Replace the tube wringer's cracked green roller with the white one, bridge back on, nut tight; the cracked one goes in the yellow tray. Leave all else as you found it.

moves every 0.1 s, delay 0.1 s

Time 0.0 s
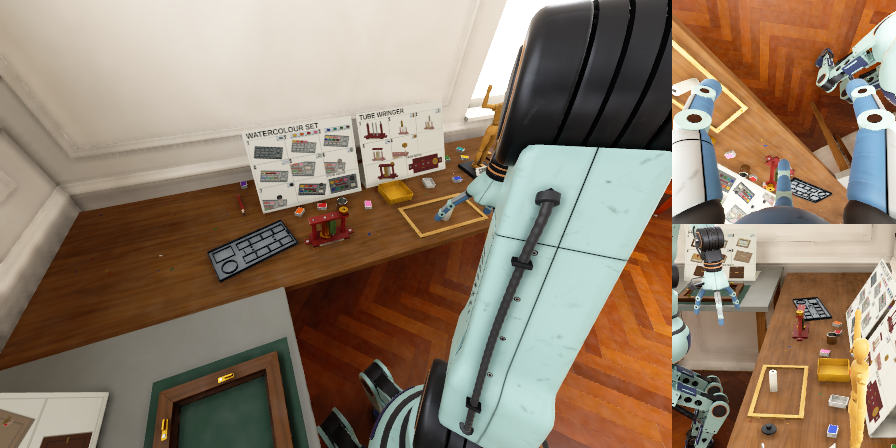C545 R586613359500600500424499435142t500418647i571541647m429541647e543515293

hold
B501498500
B503493500
B506486500
B508479500
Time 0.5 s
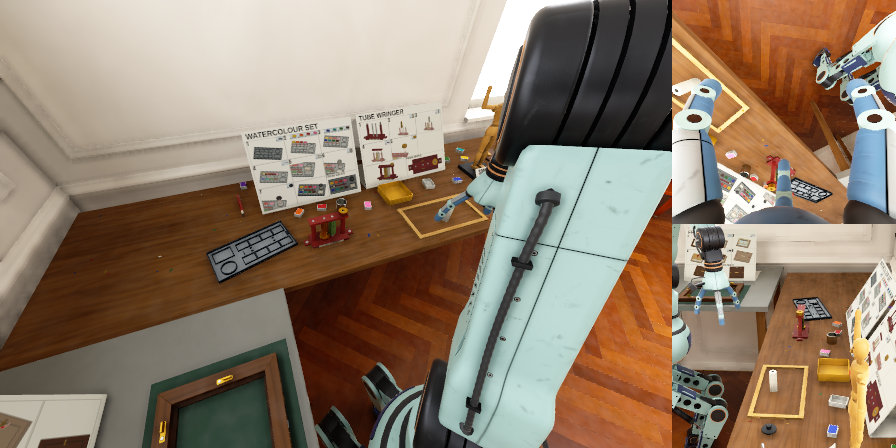C545 R587613359500600500424500435142t500418647i571541647m429541647e543515293

B510474499
B512470499
B513467499
B514466500
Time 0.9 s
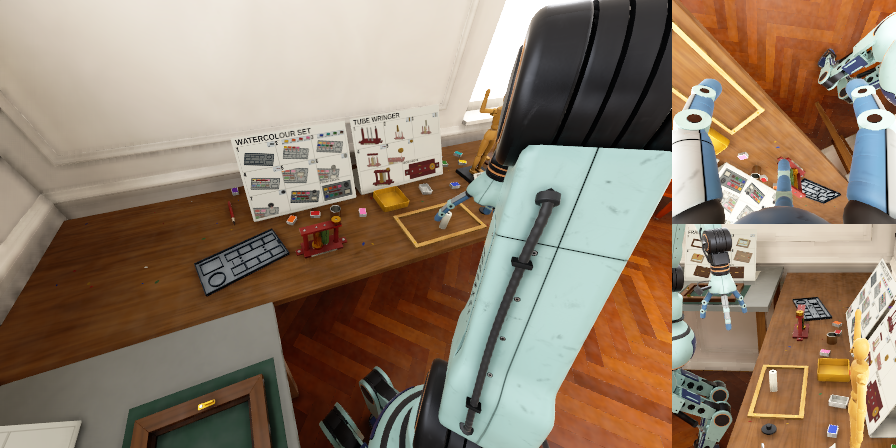C545 R586613359500600500424499435142t500418647i571541647m429541647e542515291

B514467500
B513469500
B511473499
B509477499
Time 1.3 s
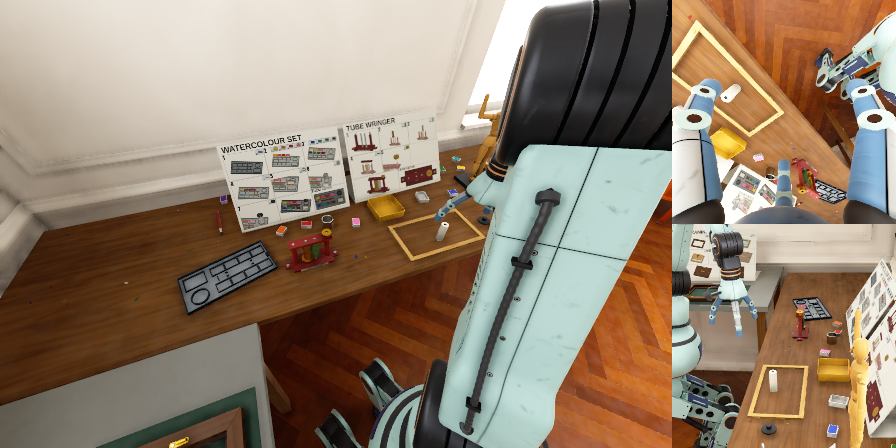C545 R586613359500600499424499435142t500418647i571541647m429541647e542515291

B507483500
B504489500
hold
hold
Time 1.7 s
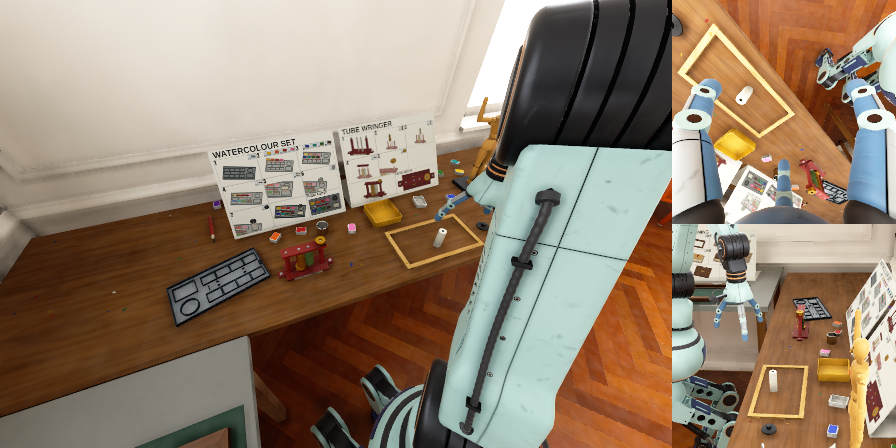C545 R586613358499600499424499435142t500418647i571541647m429541647e543515292

hold
hold
hold
hold
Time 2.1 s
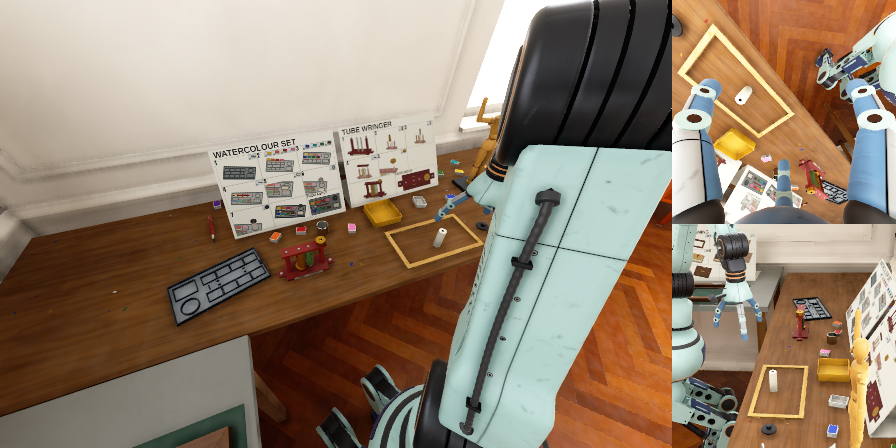C545 R586613359500600500424499435142t500418647i571541647m429541647e543515293

hold
R496500500500506500500t500507500i494497500m506497500
R491501501500512500500t500512500i490494500m510494500
R486501501500519500500t500511500i490494500m510494500
R482501501500526500500t500509499i491495499m509495499
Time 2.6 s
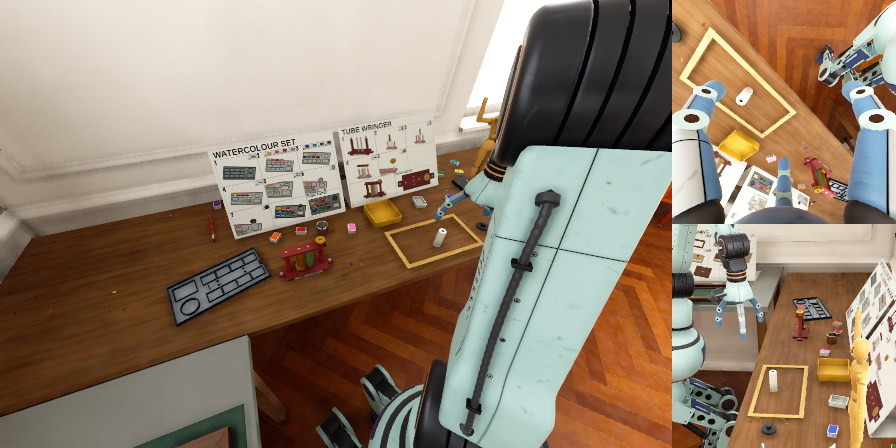C545 R585613359500600500418499442134t500425647i565538647m435538647e542515292

R477501502500533500500t500506500i491495500m509495500
R471502503500539500500t500505500i490495500m510495500
R467502503500546500500t500505500i490494500m510494500
R464502503500550501500t500507500i490494500m510494500
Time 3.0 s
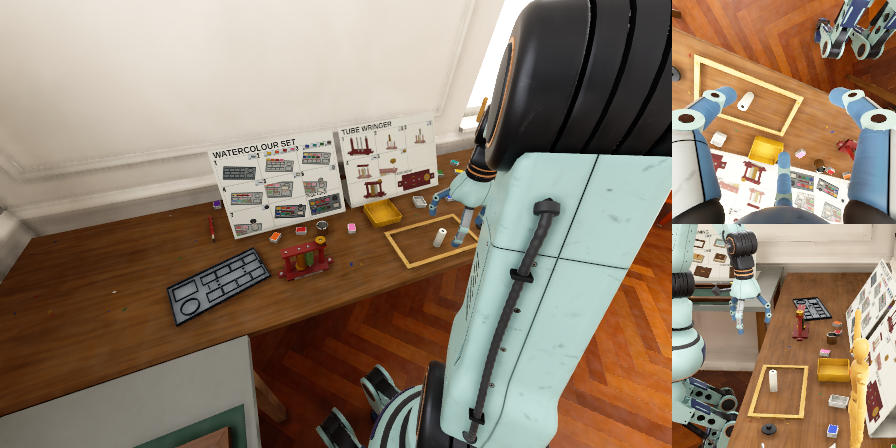C545 R575614360500600500401500487110t500435647i554531647m446531647e539514290

R462502503500553501500t500508500i490494500m510494500
R462503503500554501500t500508500i490494500m510494500
R463503503500554501500t500508500i490494500m510494500
R462502503500554501500t500508500i490494500m510494500
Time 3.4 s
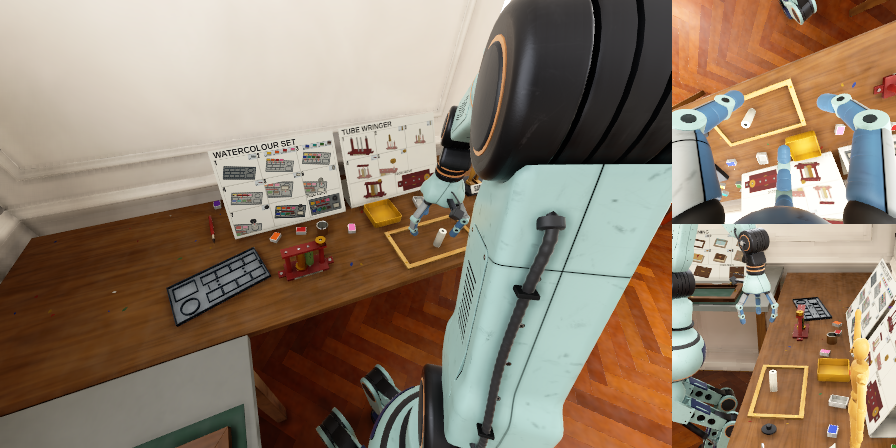C545 R559615361500600499420501560086t500443647i542524647m458524647e535514287

R462502503500554501500t500509500i489494500m511494500
R463502503500554501500t500511500i489494500m511494500
R463502503500554501500t500512500i495497500m505497500
R462503503501554501500t500512500i495497500m505497500
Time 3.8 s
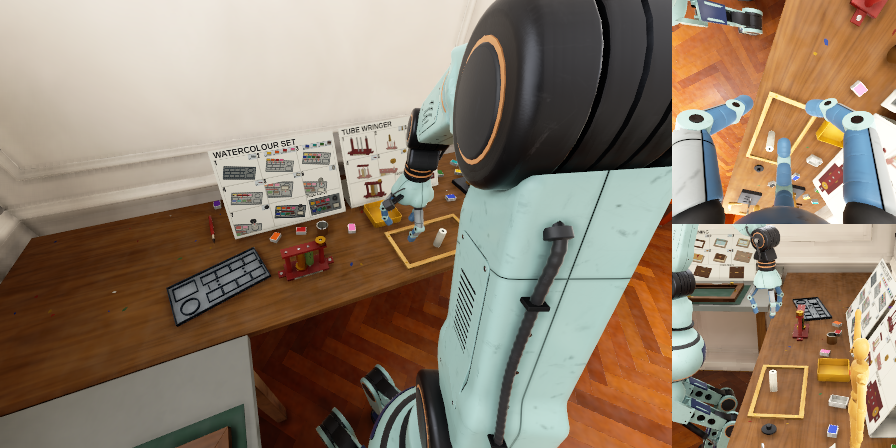C545 R542616362500600499489501599060t500454647i530517647m470517647e532514286

R462503503501553500500t500512500
R463503503500553501500t500504499i492496498m508495498
R463504503500554501500t500515495i479488491m521488491
R463505503500555501500t500505499i495497498m505497498
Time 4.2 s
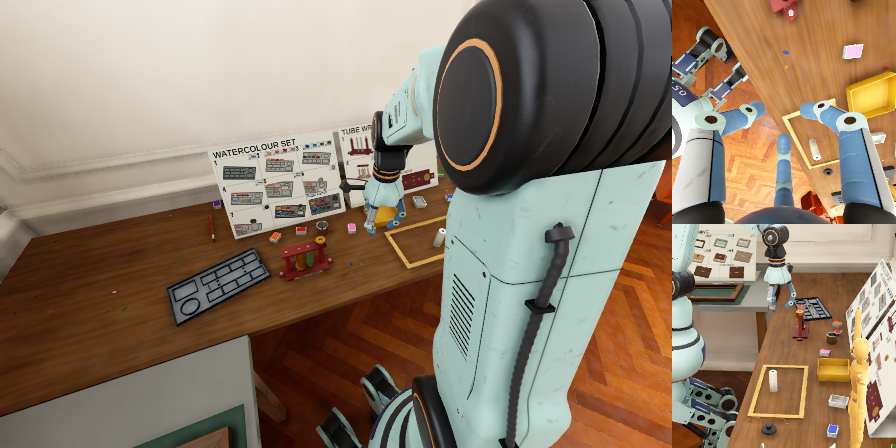C545 R526617364500600500564500577043t500468647i525514647m476514647e530514287

R463506503501554501500t500514496i489493494m511494494
R464507503501553501500t500496503i512507505m488507505
R464508502500553501500i511506504
R464508502500552501500
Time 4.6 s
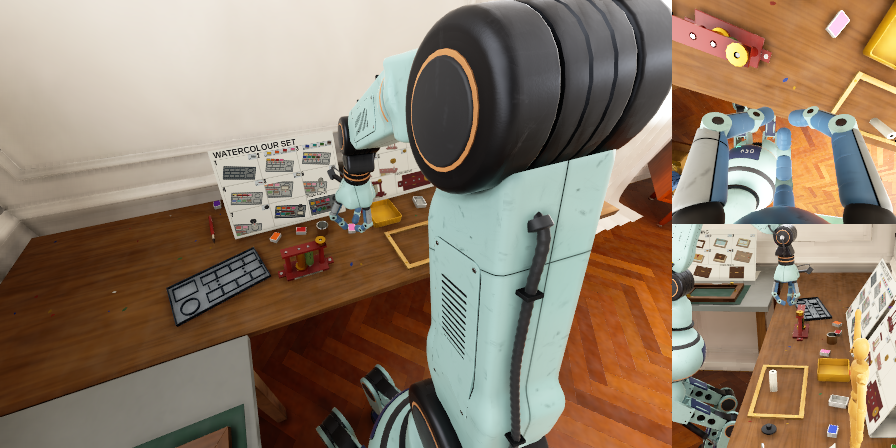C545 R510620365501600500600499507019t500479644i513508642m487508642e526516291

R468508502500547501500
R473508502501542501500m498501500
R478507502501534501500
R482506502500528501500
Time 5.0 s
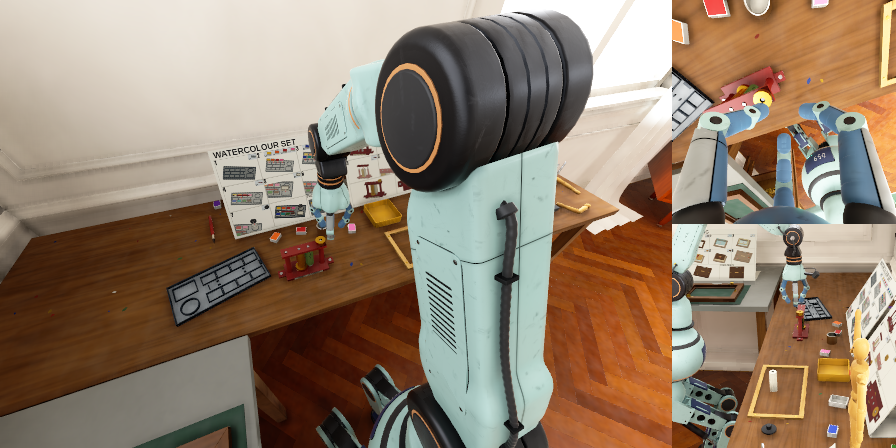C545 R496623366501600500580500440041t500472647i525514646m476514647e522518295

R487505501500520501500
R491503501500513501500
R496501500500506500500
hold
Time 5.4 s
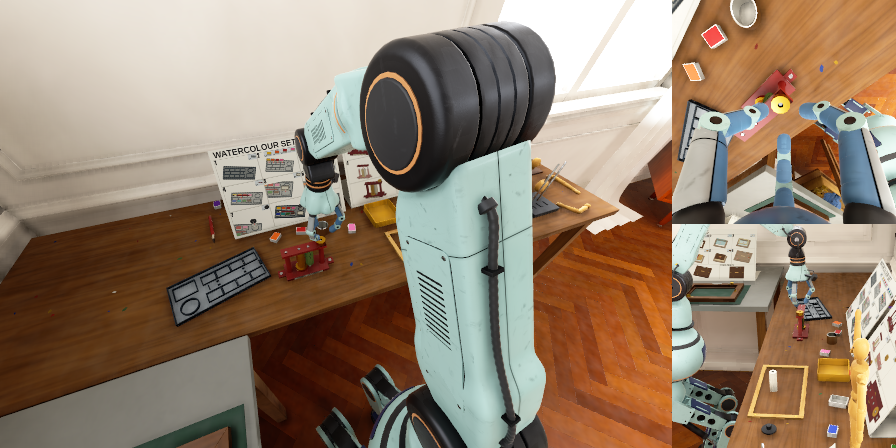C545 R490625367500600500557500418041t500471647i525514646m475514647e520520297

R500500500500500500500
hold
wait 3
R500505500
R500511501
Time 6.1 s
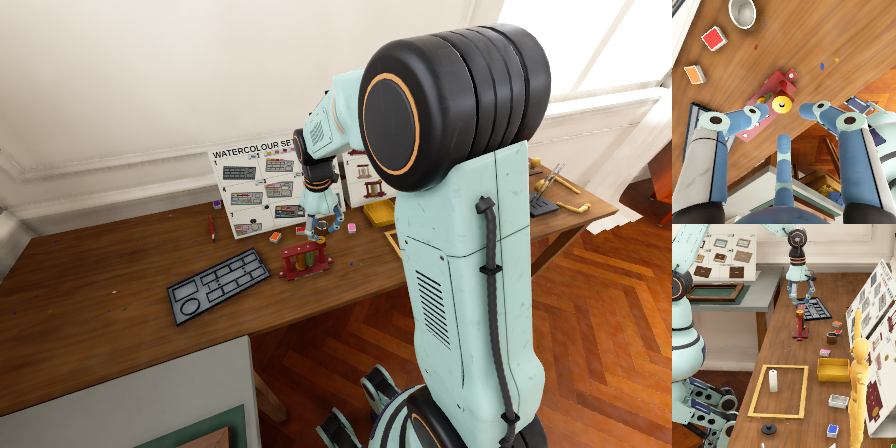C545 R490625367500600500556500417041t500471647i525514646m475514647e520520297

R499514502
R499514502
R499513501
R500513500
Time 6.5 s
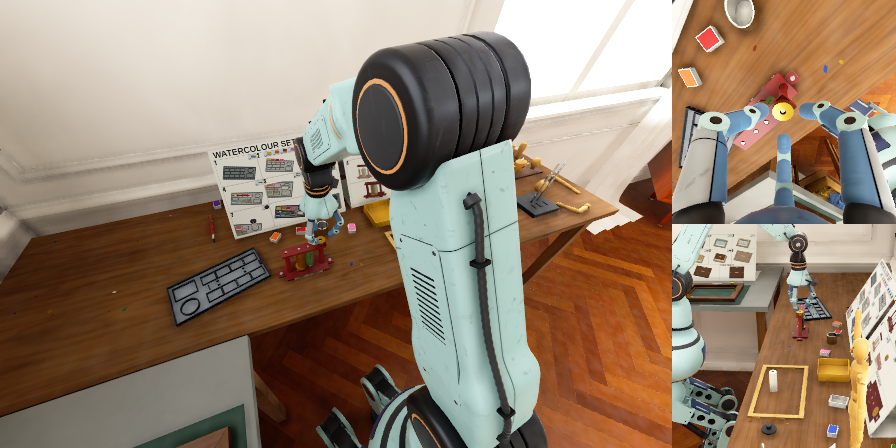C545 R489631367500600500556500417041t500471647i525514646m475514647e519522300

R500512500
R500511500
hold
R500502499
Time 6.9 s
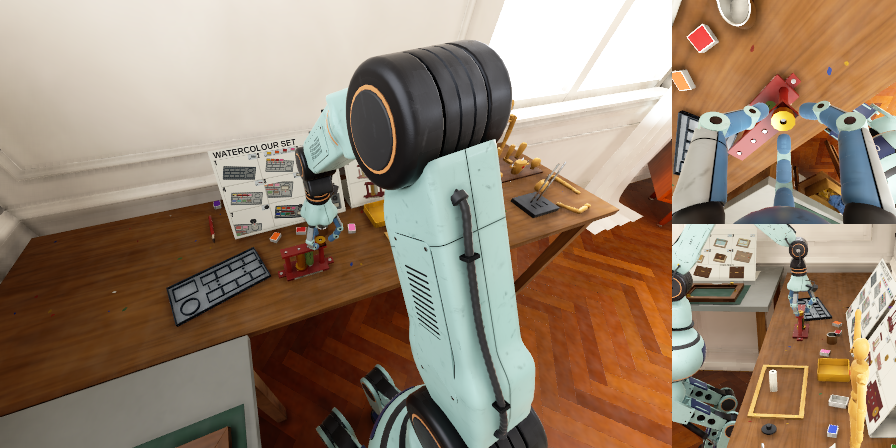C545 R489636367500600500556500417041t500471647i525514646m475514647e517523302

hold
hold
Rt500506500i496498500m504498500
hold
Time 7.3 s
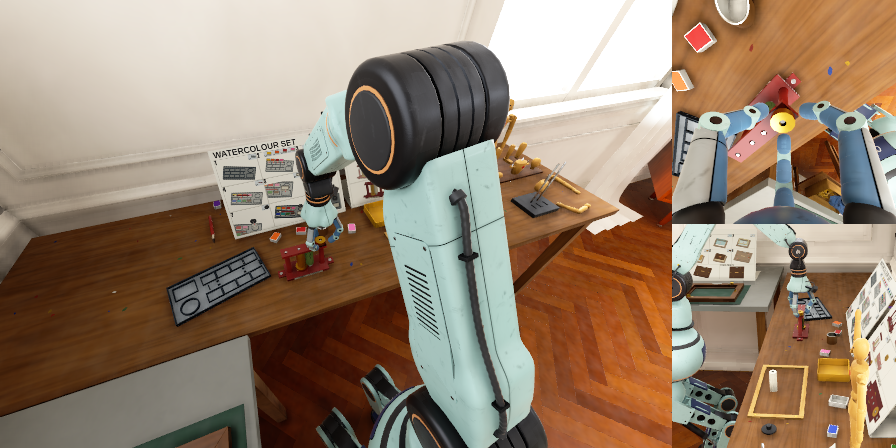C545 R489637367500600500556500417041t500472647i525514646m475514647e517523302

Rt500506500i496498500m504497500
Rt500504500i496498500m504497500
Ri496498500m504498500
Rt500503499i497499499m503499499
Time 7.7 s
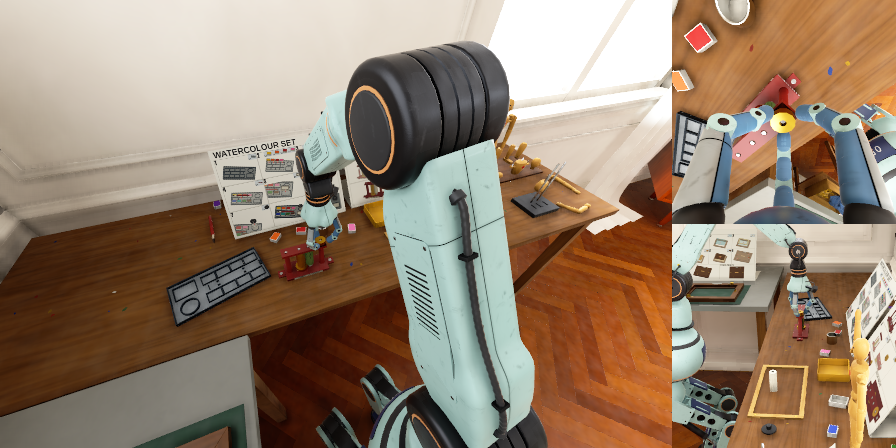C545 R489637367500600500556500417029t500478647i520512647m480511647e517523302

R500500500500497500500t500506497i494497497m506497497
R500500500500477500500i495497497
R500500500500456500500t500505498i498498499m504497498
R500499500500447500500t500505498i497497499m505497498
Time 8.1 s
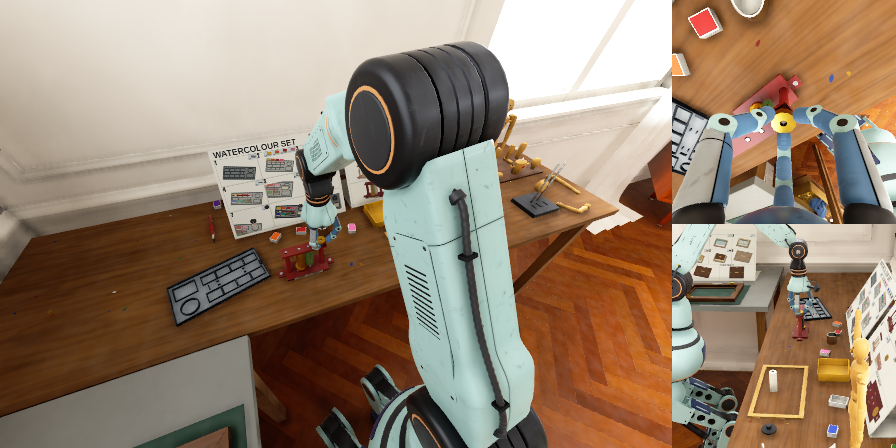C545 R489637367500600500574500433025t500480646i517511645m481510646e517523302

R500499500500445500500t500506498i496496498m507496497
R500499500500444500500t500507497i494495497m508496496
R501499500500445500500t500508496i493495496m510495495
R501499500500444500500t500509496i492494496m511494495
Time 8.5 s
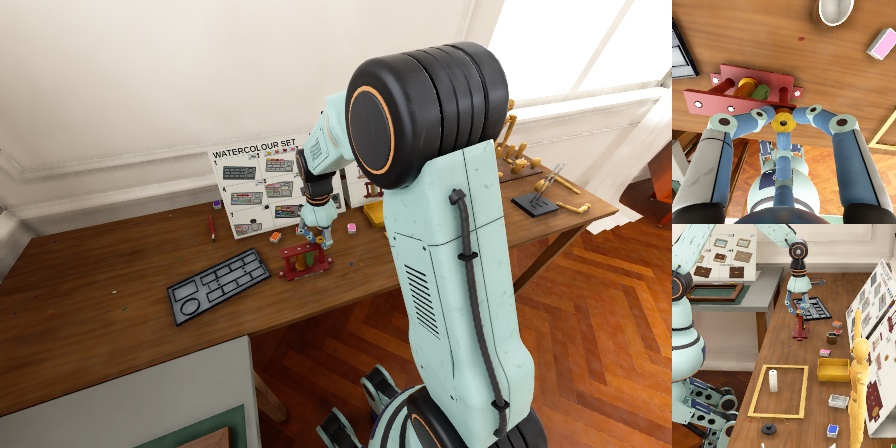C545 R489637367500600500600500509024t500480646i517510645m482510646e517524303

R500499500500444500500t500510495i491494495
R500499500500444500500t500510496
R501499500501445500500m510494495
R501499500501445499500
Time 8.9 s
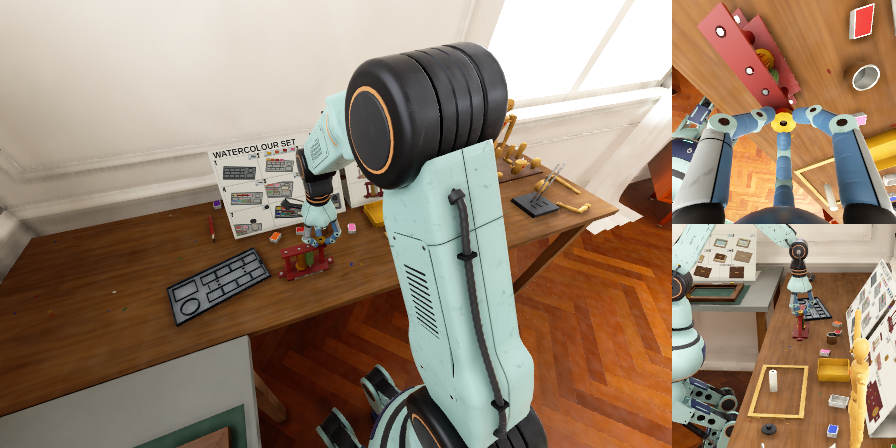C545 R489637367500600500560501580024t500480646i516510645m482510646e517524303

R501499500500445499500
R501499500500444500500
R501499500500444500500
R501499500500444499500
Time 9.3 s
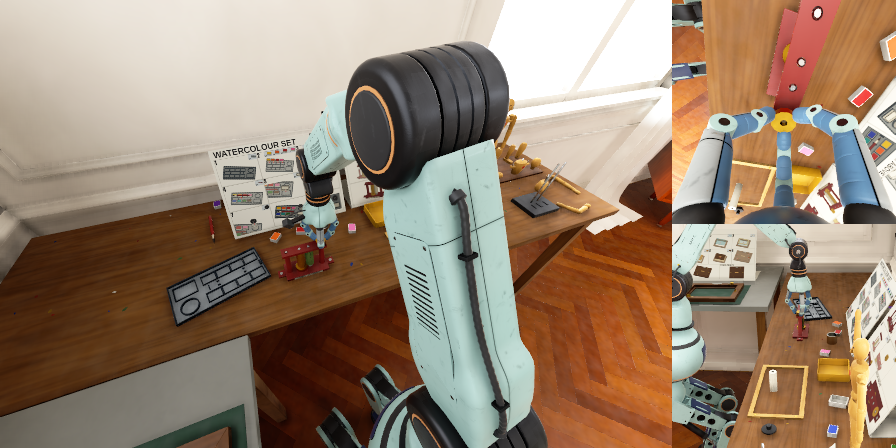C545 R489637367500600500480500598024t500480646i517510645m483510646e518523302

R501499500500445499500
R501499500500445500500
R501499500500445500500
R501499500500445499500
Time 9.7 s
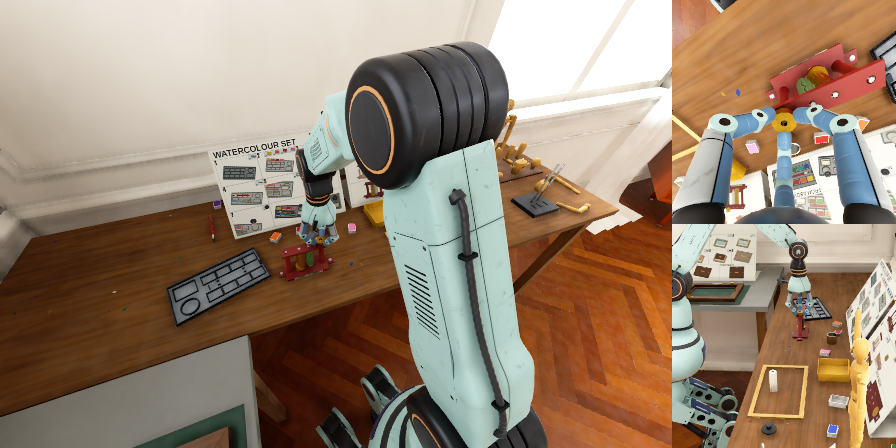C545 R489637367500600500414500552023t500481646i517511645m483511646e518523303

R501499500500444499500i491492495m510492495
R500499500500444500500
R500499500500445500500
R501499501500445500500
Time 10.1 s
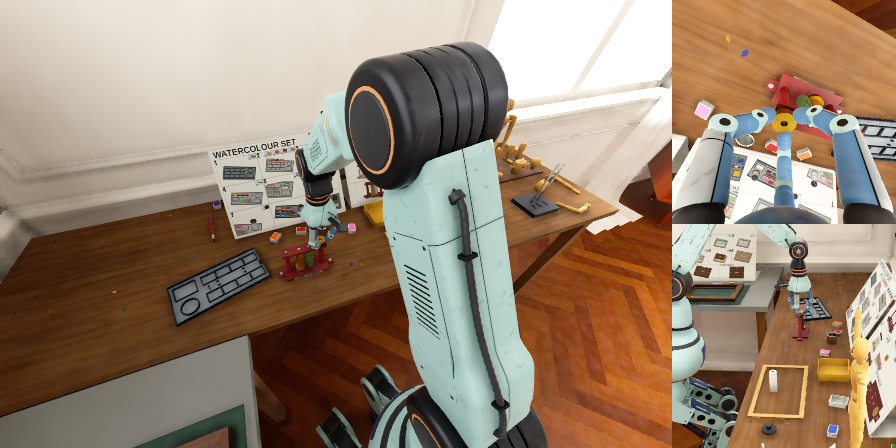C545 R489636367500600500404500470024t500481646i516511645m482511646e517524303

R501499501501445500500
R501499500501445500500
R500499500500444499500
R500499500500444499500
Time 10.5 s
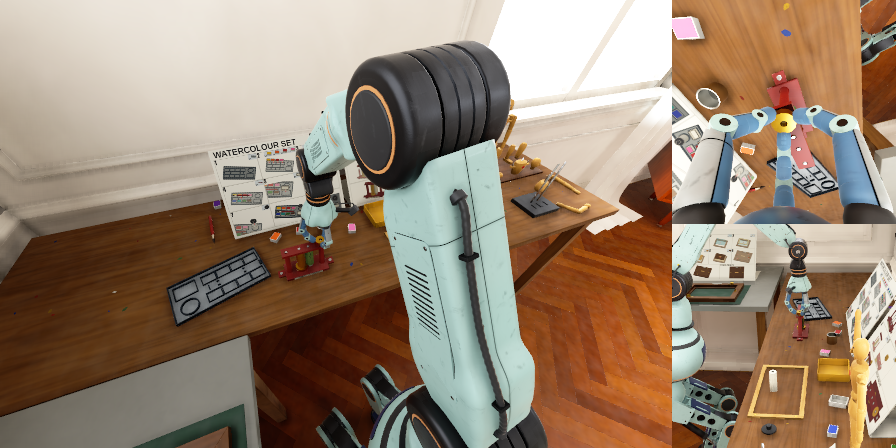C545 R489636367500600500458500409024t500481646i516511645m482510646e518523302

R500499500500449500500
R500499500500468500500
R500499500500489500500m512494494
Rt500507497i494493496m510495495
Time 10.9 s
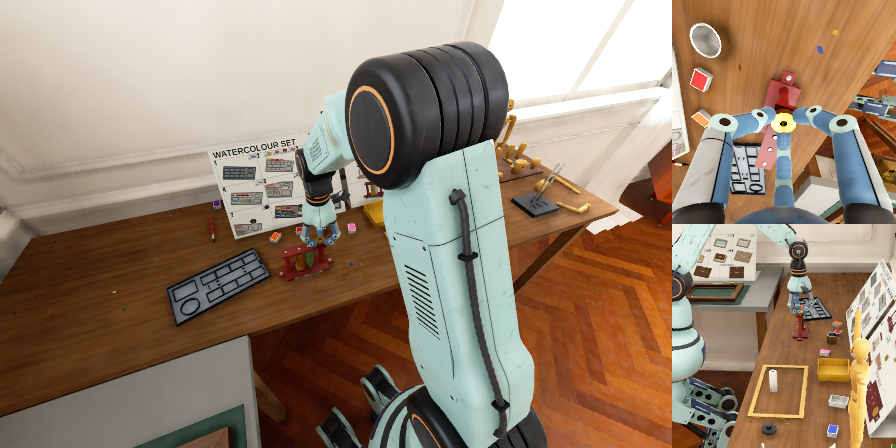C545 R489636367500600500516500401024t500481646i516511645m482510646e517523303

Rt500505498i496494498m507496497
hold
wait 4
Rt500503499i498497499m504498499
R500499500500504500500t500500499i499500500m501500500
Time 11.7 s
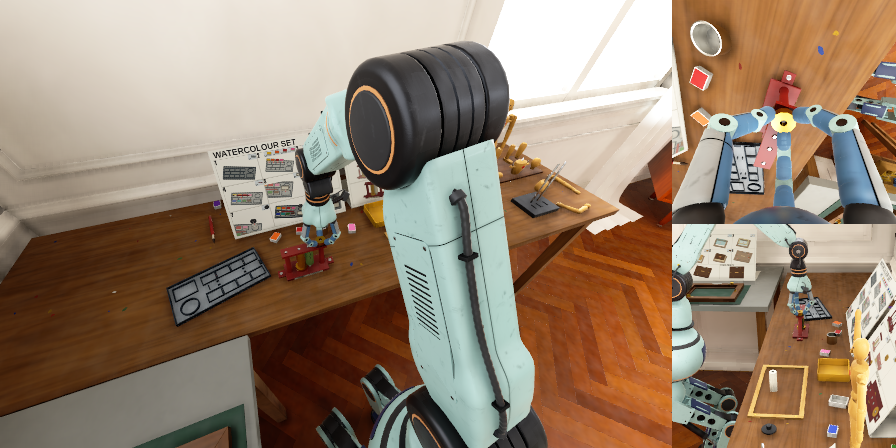C545 R489636367500600500516500401024t500480646i517510645m482510646e517523302

R500499500500524500500t500498500i502501500m498501500
R500499500500544500500t500496500i503502500m497502500
R501499500500553500500
R501500500500554500500m498500500
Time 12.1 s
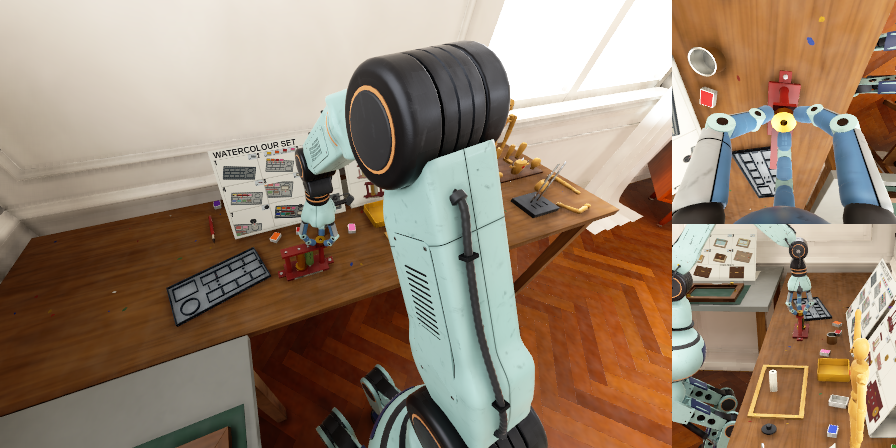C545 R489636367500600500481500402029t500477646i518511646m480512646e517523302

R500501500500555500500t500498500i502501500m499500500
R499501500500556500500i502501501
R500500500500555501500m499501500
R500500500500555501500
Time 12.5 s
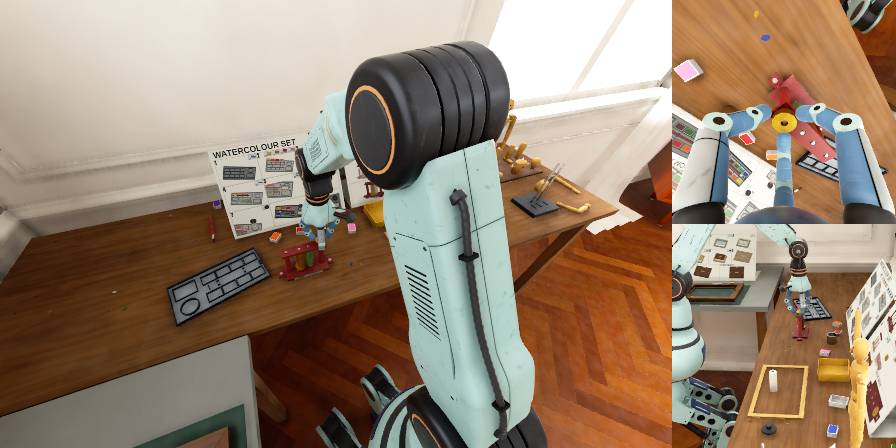C545 R489636367500600500415500448034t500474647i521513646m478512646e517523302

R500500500500556500500i501500500
R500500500500556500500
R500500500500556500500
R500500500500556501500
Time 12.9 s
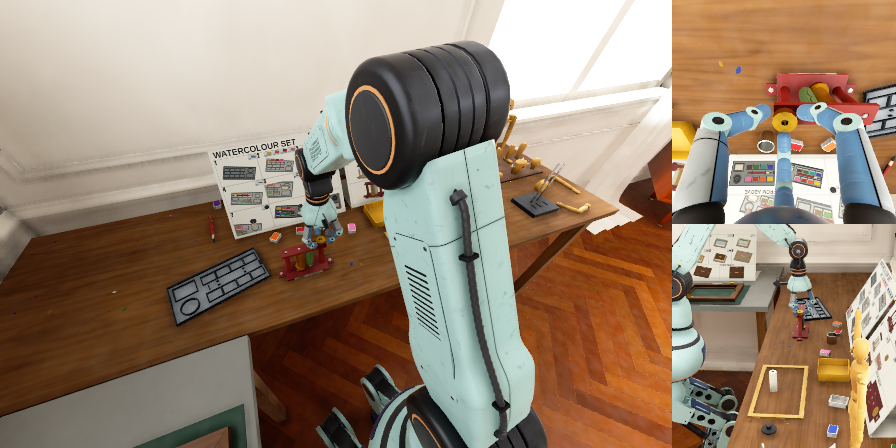C545 R489636367500600500404500528035t500474647i522513646m478513646e518523302

R500500500500556501500
R500500500500555501500
R500500500500555500500
R500500500499556500500
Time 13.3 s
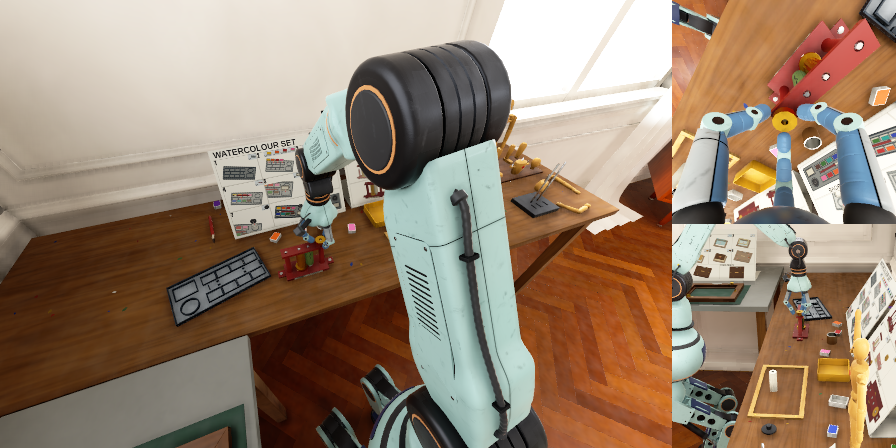C545 R489636367500600500456500590036t500474647i522513646m478513646e518523302

R500500500500555501500
R500500500500555501500
R500499500500555500500
R500500500500555500500
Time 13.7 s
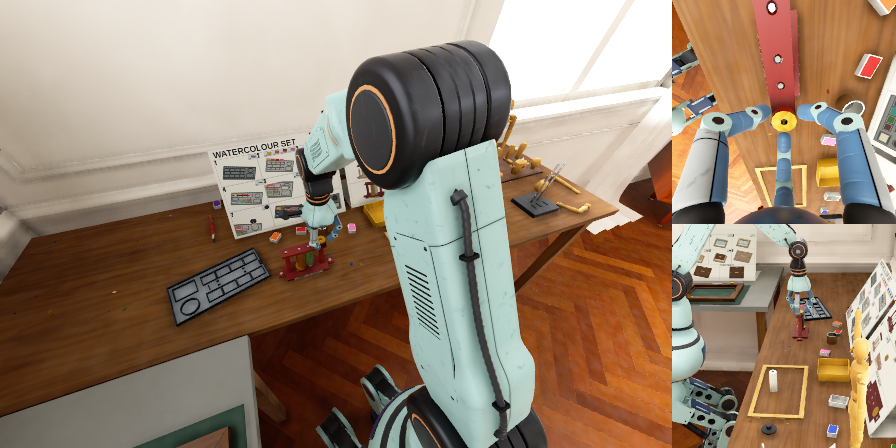C545 R489636367500600500538500593036t500474647i522513646m478513646e518523302

R500500500500555500500
R500500500500555501500
R500500500500555501500
R500500500500556500500
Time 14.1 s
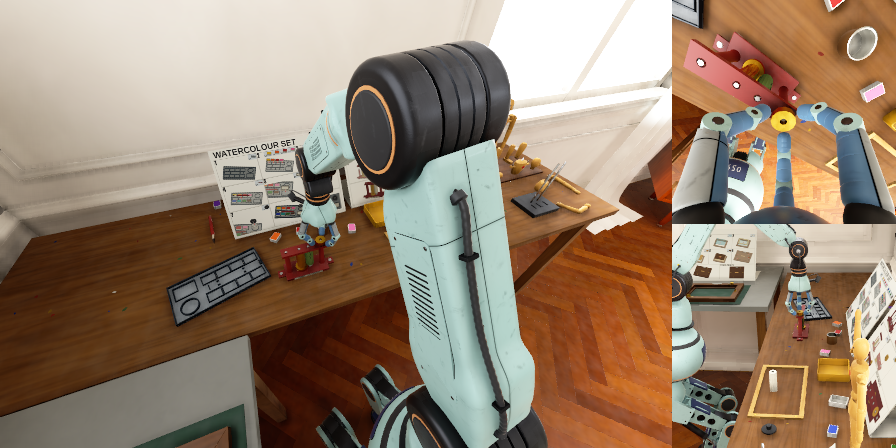C545 R489636367500600500594500535036t500474647i522513646m478513646e518523302

R500500500500555500500
R500500500500555500500
R500500500500555500500
R500500500500551500500
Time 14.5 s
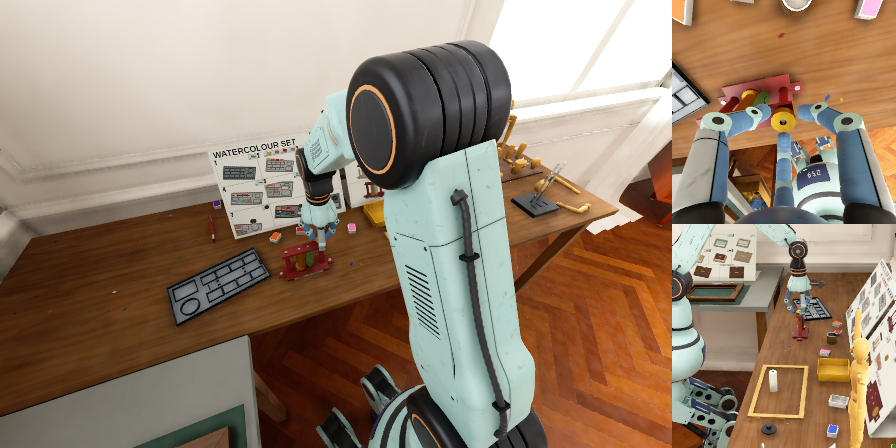C545 R489636367500600500588500453036t500474647i522513646m478513646e518523302

R500500500500533500500
hold
hold
R500500500500500500500
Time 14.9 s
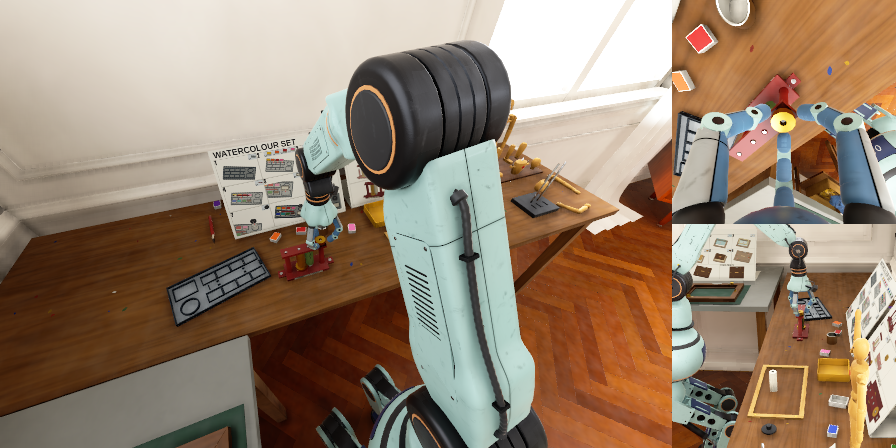C545 R489636367500600500555500417036t500474647i522513646m478513646e518523302

hold
Rt500505500i496498500m504498500
R500500500500499500500
Rt500505500i496498500m504498500
R500500500500499500500t500502499i498499499m502499499
R500500500500495500500t500505498i494497497m506496497
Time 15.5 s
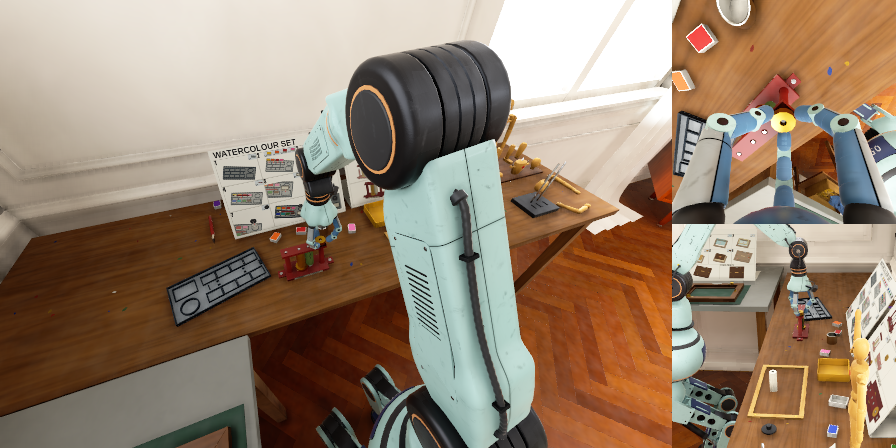C545 R489636367500600500556500417028t500478647i519511646m481511647e518523302

R500500500500476500500t500507497i492495496m509495496
R500500500500456500500t500505498i495497498m506496497
R500500500500446500500t500506498i495496498m507496497
R500500499500444500500t500507497i494496497m509496496
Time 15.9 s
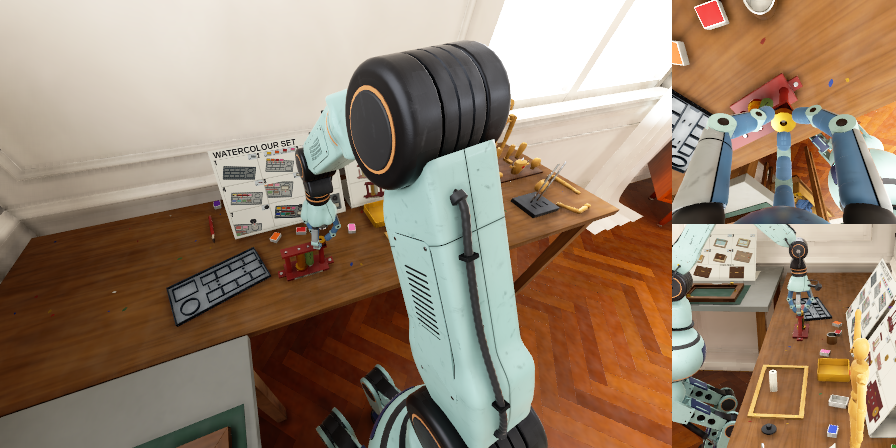C545 R489636367500600500581500441025t500479646i516510645m482510646e518523302

R500499499500445500500t500508496i493495496m510495495
R501499500500445500500t500509496i491494496m511495495
R501500500500445499500t500510496i490494495m511494495
R501499500500444499500
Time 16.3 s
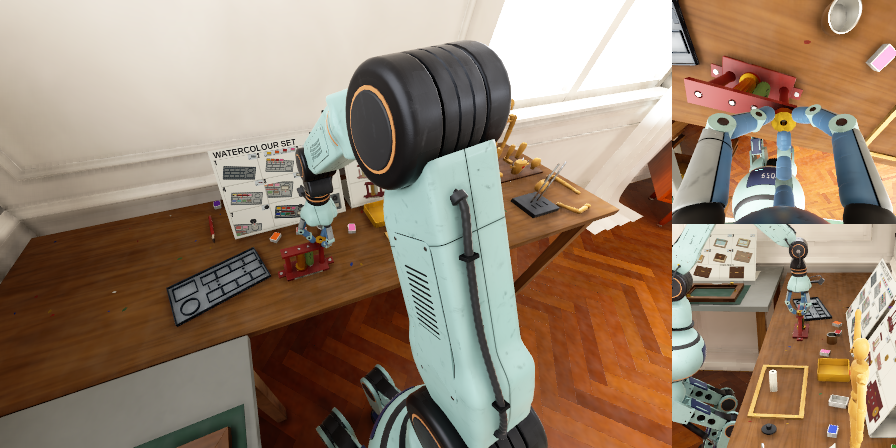C545 R489636367500600500598500520024t500479646i517509645m482510645e518523302

R501499500500445500500
R501499500500445500500
R501499500500444500500
R501499500500445500500
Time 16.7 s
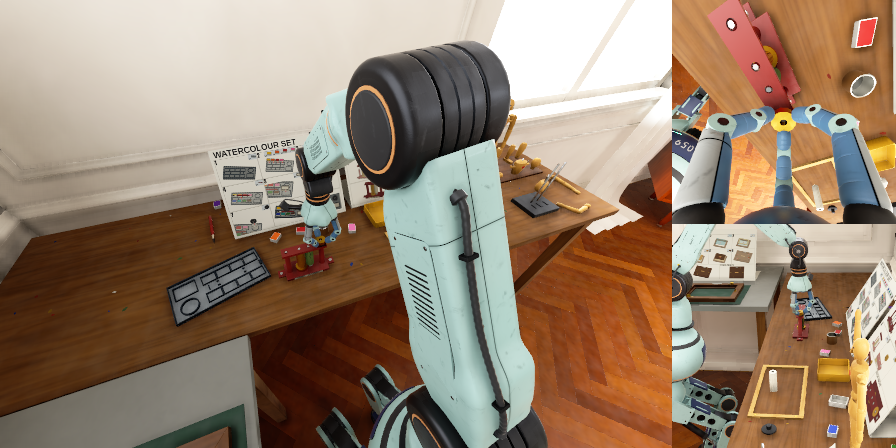C545 R489636367500600500550500586024t500479646i517509645m483510645e518523302

R501499500500445500500
R501499500500445499500
R501499500500444499500
R501499500500445500500
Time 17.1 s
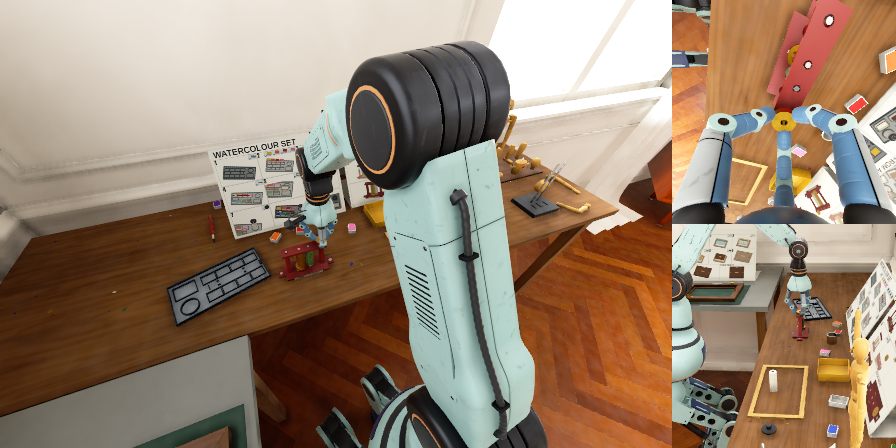C545 R489636367500600500470500595024t500480646i517509645m483510646e518523302

R501499501500445500500
R501499501501445500500
R501499500501445500500
R501499500500444499500
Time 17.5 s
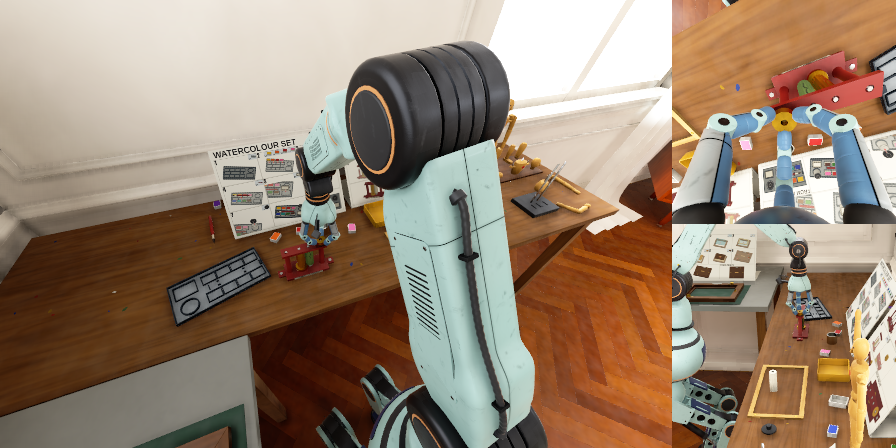C545 R489636367500600500409500542024t500480646i517510645m483511646e518523302

R500499501500445499500
R500499501500444500500
R500499500500445500500
R500500500501444500500
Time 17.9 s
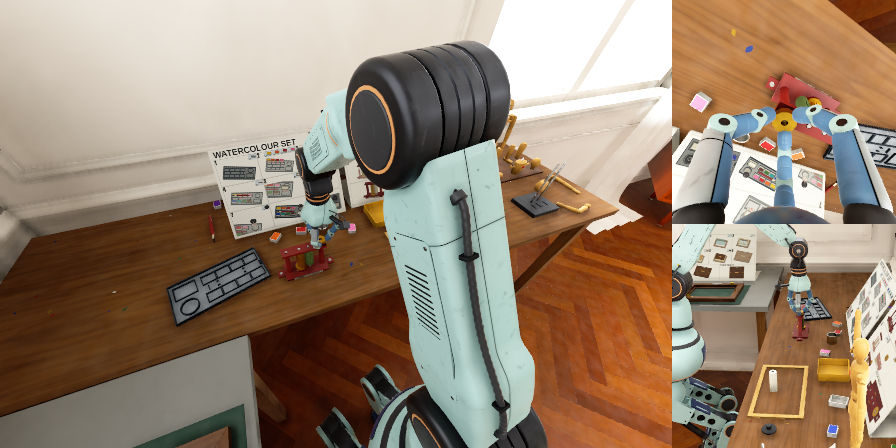C545 R489636367500600500408500461024t500480646i517510645m483511646e518523302

R500500500501444500500
R500499500500444499500
R500499500500445499500
R500499500500449500500
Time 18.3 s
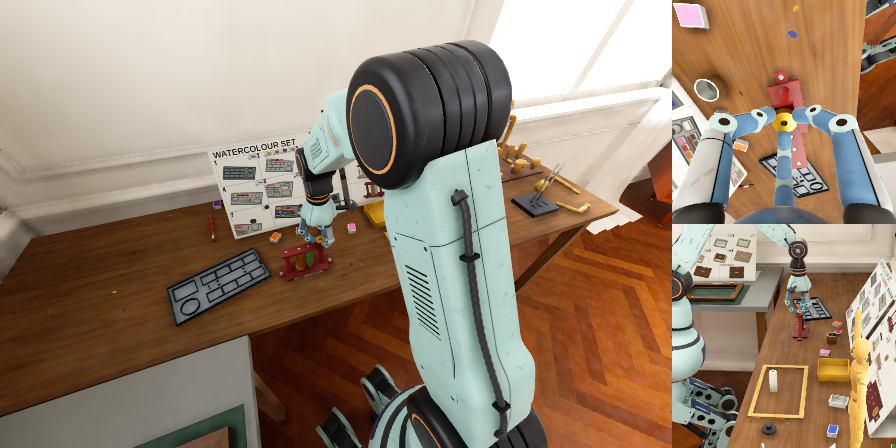C545 R489636367500600500468500405024t500480646i516510645m482511646e518523302

R500499500500468500500
R500500500500488500500
Rt500506497i492495496m509494496
Rt500505498i494496497m507495497
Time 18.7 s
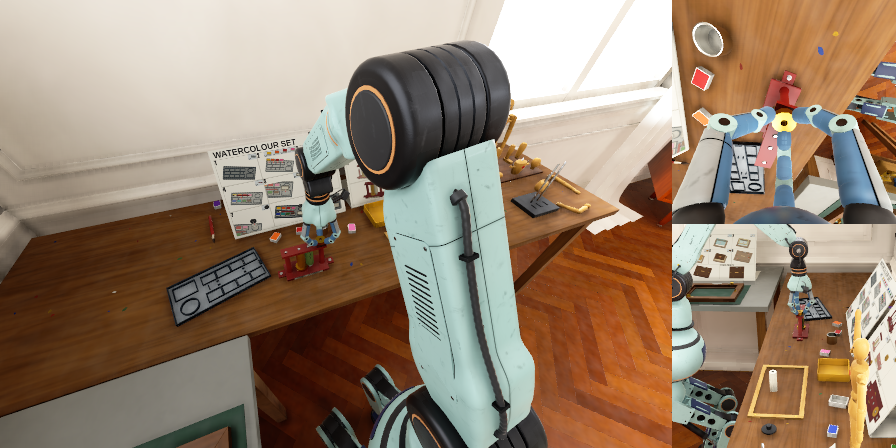C545 R489636367500600500517500401024t500480646i516510645m482511646e518523302

Rt500504499i495497498m505497498
R500499500500501500500t500502499i498499499m502499499
R500500500500505500500t500499500i501501500m499501500
R500500500500524500500t500497500i503502500m498502500
R500500500500544500500m498501500
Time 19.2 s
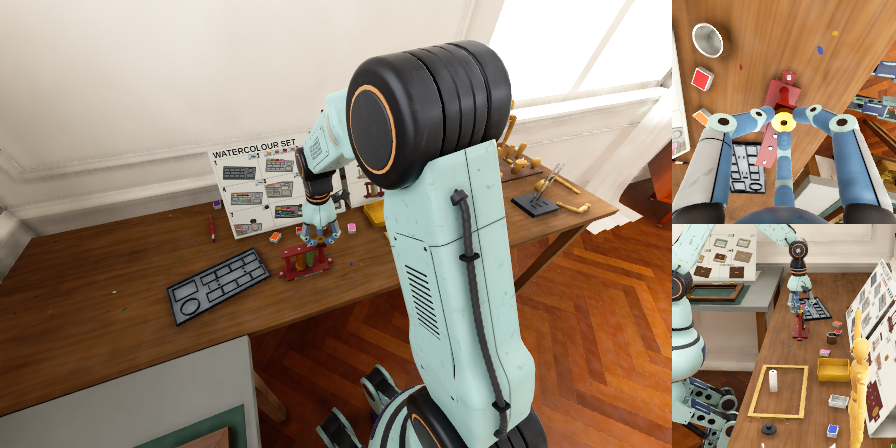C545 R489636367500600500513500401026t500479646i517510645m481511646e518523302

R500500500500553500500m498501500
R500500500500555500500
R500500500500556500500
R500500500500555500500t500499500i501500501m499500500
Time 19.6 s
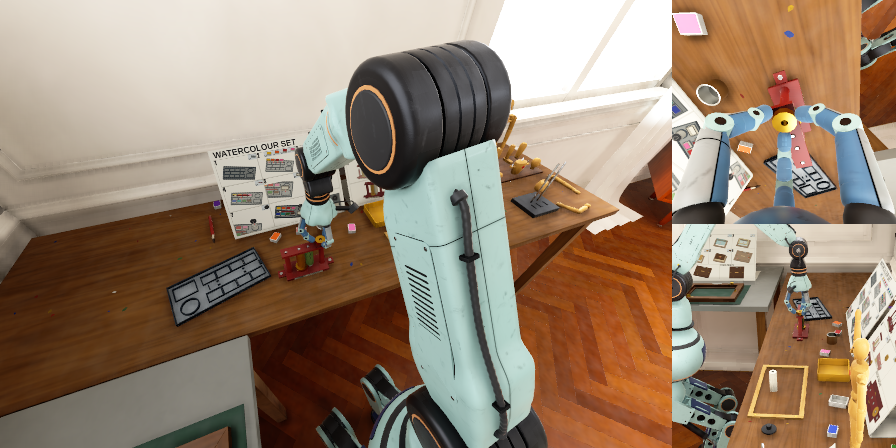C545 R489636367500600500443500418031t500476646i520512645m479513646e518523302

R500500500500555501500t500498500i502501501
R500500500500555501500
R500500500500555500500m499500500
R500500500500555500500i501500500
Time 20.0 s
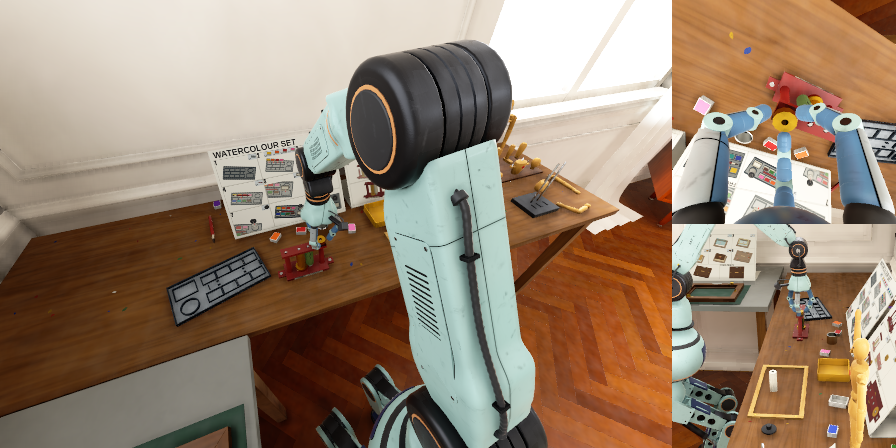C545 R489636367500600500401500487034t500475646i521512646m478513646e518523302

R500500500500555501500
R500500500500556501500
R500500500499555500500
R500500500499555500500
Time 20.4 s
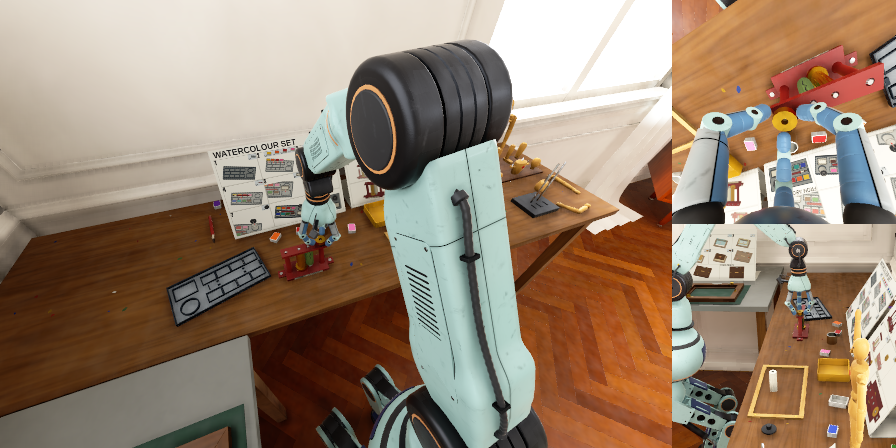C545 R489636367500600500424500565035t500474646i522512646m478513646e518523302

R500500500500556501500
R500500500501555501500
R500500500500555500500
R500500500500555500500
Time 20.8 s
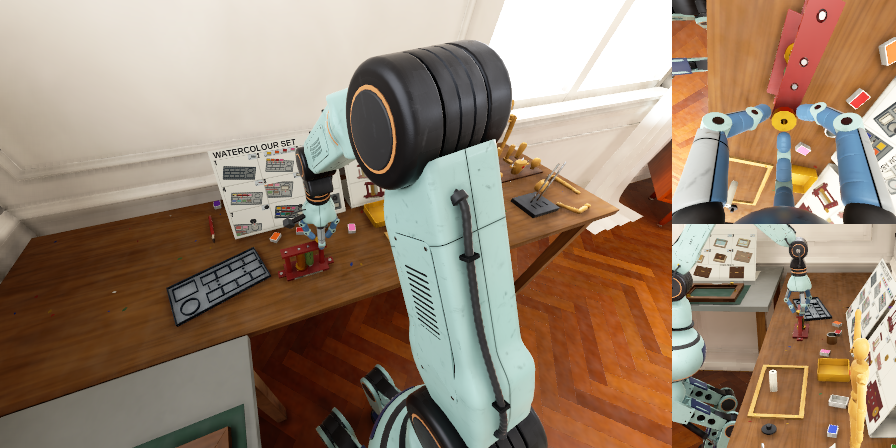C545 R489636367500600500497500600035t500474646i522512646m478513646e518523302

R500500500500556500500
R500500499500555501500
R500500500500555501500
R500500500500556500500
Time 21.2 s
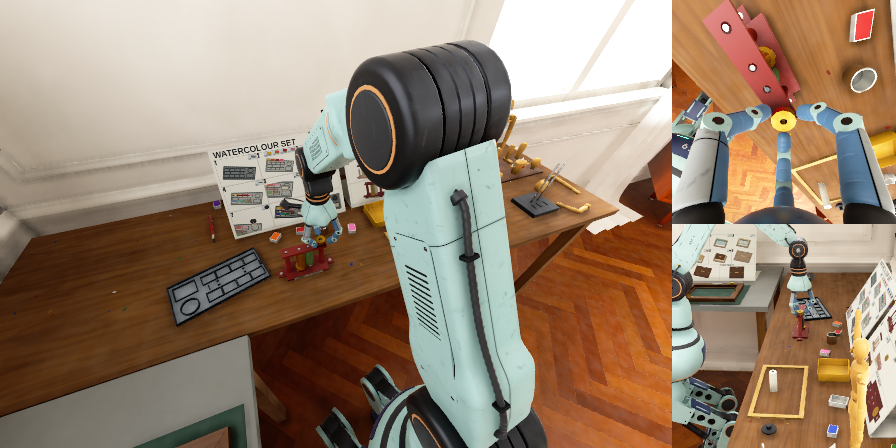C545 R489636367500600500572500570035t500474646i522512646m478513646e518523302

R500500500500556500500
R500500500500555500500
R500500500500555501500
R500500500500555501500
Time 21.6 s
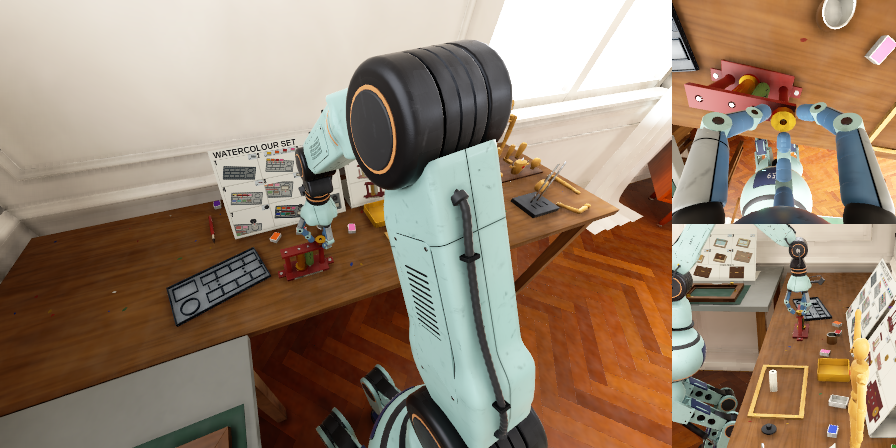C545 R489636367500600500600500493035t500474646i522512646m478513646e518523302

R500500500500555500500
R500500500500552500500
R500500500500532500500
R500500500500511500500
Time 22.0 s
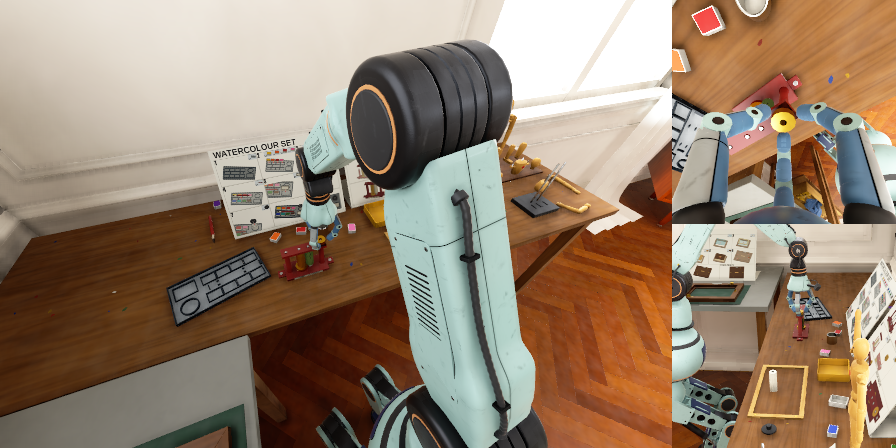C545 R489636367500600500563500423035t500474646i522512646m478513646e518523302

hold
hold
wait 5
R500501500t500505500i496498500m504498500
R500501500500499500500
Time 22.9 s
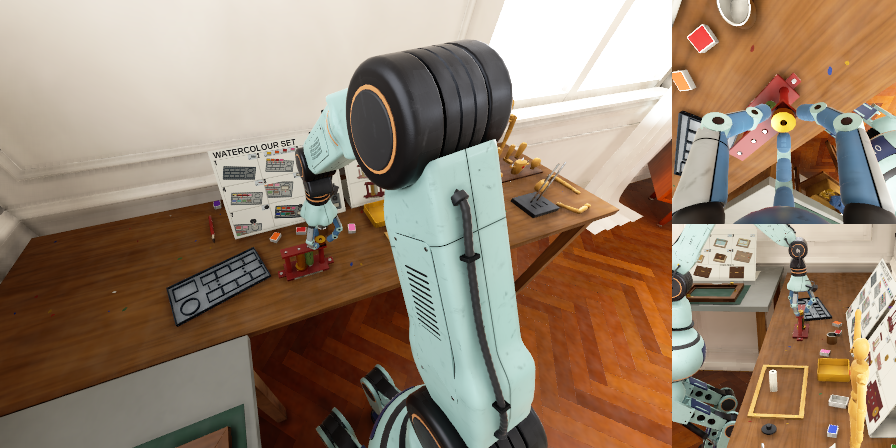C545 R489636367500600500556500417035t500474646i522512646m478513646e518523302

Rt500505500m504498500
R500500500500495500500t500502499m502499499
R500499500500476500500t500506498i493496497m507496497
R500499500500456500500t500509496i488493494m512493494
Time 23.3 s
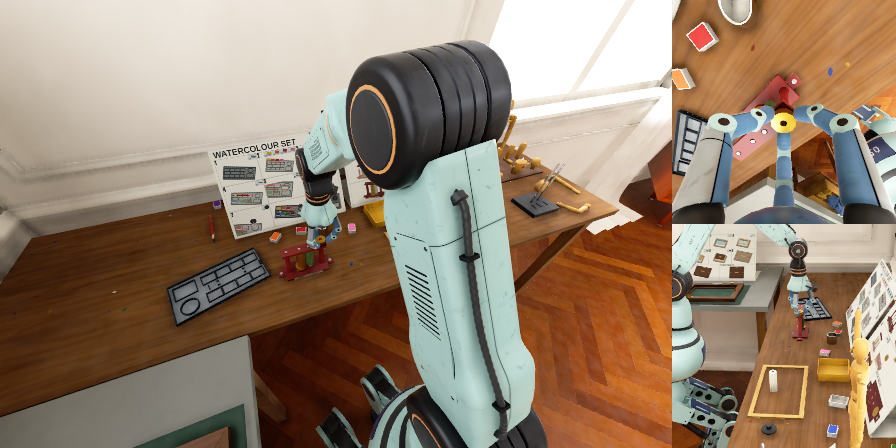C545 R489636367500600500559500419027t500479647i519511646m481511646e518523302

R500500500500447500500t500510496i488492494m513493494
R500500499500445499500
R500499499500445499500
R500499499500444500500t500510496i489494495
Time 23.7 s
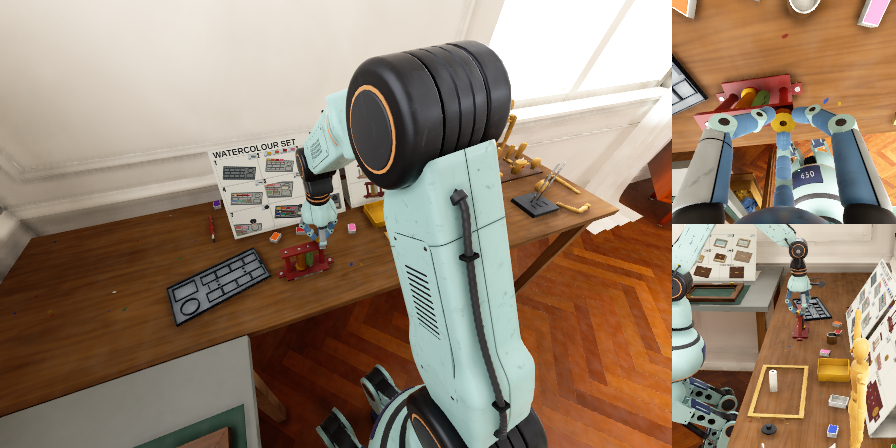C545 R489636367500600500598500479023t500480646i517509645m482510646e518523302

R501500499500444500500
R501499499500445500500
R501499499500445500500
R501500500500445499500
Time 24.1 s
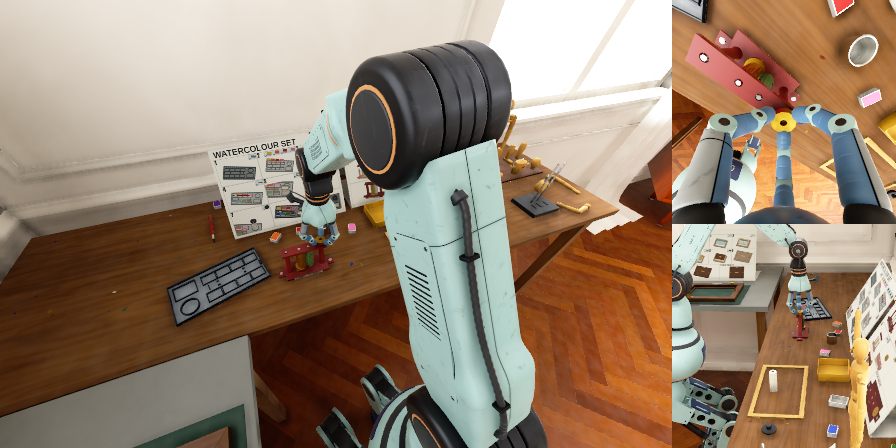C545 R489636367500600500581500559023t500480646i517509646m483510646e518523302

R501500500500444499500
R501499500500444500500
R501499500500444500500
R501500500500444499500
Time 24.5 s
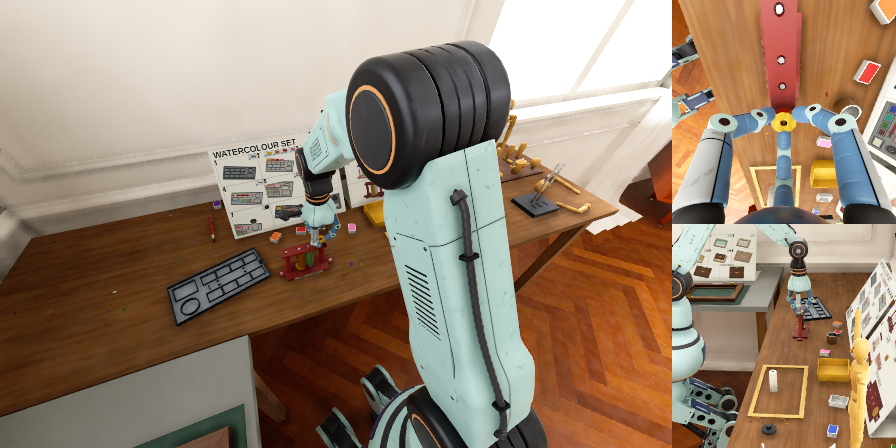C545 R489636367500600500511500599023t500480646i517509646m483510646e518523302

R501500500500445499500
R501499500500445500500
R501499500500445500500
R501500501500444499500
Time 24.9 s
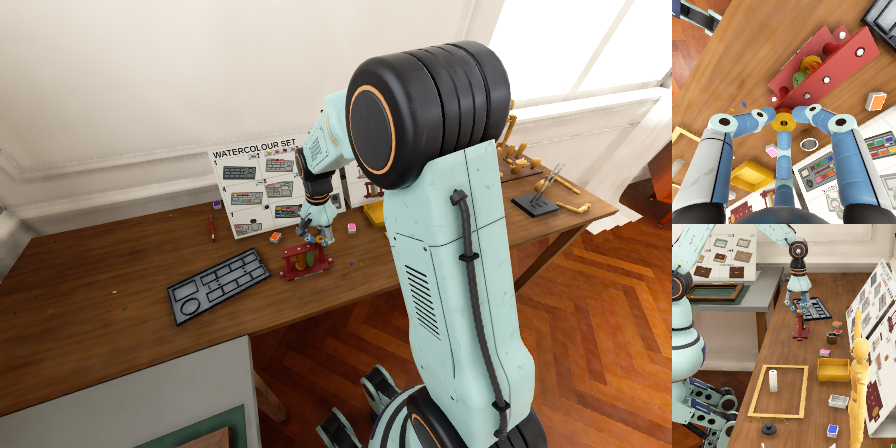C545 R489636367500600500435500576023t500481646i517510646m483510646e518523302

R501500501500444499500
R501499501500444500500i488494494m511492495
R501499501501445500500
R500500501501445500500
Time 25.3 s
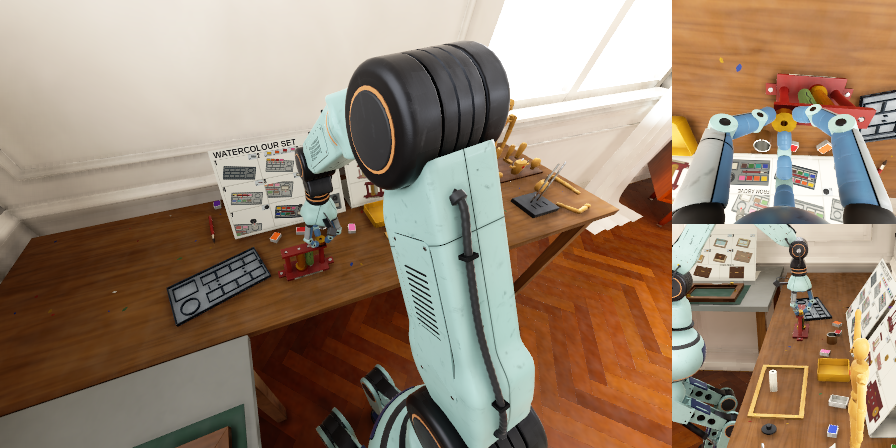C545 R489636367500600499400500501023t500481646i517510646m483510646e518523302

R500499501500445500500
R500499501500445499500
R500500500501445499500
R500500500500445500500
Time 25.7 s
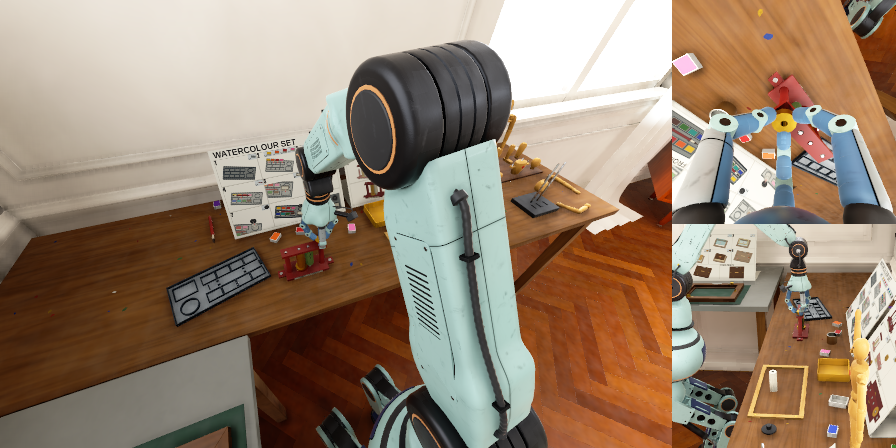C545 R489636367500600500432500427023t500481646i516511646m482510646e518523302

R500499500500444500500
R500499500500448500500i490493494m513493493
R500500500500468500500
hold
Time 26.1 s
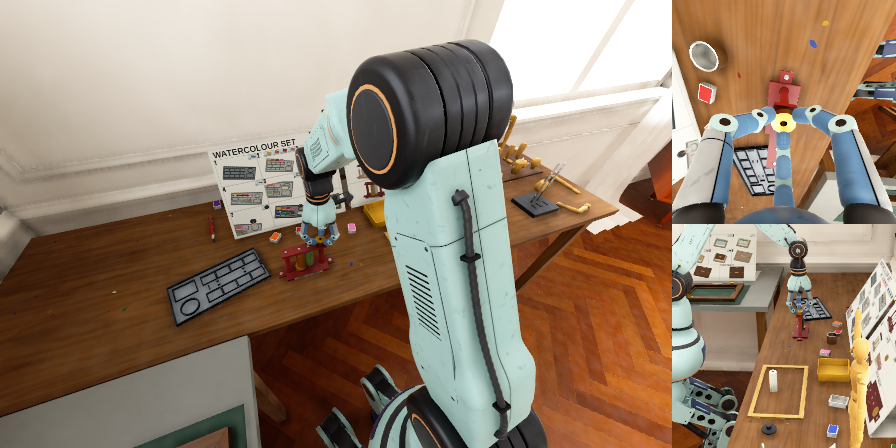C545 R489636367500600500506500400023t500481646i516510646m482510646e518523302

hold
hold
Rt500505498i495496498m506497497
R500499500500504500500t500501500i499500500m501500500
R500499500500524500500t500498500i502501500m498501500
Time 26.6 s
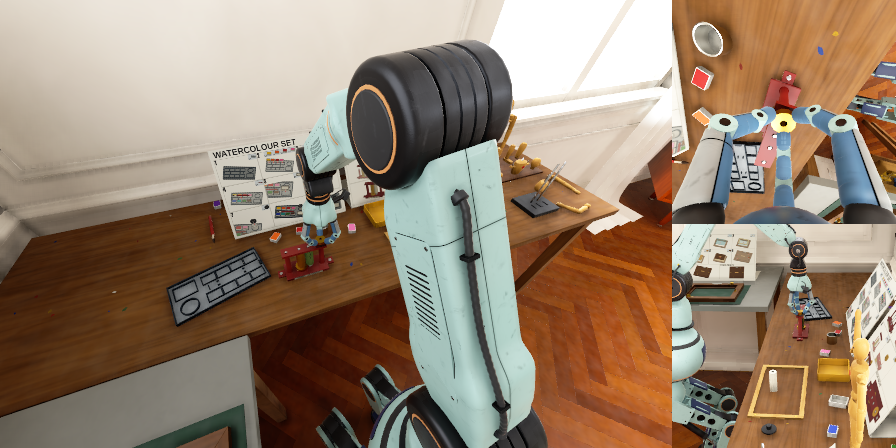C545 R489636367500600500516500401023t500481646i516510645m482510646e518523302

R500500500500544500500t500496500i503502500m497502500
R500500500500554500500
R499500500500556500500m498500500
R499500500500556500500t500498500
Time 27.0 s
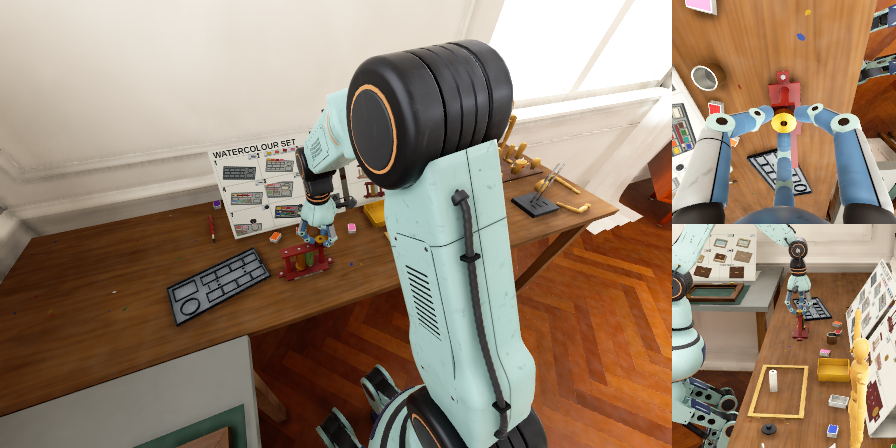C545 R489635367500600500462500407030t500477646i519511646m479512646e518523302

R500500500500555500500i502501500m499500500
R500500500500555501500t500498500m499501500
R500500500500556501500
R500500500499555500500
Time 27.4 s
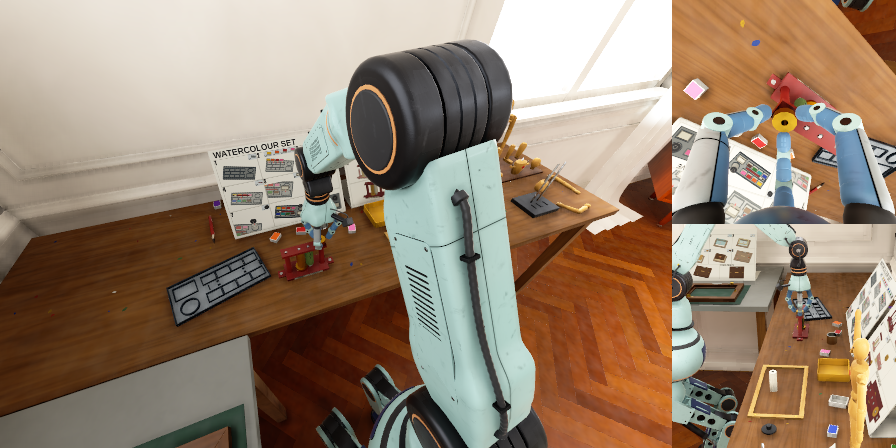C545 R489635367500600500406500467033t500475646i521512646m478512646e518523302

R500500500499555500500
R500500500500555500500
R500500500500556500500i501500500
R500500500500555501500
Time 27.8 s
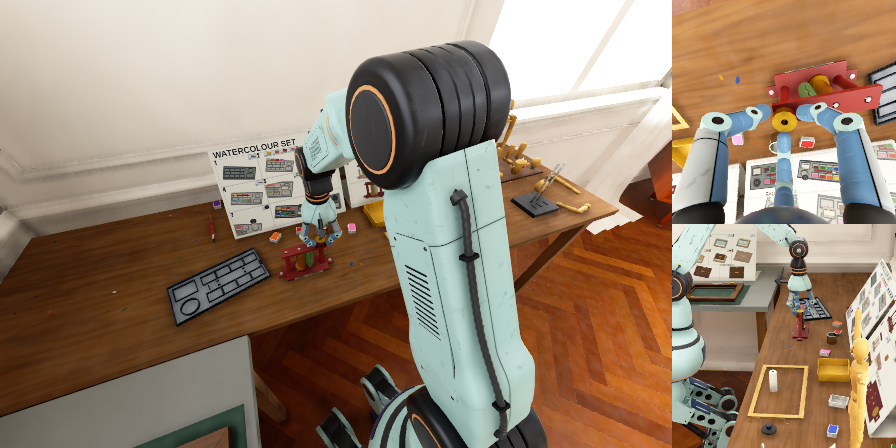C545 R489635367500600500412501547035t500474646i522513646m478513646e518523302

R500501500500556501500
R500500500500555500500
R500500500500555500500
R500500500500555500500
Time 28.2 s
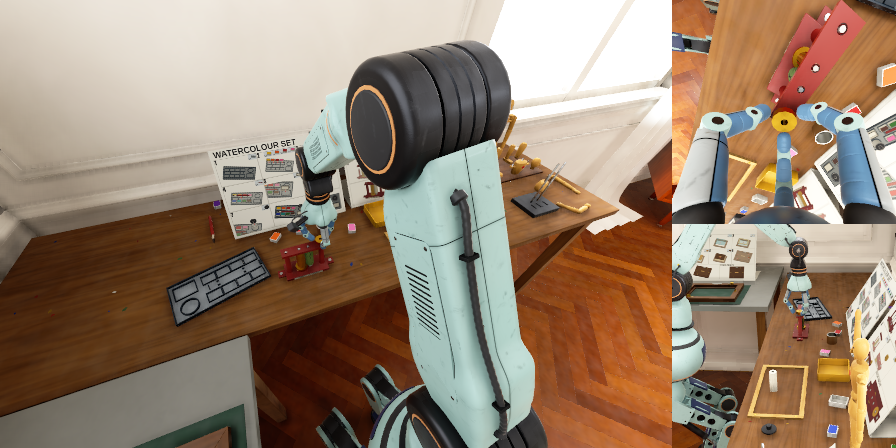C545 R489636367500600500476500597035t500474646i522513646m478513646e518523302

R501500500500555501500
R500500500500555501500
R500500500500555500500
R500500500500555500500
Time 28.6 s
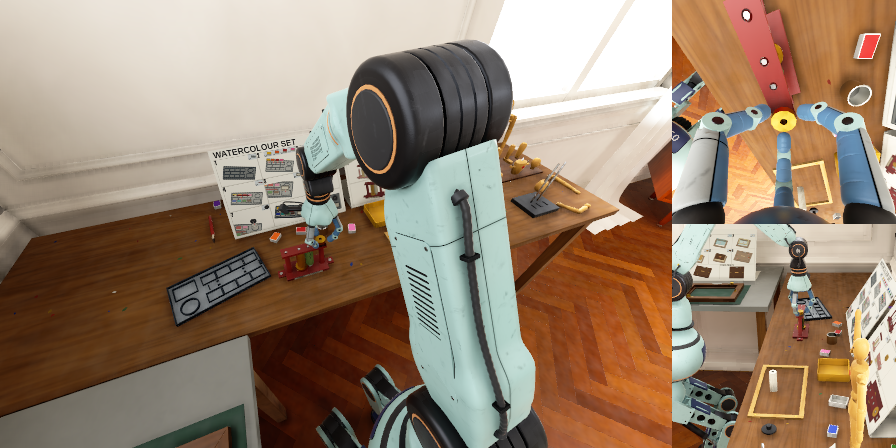C545 R489636367499600500556501583035t500474646i522513646m478513646e518523302

R500500500500556500500
R500500500500555500500
R500500500500555500500
R500500500500554500500
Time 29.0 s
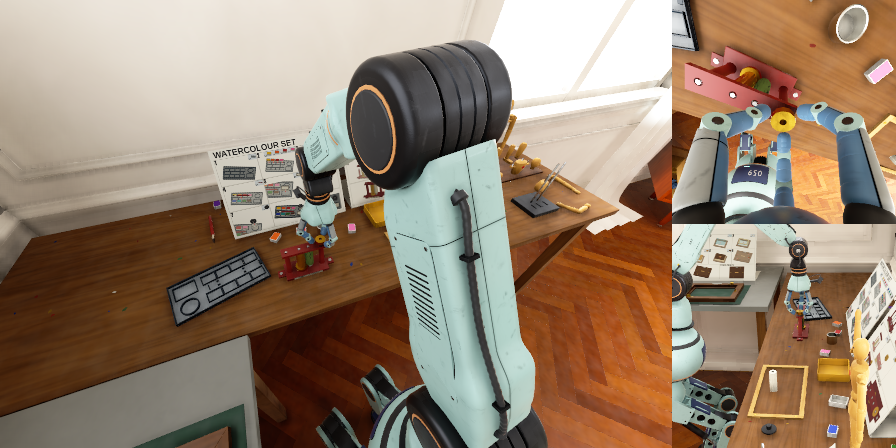C545 R489636367500600500599500513035t500474646i522513646m478513646e518523302

R500500500500555500500
R500500500500556501500
R500500499500551501500
R500500499500533500500
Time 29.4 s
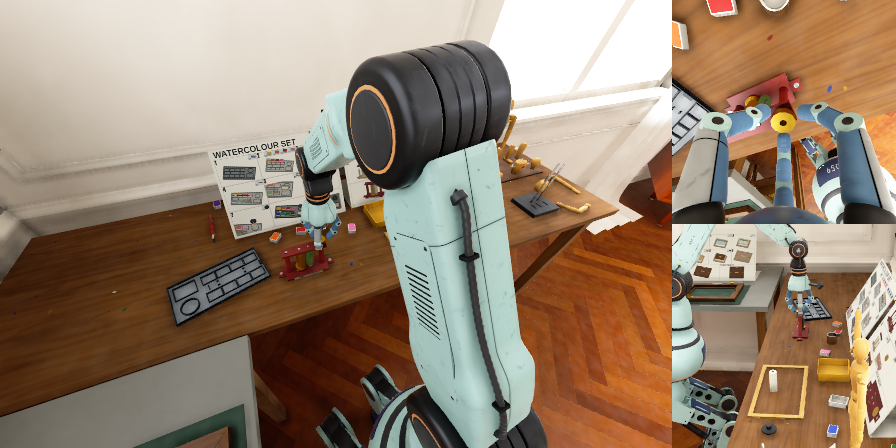C545 R489636367500600500577500436035t500474646i522513646m478513646e518523302

hold
hold
R500500501500500500500
hold
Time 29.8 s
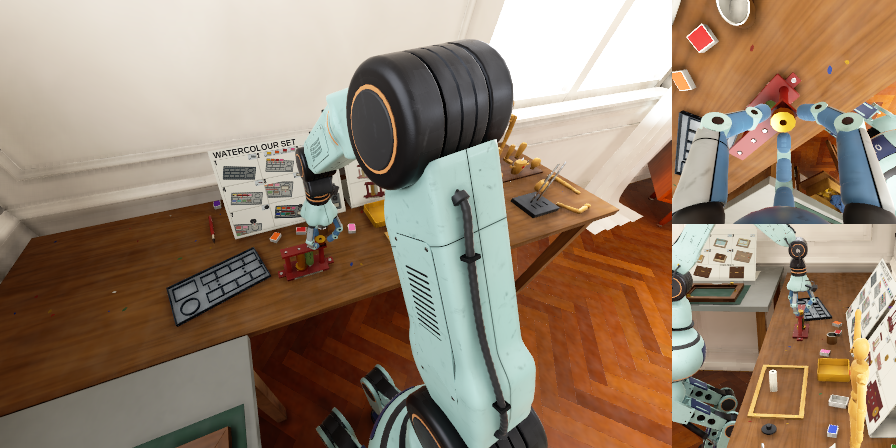C545 R489636367500600500555500417035t500474646i522513646m478513646e518523302

R500500500t500505500i497499500m504498500
R500500499500499500500
hold
R500500500500499500500t500502500i497498500m503498500
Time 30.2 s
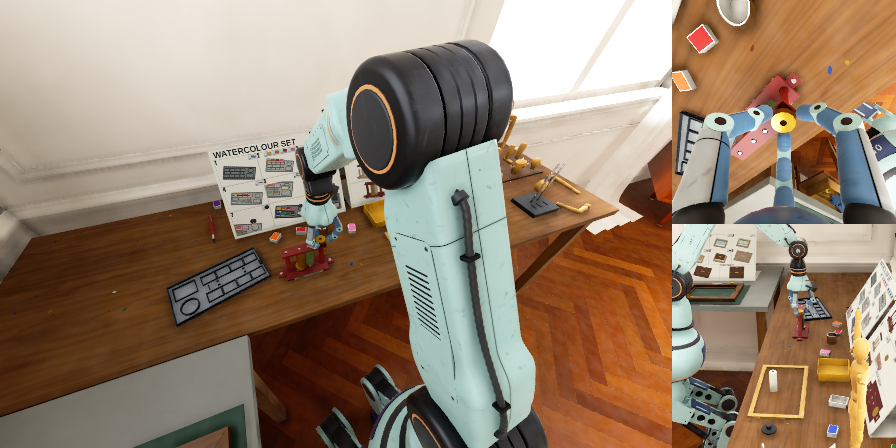C545 R489636367500600500556500417030t500478646i521512646m480512646e518523302

R500500500500495500500t500502499i499499499m502499499
R500500500500476500500t500505498i495497498m506496497
R500500500500456499500m505497497
R500500500500447499500m505497498
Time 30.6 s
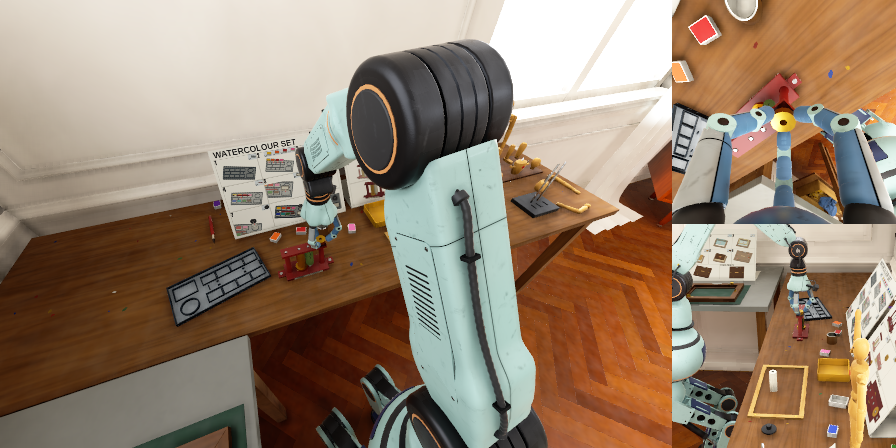C545 R489636367500600500568500427026t500479646i518511645m482510646e518523302

R500499500500444500500t500506498i496496498m506497498
R500499500500444500500t500507497i494495497m508497497
R500500500500445500500t500508497i493494497m509496496
R500500500500445500500t500509496i491494496m510495495
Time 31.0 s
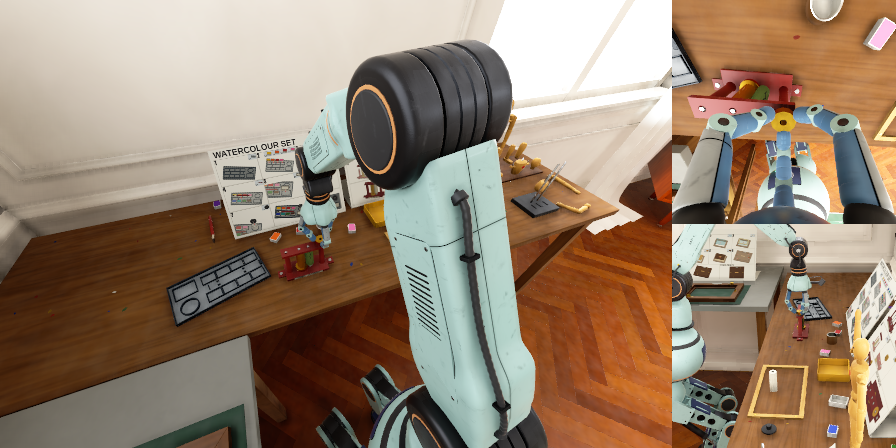C545 R489635367500600500600500500024t500480646i518511645m482510646e518523302

R501499500500444500500t500509496i490493495m511494495
R501499500500445500500
R500499500500445500500
R500499500500445500500m510494495
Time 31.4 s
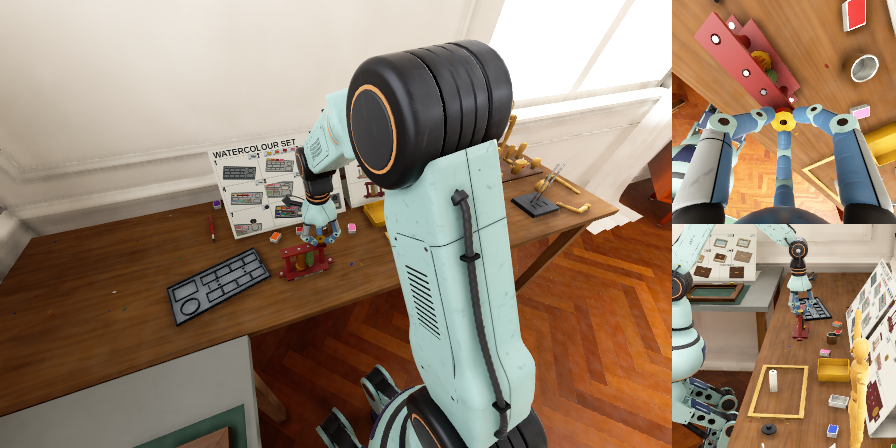C545 R489635367500600500567500574023t500480646i517510645m484510645e518523302

R500500500500445499500
R501499500500444499500
R501499500500444500500
R501500500500445500500
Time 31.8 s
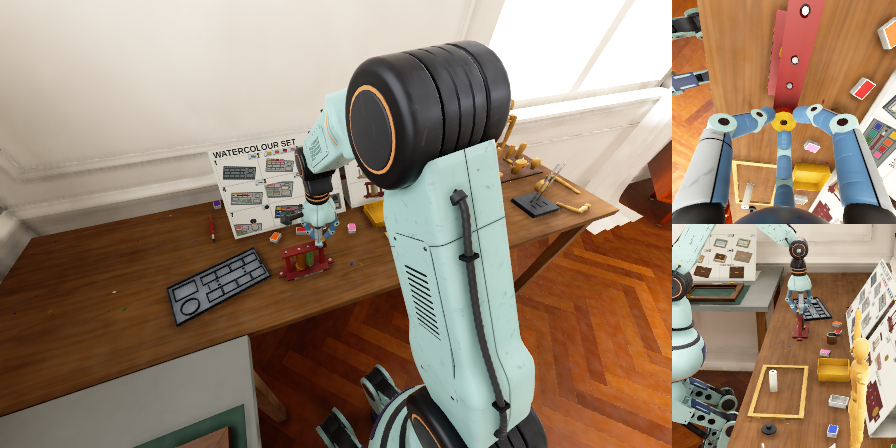C545 R489635367500600500490500600023t500480646i518510645m484510646e518523302

R501499499500445500500
R501499500500444500500
R501499500500445499500
R501499500501445499500
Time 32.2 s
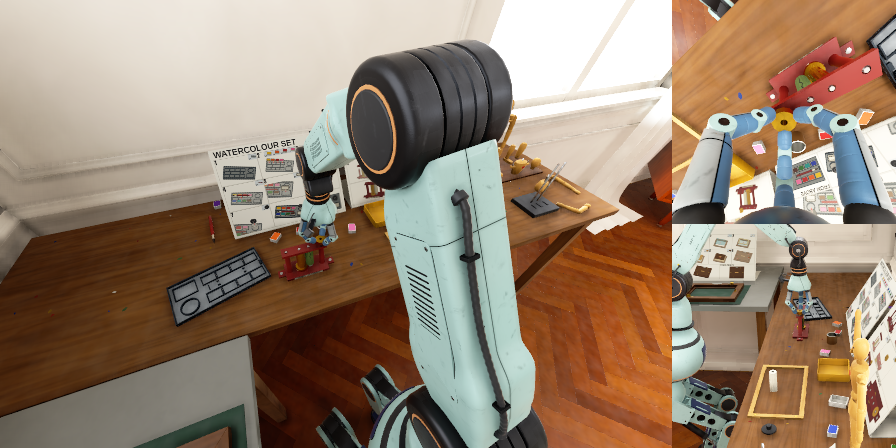C545 R489635367500600500420500560023t500480646i517511645m484511646e518523302

R501499500500444500500i490492495m509492495
R501499500500444500500
R501500500500445499500
R501499500501445499500
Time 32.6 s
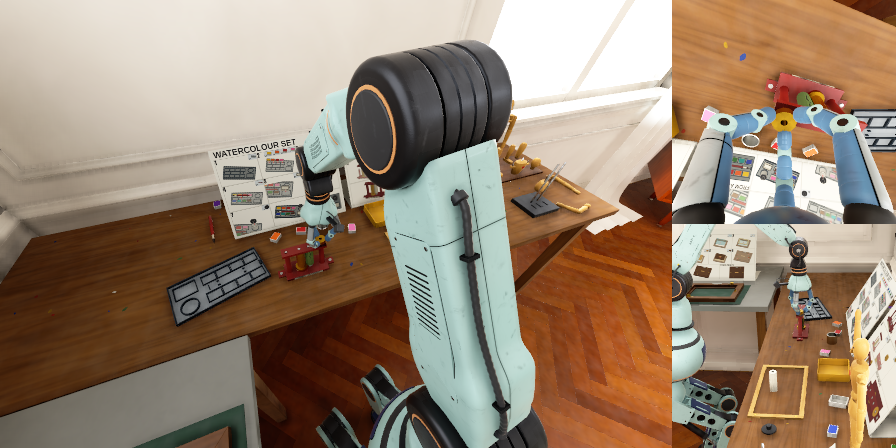C545 R489635367500600500402500480024t500481646i517511645m483510646e518523302

R501499500500446500500
R501499500500445500500
R500499501500445500500
R500499501501444500500m511494495
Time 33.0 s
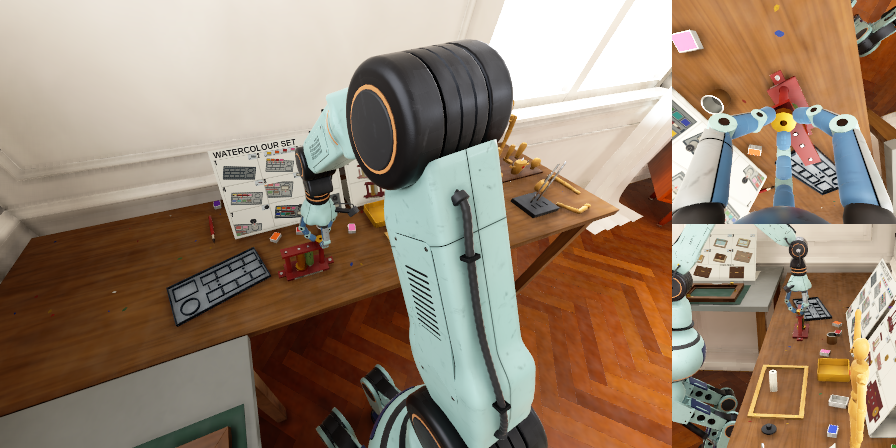C545 R489635367500600500448500415023t500480646i517511645m482510646e518523302

R500499500501448500500
R500499500500468499500
R500500500500489499500
R500500500500498500500
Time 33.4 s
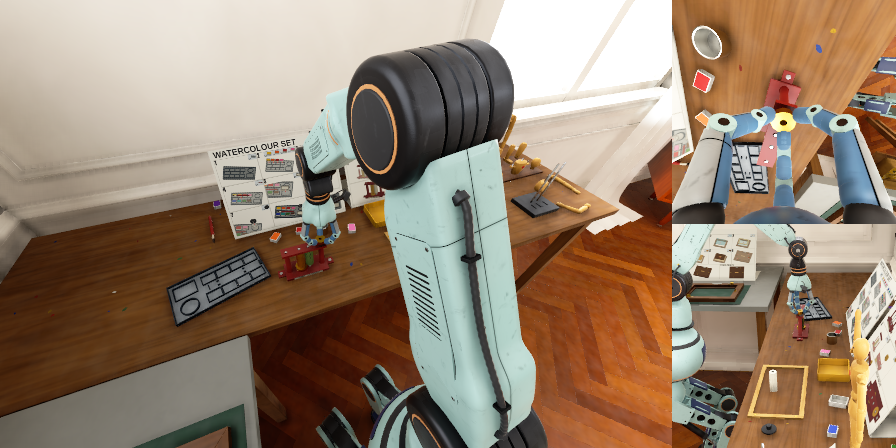C545 R489635367500600500514500401023t500480646i517510645m483510646e518523302

hold
hold
R500499500500501500500t500507497i493494496m508495496
R500499500500505500500t500502499i498498499m503498499
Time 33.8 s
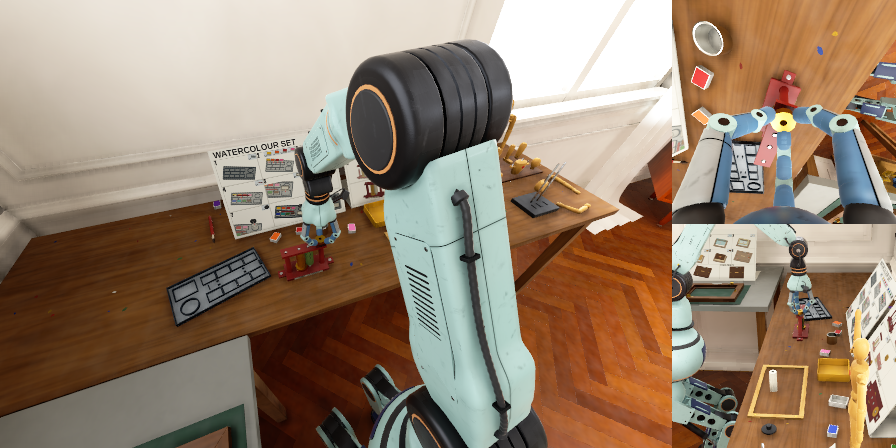C545 R489635367500600500516500401023t500480646i517510645m483510646e518523302

R500500500500524500500t500499500i501501500m499501500
R500500501500544500500t500497500i503502500m497501500
R501500501500553500500t500497500m497501500
R501500500500555500500
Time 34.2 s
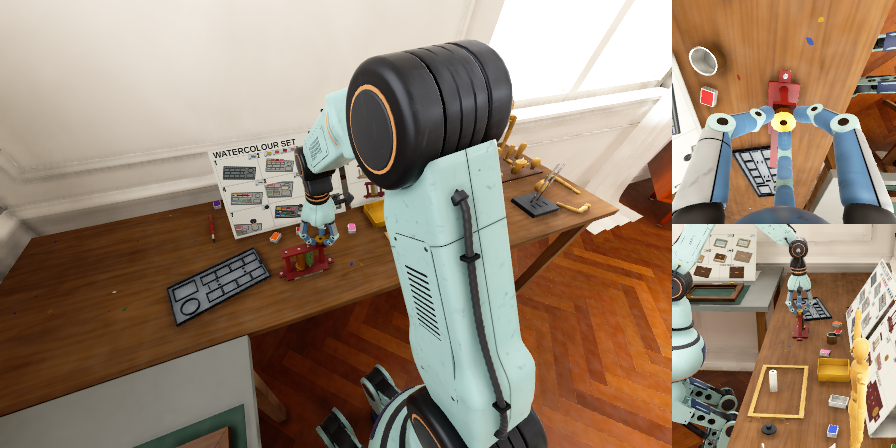C545 R489635367500600500481500402027t500478646i518511645m482512646e518523302

R500500499500556500500i500501500
R499500500500556501500t500499500i501500500m499501500
R500500500500555501500t500499500i501500501m499501500
R500500500500556500500i502500501m499501500
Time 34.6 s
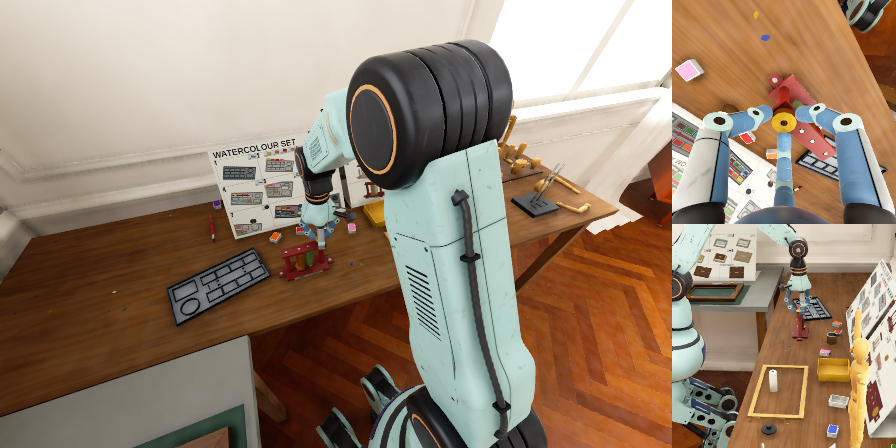C545 R489635367500600500415500448031t500476646i520512645m480512646e518523302

R500500500500556500500t500499500m499500500
R500500500500556500500
R500500500500556500500i501501500m499500500
R500500500500556501500
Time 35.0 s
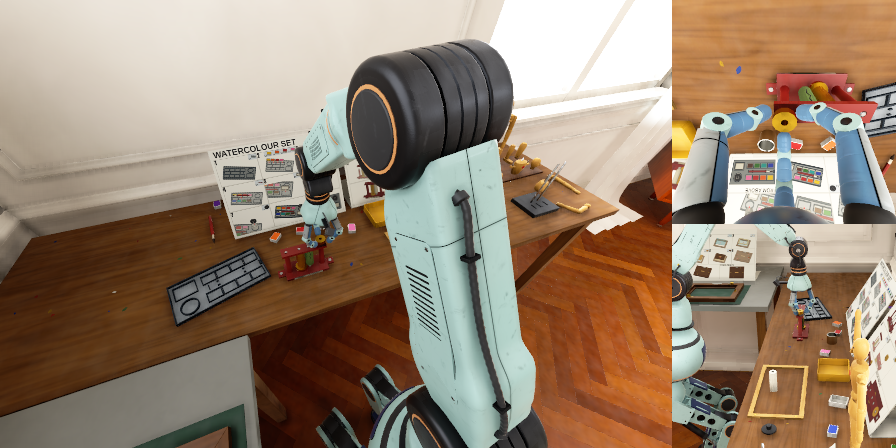C545 R489635367500600500404500528034t500475646i521512646m478513646e518523302

R500500500500555501500
R500500500500555501500t500499501
R500500500500556500500
R500500500499555500500
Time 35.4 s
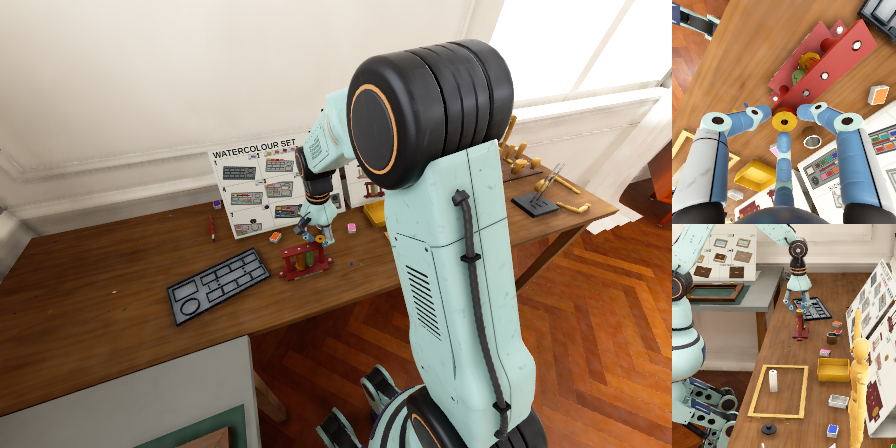C545 R489635367500600500457500590035t500475646i522513646m478513646e518523302

R500500500500556501500
R500500500500552501500
R500500500500533500500
hold
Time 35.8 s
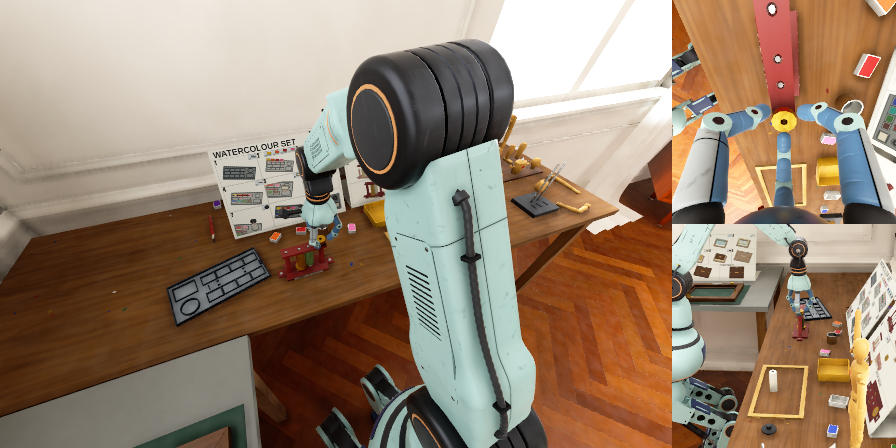C545 R489635367500600500536500593036t500474647i522513646m478513646e518523302

R500500500
R500500500500500500500
hold
R500500500t500506500i497498501m503498501
hold
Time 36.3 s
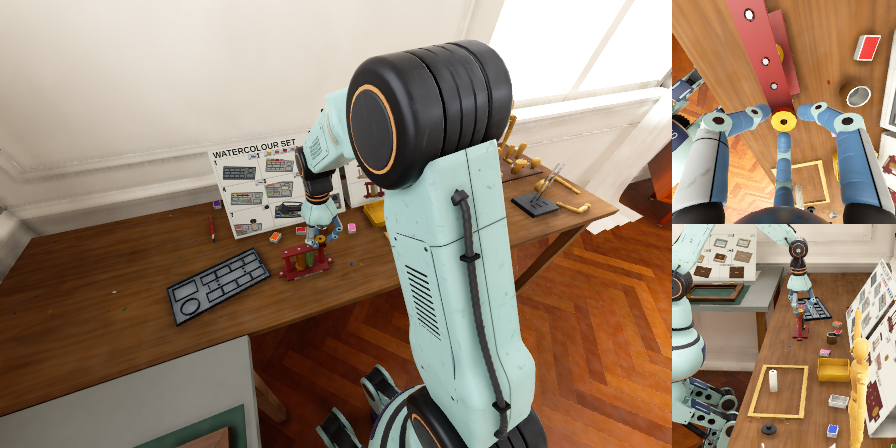C545 R489635367500600500546500589036t500474647i522513646m478513646e518523302

R500500500500499500500i496498500m504498500
Rt500502499i498499499m502499499
R500500500500495500500t500505497i495497497m506497497
R500500500500476500500t500502499i498499500m502499500
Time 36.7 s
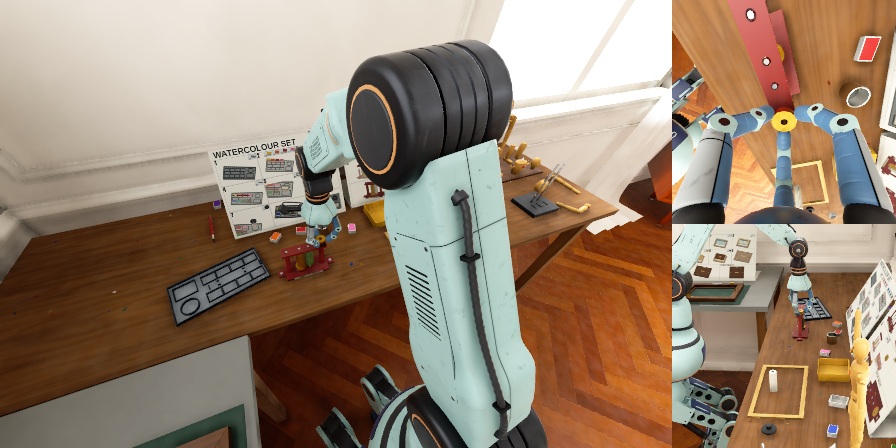C545 R489635367500600500545500589028t500478647i519511647m481511647e518523302

R500500500500456500500t500505499i497498499m503498499
R500499500500446500500t500508498i492494497m508496497
R500500500500445500500t500511495i487491493m515494493
R500500501500445500500m514495493
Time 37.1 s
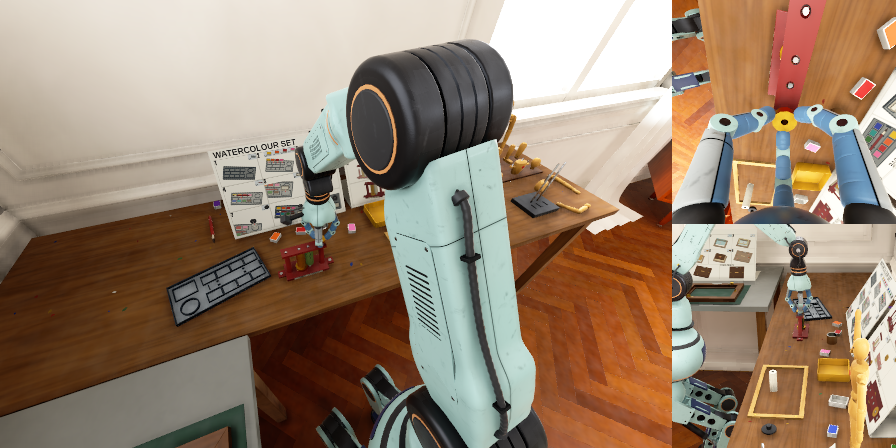C545 R489635367500600500490500600025t500480647i518511646m482509646e518523302

R500500500500444499500t500507496i491493495m511497495
R500500500500444499500t500506497i492493496m510498496
R500500500500445500500t500508497i489492494m512496495
R500500500500445500500t500509497i488491494m513495494
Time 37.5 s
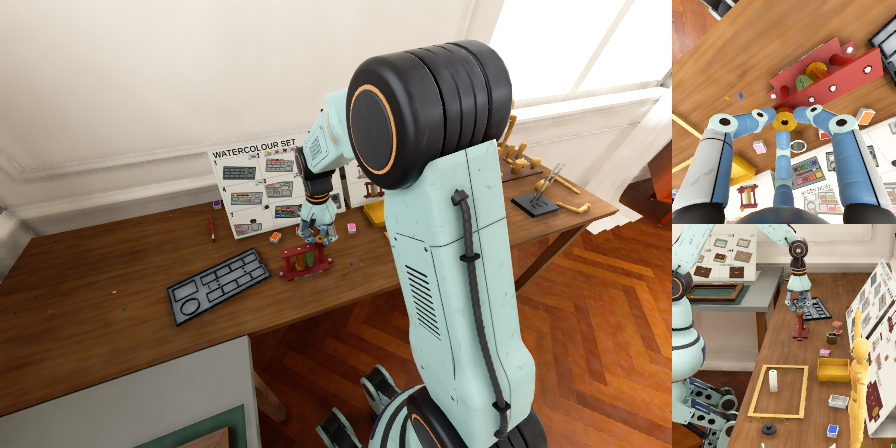C545 R489635367500600500420500560023t500481646i517511646m483509646e518523302

R500500500500445500500t500510496
R500500499500444499500i488491493m514496494
R500500499500445499500t500509496i489491494m513496494
R500500499500445500500t500508497i490492495m513497495
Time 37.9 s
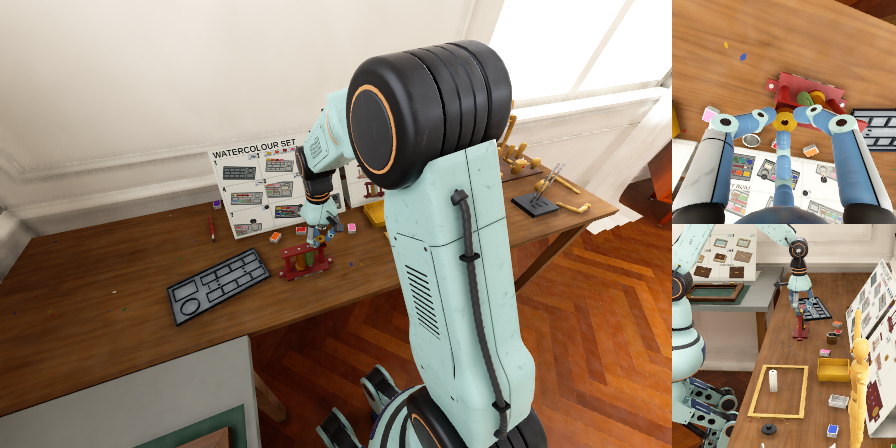C545 R489635367500600500402500481023t500481646i517511646m483509646e518523302

R500500499500445500500m512497495
R501500499500444500500m512497495
R501500499500445500500t500507497i490493495m511497495
R501500499500445500500i491493495
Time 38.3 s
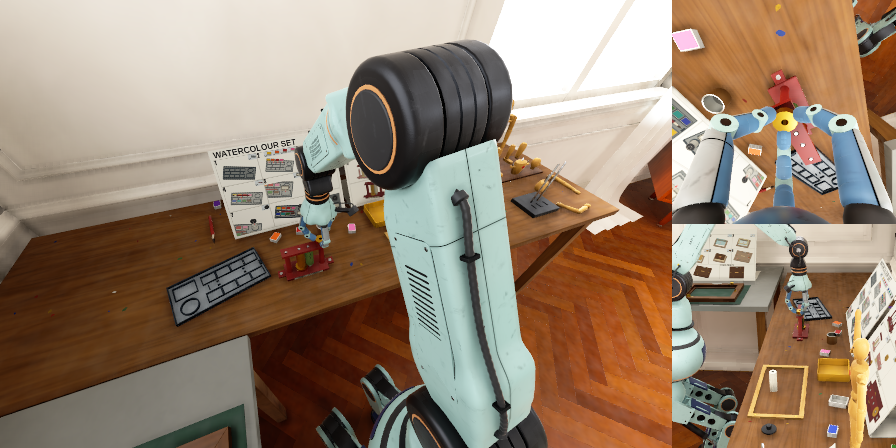C545 R489635367500600500448500414023t500481646i517510646m483510646e518523302

R501500499501448499500t500506497m510498496
R501498500501467499500i492494496
R501496500500489500500t500507497i491494495m511498496
Rt500509496i488493494m513496494
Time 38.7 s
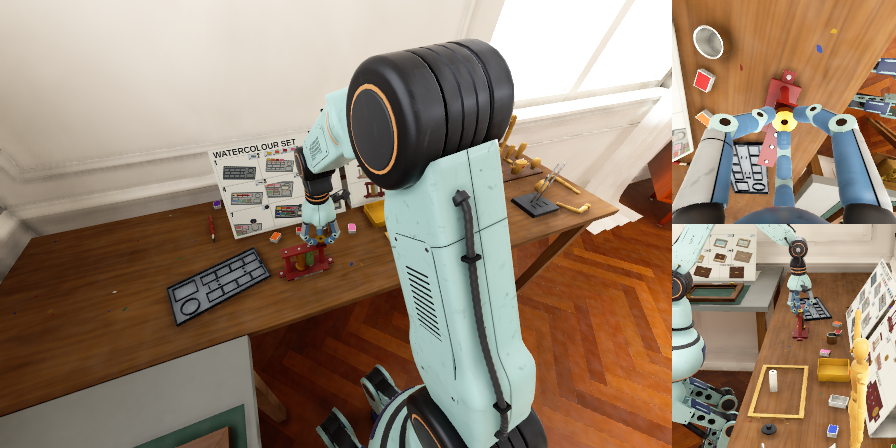C545 R489635367500600501515500401023t500480646i518510646m483510646e518523302

Ri487492493
Rt500509496i486492493m513495494
R501499500
R501498500
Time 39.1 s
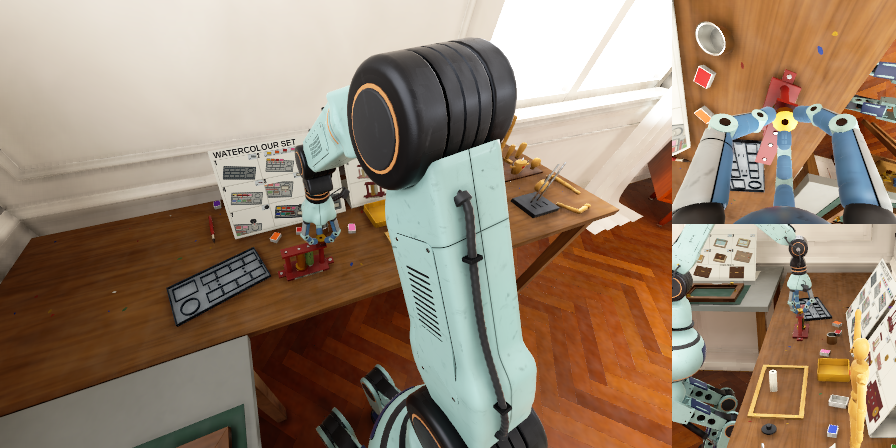C545 R489634367500600500516500401023t500481646i518510646m484510645e518523301

R501494500
R503489500
R513488499500504500500
R525491498500509500500
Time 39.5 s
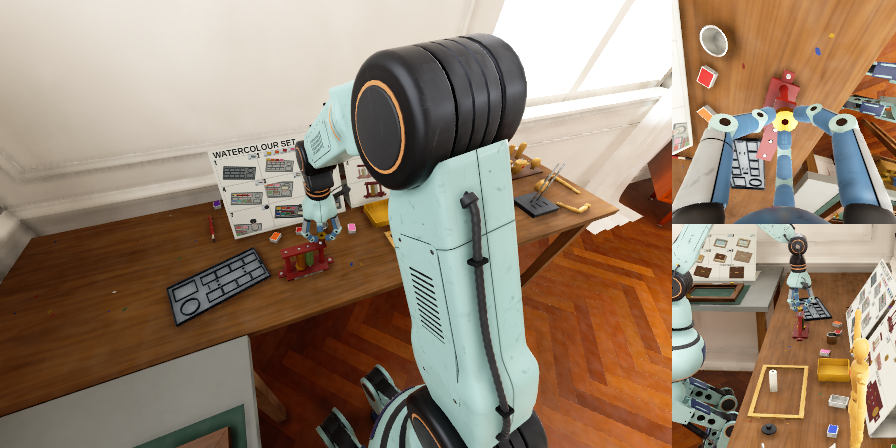C545 R490631367500600500515500401023t500481646i518510646m484510645e519522300

R542494497500513500500
R553500496500515500500
R554513495500518499500
R546528496500520499500
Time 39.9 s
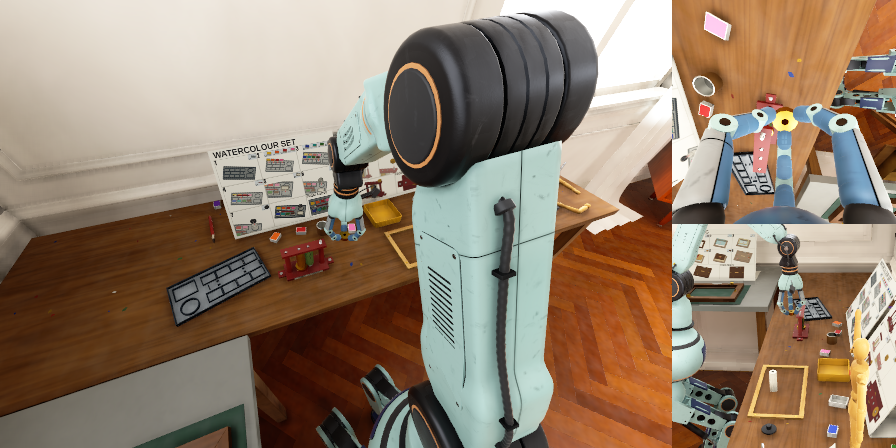C545 R509630366499600501495501400023t500481646i518510646m484510645e524518296

R528543498500519499500
R511553499500516499500
R502550500500511499500
R500541499500507500500i485493493
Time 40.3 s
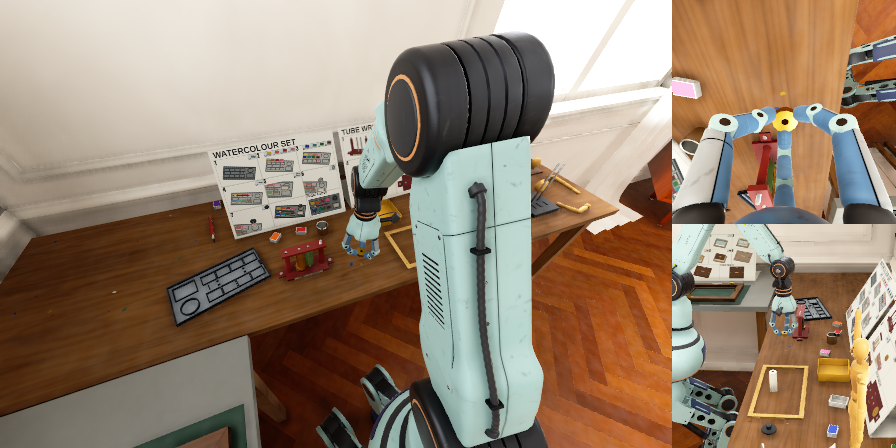C545 R519649365500600500470500405023t500481646i518510646m484510645e526522304

R500530499500504500500
R500520500
R500510500
hold
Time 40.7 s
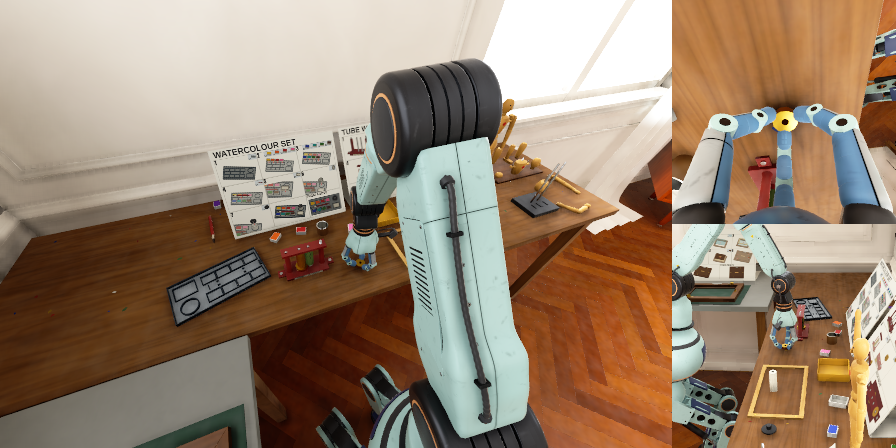C545 R519661365500600500465500406023t500481646i518510646m484510645e524528313

hold
hold
Rt500506498i489495495m510497496
Rt500502500i496498499m503499499
Rt500499500i501500500m499500500
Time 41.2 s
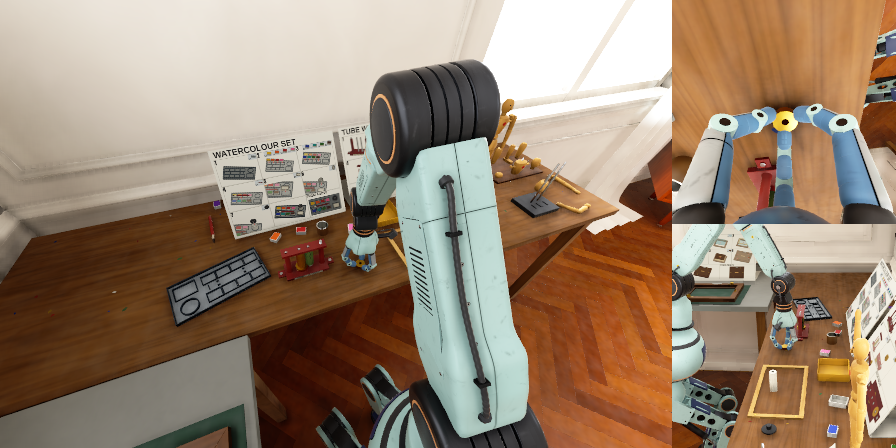C545 R519661365500600500465500406023t500481646i518511646m484510645e524529314

Rt500497500i503502500m497502500
Rt500495500i504502500m496503500
Rt500484500i513507500m487508500
Rt500487500i511506500
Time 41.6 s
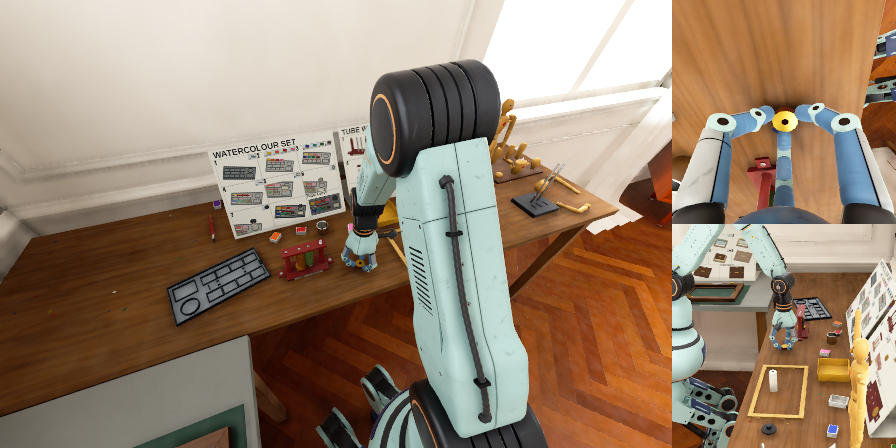C545 R519661365500600500465500406029t500478646i521512646m481511646e524529314

Ri507504500m491505501
hold
hold
R500499500
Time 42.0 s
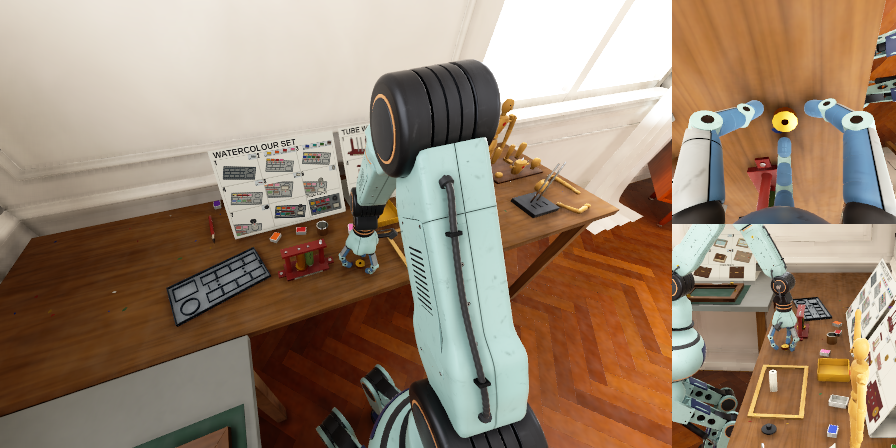C545 R519661365500600500465500406054t500465646i530517647m470518647e524529314

R500492500
R500483500500501500500
R500479500500508500500
R500479500500517500500
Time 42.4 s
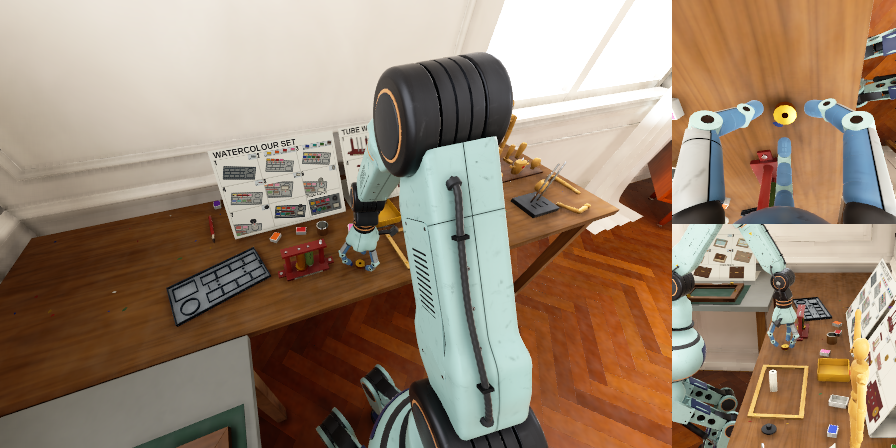C545 R519657365500600500463500407054t500465646i530517647m470518647e524527311

R500474501500525500500
R499468501500531501500
R499462500500537501500
R498458499500543500500
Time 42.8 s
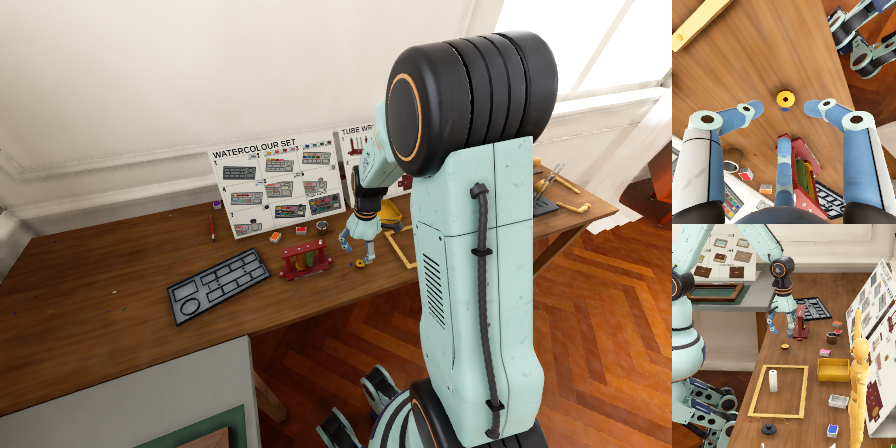C545 R519644365500600500429500430054t500465646i530517647m470518647e526522304

R490460500499548500500
R480467500499551500500
R467479501499552500500
R457490500500552501500
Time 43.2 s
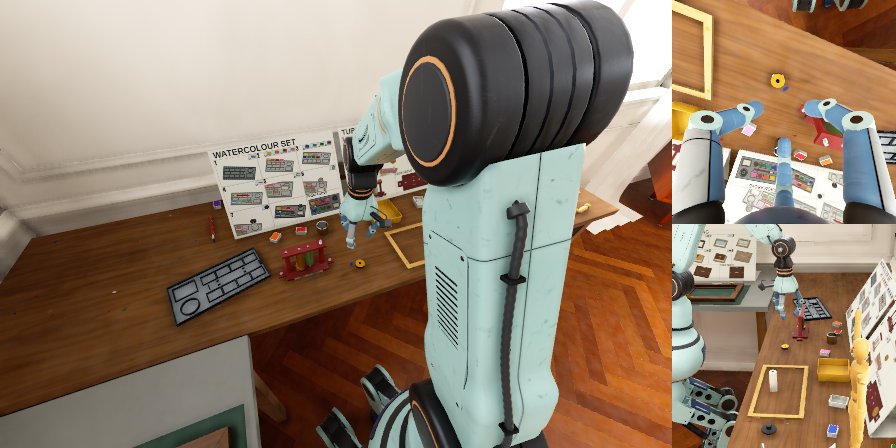C545 R513628365501600500400501495054t500465646i530517647m470518647e526517294

R450497500500552501500
R448499500500551501500
R453500501500546501500
R458502500500541501500
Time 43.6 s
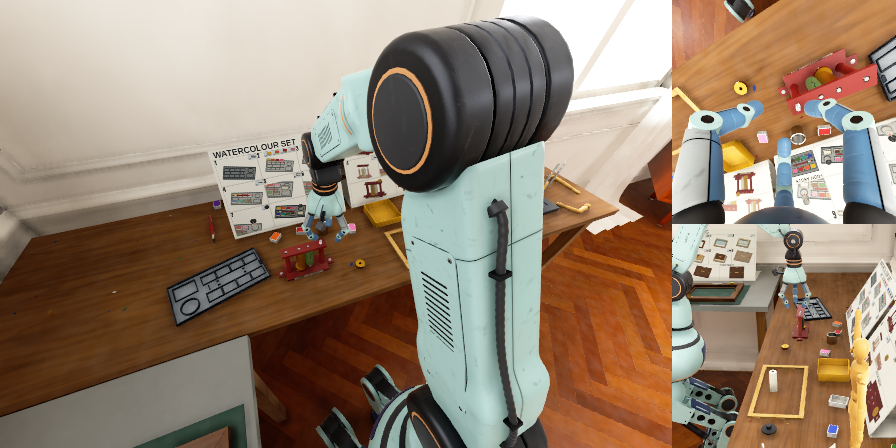C545 R492626365501600500424501565054t500465646i530517647m470518647e521519296

R465506500500534502500
R471512500500528502500
R482519500500518501500
R491524500500509501500
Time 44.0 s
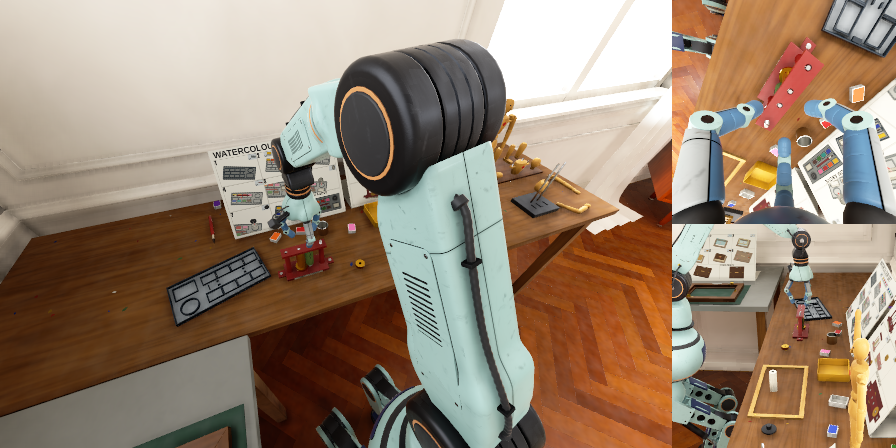C545 R478630365500600500462500593054t500465646i530517647m470518647e515523300

R497521500
R500515500
R500511500
R500510500
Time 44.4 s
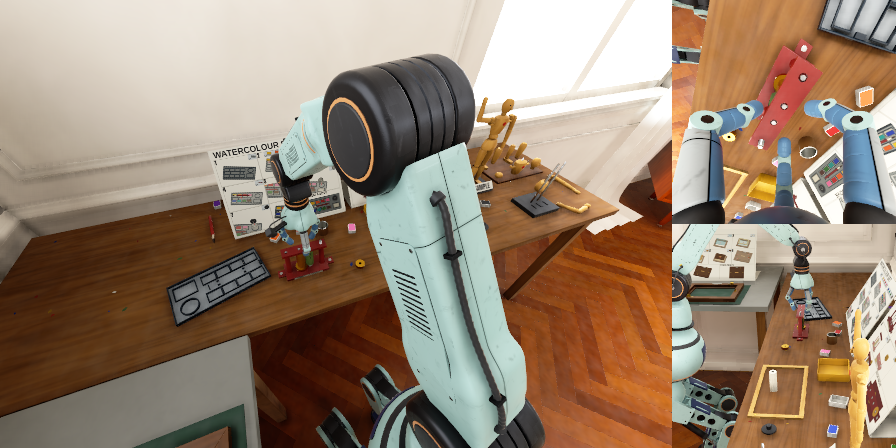C545 R476638365500600500467500594054t500465646i530517647m470518647e513526303

R500506500
hold
hold
Rt500505500i496498500m504497500
hold
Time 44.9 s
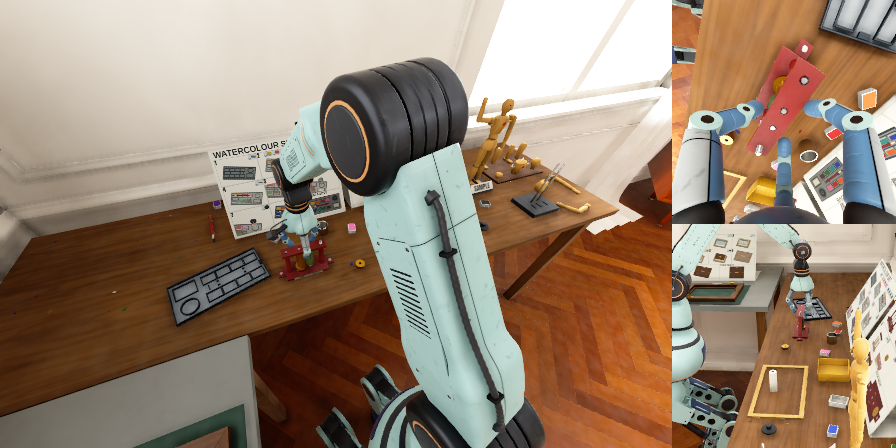C545 R476640365500600500467500594054t500465646i530517647m470518647e512527304

Ri496498500m504497500
Rt500504500i496498500m505497500
Rt500504500i496498500m505497500
Rt500502500i496498500m505497500
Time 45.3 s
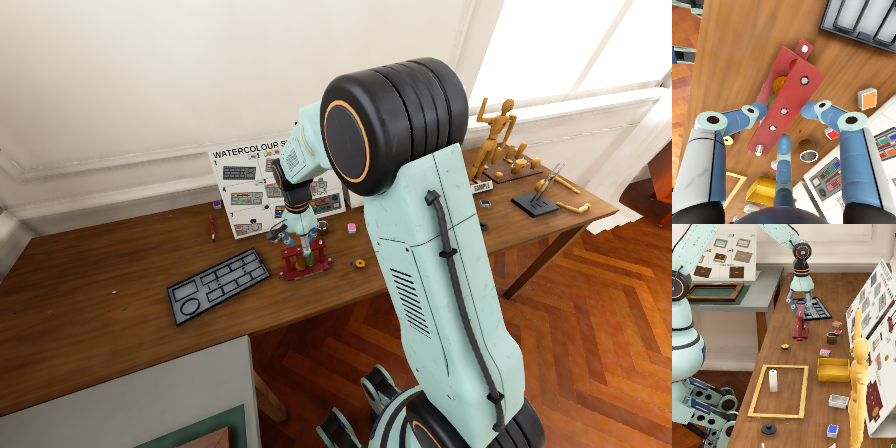C545 R476640365500600500467500594043t500470647i526515647m475515647e512526304

Rt500499500i496497500m500500499
Ri496497500
Ri495497500m499500500
Ri495497500
Rt500504499i497497498m503498499
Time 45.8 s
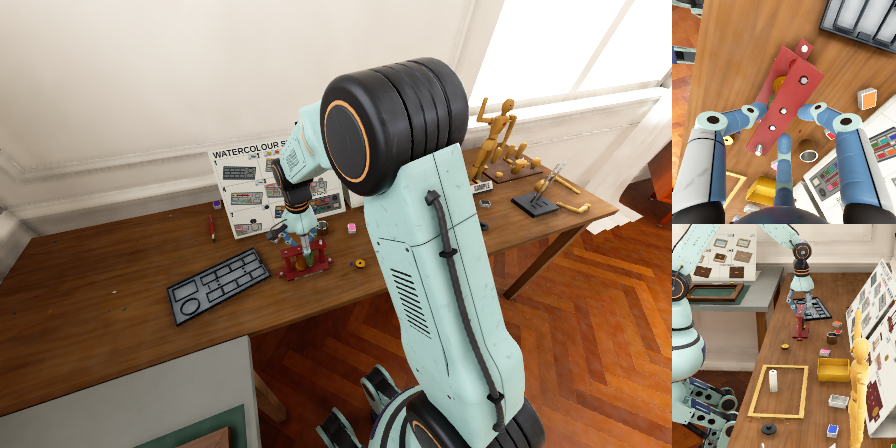C545 R476640365500600500467500594040t500469647i522513647m476514646e512526304

Rt500508498i494495496m508495497
hold
Rt500508498
R500499500i497495498m502497499
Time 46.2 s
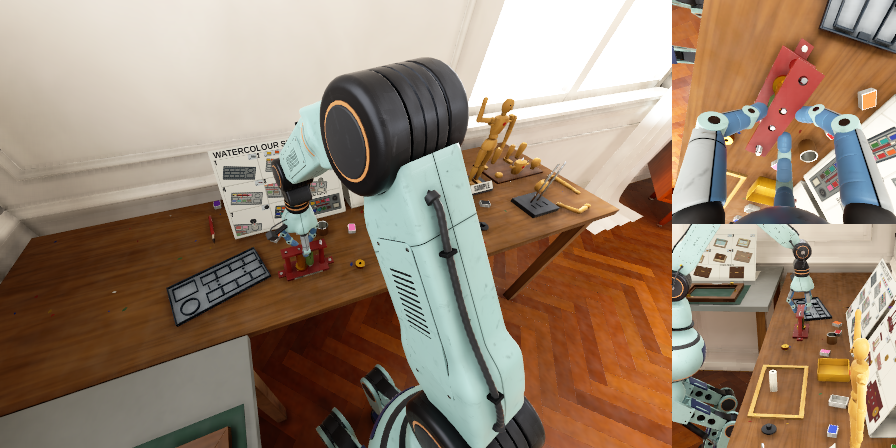C545 R476640365500600500467500594034t500470647i518512646m480513645e512527304

R500493500t500507498i497494499
R500486500m501496499
R500483500
R500484500
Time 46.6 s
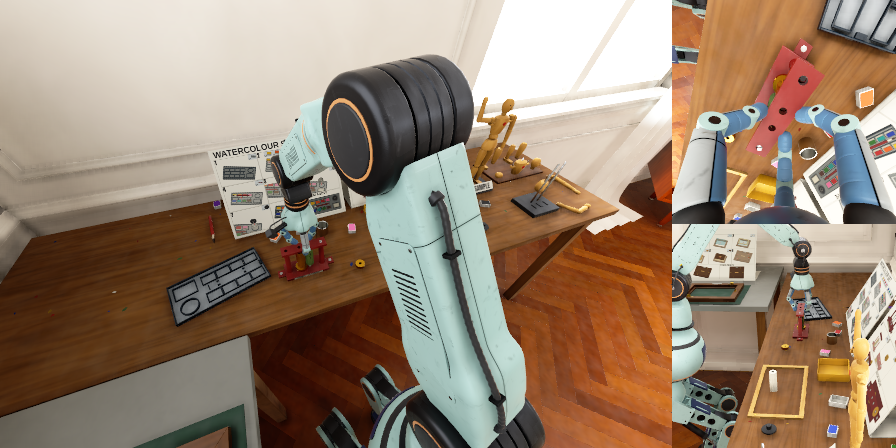C545 R476637365500600500467500594034t500471647i518512646m480513645e513526303

R500490500
Ri498493498
hold
hold
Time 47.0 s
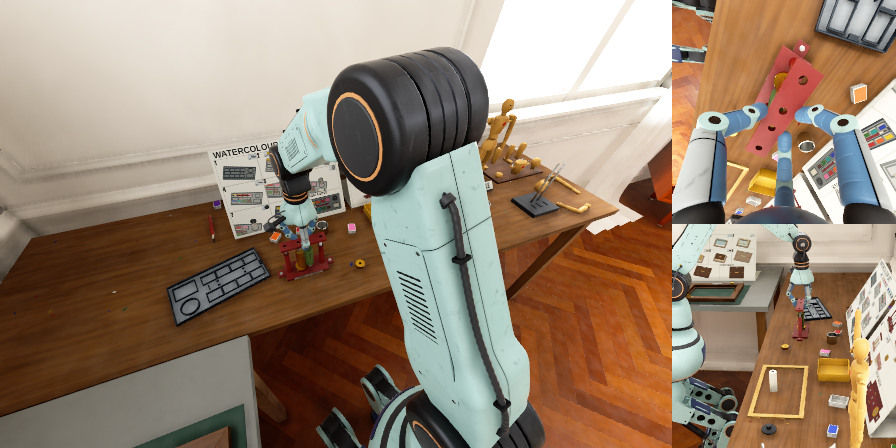C545 R476633365500600500467500594034t500470647i518512646m480512645e514524302

R511500502500497499500i498494498m500496500
R524500503500494499500
R539500505500492500500
R550500506500489500500
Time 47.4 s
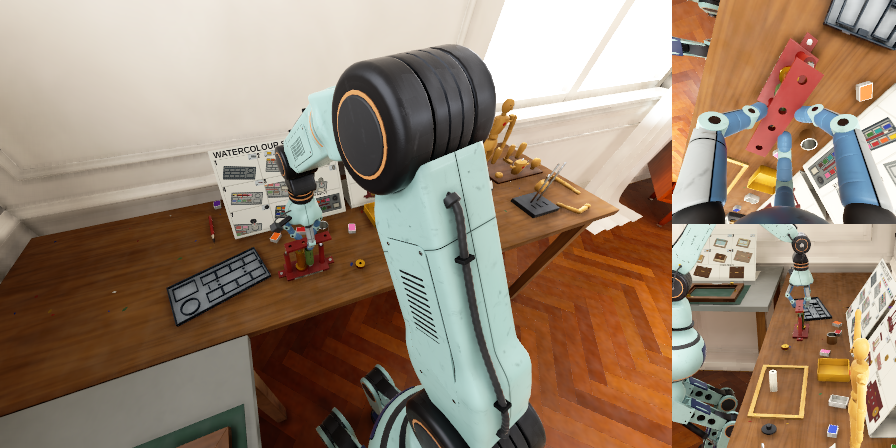C545 R481633366500600500462500593034t500470647i518512646m480512646e516523301

R558499507500487500500
R562500508500486499500
R558508507500487499500i499494498m500495499
R550518506500488499500
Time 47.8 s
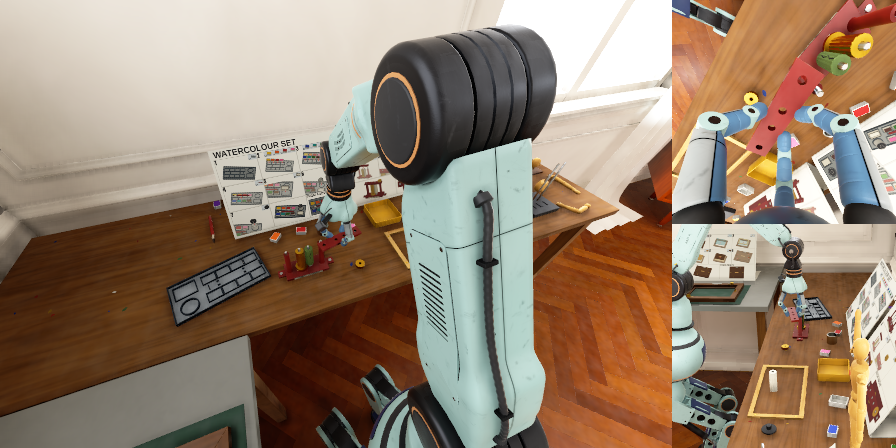C545 R505633369499600500446500584034t500470647i518512646m480512646e523520300

R532530504500492499500
R514537502i495496498m504497498
R504535500
R500526500
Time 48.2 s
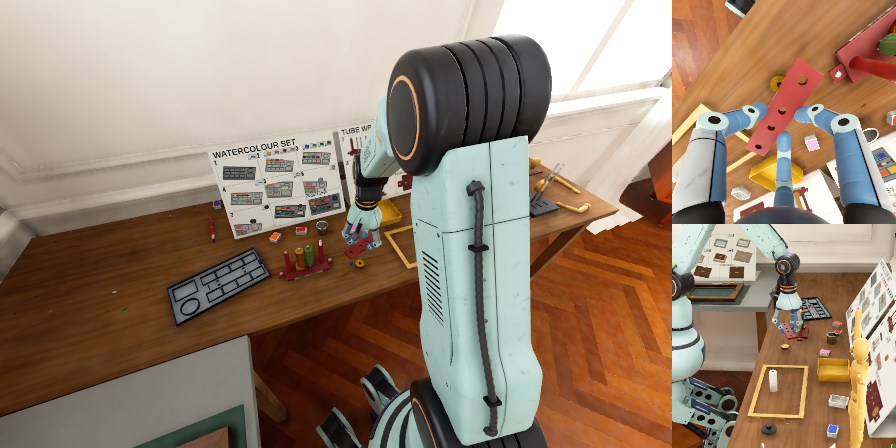C545 R520645370500600500436500577034t500470647i518512646m480512646e526524307

R499513500
R500505499
R500500499
R500499500
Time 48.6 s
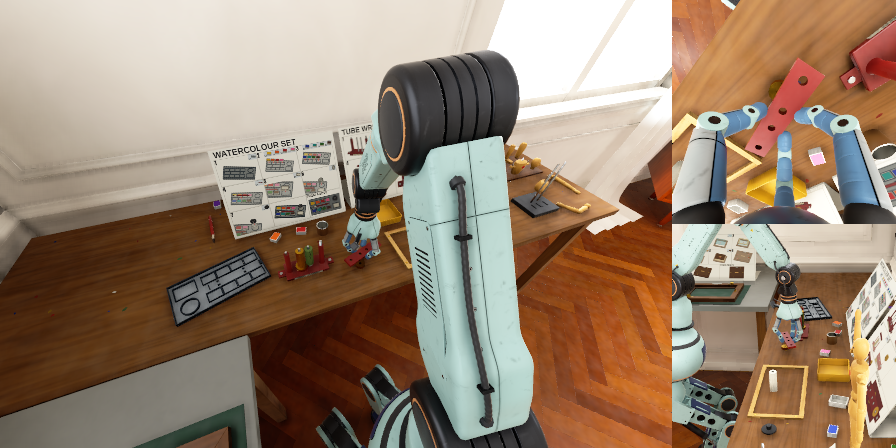C545 R520652370500600500437500577033t500470647i517512645m481512645e525526311

hold
Ri497494498m502496499
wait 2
R498505496499500500500
R496510492499499499500
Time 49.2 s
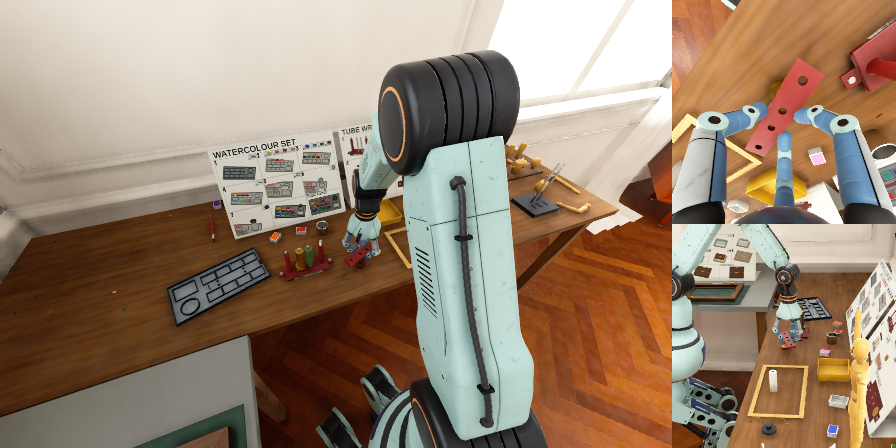C545 R520652370500600500437500577033t500470647i517512645m481512645e525526311

R494511491499499499500
R495510491498500499500
R497509494
R499507498
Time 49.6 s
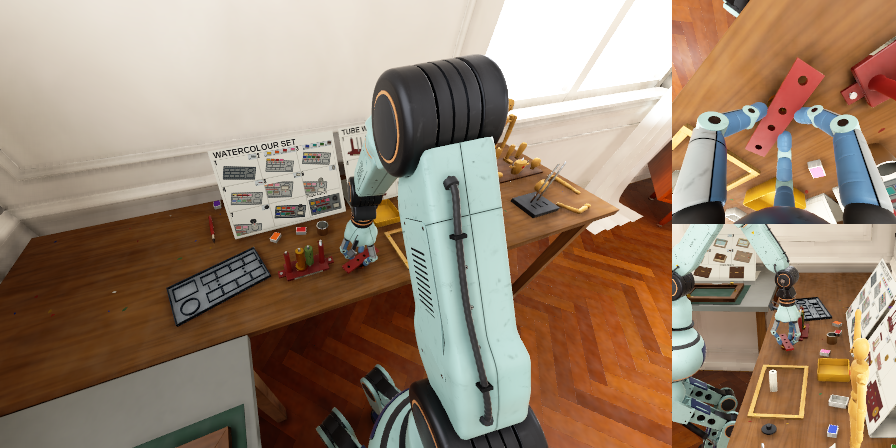C545 R518656366501600498436503577033t500470647i517512645m481512645e524528312

R500506500
R500505500
R500503500
hold
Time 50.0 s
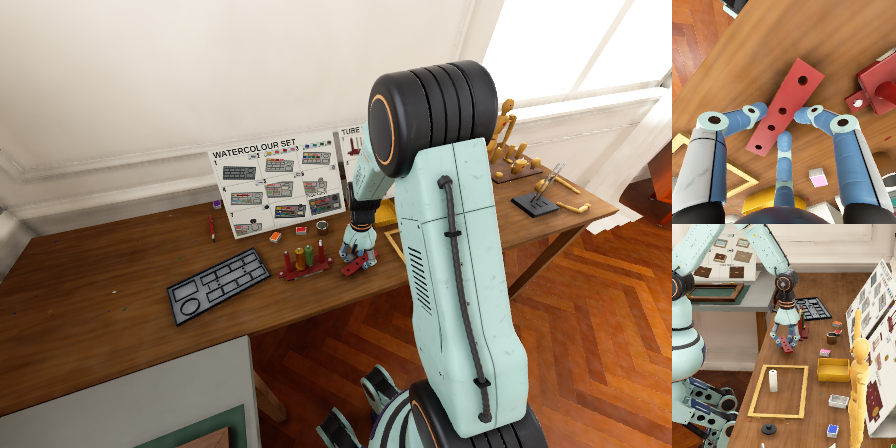C545 R518659366502600497436503577033t500470647i517512645m481512645e523529314

Ri498494498m501496499
hold
Rt500506498i499495499m501497499
Rt500502500i499499500m500499500
Rt500499500i501501500m499501500
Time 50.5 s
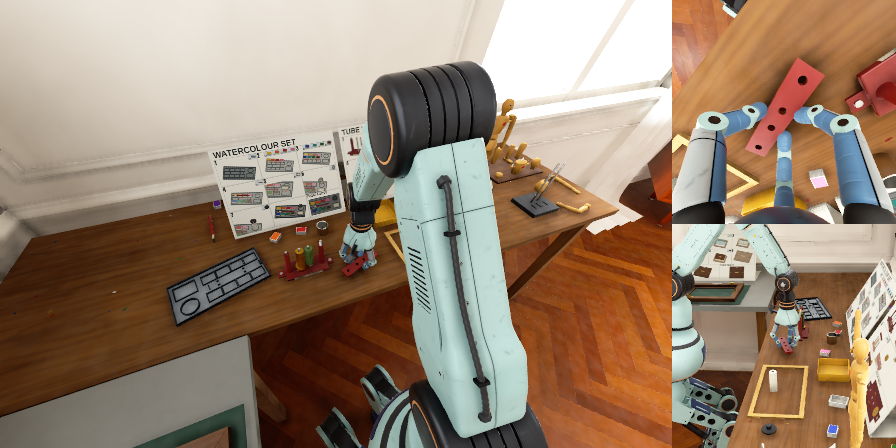C545 R518660366502600497436503577033t500470647i517512646m481512645e523529314

Rt500497500i503502500m497502500
Rt500495500i505502500m495503500
Rt500495499i510504500m493503500
Rt500500499i508503501m494502501
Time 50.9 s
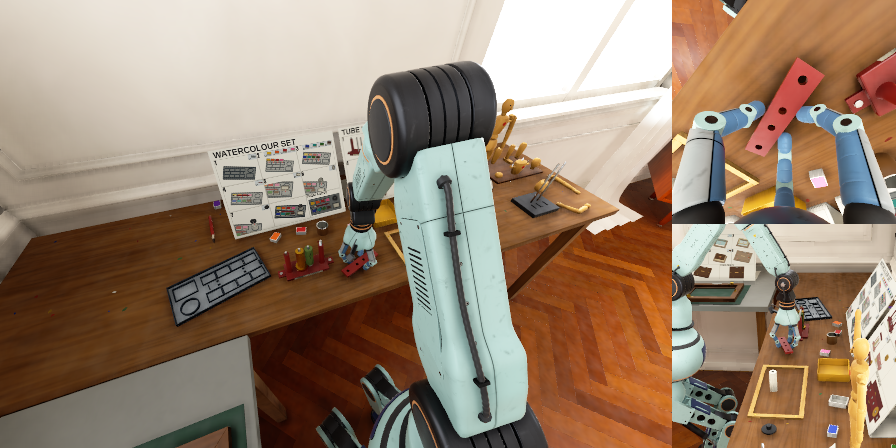C545 R518660366502600497436503577041t500466647i521514646m477514645e523529314

hold
R500499500t500503500
R500490500
R500478500i501500500m499501500
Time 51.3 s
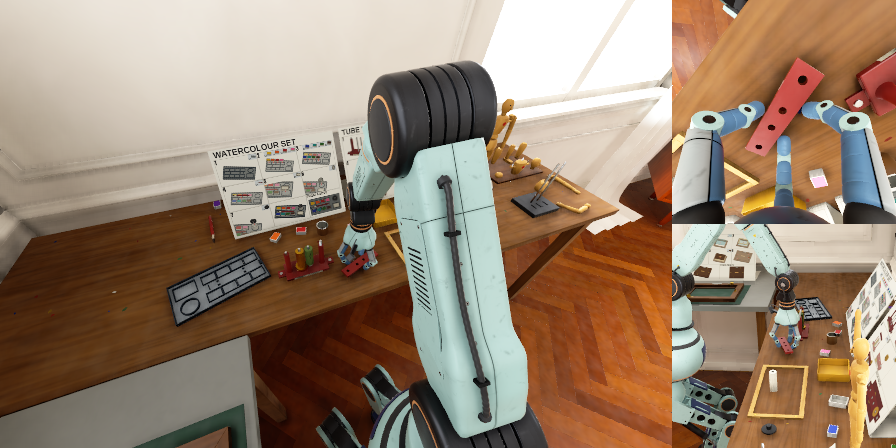C545 R518659366502600497436503577048t500467646i527516647m473516646e523529314

R500468500501504500500
R500461500501508500500
R498452500500511500500
R493446500500514500500
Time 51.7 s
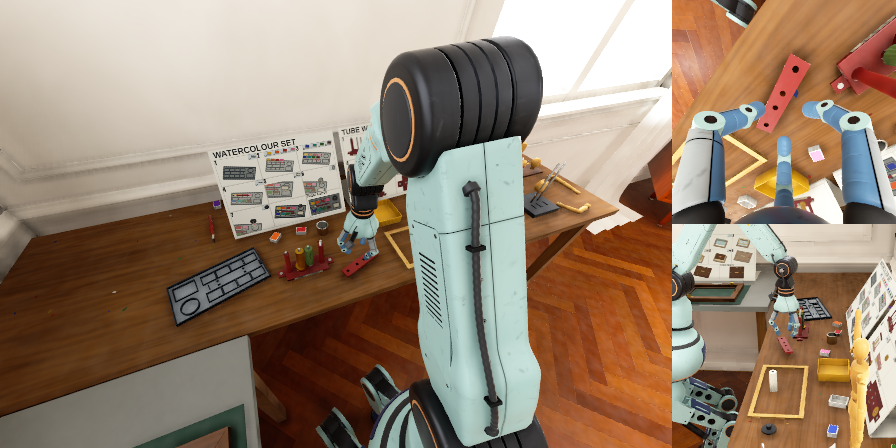C545 R518644366501600498442502582049t500467647i528516647m472517646e525523305

R475457500500515500500
R456473500500516501500
R443487501500516501500
R440498501501515501500
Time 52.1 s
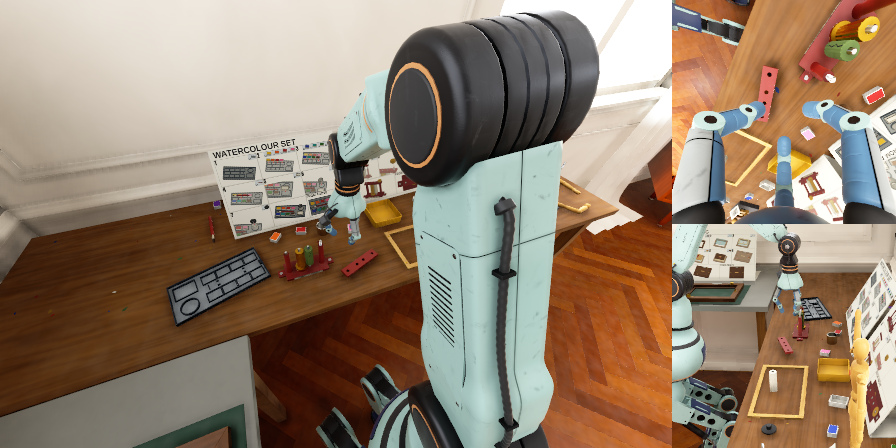C545 R504627366501600499463501593049t500467647i528516647m472517646e524518296

R443507500501513501500
R451513500500511501500
R467522500500507501500
R485529500
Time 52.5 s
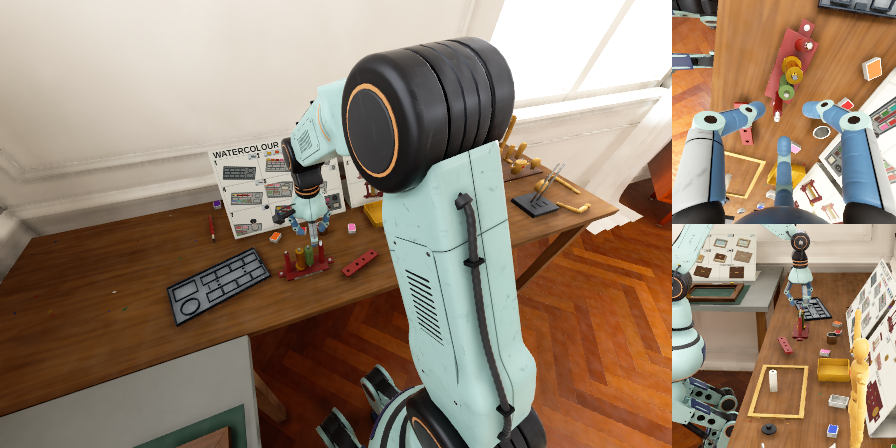C545 R482631366501600500481501598049t500467647i528516647m472517646e517522300

R496528500
R499523500500500501500
R500519500
R501517500
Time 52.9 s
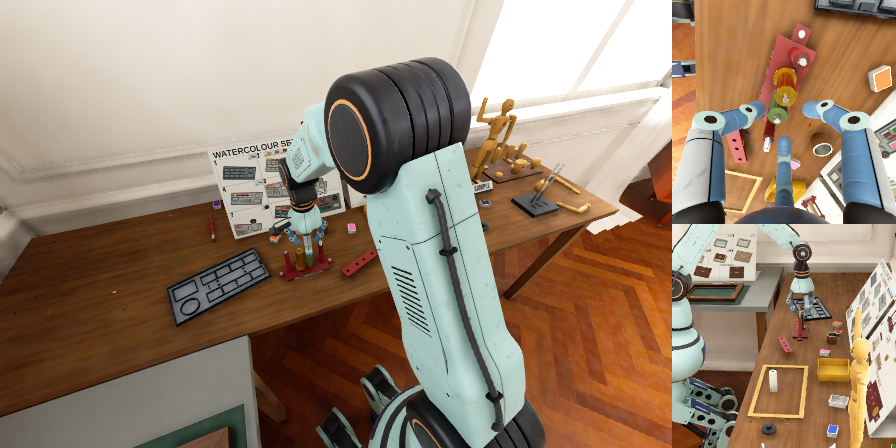C545 R480642366500600500482500598049t500467647i528516647m472517646e513527305

R501510500
hold
hold
hold
Rt500506500i490494502m509494502
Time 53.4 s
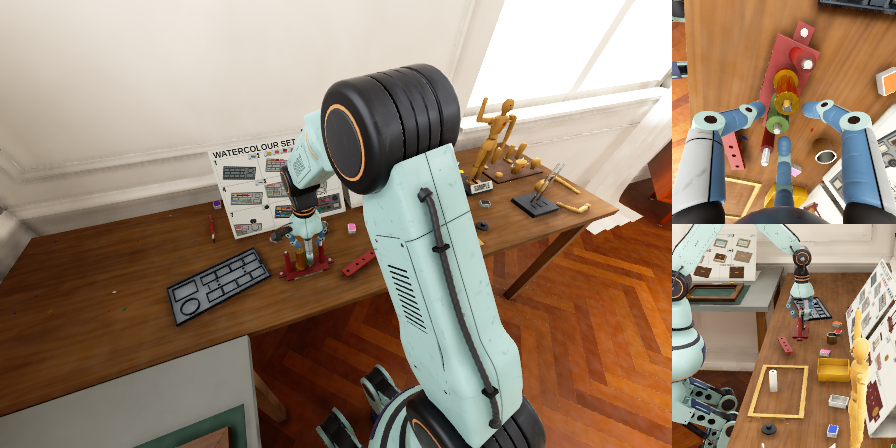C545 R480646366500600500482500598049t500467647i528516647m472517646e512528307

Ri491494502
Ri490494502m509494502
Ri487492498m512493499
Rt500501500i488493498m512493498
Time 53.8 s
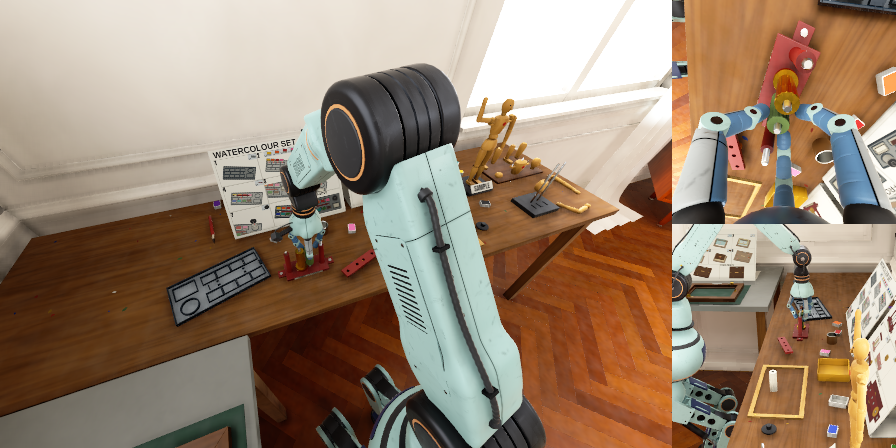C545 R480646366500600500482500598032t500473647i519511649m480511649e512528307

Rt500501500i491495498
Rt500502500i495497499
Ri494496498m504498499
Rt500504499i492495496m506497498
Ri490494495m508496497
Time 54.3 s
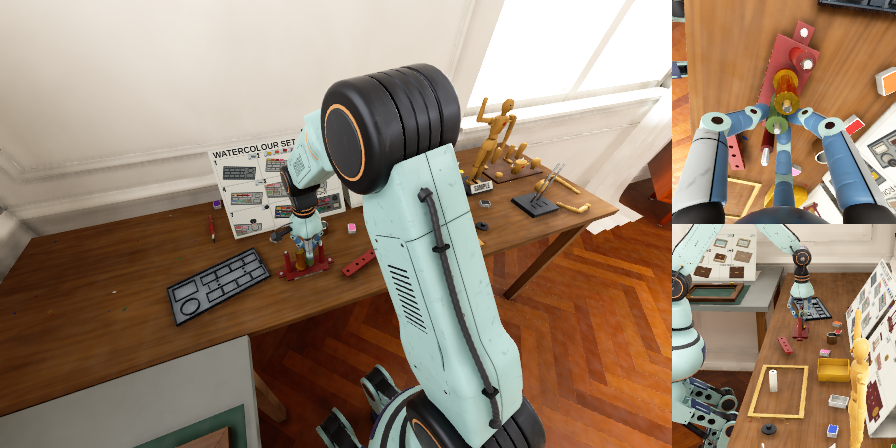C545 R480645366500600500482500598019t500473647i511506648m489506648e512528307

Rt500505498i489494493m510496496
Rt500506498i488493492m511495495
R500499500t500507497i493496496m508497496
R500491500i493496496m506497497
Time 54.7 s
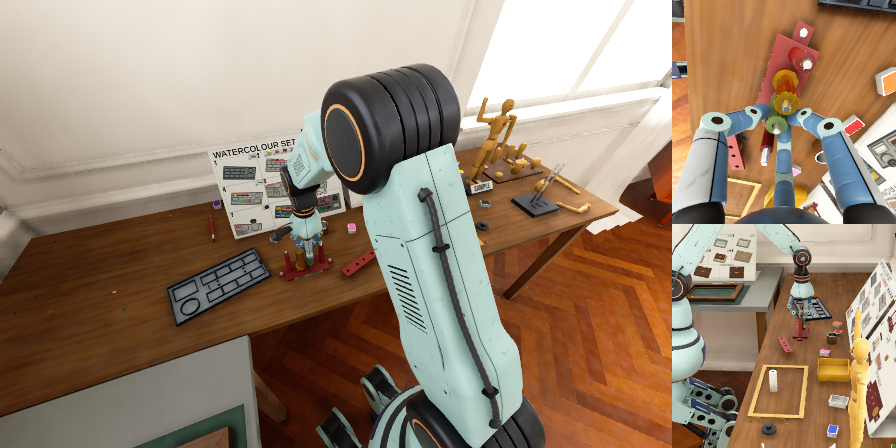C545 R480646366500600500482500598016t500473647i509506647m491506648e512528307

R500483500t500507497m505497497
R500478500m504496497
R500475500t500507497m503496497
R500474500m503495497
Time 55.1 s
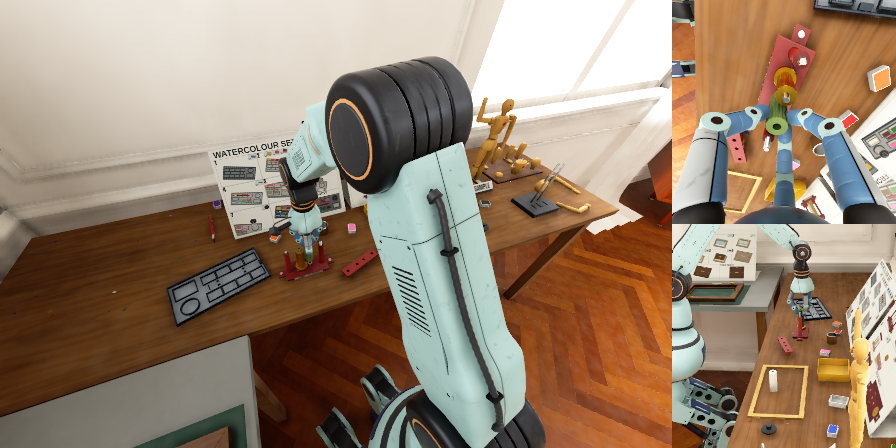C545 R480639366500600500482500598017t500474646i509506647m491506648e513526304

R500475500
R500475500
R500475500
R500479500
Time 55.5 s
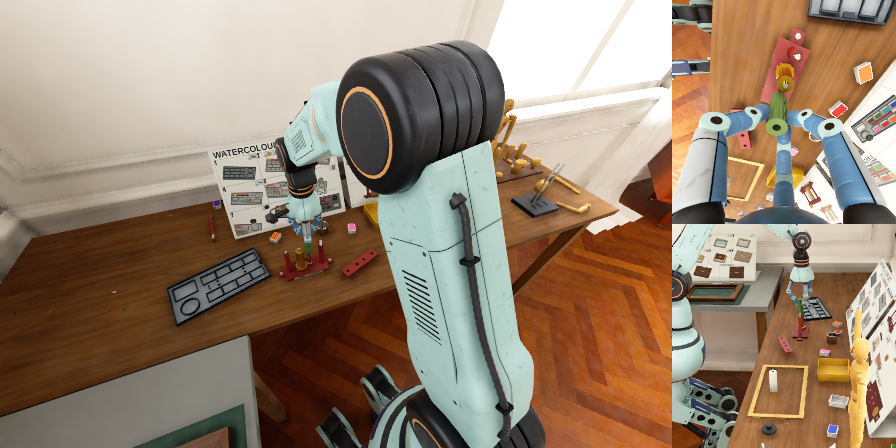C545 R480628366500600500482500598017t500474646i509507647m489506647e516523300

R500483500
R500491500
hold
hold
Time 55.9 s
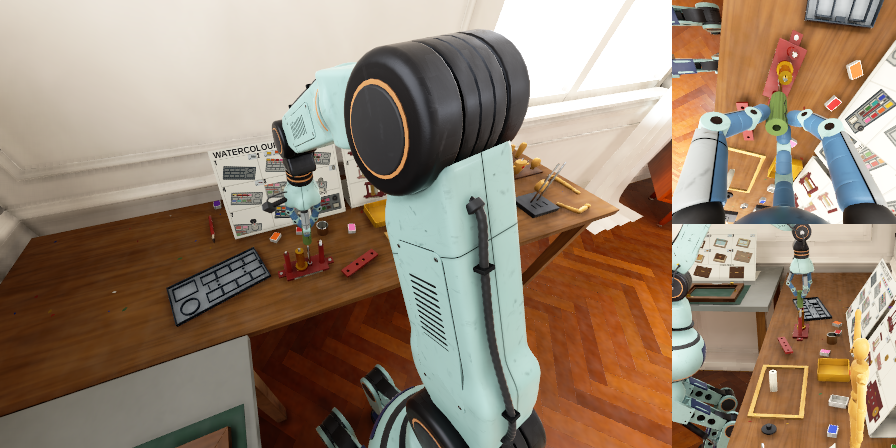C545 R480621366500600500482500598017t500474646i509507647m489506647e517521298

R507496507
R516493515
R527495525
R536498533
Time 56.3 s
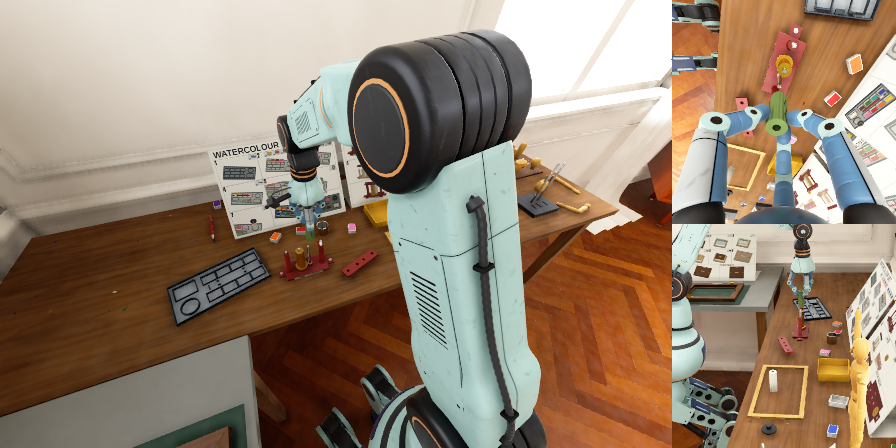C545 R483619369500600500482500598017t500474646i509507647m489506647e518521299

R542500539
R544501541
R544501541
R545500541
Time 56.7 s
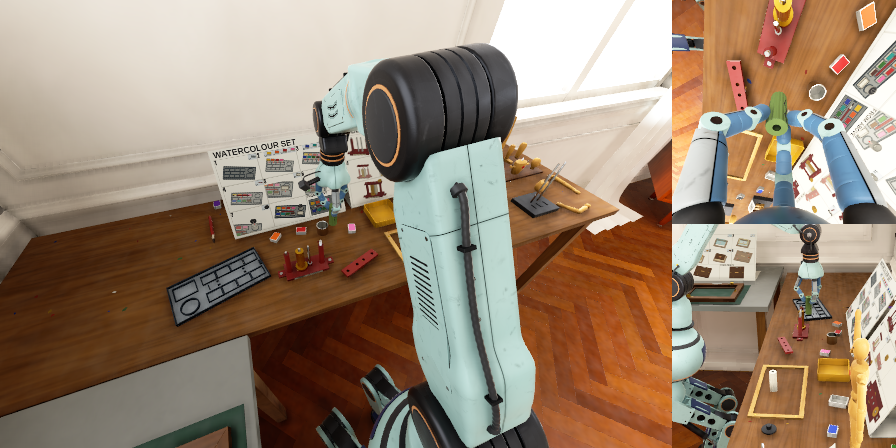C545 R500619385499600499482501598017t500474646i508507647m489506647e522525307

R544500541501501499500
R544500542
R544500541
R544502540
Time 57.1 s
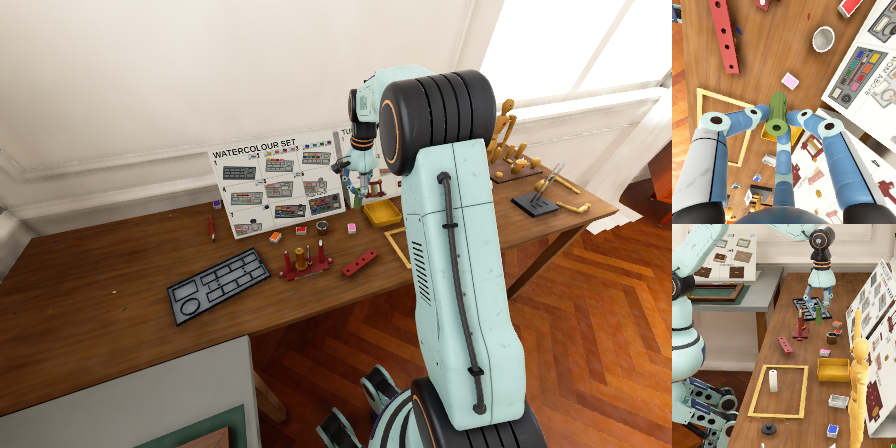C545 R520619403500600499482501598017t500474646i508507647m489506647e528533320

R543507539
R539513537
R528525527
R518535517
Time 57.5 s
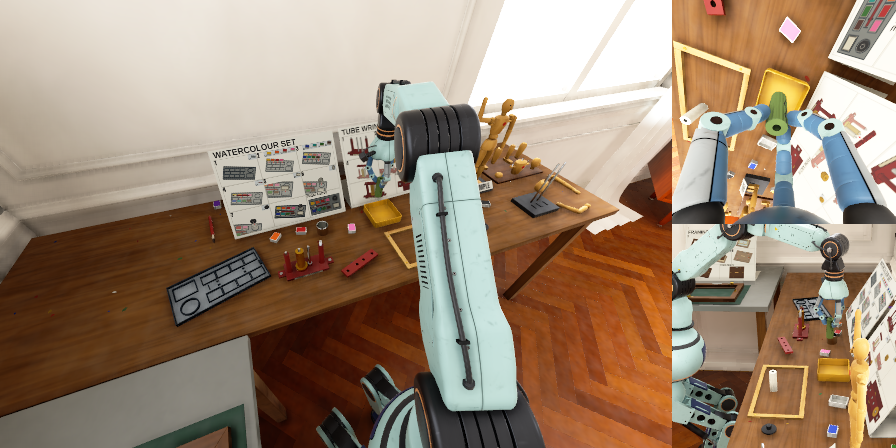C545 R538621420499600499482501598017t500474646i508507647m489506647e536548335

R509532508
R503524503
R500513500
hold
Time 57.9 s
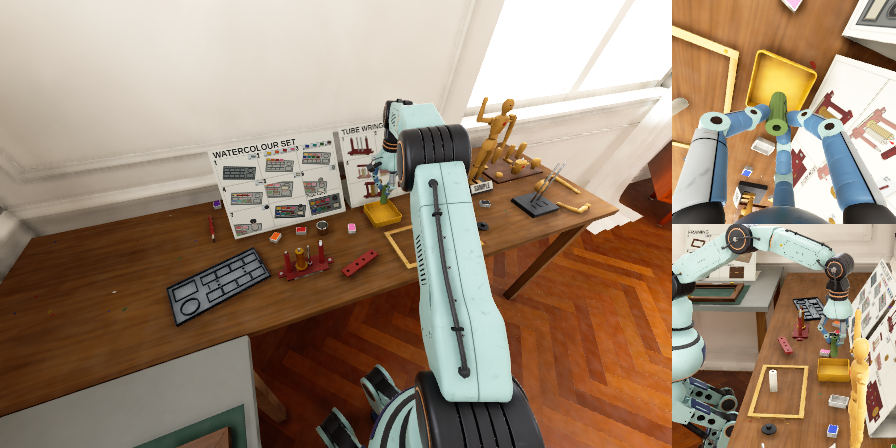C545 R544634425500600499482500598017t500474646i508507647m489506647e539556340

hold
hold
R500510500501500499500
R500521499502500498500
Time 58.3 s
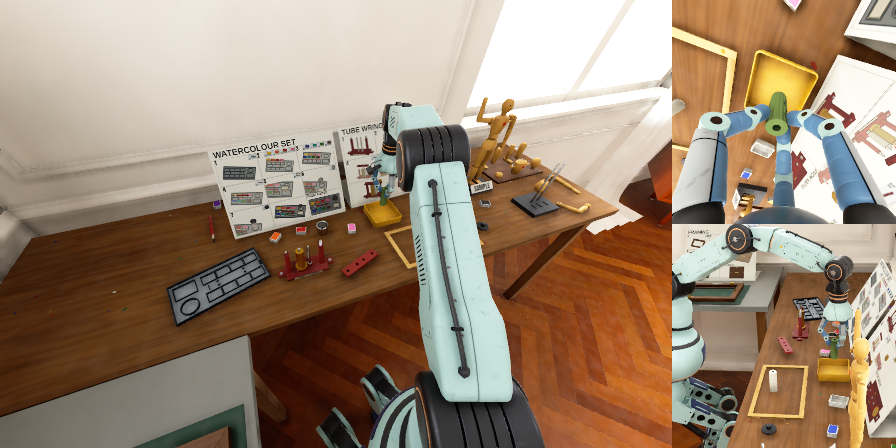C545 R544636425500600500482500598017t500474646i508507647m489506647e539555340

R500526499502500497500
R500524499502500498500
R500520499
R500515499
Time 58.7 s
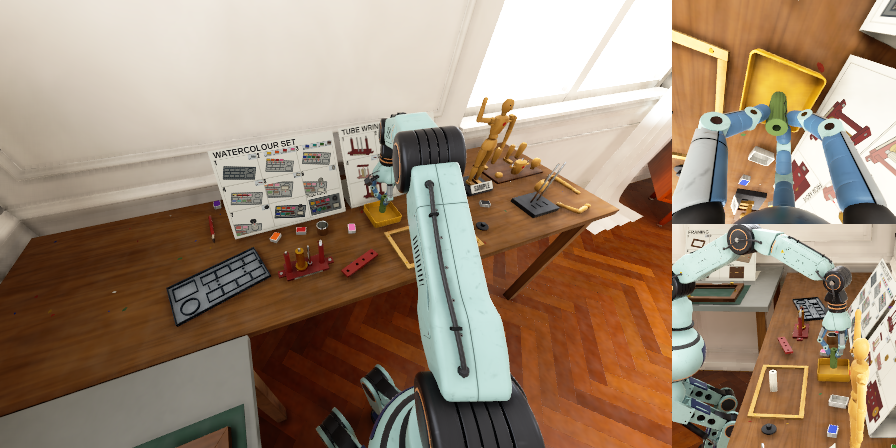C545 R544646425503600503482498598017t500474646i508507647m489506647e538556341

R500508500
hold
R500500500
hold
Rt500500501i495496497m502499499
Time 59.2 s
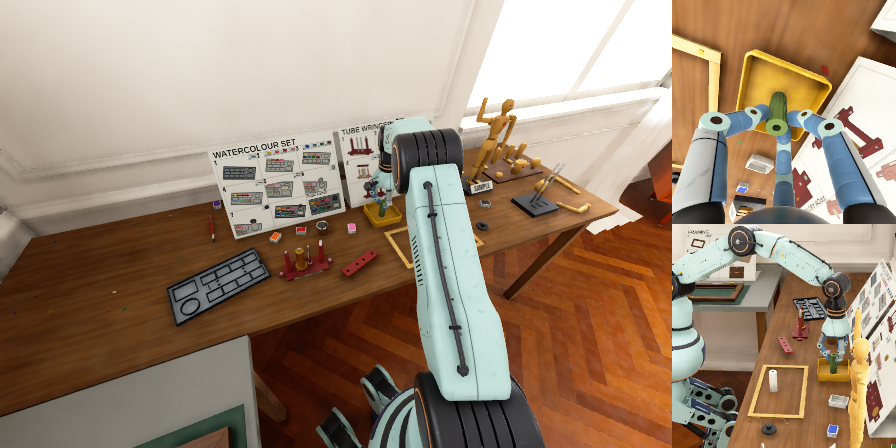C545 R544650425503600503482498598017t500474646i508507647m489506647e537558341

Rt500500501i498499499m501500500
Rt500499500i501501500m499501500
Rt500498499i503502500m497502500
Rt500496499i505503500m495502500
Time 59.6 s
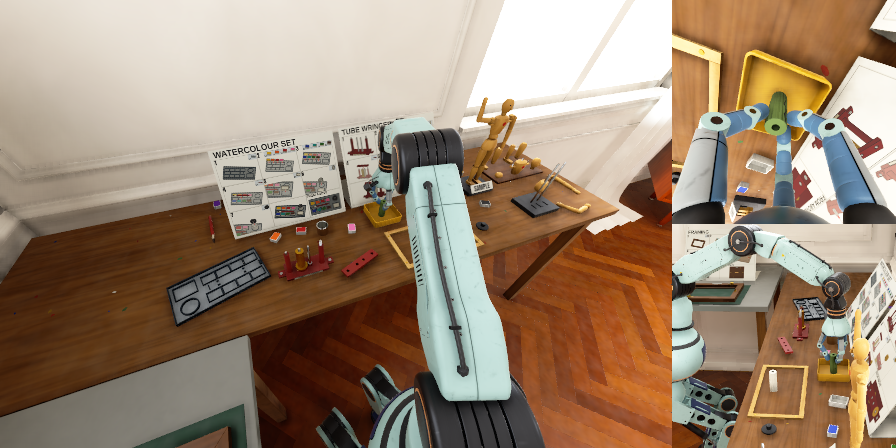C545 R544650425503600503482498598019t500472647i509507647m488507648e537558341

Rt500483500i522512500m479512499
Rt500487500i521510500m482511499
Rt500494500
Rt500504500
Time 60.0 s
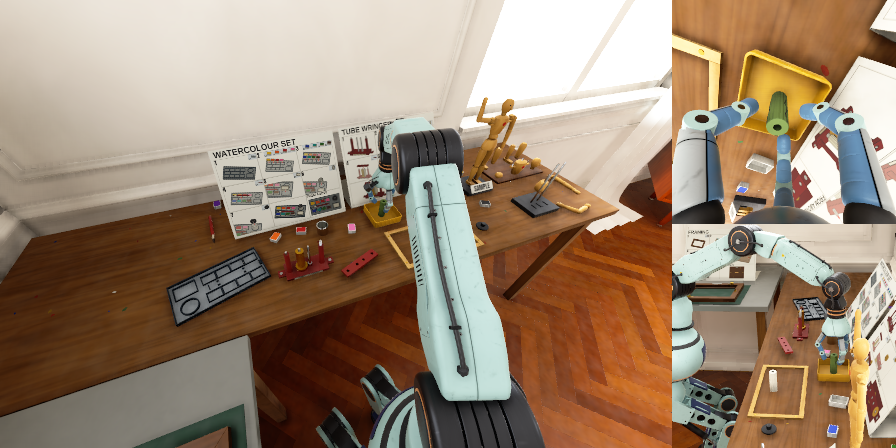C545 R544650425503600503482498598054t500458646i527516647m472516647e537558341

Rt500506500m498501500
hold
hold
R500499500
R500494500
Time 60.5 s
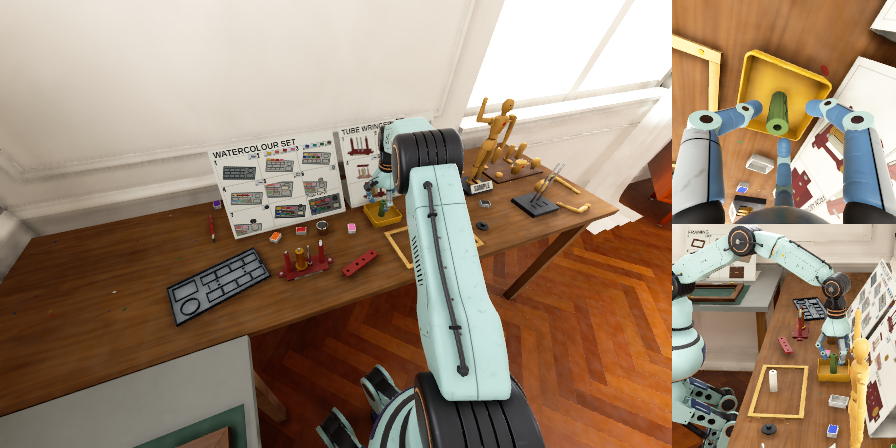C545 R544650425503600503482498598056t500464646i531518647m469518647e537558341

R500489500
R500485500
R500481500
R504473497
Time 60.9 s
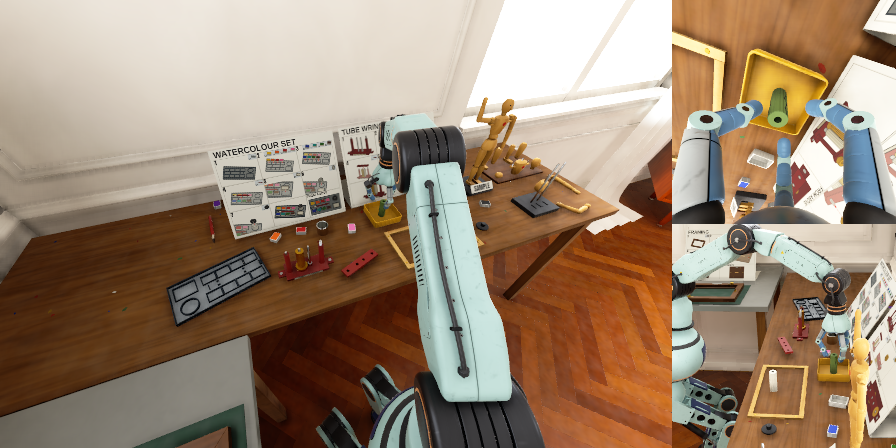C545 R544645425503600503482498598056t500464646i531518647m469518647e538556340

R511467490
R526477477499500501500
R540491466
R547498461499500501500
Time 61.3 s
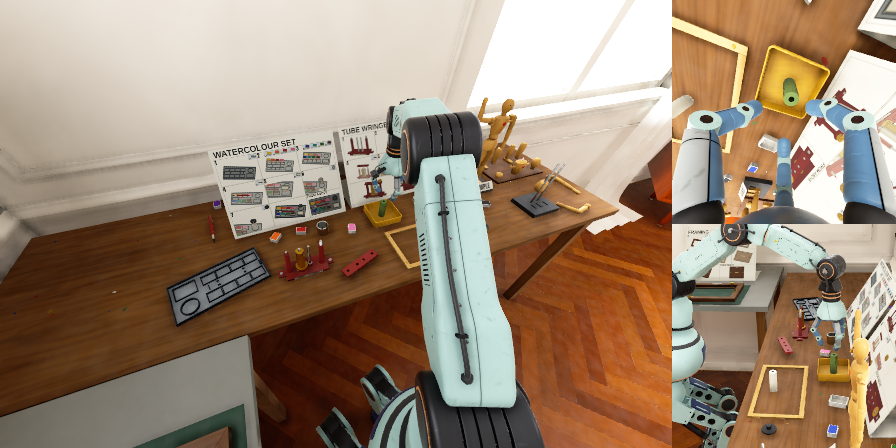C545 R550634419503600503482498598056t500464646i531518647m469518647e540547335

R548500459498500501500
R547500459
R546500460
R544502462499500500500
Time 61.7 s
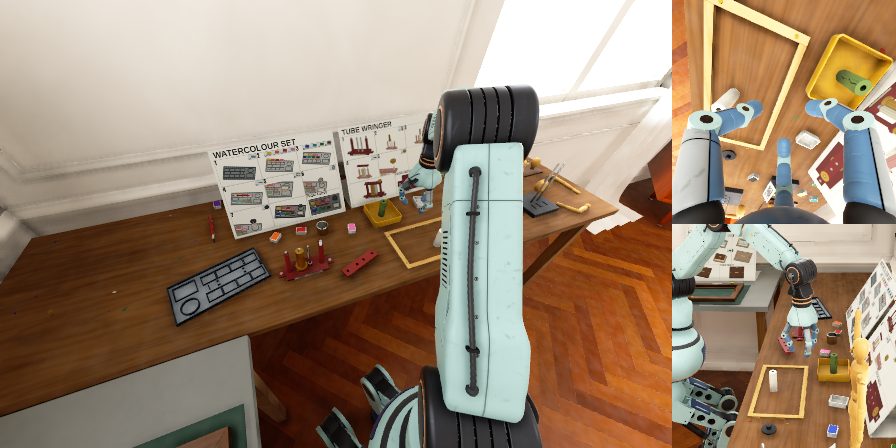C545 R570634402501600502482499598056t500464646i531518647m469518647e547536325

R539506467498500500500
R525513479
R510517491499500500500
R503512498
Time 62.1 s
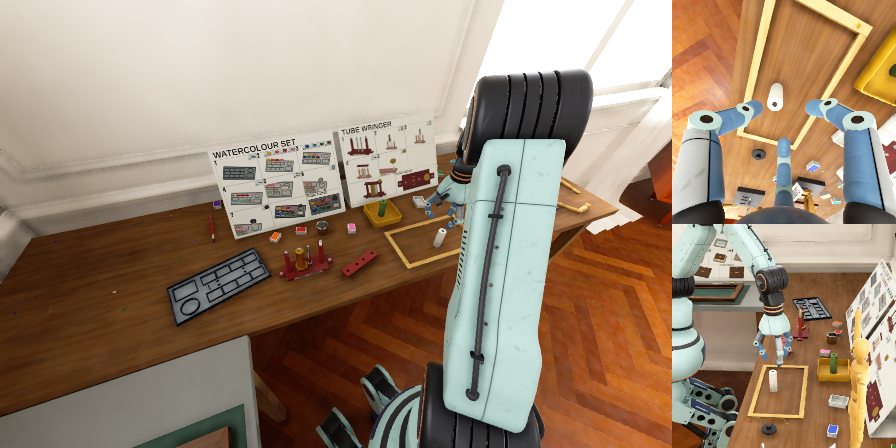C545 R585637388500600501482499598056t500464646i531518647m469518647e552532320

hold
hold
hold
Rt500502500i491495500m508495500
Ri488493501m512493501
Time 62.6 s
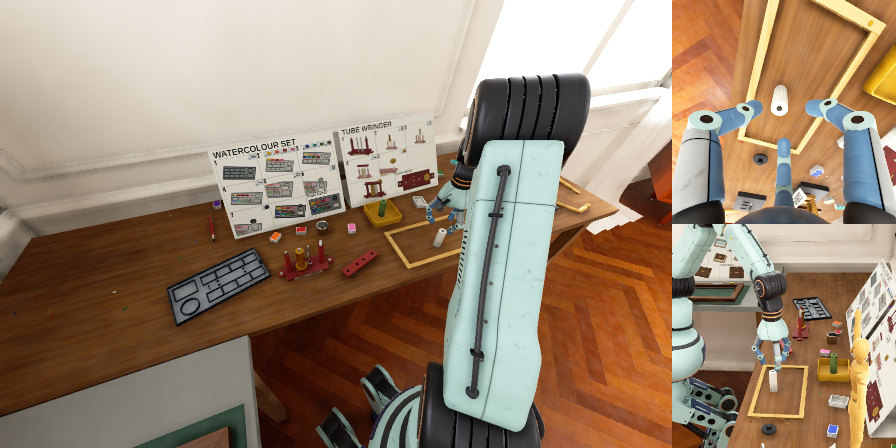C545 R586640387500600500482500598056t500464646i531518647m469518647e553533321

Ri488493500m512493500
Ri489494499m511494499
Ri493496499m507496499
hold
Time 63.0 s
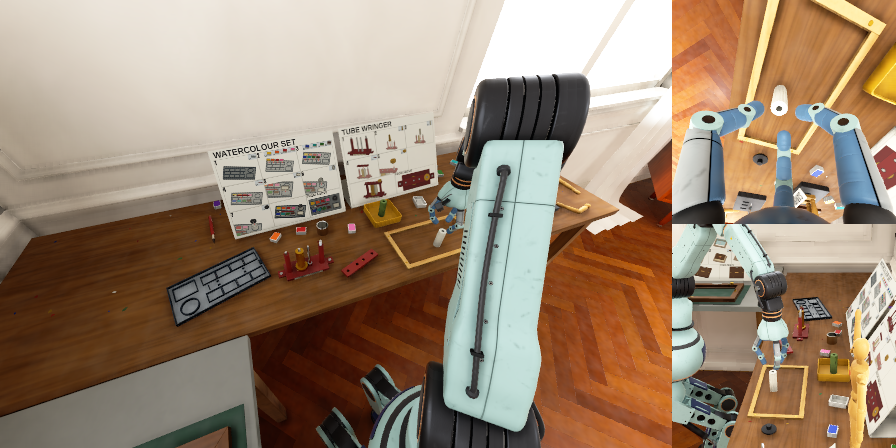C545 R586640387500600500482500598036t500466646i519511647m481511647e553533321

hold
hold
hold
R501508501
R501515501
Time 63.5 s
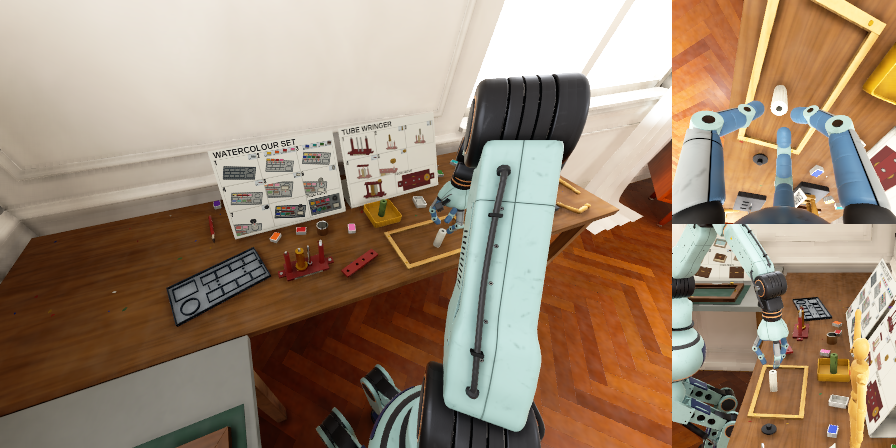C545 R586640387500600500482500598030t500466646i515509647m485509646e553533321

R501518501
R501517501
R500517500
R500515500
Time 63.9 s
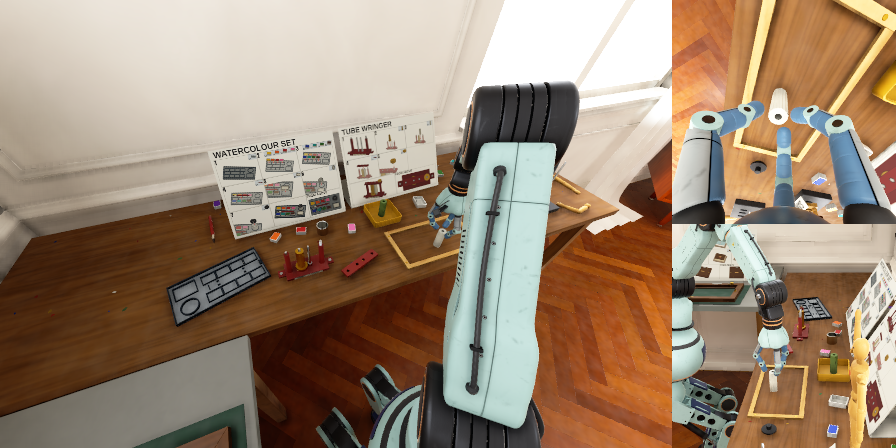C545 R587647388500600500482500598030t500466646i515509647m485509646e554536324

R500509500
hold
hold
hold
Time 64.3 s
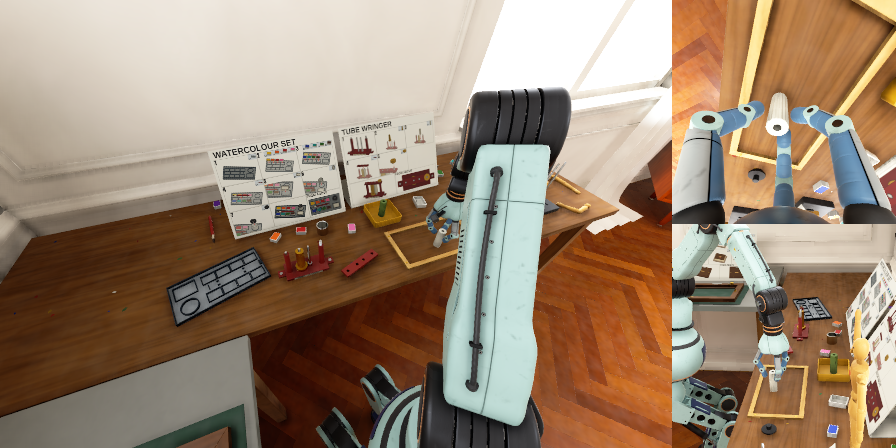C545 R587651388500600500482500598030t500466646i515509647m485509646e555537325

Rt500507500i496498500m504498500
hold
Rt500506500
Ri496498500m504498500
Ri497498500m504498500
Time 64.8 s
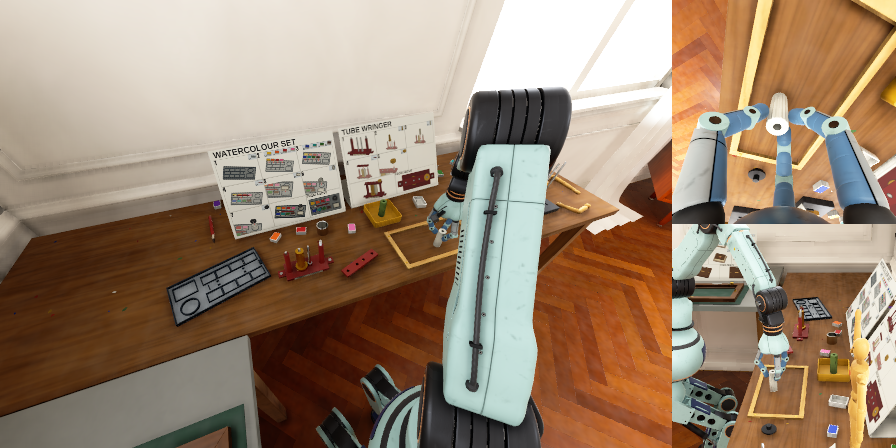C545 R587651388500600500482500598021t500472646i512507647m488507647e555537325

Rt500501500i497497500
Rt500503500i496497500m503498500
Rt500504500m504497499
Rt500505500i494497498m505497499
Rt500506499i493496496m506496497
Rt500506498i494497497m507495496
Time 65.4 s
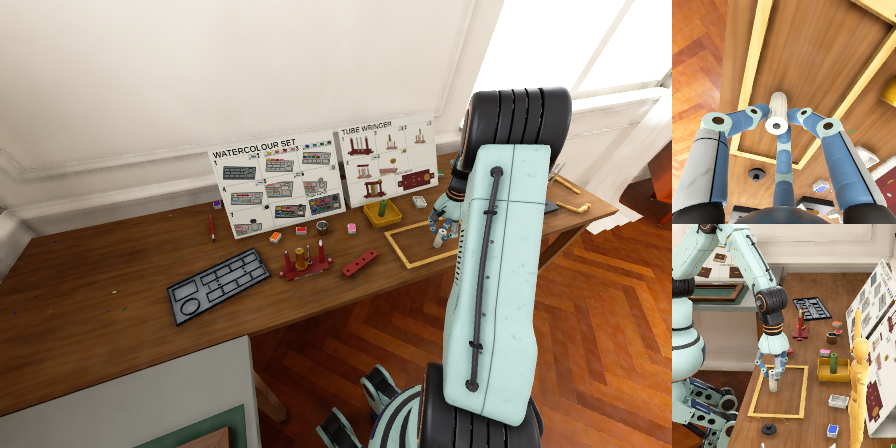C545 R587651388500600500482500598018t500473647i510506648m490506648e555537325

hold
R500499500
R500494500
R500486500
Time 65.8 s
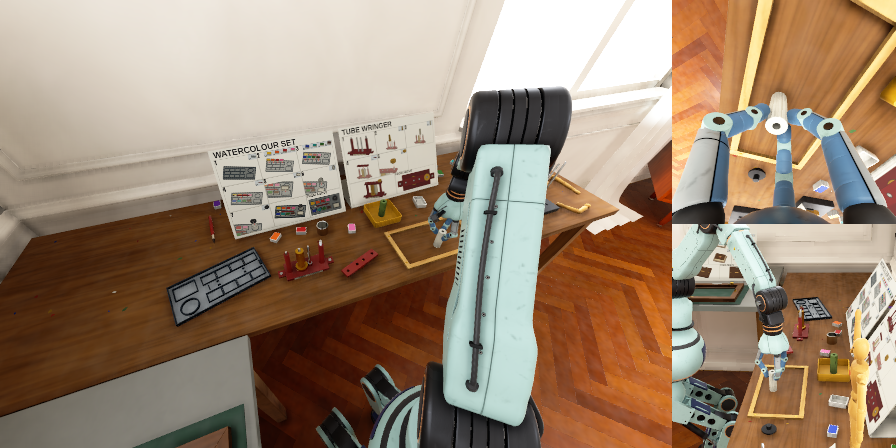C545 R587651388500600500482500598017t500473647i510506648m490506648e555537325

R500476500
R498467500
R490461498
R479459496
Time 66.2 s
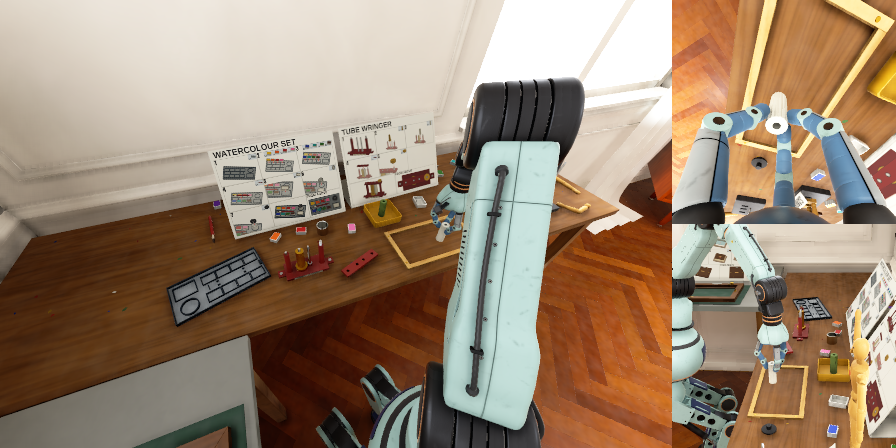C545 R586641388500600500482500598017t500473647i510506648m490506648e553533321

R464467493
R452476490
R445483489
R442486488
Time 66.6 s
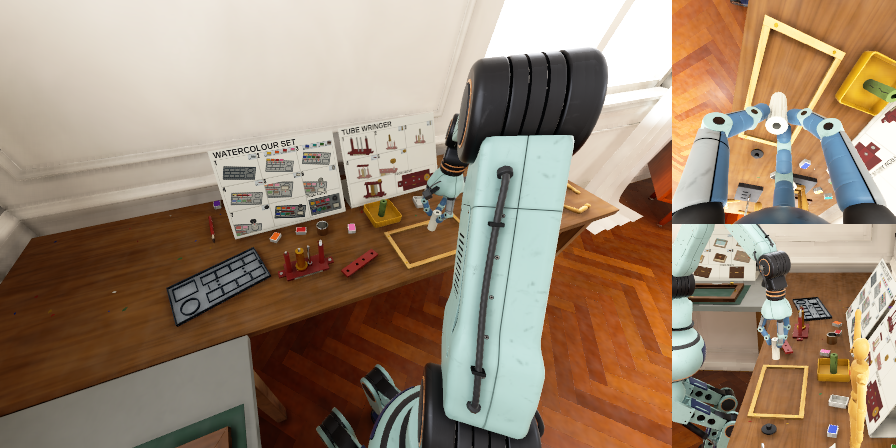C545 R572626385501600500482500598017t500473647i510506648m490506648e544525312

R441488488
R441489488
R440491488
R440493488
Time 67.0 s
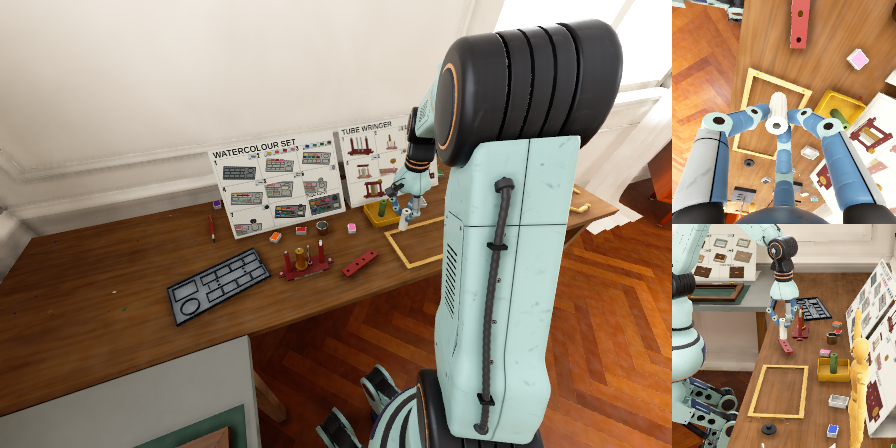C545 R547621380501600500482500598017t500473647i510506648m490506648e535520303

R440495488
R440497488
R439498488
R439500488
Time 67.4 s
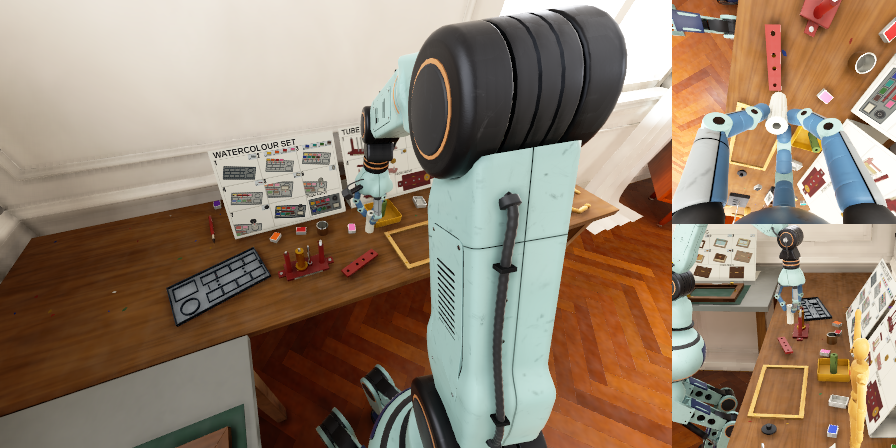C545 R521619375501600500482500598017t500473647i510506648m490506648e528518297

R439500488
R441500488499499502500
R445501489
R452504490500500501500
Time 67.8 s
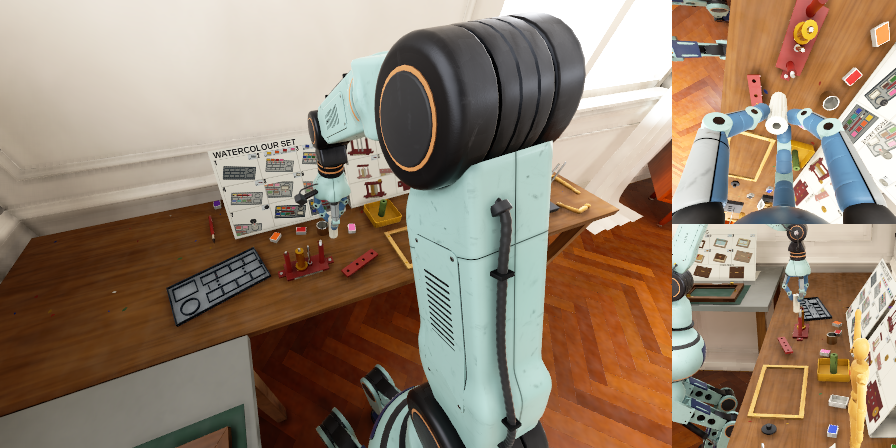C545 R495618369501600500482500598017t500473647i510506648m490506648e522519296

R468509494
R483514497
R494510499
hold
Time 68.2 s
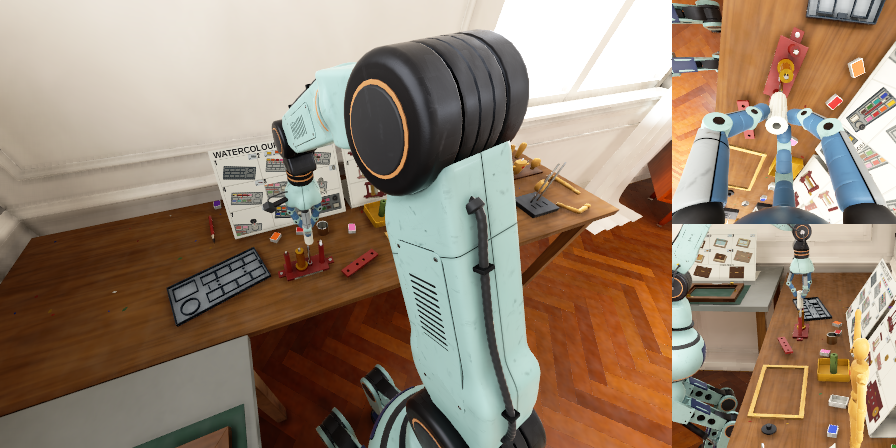C545 R480622366501600500482500598017t500473647i510506648m490506648e517521298

R500500500500500501500
hold
hold
hold
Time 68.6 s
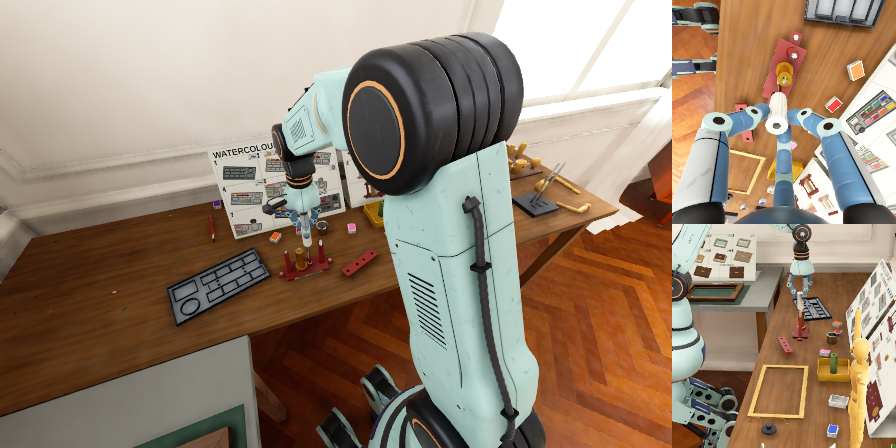C545 R479623366500600500482500598017t500473647i510506648m490506648e517521298

hold
R500503500
R500507500
R500508500
R500508500
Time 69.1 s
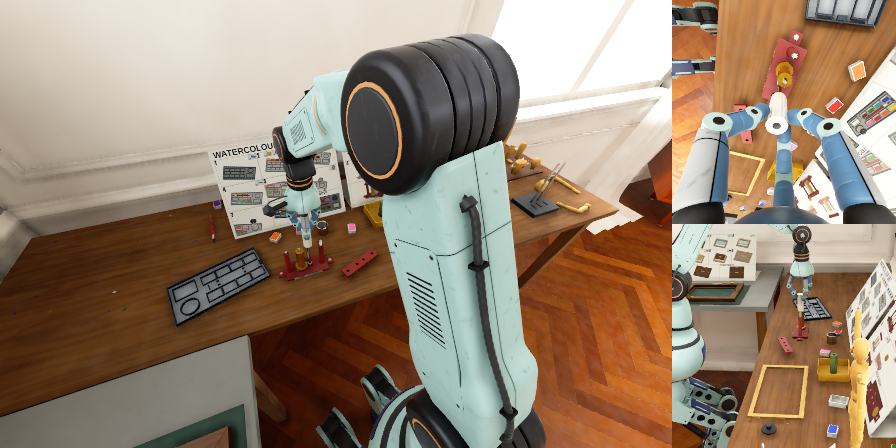C545 R480624366500600500482500598017t500473647i510506648m490506648e517522299

R500508500
R500507500
R500504500
hold
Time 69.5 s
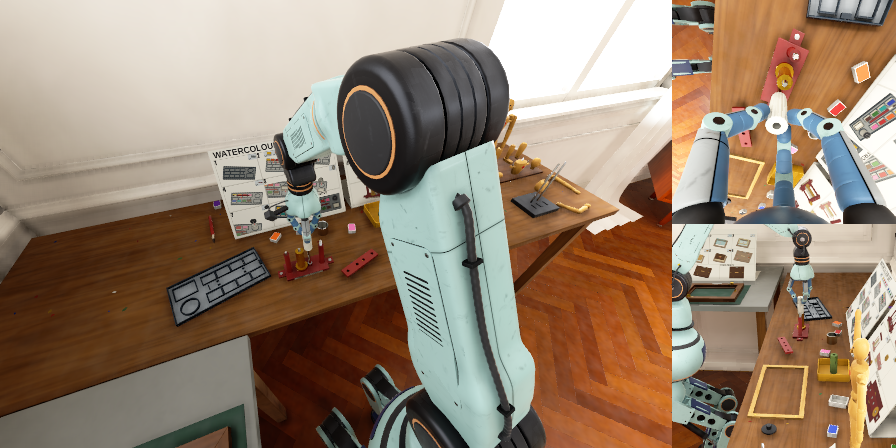C545 R480628366500600500482500598017t500473647i510506648m490506648e516523300

hold
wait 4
R501508501
R501516501
R500522500
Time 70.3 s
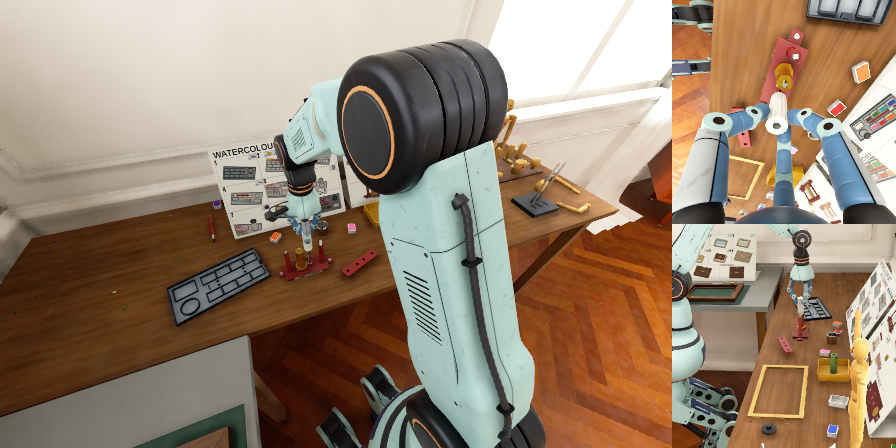C545 R480629367500600500482500598017t500473647i510506648m490506648e516523301

R500525499
R500525500
R500524500
R500520500
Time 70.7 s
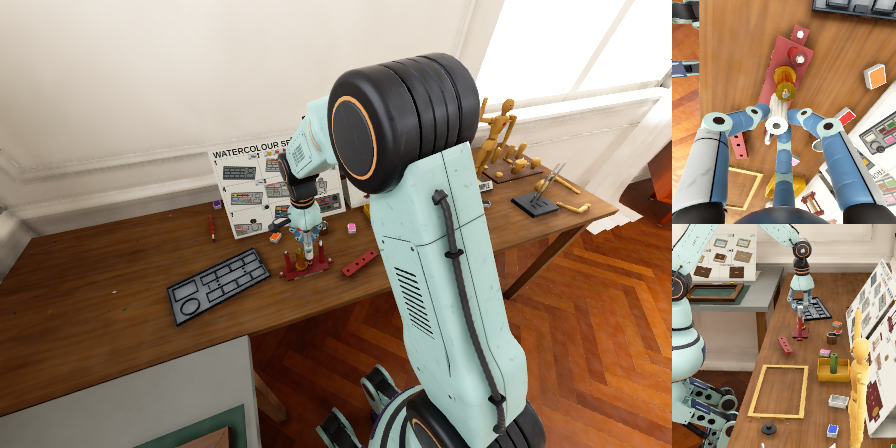C545 R480639367500600500482500598017t500473647i510506648m490506648e513526305

R501515500
R500507500
hold
R500501500
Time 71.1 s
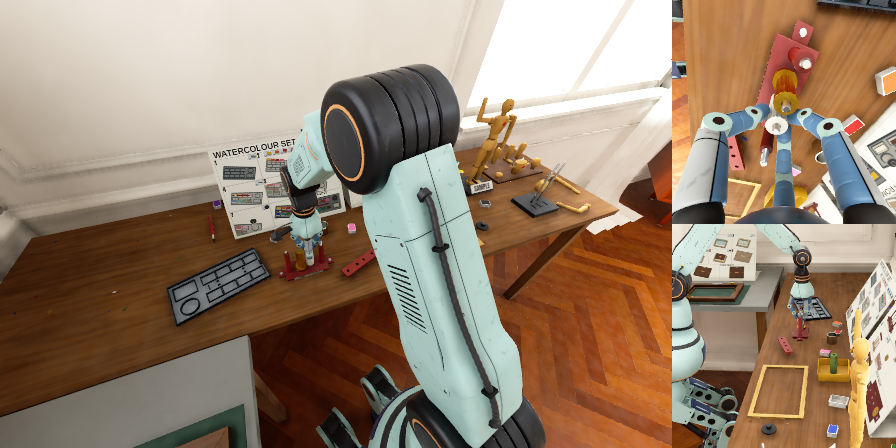C545 R480646367500600500482500598017t500473647i510506648m490506648e512528307

hold
Rt500500499i499499499m501499499
Rt500500499m501500500
Rt500499500i501501500m499500500
Rt500498500i503502500m498501500
Rt500495500i505503500m496502499
Rt500484500i520511499m478512498
Rt500489500i518510499m481511499
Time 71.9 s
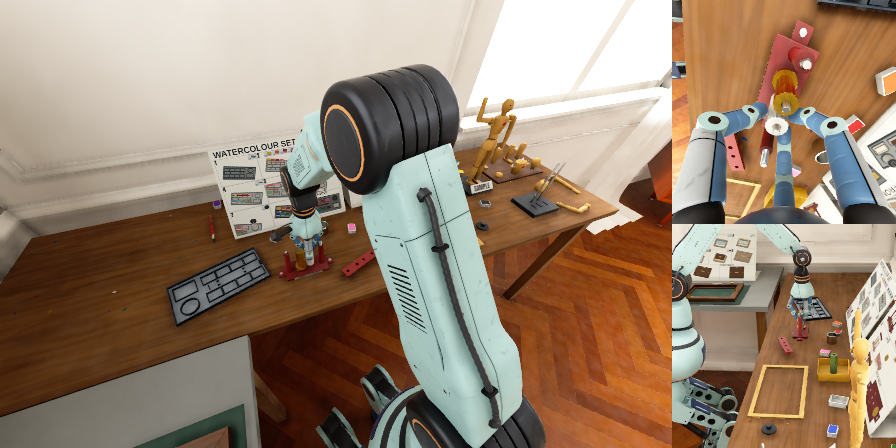C545 R480646366500600500482500598025t500469647i514508648m487508647e512528307

Rt500496500
Rt500506499i506503499m495503500
hold
R500499500
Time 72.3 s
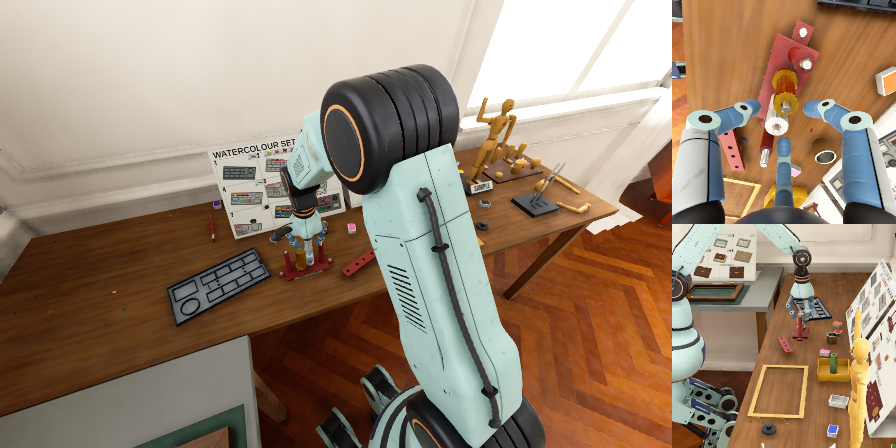C545 R480646366500600500482500598054t500463647i530517647m470517647e512528307

R500492500
R500485500
R500479500
R501476500500499500500i499500500
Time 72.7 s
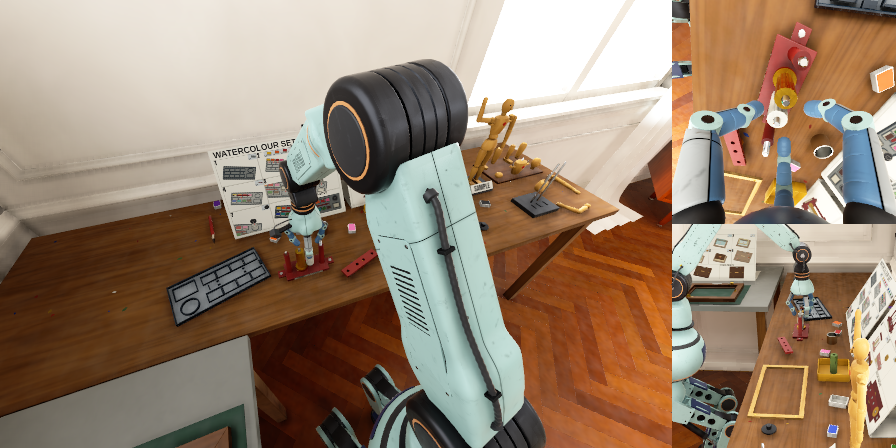C545 R480641366500600500482500598053t500465646i530517646m470517647e513527306

R507474500500494500500
R516473500500488500500
R534482500500484499500
R551492500499481499500
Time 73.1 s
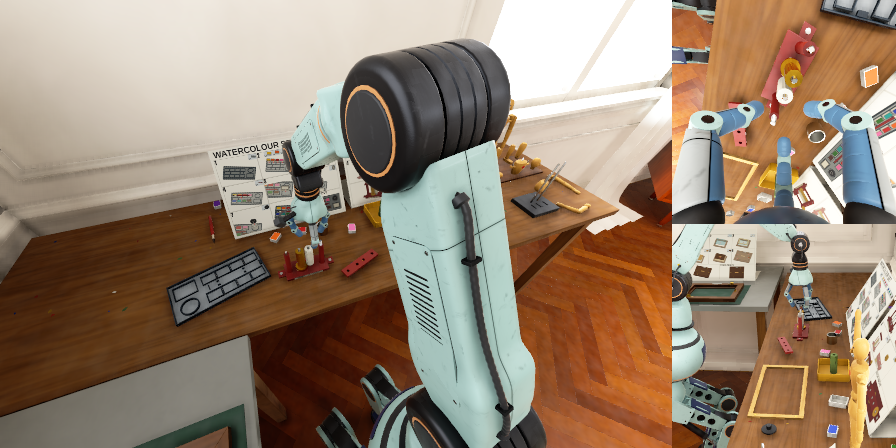C545 R485630367499600500470499595052t500466646i529517646m470517647e517523301

R560498500499480500500
R560502500500481500500
R552515499500483499500
R540529499500487498500
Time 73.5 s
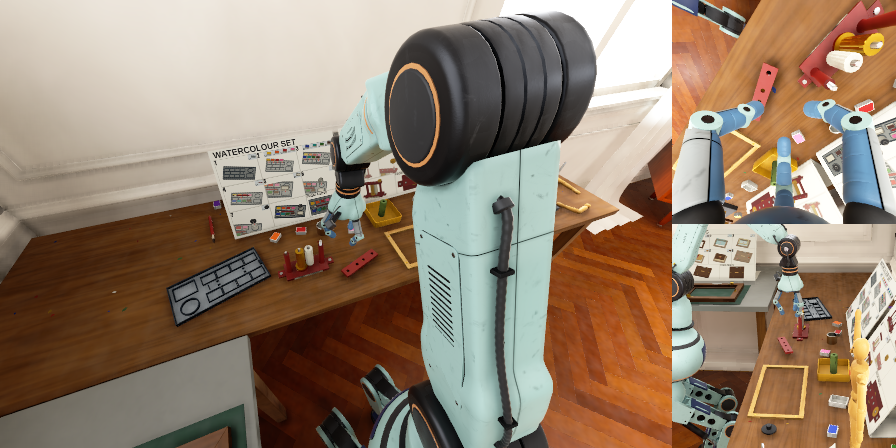C545 R510630366499600500444499583052t500466646i529517646m470517647e524519297

R523540500500493499500
R508542501
R502536500
R500525500
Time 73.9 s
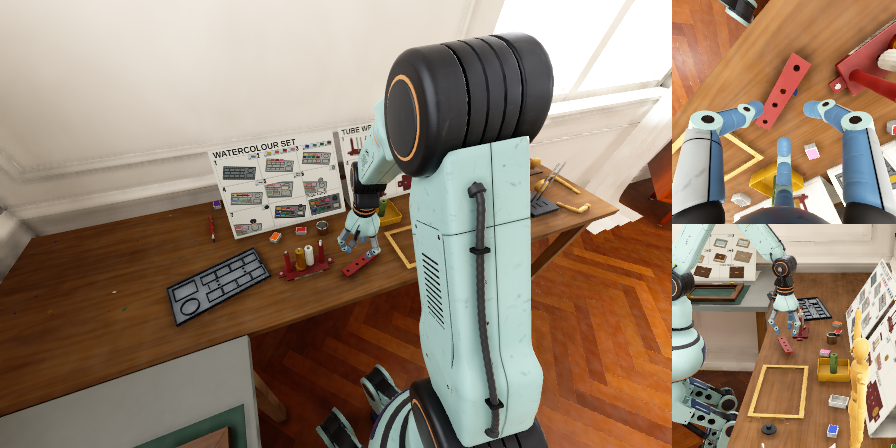C545 R518647366499600499437500577052t500466646i529517646m470517647e526522304

R500513500
hold
hold
hold
hold
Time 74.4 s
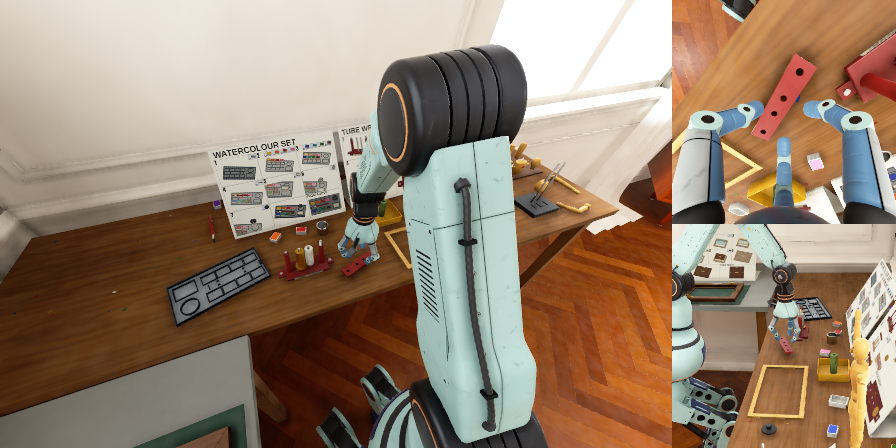C545 R518652366500600500437500578052t500466646i529517646m470517647e525525308

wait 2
R499506499500499499500
R499512499500498499500
R499513499
R500512499
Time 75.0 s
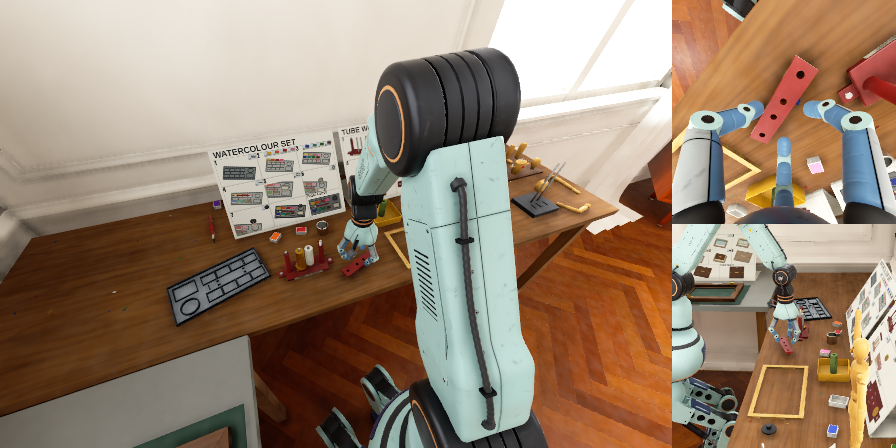C545 R518654366501600500436501577052t500466646i529517646m470517647e524526310

R500511500
R500510500
R500506500
hold
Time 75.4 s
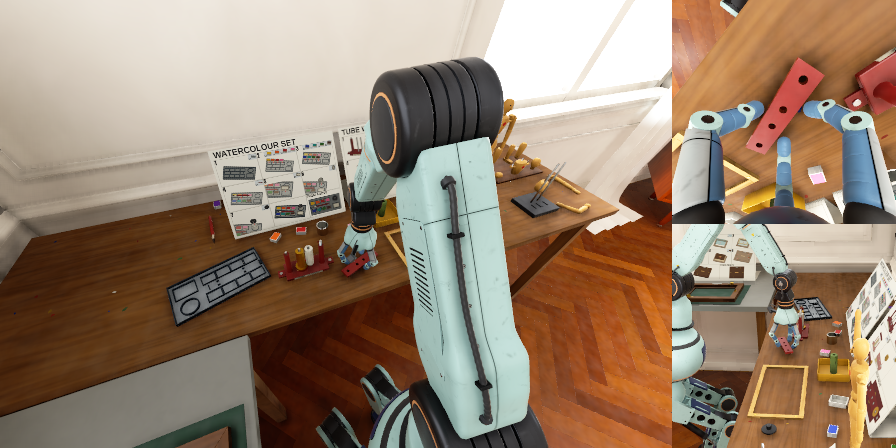C545 R518659366501600500435501576052t500466646i529517646m470517647e523528313

hold
Rt500504500i496497500m504497500
hold
Rt500504500m505497500
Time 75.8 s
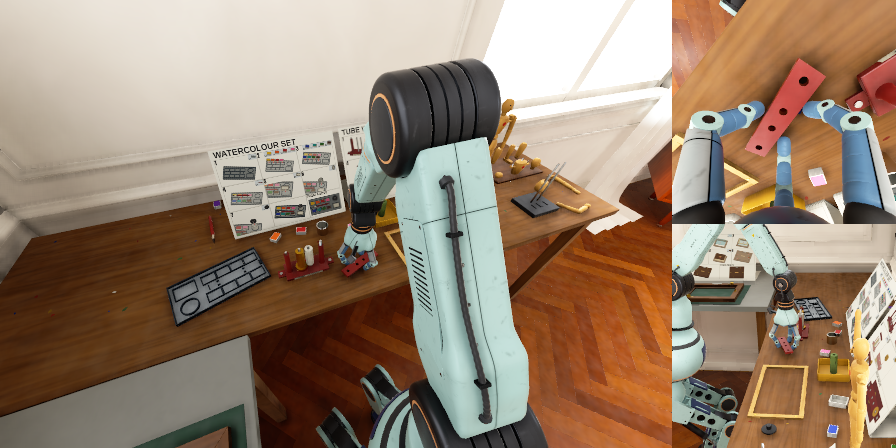C545 R518660366501600500436501576048t500467646i528516646m472516647e523528313

Rt500504500i496498500m505498500
Rt500504500i496498500m505498500
Rt500499500i496498500m505497500
Ri496497500m500499500
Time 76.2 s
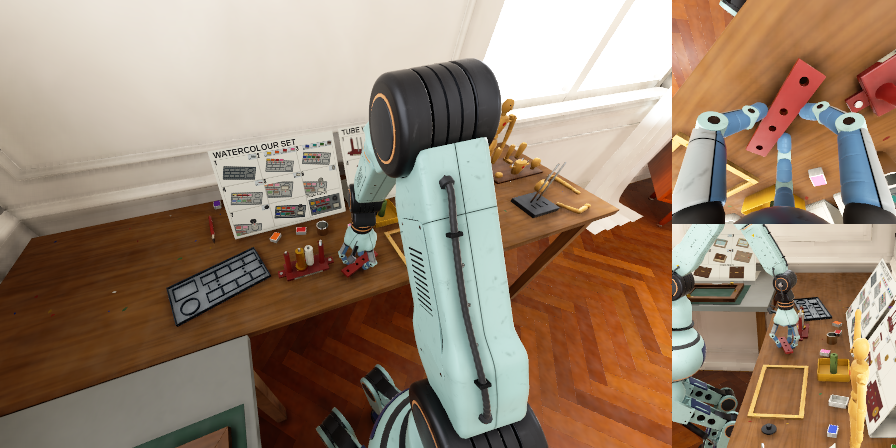C545 R518660366501600500436501576040t500470647i524514647m477514647e523528313

Ri496497500
Ri496497500
Ri495497500
Rt500502500i498498499m503498499
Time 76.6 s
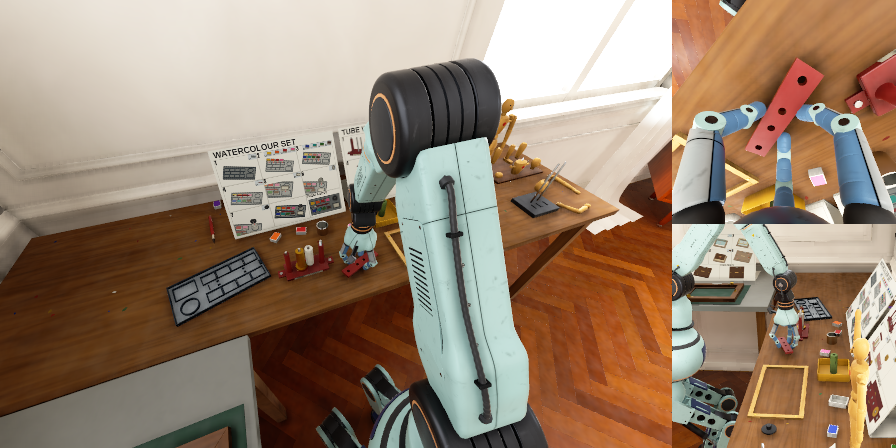C545 R518660366501600500436501576039t500468647i520512647m477513647e523528313

Rt500506498i495496497m508496497
Rt500507498i494495496m509495497
Rt500507498
R500499500t500507498m502496499
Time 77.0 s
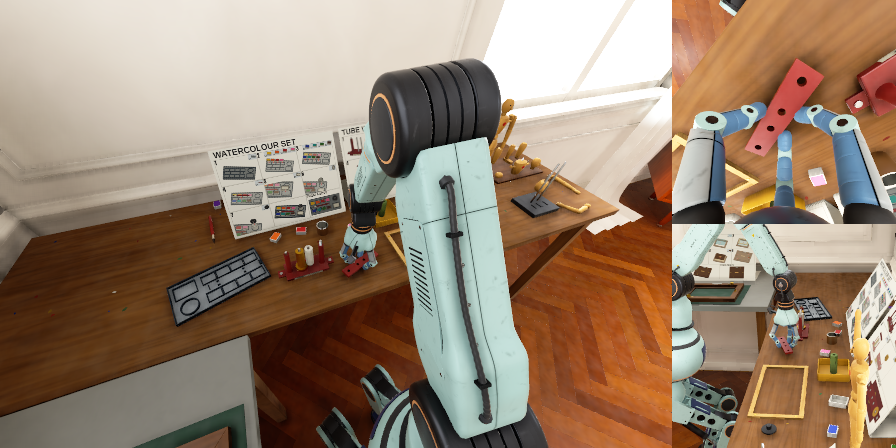C545 R518660366501600500436501576032t500469646i517511646m482512645e523528313

R500494500i497495498
R500488500
R500479500500502500500t500506498i495496498m504497498
R500471500500504500500
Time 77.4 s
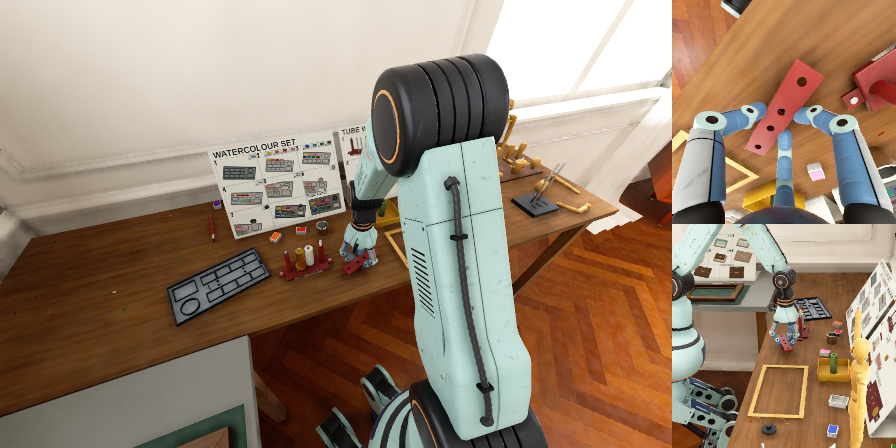C545 R518656366501600500436501577031t500469646i516511645m483511645e524527311

R500462500500505500500
R498456500500507500500
R488458500500508500500
R475465499500509500500
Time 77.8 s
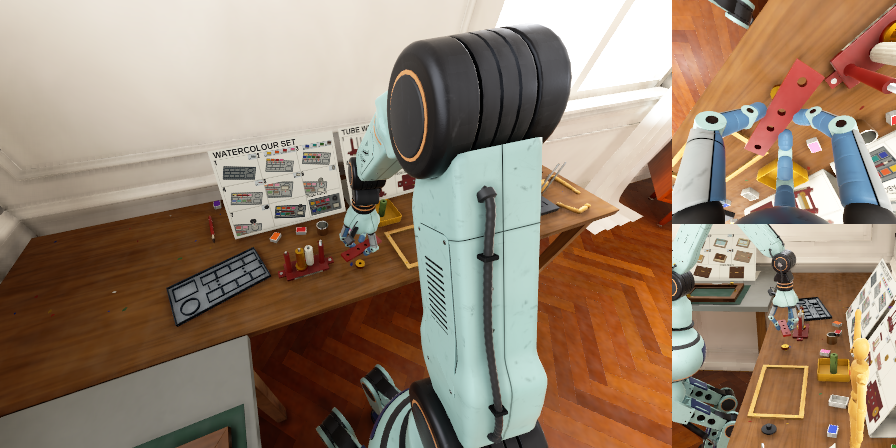C545 R517639366500600500443500582030t500469646i515511645m484511645e526521302

R462479500499509500500
R454493499499508500500
R450500499500508501500
R449500499500507501500
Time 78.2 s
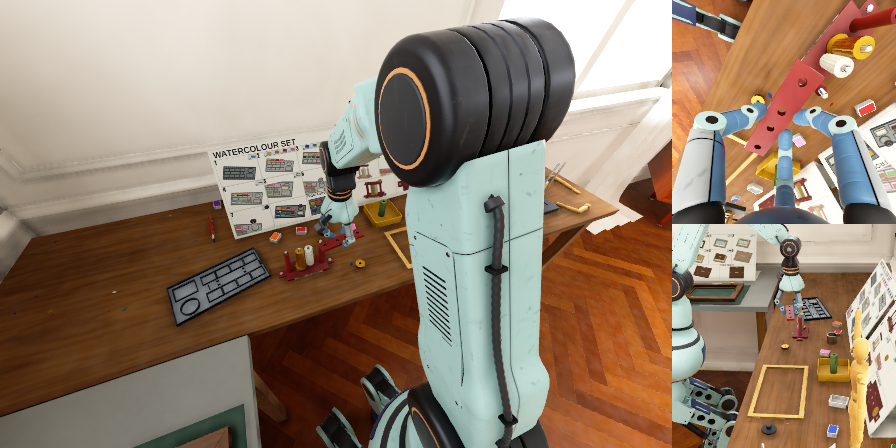C545 R500632365501600500454501589030t500469646i515511645m484511645e523519297

R452500499500507501500
R455501499500507501500
R466504499500505501500i498495498m502496499
R478505500500503501500
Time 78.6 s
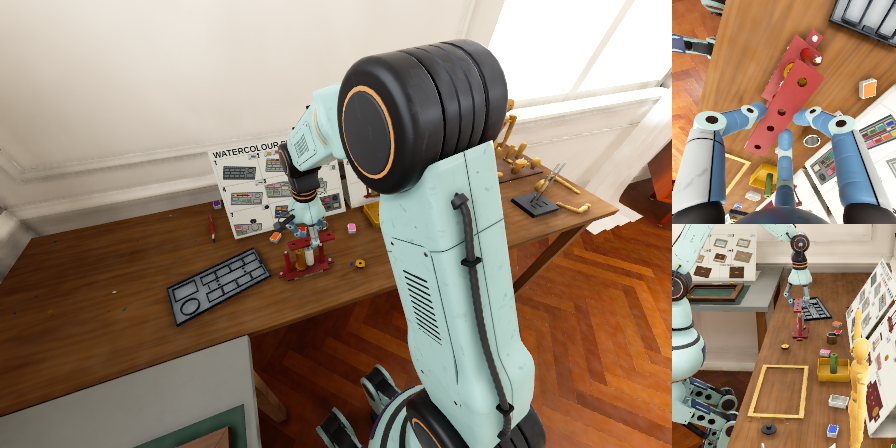C545 R480632365501600500464500593030t500469646i515511645m484511645e516523300

R490504500
hold
hold
hold
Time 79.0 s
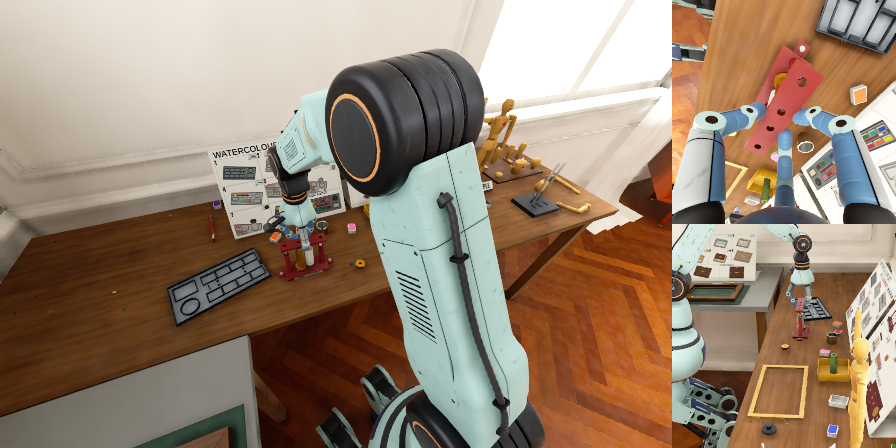C545 R476633365500600500466500594030t500469646i515511645m484511645e513525302

hold
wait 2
R499501500499500499500
R499502501499501497500
R498503501499501496500
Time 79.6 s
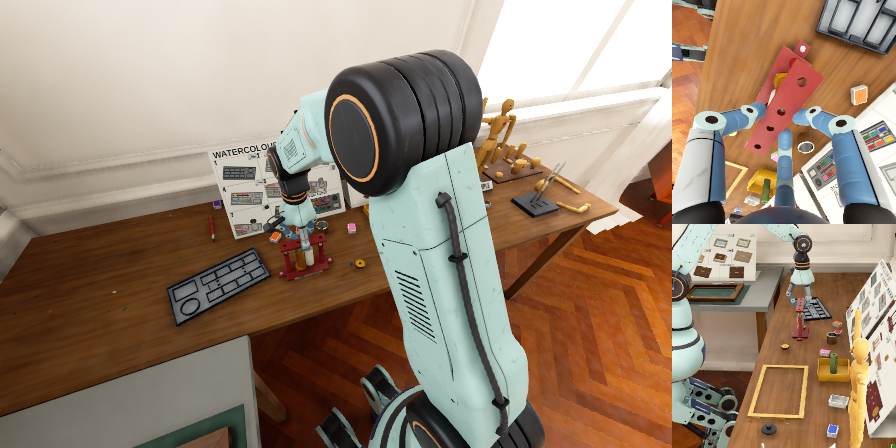C545 R476634365501600499466501594030t500469646i515511645m484511645e513525302

R499504501499500497500
R499506500
R500508500
R500509500
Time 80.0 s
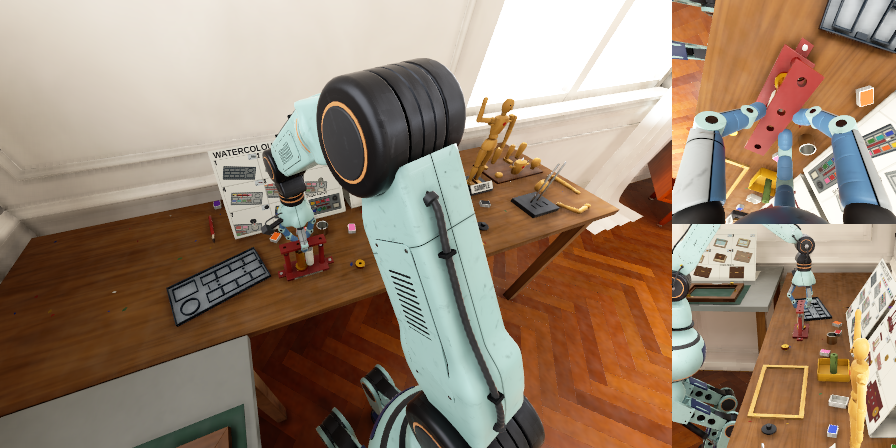C545 R475636365505600498466503594030t500469646i515511645m484511645e511527304

R500509500
R500509499
R500508499
R500505500
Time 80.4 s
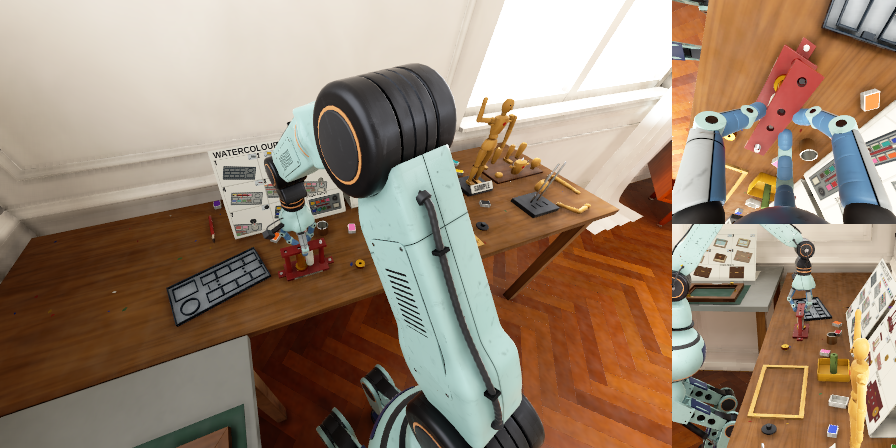C545 R476640365505600498466503594030t500469646i515511645m484511645e510528306

hold
Ri499495499m501496499
hold
Rt500505499i499496499m501497499
Rt500502500i499499500m500499500
Rt500499500i501501500m499501500
Rt500497500i503502500m497502500
Rt500495500i504502500m495502500
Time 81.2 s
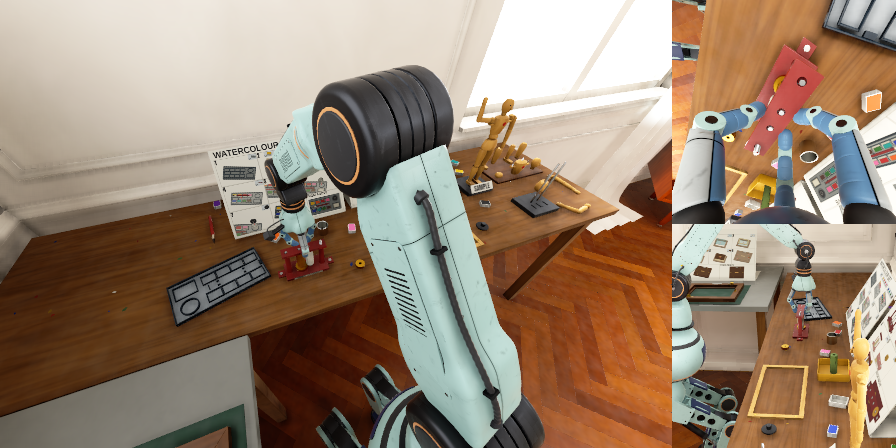C545 R476641365505600498466503594032t500468647i516512645m484512645e510528306

Ri504502500m496502500
Rt500499500i506503501m494503501
Rt500503500i508503501m493503501
R500498500i508503501m493503501
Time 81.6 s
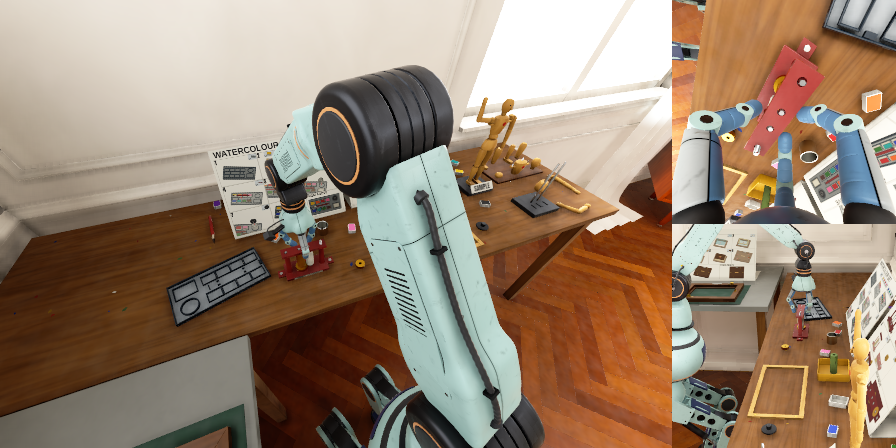C545 R476641365505600498466503594042t500464647i521514646m478514645e510528306

R500490500
R500480500500499500500m497501501
R501477500500492500500i502500500
R503480500499483500500
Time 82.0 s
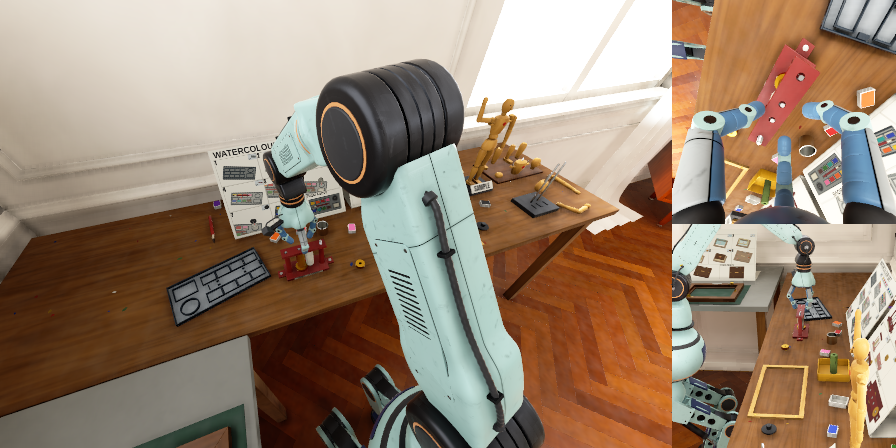C545 R476635365505600498464503593049t500467647i527517646m472517646e511527304

R512484500499474500500
R522487500499468501500
R535493499498462501500
R545497500498456501500
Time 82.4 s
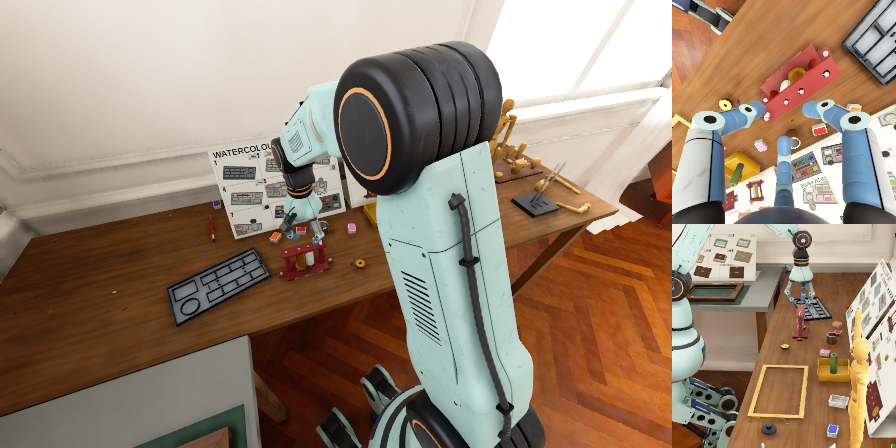C545 R483629365504600499429504570050t500467647i528516646m472517647e515523300

R552499500499452501500
R556501499499448501500
R554504499499447500500
R548508499500448500500
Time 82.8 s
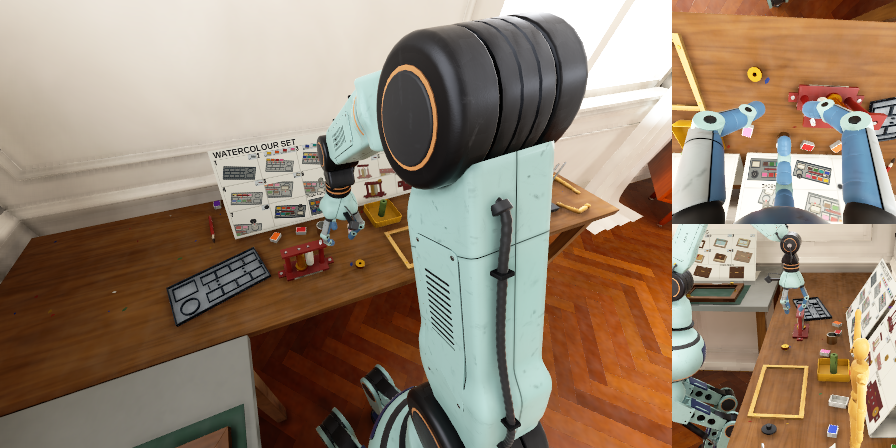C545 R505629365502600499400502504050t500467647i528516646m472517647e523519296

R536519499500449500500
R523530500500450500500
R512536500500455500500
R504536500500462500500
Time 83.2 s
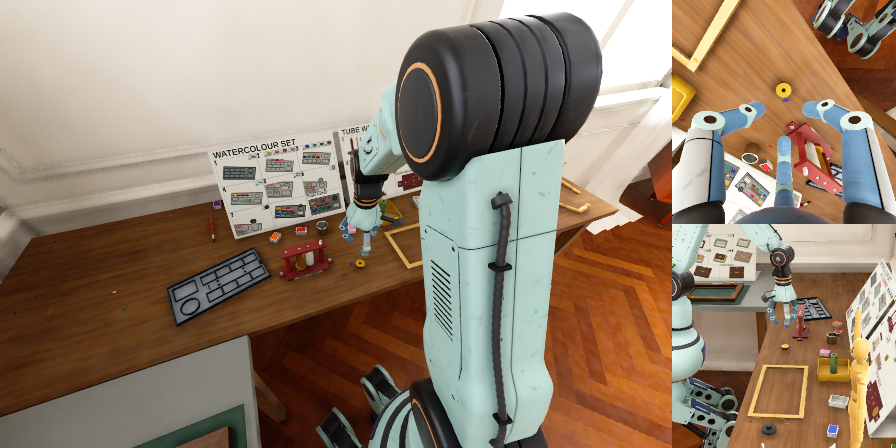C545 R519638364500600500424500435050t500467647i528516646m472517647e526519298

R501532500501469500500
R500526500501476500500
R500519499500483500500
R500512500500489500500
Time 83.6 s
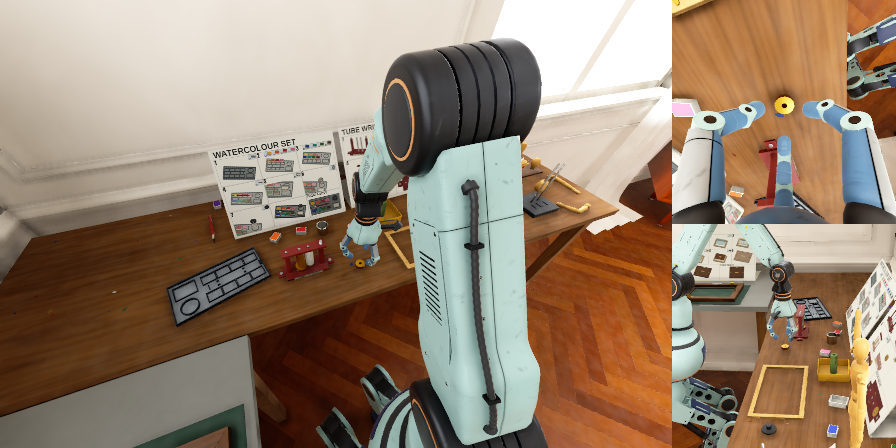C545 R520651364500600500459500409050t500467647i528516646m472517647e525524306

R500506500501494500500
hold
hold
hold
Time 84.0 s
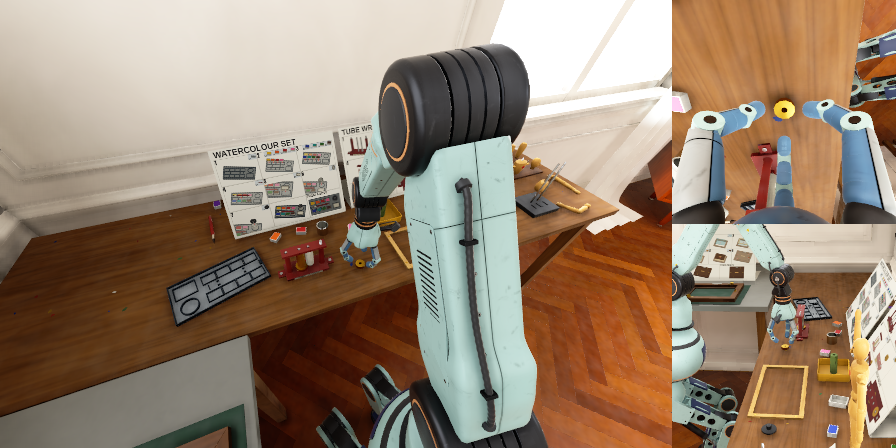C545 R520654364500600500466500406050t500467647i528516646m472517647e525525308

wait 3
R500507500
R500514500
R500514500
R500512499
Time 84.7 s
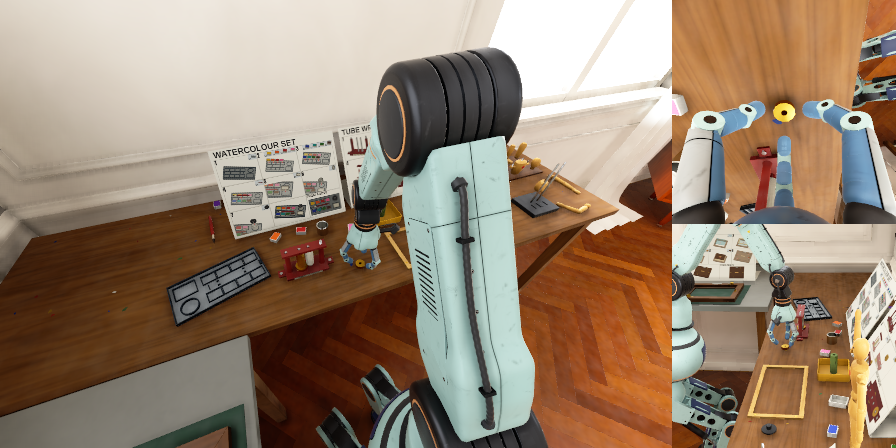C545 R520657364500600500466500406050t500467647i528516646m472517647e525526310

R500510500
R500509500
R500505500
hold
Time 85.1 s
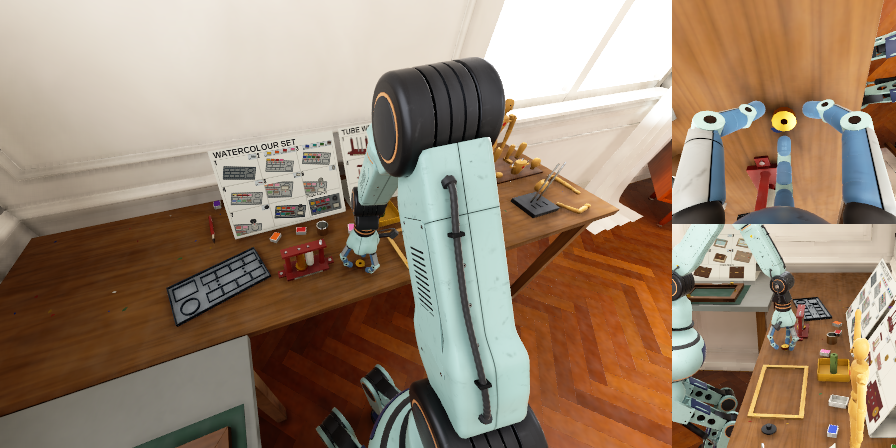C545 R520661364500600500466500406050t500467647i528516646m472517647e524528313

hold
Rt500506500i496497500m505497500
Rt500512500i490494500m510494500
hold
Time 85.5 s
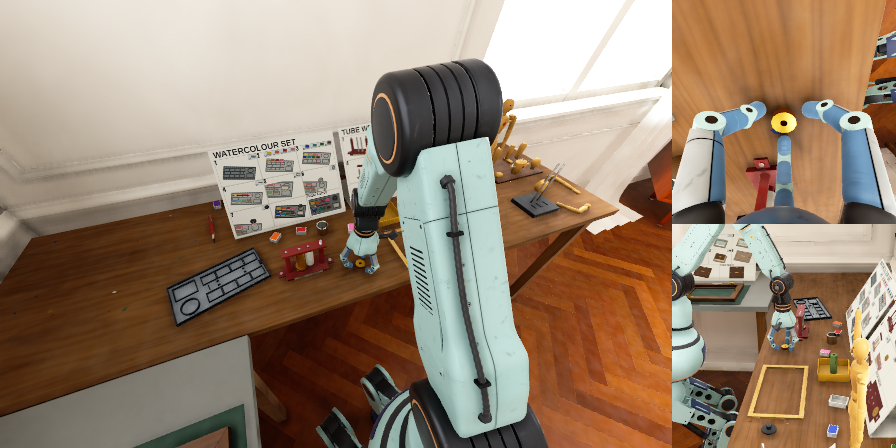C545 R520662364500600500466500406045t500470647i527515646m474515647e524528313

Rt500503499i496498499m504497498
Rt500506498i492496497m509495497
Rt500502499i498499499m503498499
Rt500506499i493496498m507496498
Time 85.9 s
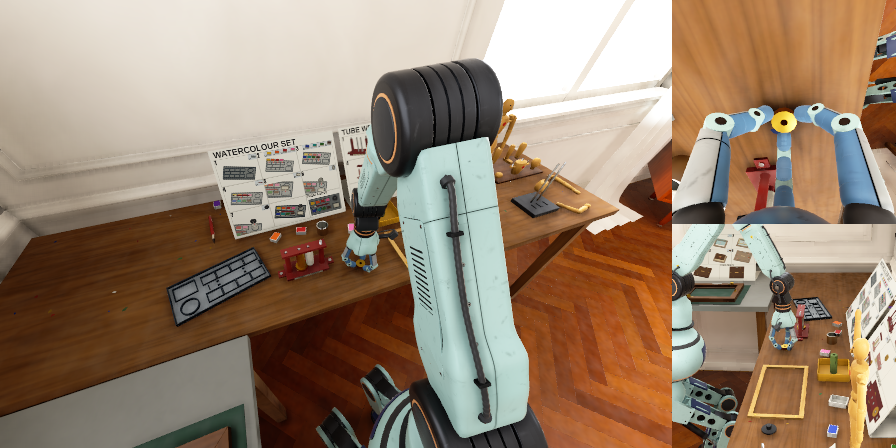C545 R520662364500600500466500406026t500479646i518511645m482510645e524528313

Rt500509497i490494496m510494495
Rm511494495
hold
R500499500i490494495
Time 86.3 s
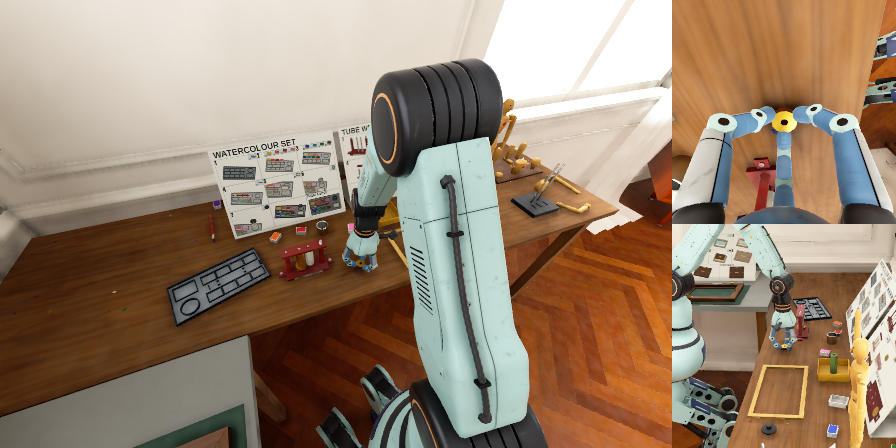C545 R520662364500600500466500406024t500480646i518510645m483510645e524528313

R500493500i489494495
R500486500500499500500t500509496m511494495
R500477500500496500500
R500470500500493500500
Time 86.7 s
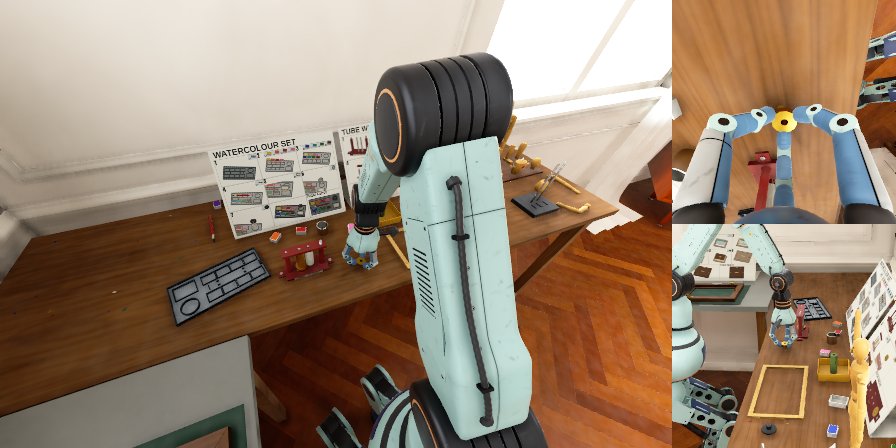C545 R520657364500600500467500406023t500480646i518510645m483510645e524527311

R500460500500490500500i488493494
R498451500499486500500
R487451500499483500500
R472459501500482499500
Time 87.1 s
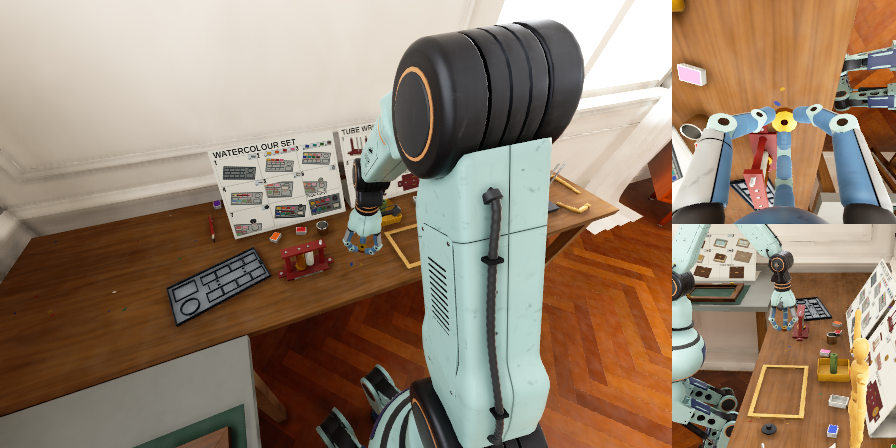C545 R518639364499600500484500401023t500480646i517510645m483510645e526520300

R456476502500482499500
R446492502499484500500
R447500502499486501500
R455502501500488501500
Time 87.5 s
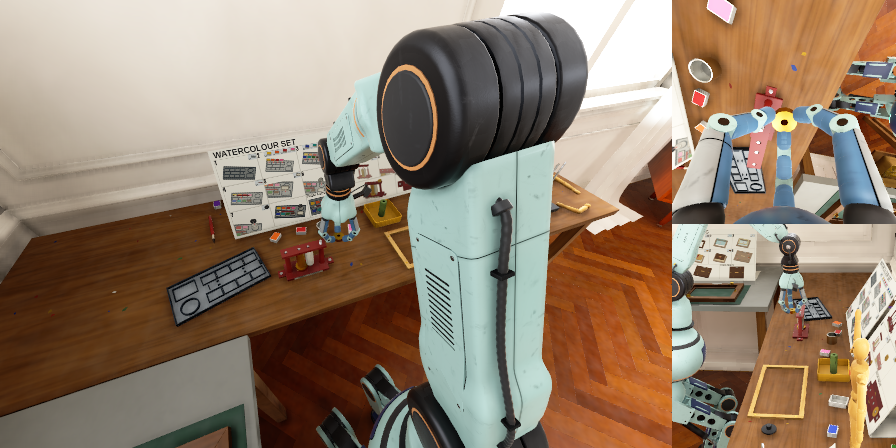C545 R499630365501600500510500400023t500480646i517510645m483510645e523519296

R467504500500491501500
R480507500500495501500
R491505501
hold
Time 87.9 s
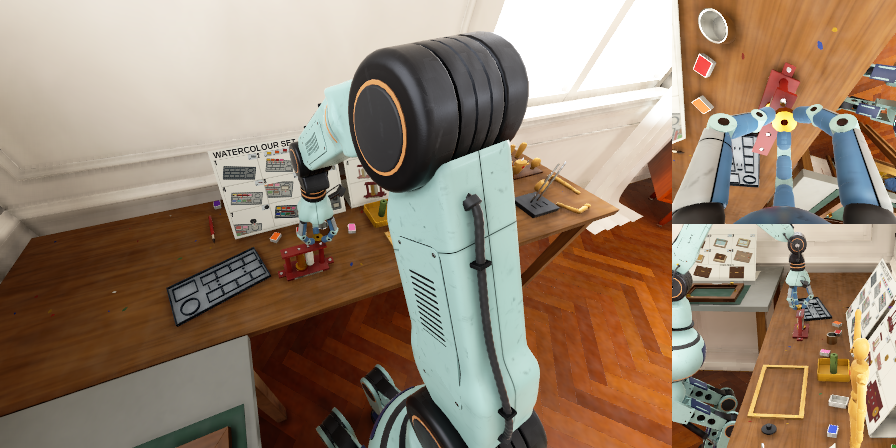C545 R487632365500600500521500402023t500480646i517510645m483510645e518521299

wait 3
Rm512494494
hold
hold
R504501503
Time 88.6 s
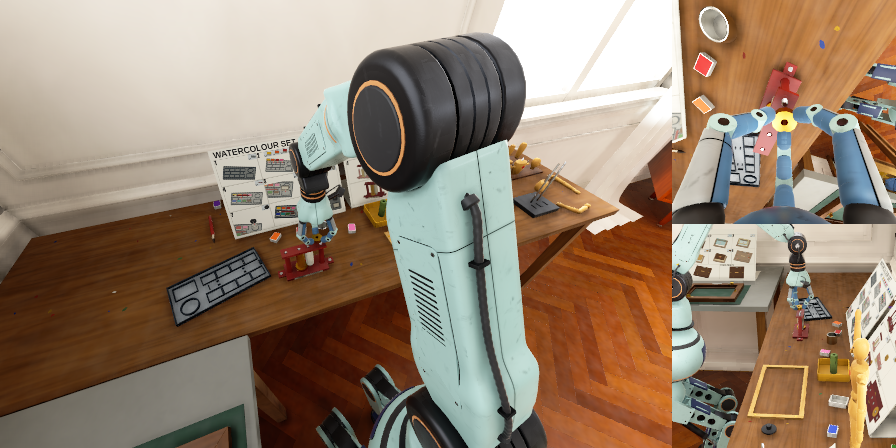C545 R487632365500600500521500402023t500480646i518510645m484510645e518522299

R507503506
R506505505
R502507502
R500507500
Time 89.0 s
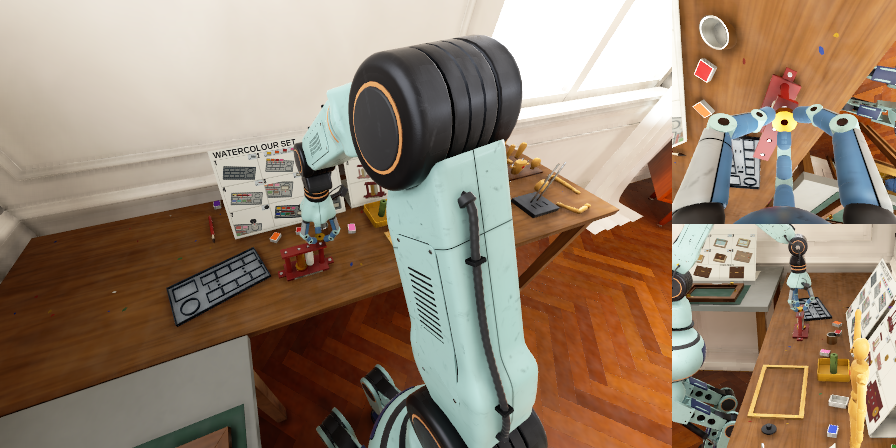C545 R489633367500600500521500402023t500480646i518510645m484510645e518522301

R499506500500503500500
R500504500500523500500
R500502500500544500500
R500501500500553500500
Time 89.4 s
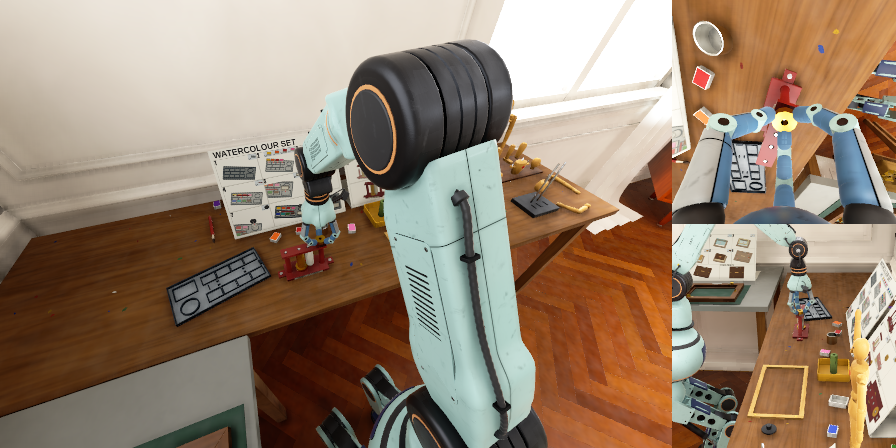C545 R489635367500600500507500400023t500480646i518510645m484510645e518523302

R501501500500555500500
R501501500500556501500
R501501499500556501500
R501501499499556501500
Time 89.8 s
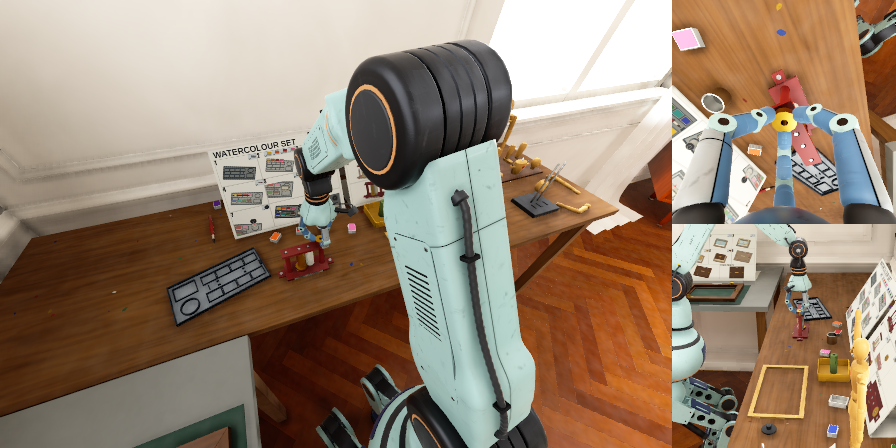C545 R489636367500600501432501426023t500480646i518510645m484510645e518523302

R501501500499555500500i489495495
R501501500500555500500
R500501499500555500500
R500501499500555501500
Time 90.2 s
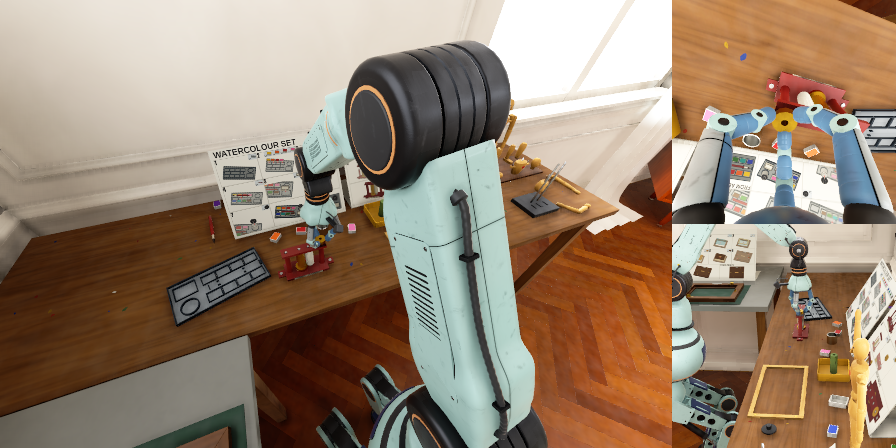C545 R489636367501600500400501502023t500481645i517510645m484510645e518523302

R500501500500555501500
R500501500500555501500
R500501500500556500500
R500501500500556500500
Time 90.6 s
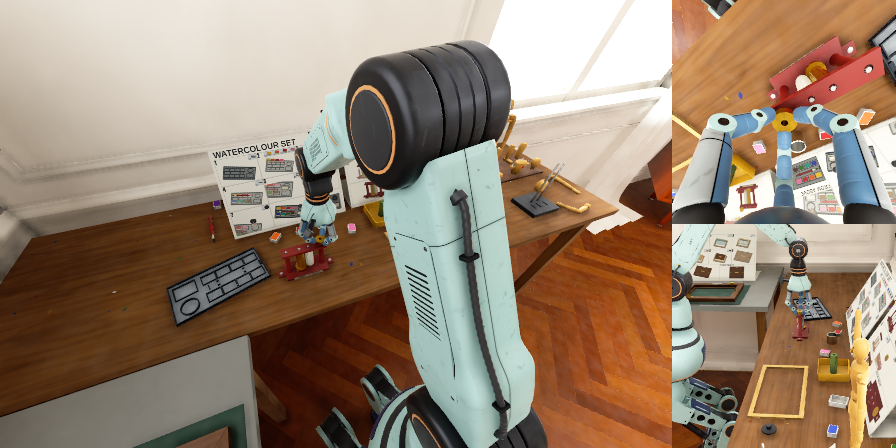C545 R489636367500600500434500575023t500481645i517510645m484510645e517523302

R500501500500556501500
R500501500500555501500
R500501500500555500500
R500501500500555500500
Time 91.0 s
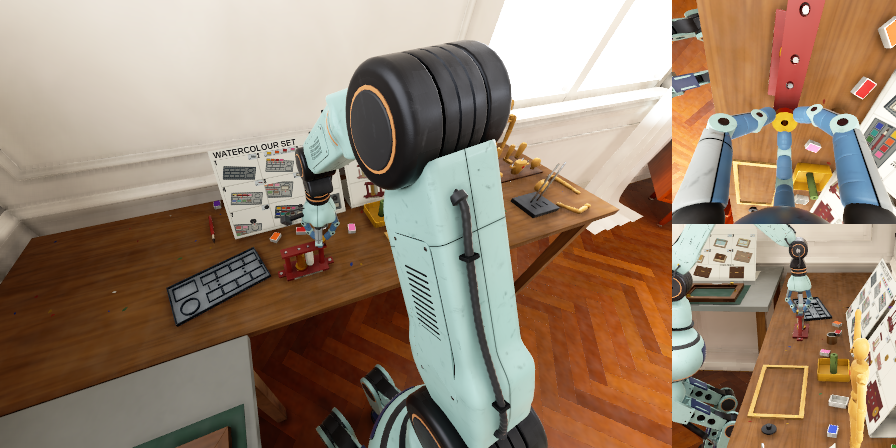C545 R489636367500600500512500599023t500481645i517510645m484510645e518523302

R500501501500556500500
R500501501500555500500
R500501501500555500500
R500501501501556501500
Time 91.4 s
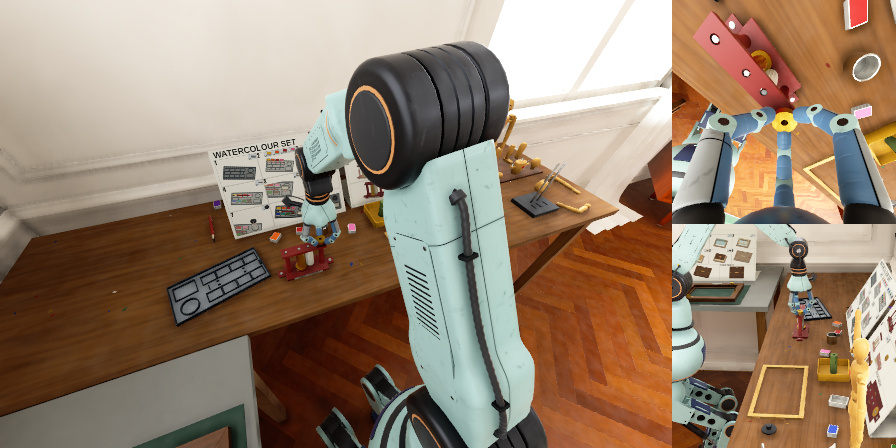C545 R489636367500600499581500558023t500480645i517510645m484510645e517523303

R500501501501556500500
R501501501500556500500
R501501501500556500500
R501501501500555500500
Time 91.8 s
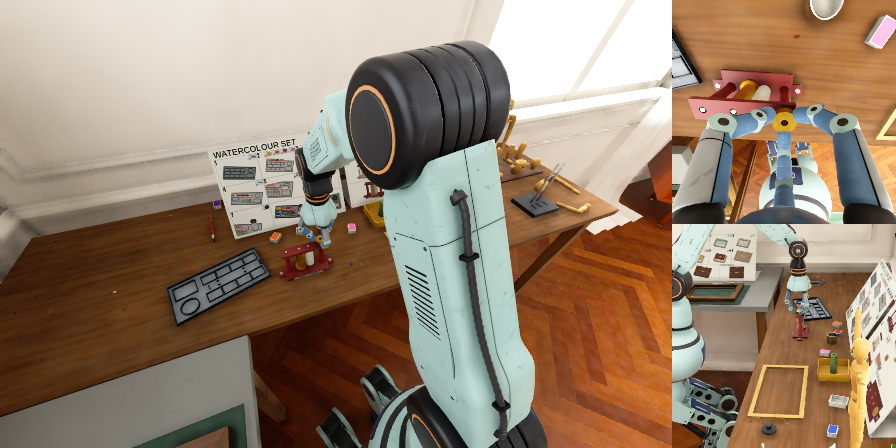C545 R489636367500600500598500478023t500480645i517510645m483510645e518523302

R501501501500551500500
R501501501500533500500
hold
hold
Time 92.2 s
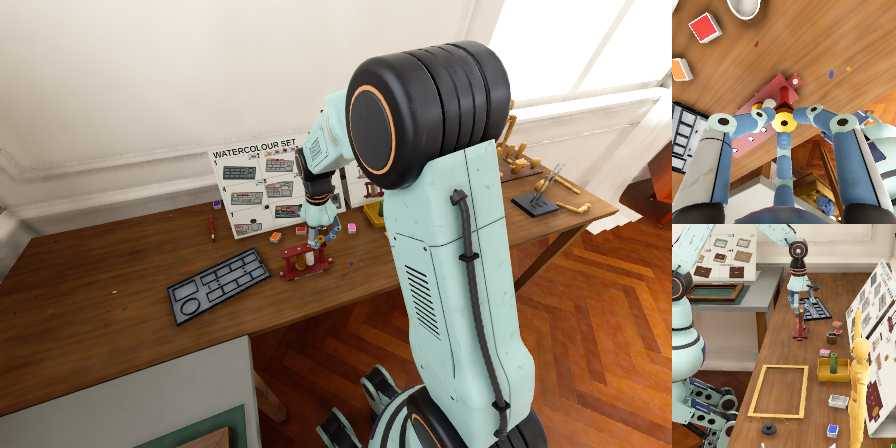C545 R489636367500600500561500421023t500480645i517510645m483510645e518523302

R501501500500500500500
Rm513494494
Rt500506498i492496497m510496496
R501501500500499500500t500502499i497498499m503499499
R501501500500495500500t500499500i501501500m499500500
R501501501500475500500t500497500i503502500m497502500
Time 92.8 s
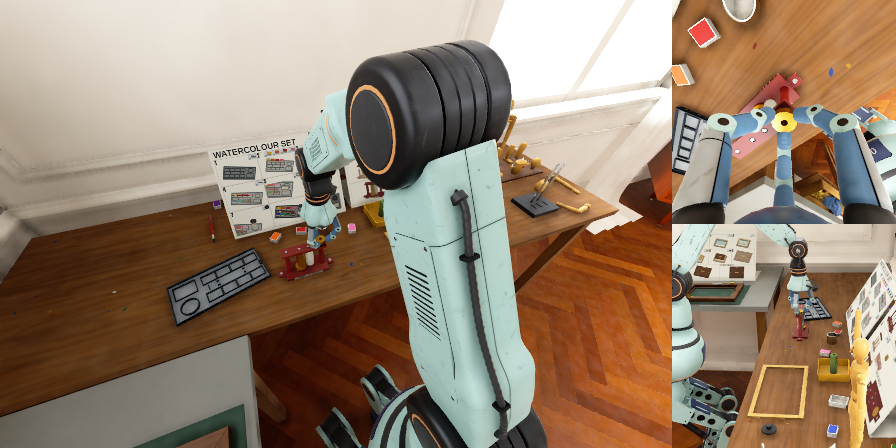C545 R489636367500600500560500420024t500480646i518510645m483510646e518523302

R501501501500455500500
R501501500500446500500
R500500500500445500500t500499500m499501500
R500499500500445499500t500499500m498501500
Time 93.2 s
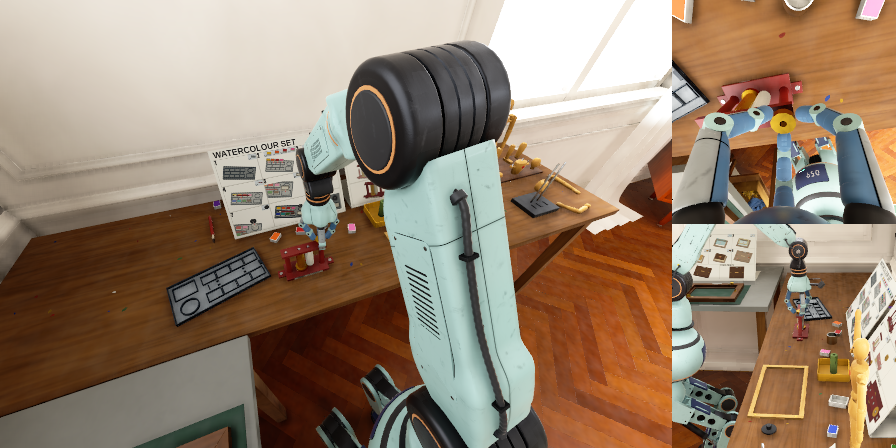C545 R489636367500600500596500473030t500477646i520512645m480512646e518523302

R500500500500444499500t500499500
R500500500500445500500t500498501i501500501
R500500500500445500500m499500501
R500500500500444500500i502501501
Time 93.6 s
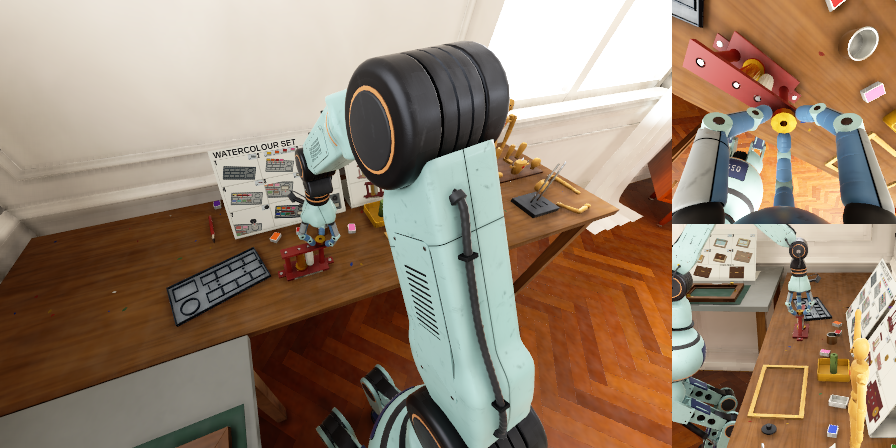C545 R489636367500600500584500554033t500475646i521512646m479513646e517523302

R500500500500444500500t500499500m499500501
R500500500500445500500
R500500500500445500500
R500500500500445500500
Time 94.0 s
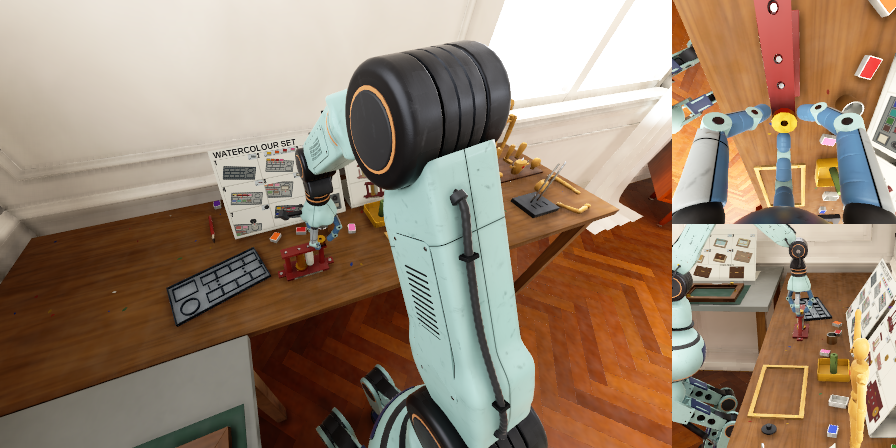C545 R489636367500600500516500599035t500474647i522513646m478513647e517523302

R500500500500445499500
R500500500500444499500
R500500500500444500500
R500500500500445500500
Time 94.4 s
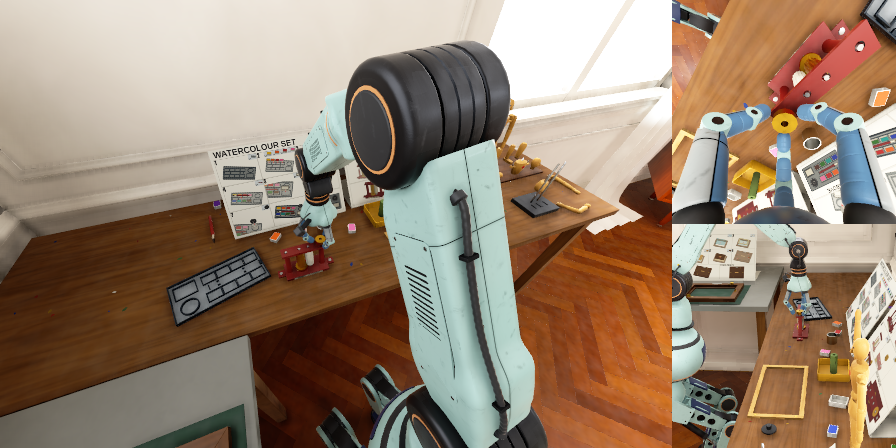C545 R489636367500600500438500578036t500474647i522513646m477513647e517523302

R500500500500445499500
R500500500500445499500
R500500500500445500500
R500500500500445500500
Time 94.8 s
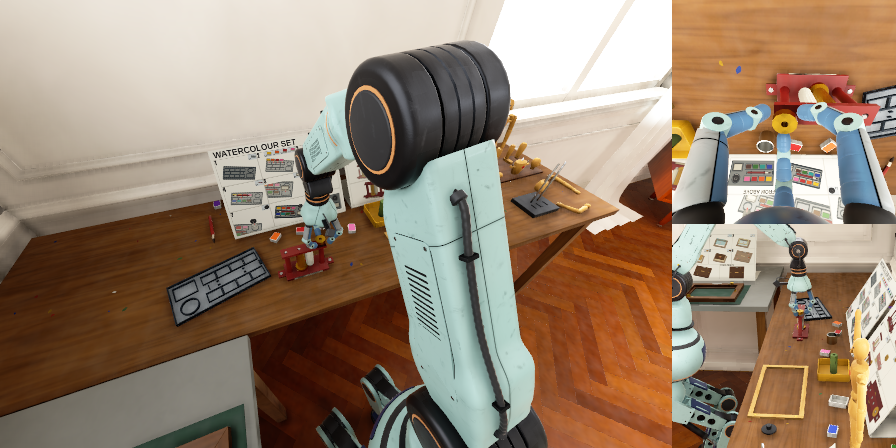C545 R489636367500600500400500507036t500474647i522513646m477513647e517523302

R500500500500444500500
R500500500500445500500
R500500500500446499500
R500500500501444499500
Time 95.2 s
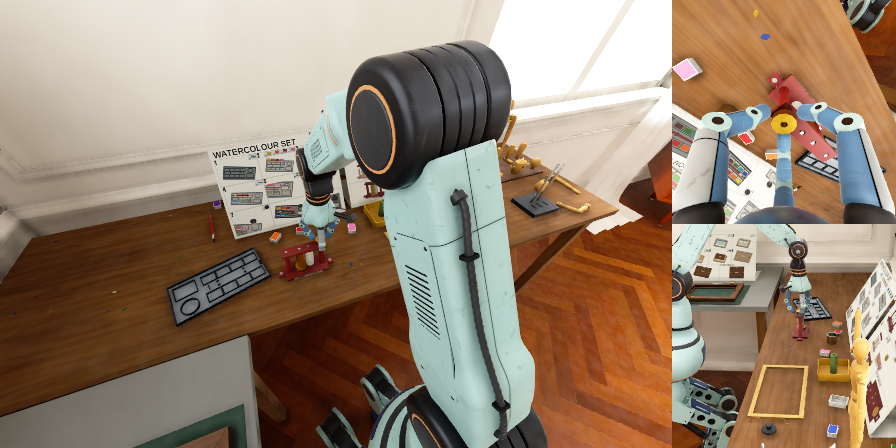C545 R489636367500600500428500431036t500474647i522513646m477513647e518523302

R500500500500444500500
R500500500500445500500
R500500500500449500500
R500500500500467500500
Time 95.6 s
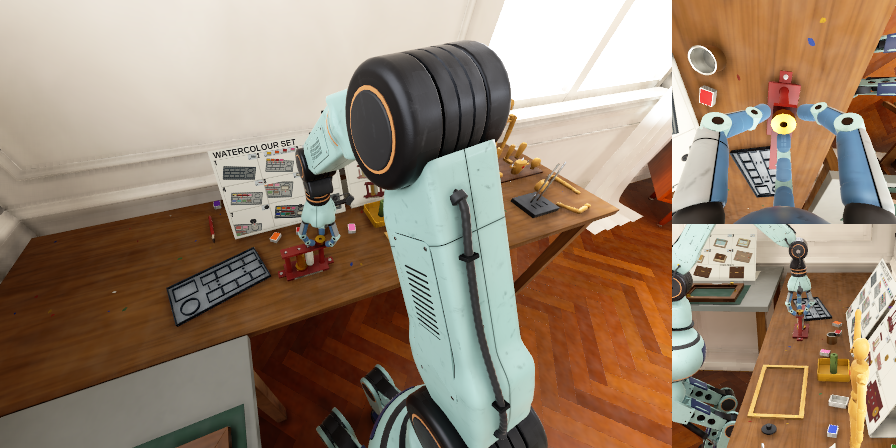C545 R489636367500600500503500400036t500474647i522513646m477513647e518523302

hold
hold
hold
Rt500505500i497498500m505498500
R500500500500501500500
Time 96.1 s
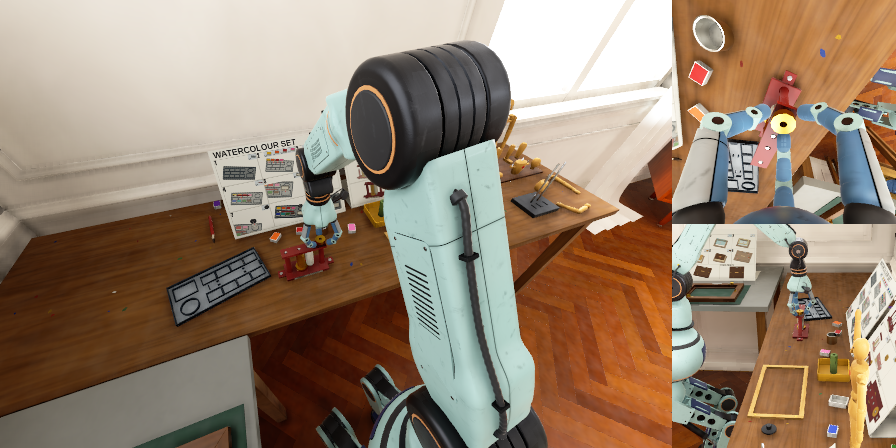C545 R489636367500600500522500402035t500474647i522513646m478513647e518523302

Rt500505500i497498500
R500500500500505500500t500501500i500499500m502499499
R500500500500524500500t500503498i496498498m506497497
R500500500500544500500t500505497i493496497m508495496
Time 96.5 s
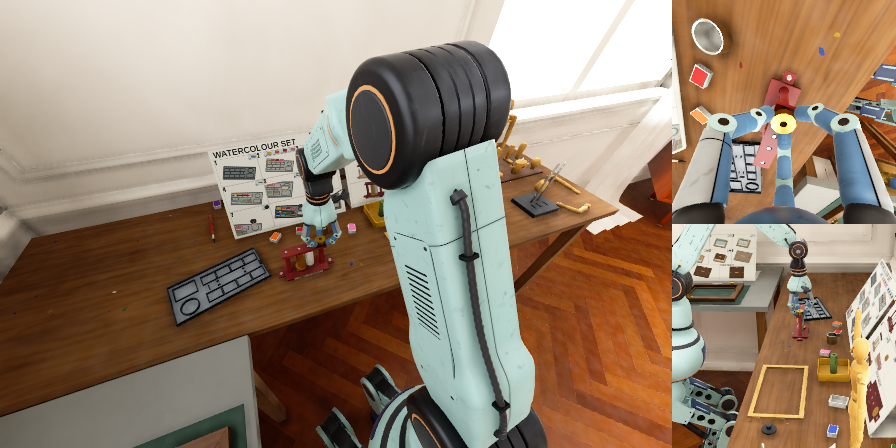C545 R489636367500600500513500401028t500479647i520511646m482511647e518523302

R500500500500553500500t500505498i494497498m506494497
R500500500500556500500t500505498i495497498m507493496
R500499500500555500500t500506498i494497498m508492496
R500500501500556500500t500507497i493496497m509491495
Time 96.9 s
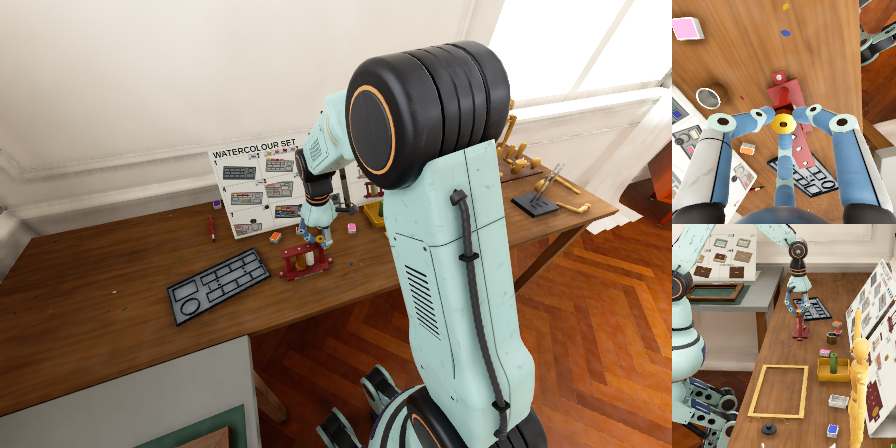C545 R489636367500600500439500421024t500480646i517510645m483512646e518523302

R500500501500556501500t500508497i491495496m511491494
R501499500500555501500t500509497i490494495m511490494
R501500500500555500500
R501500500500555500500m511489494
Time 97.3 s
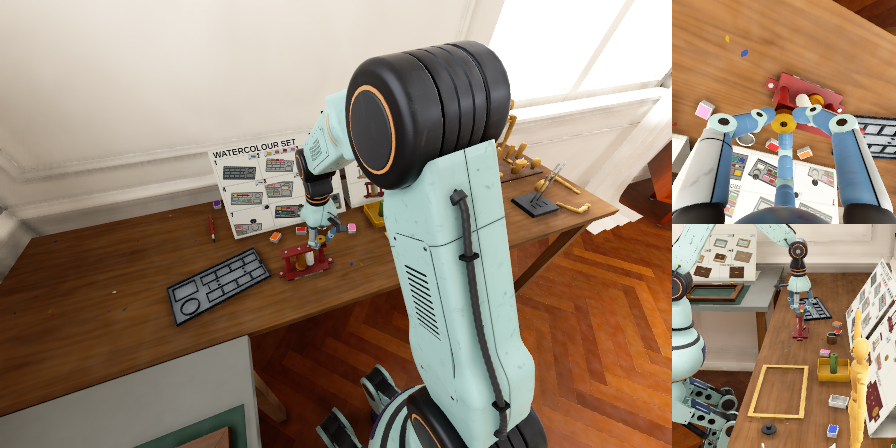C545 R489636367500600500400500492023t500480646i517510645m484512646e518523302

R501500500500555500500t500508496
R501500500500555500500
R501500500500555501500
R501500500500555501500
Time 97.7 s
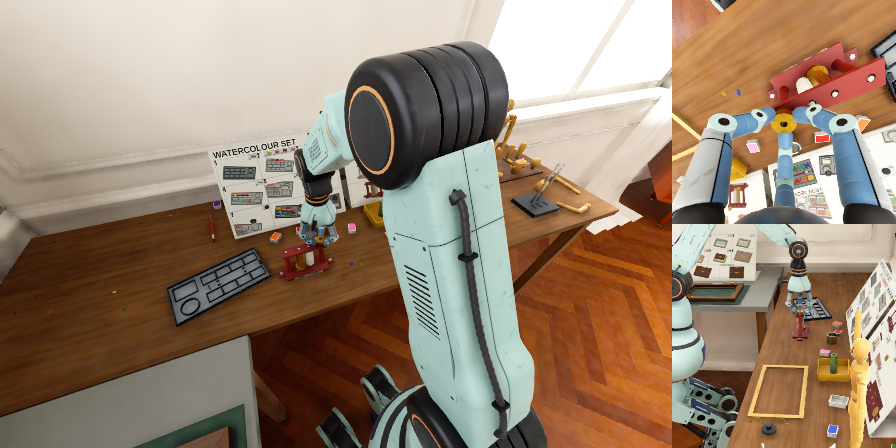C545 R489636367501600500427500568023t500480646i517510645m484511646e517523302

R501500500500556500500
R501500500500556500500
R501500499500555501500m509489494
R501500499500555501500
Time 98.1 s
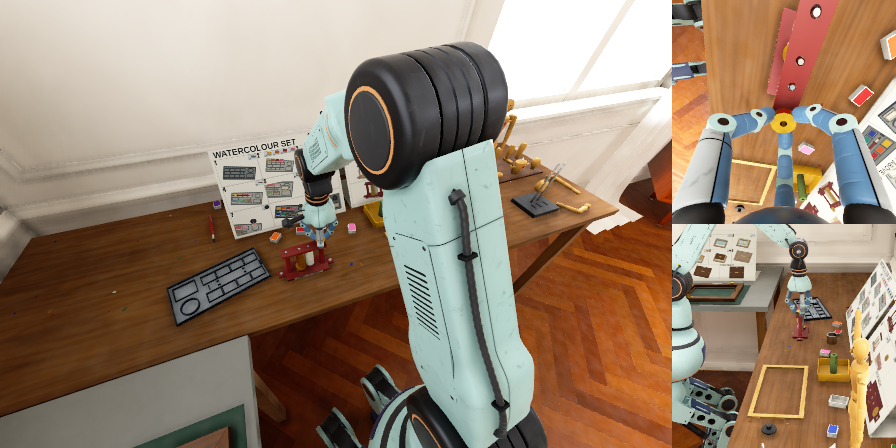C545 R489636367500600500502500600023t500480646i517509645m484511646e517524302

R500500499499555500500
R500500499499555500500
R500500499500555500500
R500500499501556500500
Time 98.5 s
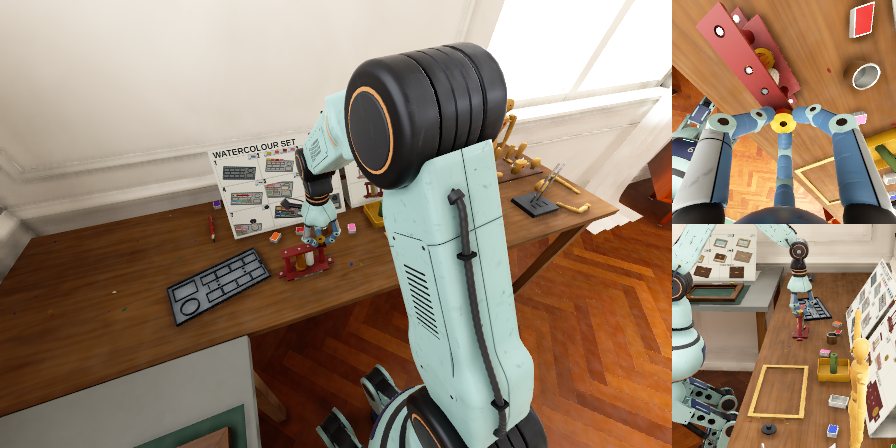C545 R489636367500600499575500566023t500480646i517509645m484511646e517524303

R500500500500556501500
R500500500500555501500
R500500500500556500500
R500500500500556500500
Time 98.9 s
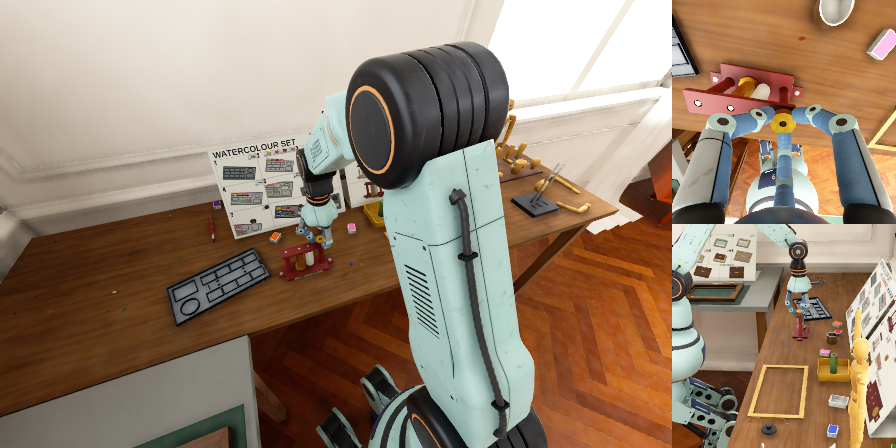C545 R489636367500600500599500489023t500479646i517509645m484510646e517523303

R500500500500555500500m509489494
R500500500500551500500
R499500500500533500500
hold
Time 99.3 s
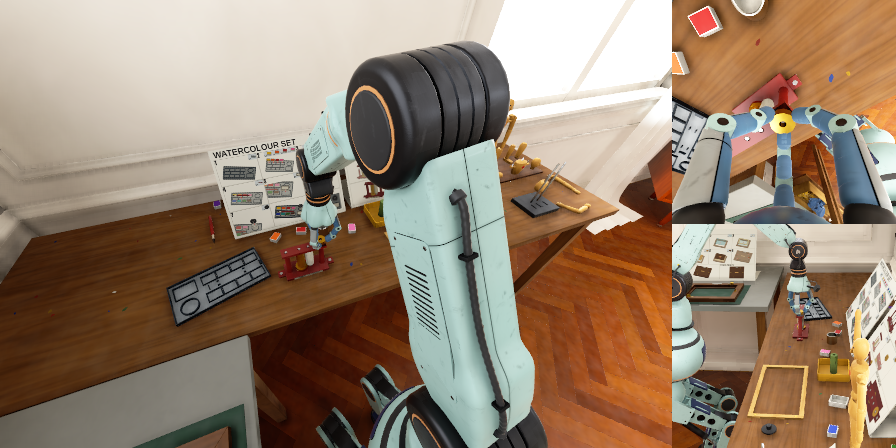C545 R489637367500600500564500423023t500479646i516509645m483510646e517523303

Rt500508497i493495496m508490495
R500500501500500500500t500509497i492494496m509490494
Rt500507497i493495496m508492495
Rt500503499i498498499m503497499
R499500500500495500500t500499500i501501500m499500500
R499500500500476500500t500497500i503502500m497501500
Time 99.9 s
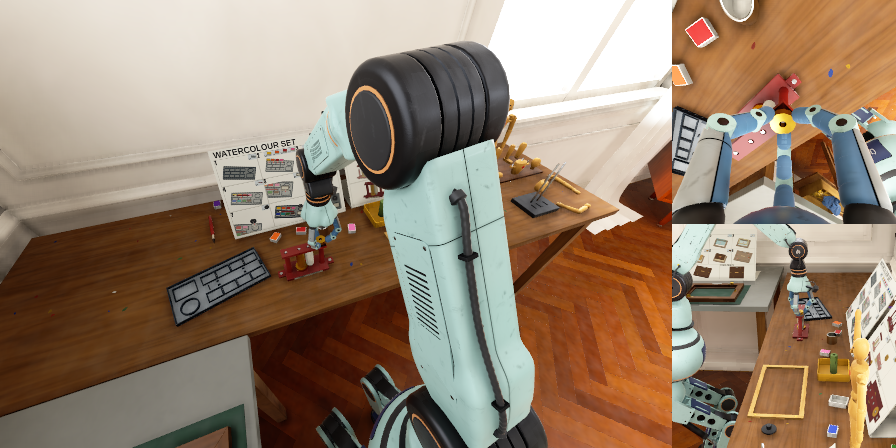C545 R489636367500600500561500421024t500479646i517510645m483510646e517523303

R500500500500456500500t500497500
R500500500500447500500m498501500
R500500500500445500500m499501500
R500500500500444500500t500499500i502500501m498502500
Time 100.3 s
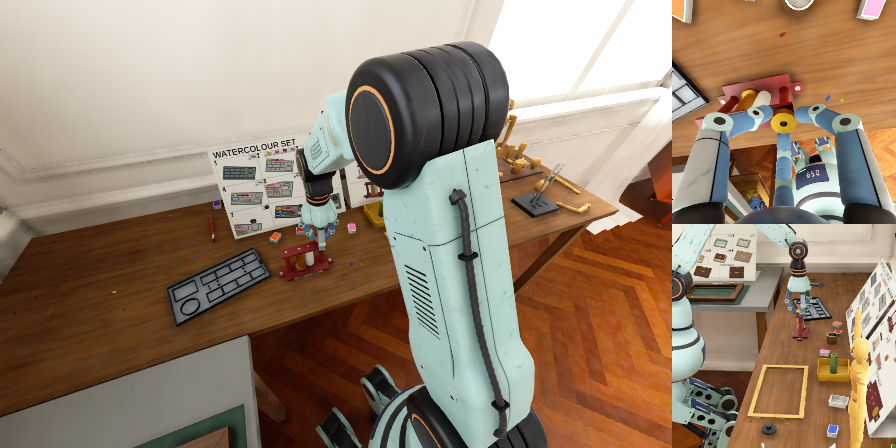C545 R489636367500600500596500473030t500476646i519512645m480511646e517523303

R500500500501444500500t500499500i502501501
R500500500501445500500i502501501m498501500
R500500500500445499500t500499500
R500500500500445499500
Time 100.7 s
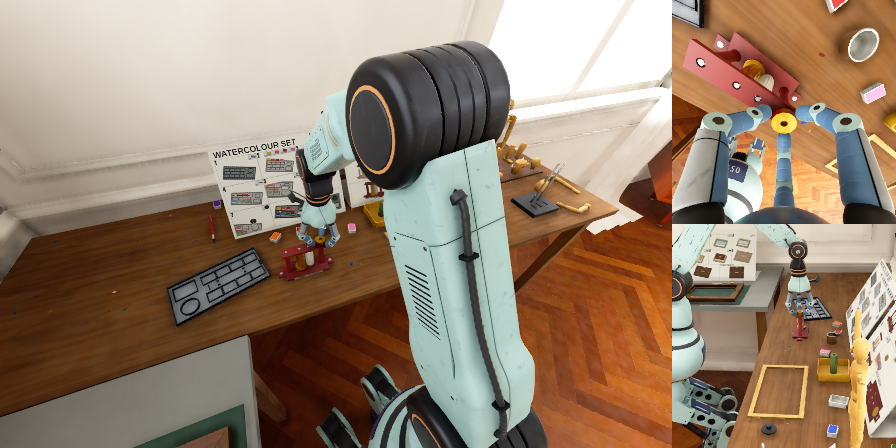C545 R489636367500600500584500554033t500475646i521512646m478513646e517523302

R500500500500445500500i501501500
R500500500500444500500
R500500500500444500500
R500500500500445499500
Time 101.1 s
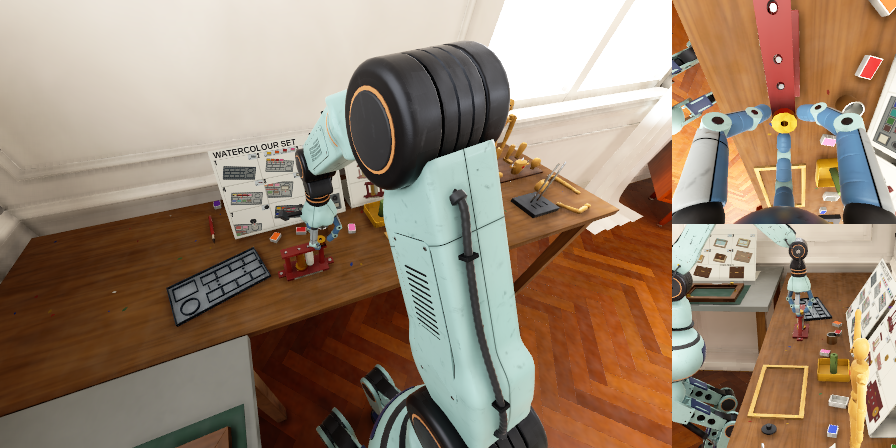C545 R489636367500600500516500599035t500474646i522513646m478513646e517523302

R500500500500445499500
R500500500500445500500
R500500500500445500500
R500500500500445499500
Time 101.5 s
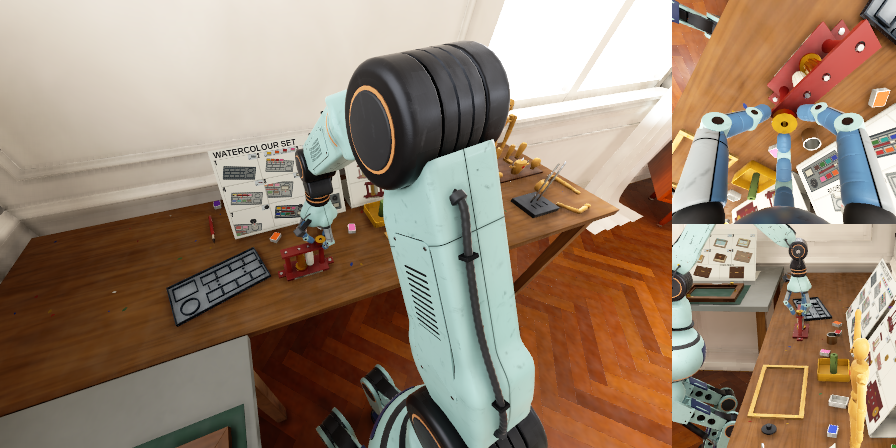C545 R489636367500600500438500578035t500474646i522513646m478513646e517523302

R500500500500444499500
R500500500500444500500
R500500500500445500500
R500500500500444499500
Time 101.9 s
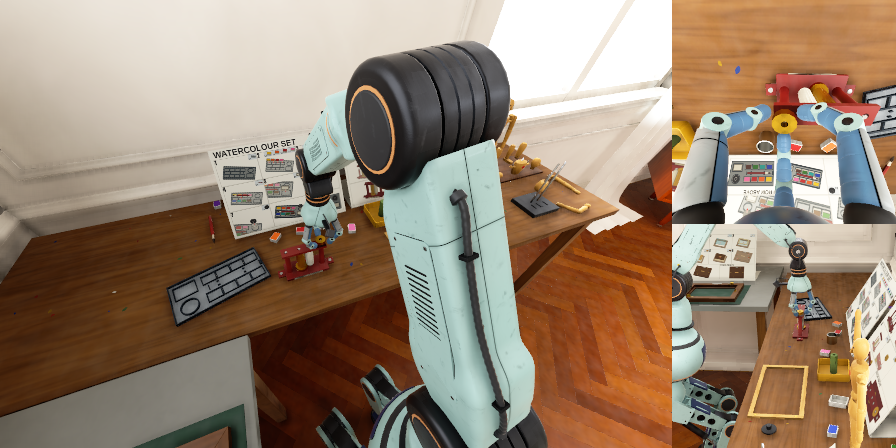C545 R489636367500600500400500506035t500474646i522513646m478513646e517523302

R500500500500445499500
R500500500500444500500
R500500500500445500500
R500500500500444500500
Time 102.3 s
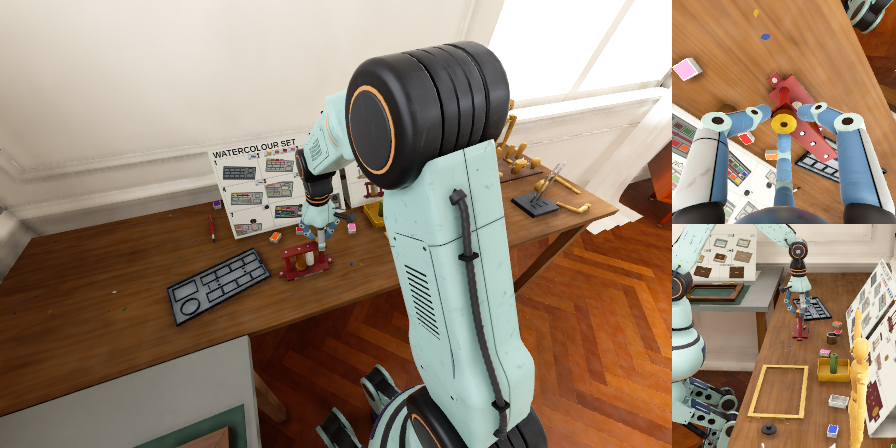C545 R489636367500600500428500430035t500474646i522513646m478513646e517523302

R500500500500445500500
R500500500501445500500
R500500500501448500500
R500500500500467499500
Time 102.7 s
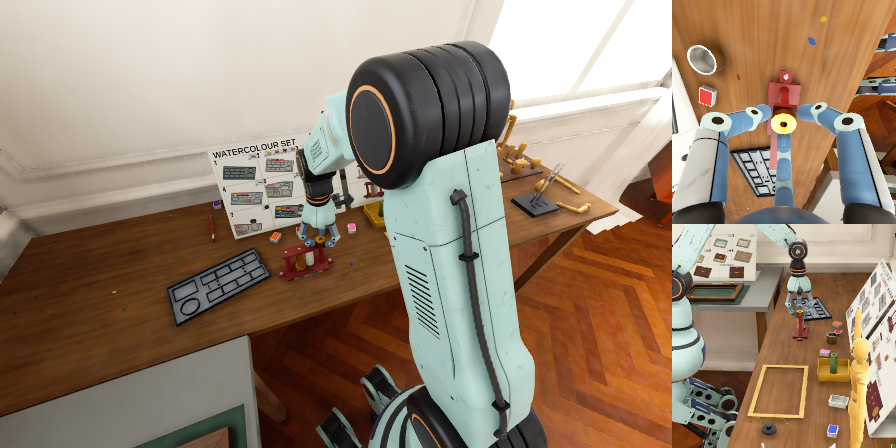C545 R489636367499600500503500400035t500474646i522513646m478513646e518523302

hold
R500500500500498500500
hold
hold
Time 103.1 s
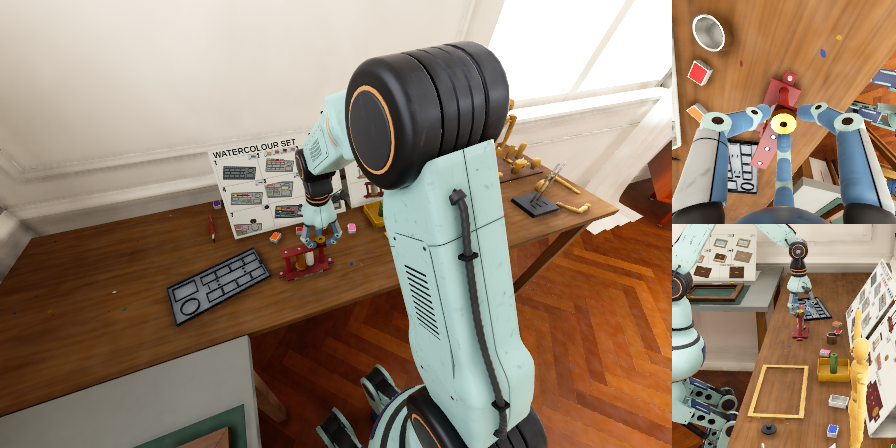C545 R489636367500600500523500403035t500474646i522513646m478513646e517523302

R500500500500501500500t500504500i497498500m504498500
R500500500500502500500
Rm504498500
R500500500500505500500t500503500i497498500
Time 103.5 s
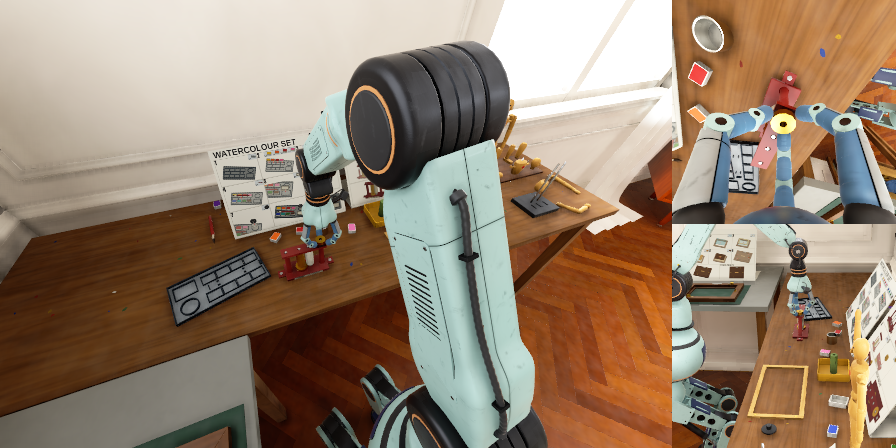C545 R489636367500600500521500402029t500478646i520512646m481511646e517523302

R500500500500524500500t500502499i497498499m504498498
R500500500500544500500t500506498i493496497m508495496
R500500500500553501500t500506497i492496496m509494495
R500500501500555501500t500507497i491496496m509492495
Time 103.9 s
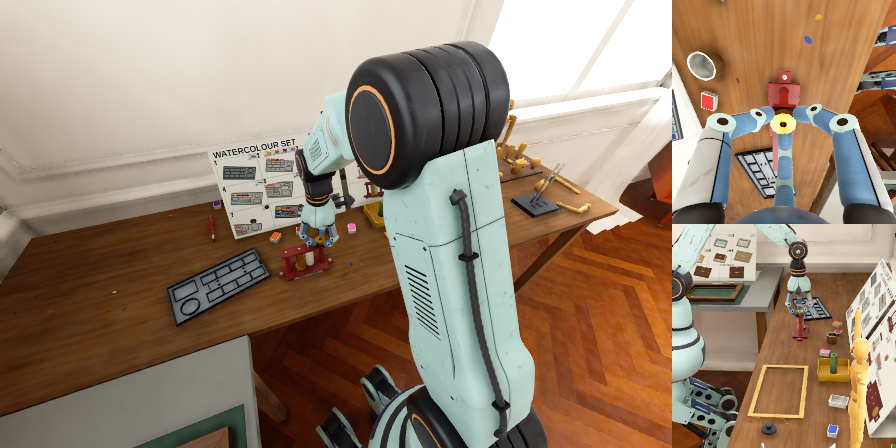C545 R489636367500600500476500403025t500479646i518510645m483511646e517523302

R500500501500555500500t500508497i490495496m510492495
R500500500500556500500i490495495m510491494
R500500500500555500500t500507497
R500500501500555500500
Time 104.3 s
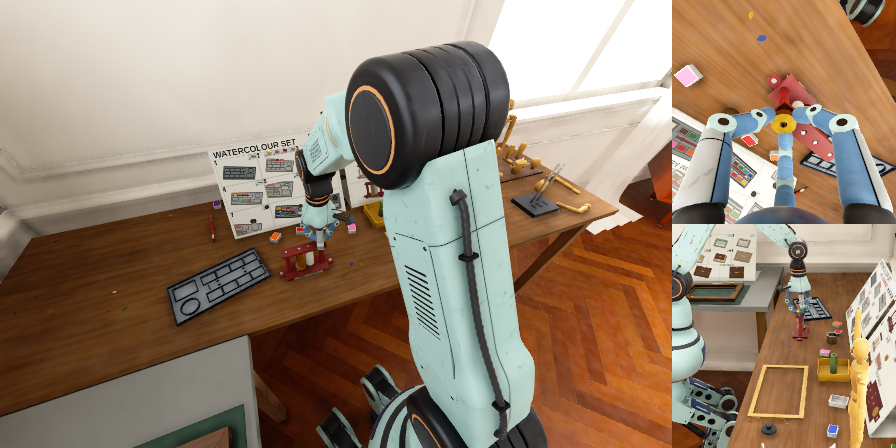C545 R489637367500600500412500453023t500480646i517510645m484512645e517523302

R501500501500555501500m509490494
R501499500500556501500m509490495
R501499500500556500500
R501500500500555500500
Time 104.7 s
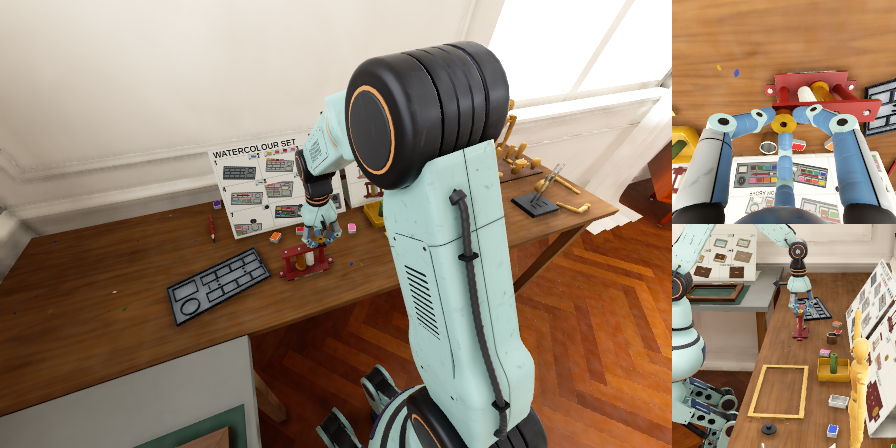C545 R489637367500600500406500534023t500480645i517510645m484511645e518523302

R501500500500555501500
R501500500500555501500
R501500500500555500500
R501500500499555500500i489495495m508489495
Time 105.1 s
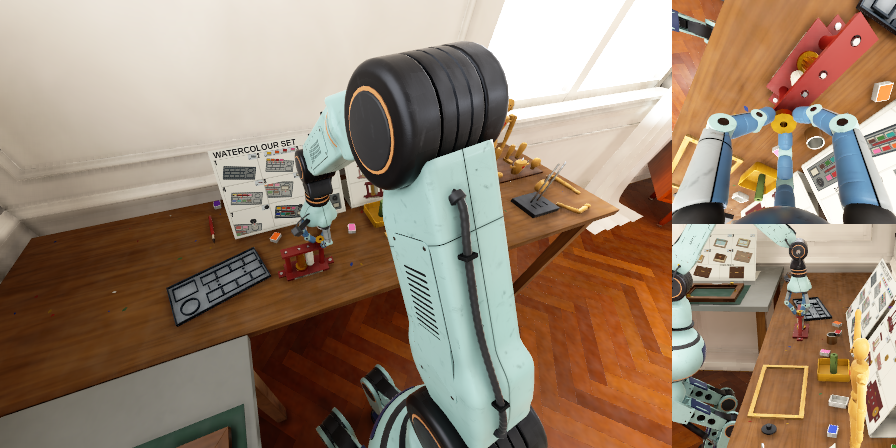C545 R489637367500600500461500592023t500480645i517510645m484511645e517523302

R501500500500555501500
R501500499500555501500
R501500499500556500500
R501500499500555500500
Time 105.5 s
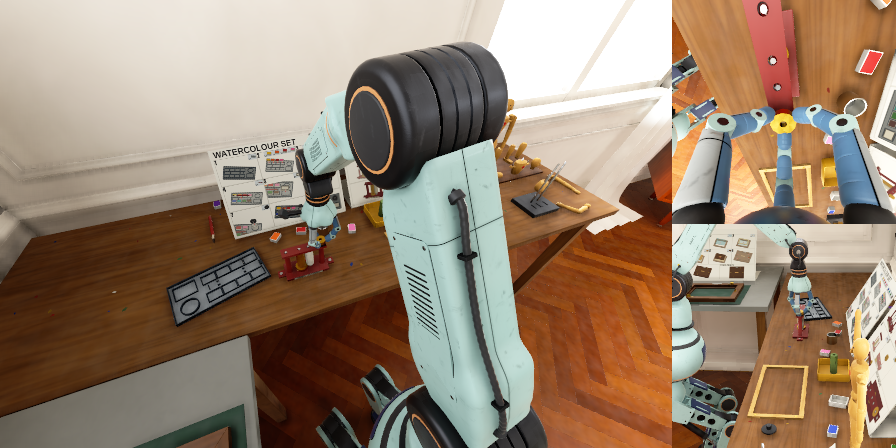C545 R489637367500600500543500591023t500480646i517510645m484510646e517524303

R501500499500555500500
R500500499500556501500
R500500499500555501500
R500500499500555500500
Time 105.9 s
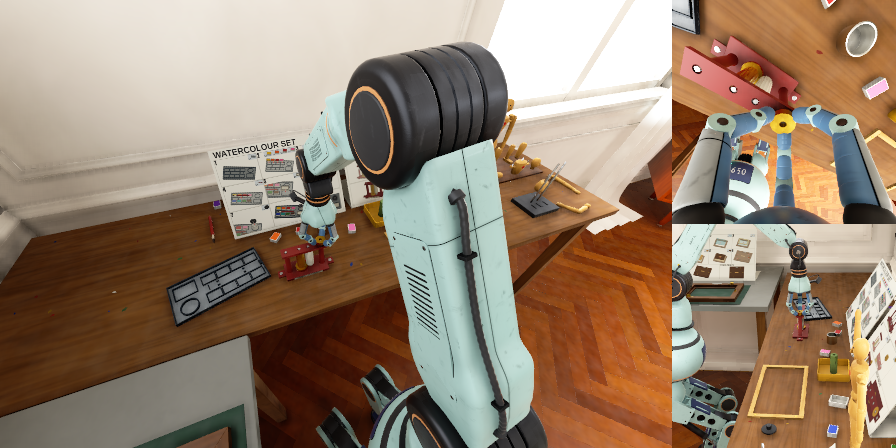C545 R489637367500600500596500529023t500480646i517510645m483510646e517524303

R500500499500555500500
R500500499500555500500
R500500500500555501500
R499500500500552501500
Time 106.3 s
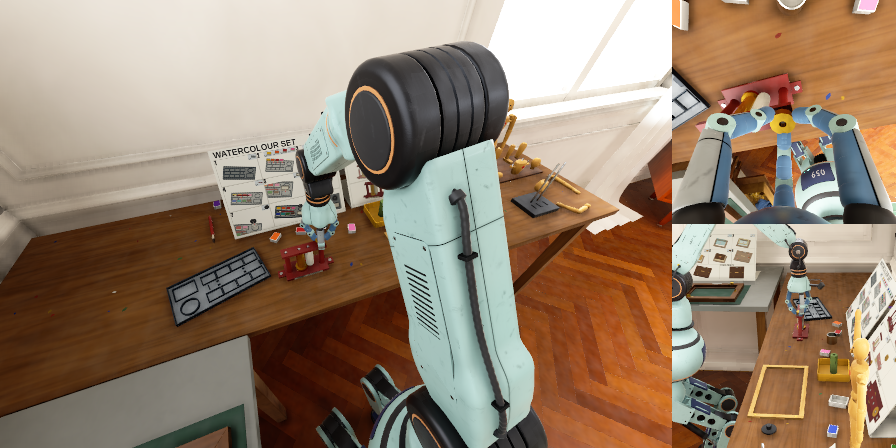C545 R489637367500600500586500449023t500479646i516510645m483510646e517523303

R499500500500532500500i491496496
hold
R499500500500502500500
hold
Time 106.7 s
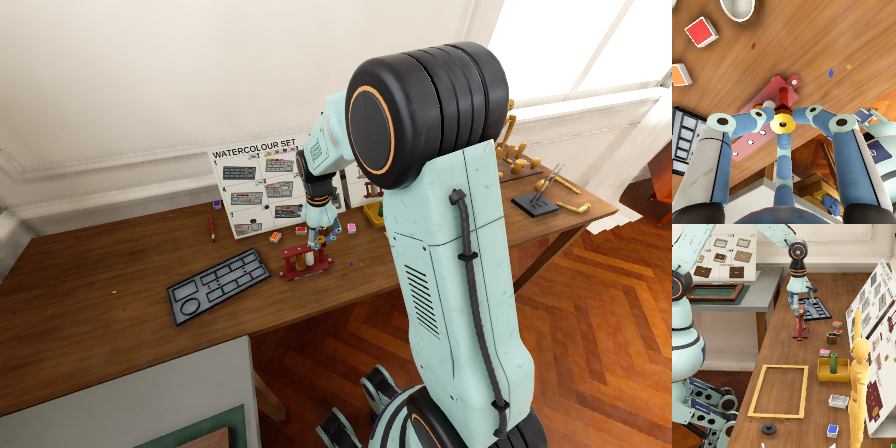C545 R489637367500600500560500420023t500480646i516510645m483510646e517523303

hold
R500500501500499500500t500506497i493496497m506493496
R500500501500494500500t500502499i498499499m502497499
R499500500500475500500t500499500i501501500m499500500
R499500500500456499500t500497500i503501500m498502500
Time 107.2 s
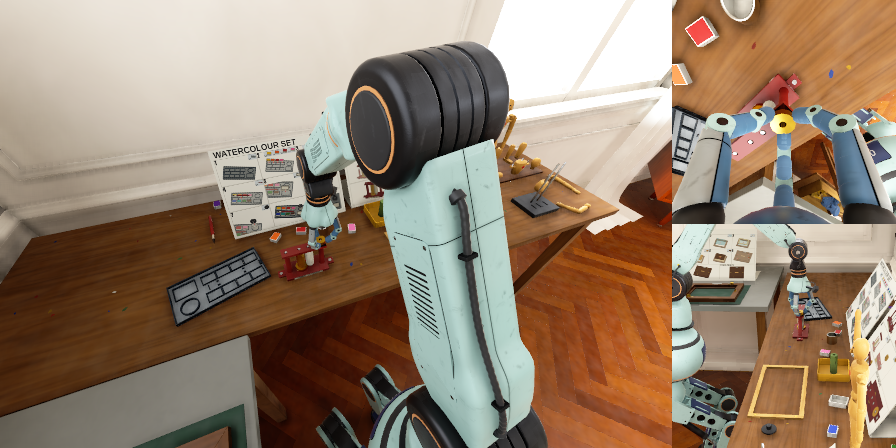C545 R489637367500600500562500422024t500479645i517510645m483510646e517523303

R500500500500447499500
R500500500500445500500
R500500500500445500500
R500500500500445500500i501501500m498501500
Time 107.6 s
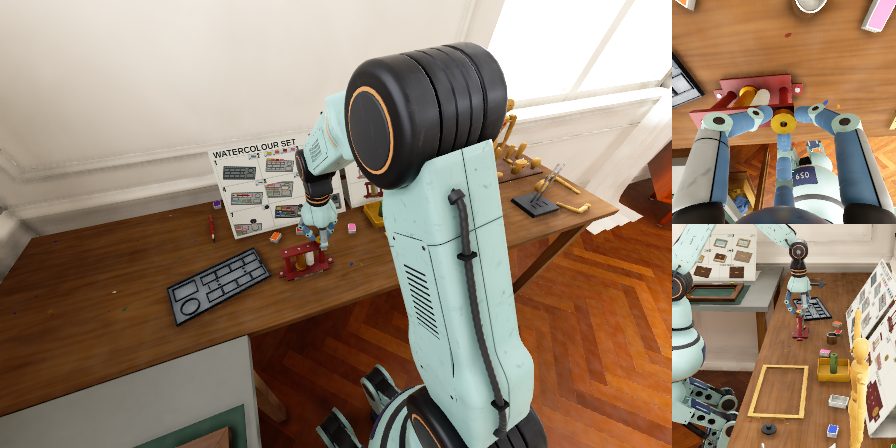C545 R489637367500600500599500484029t500476646i519511645m481512646e517524303

R500500500500445500500t500499501i502501501
R500500500500445500500
R500500500500445500500t500498501i502501501m498500501
R500500500500444500500m499500501
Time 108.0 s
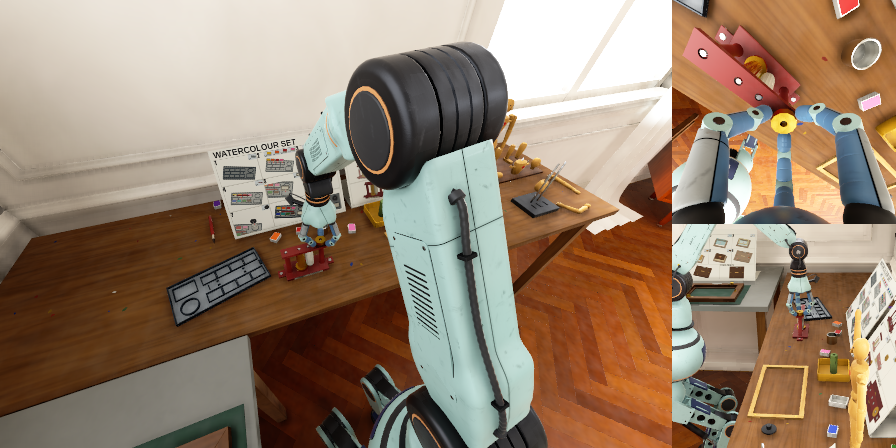C545 R489637367500600500578500562032t500476646i521512646m479513646e517524303

R500500500500444499500
R500500500500444499500
R500500500500444500500
R500500500500445500500
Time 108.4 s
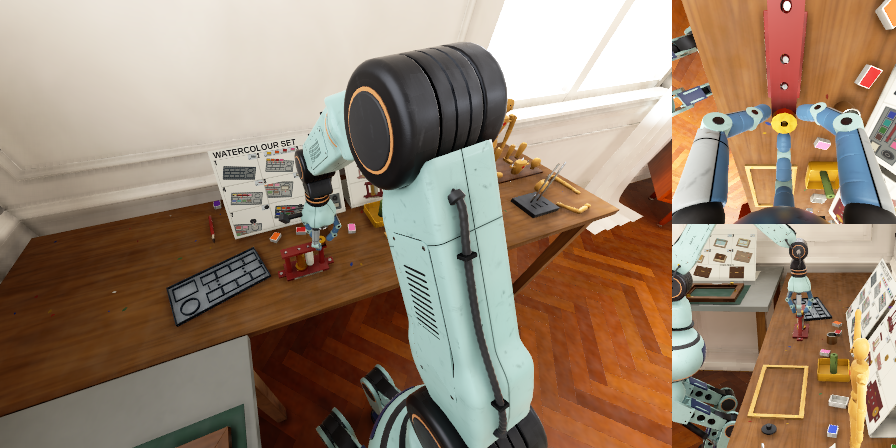C545 R489637367500600500506500600035t500474647i522513646m478513647e517524303

R500500500500445500500
R500500500500445499500
R500500500500445499500
R500500500500444500500
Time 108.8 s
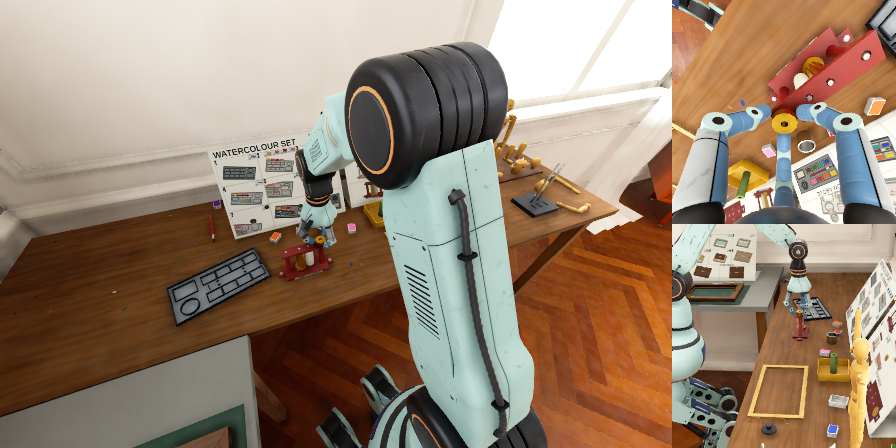C545 R489637367500600500430500572035t500474647i522513646m478513647e517524303

R500500500500445500500
R500500500500445500500
R500500500500445499500
R500500500500445499500
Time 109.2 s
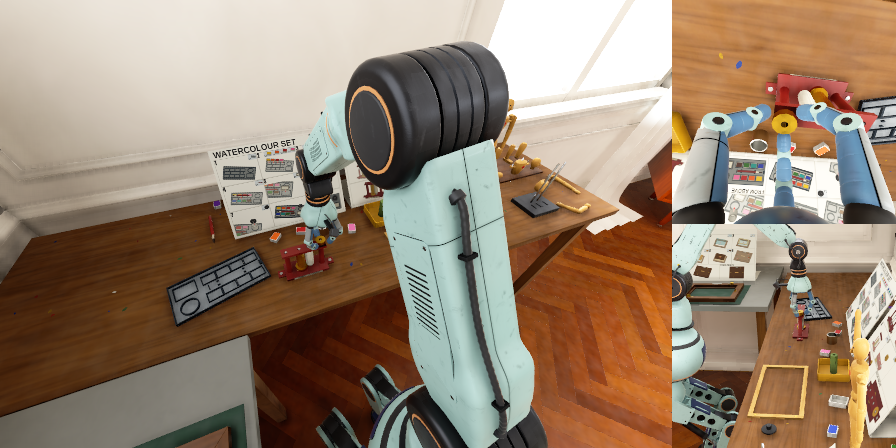C545 R489637367500600500400500495035t500474647i522513646m478513647e517523303

R500500500500445500500
R500500500500444500500
R500500500500445500500
R500500500500445500500
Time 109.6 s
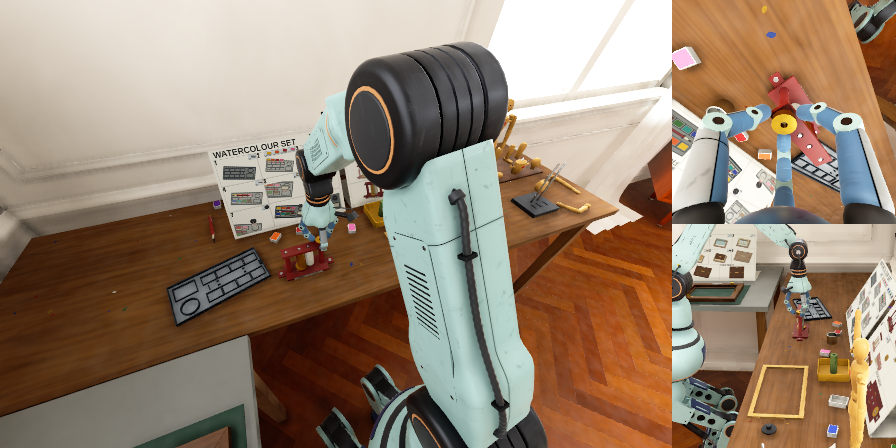C545 R489637367500600500436500423035t500474647i522513646m478513647e517524303

R500500500501445500500
R500500500501448500500
R500500500500468500500
hold
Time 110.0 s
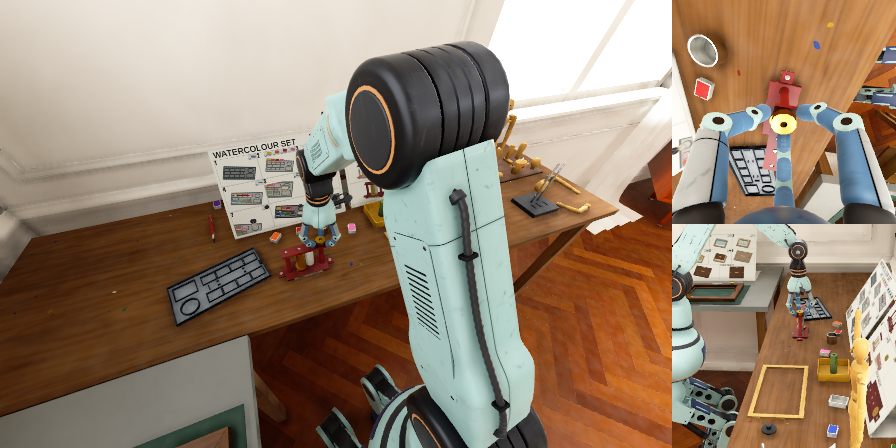C545 R489637367500600500512500401035t500474647i522513646m478513647e517523302

hold
hold
Rt500505500i496498500m505497500
hold
R500500500500501500500t500505500
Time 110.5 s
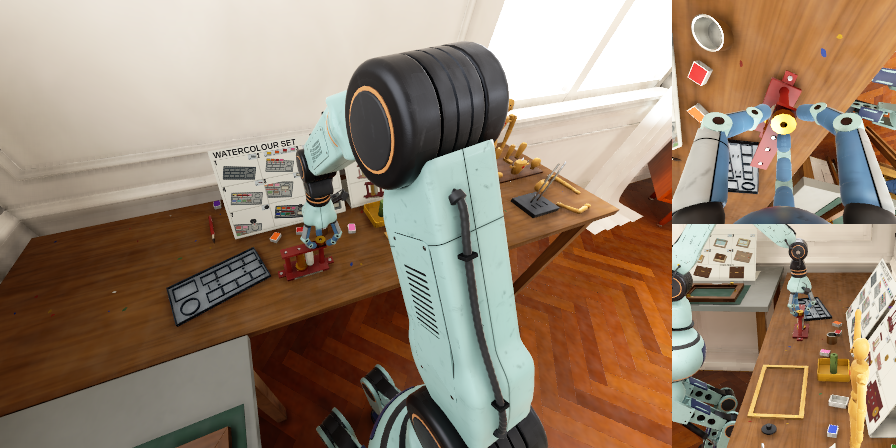C545 R489637367499600500522500402033t500475647i521512646m479512647e517524303

R500500500500505500500t500503499i497498499m504498498
R500500500500524500500t500506497i493496497m508495496
R500500500500544500500t500509496i489494495m512493494
R500500500500554500500i488494494m512492493
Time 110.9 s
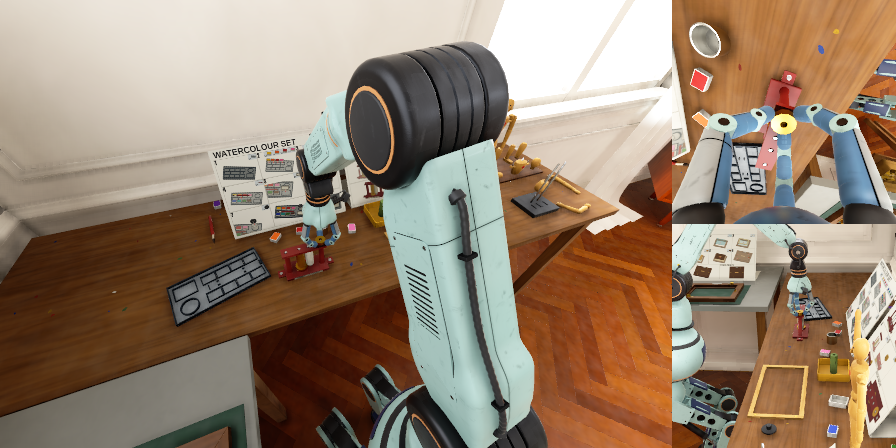C545 R489637367499600500506500400025t500479646i518510646m483511647e517524303

R500499500500555500500t500509496i488494494m513491493
R500499500500556500500i488495494m512491493
R500499500500555500500
R500499500500555500500
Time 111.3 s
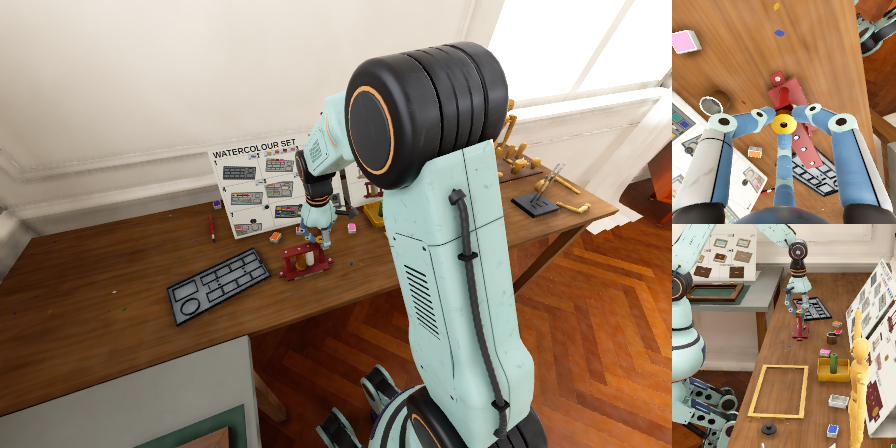C545 R489637367500600500431500428023t500480646i518509646m483511646e517523303

R500499500500555501500
R500499500500555501500
R500499501500556500500
R500499501500556500500
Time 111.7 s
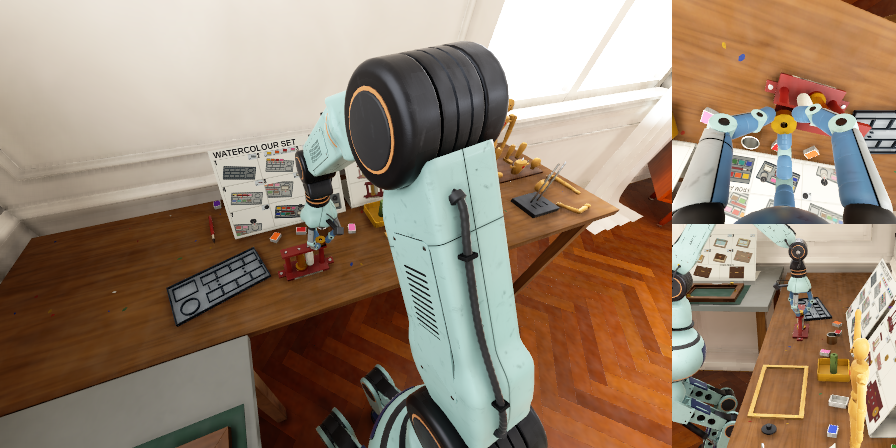C545 R489637367500600500400500501023t500480646i517509646m483511646e517523303

R501499500500555501500i487496494
R501499500500556501500
R501499500500556500500
R501499500500555500500m511490494
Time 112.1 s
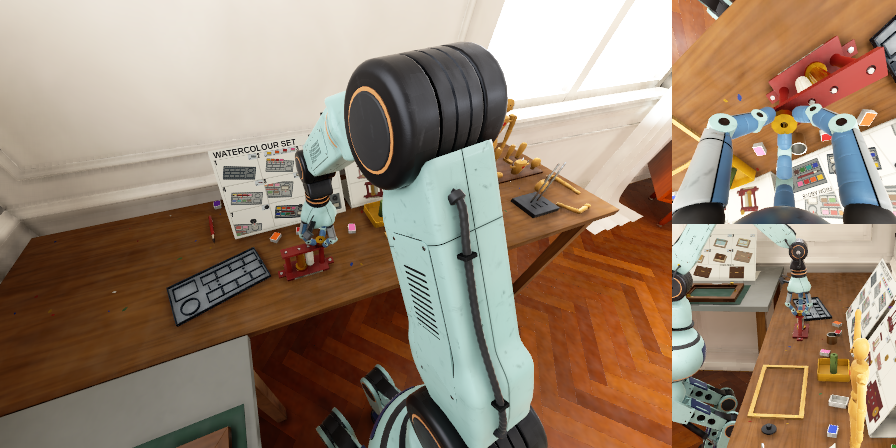C545 R489637367500600500435500576023t500481646i518509646m483511646e517524303

R501499500500556501500
R501499500500555501500
R501499500500555500500
R501499500500556500500i486497494
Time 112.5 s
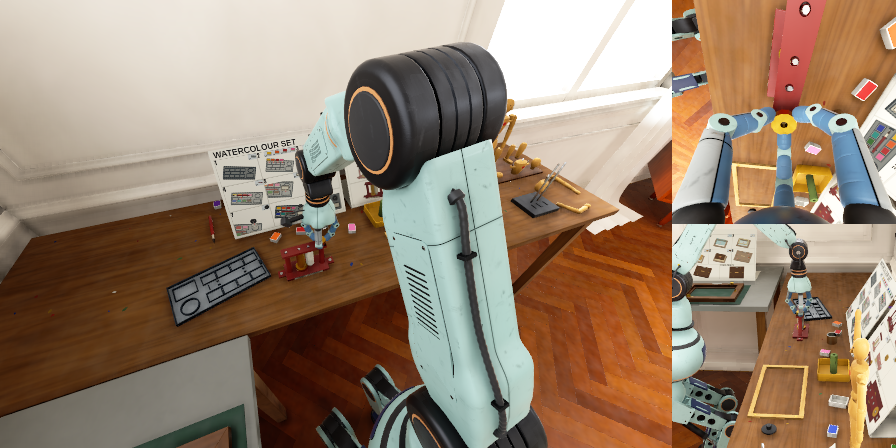C545 R489637367500600500512500599023t500480646i517509646m483510646e517524303

R501499500500555500500
R501499500500555501500
R501499500500556501500
R501499499500556500500
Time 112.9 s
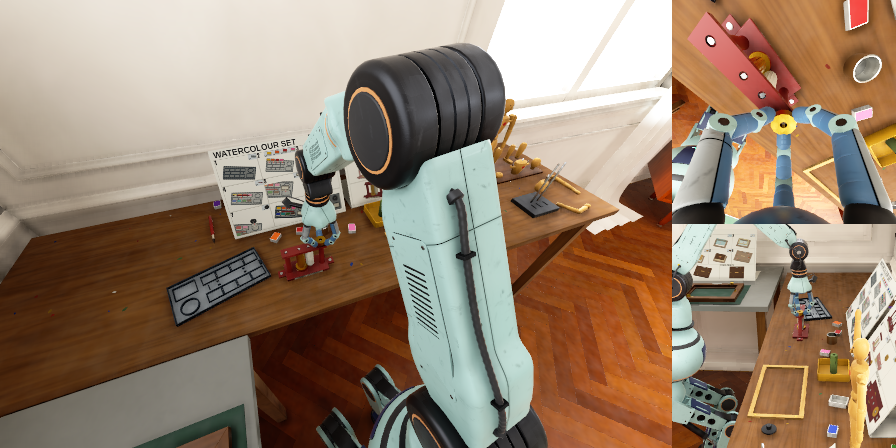C545 R489637367500600500582500558023t500480646i517510645m483510646e517524303

R501500499500555500500
R501499499500555500500
R501499499500555500500
R500500499500555500500
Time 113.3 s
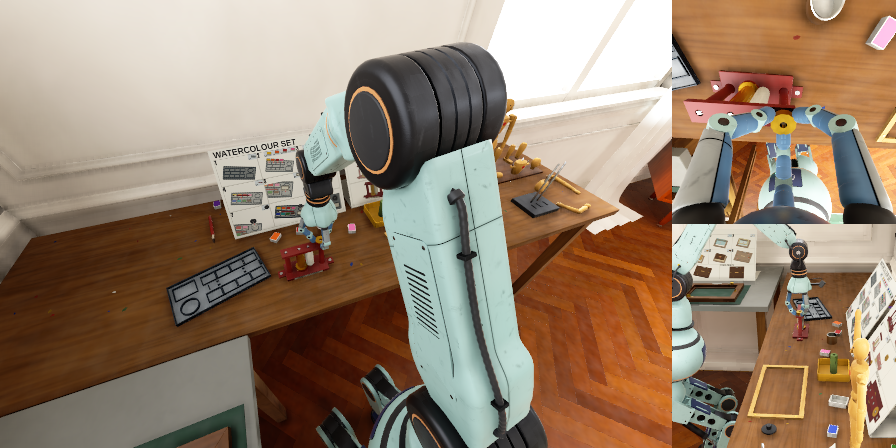C545 R489637367500600500598500478023t500480646i517510645m482509646e517524303

R500499499500552501500
R500499499500533500500
R500499500500512500500
hold
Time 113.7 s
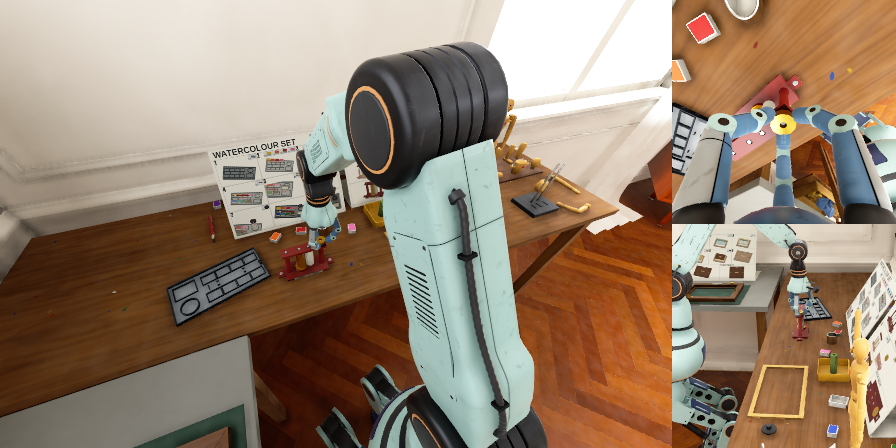C545 R489637367500600500562500421023t500480646i516510645m482509646e517524303

hold
hold
Ri488496494m513492493
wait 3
Rt500504499i494498498m507496497
R500498499500495500500t500499500i500500501m501500500
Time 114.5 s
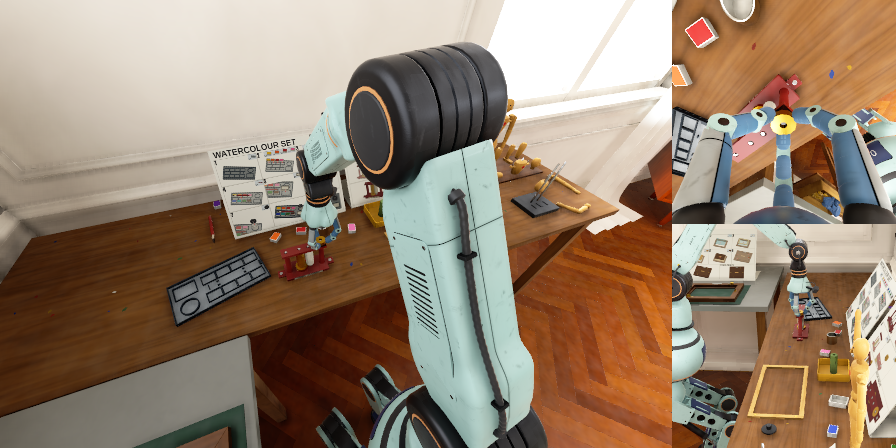C545 R489637367500600500560500420023t500480646i516510645m482509646e517524303

R500498499500476500500t500498500i502501500m498501500
R499499500500456499500t500497500i503502500m497502500
R500500500500447499500
R500500500500445500500
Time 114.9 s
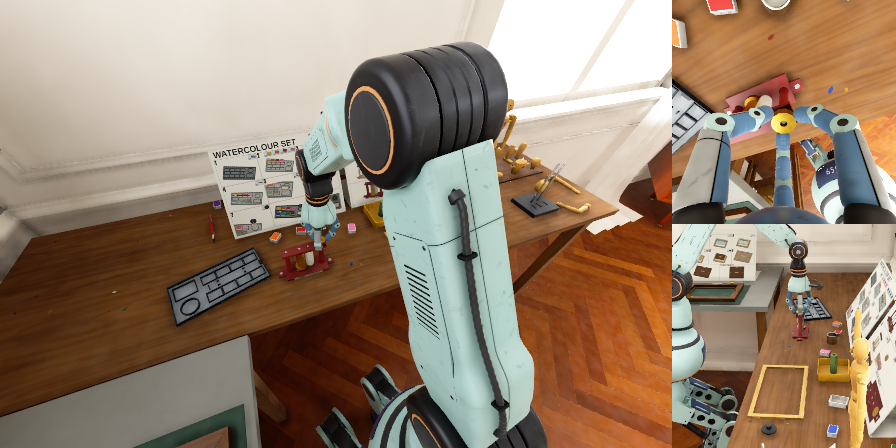C545 R489637367500600500589500455029t500477646i519512646m479511647e517524303

R500500500500446500500t500499500m498501500
R500500500500444500500t500499500i502500500m499501500
R500500500500444500500t500498500m499501500
R500500500500445500500i502501500
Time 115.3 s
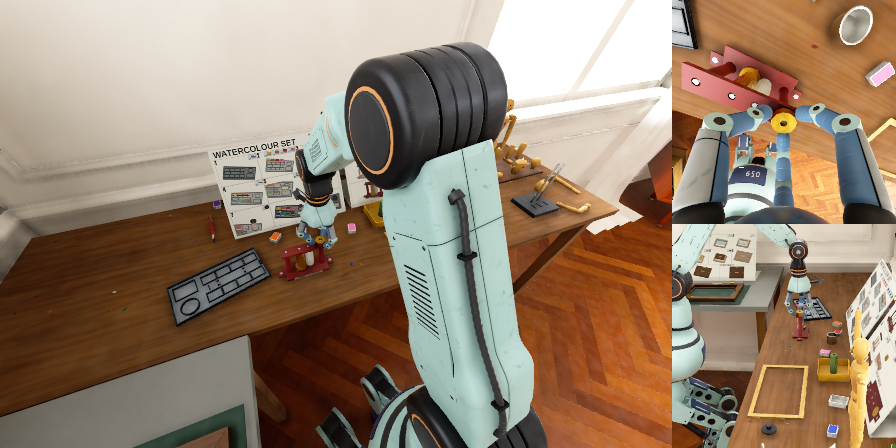C545 R489637367500600500593500536033t500476646i520512646m478512647e517524303

R500500500500446500500m500501500
R500500500500445499500
R500500500500444499500
R500500500500444500500
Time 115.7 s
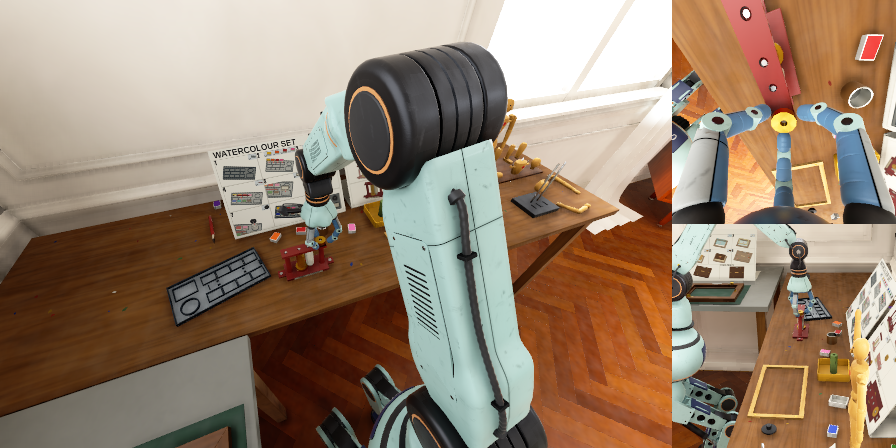C545 R489637367500600500536500593035t500474646i522513646m478513647e517524303

R500500500500445500500
R500500500500445500500
R500500500500445499500
R500500500500445499500
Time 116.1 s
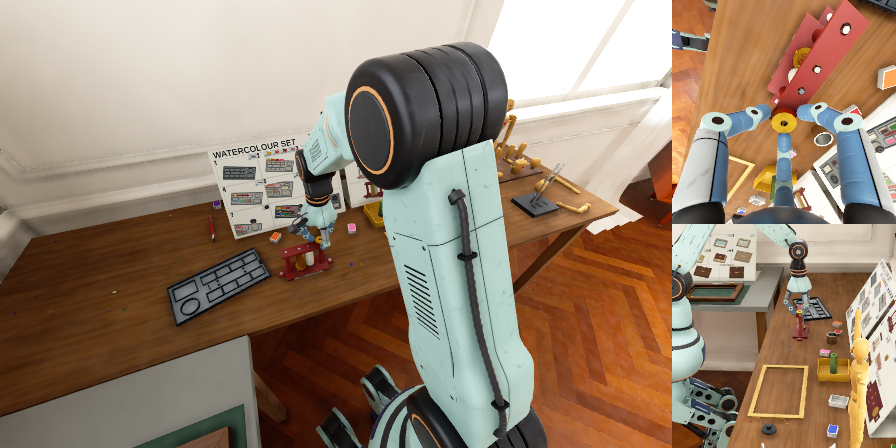C545 R489637367500600500455500589035t500474646i522513646m478513647e517524303

R500500500500445500500
R500500500500444500500
R500500500500444500500
R500500500500449499500
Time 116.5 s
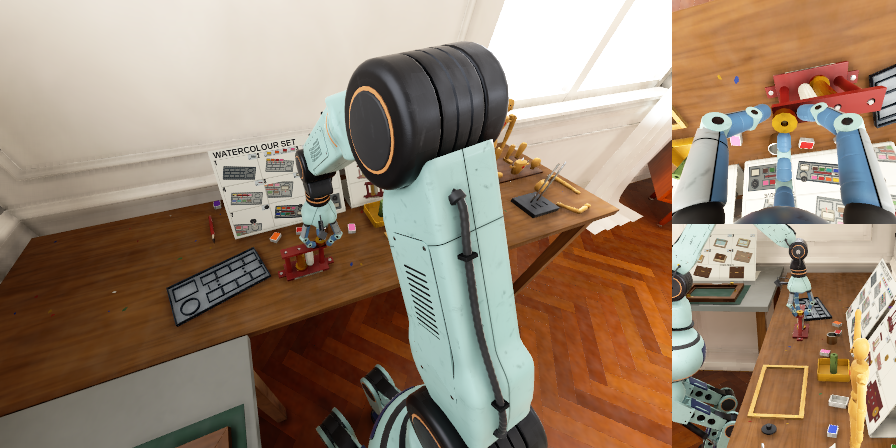C545 R489637367500600500404500526035t500474646i522513646m478513647e517523303

R500500500500469499500
R500500500500489500500
hold
hold
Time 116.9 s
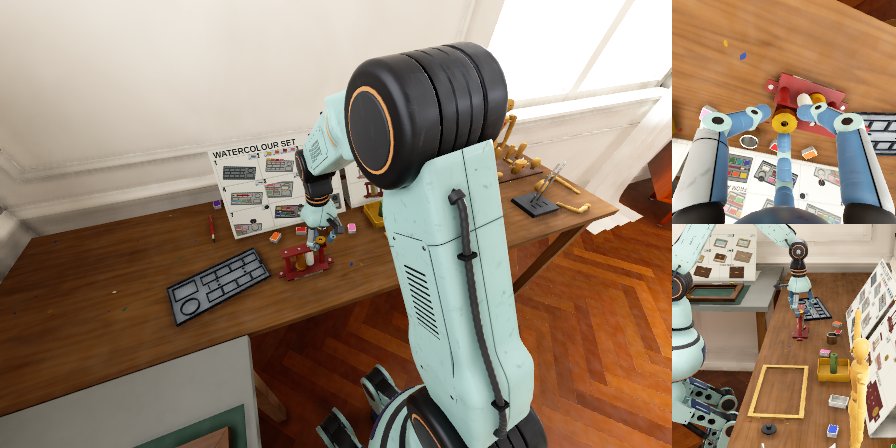C545 R489637367500600500401500488035t500474646i522513646m478513647e517524303

R500500500500500500500
hold
Rt500504500i497498500m505497500
R500500500500501500500
Rt500504501
R500500500500501500500t500501500i500499500m502499499
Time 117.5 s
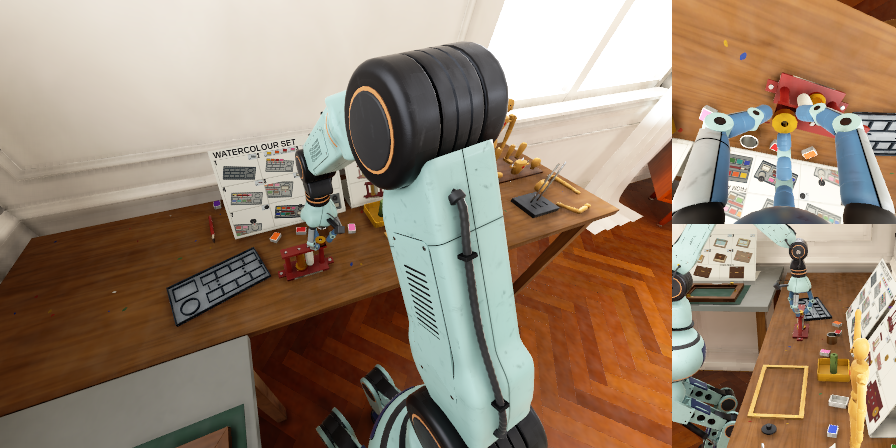C545 R489637367500600500401500488030t500477646i520512646m481511647e517524303

R500500500500514500500t500503498i496497498m505497497
R500500500500535500500t500506497i492495496m510494495
R500500499500550500500t500505498i493496497m508495496
R500500500500554500500t500505498i492497497m508494496
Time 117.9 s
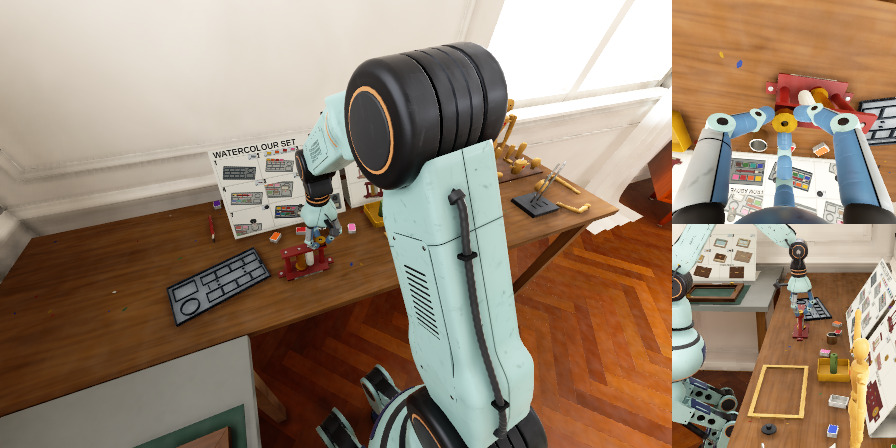C545 R489637367500600500401500514025t500479646i519510645m483511646e517524303

R500500500500555501500t500506498i491497497m509493496
R500500500500555501500t500507497i489496496m510492495
R500500500500555500500t500508497i488496495m511492494
R500500500500555500500
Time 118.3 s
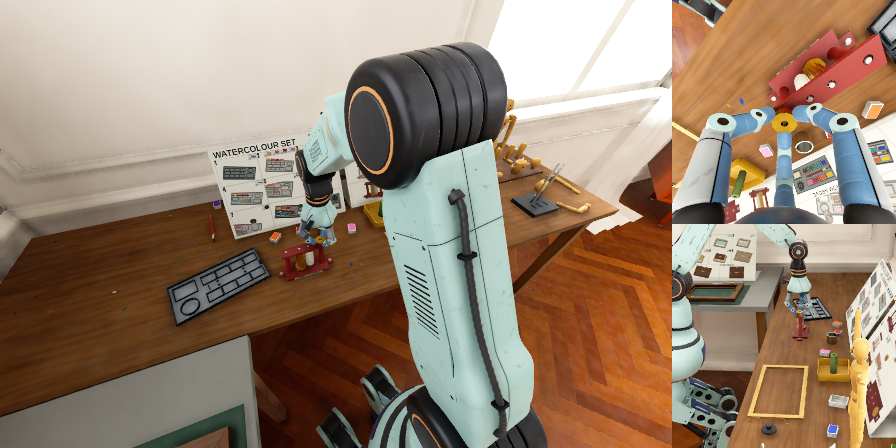C545 R489637367500600500443500582024t500480646i518509645m484510646e517524303

R500500500500555501500
R500499500500556501500
R500499500500556500500m511492494
R500500500500556500500
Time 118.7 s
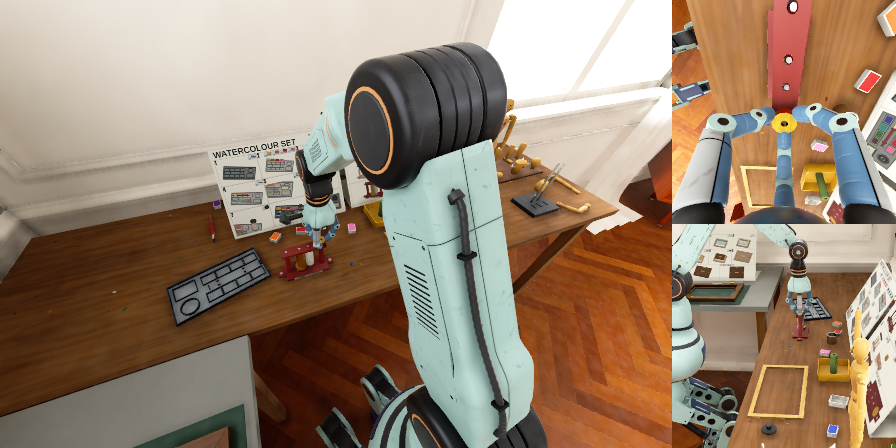C545 R489637367500600500522500598024t500480646i518509645m484510646e517524303

R500500500500555500500
R500499500500554501500
R500499500500555501500
R501499500500556500500
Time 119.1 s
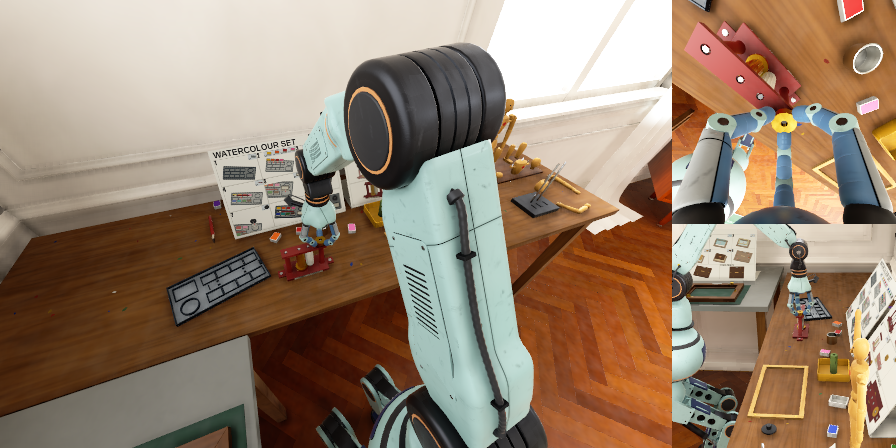C545 R489637367500600500587500549023t500480646i518509645m484510646e517524303

R500500500500543500500i488498495m511491494
R500500500500520500500t500507497i489500496m508492495
R500499500500505500500t500505498i490501497m506492496
Rt500506497i488501496m508491495
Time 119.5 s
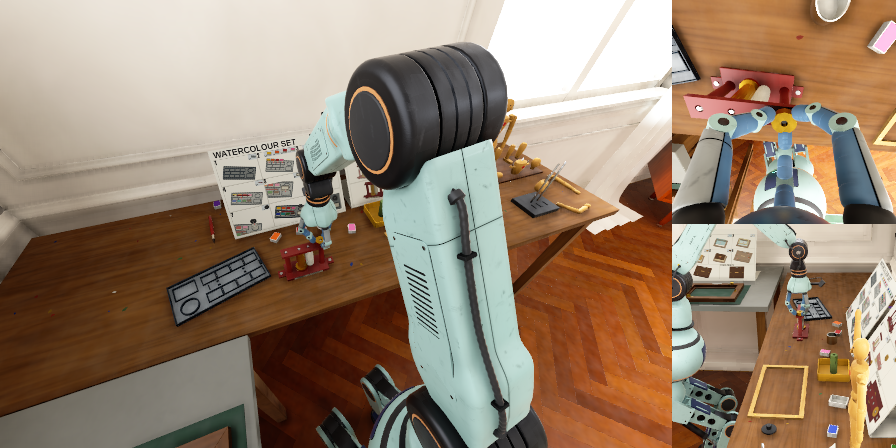C545 R489637367499600500600500492023t500480646i519508645m484511646e517524303

Rt500507497i487500495m509490494
R501500500500511500500t500508497i486500495m510489494
R501499500500529500500
R500499500500531500500
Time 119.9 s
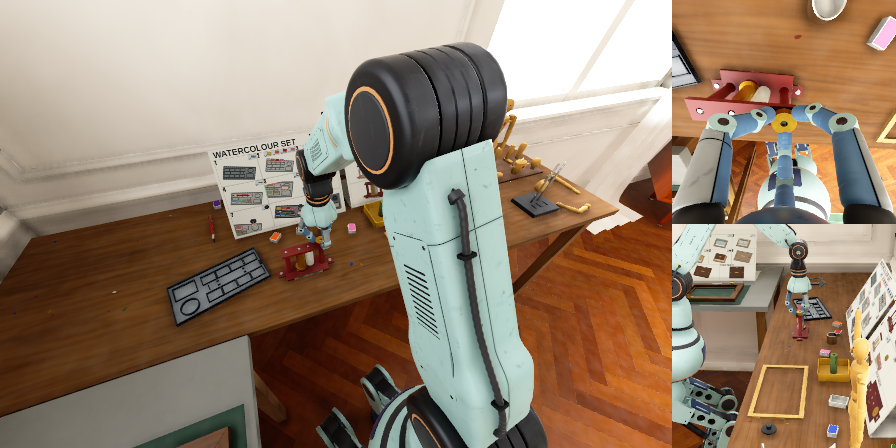C545 R489637367500600500599500485023t500480646i518508645m484511646e517524303

R500500500500517500500i486501495m510488494
Ri485503495
Rm509486494
hold
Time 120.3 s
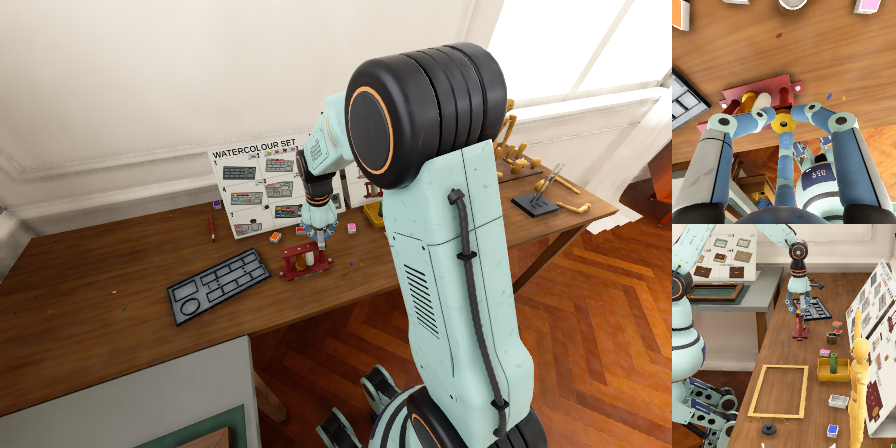C545 R489637367500600500591500458023t500480646i519507645m484512646e517524303

Ri485504495m509485493
hold
hold
R500500500t500508496m508485493
Ri493495496
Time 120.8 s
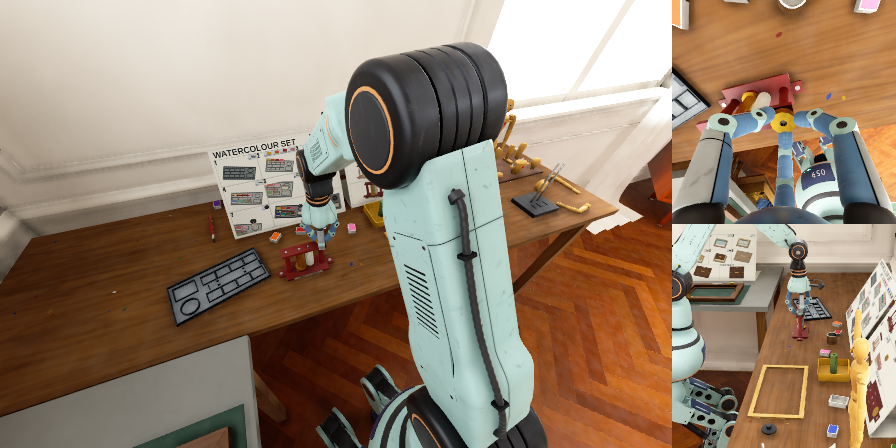C545 R489637367500600500591500459023t500480646i513514645m485511646e517524303

hold
Ri494494497m507486494
Rt500507497i496496498m505490496
Rt500503499i498499499m502496499
Rt500499500i501501500m499501500
Rt500497500i502502500m497502500
Rt500495500i504503500m495502500
Rt500484500i517507501m483508500
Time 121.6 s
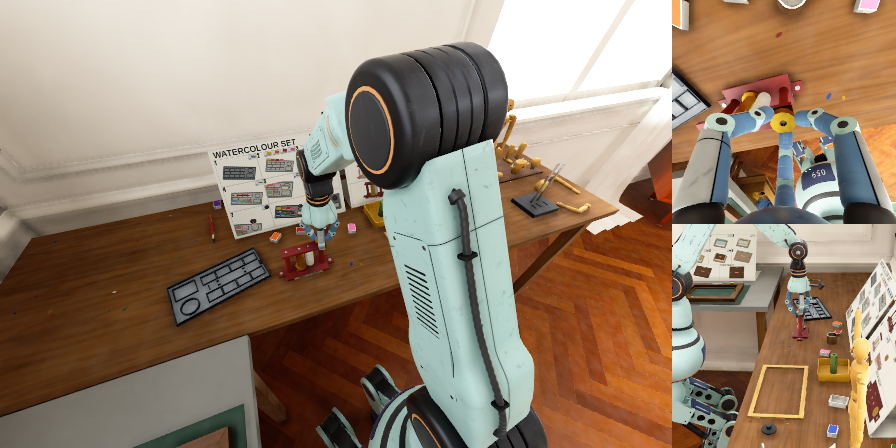C545 R489637367500600500591500458026t500478646i515514645m483512646e517524303

Rt500486500i516505501m484507500
Rt500490500i513503501m488505500
hold
Ri503500501
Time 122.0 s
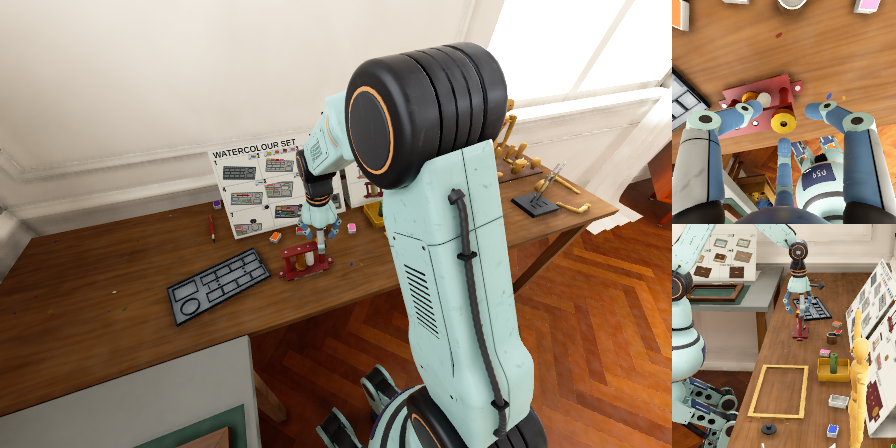C545 R489637367500600500591500458057t500463646i530519646m468519646e517524303

R500499500
R500491500
R501482499
R503471495
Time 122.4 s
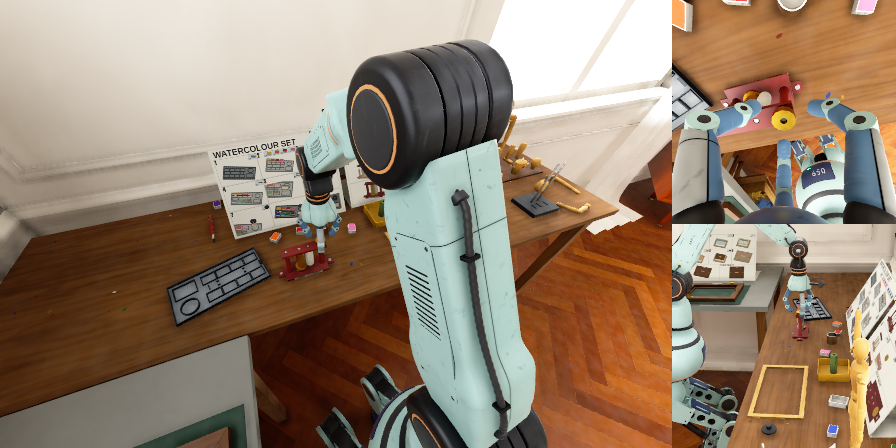C545 R489634367500600500591500458060t500462646i533520647m467519646e518523302

R505462489
R510462478
R514467471
R512475474
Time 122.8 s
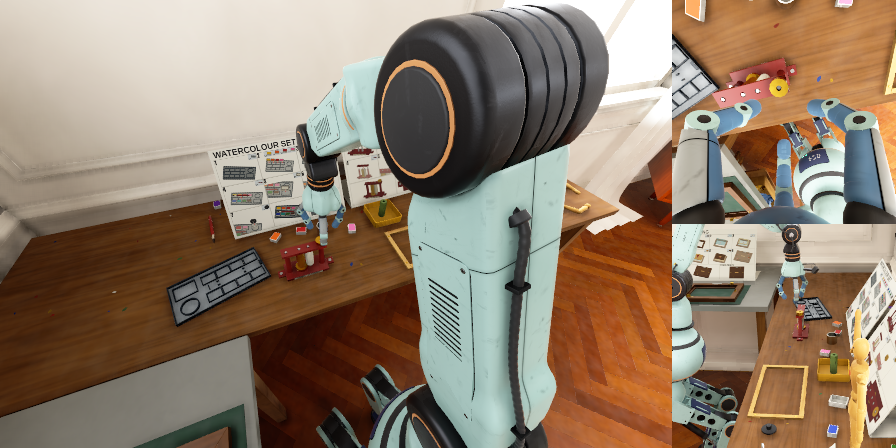C545 R492619360499600500591501458060t500462646i533520647m467519646e522517292

R508485481
R504493491
R502498497
hold
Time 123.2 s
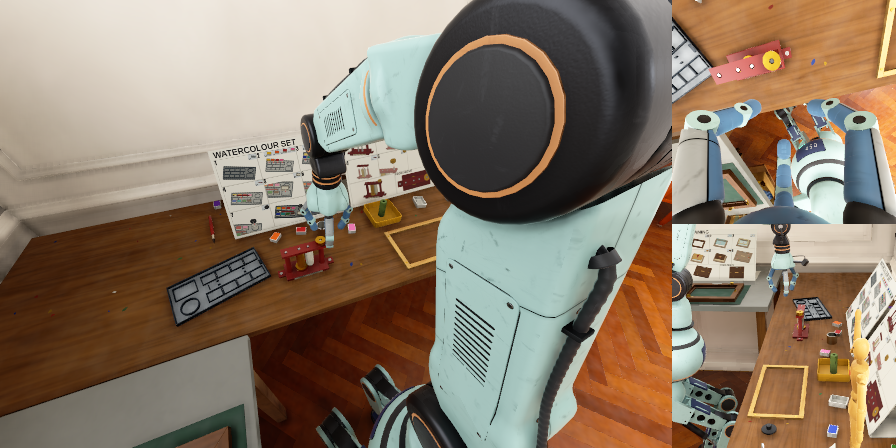C545 R495613354499600500591501458060t500462646i533520647m467519646e527513282

hold
hold
hold
hold
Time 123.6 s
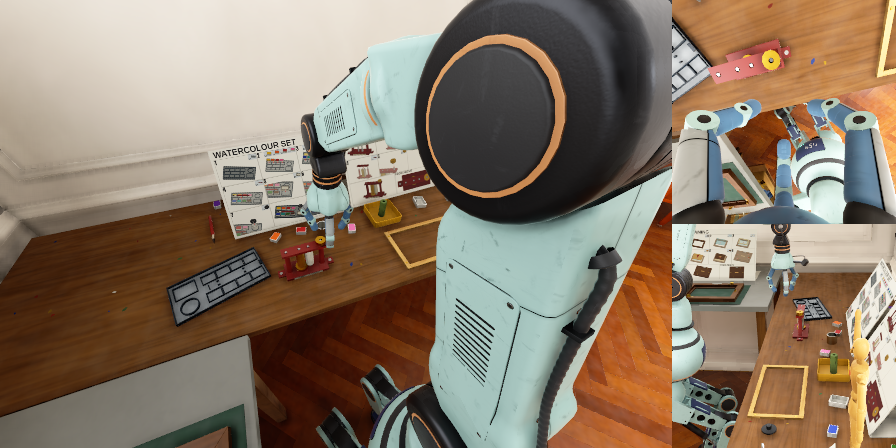C545 R496613353500600500591500458060t500462646i533520647m467519646e527513282

hold
hold
hold
hold
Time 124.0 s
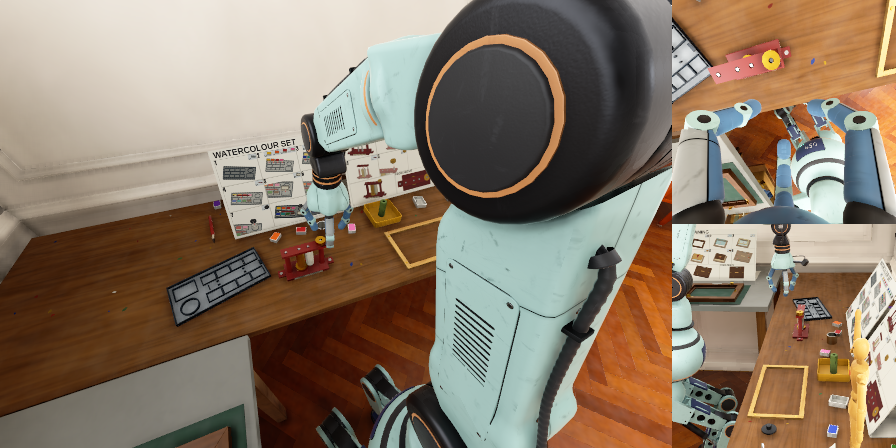C545 R496613353500600500591500458060t500462646i533520647m467519646e527513282

done
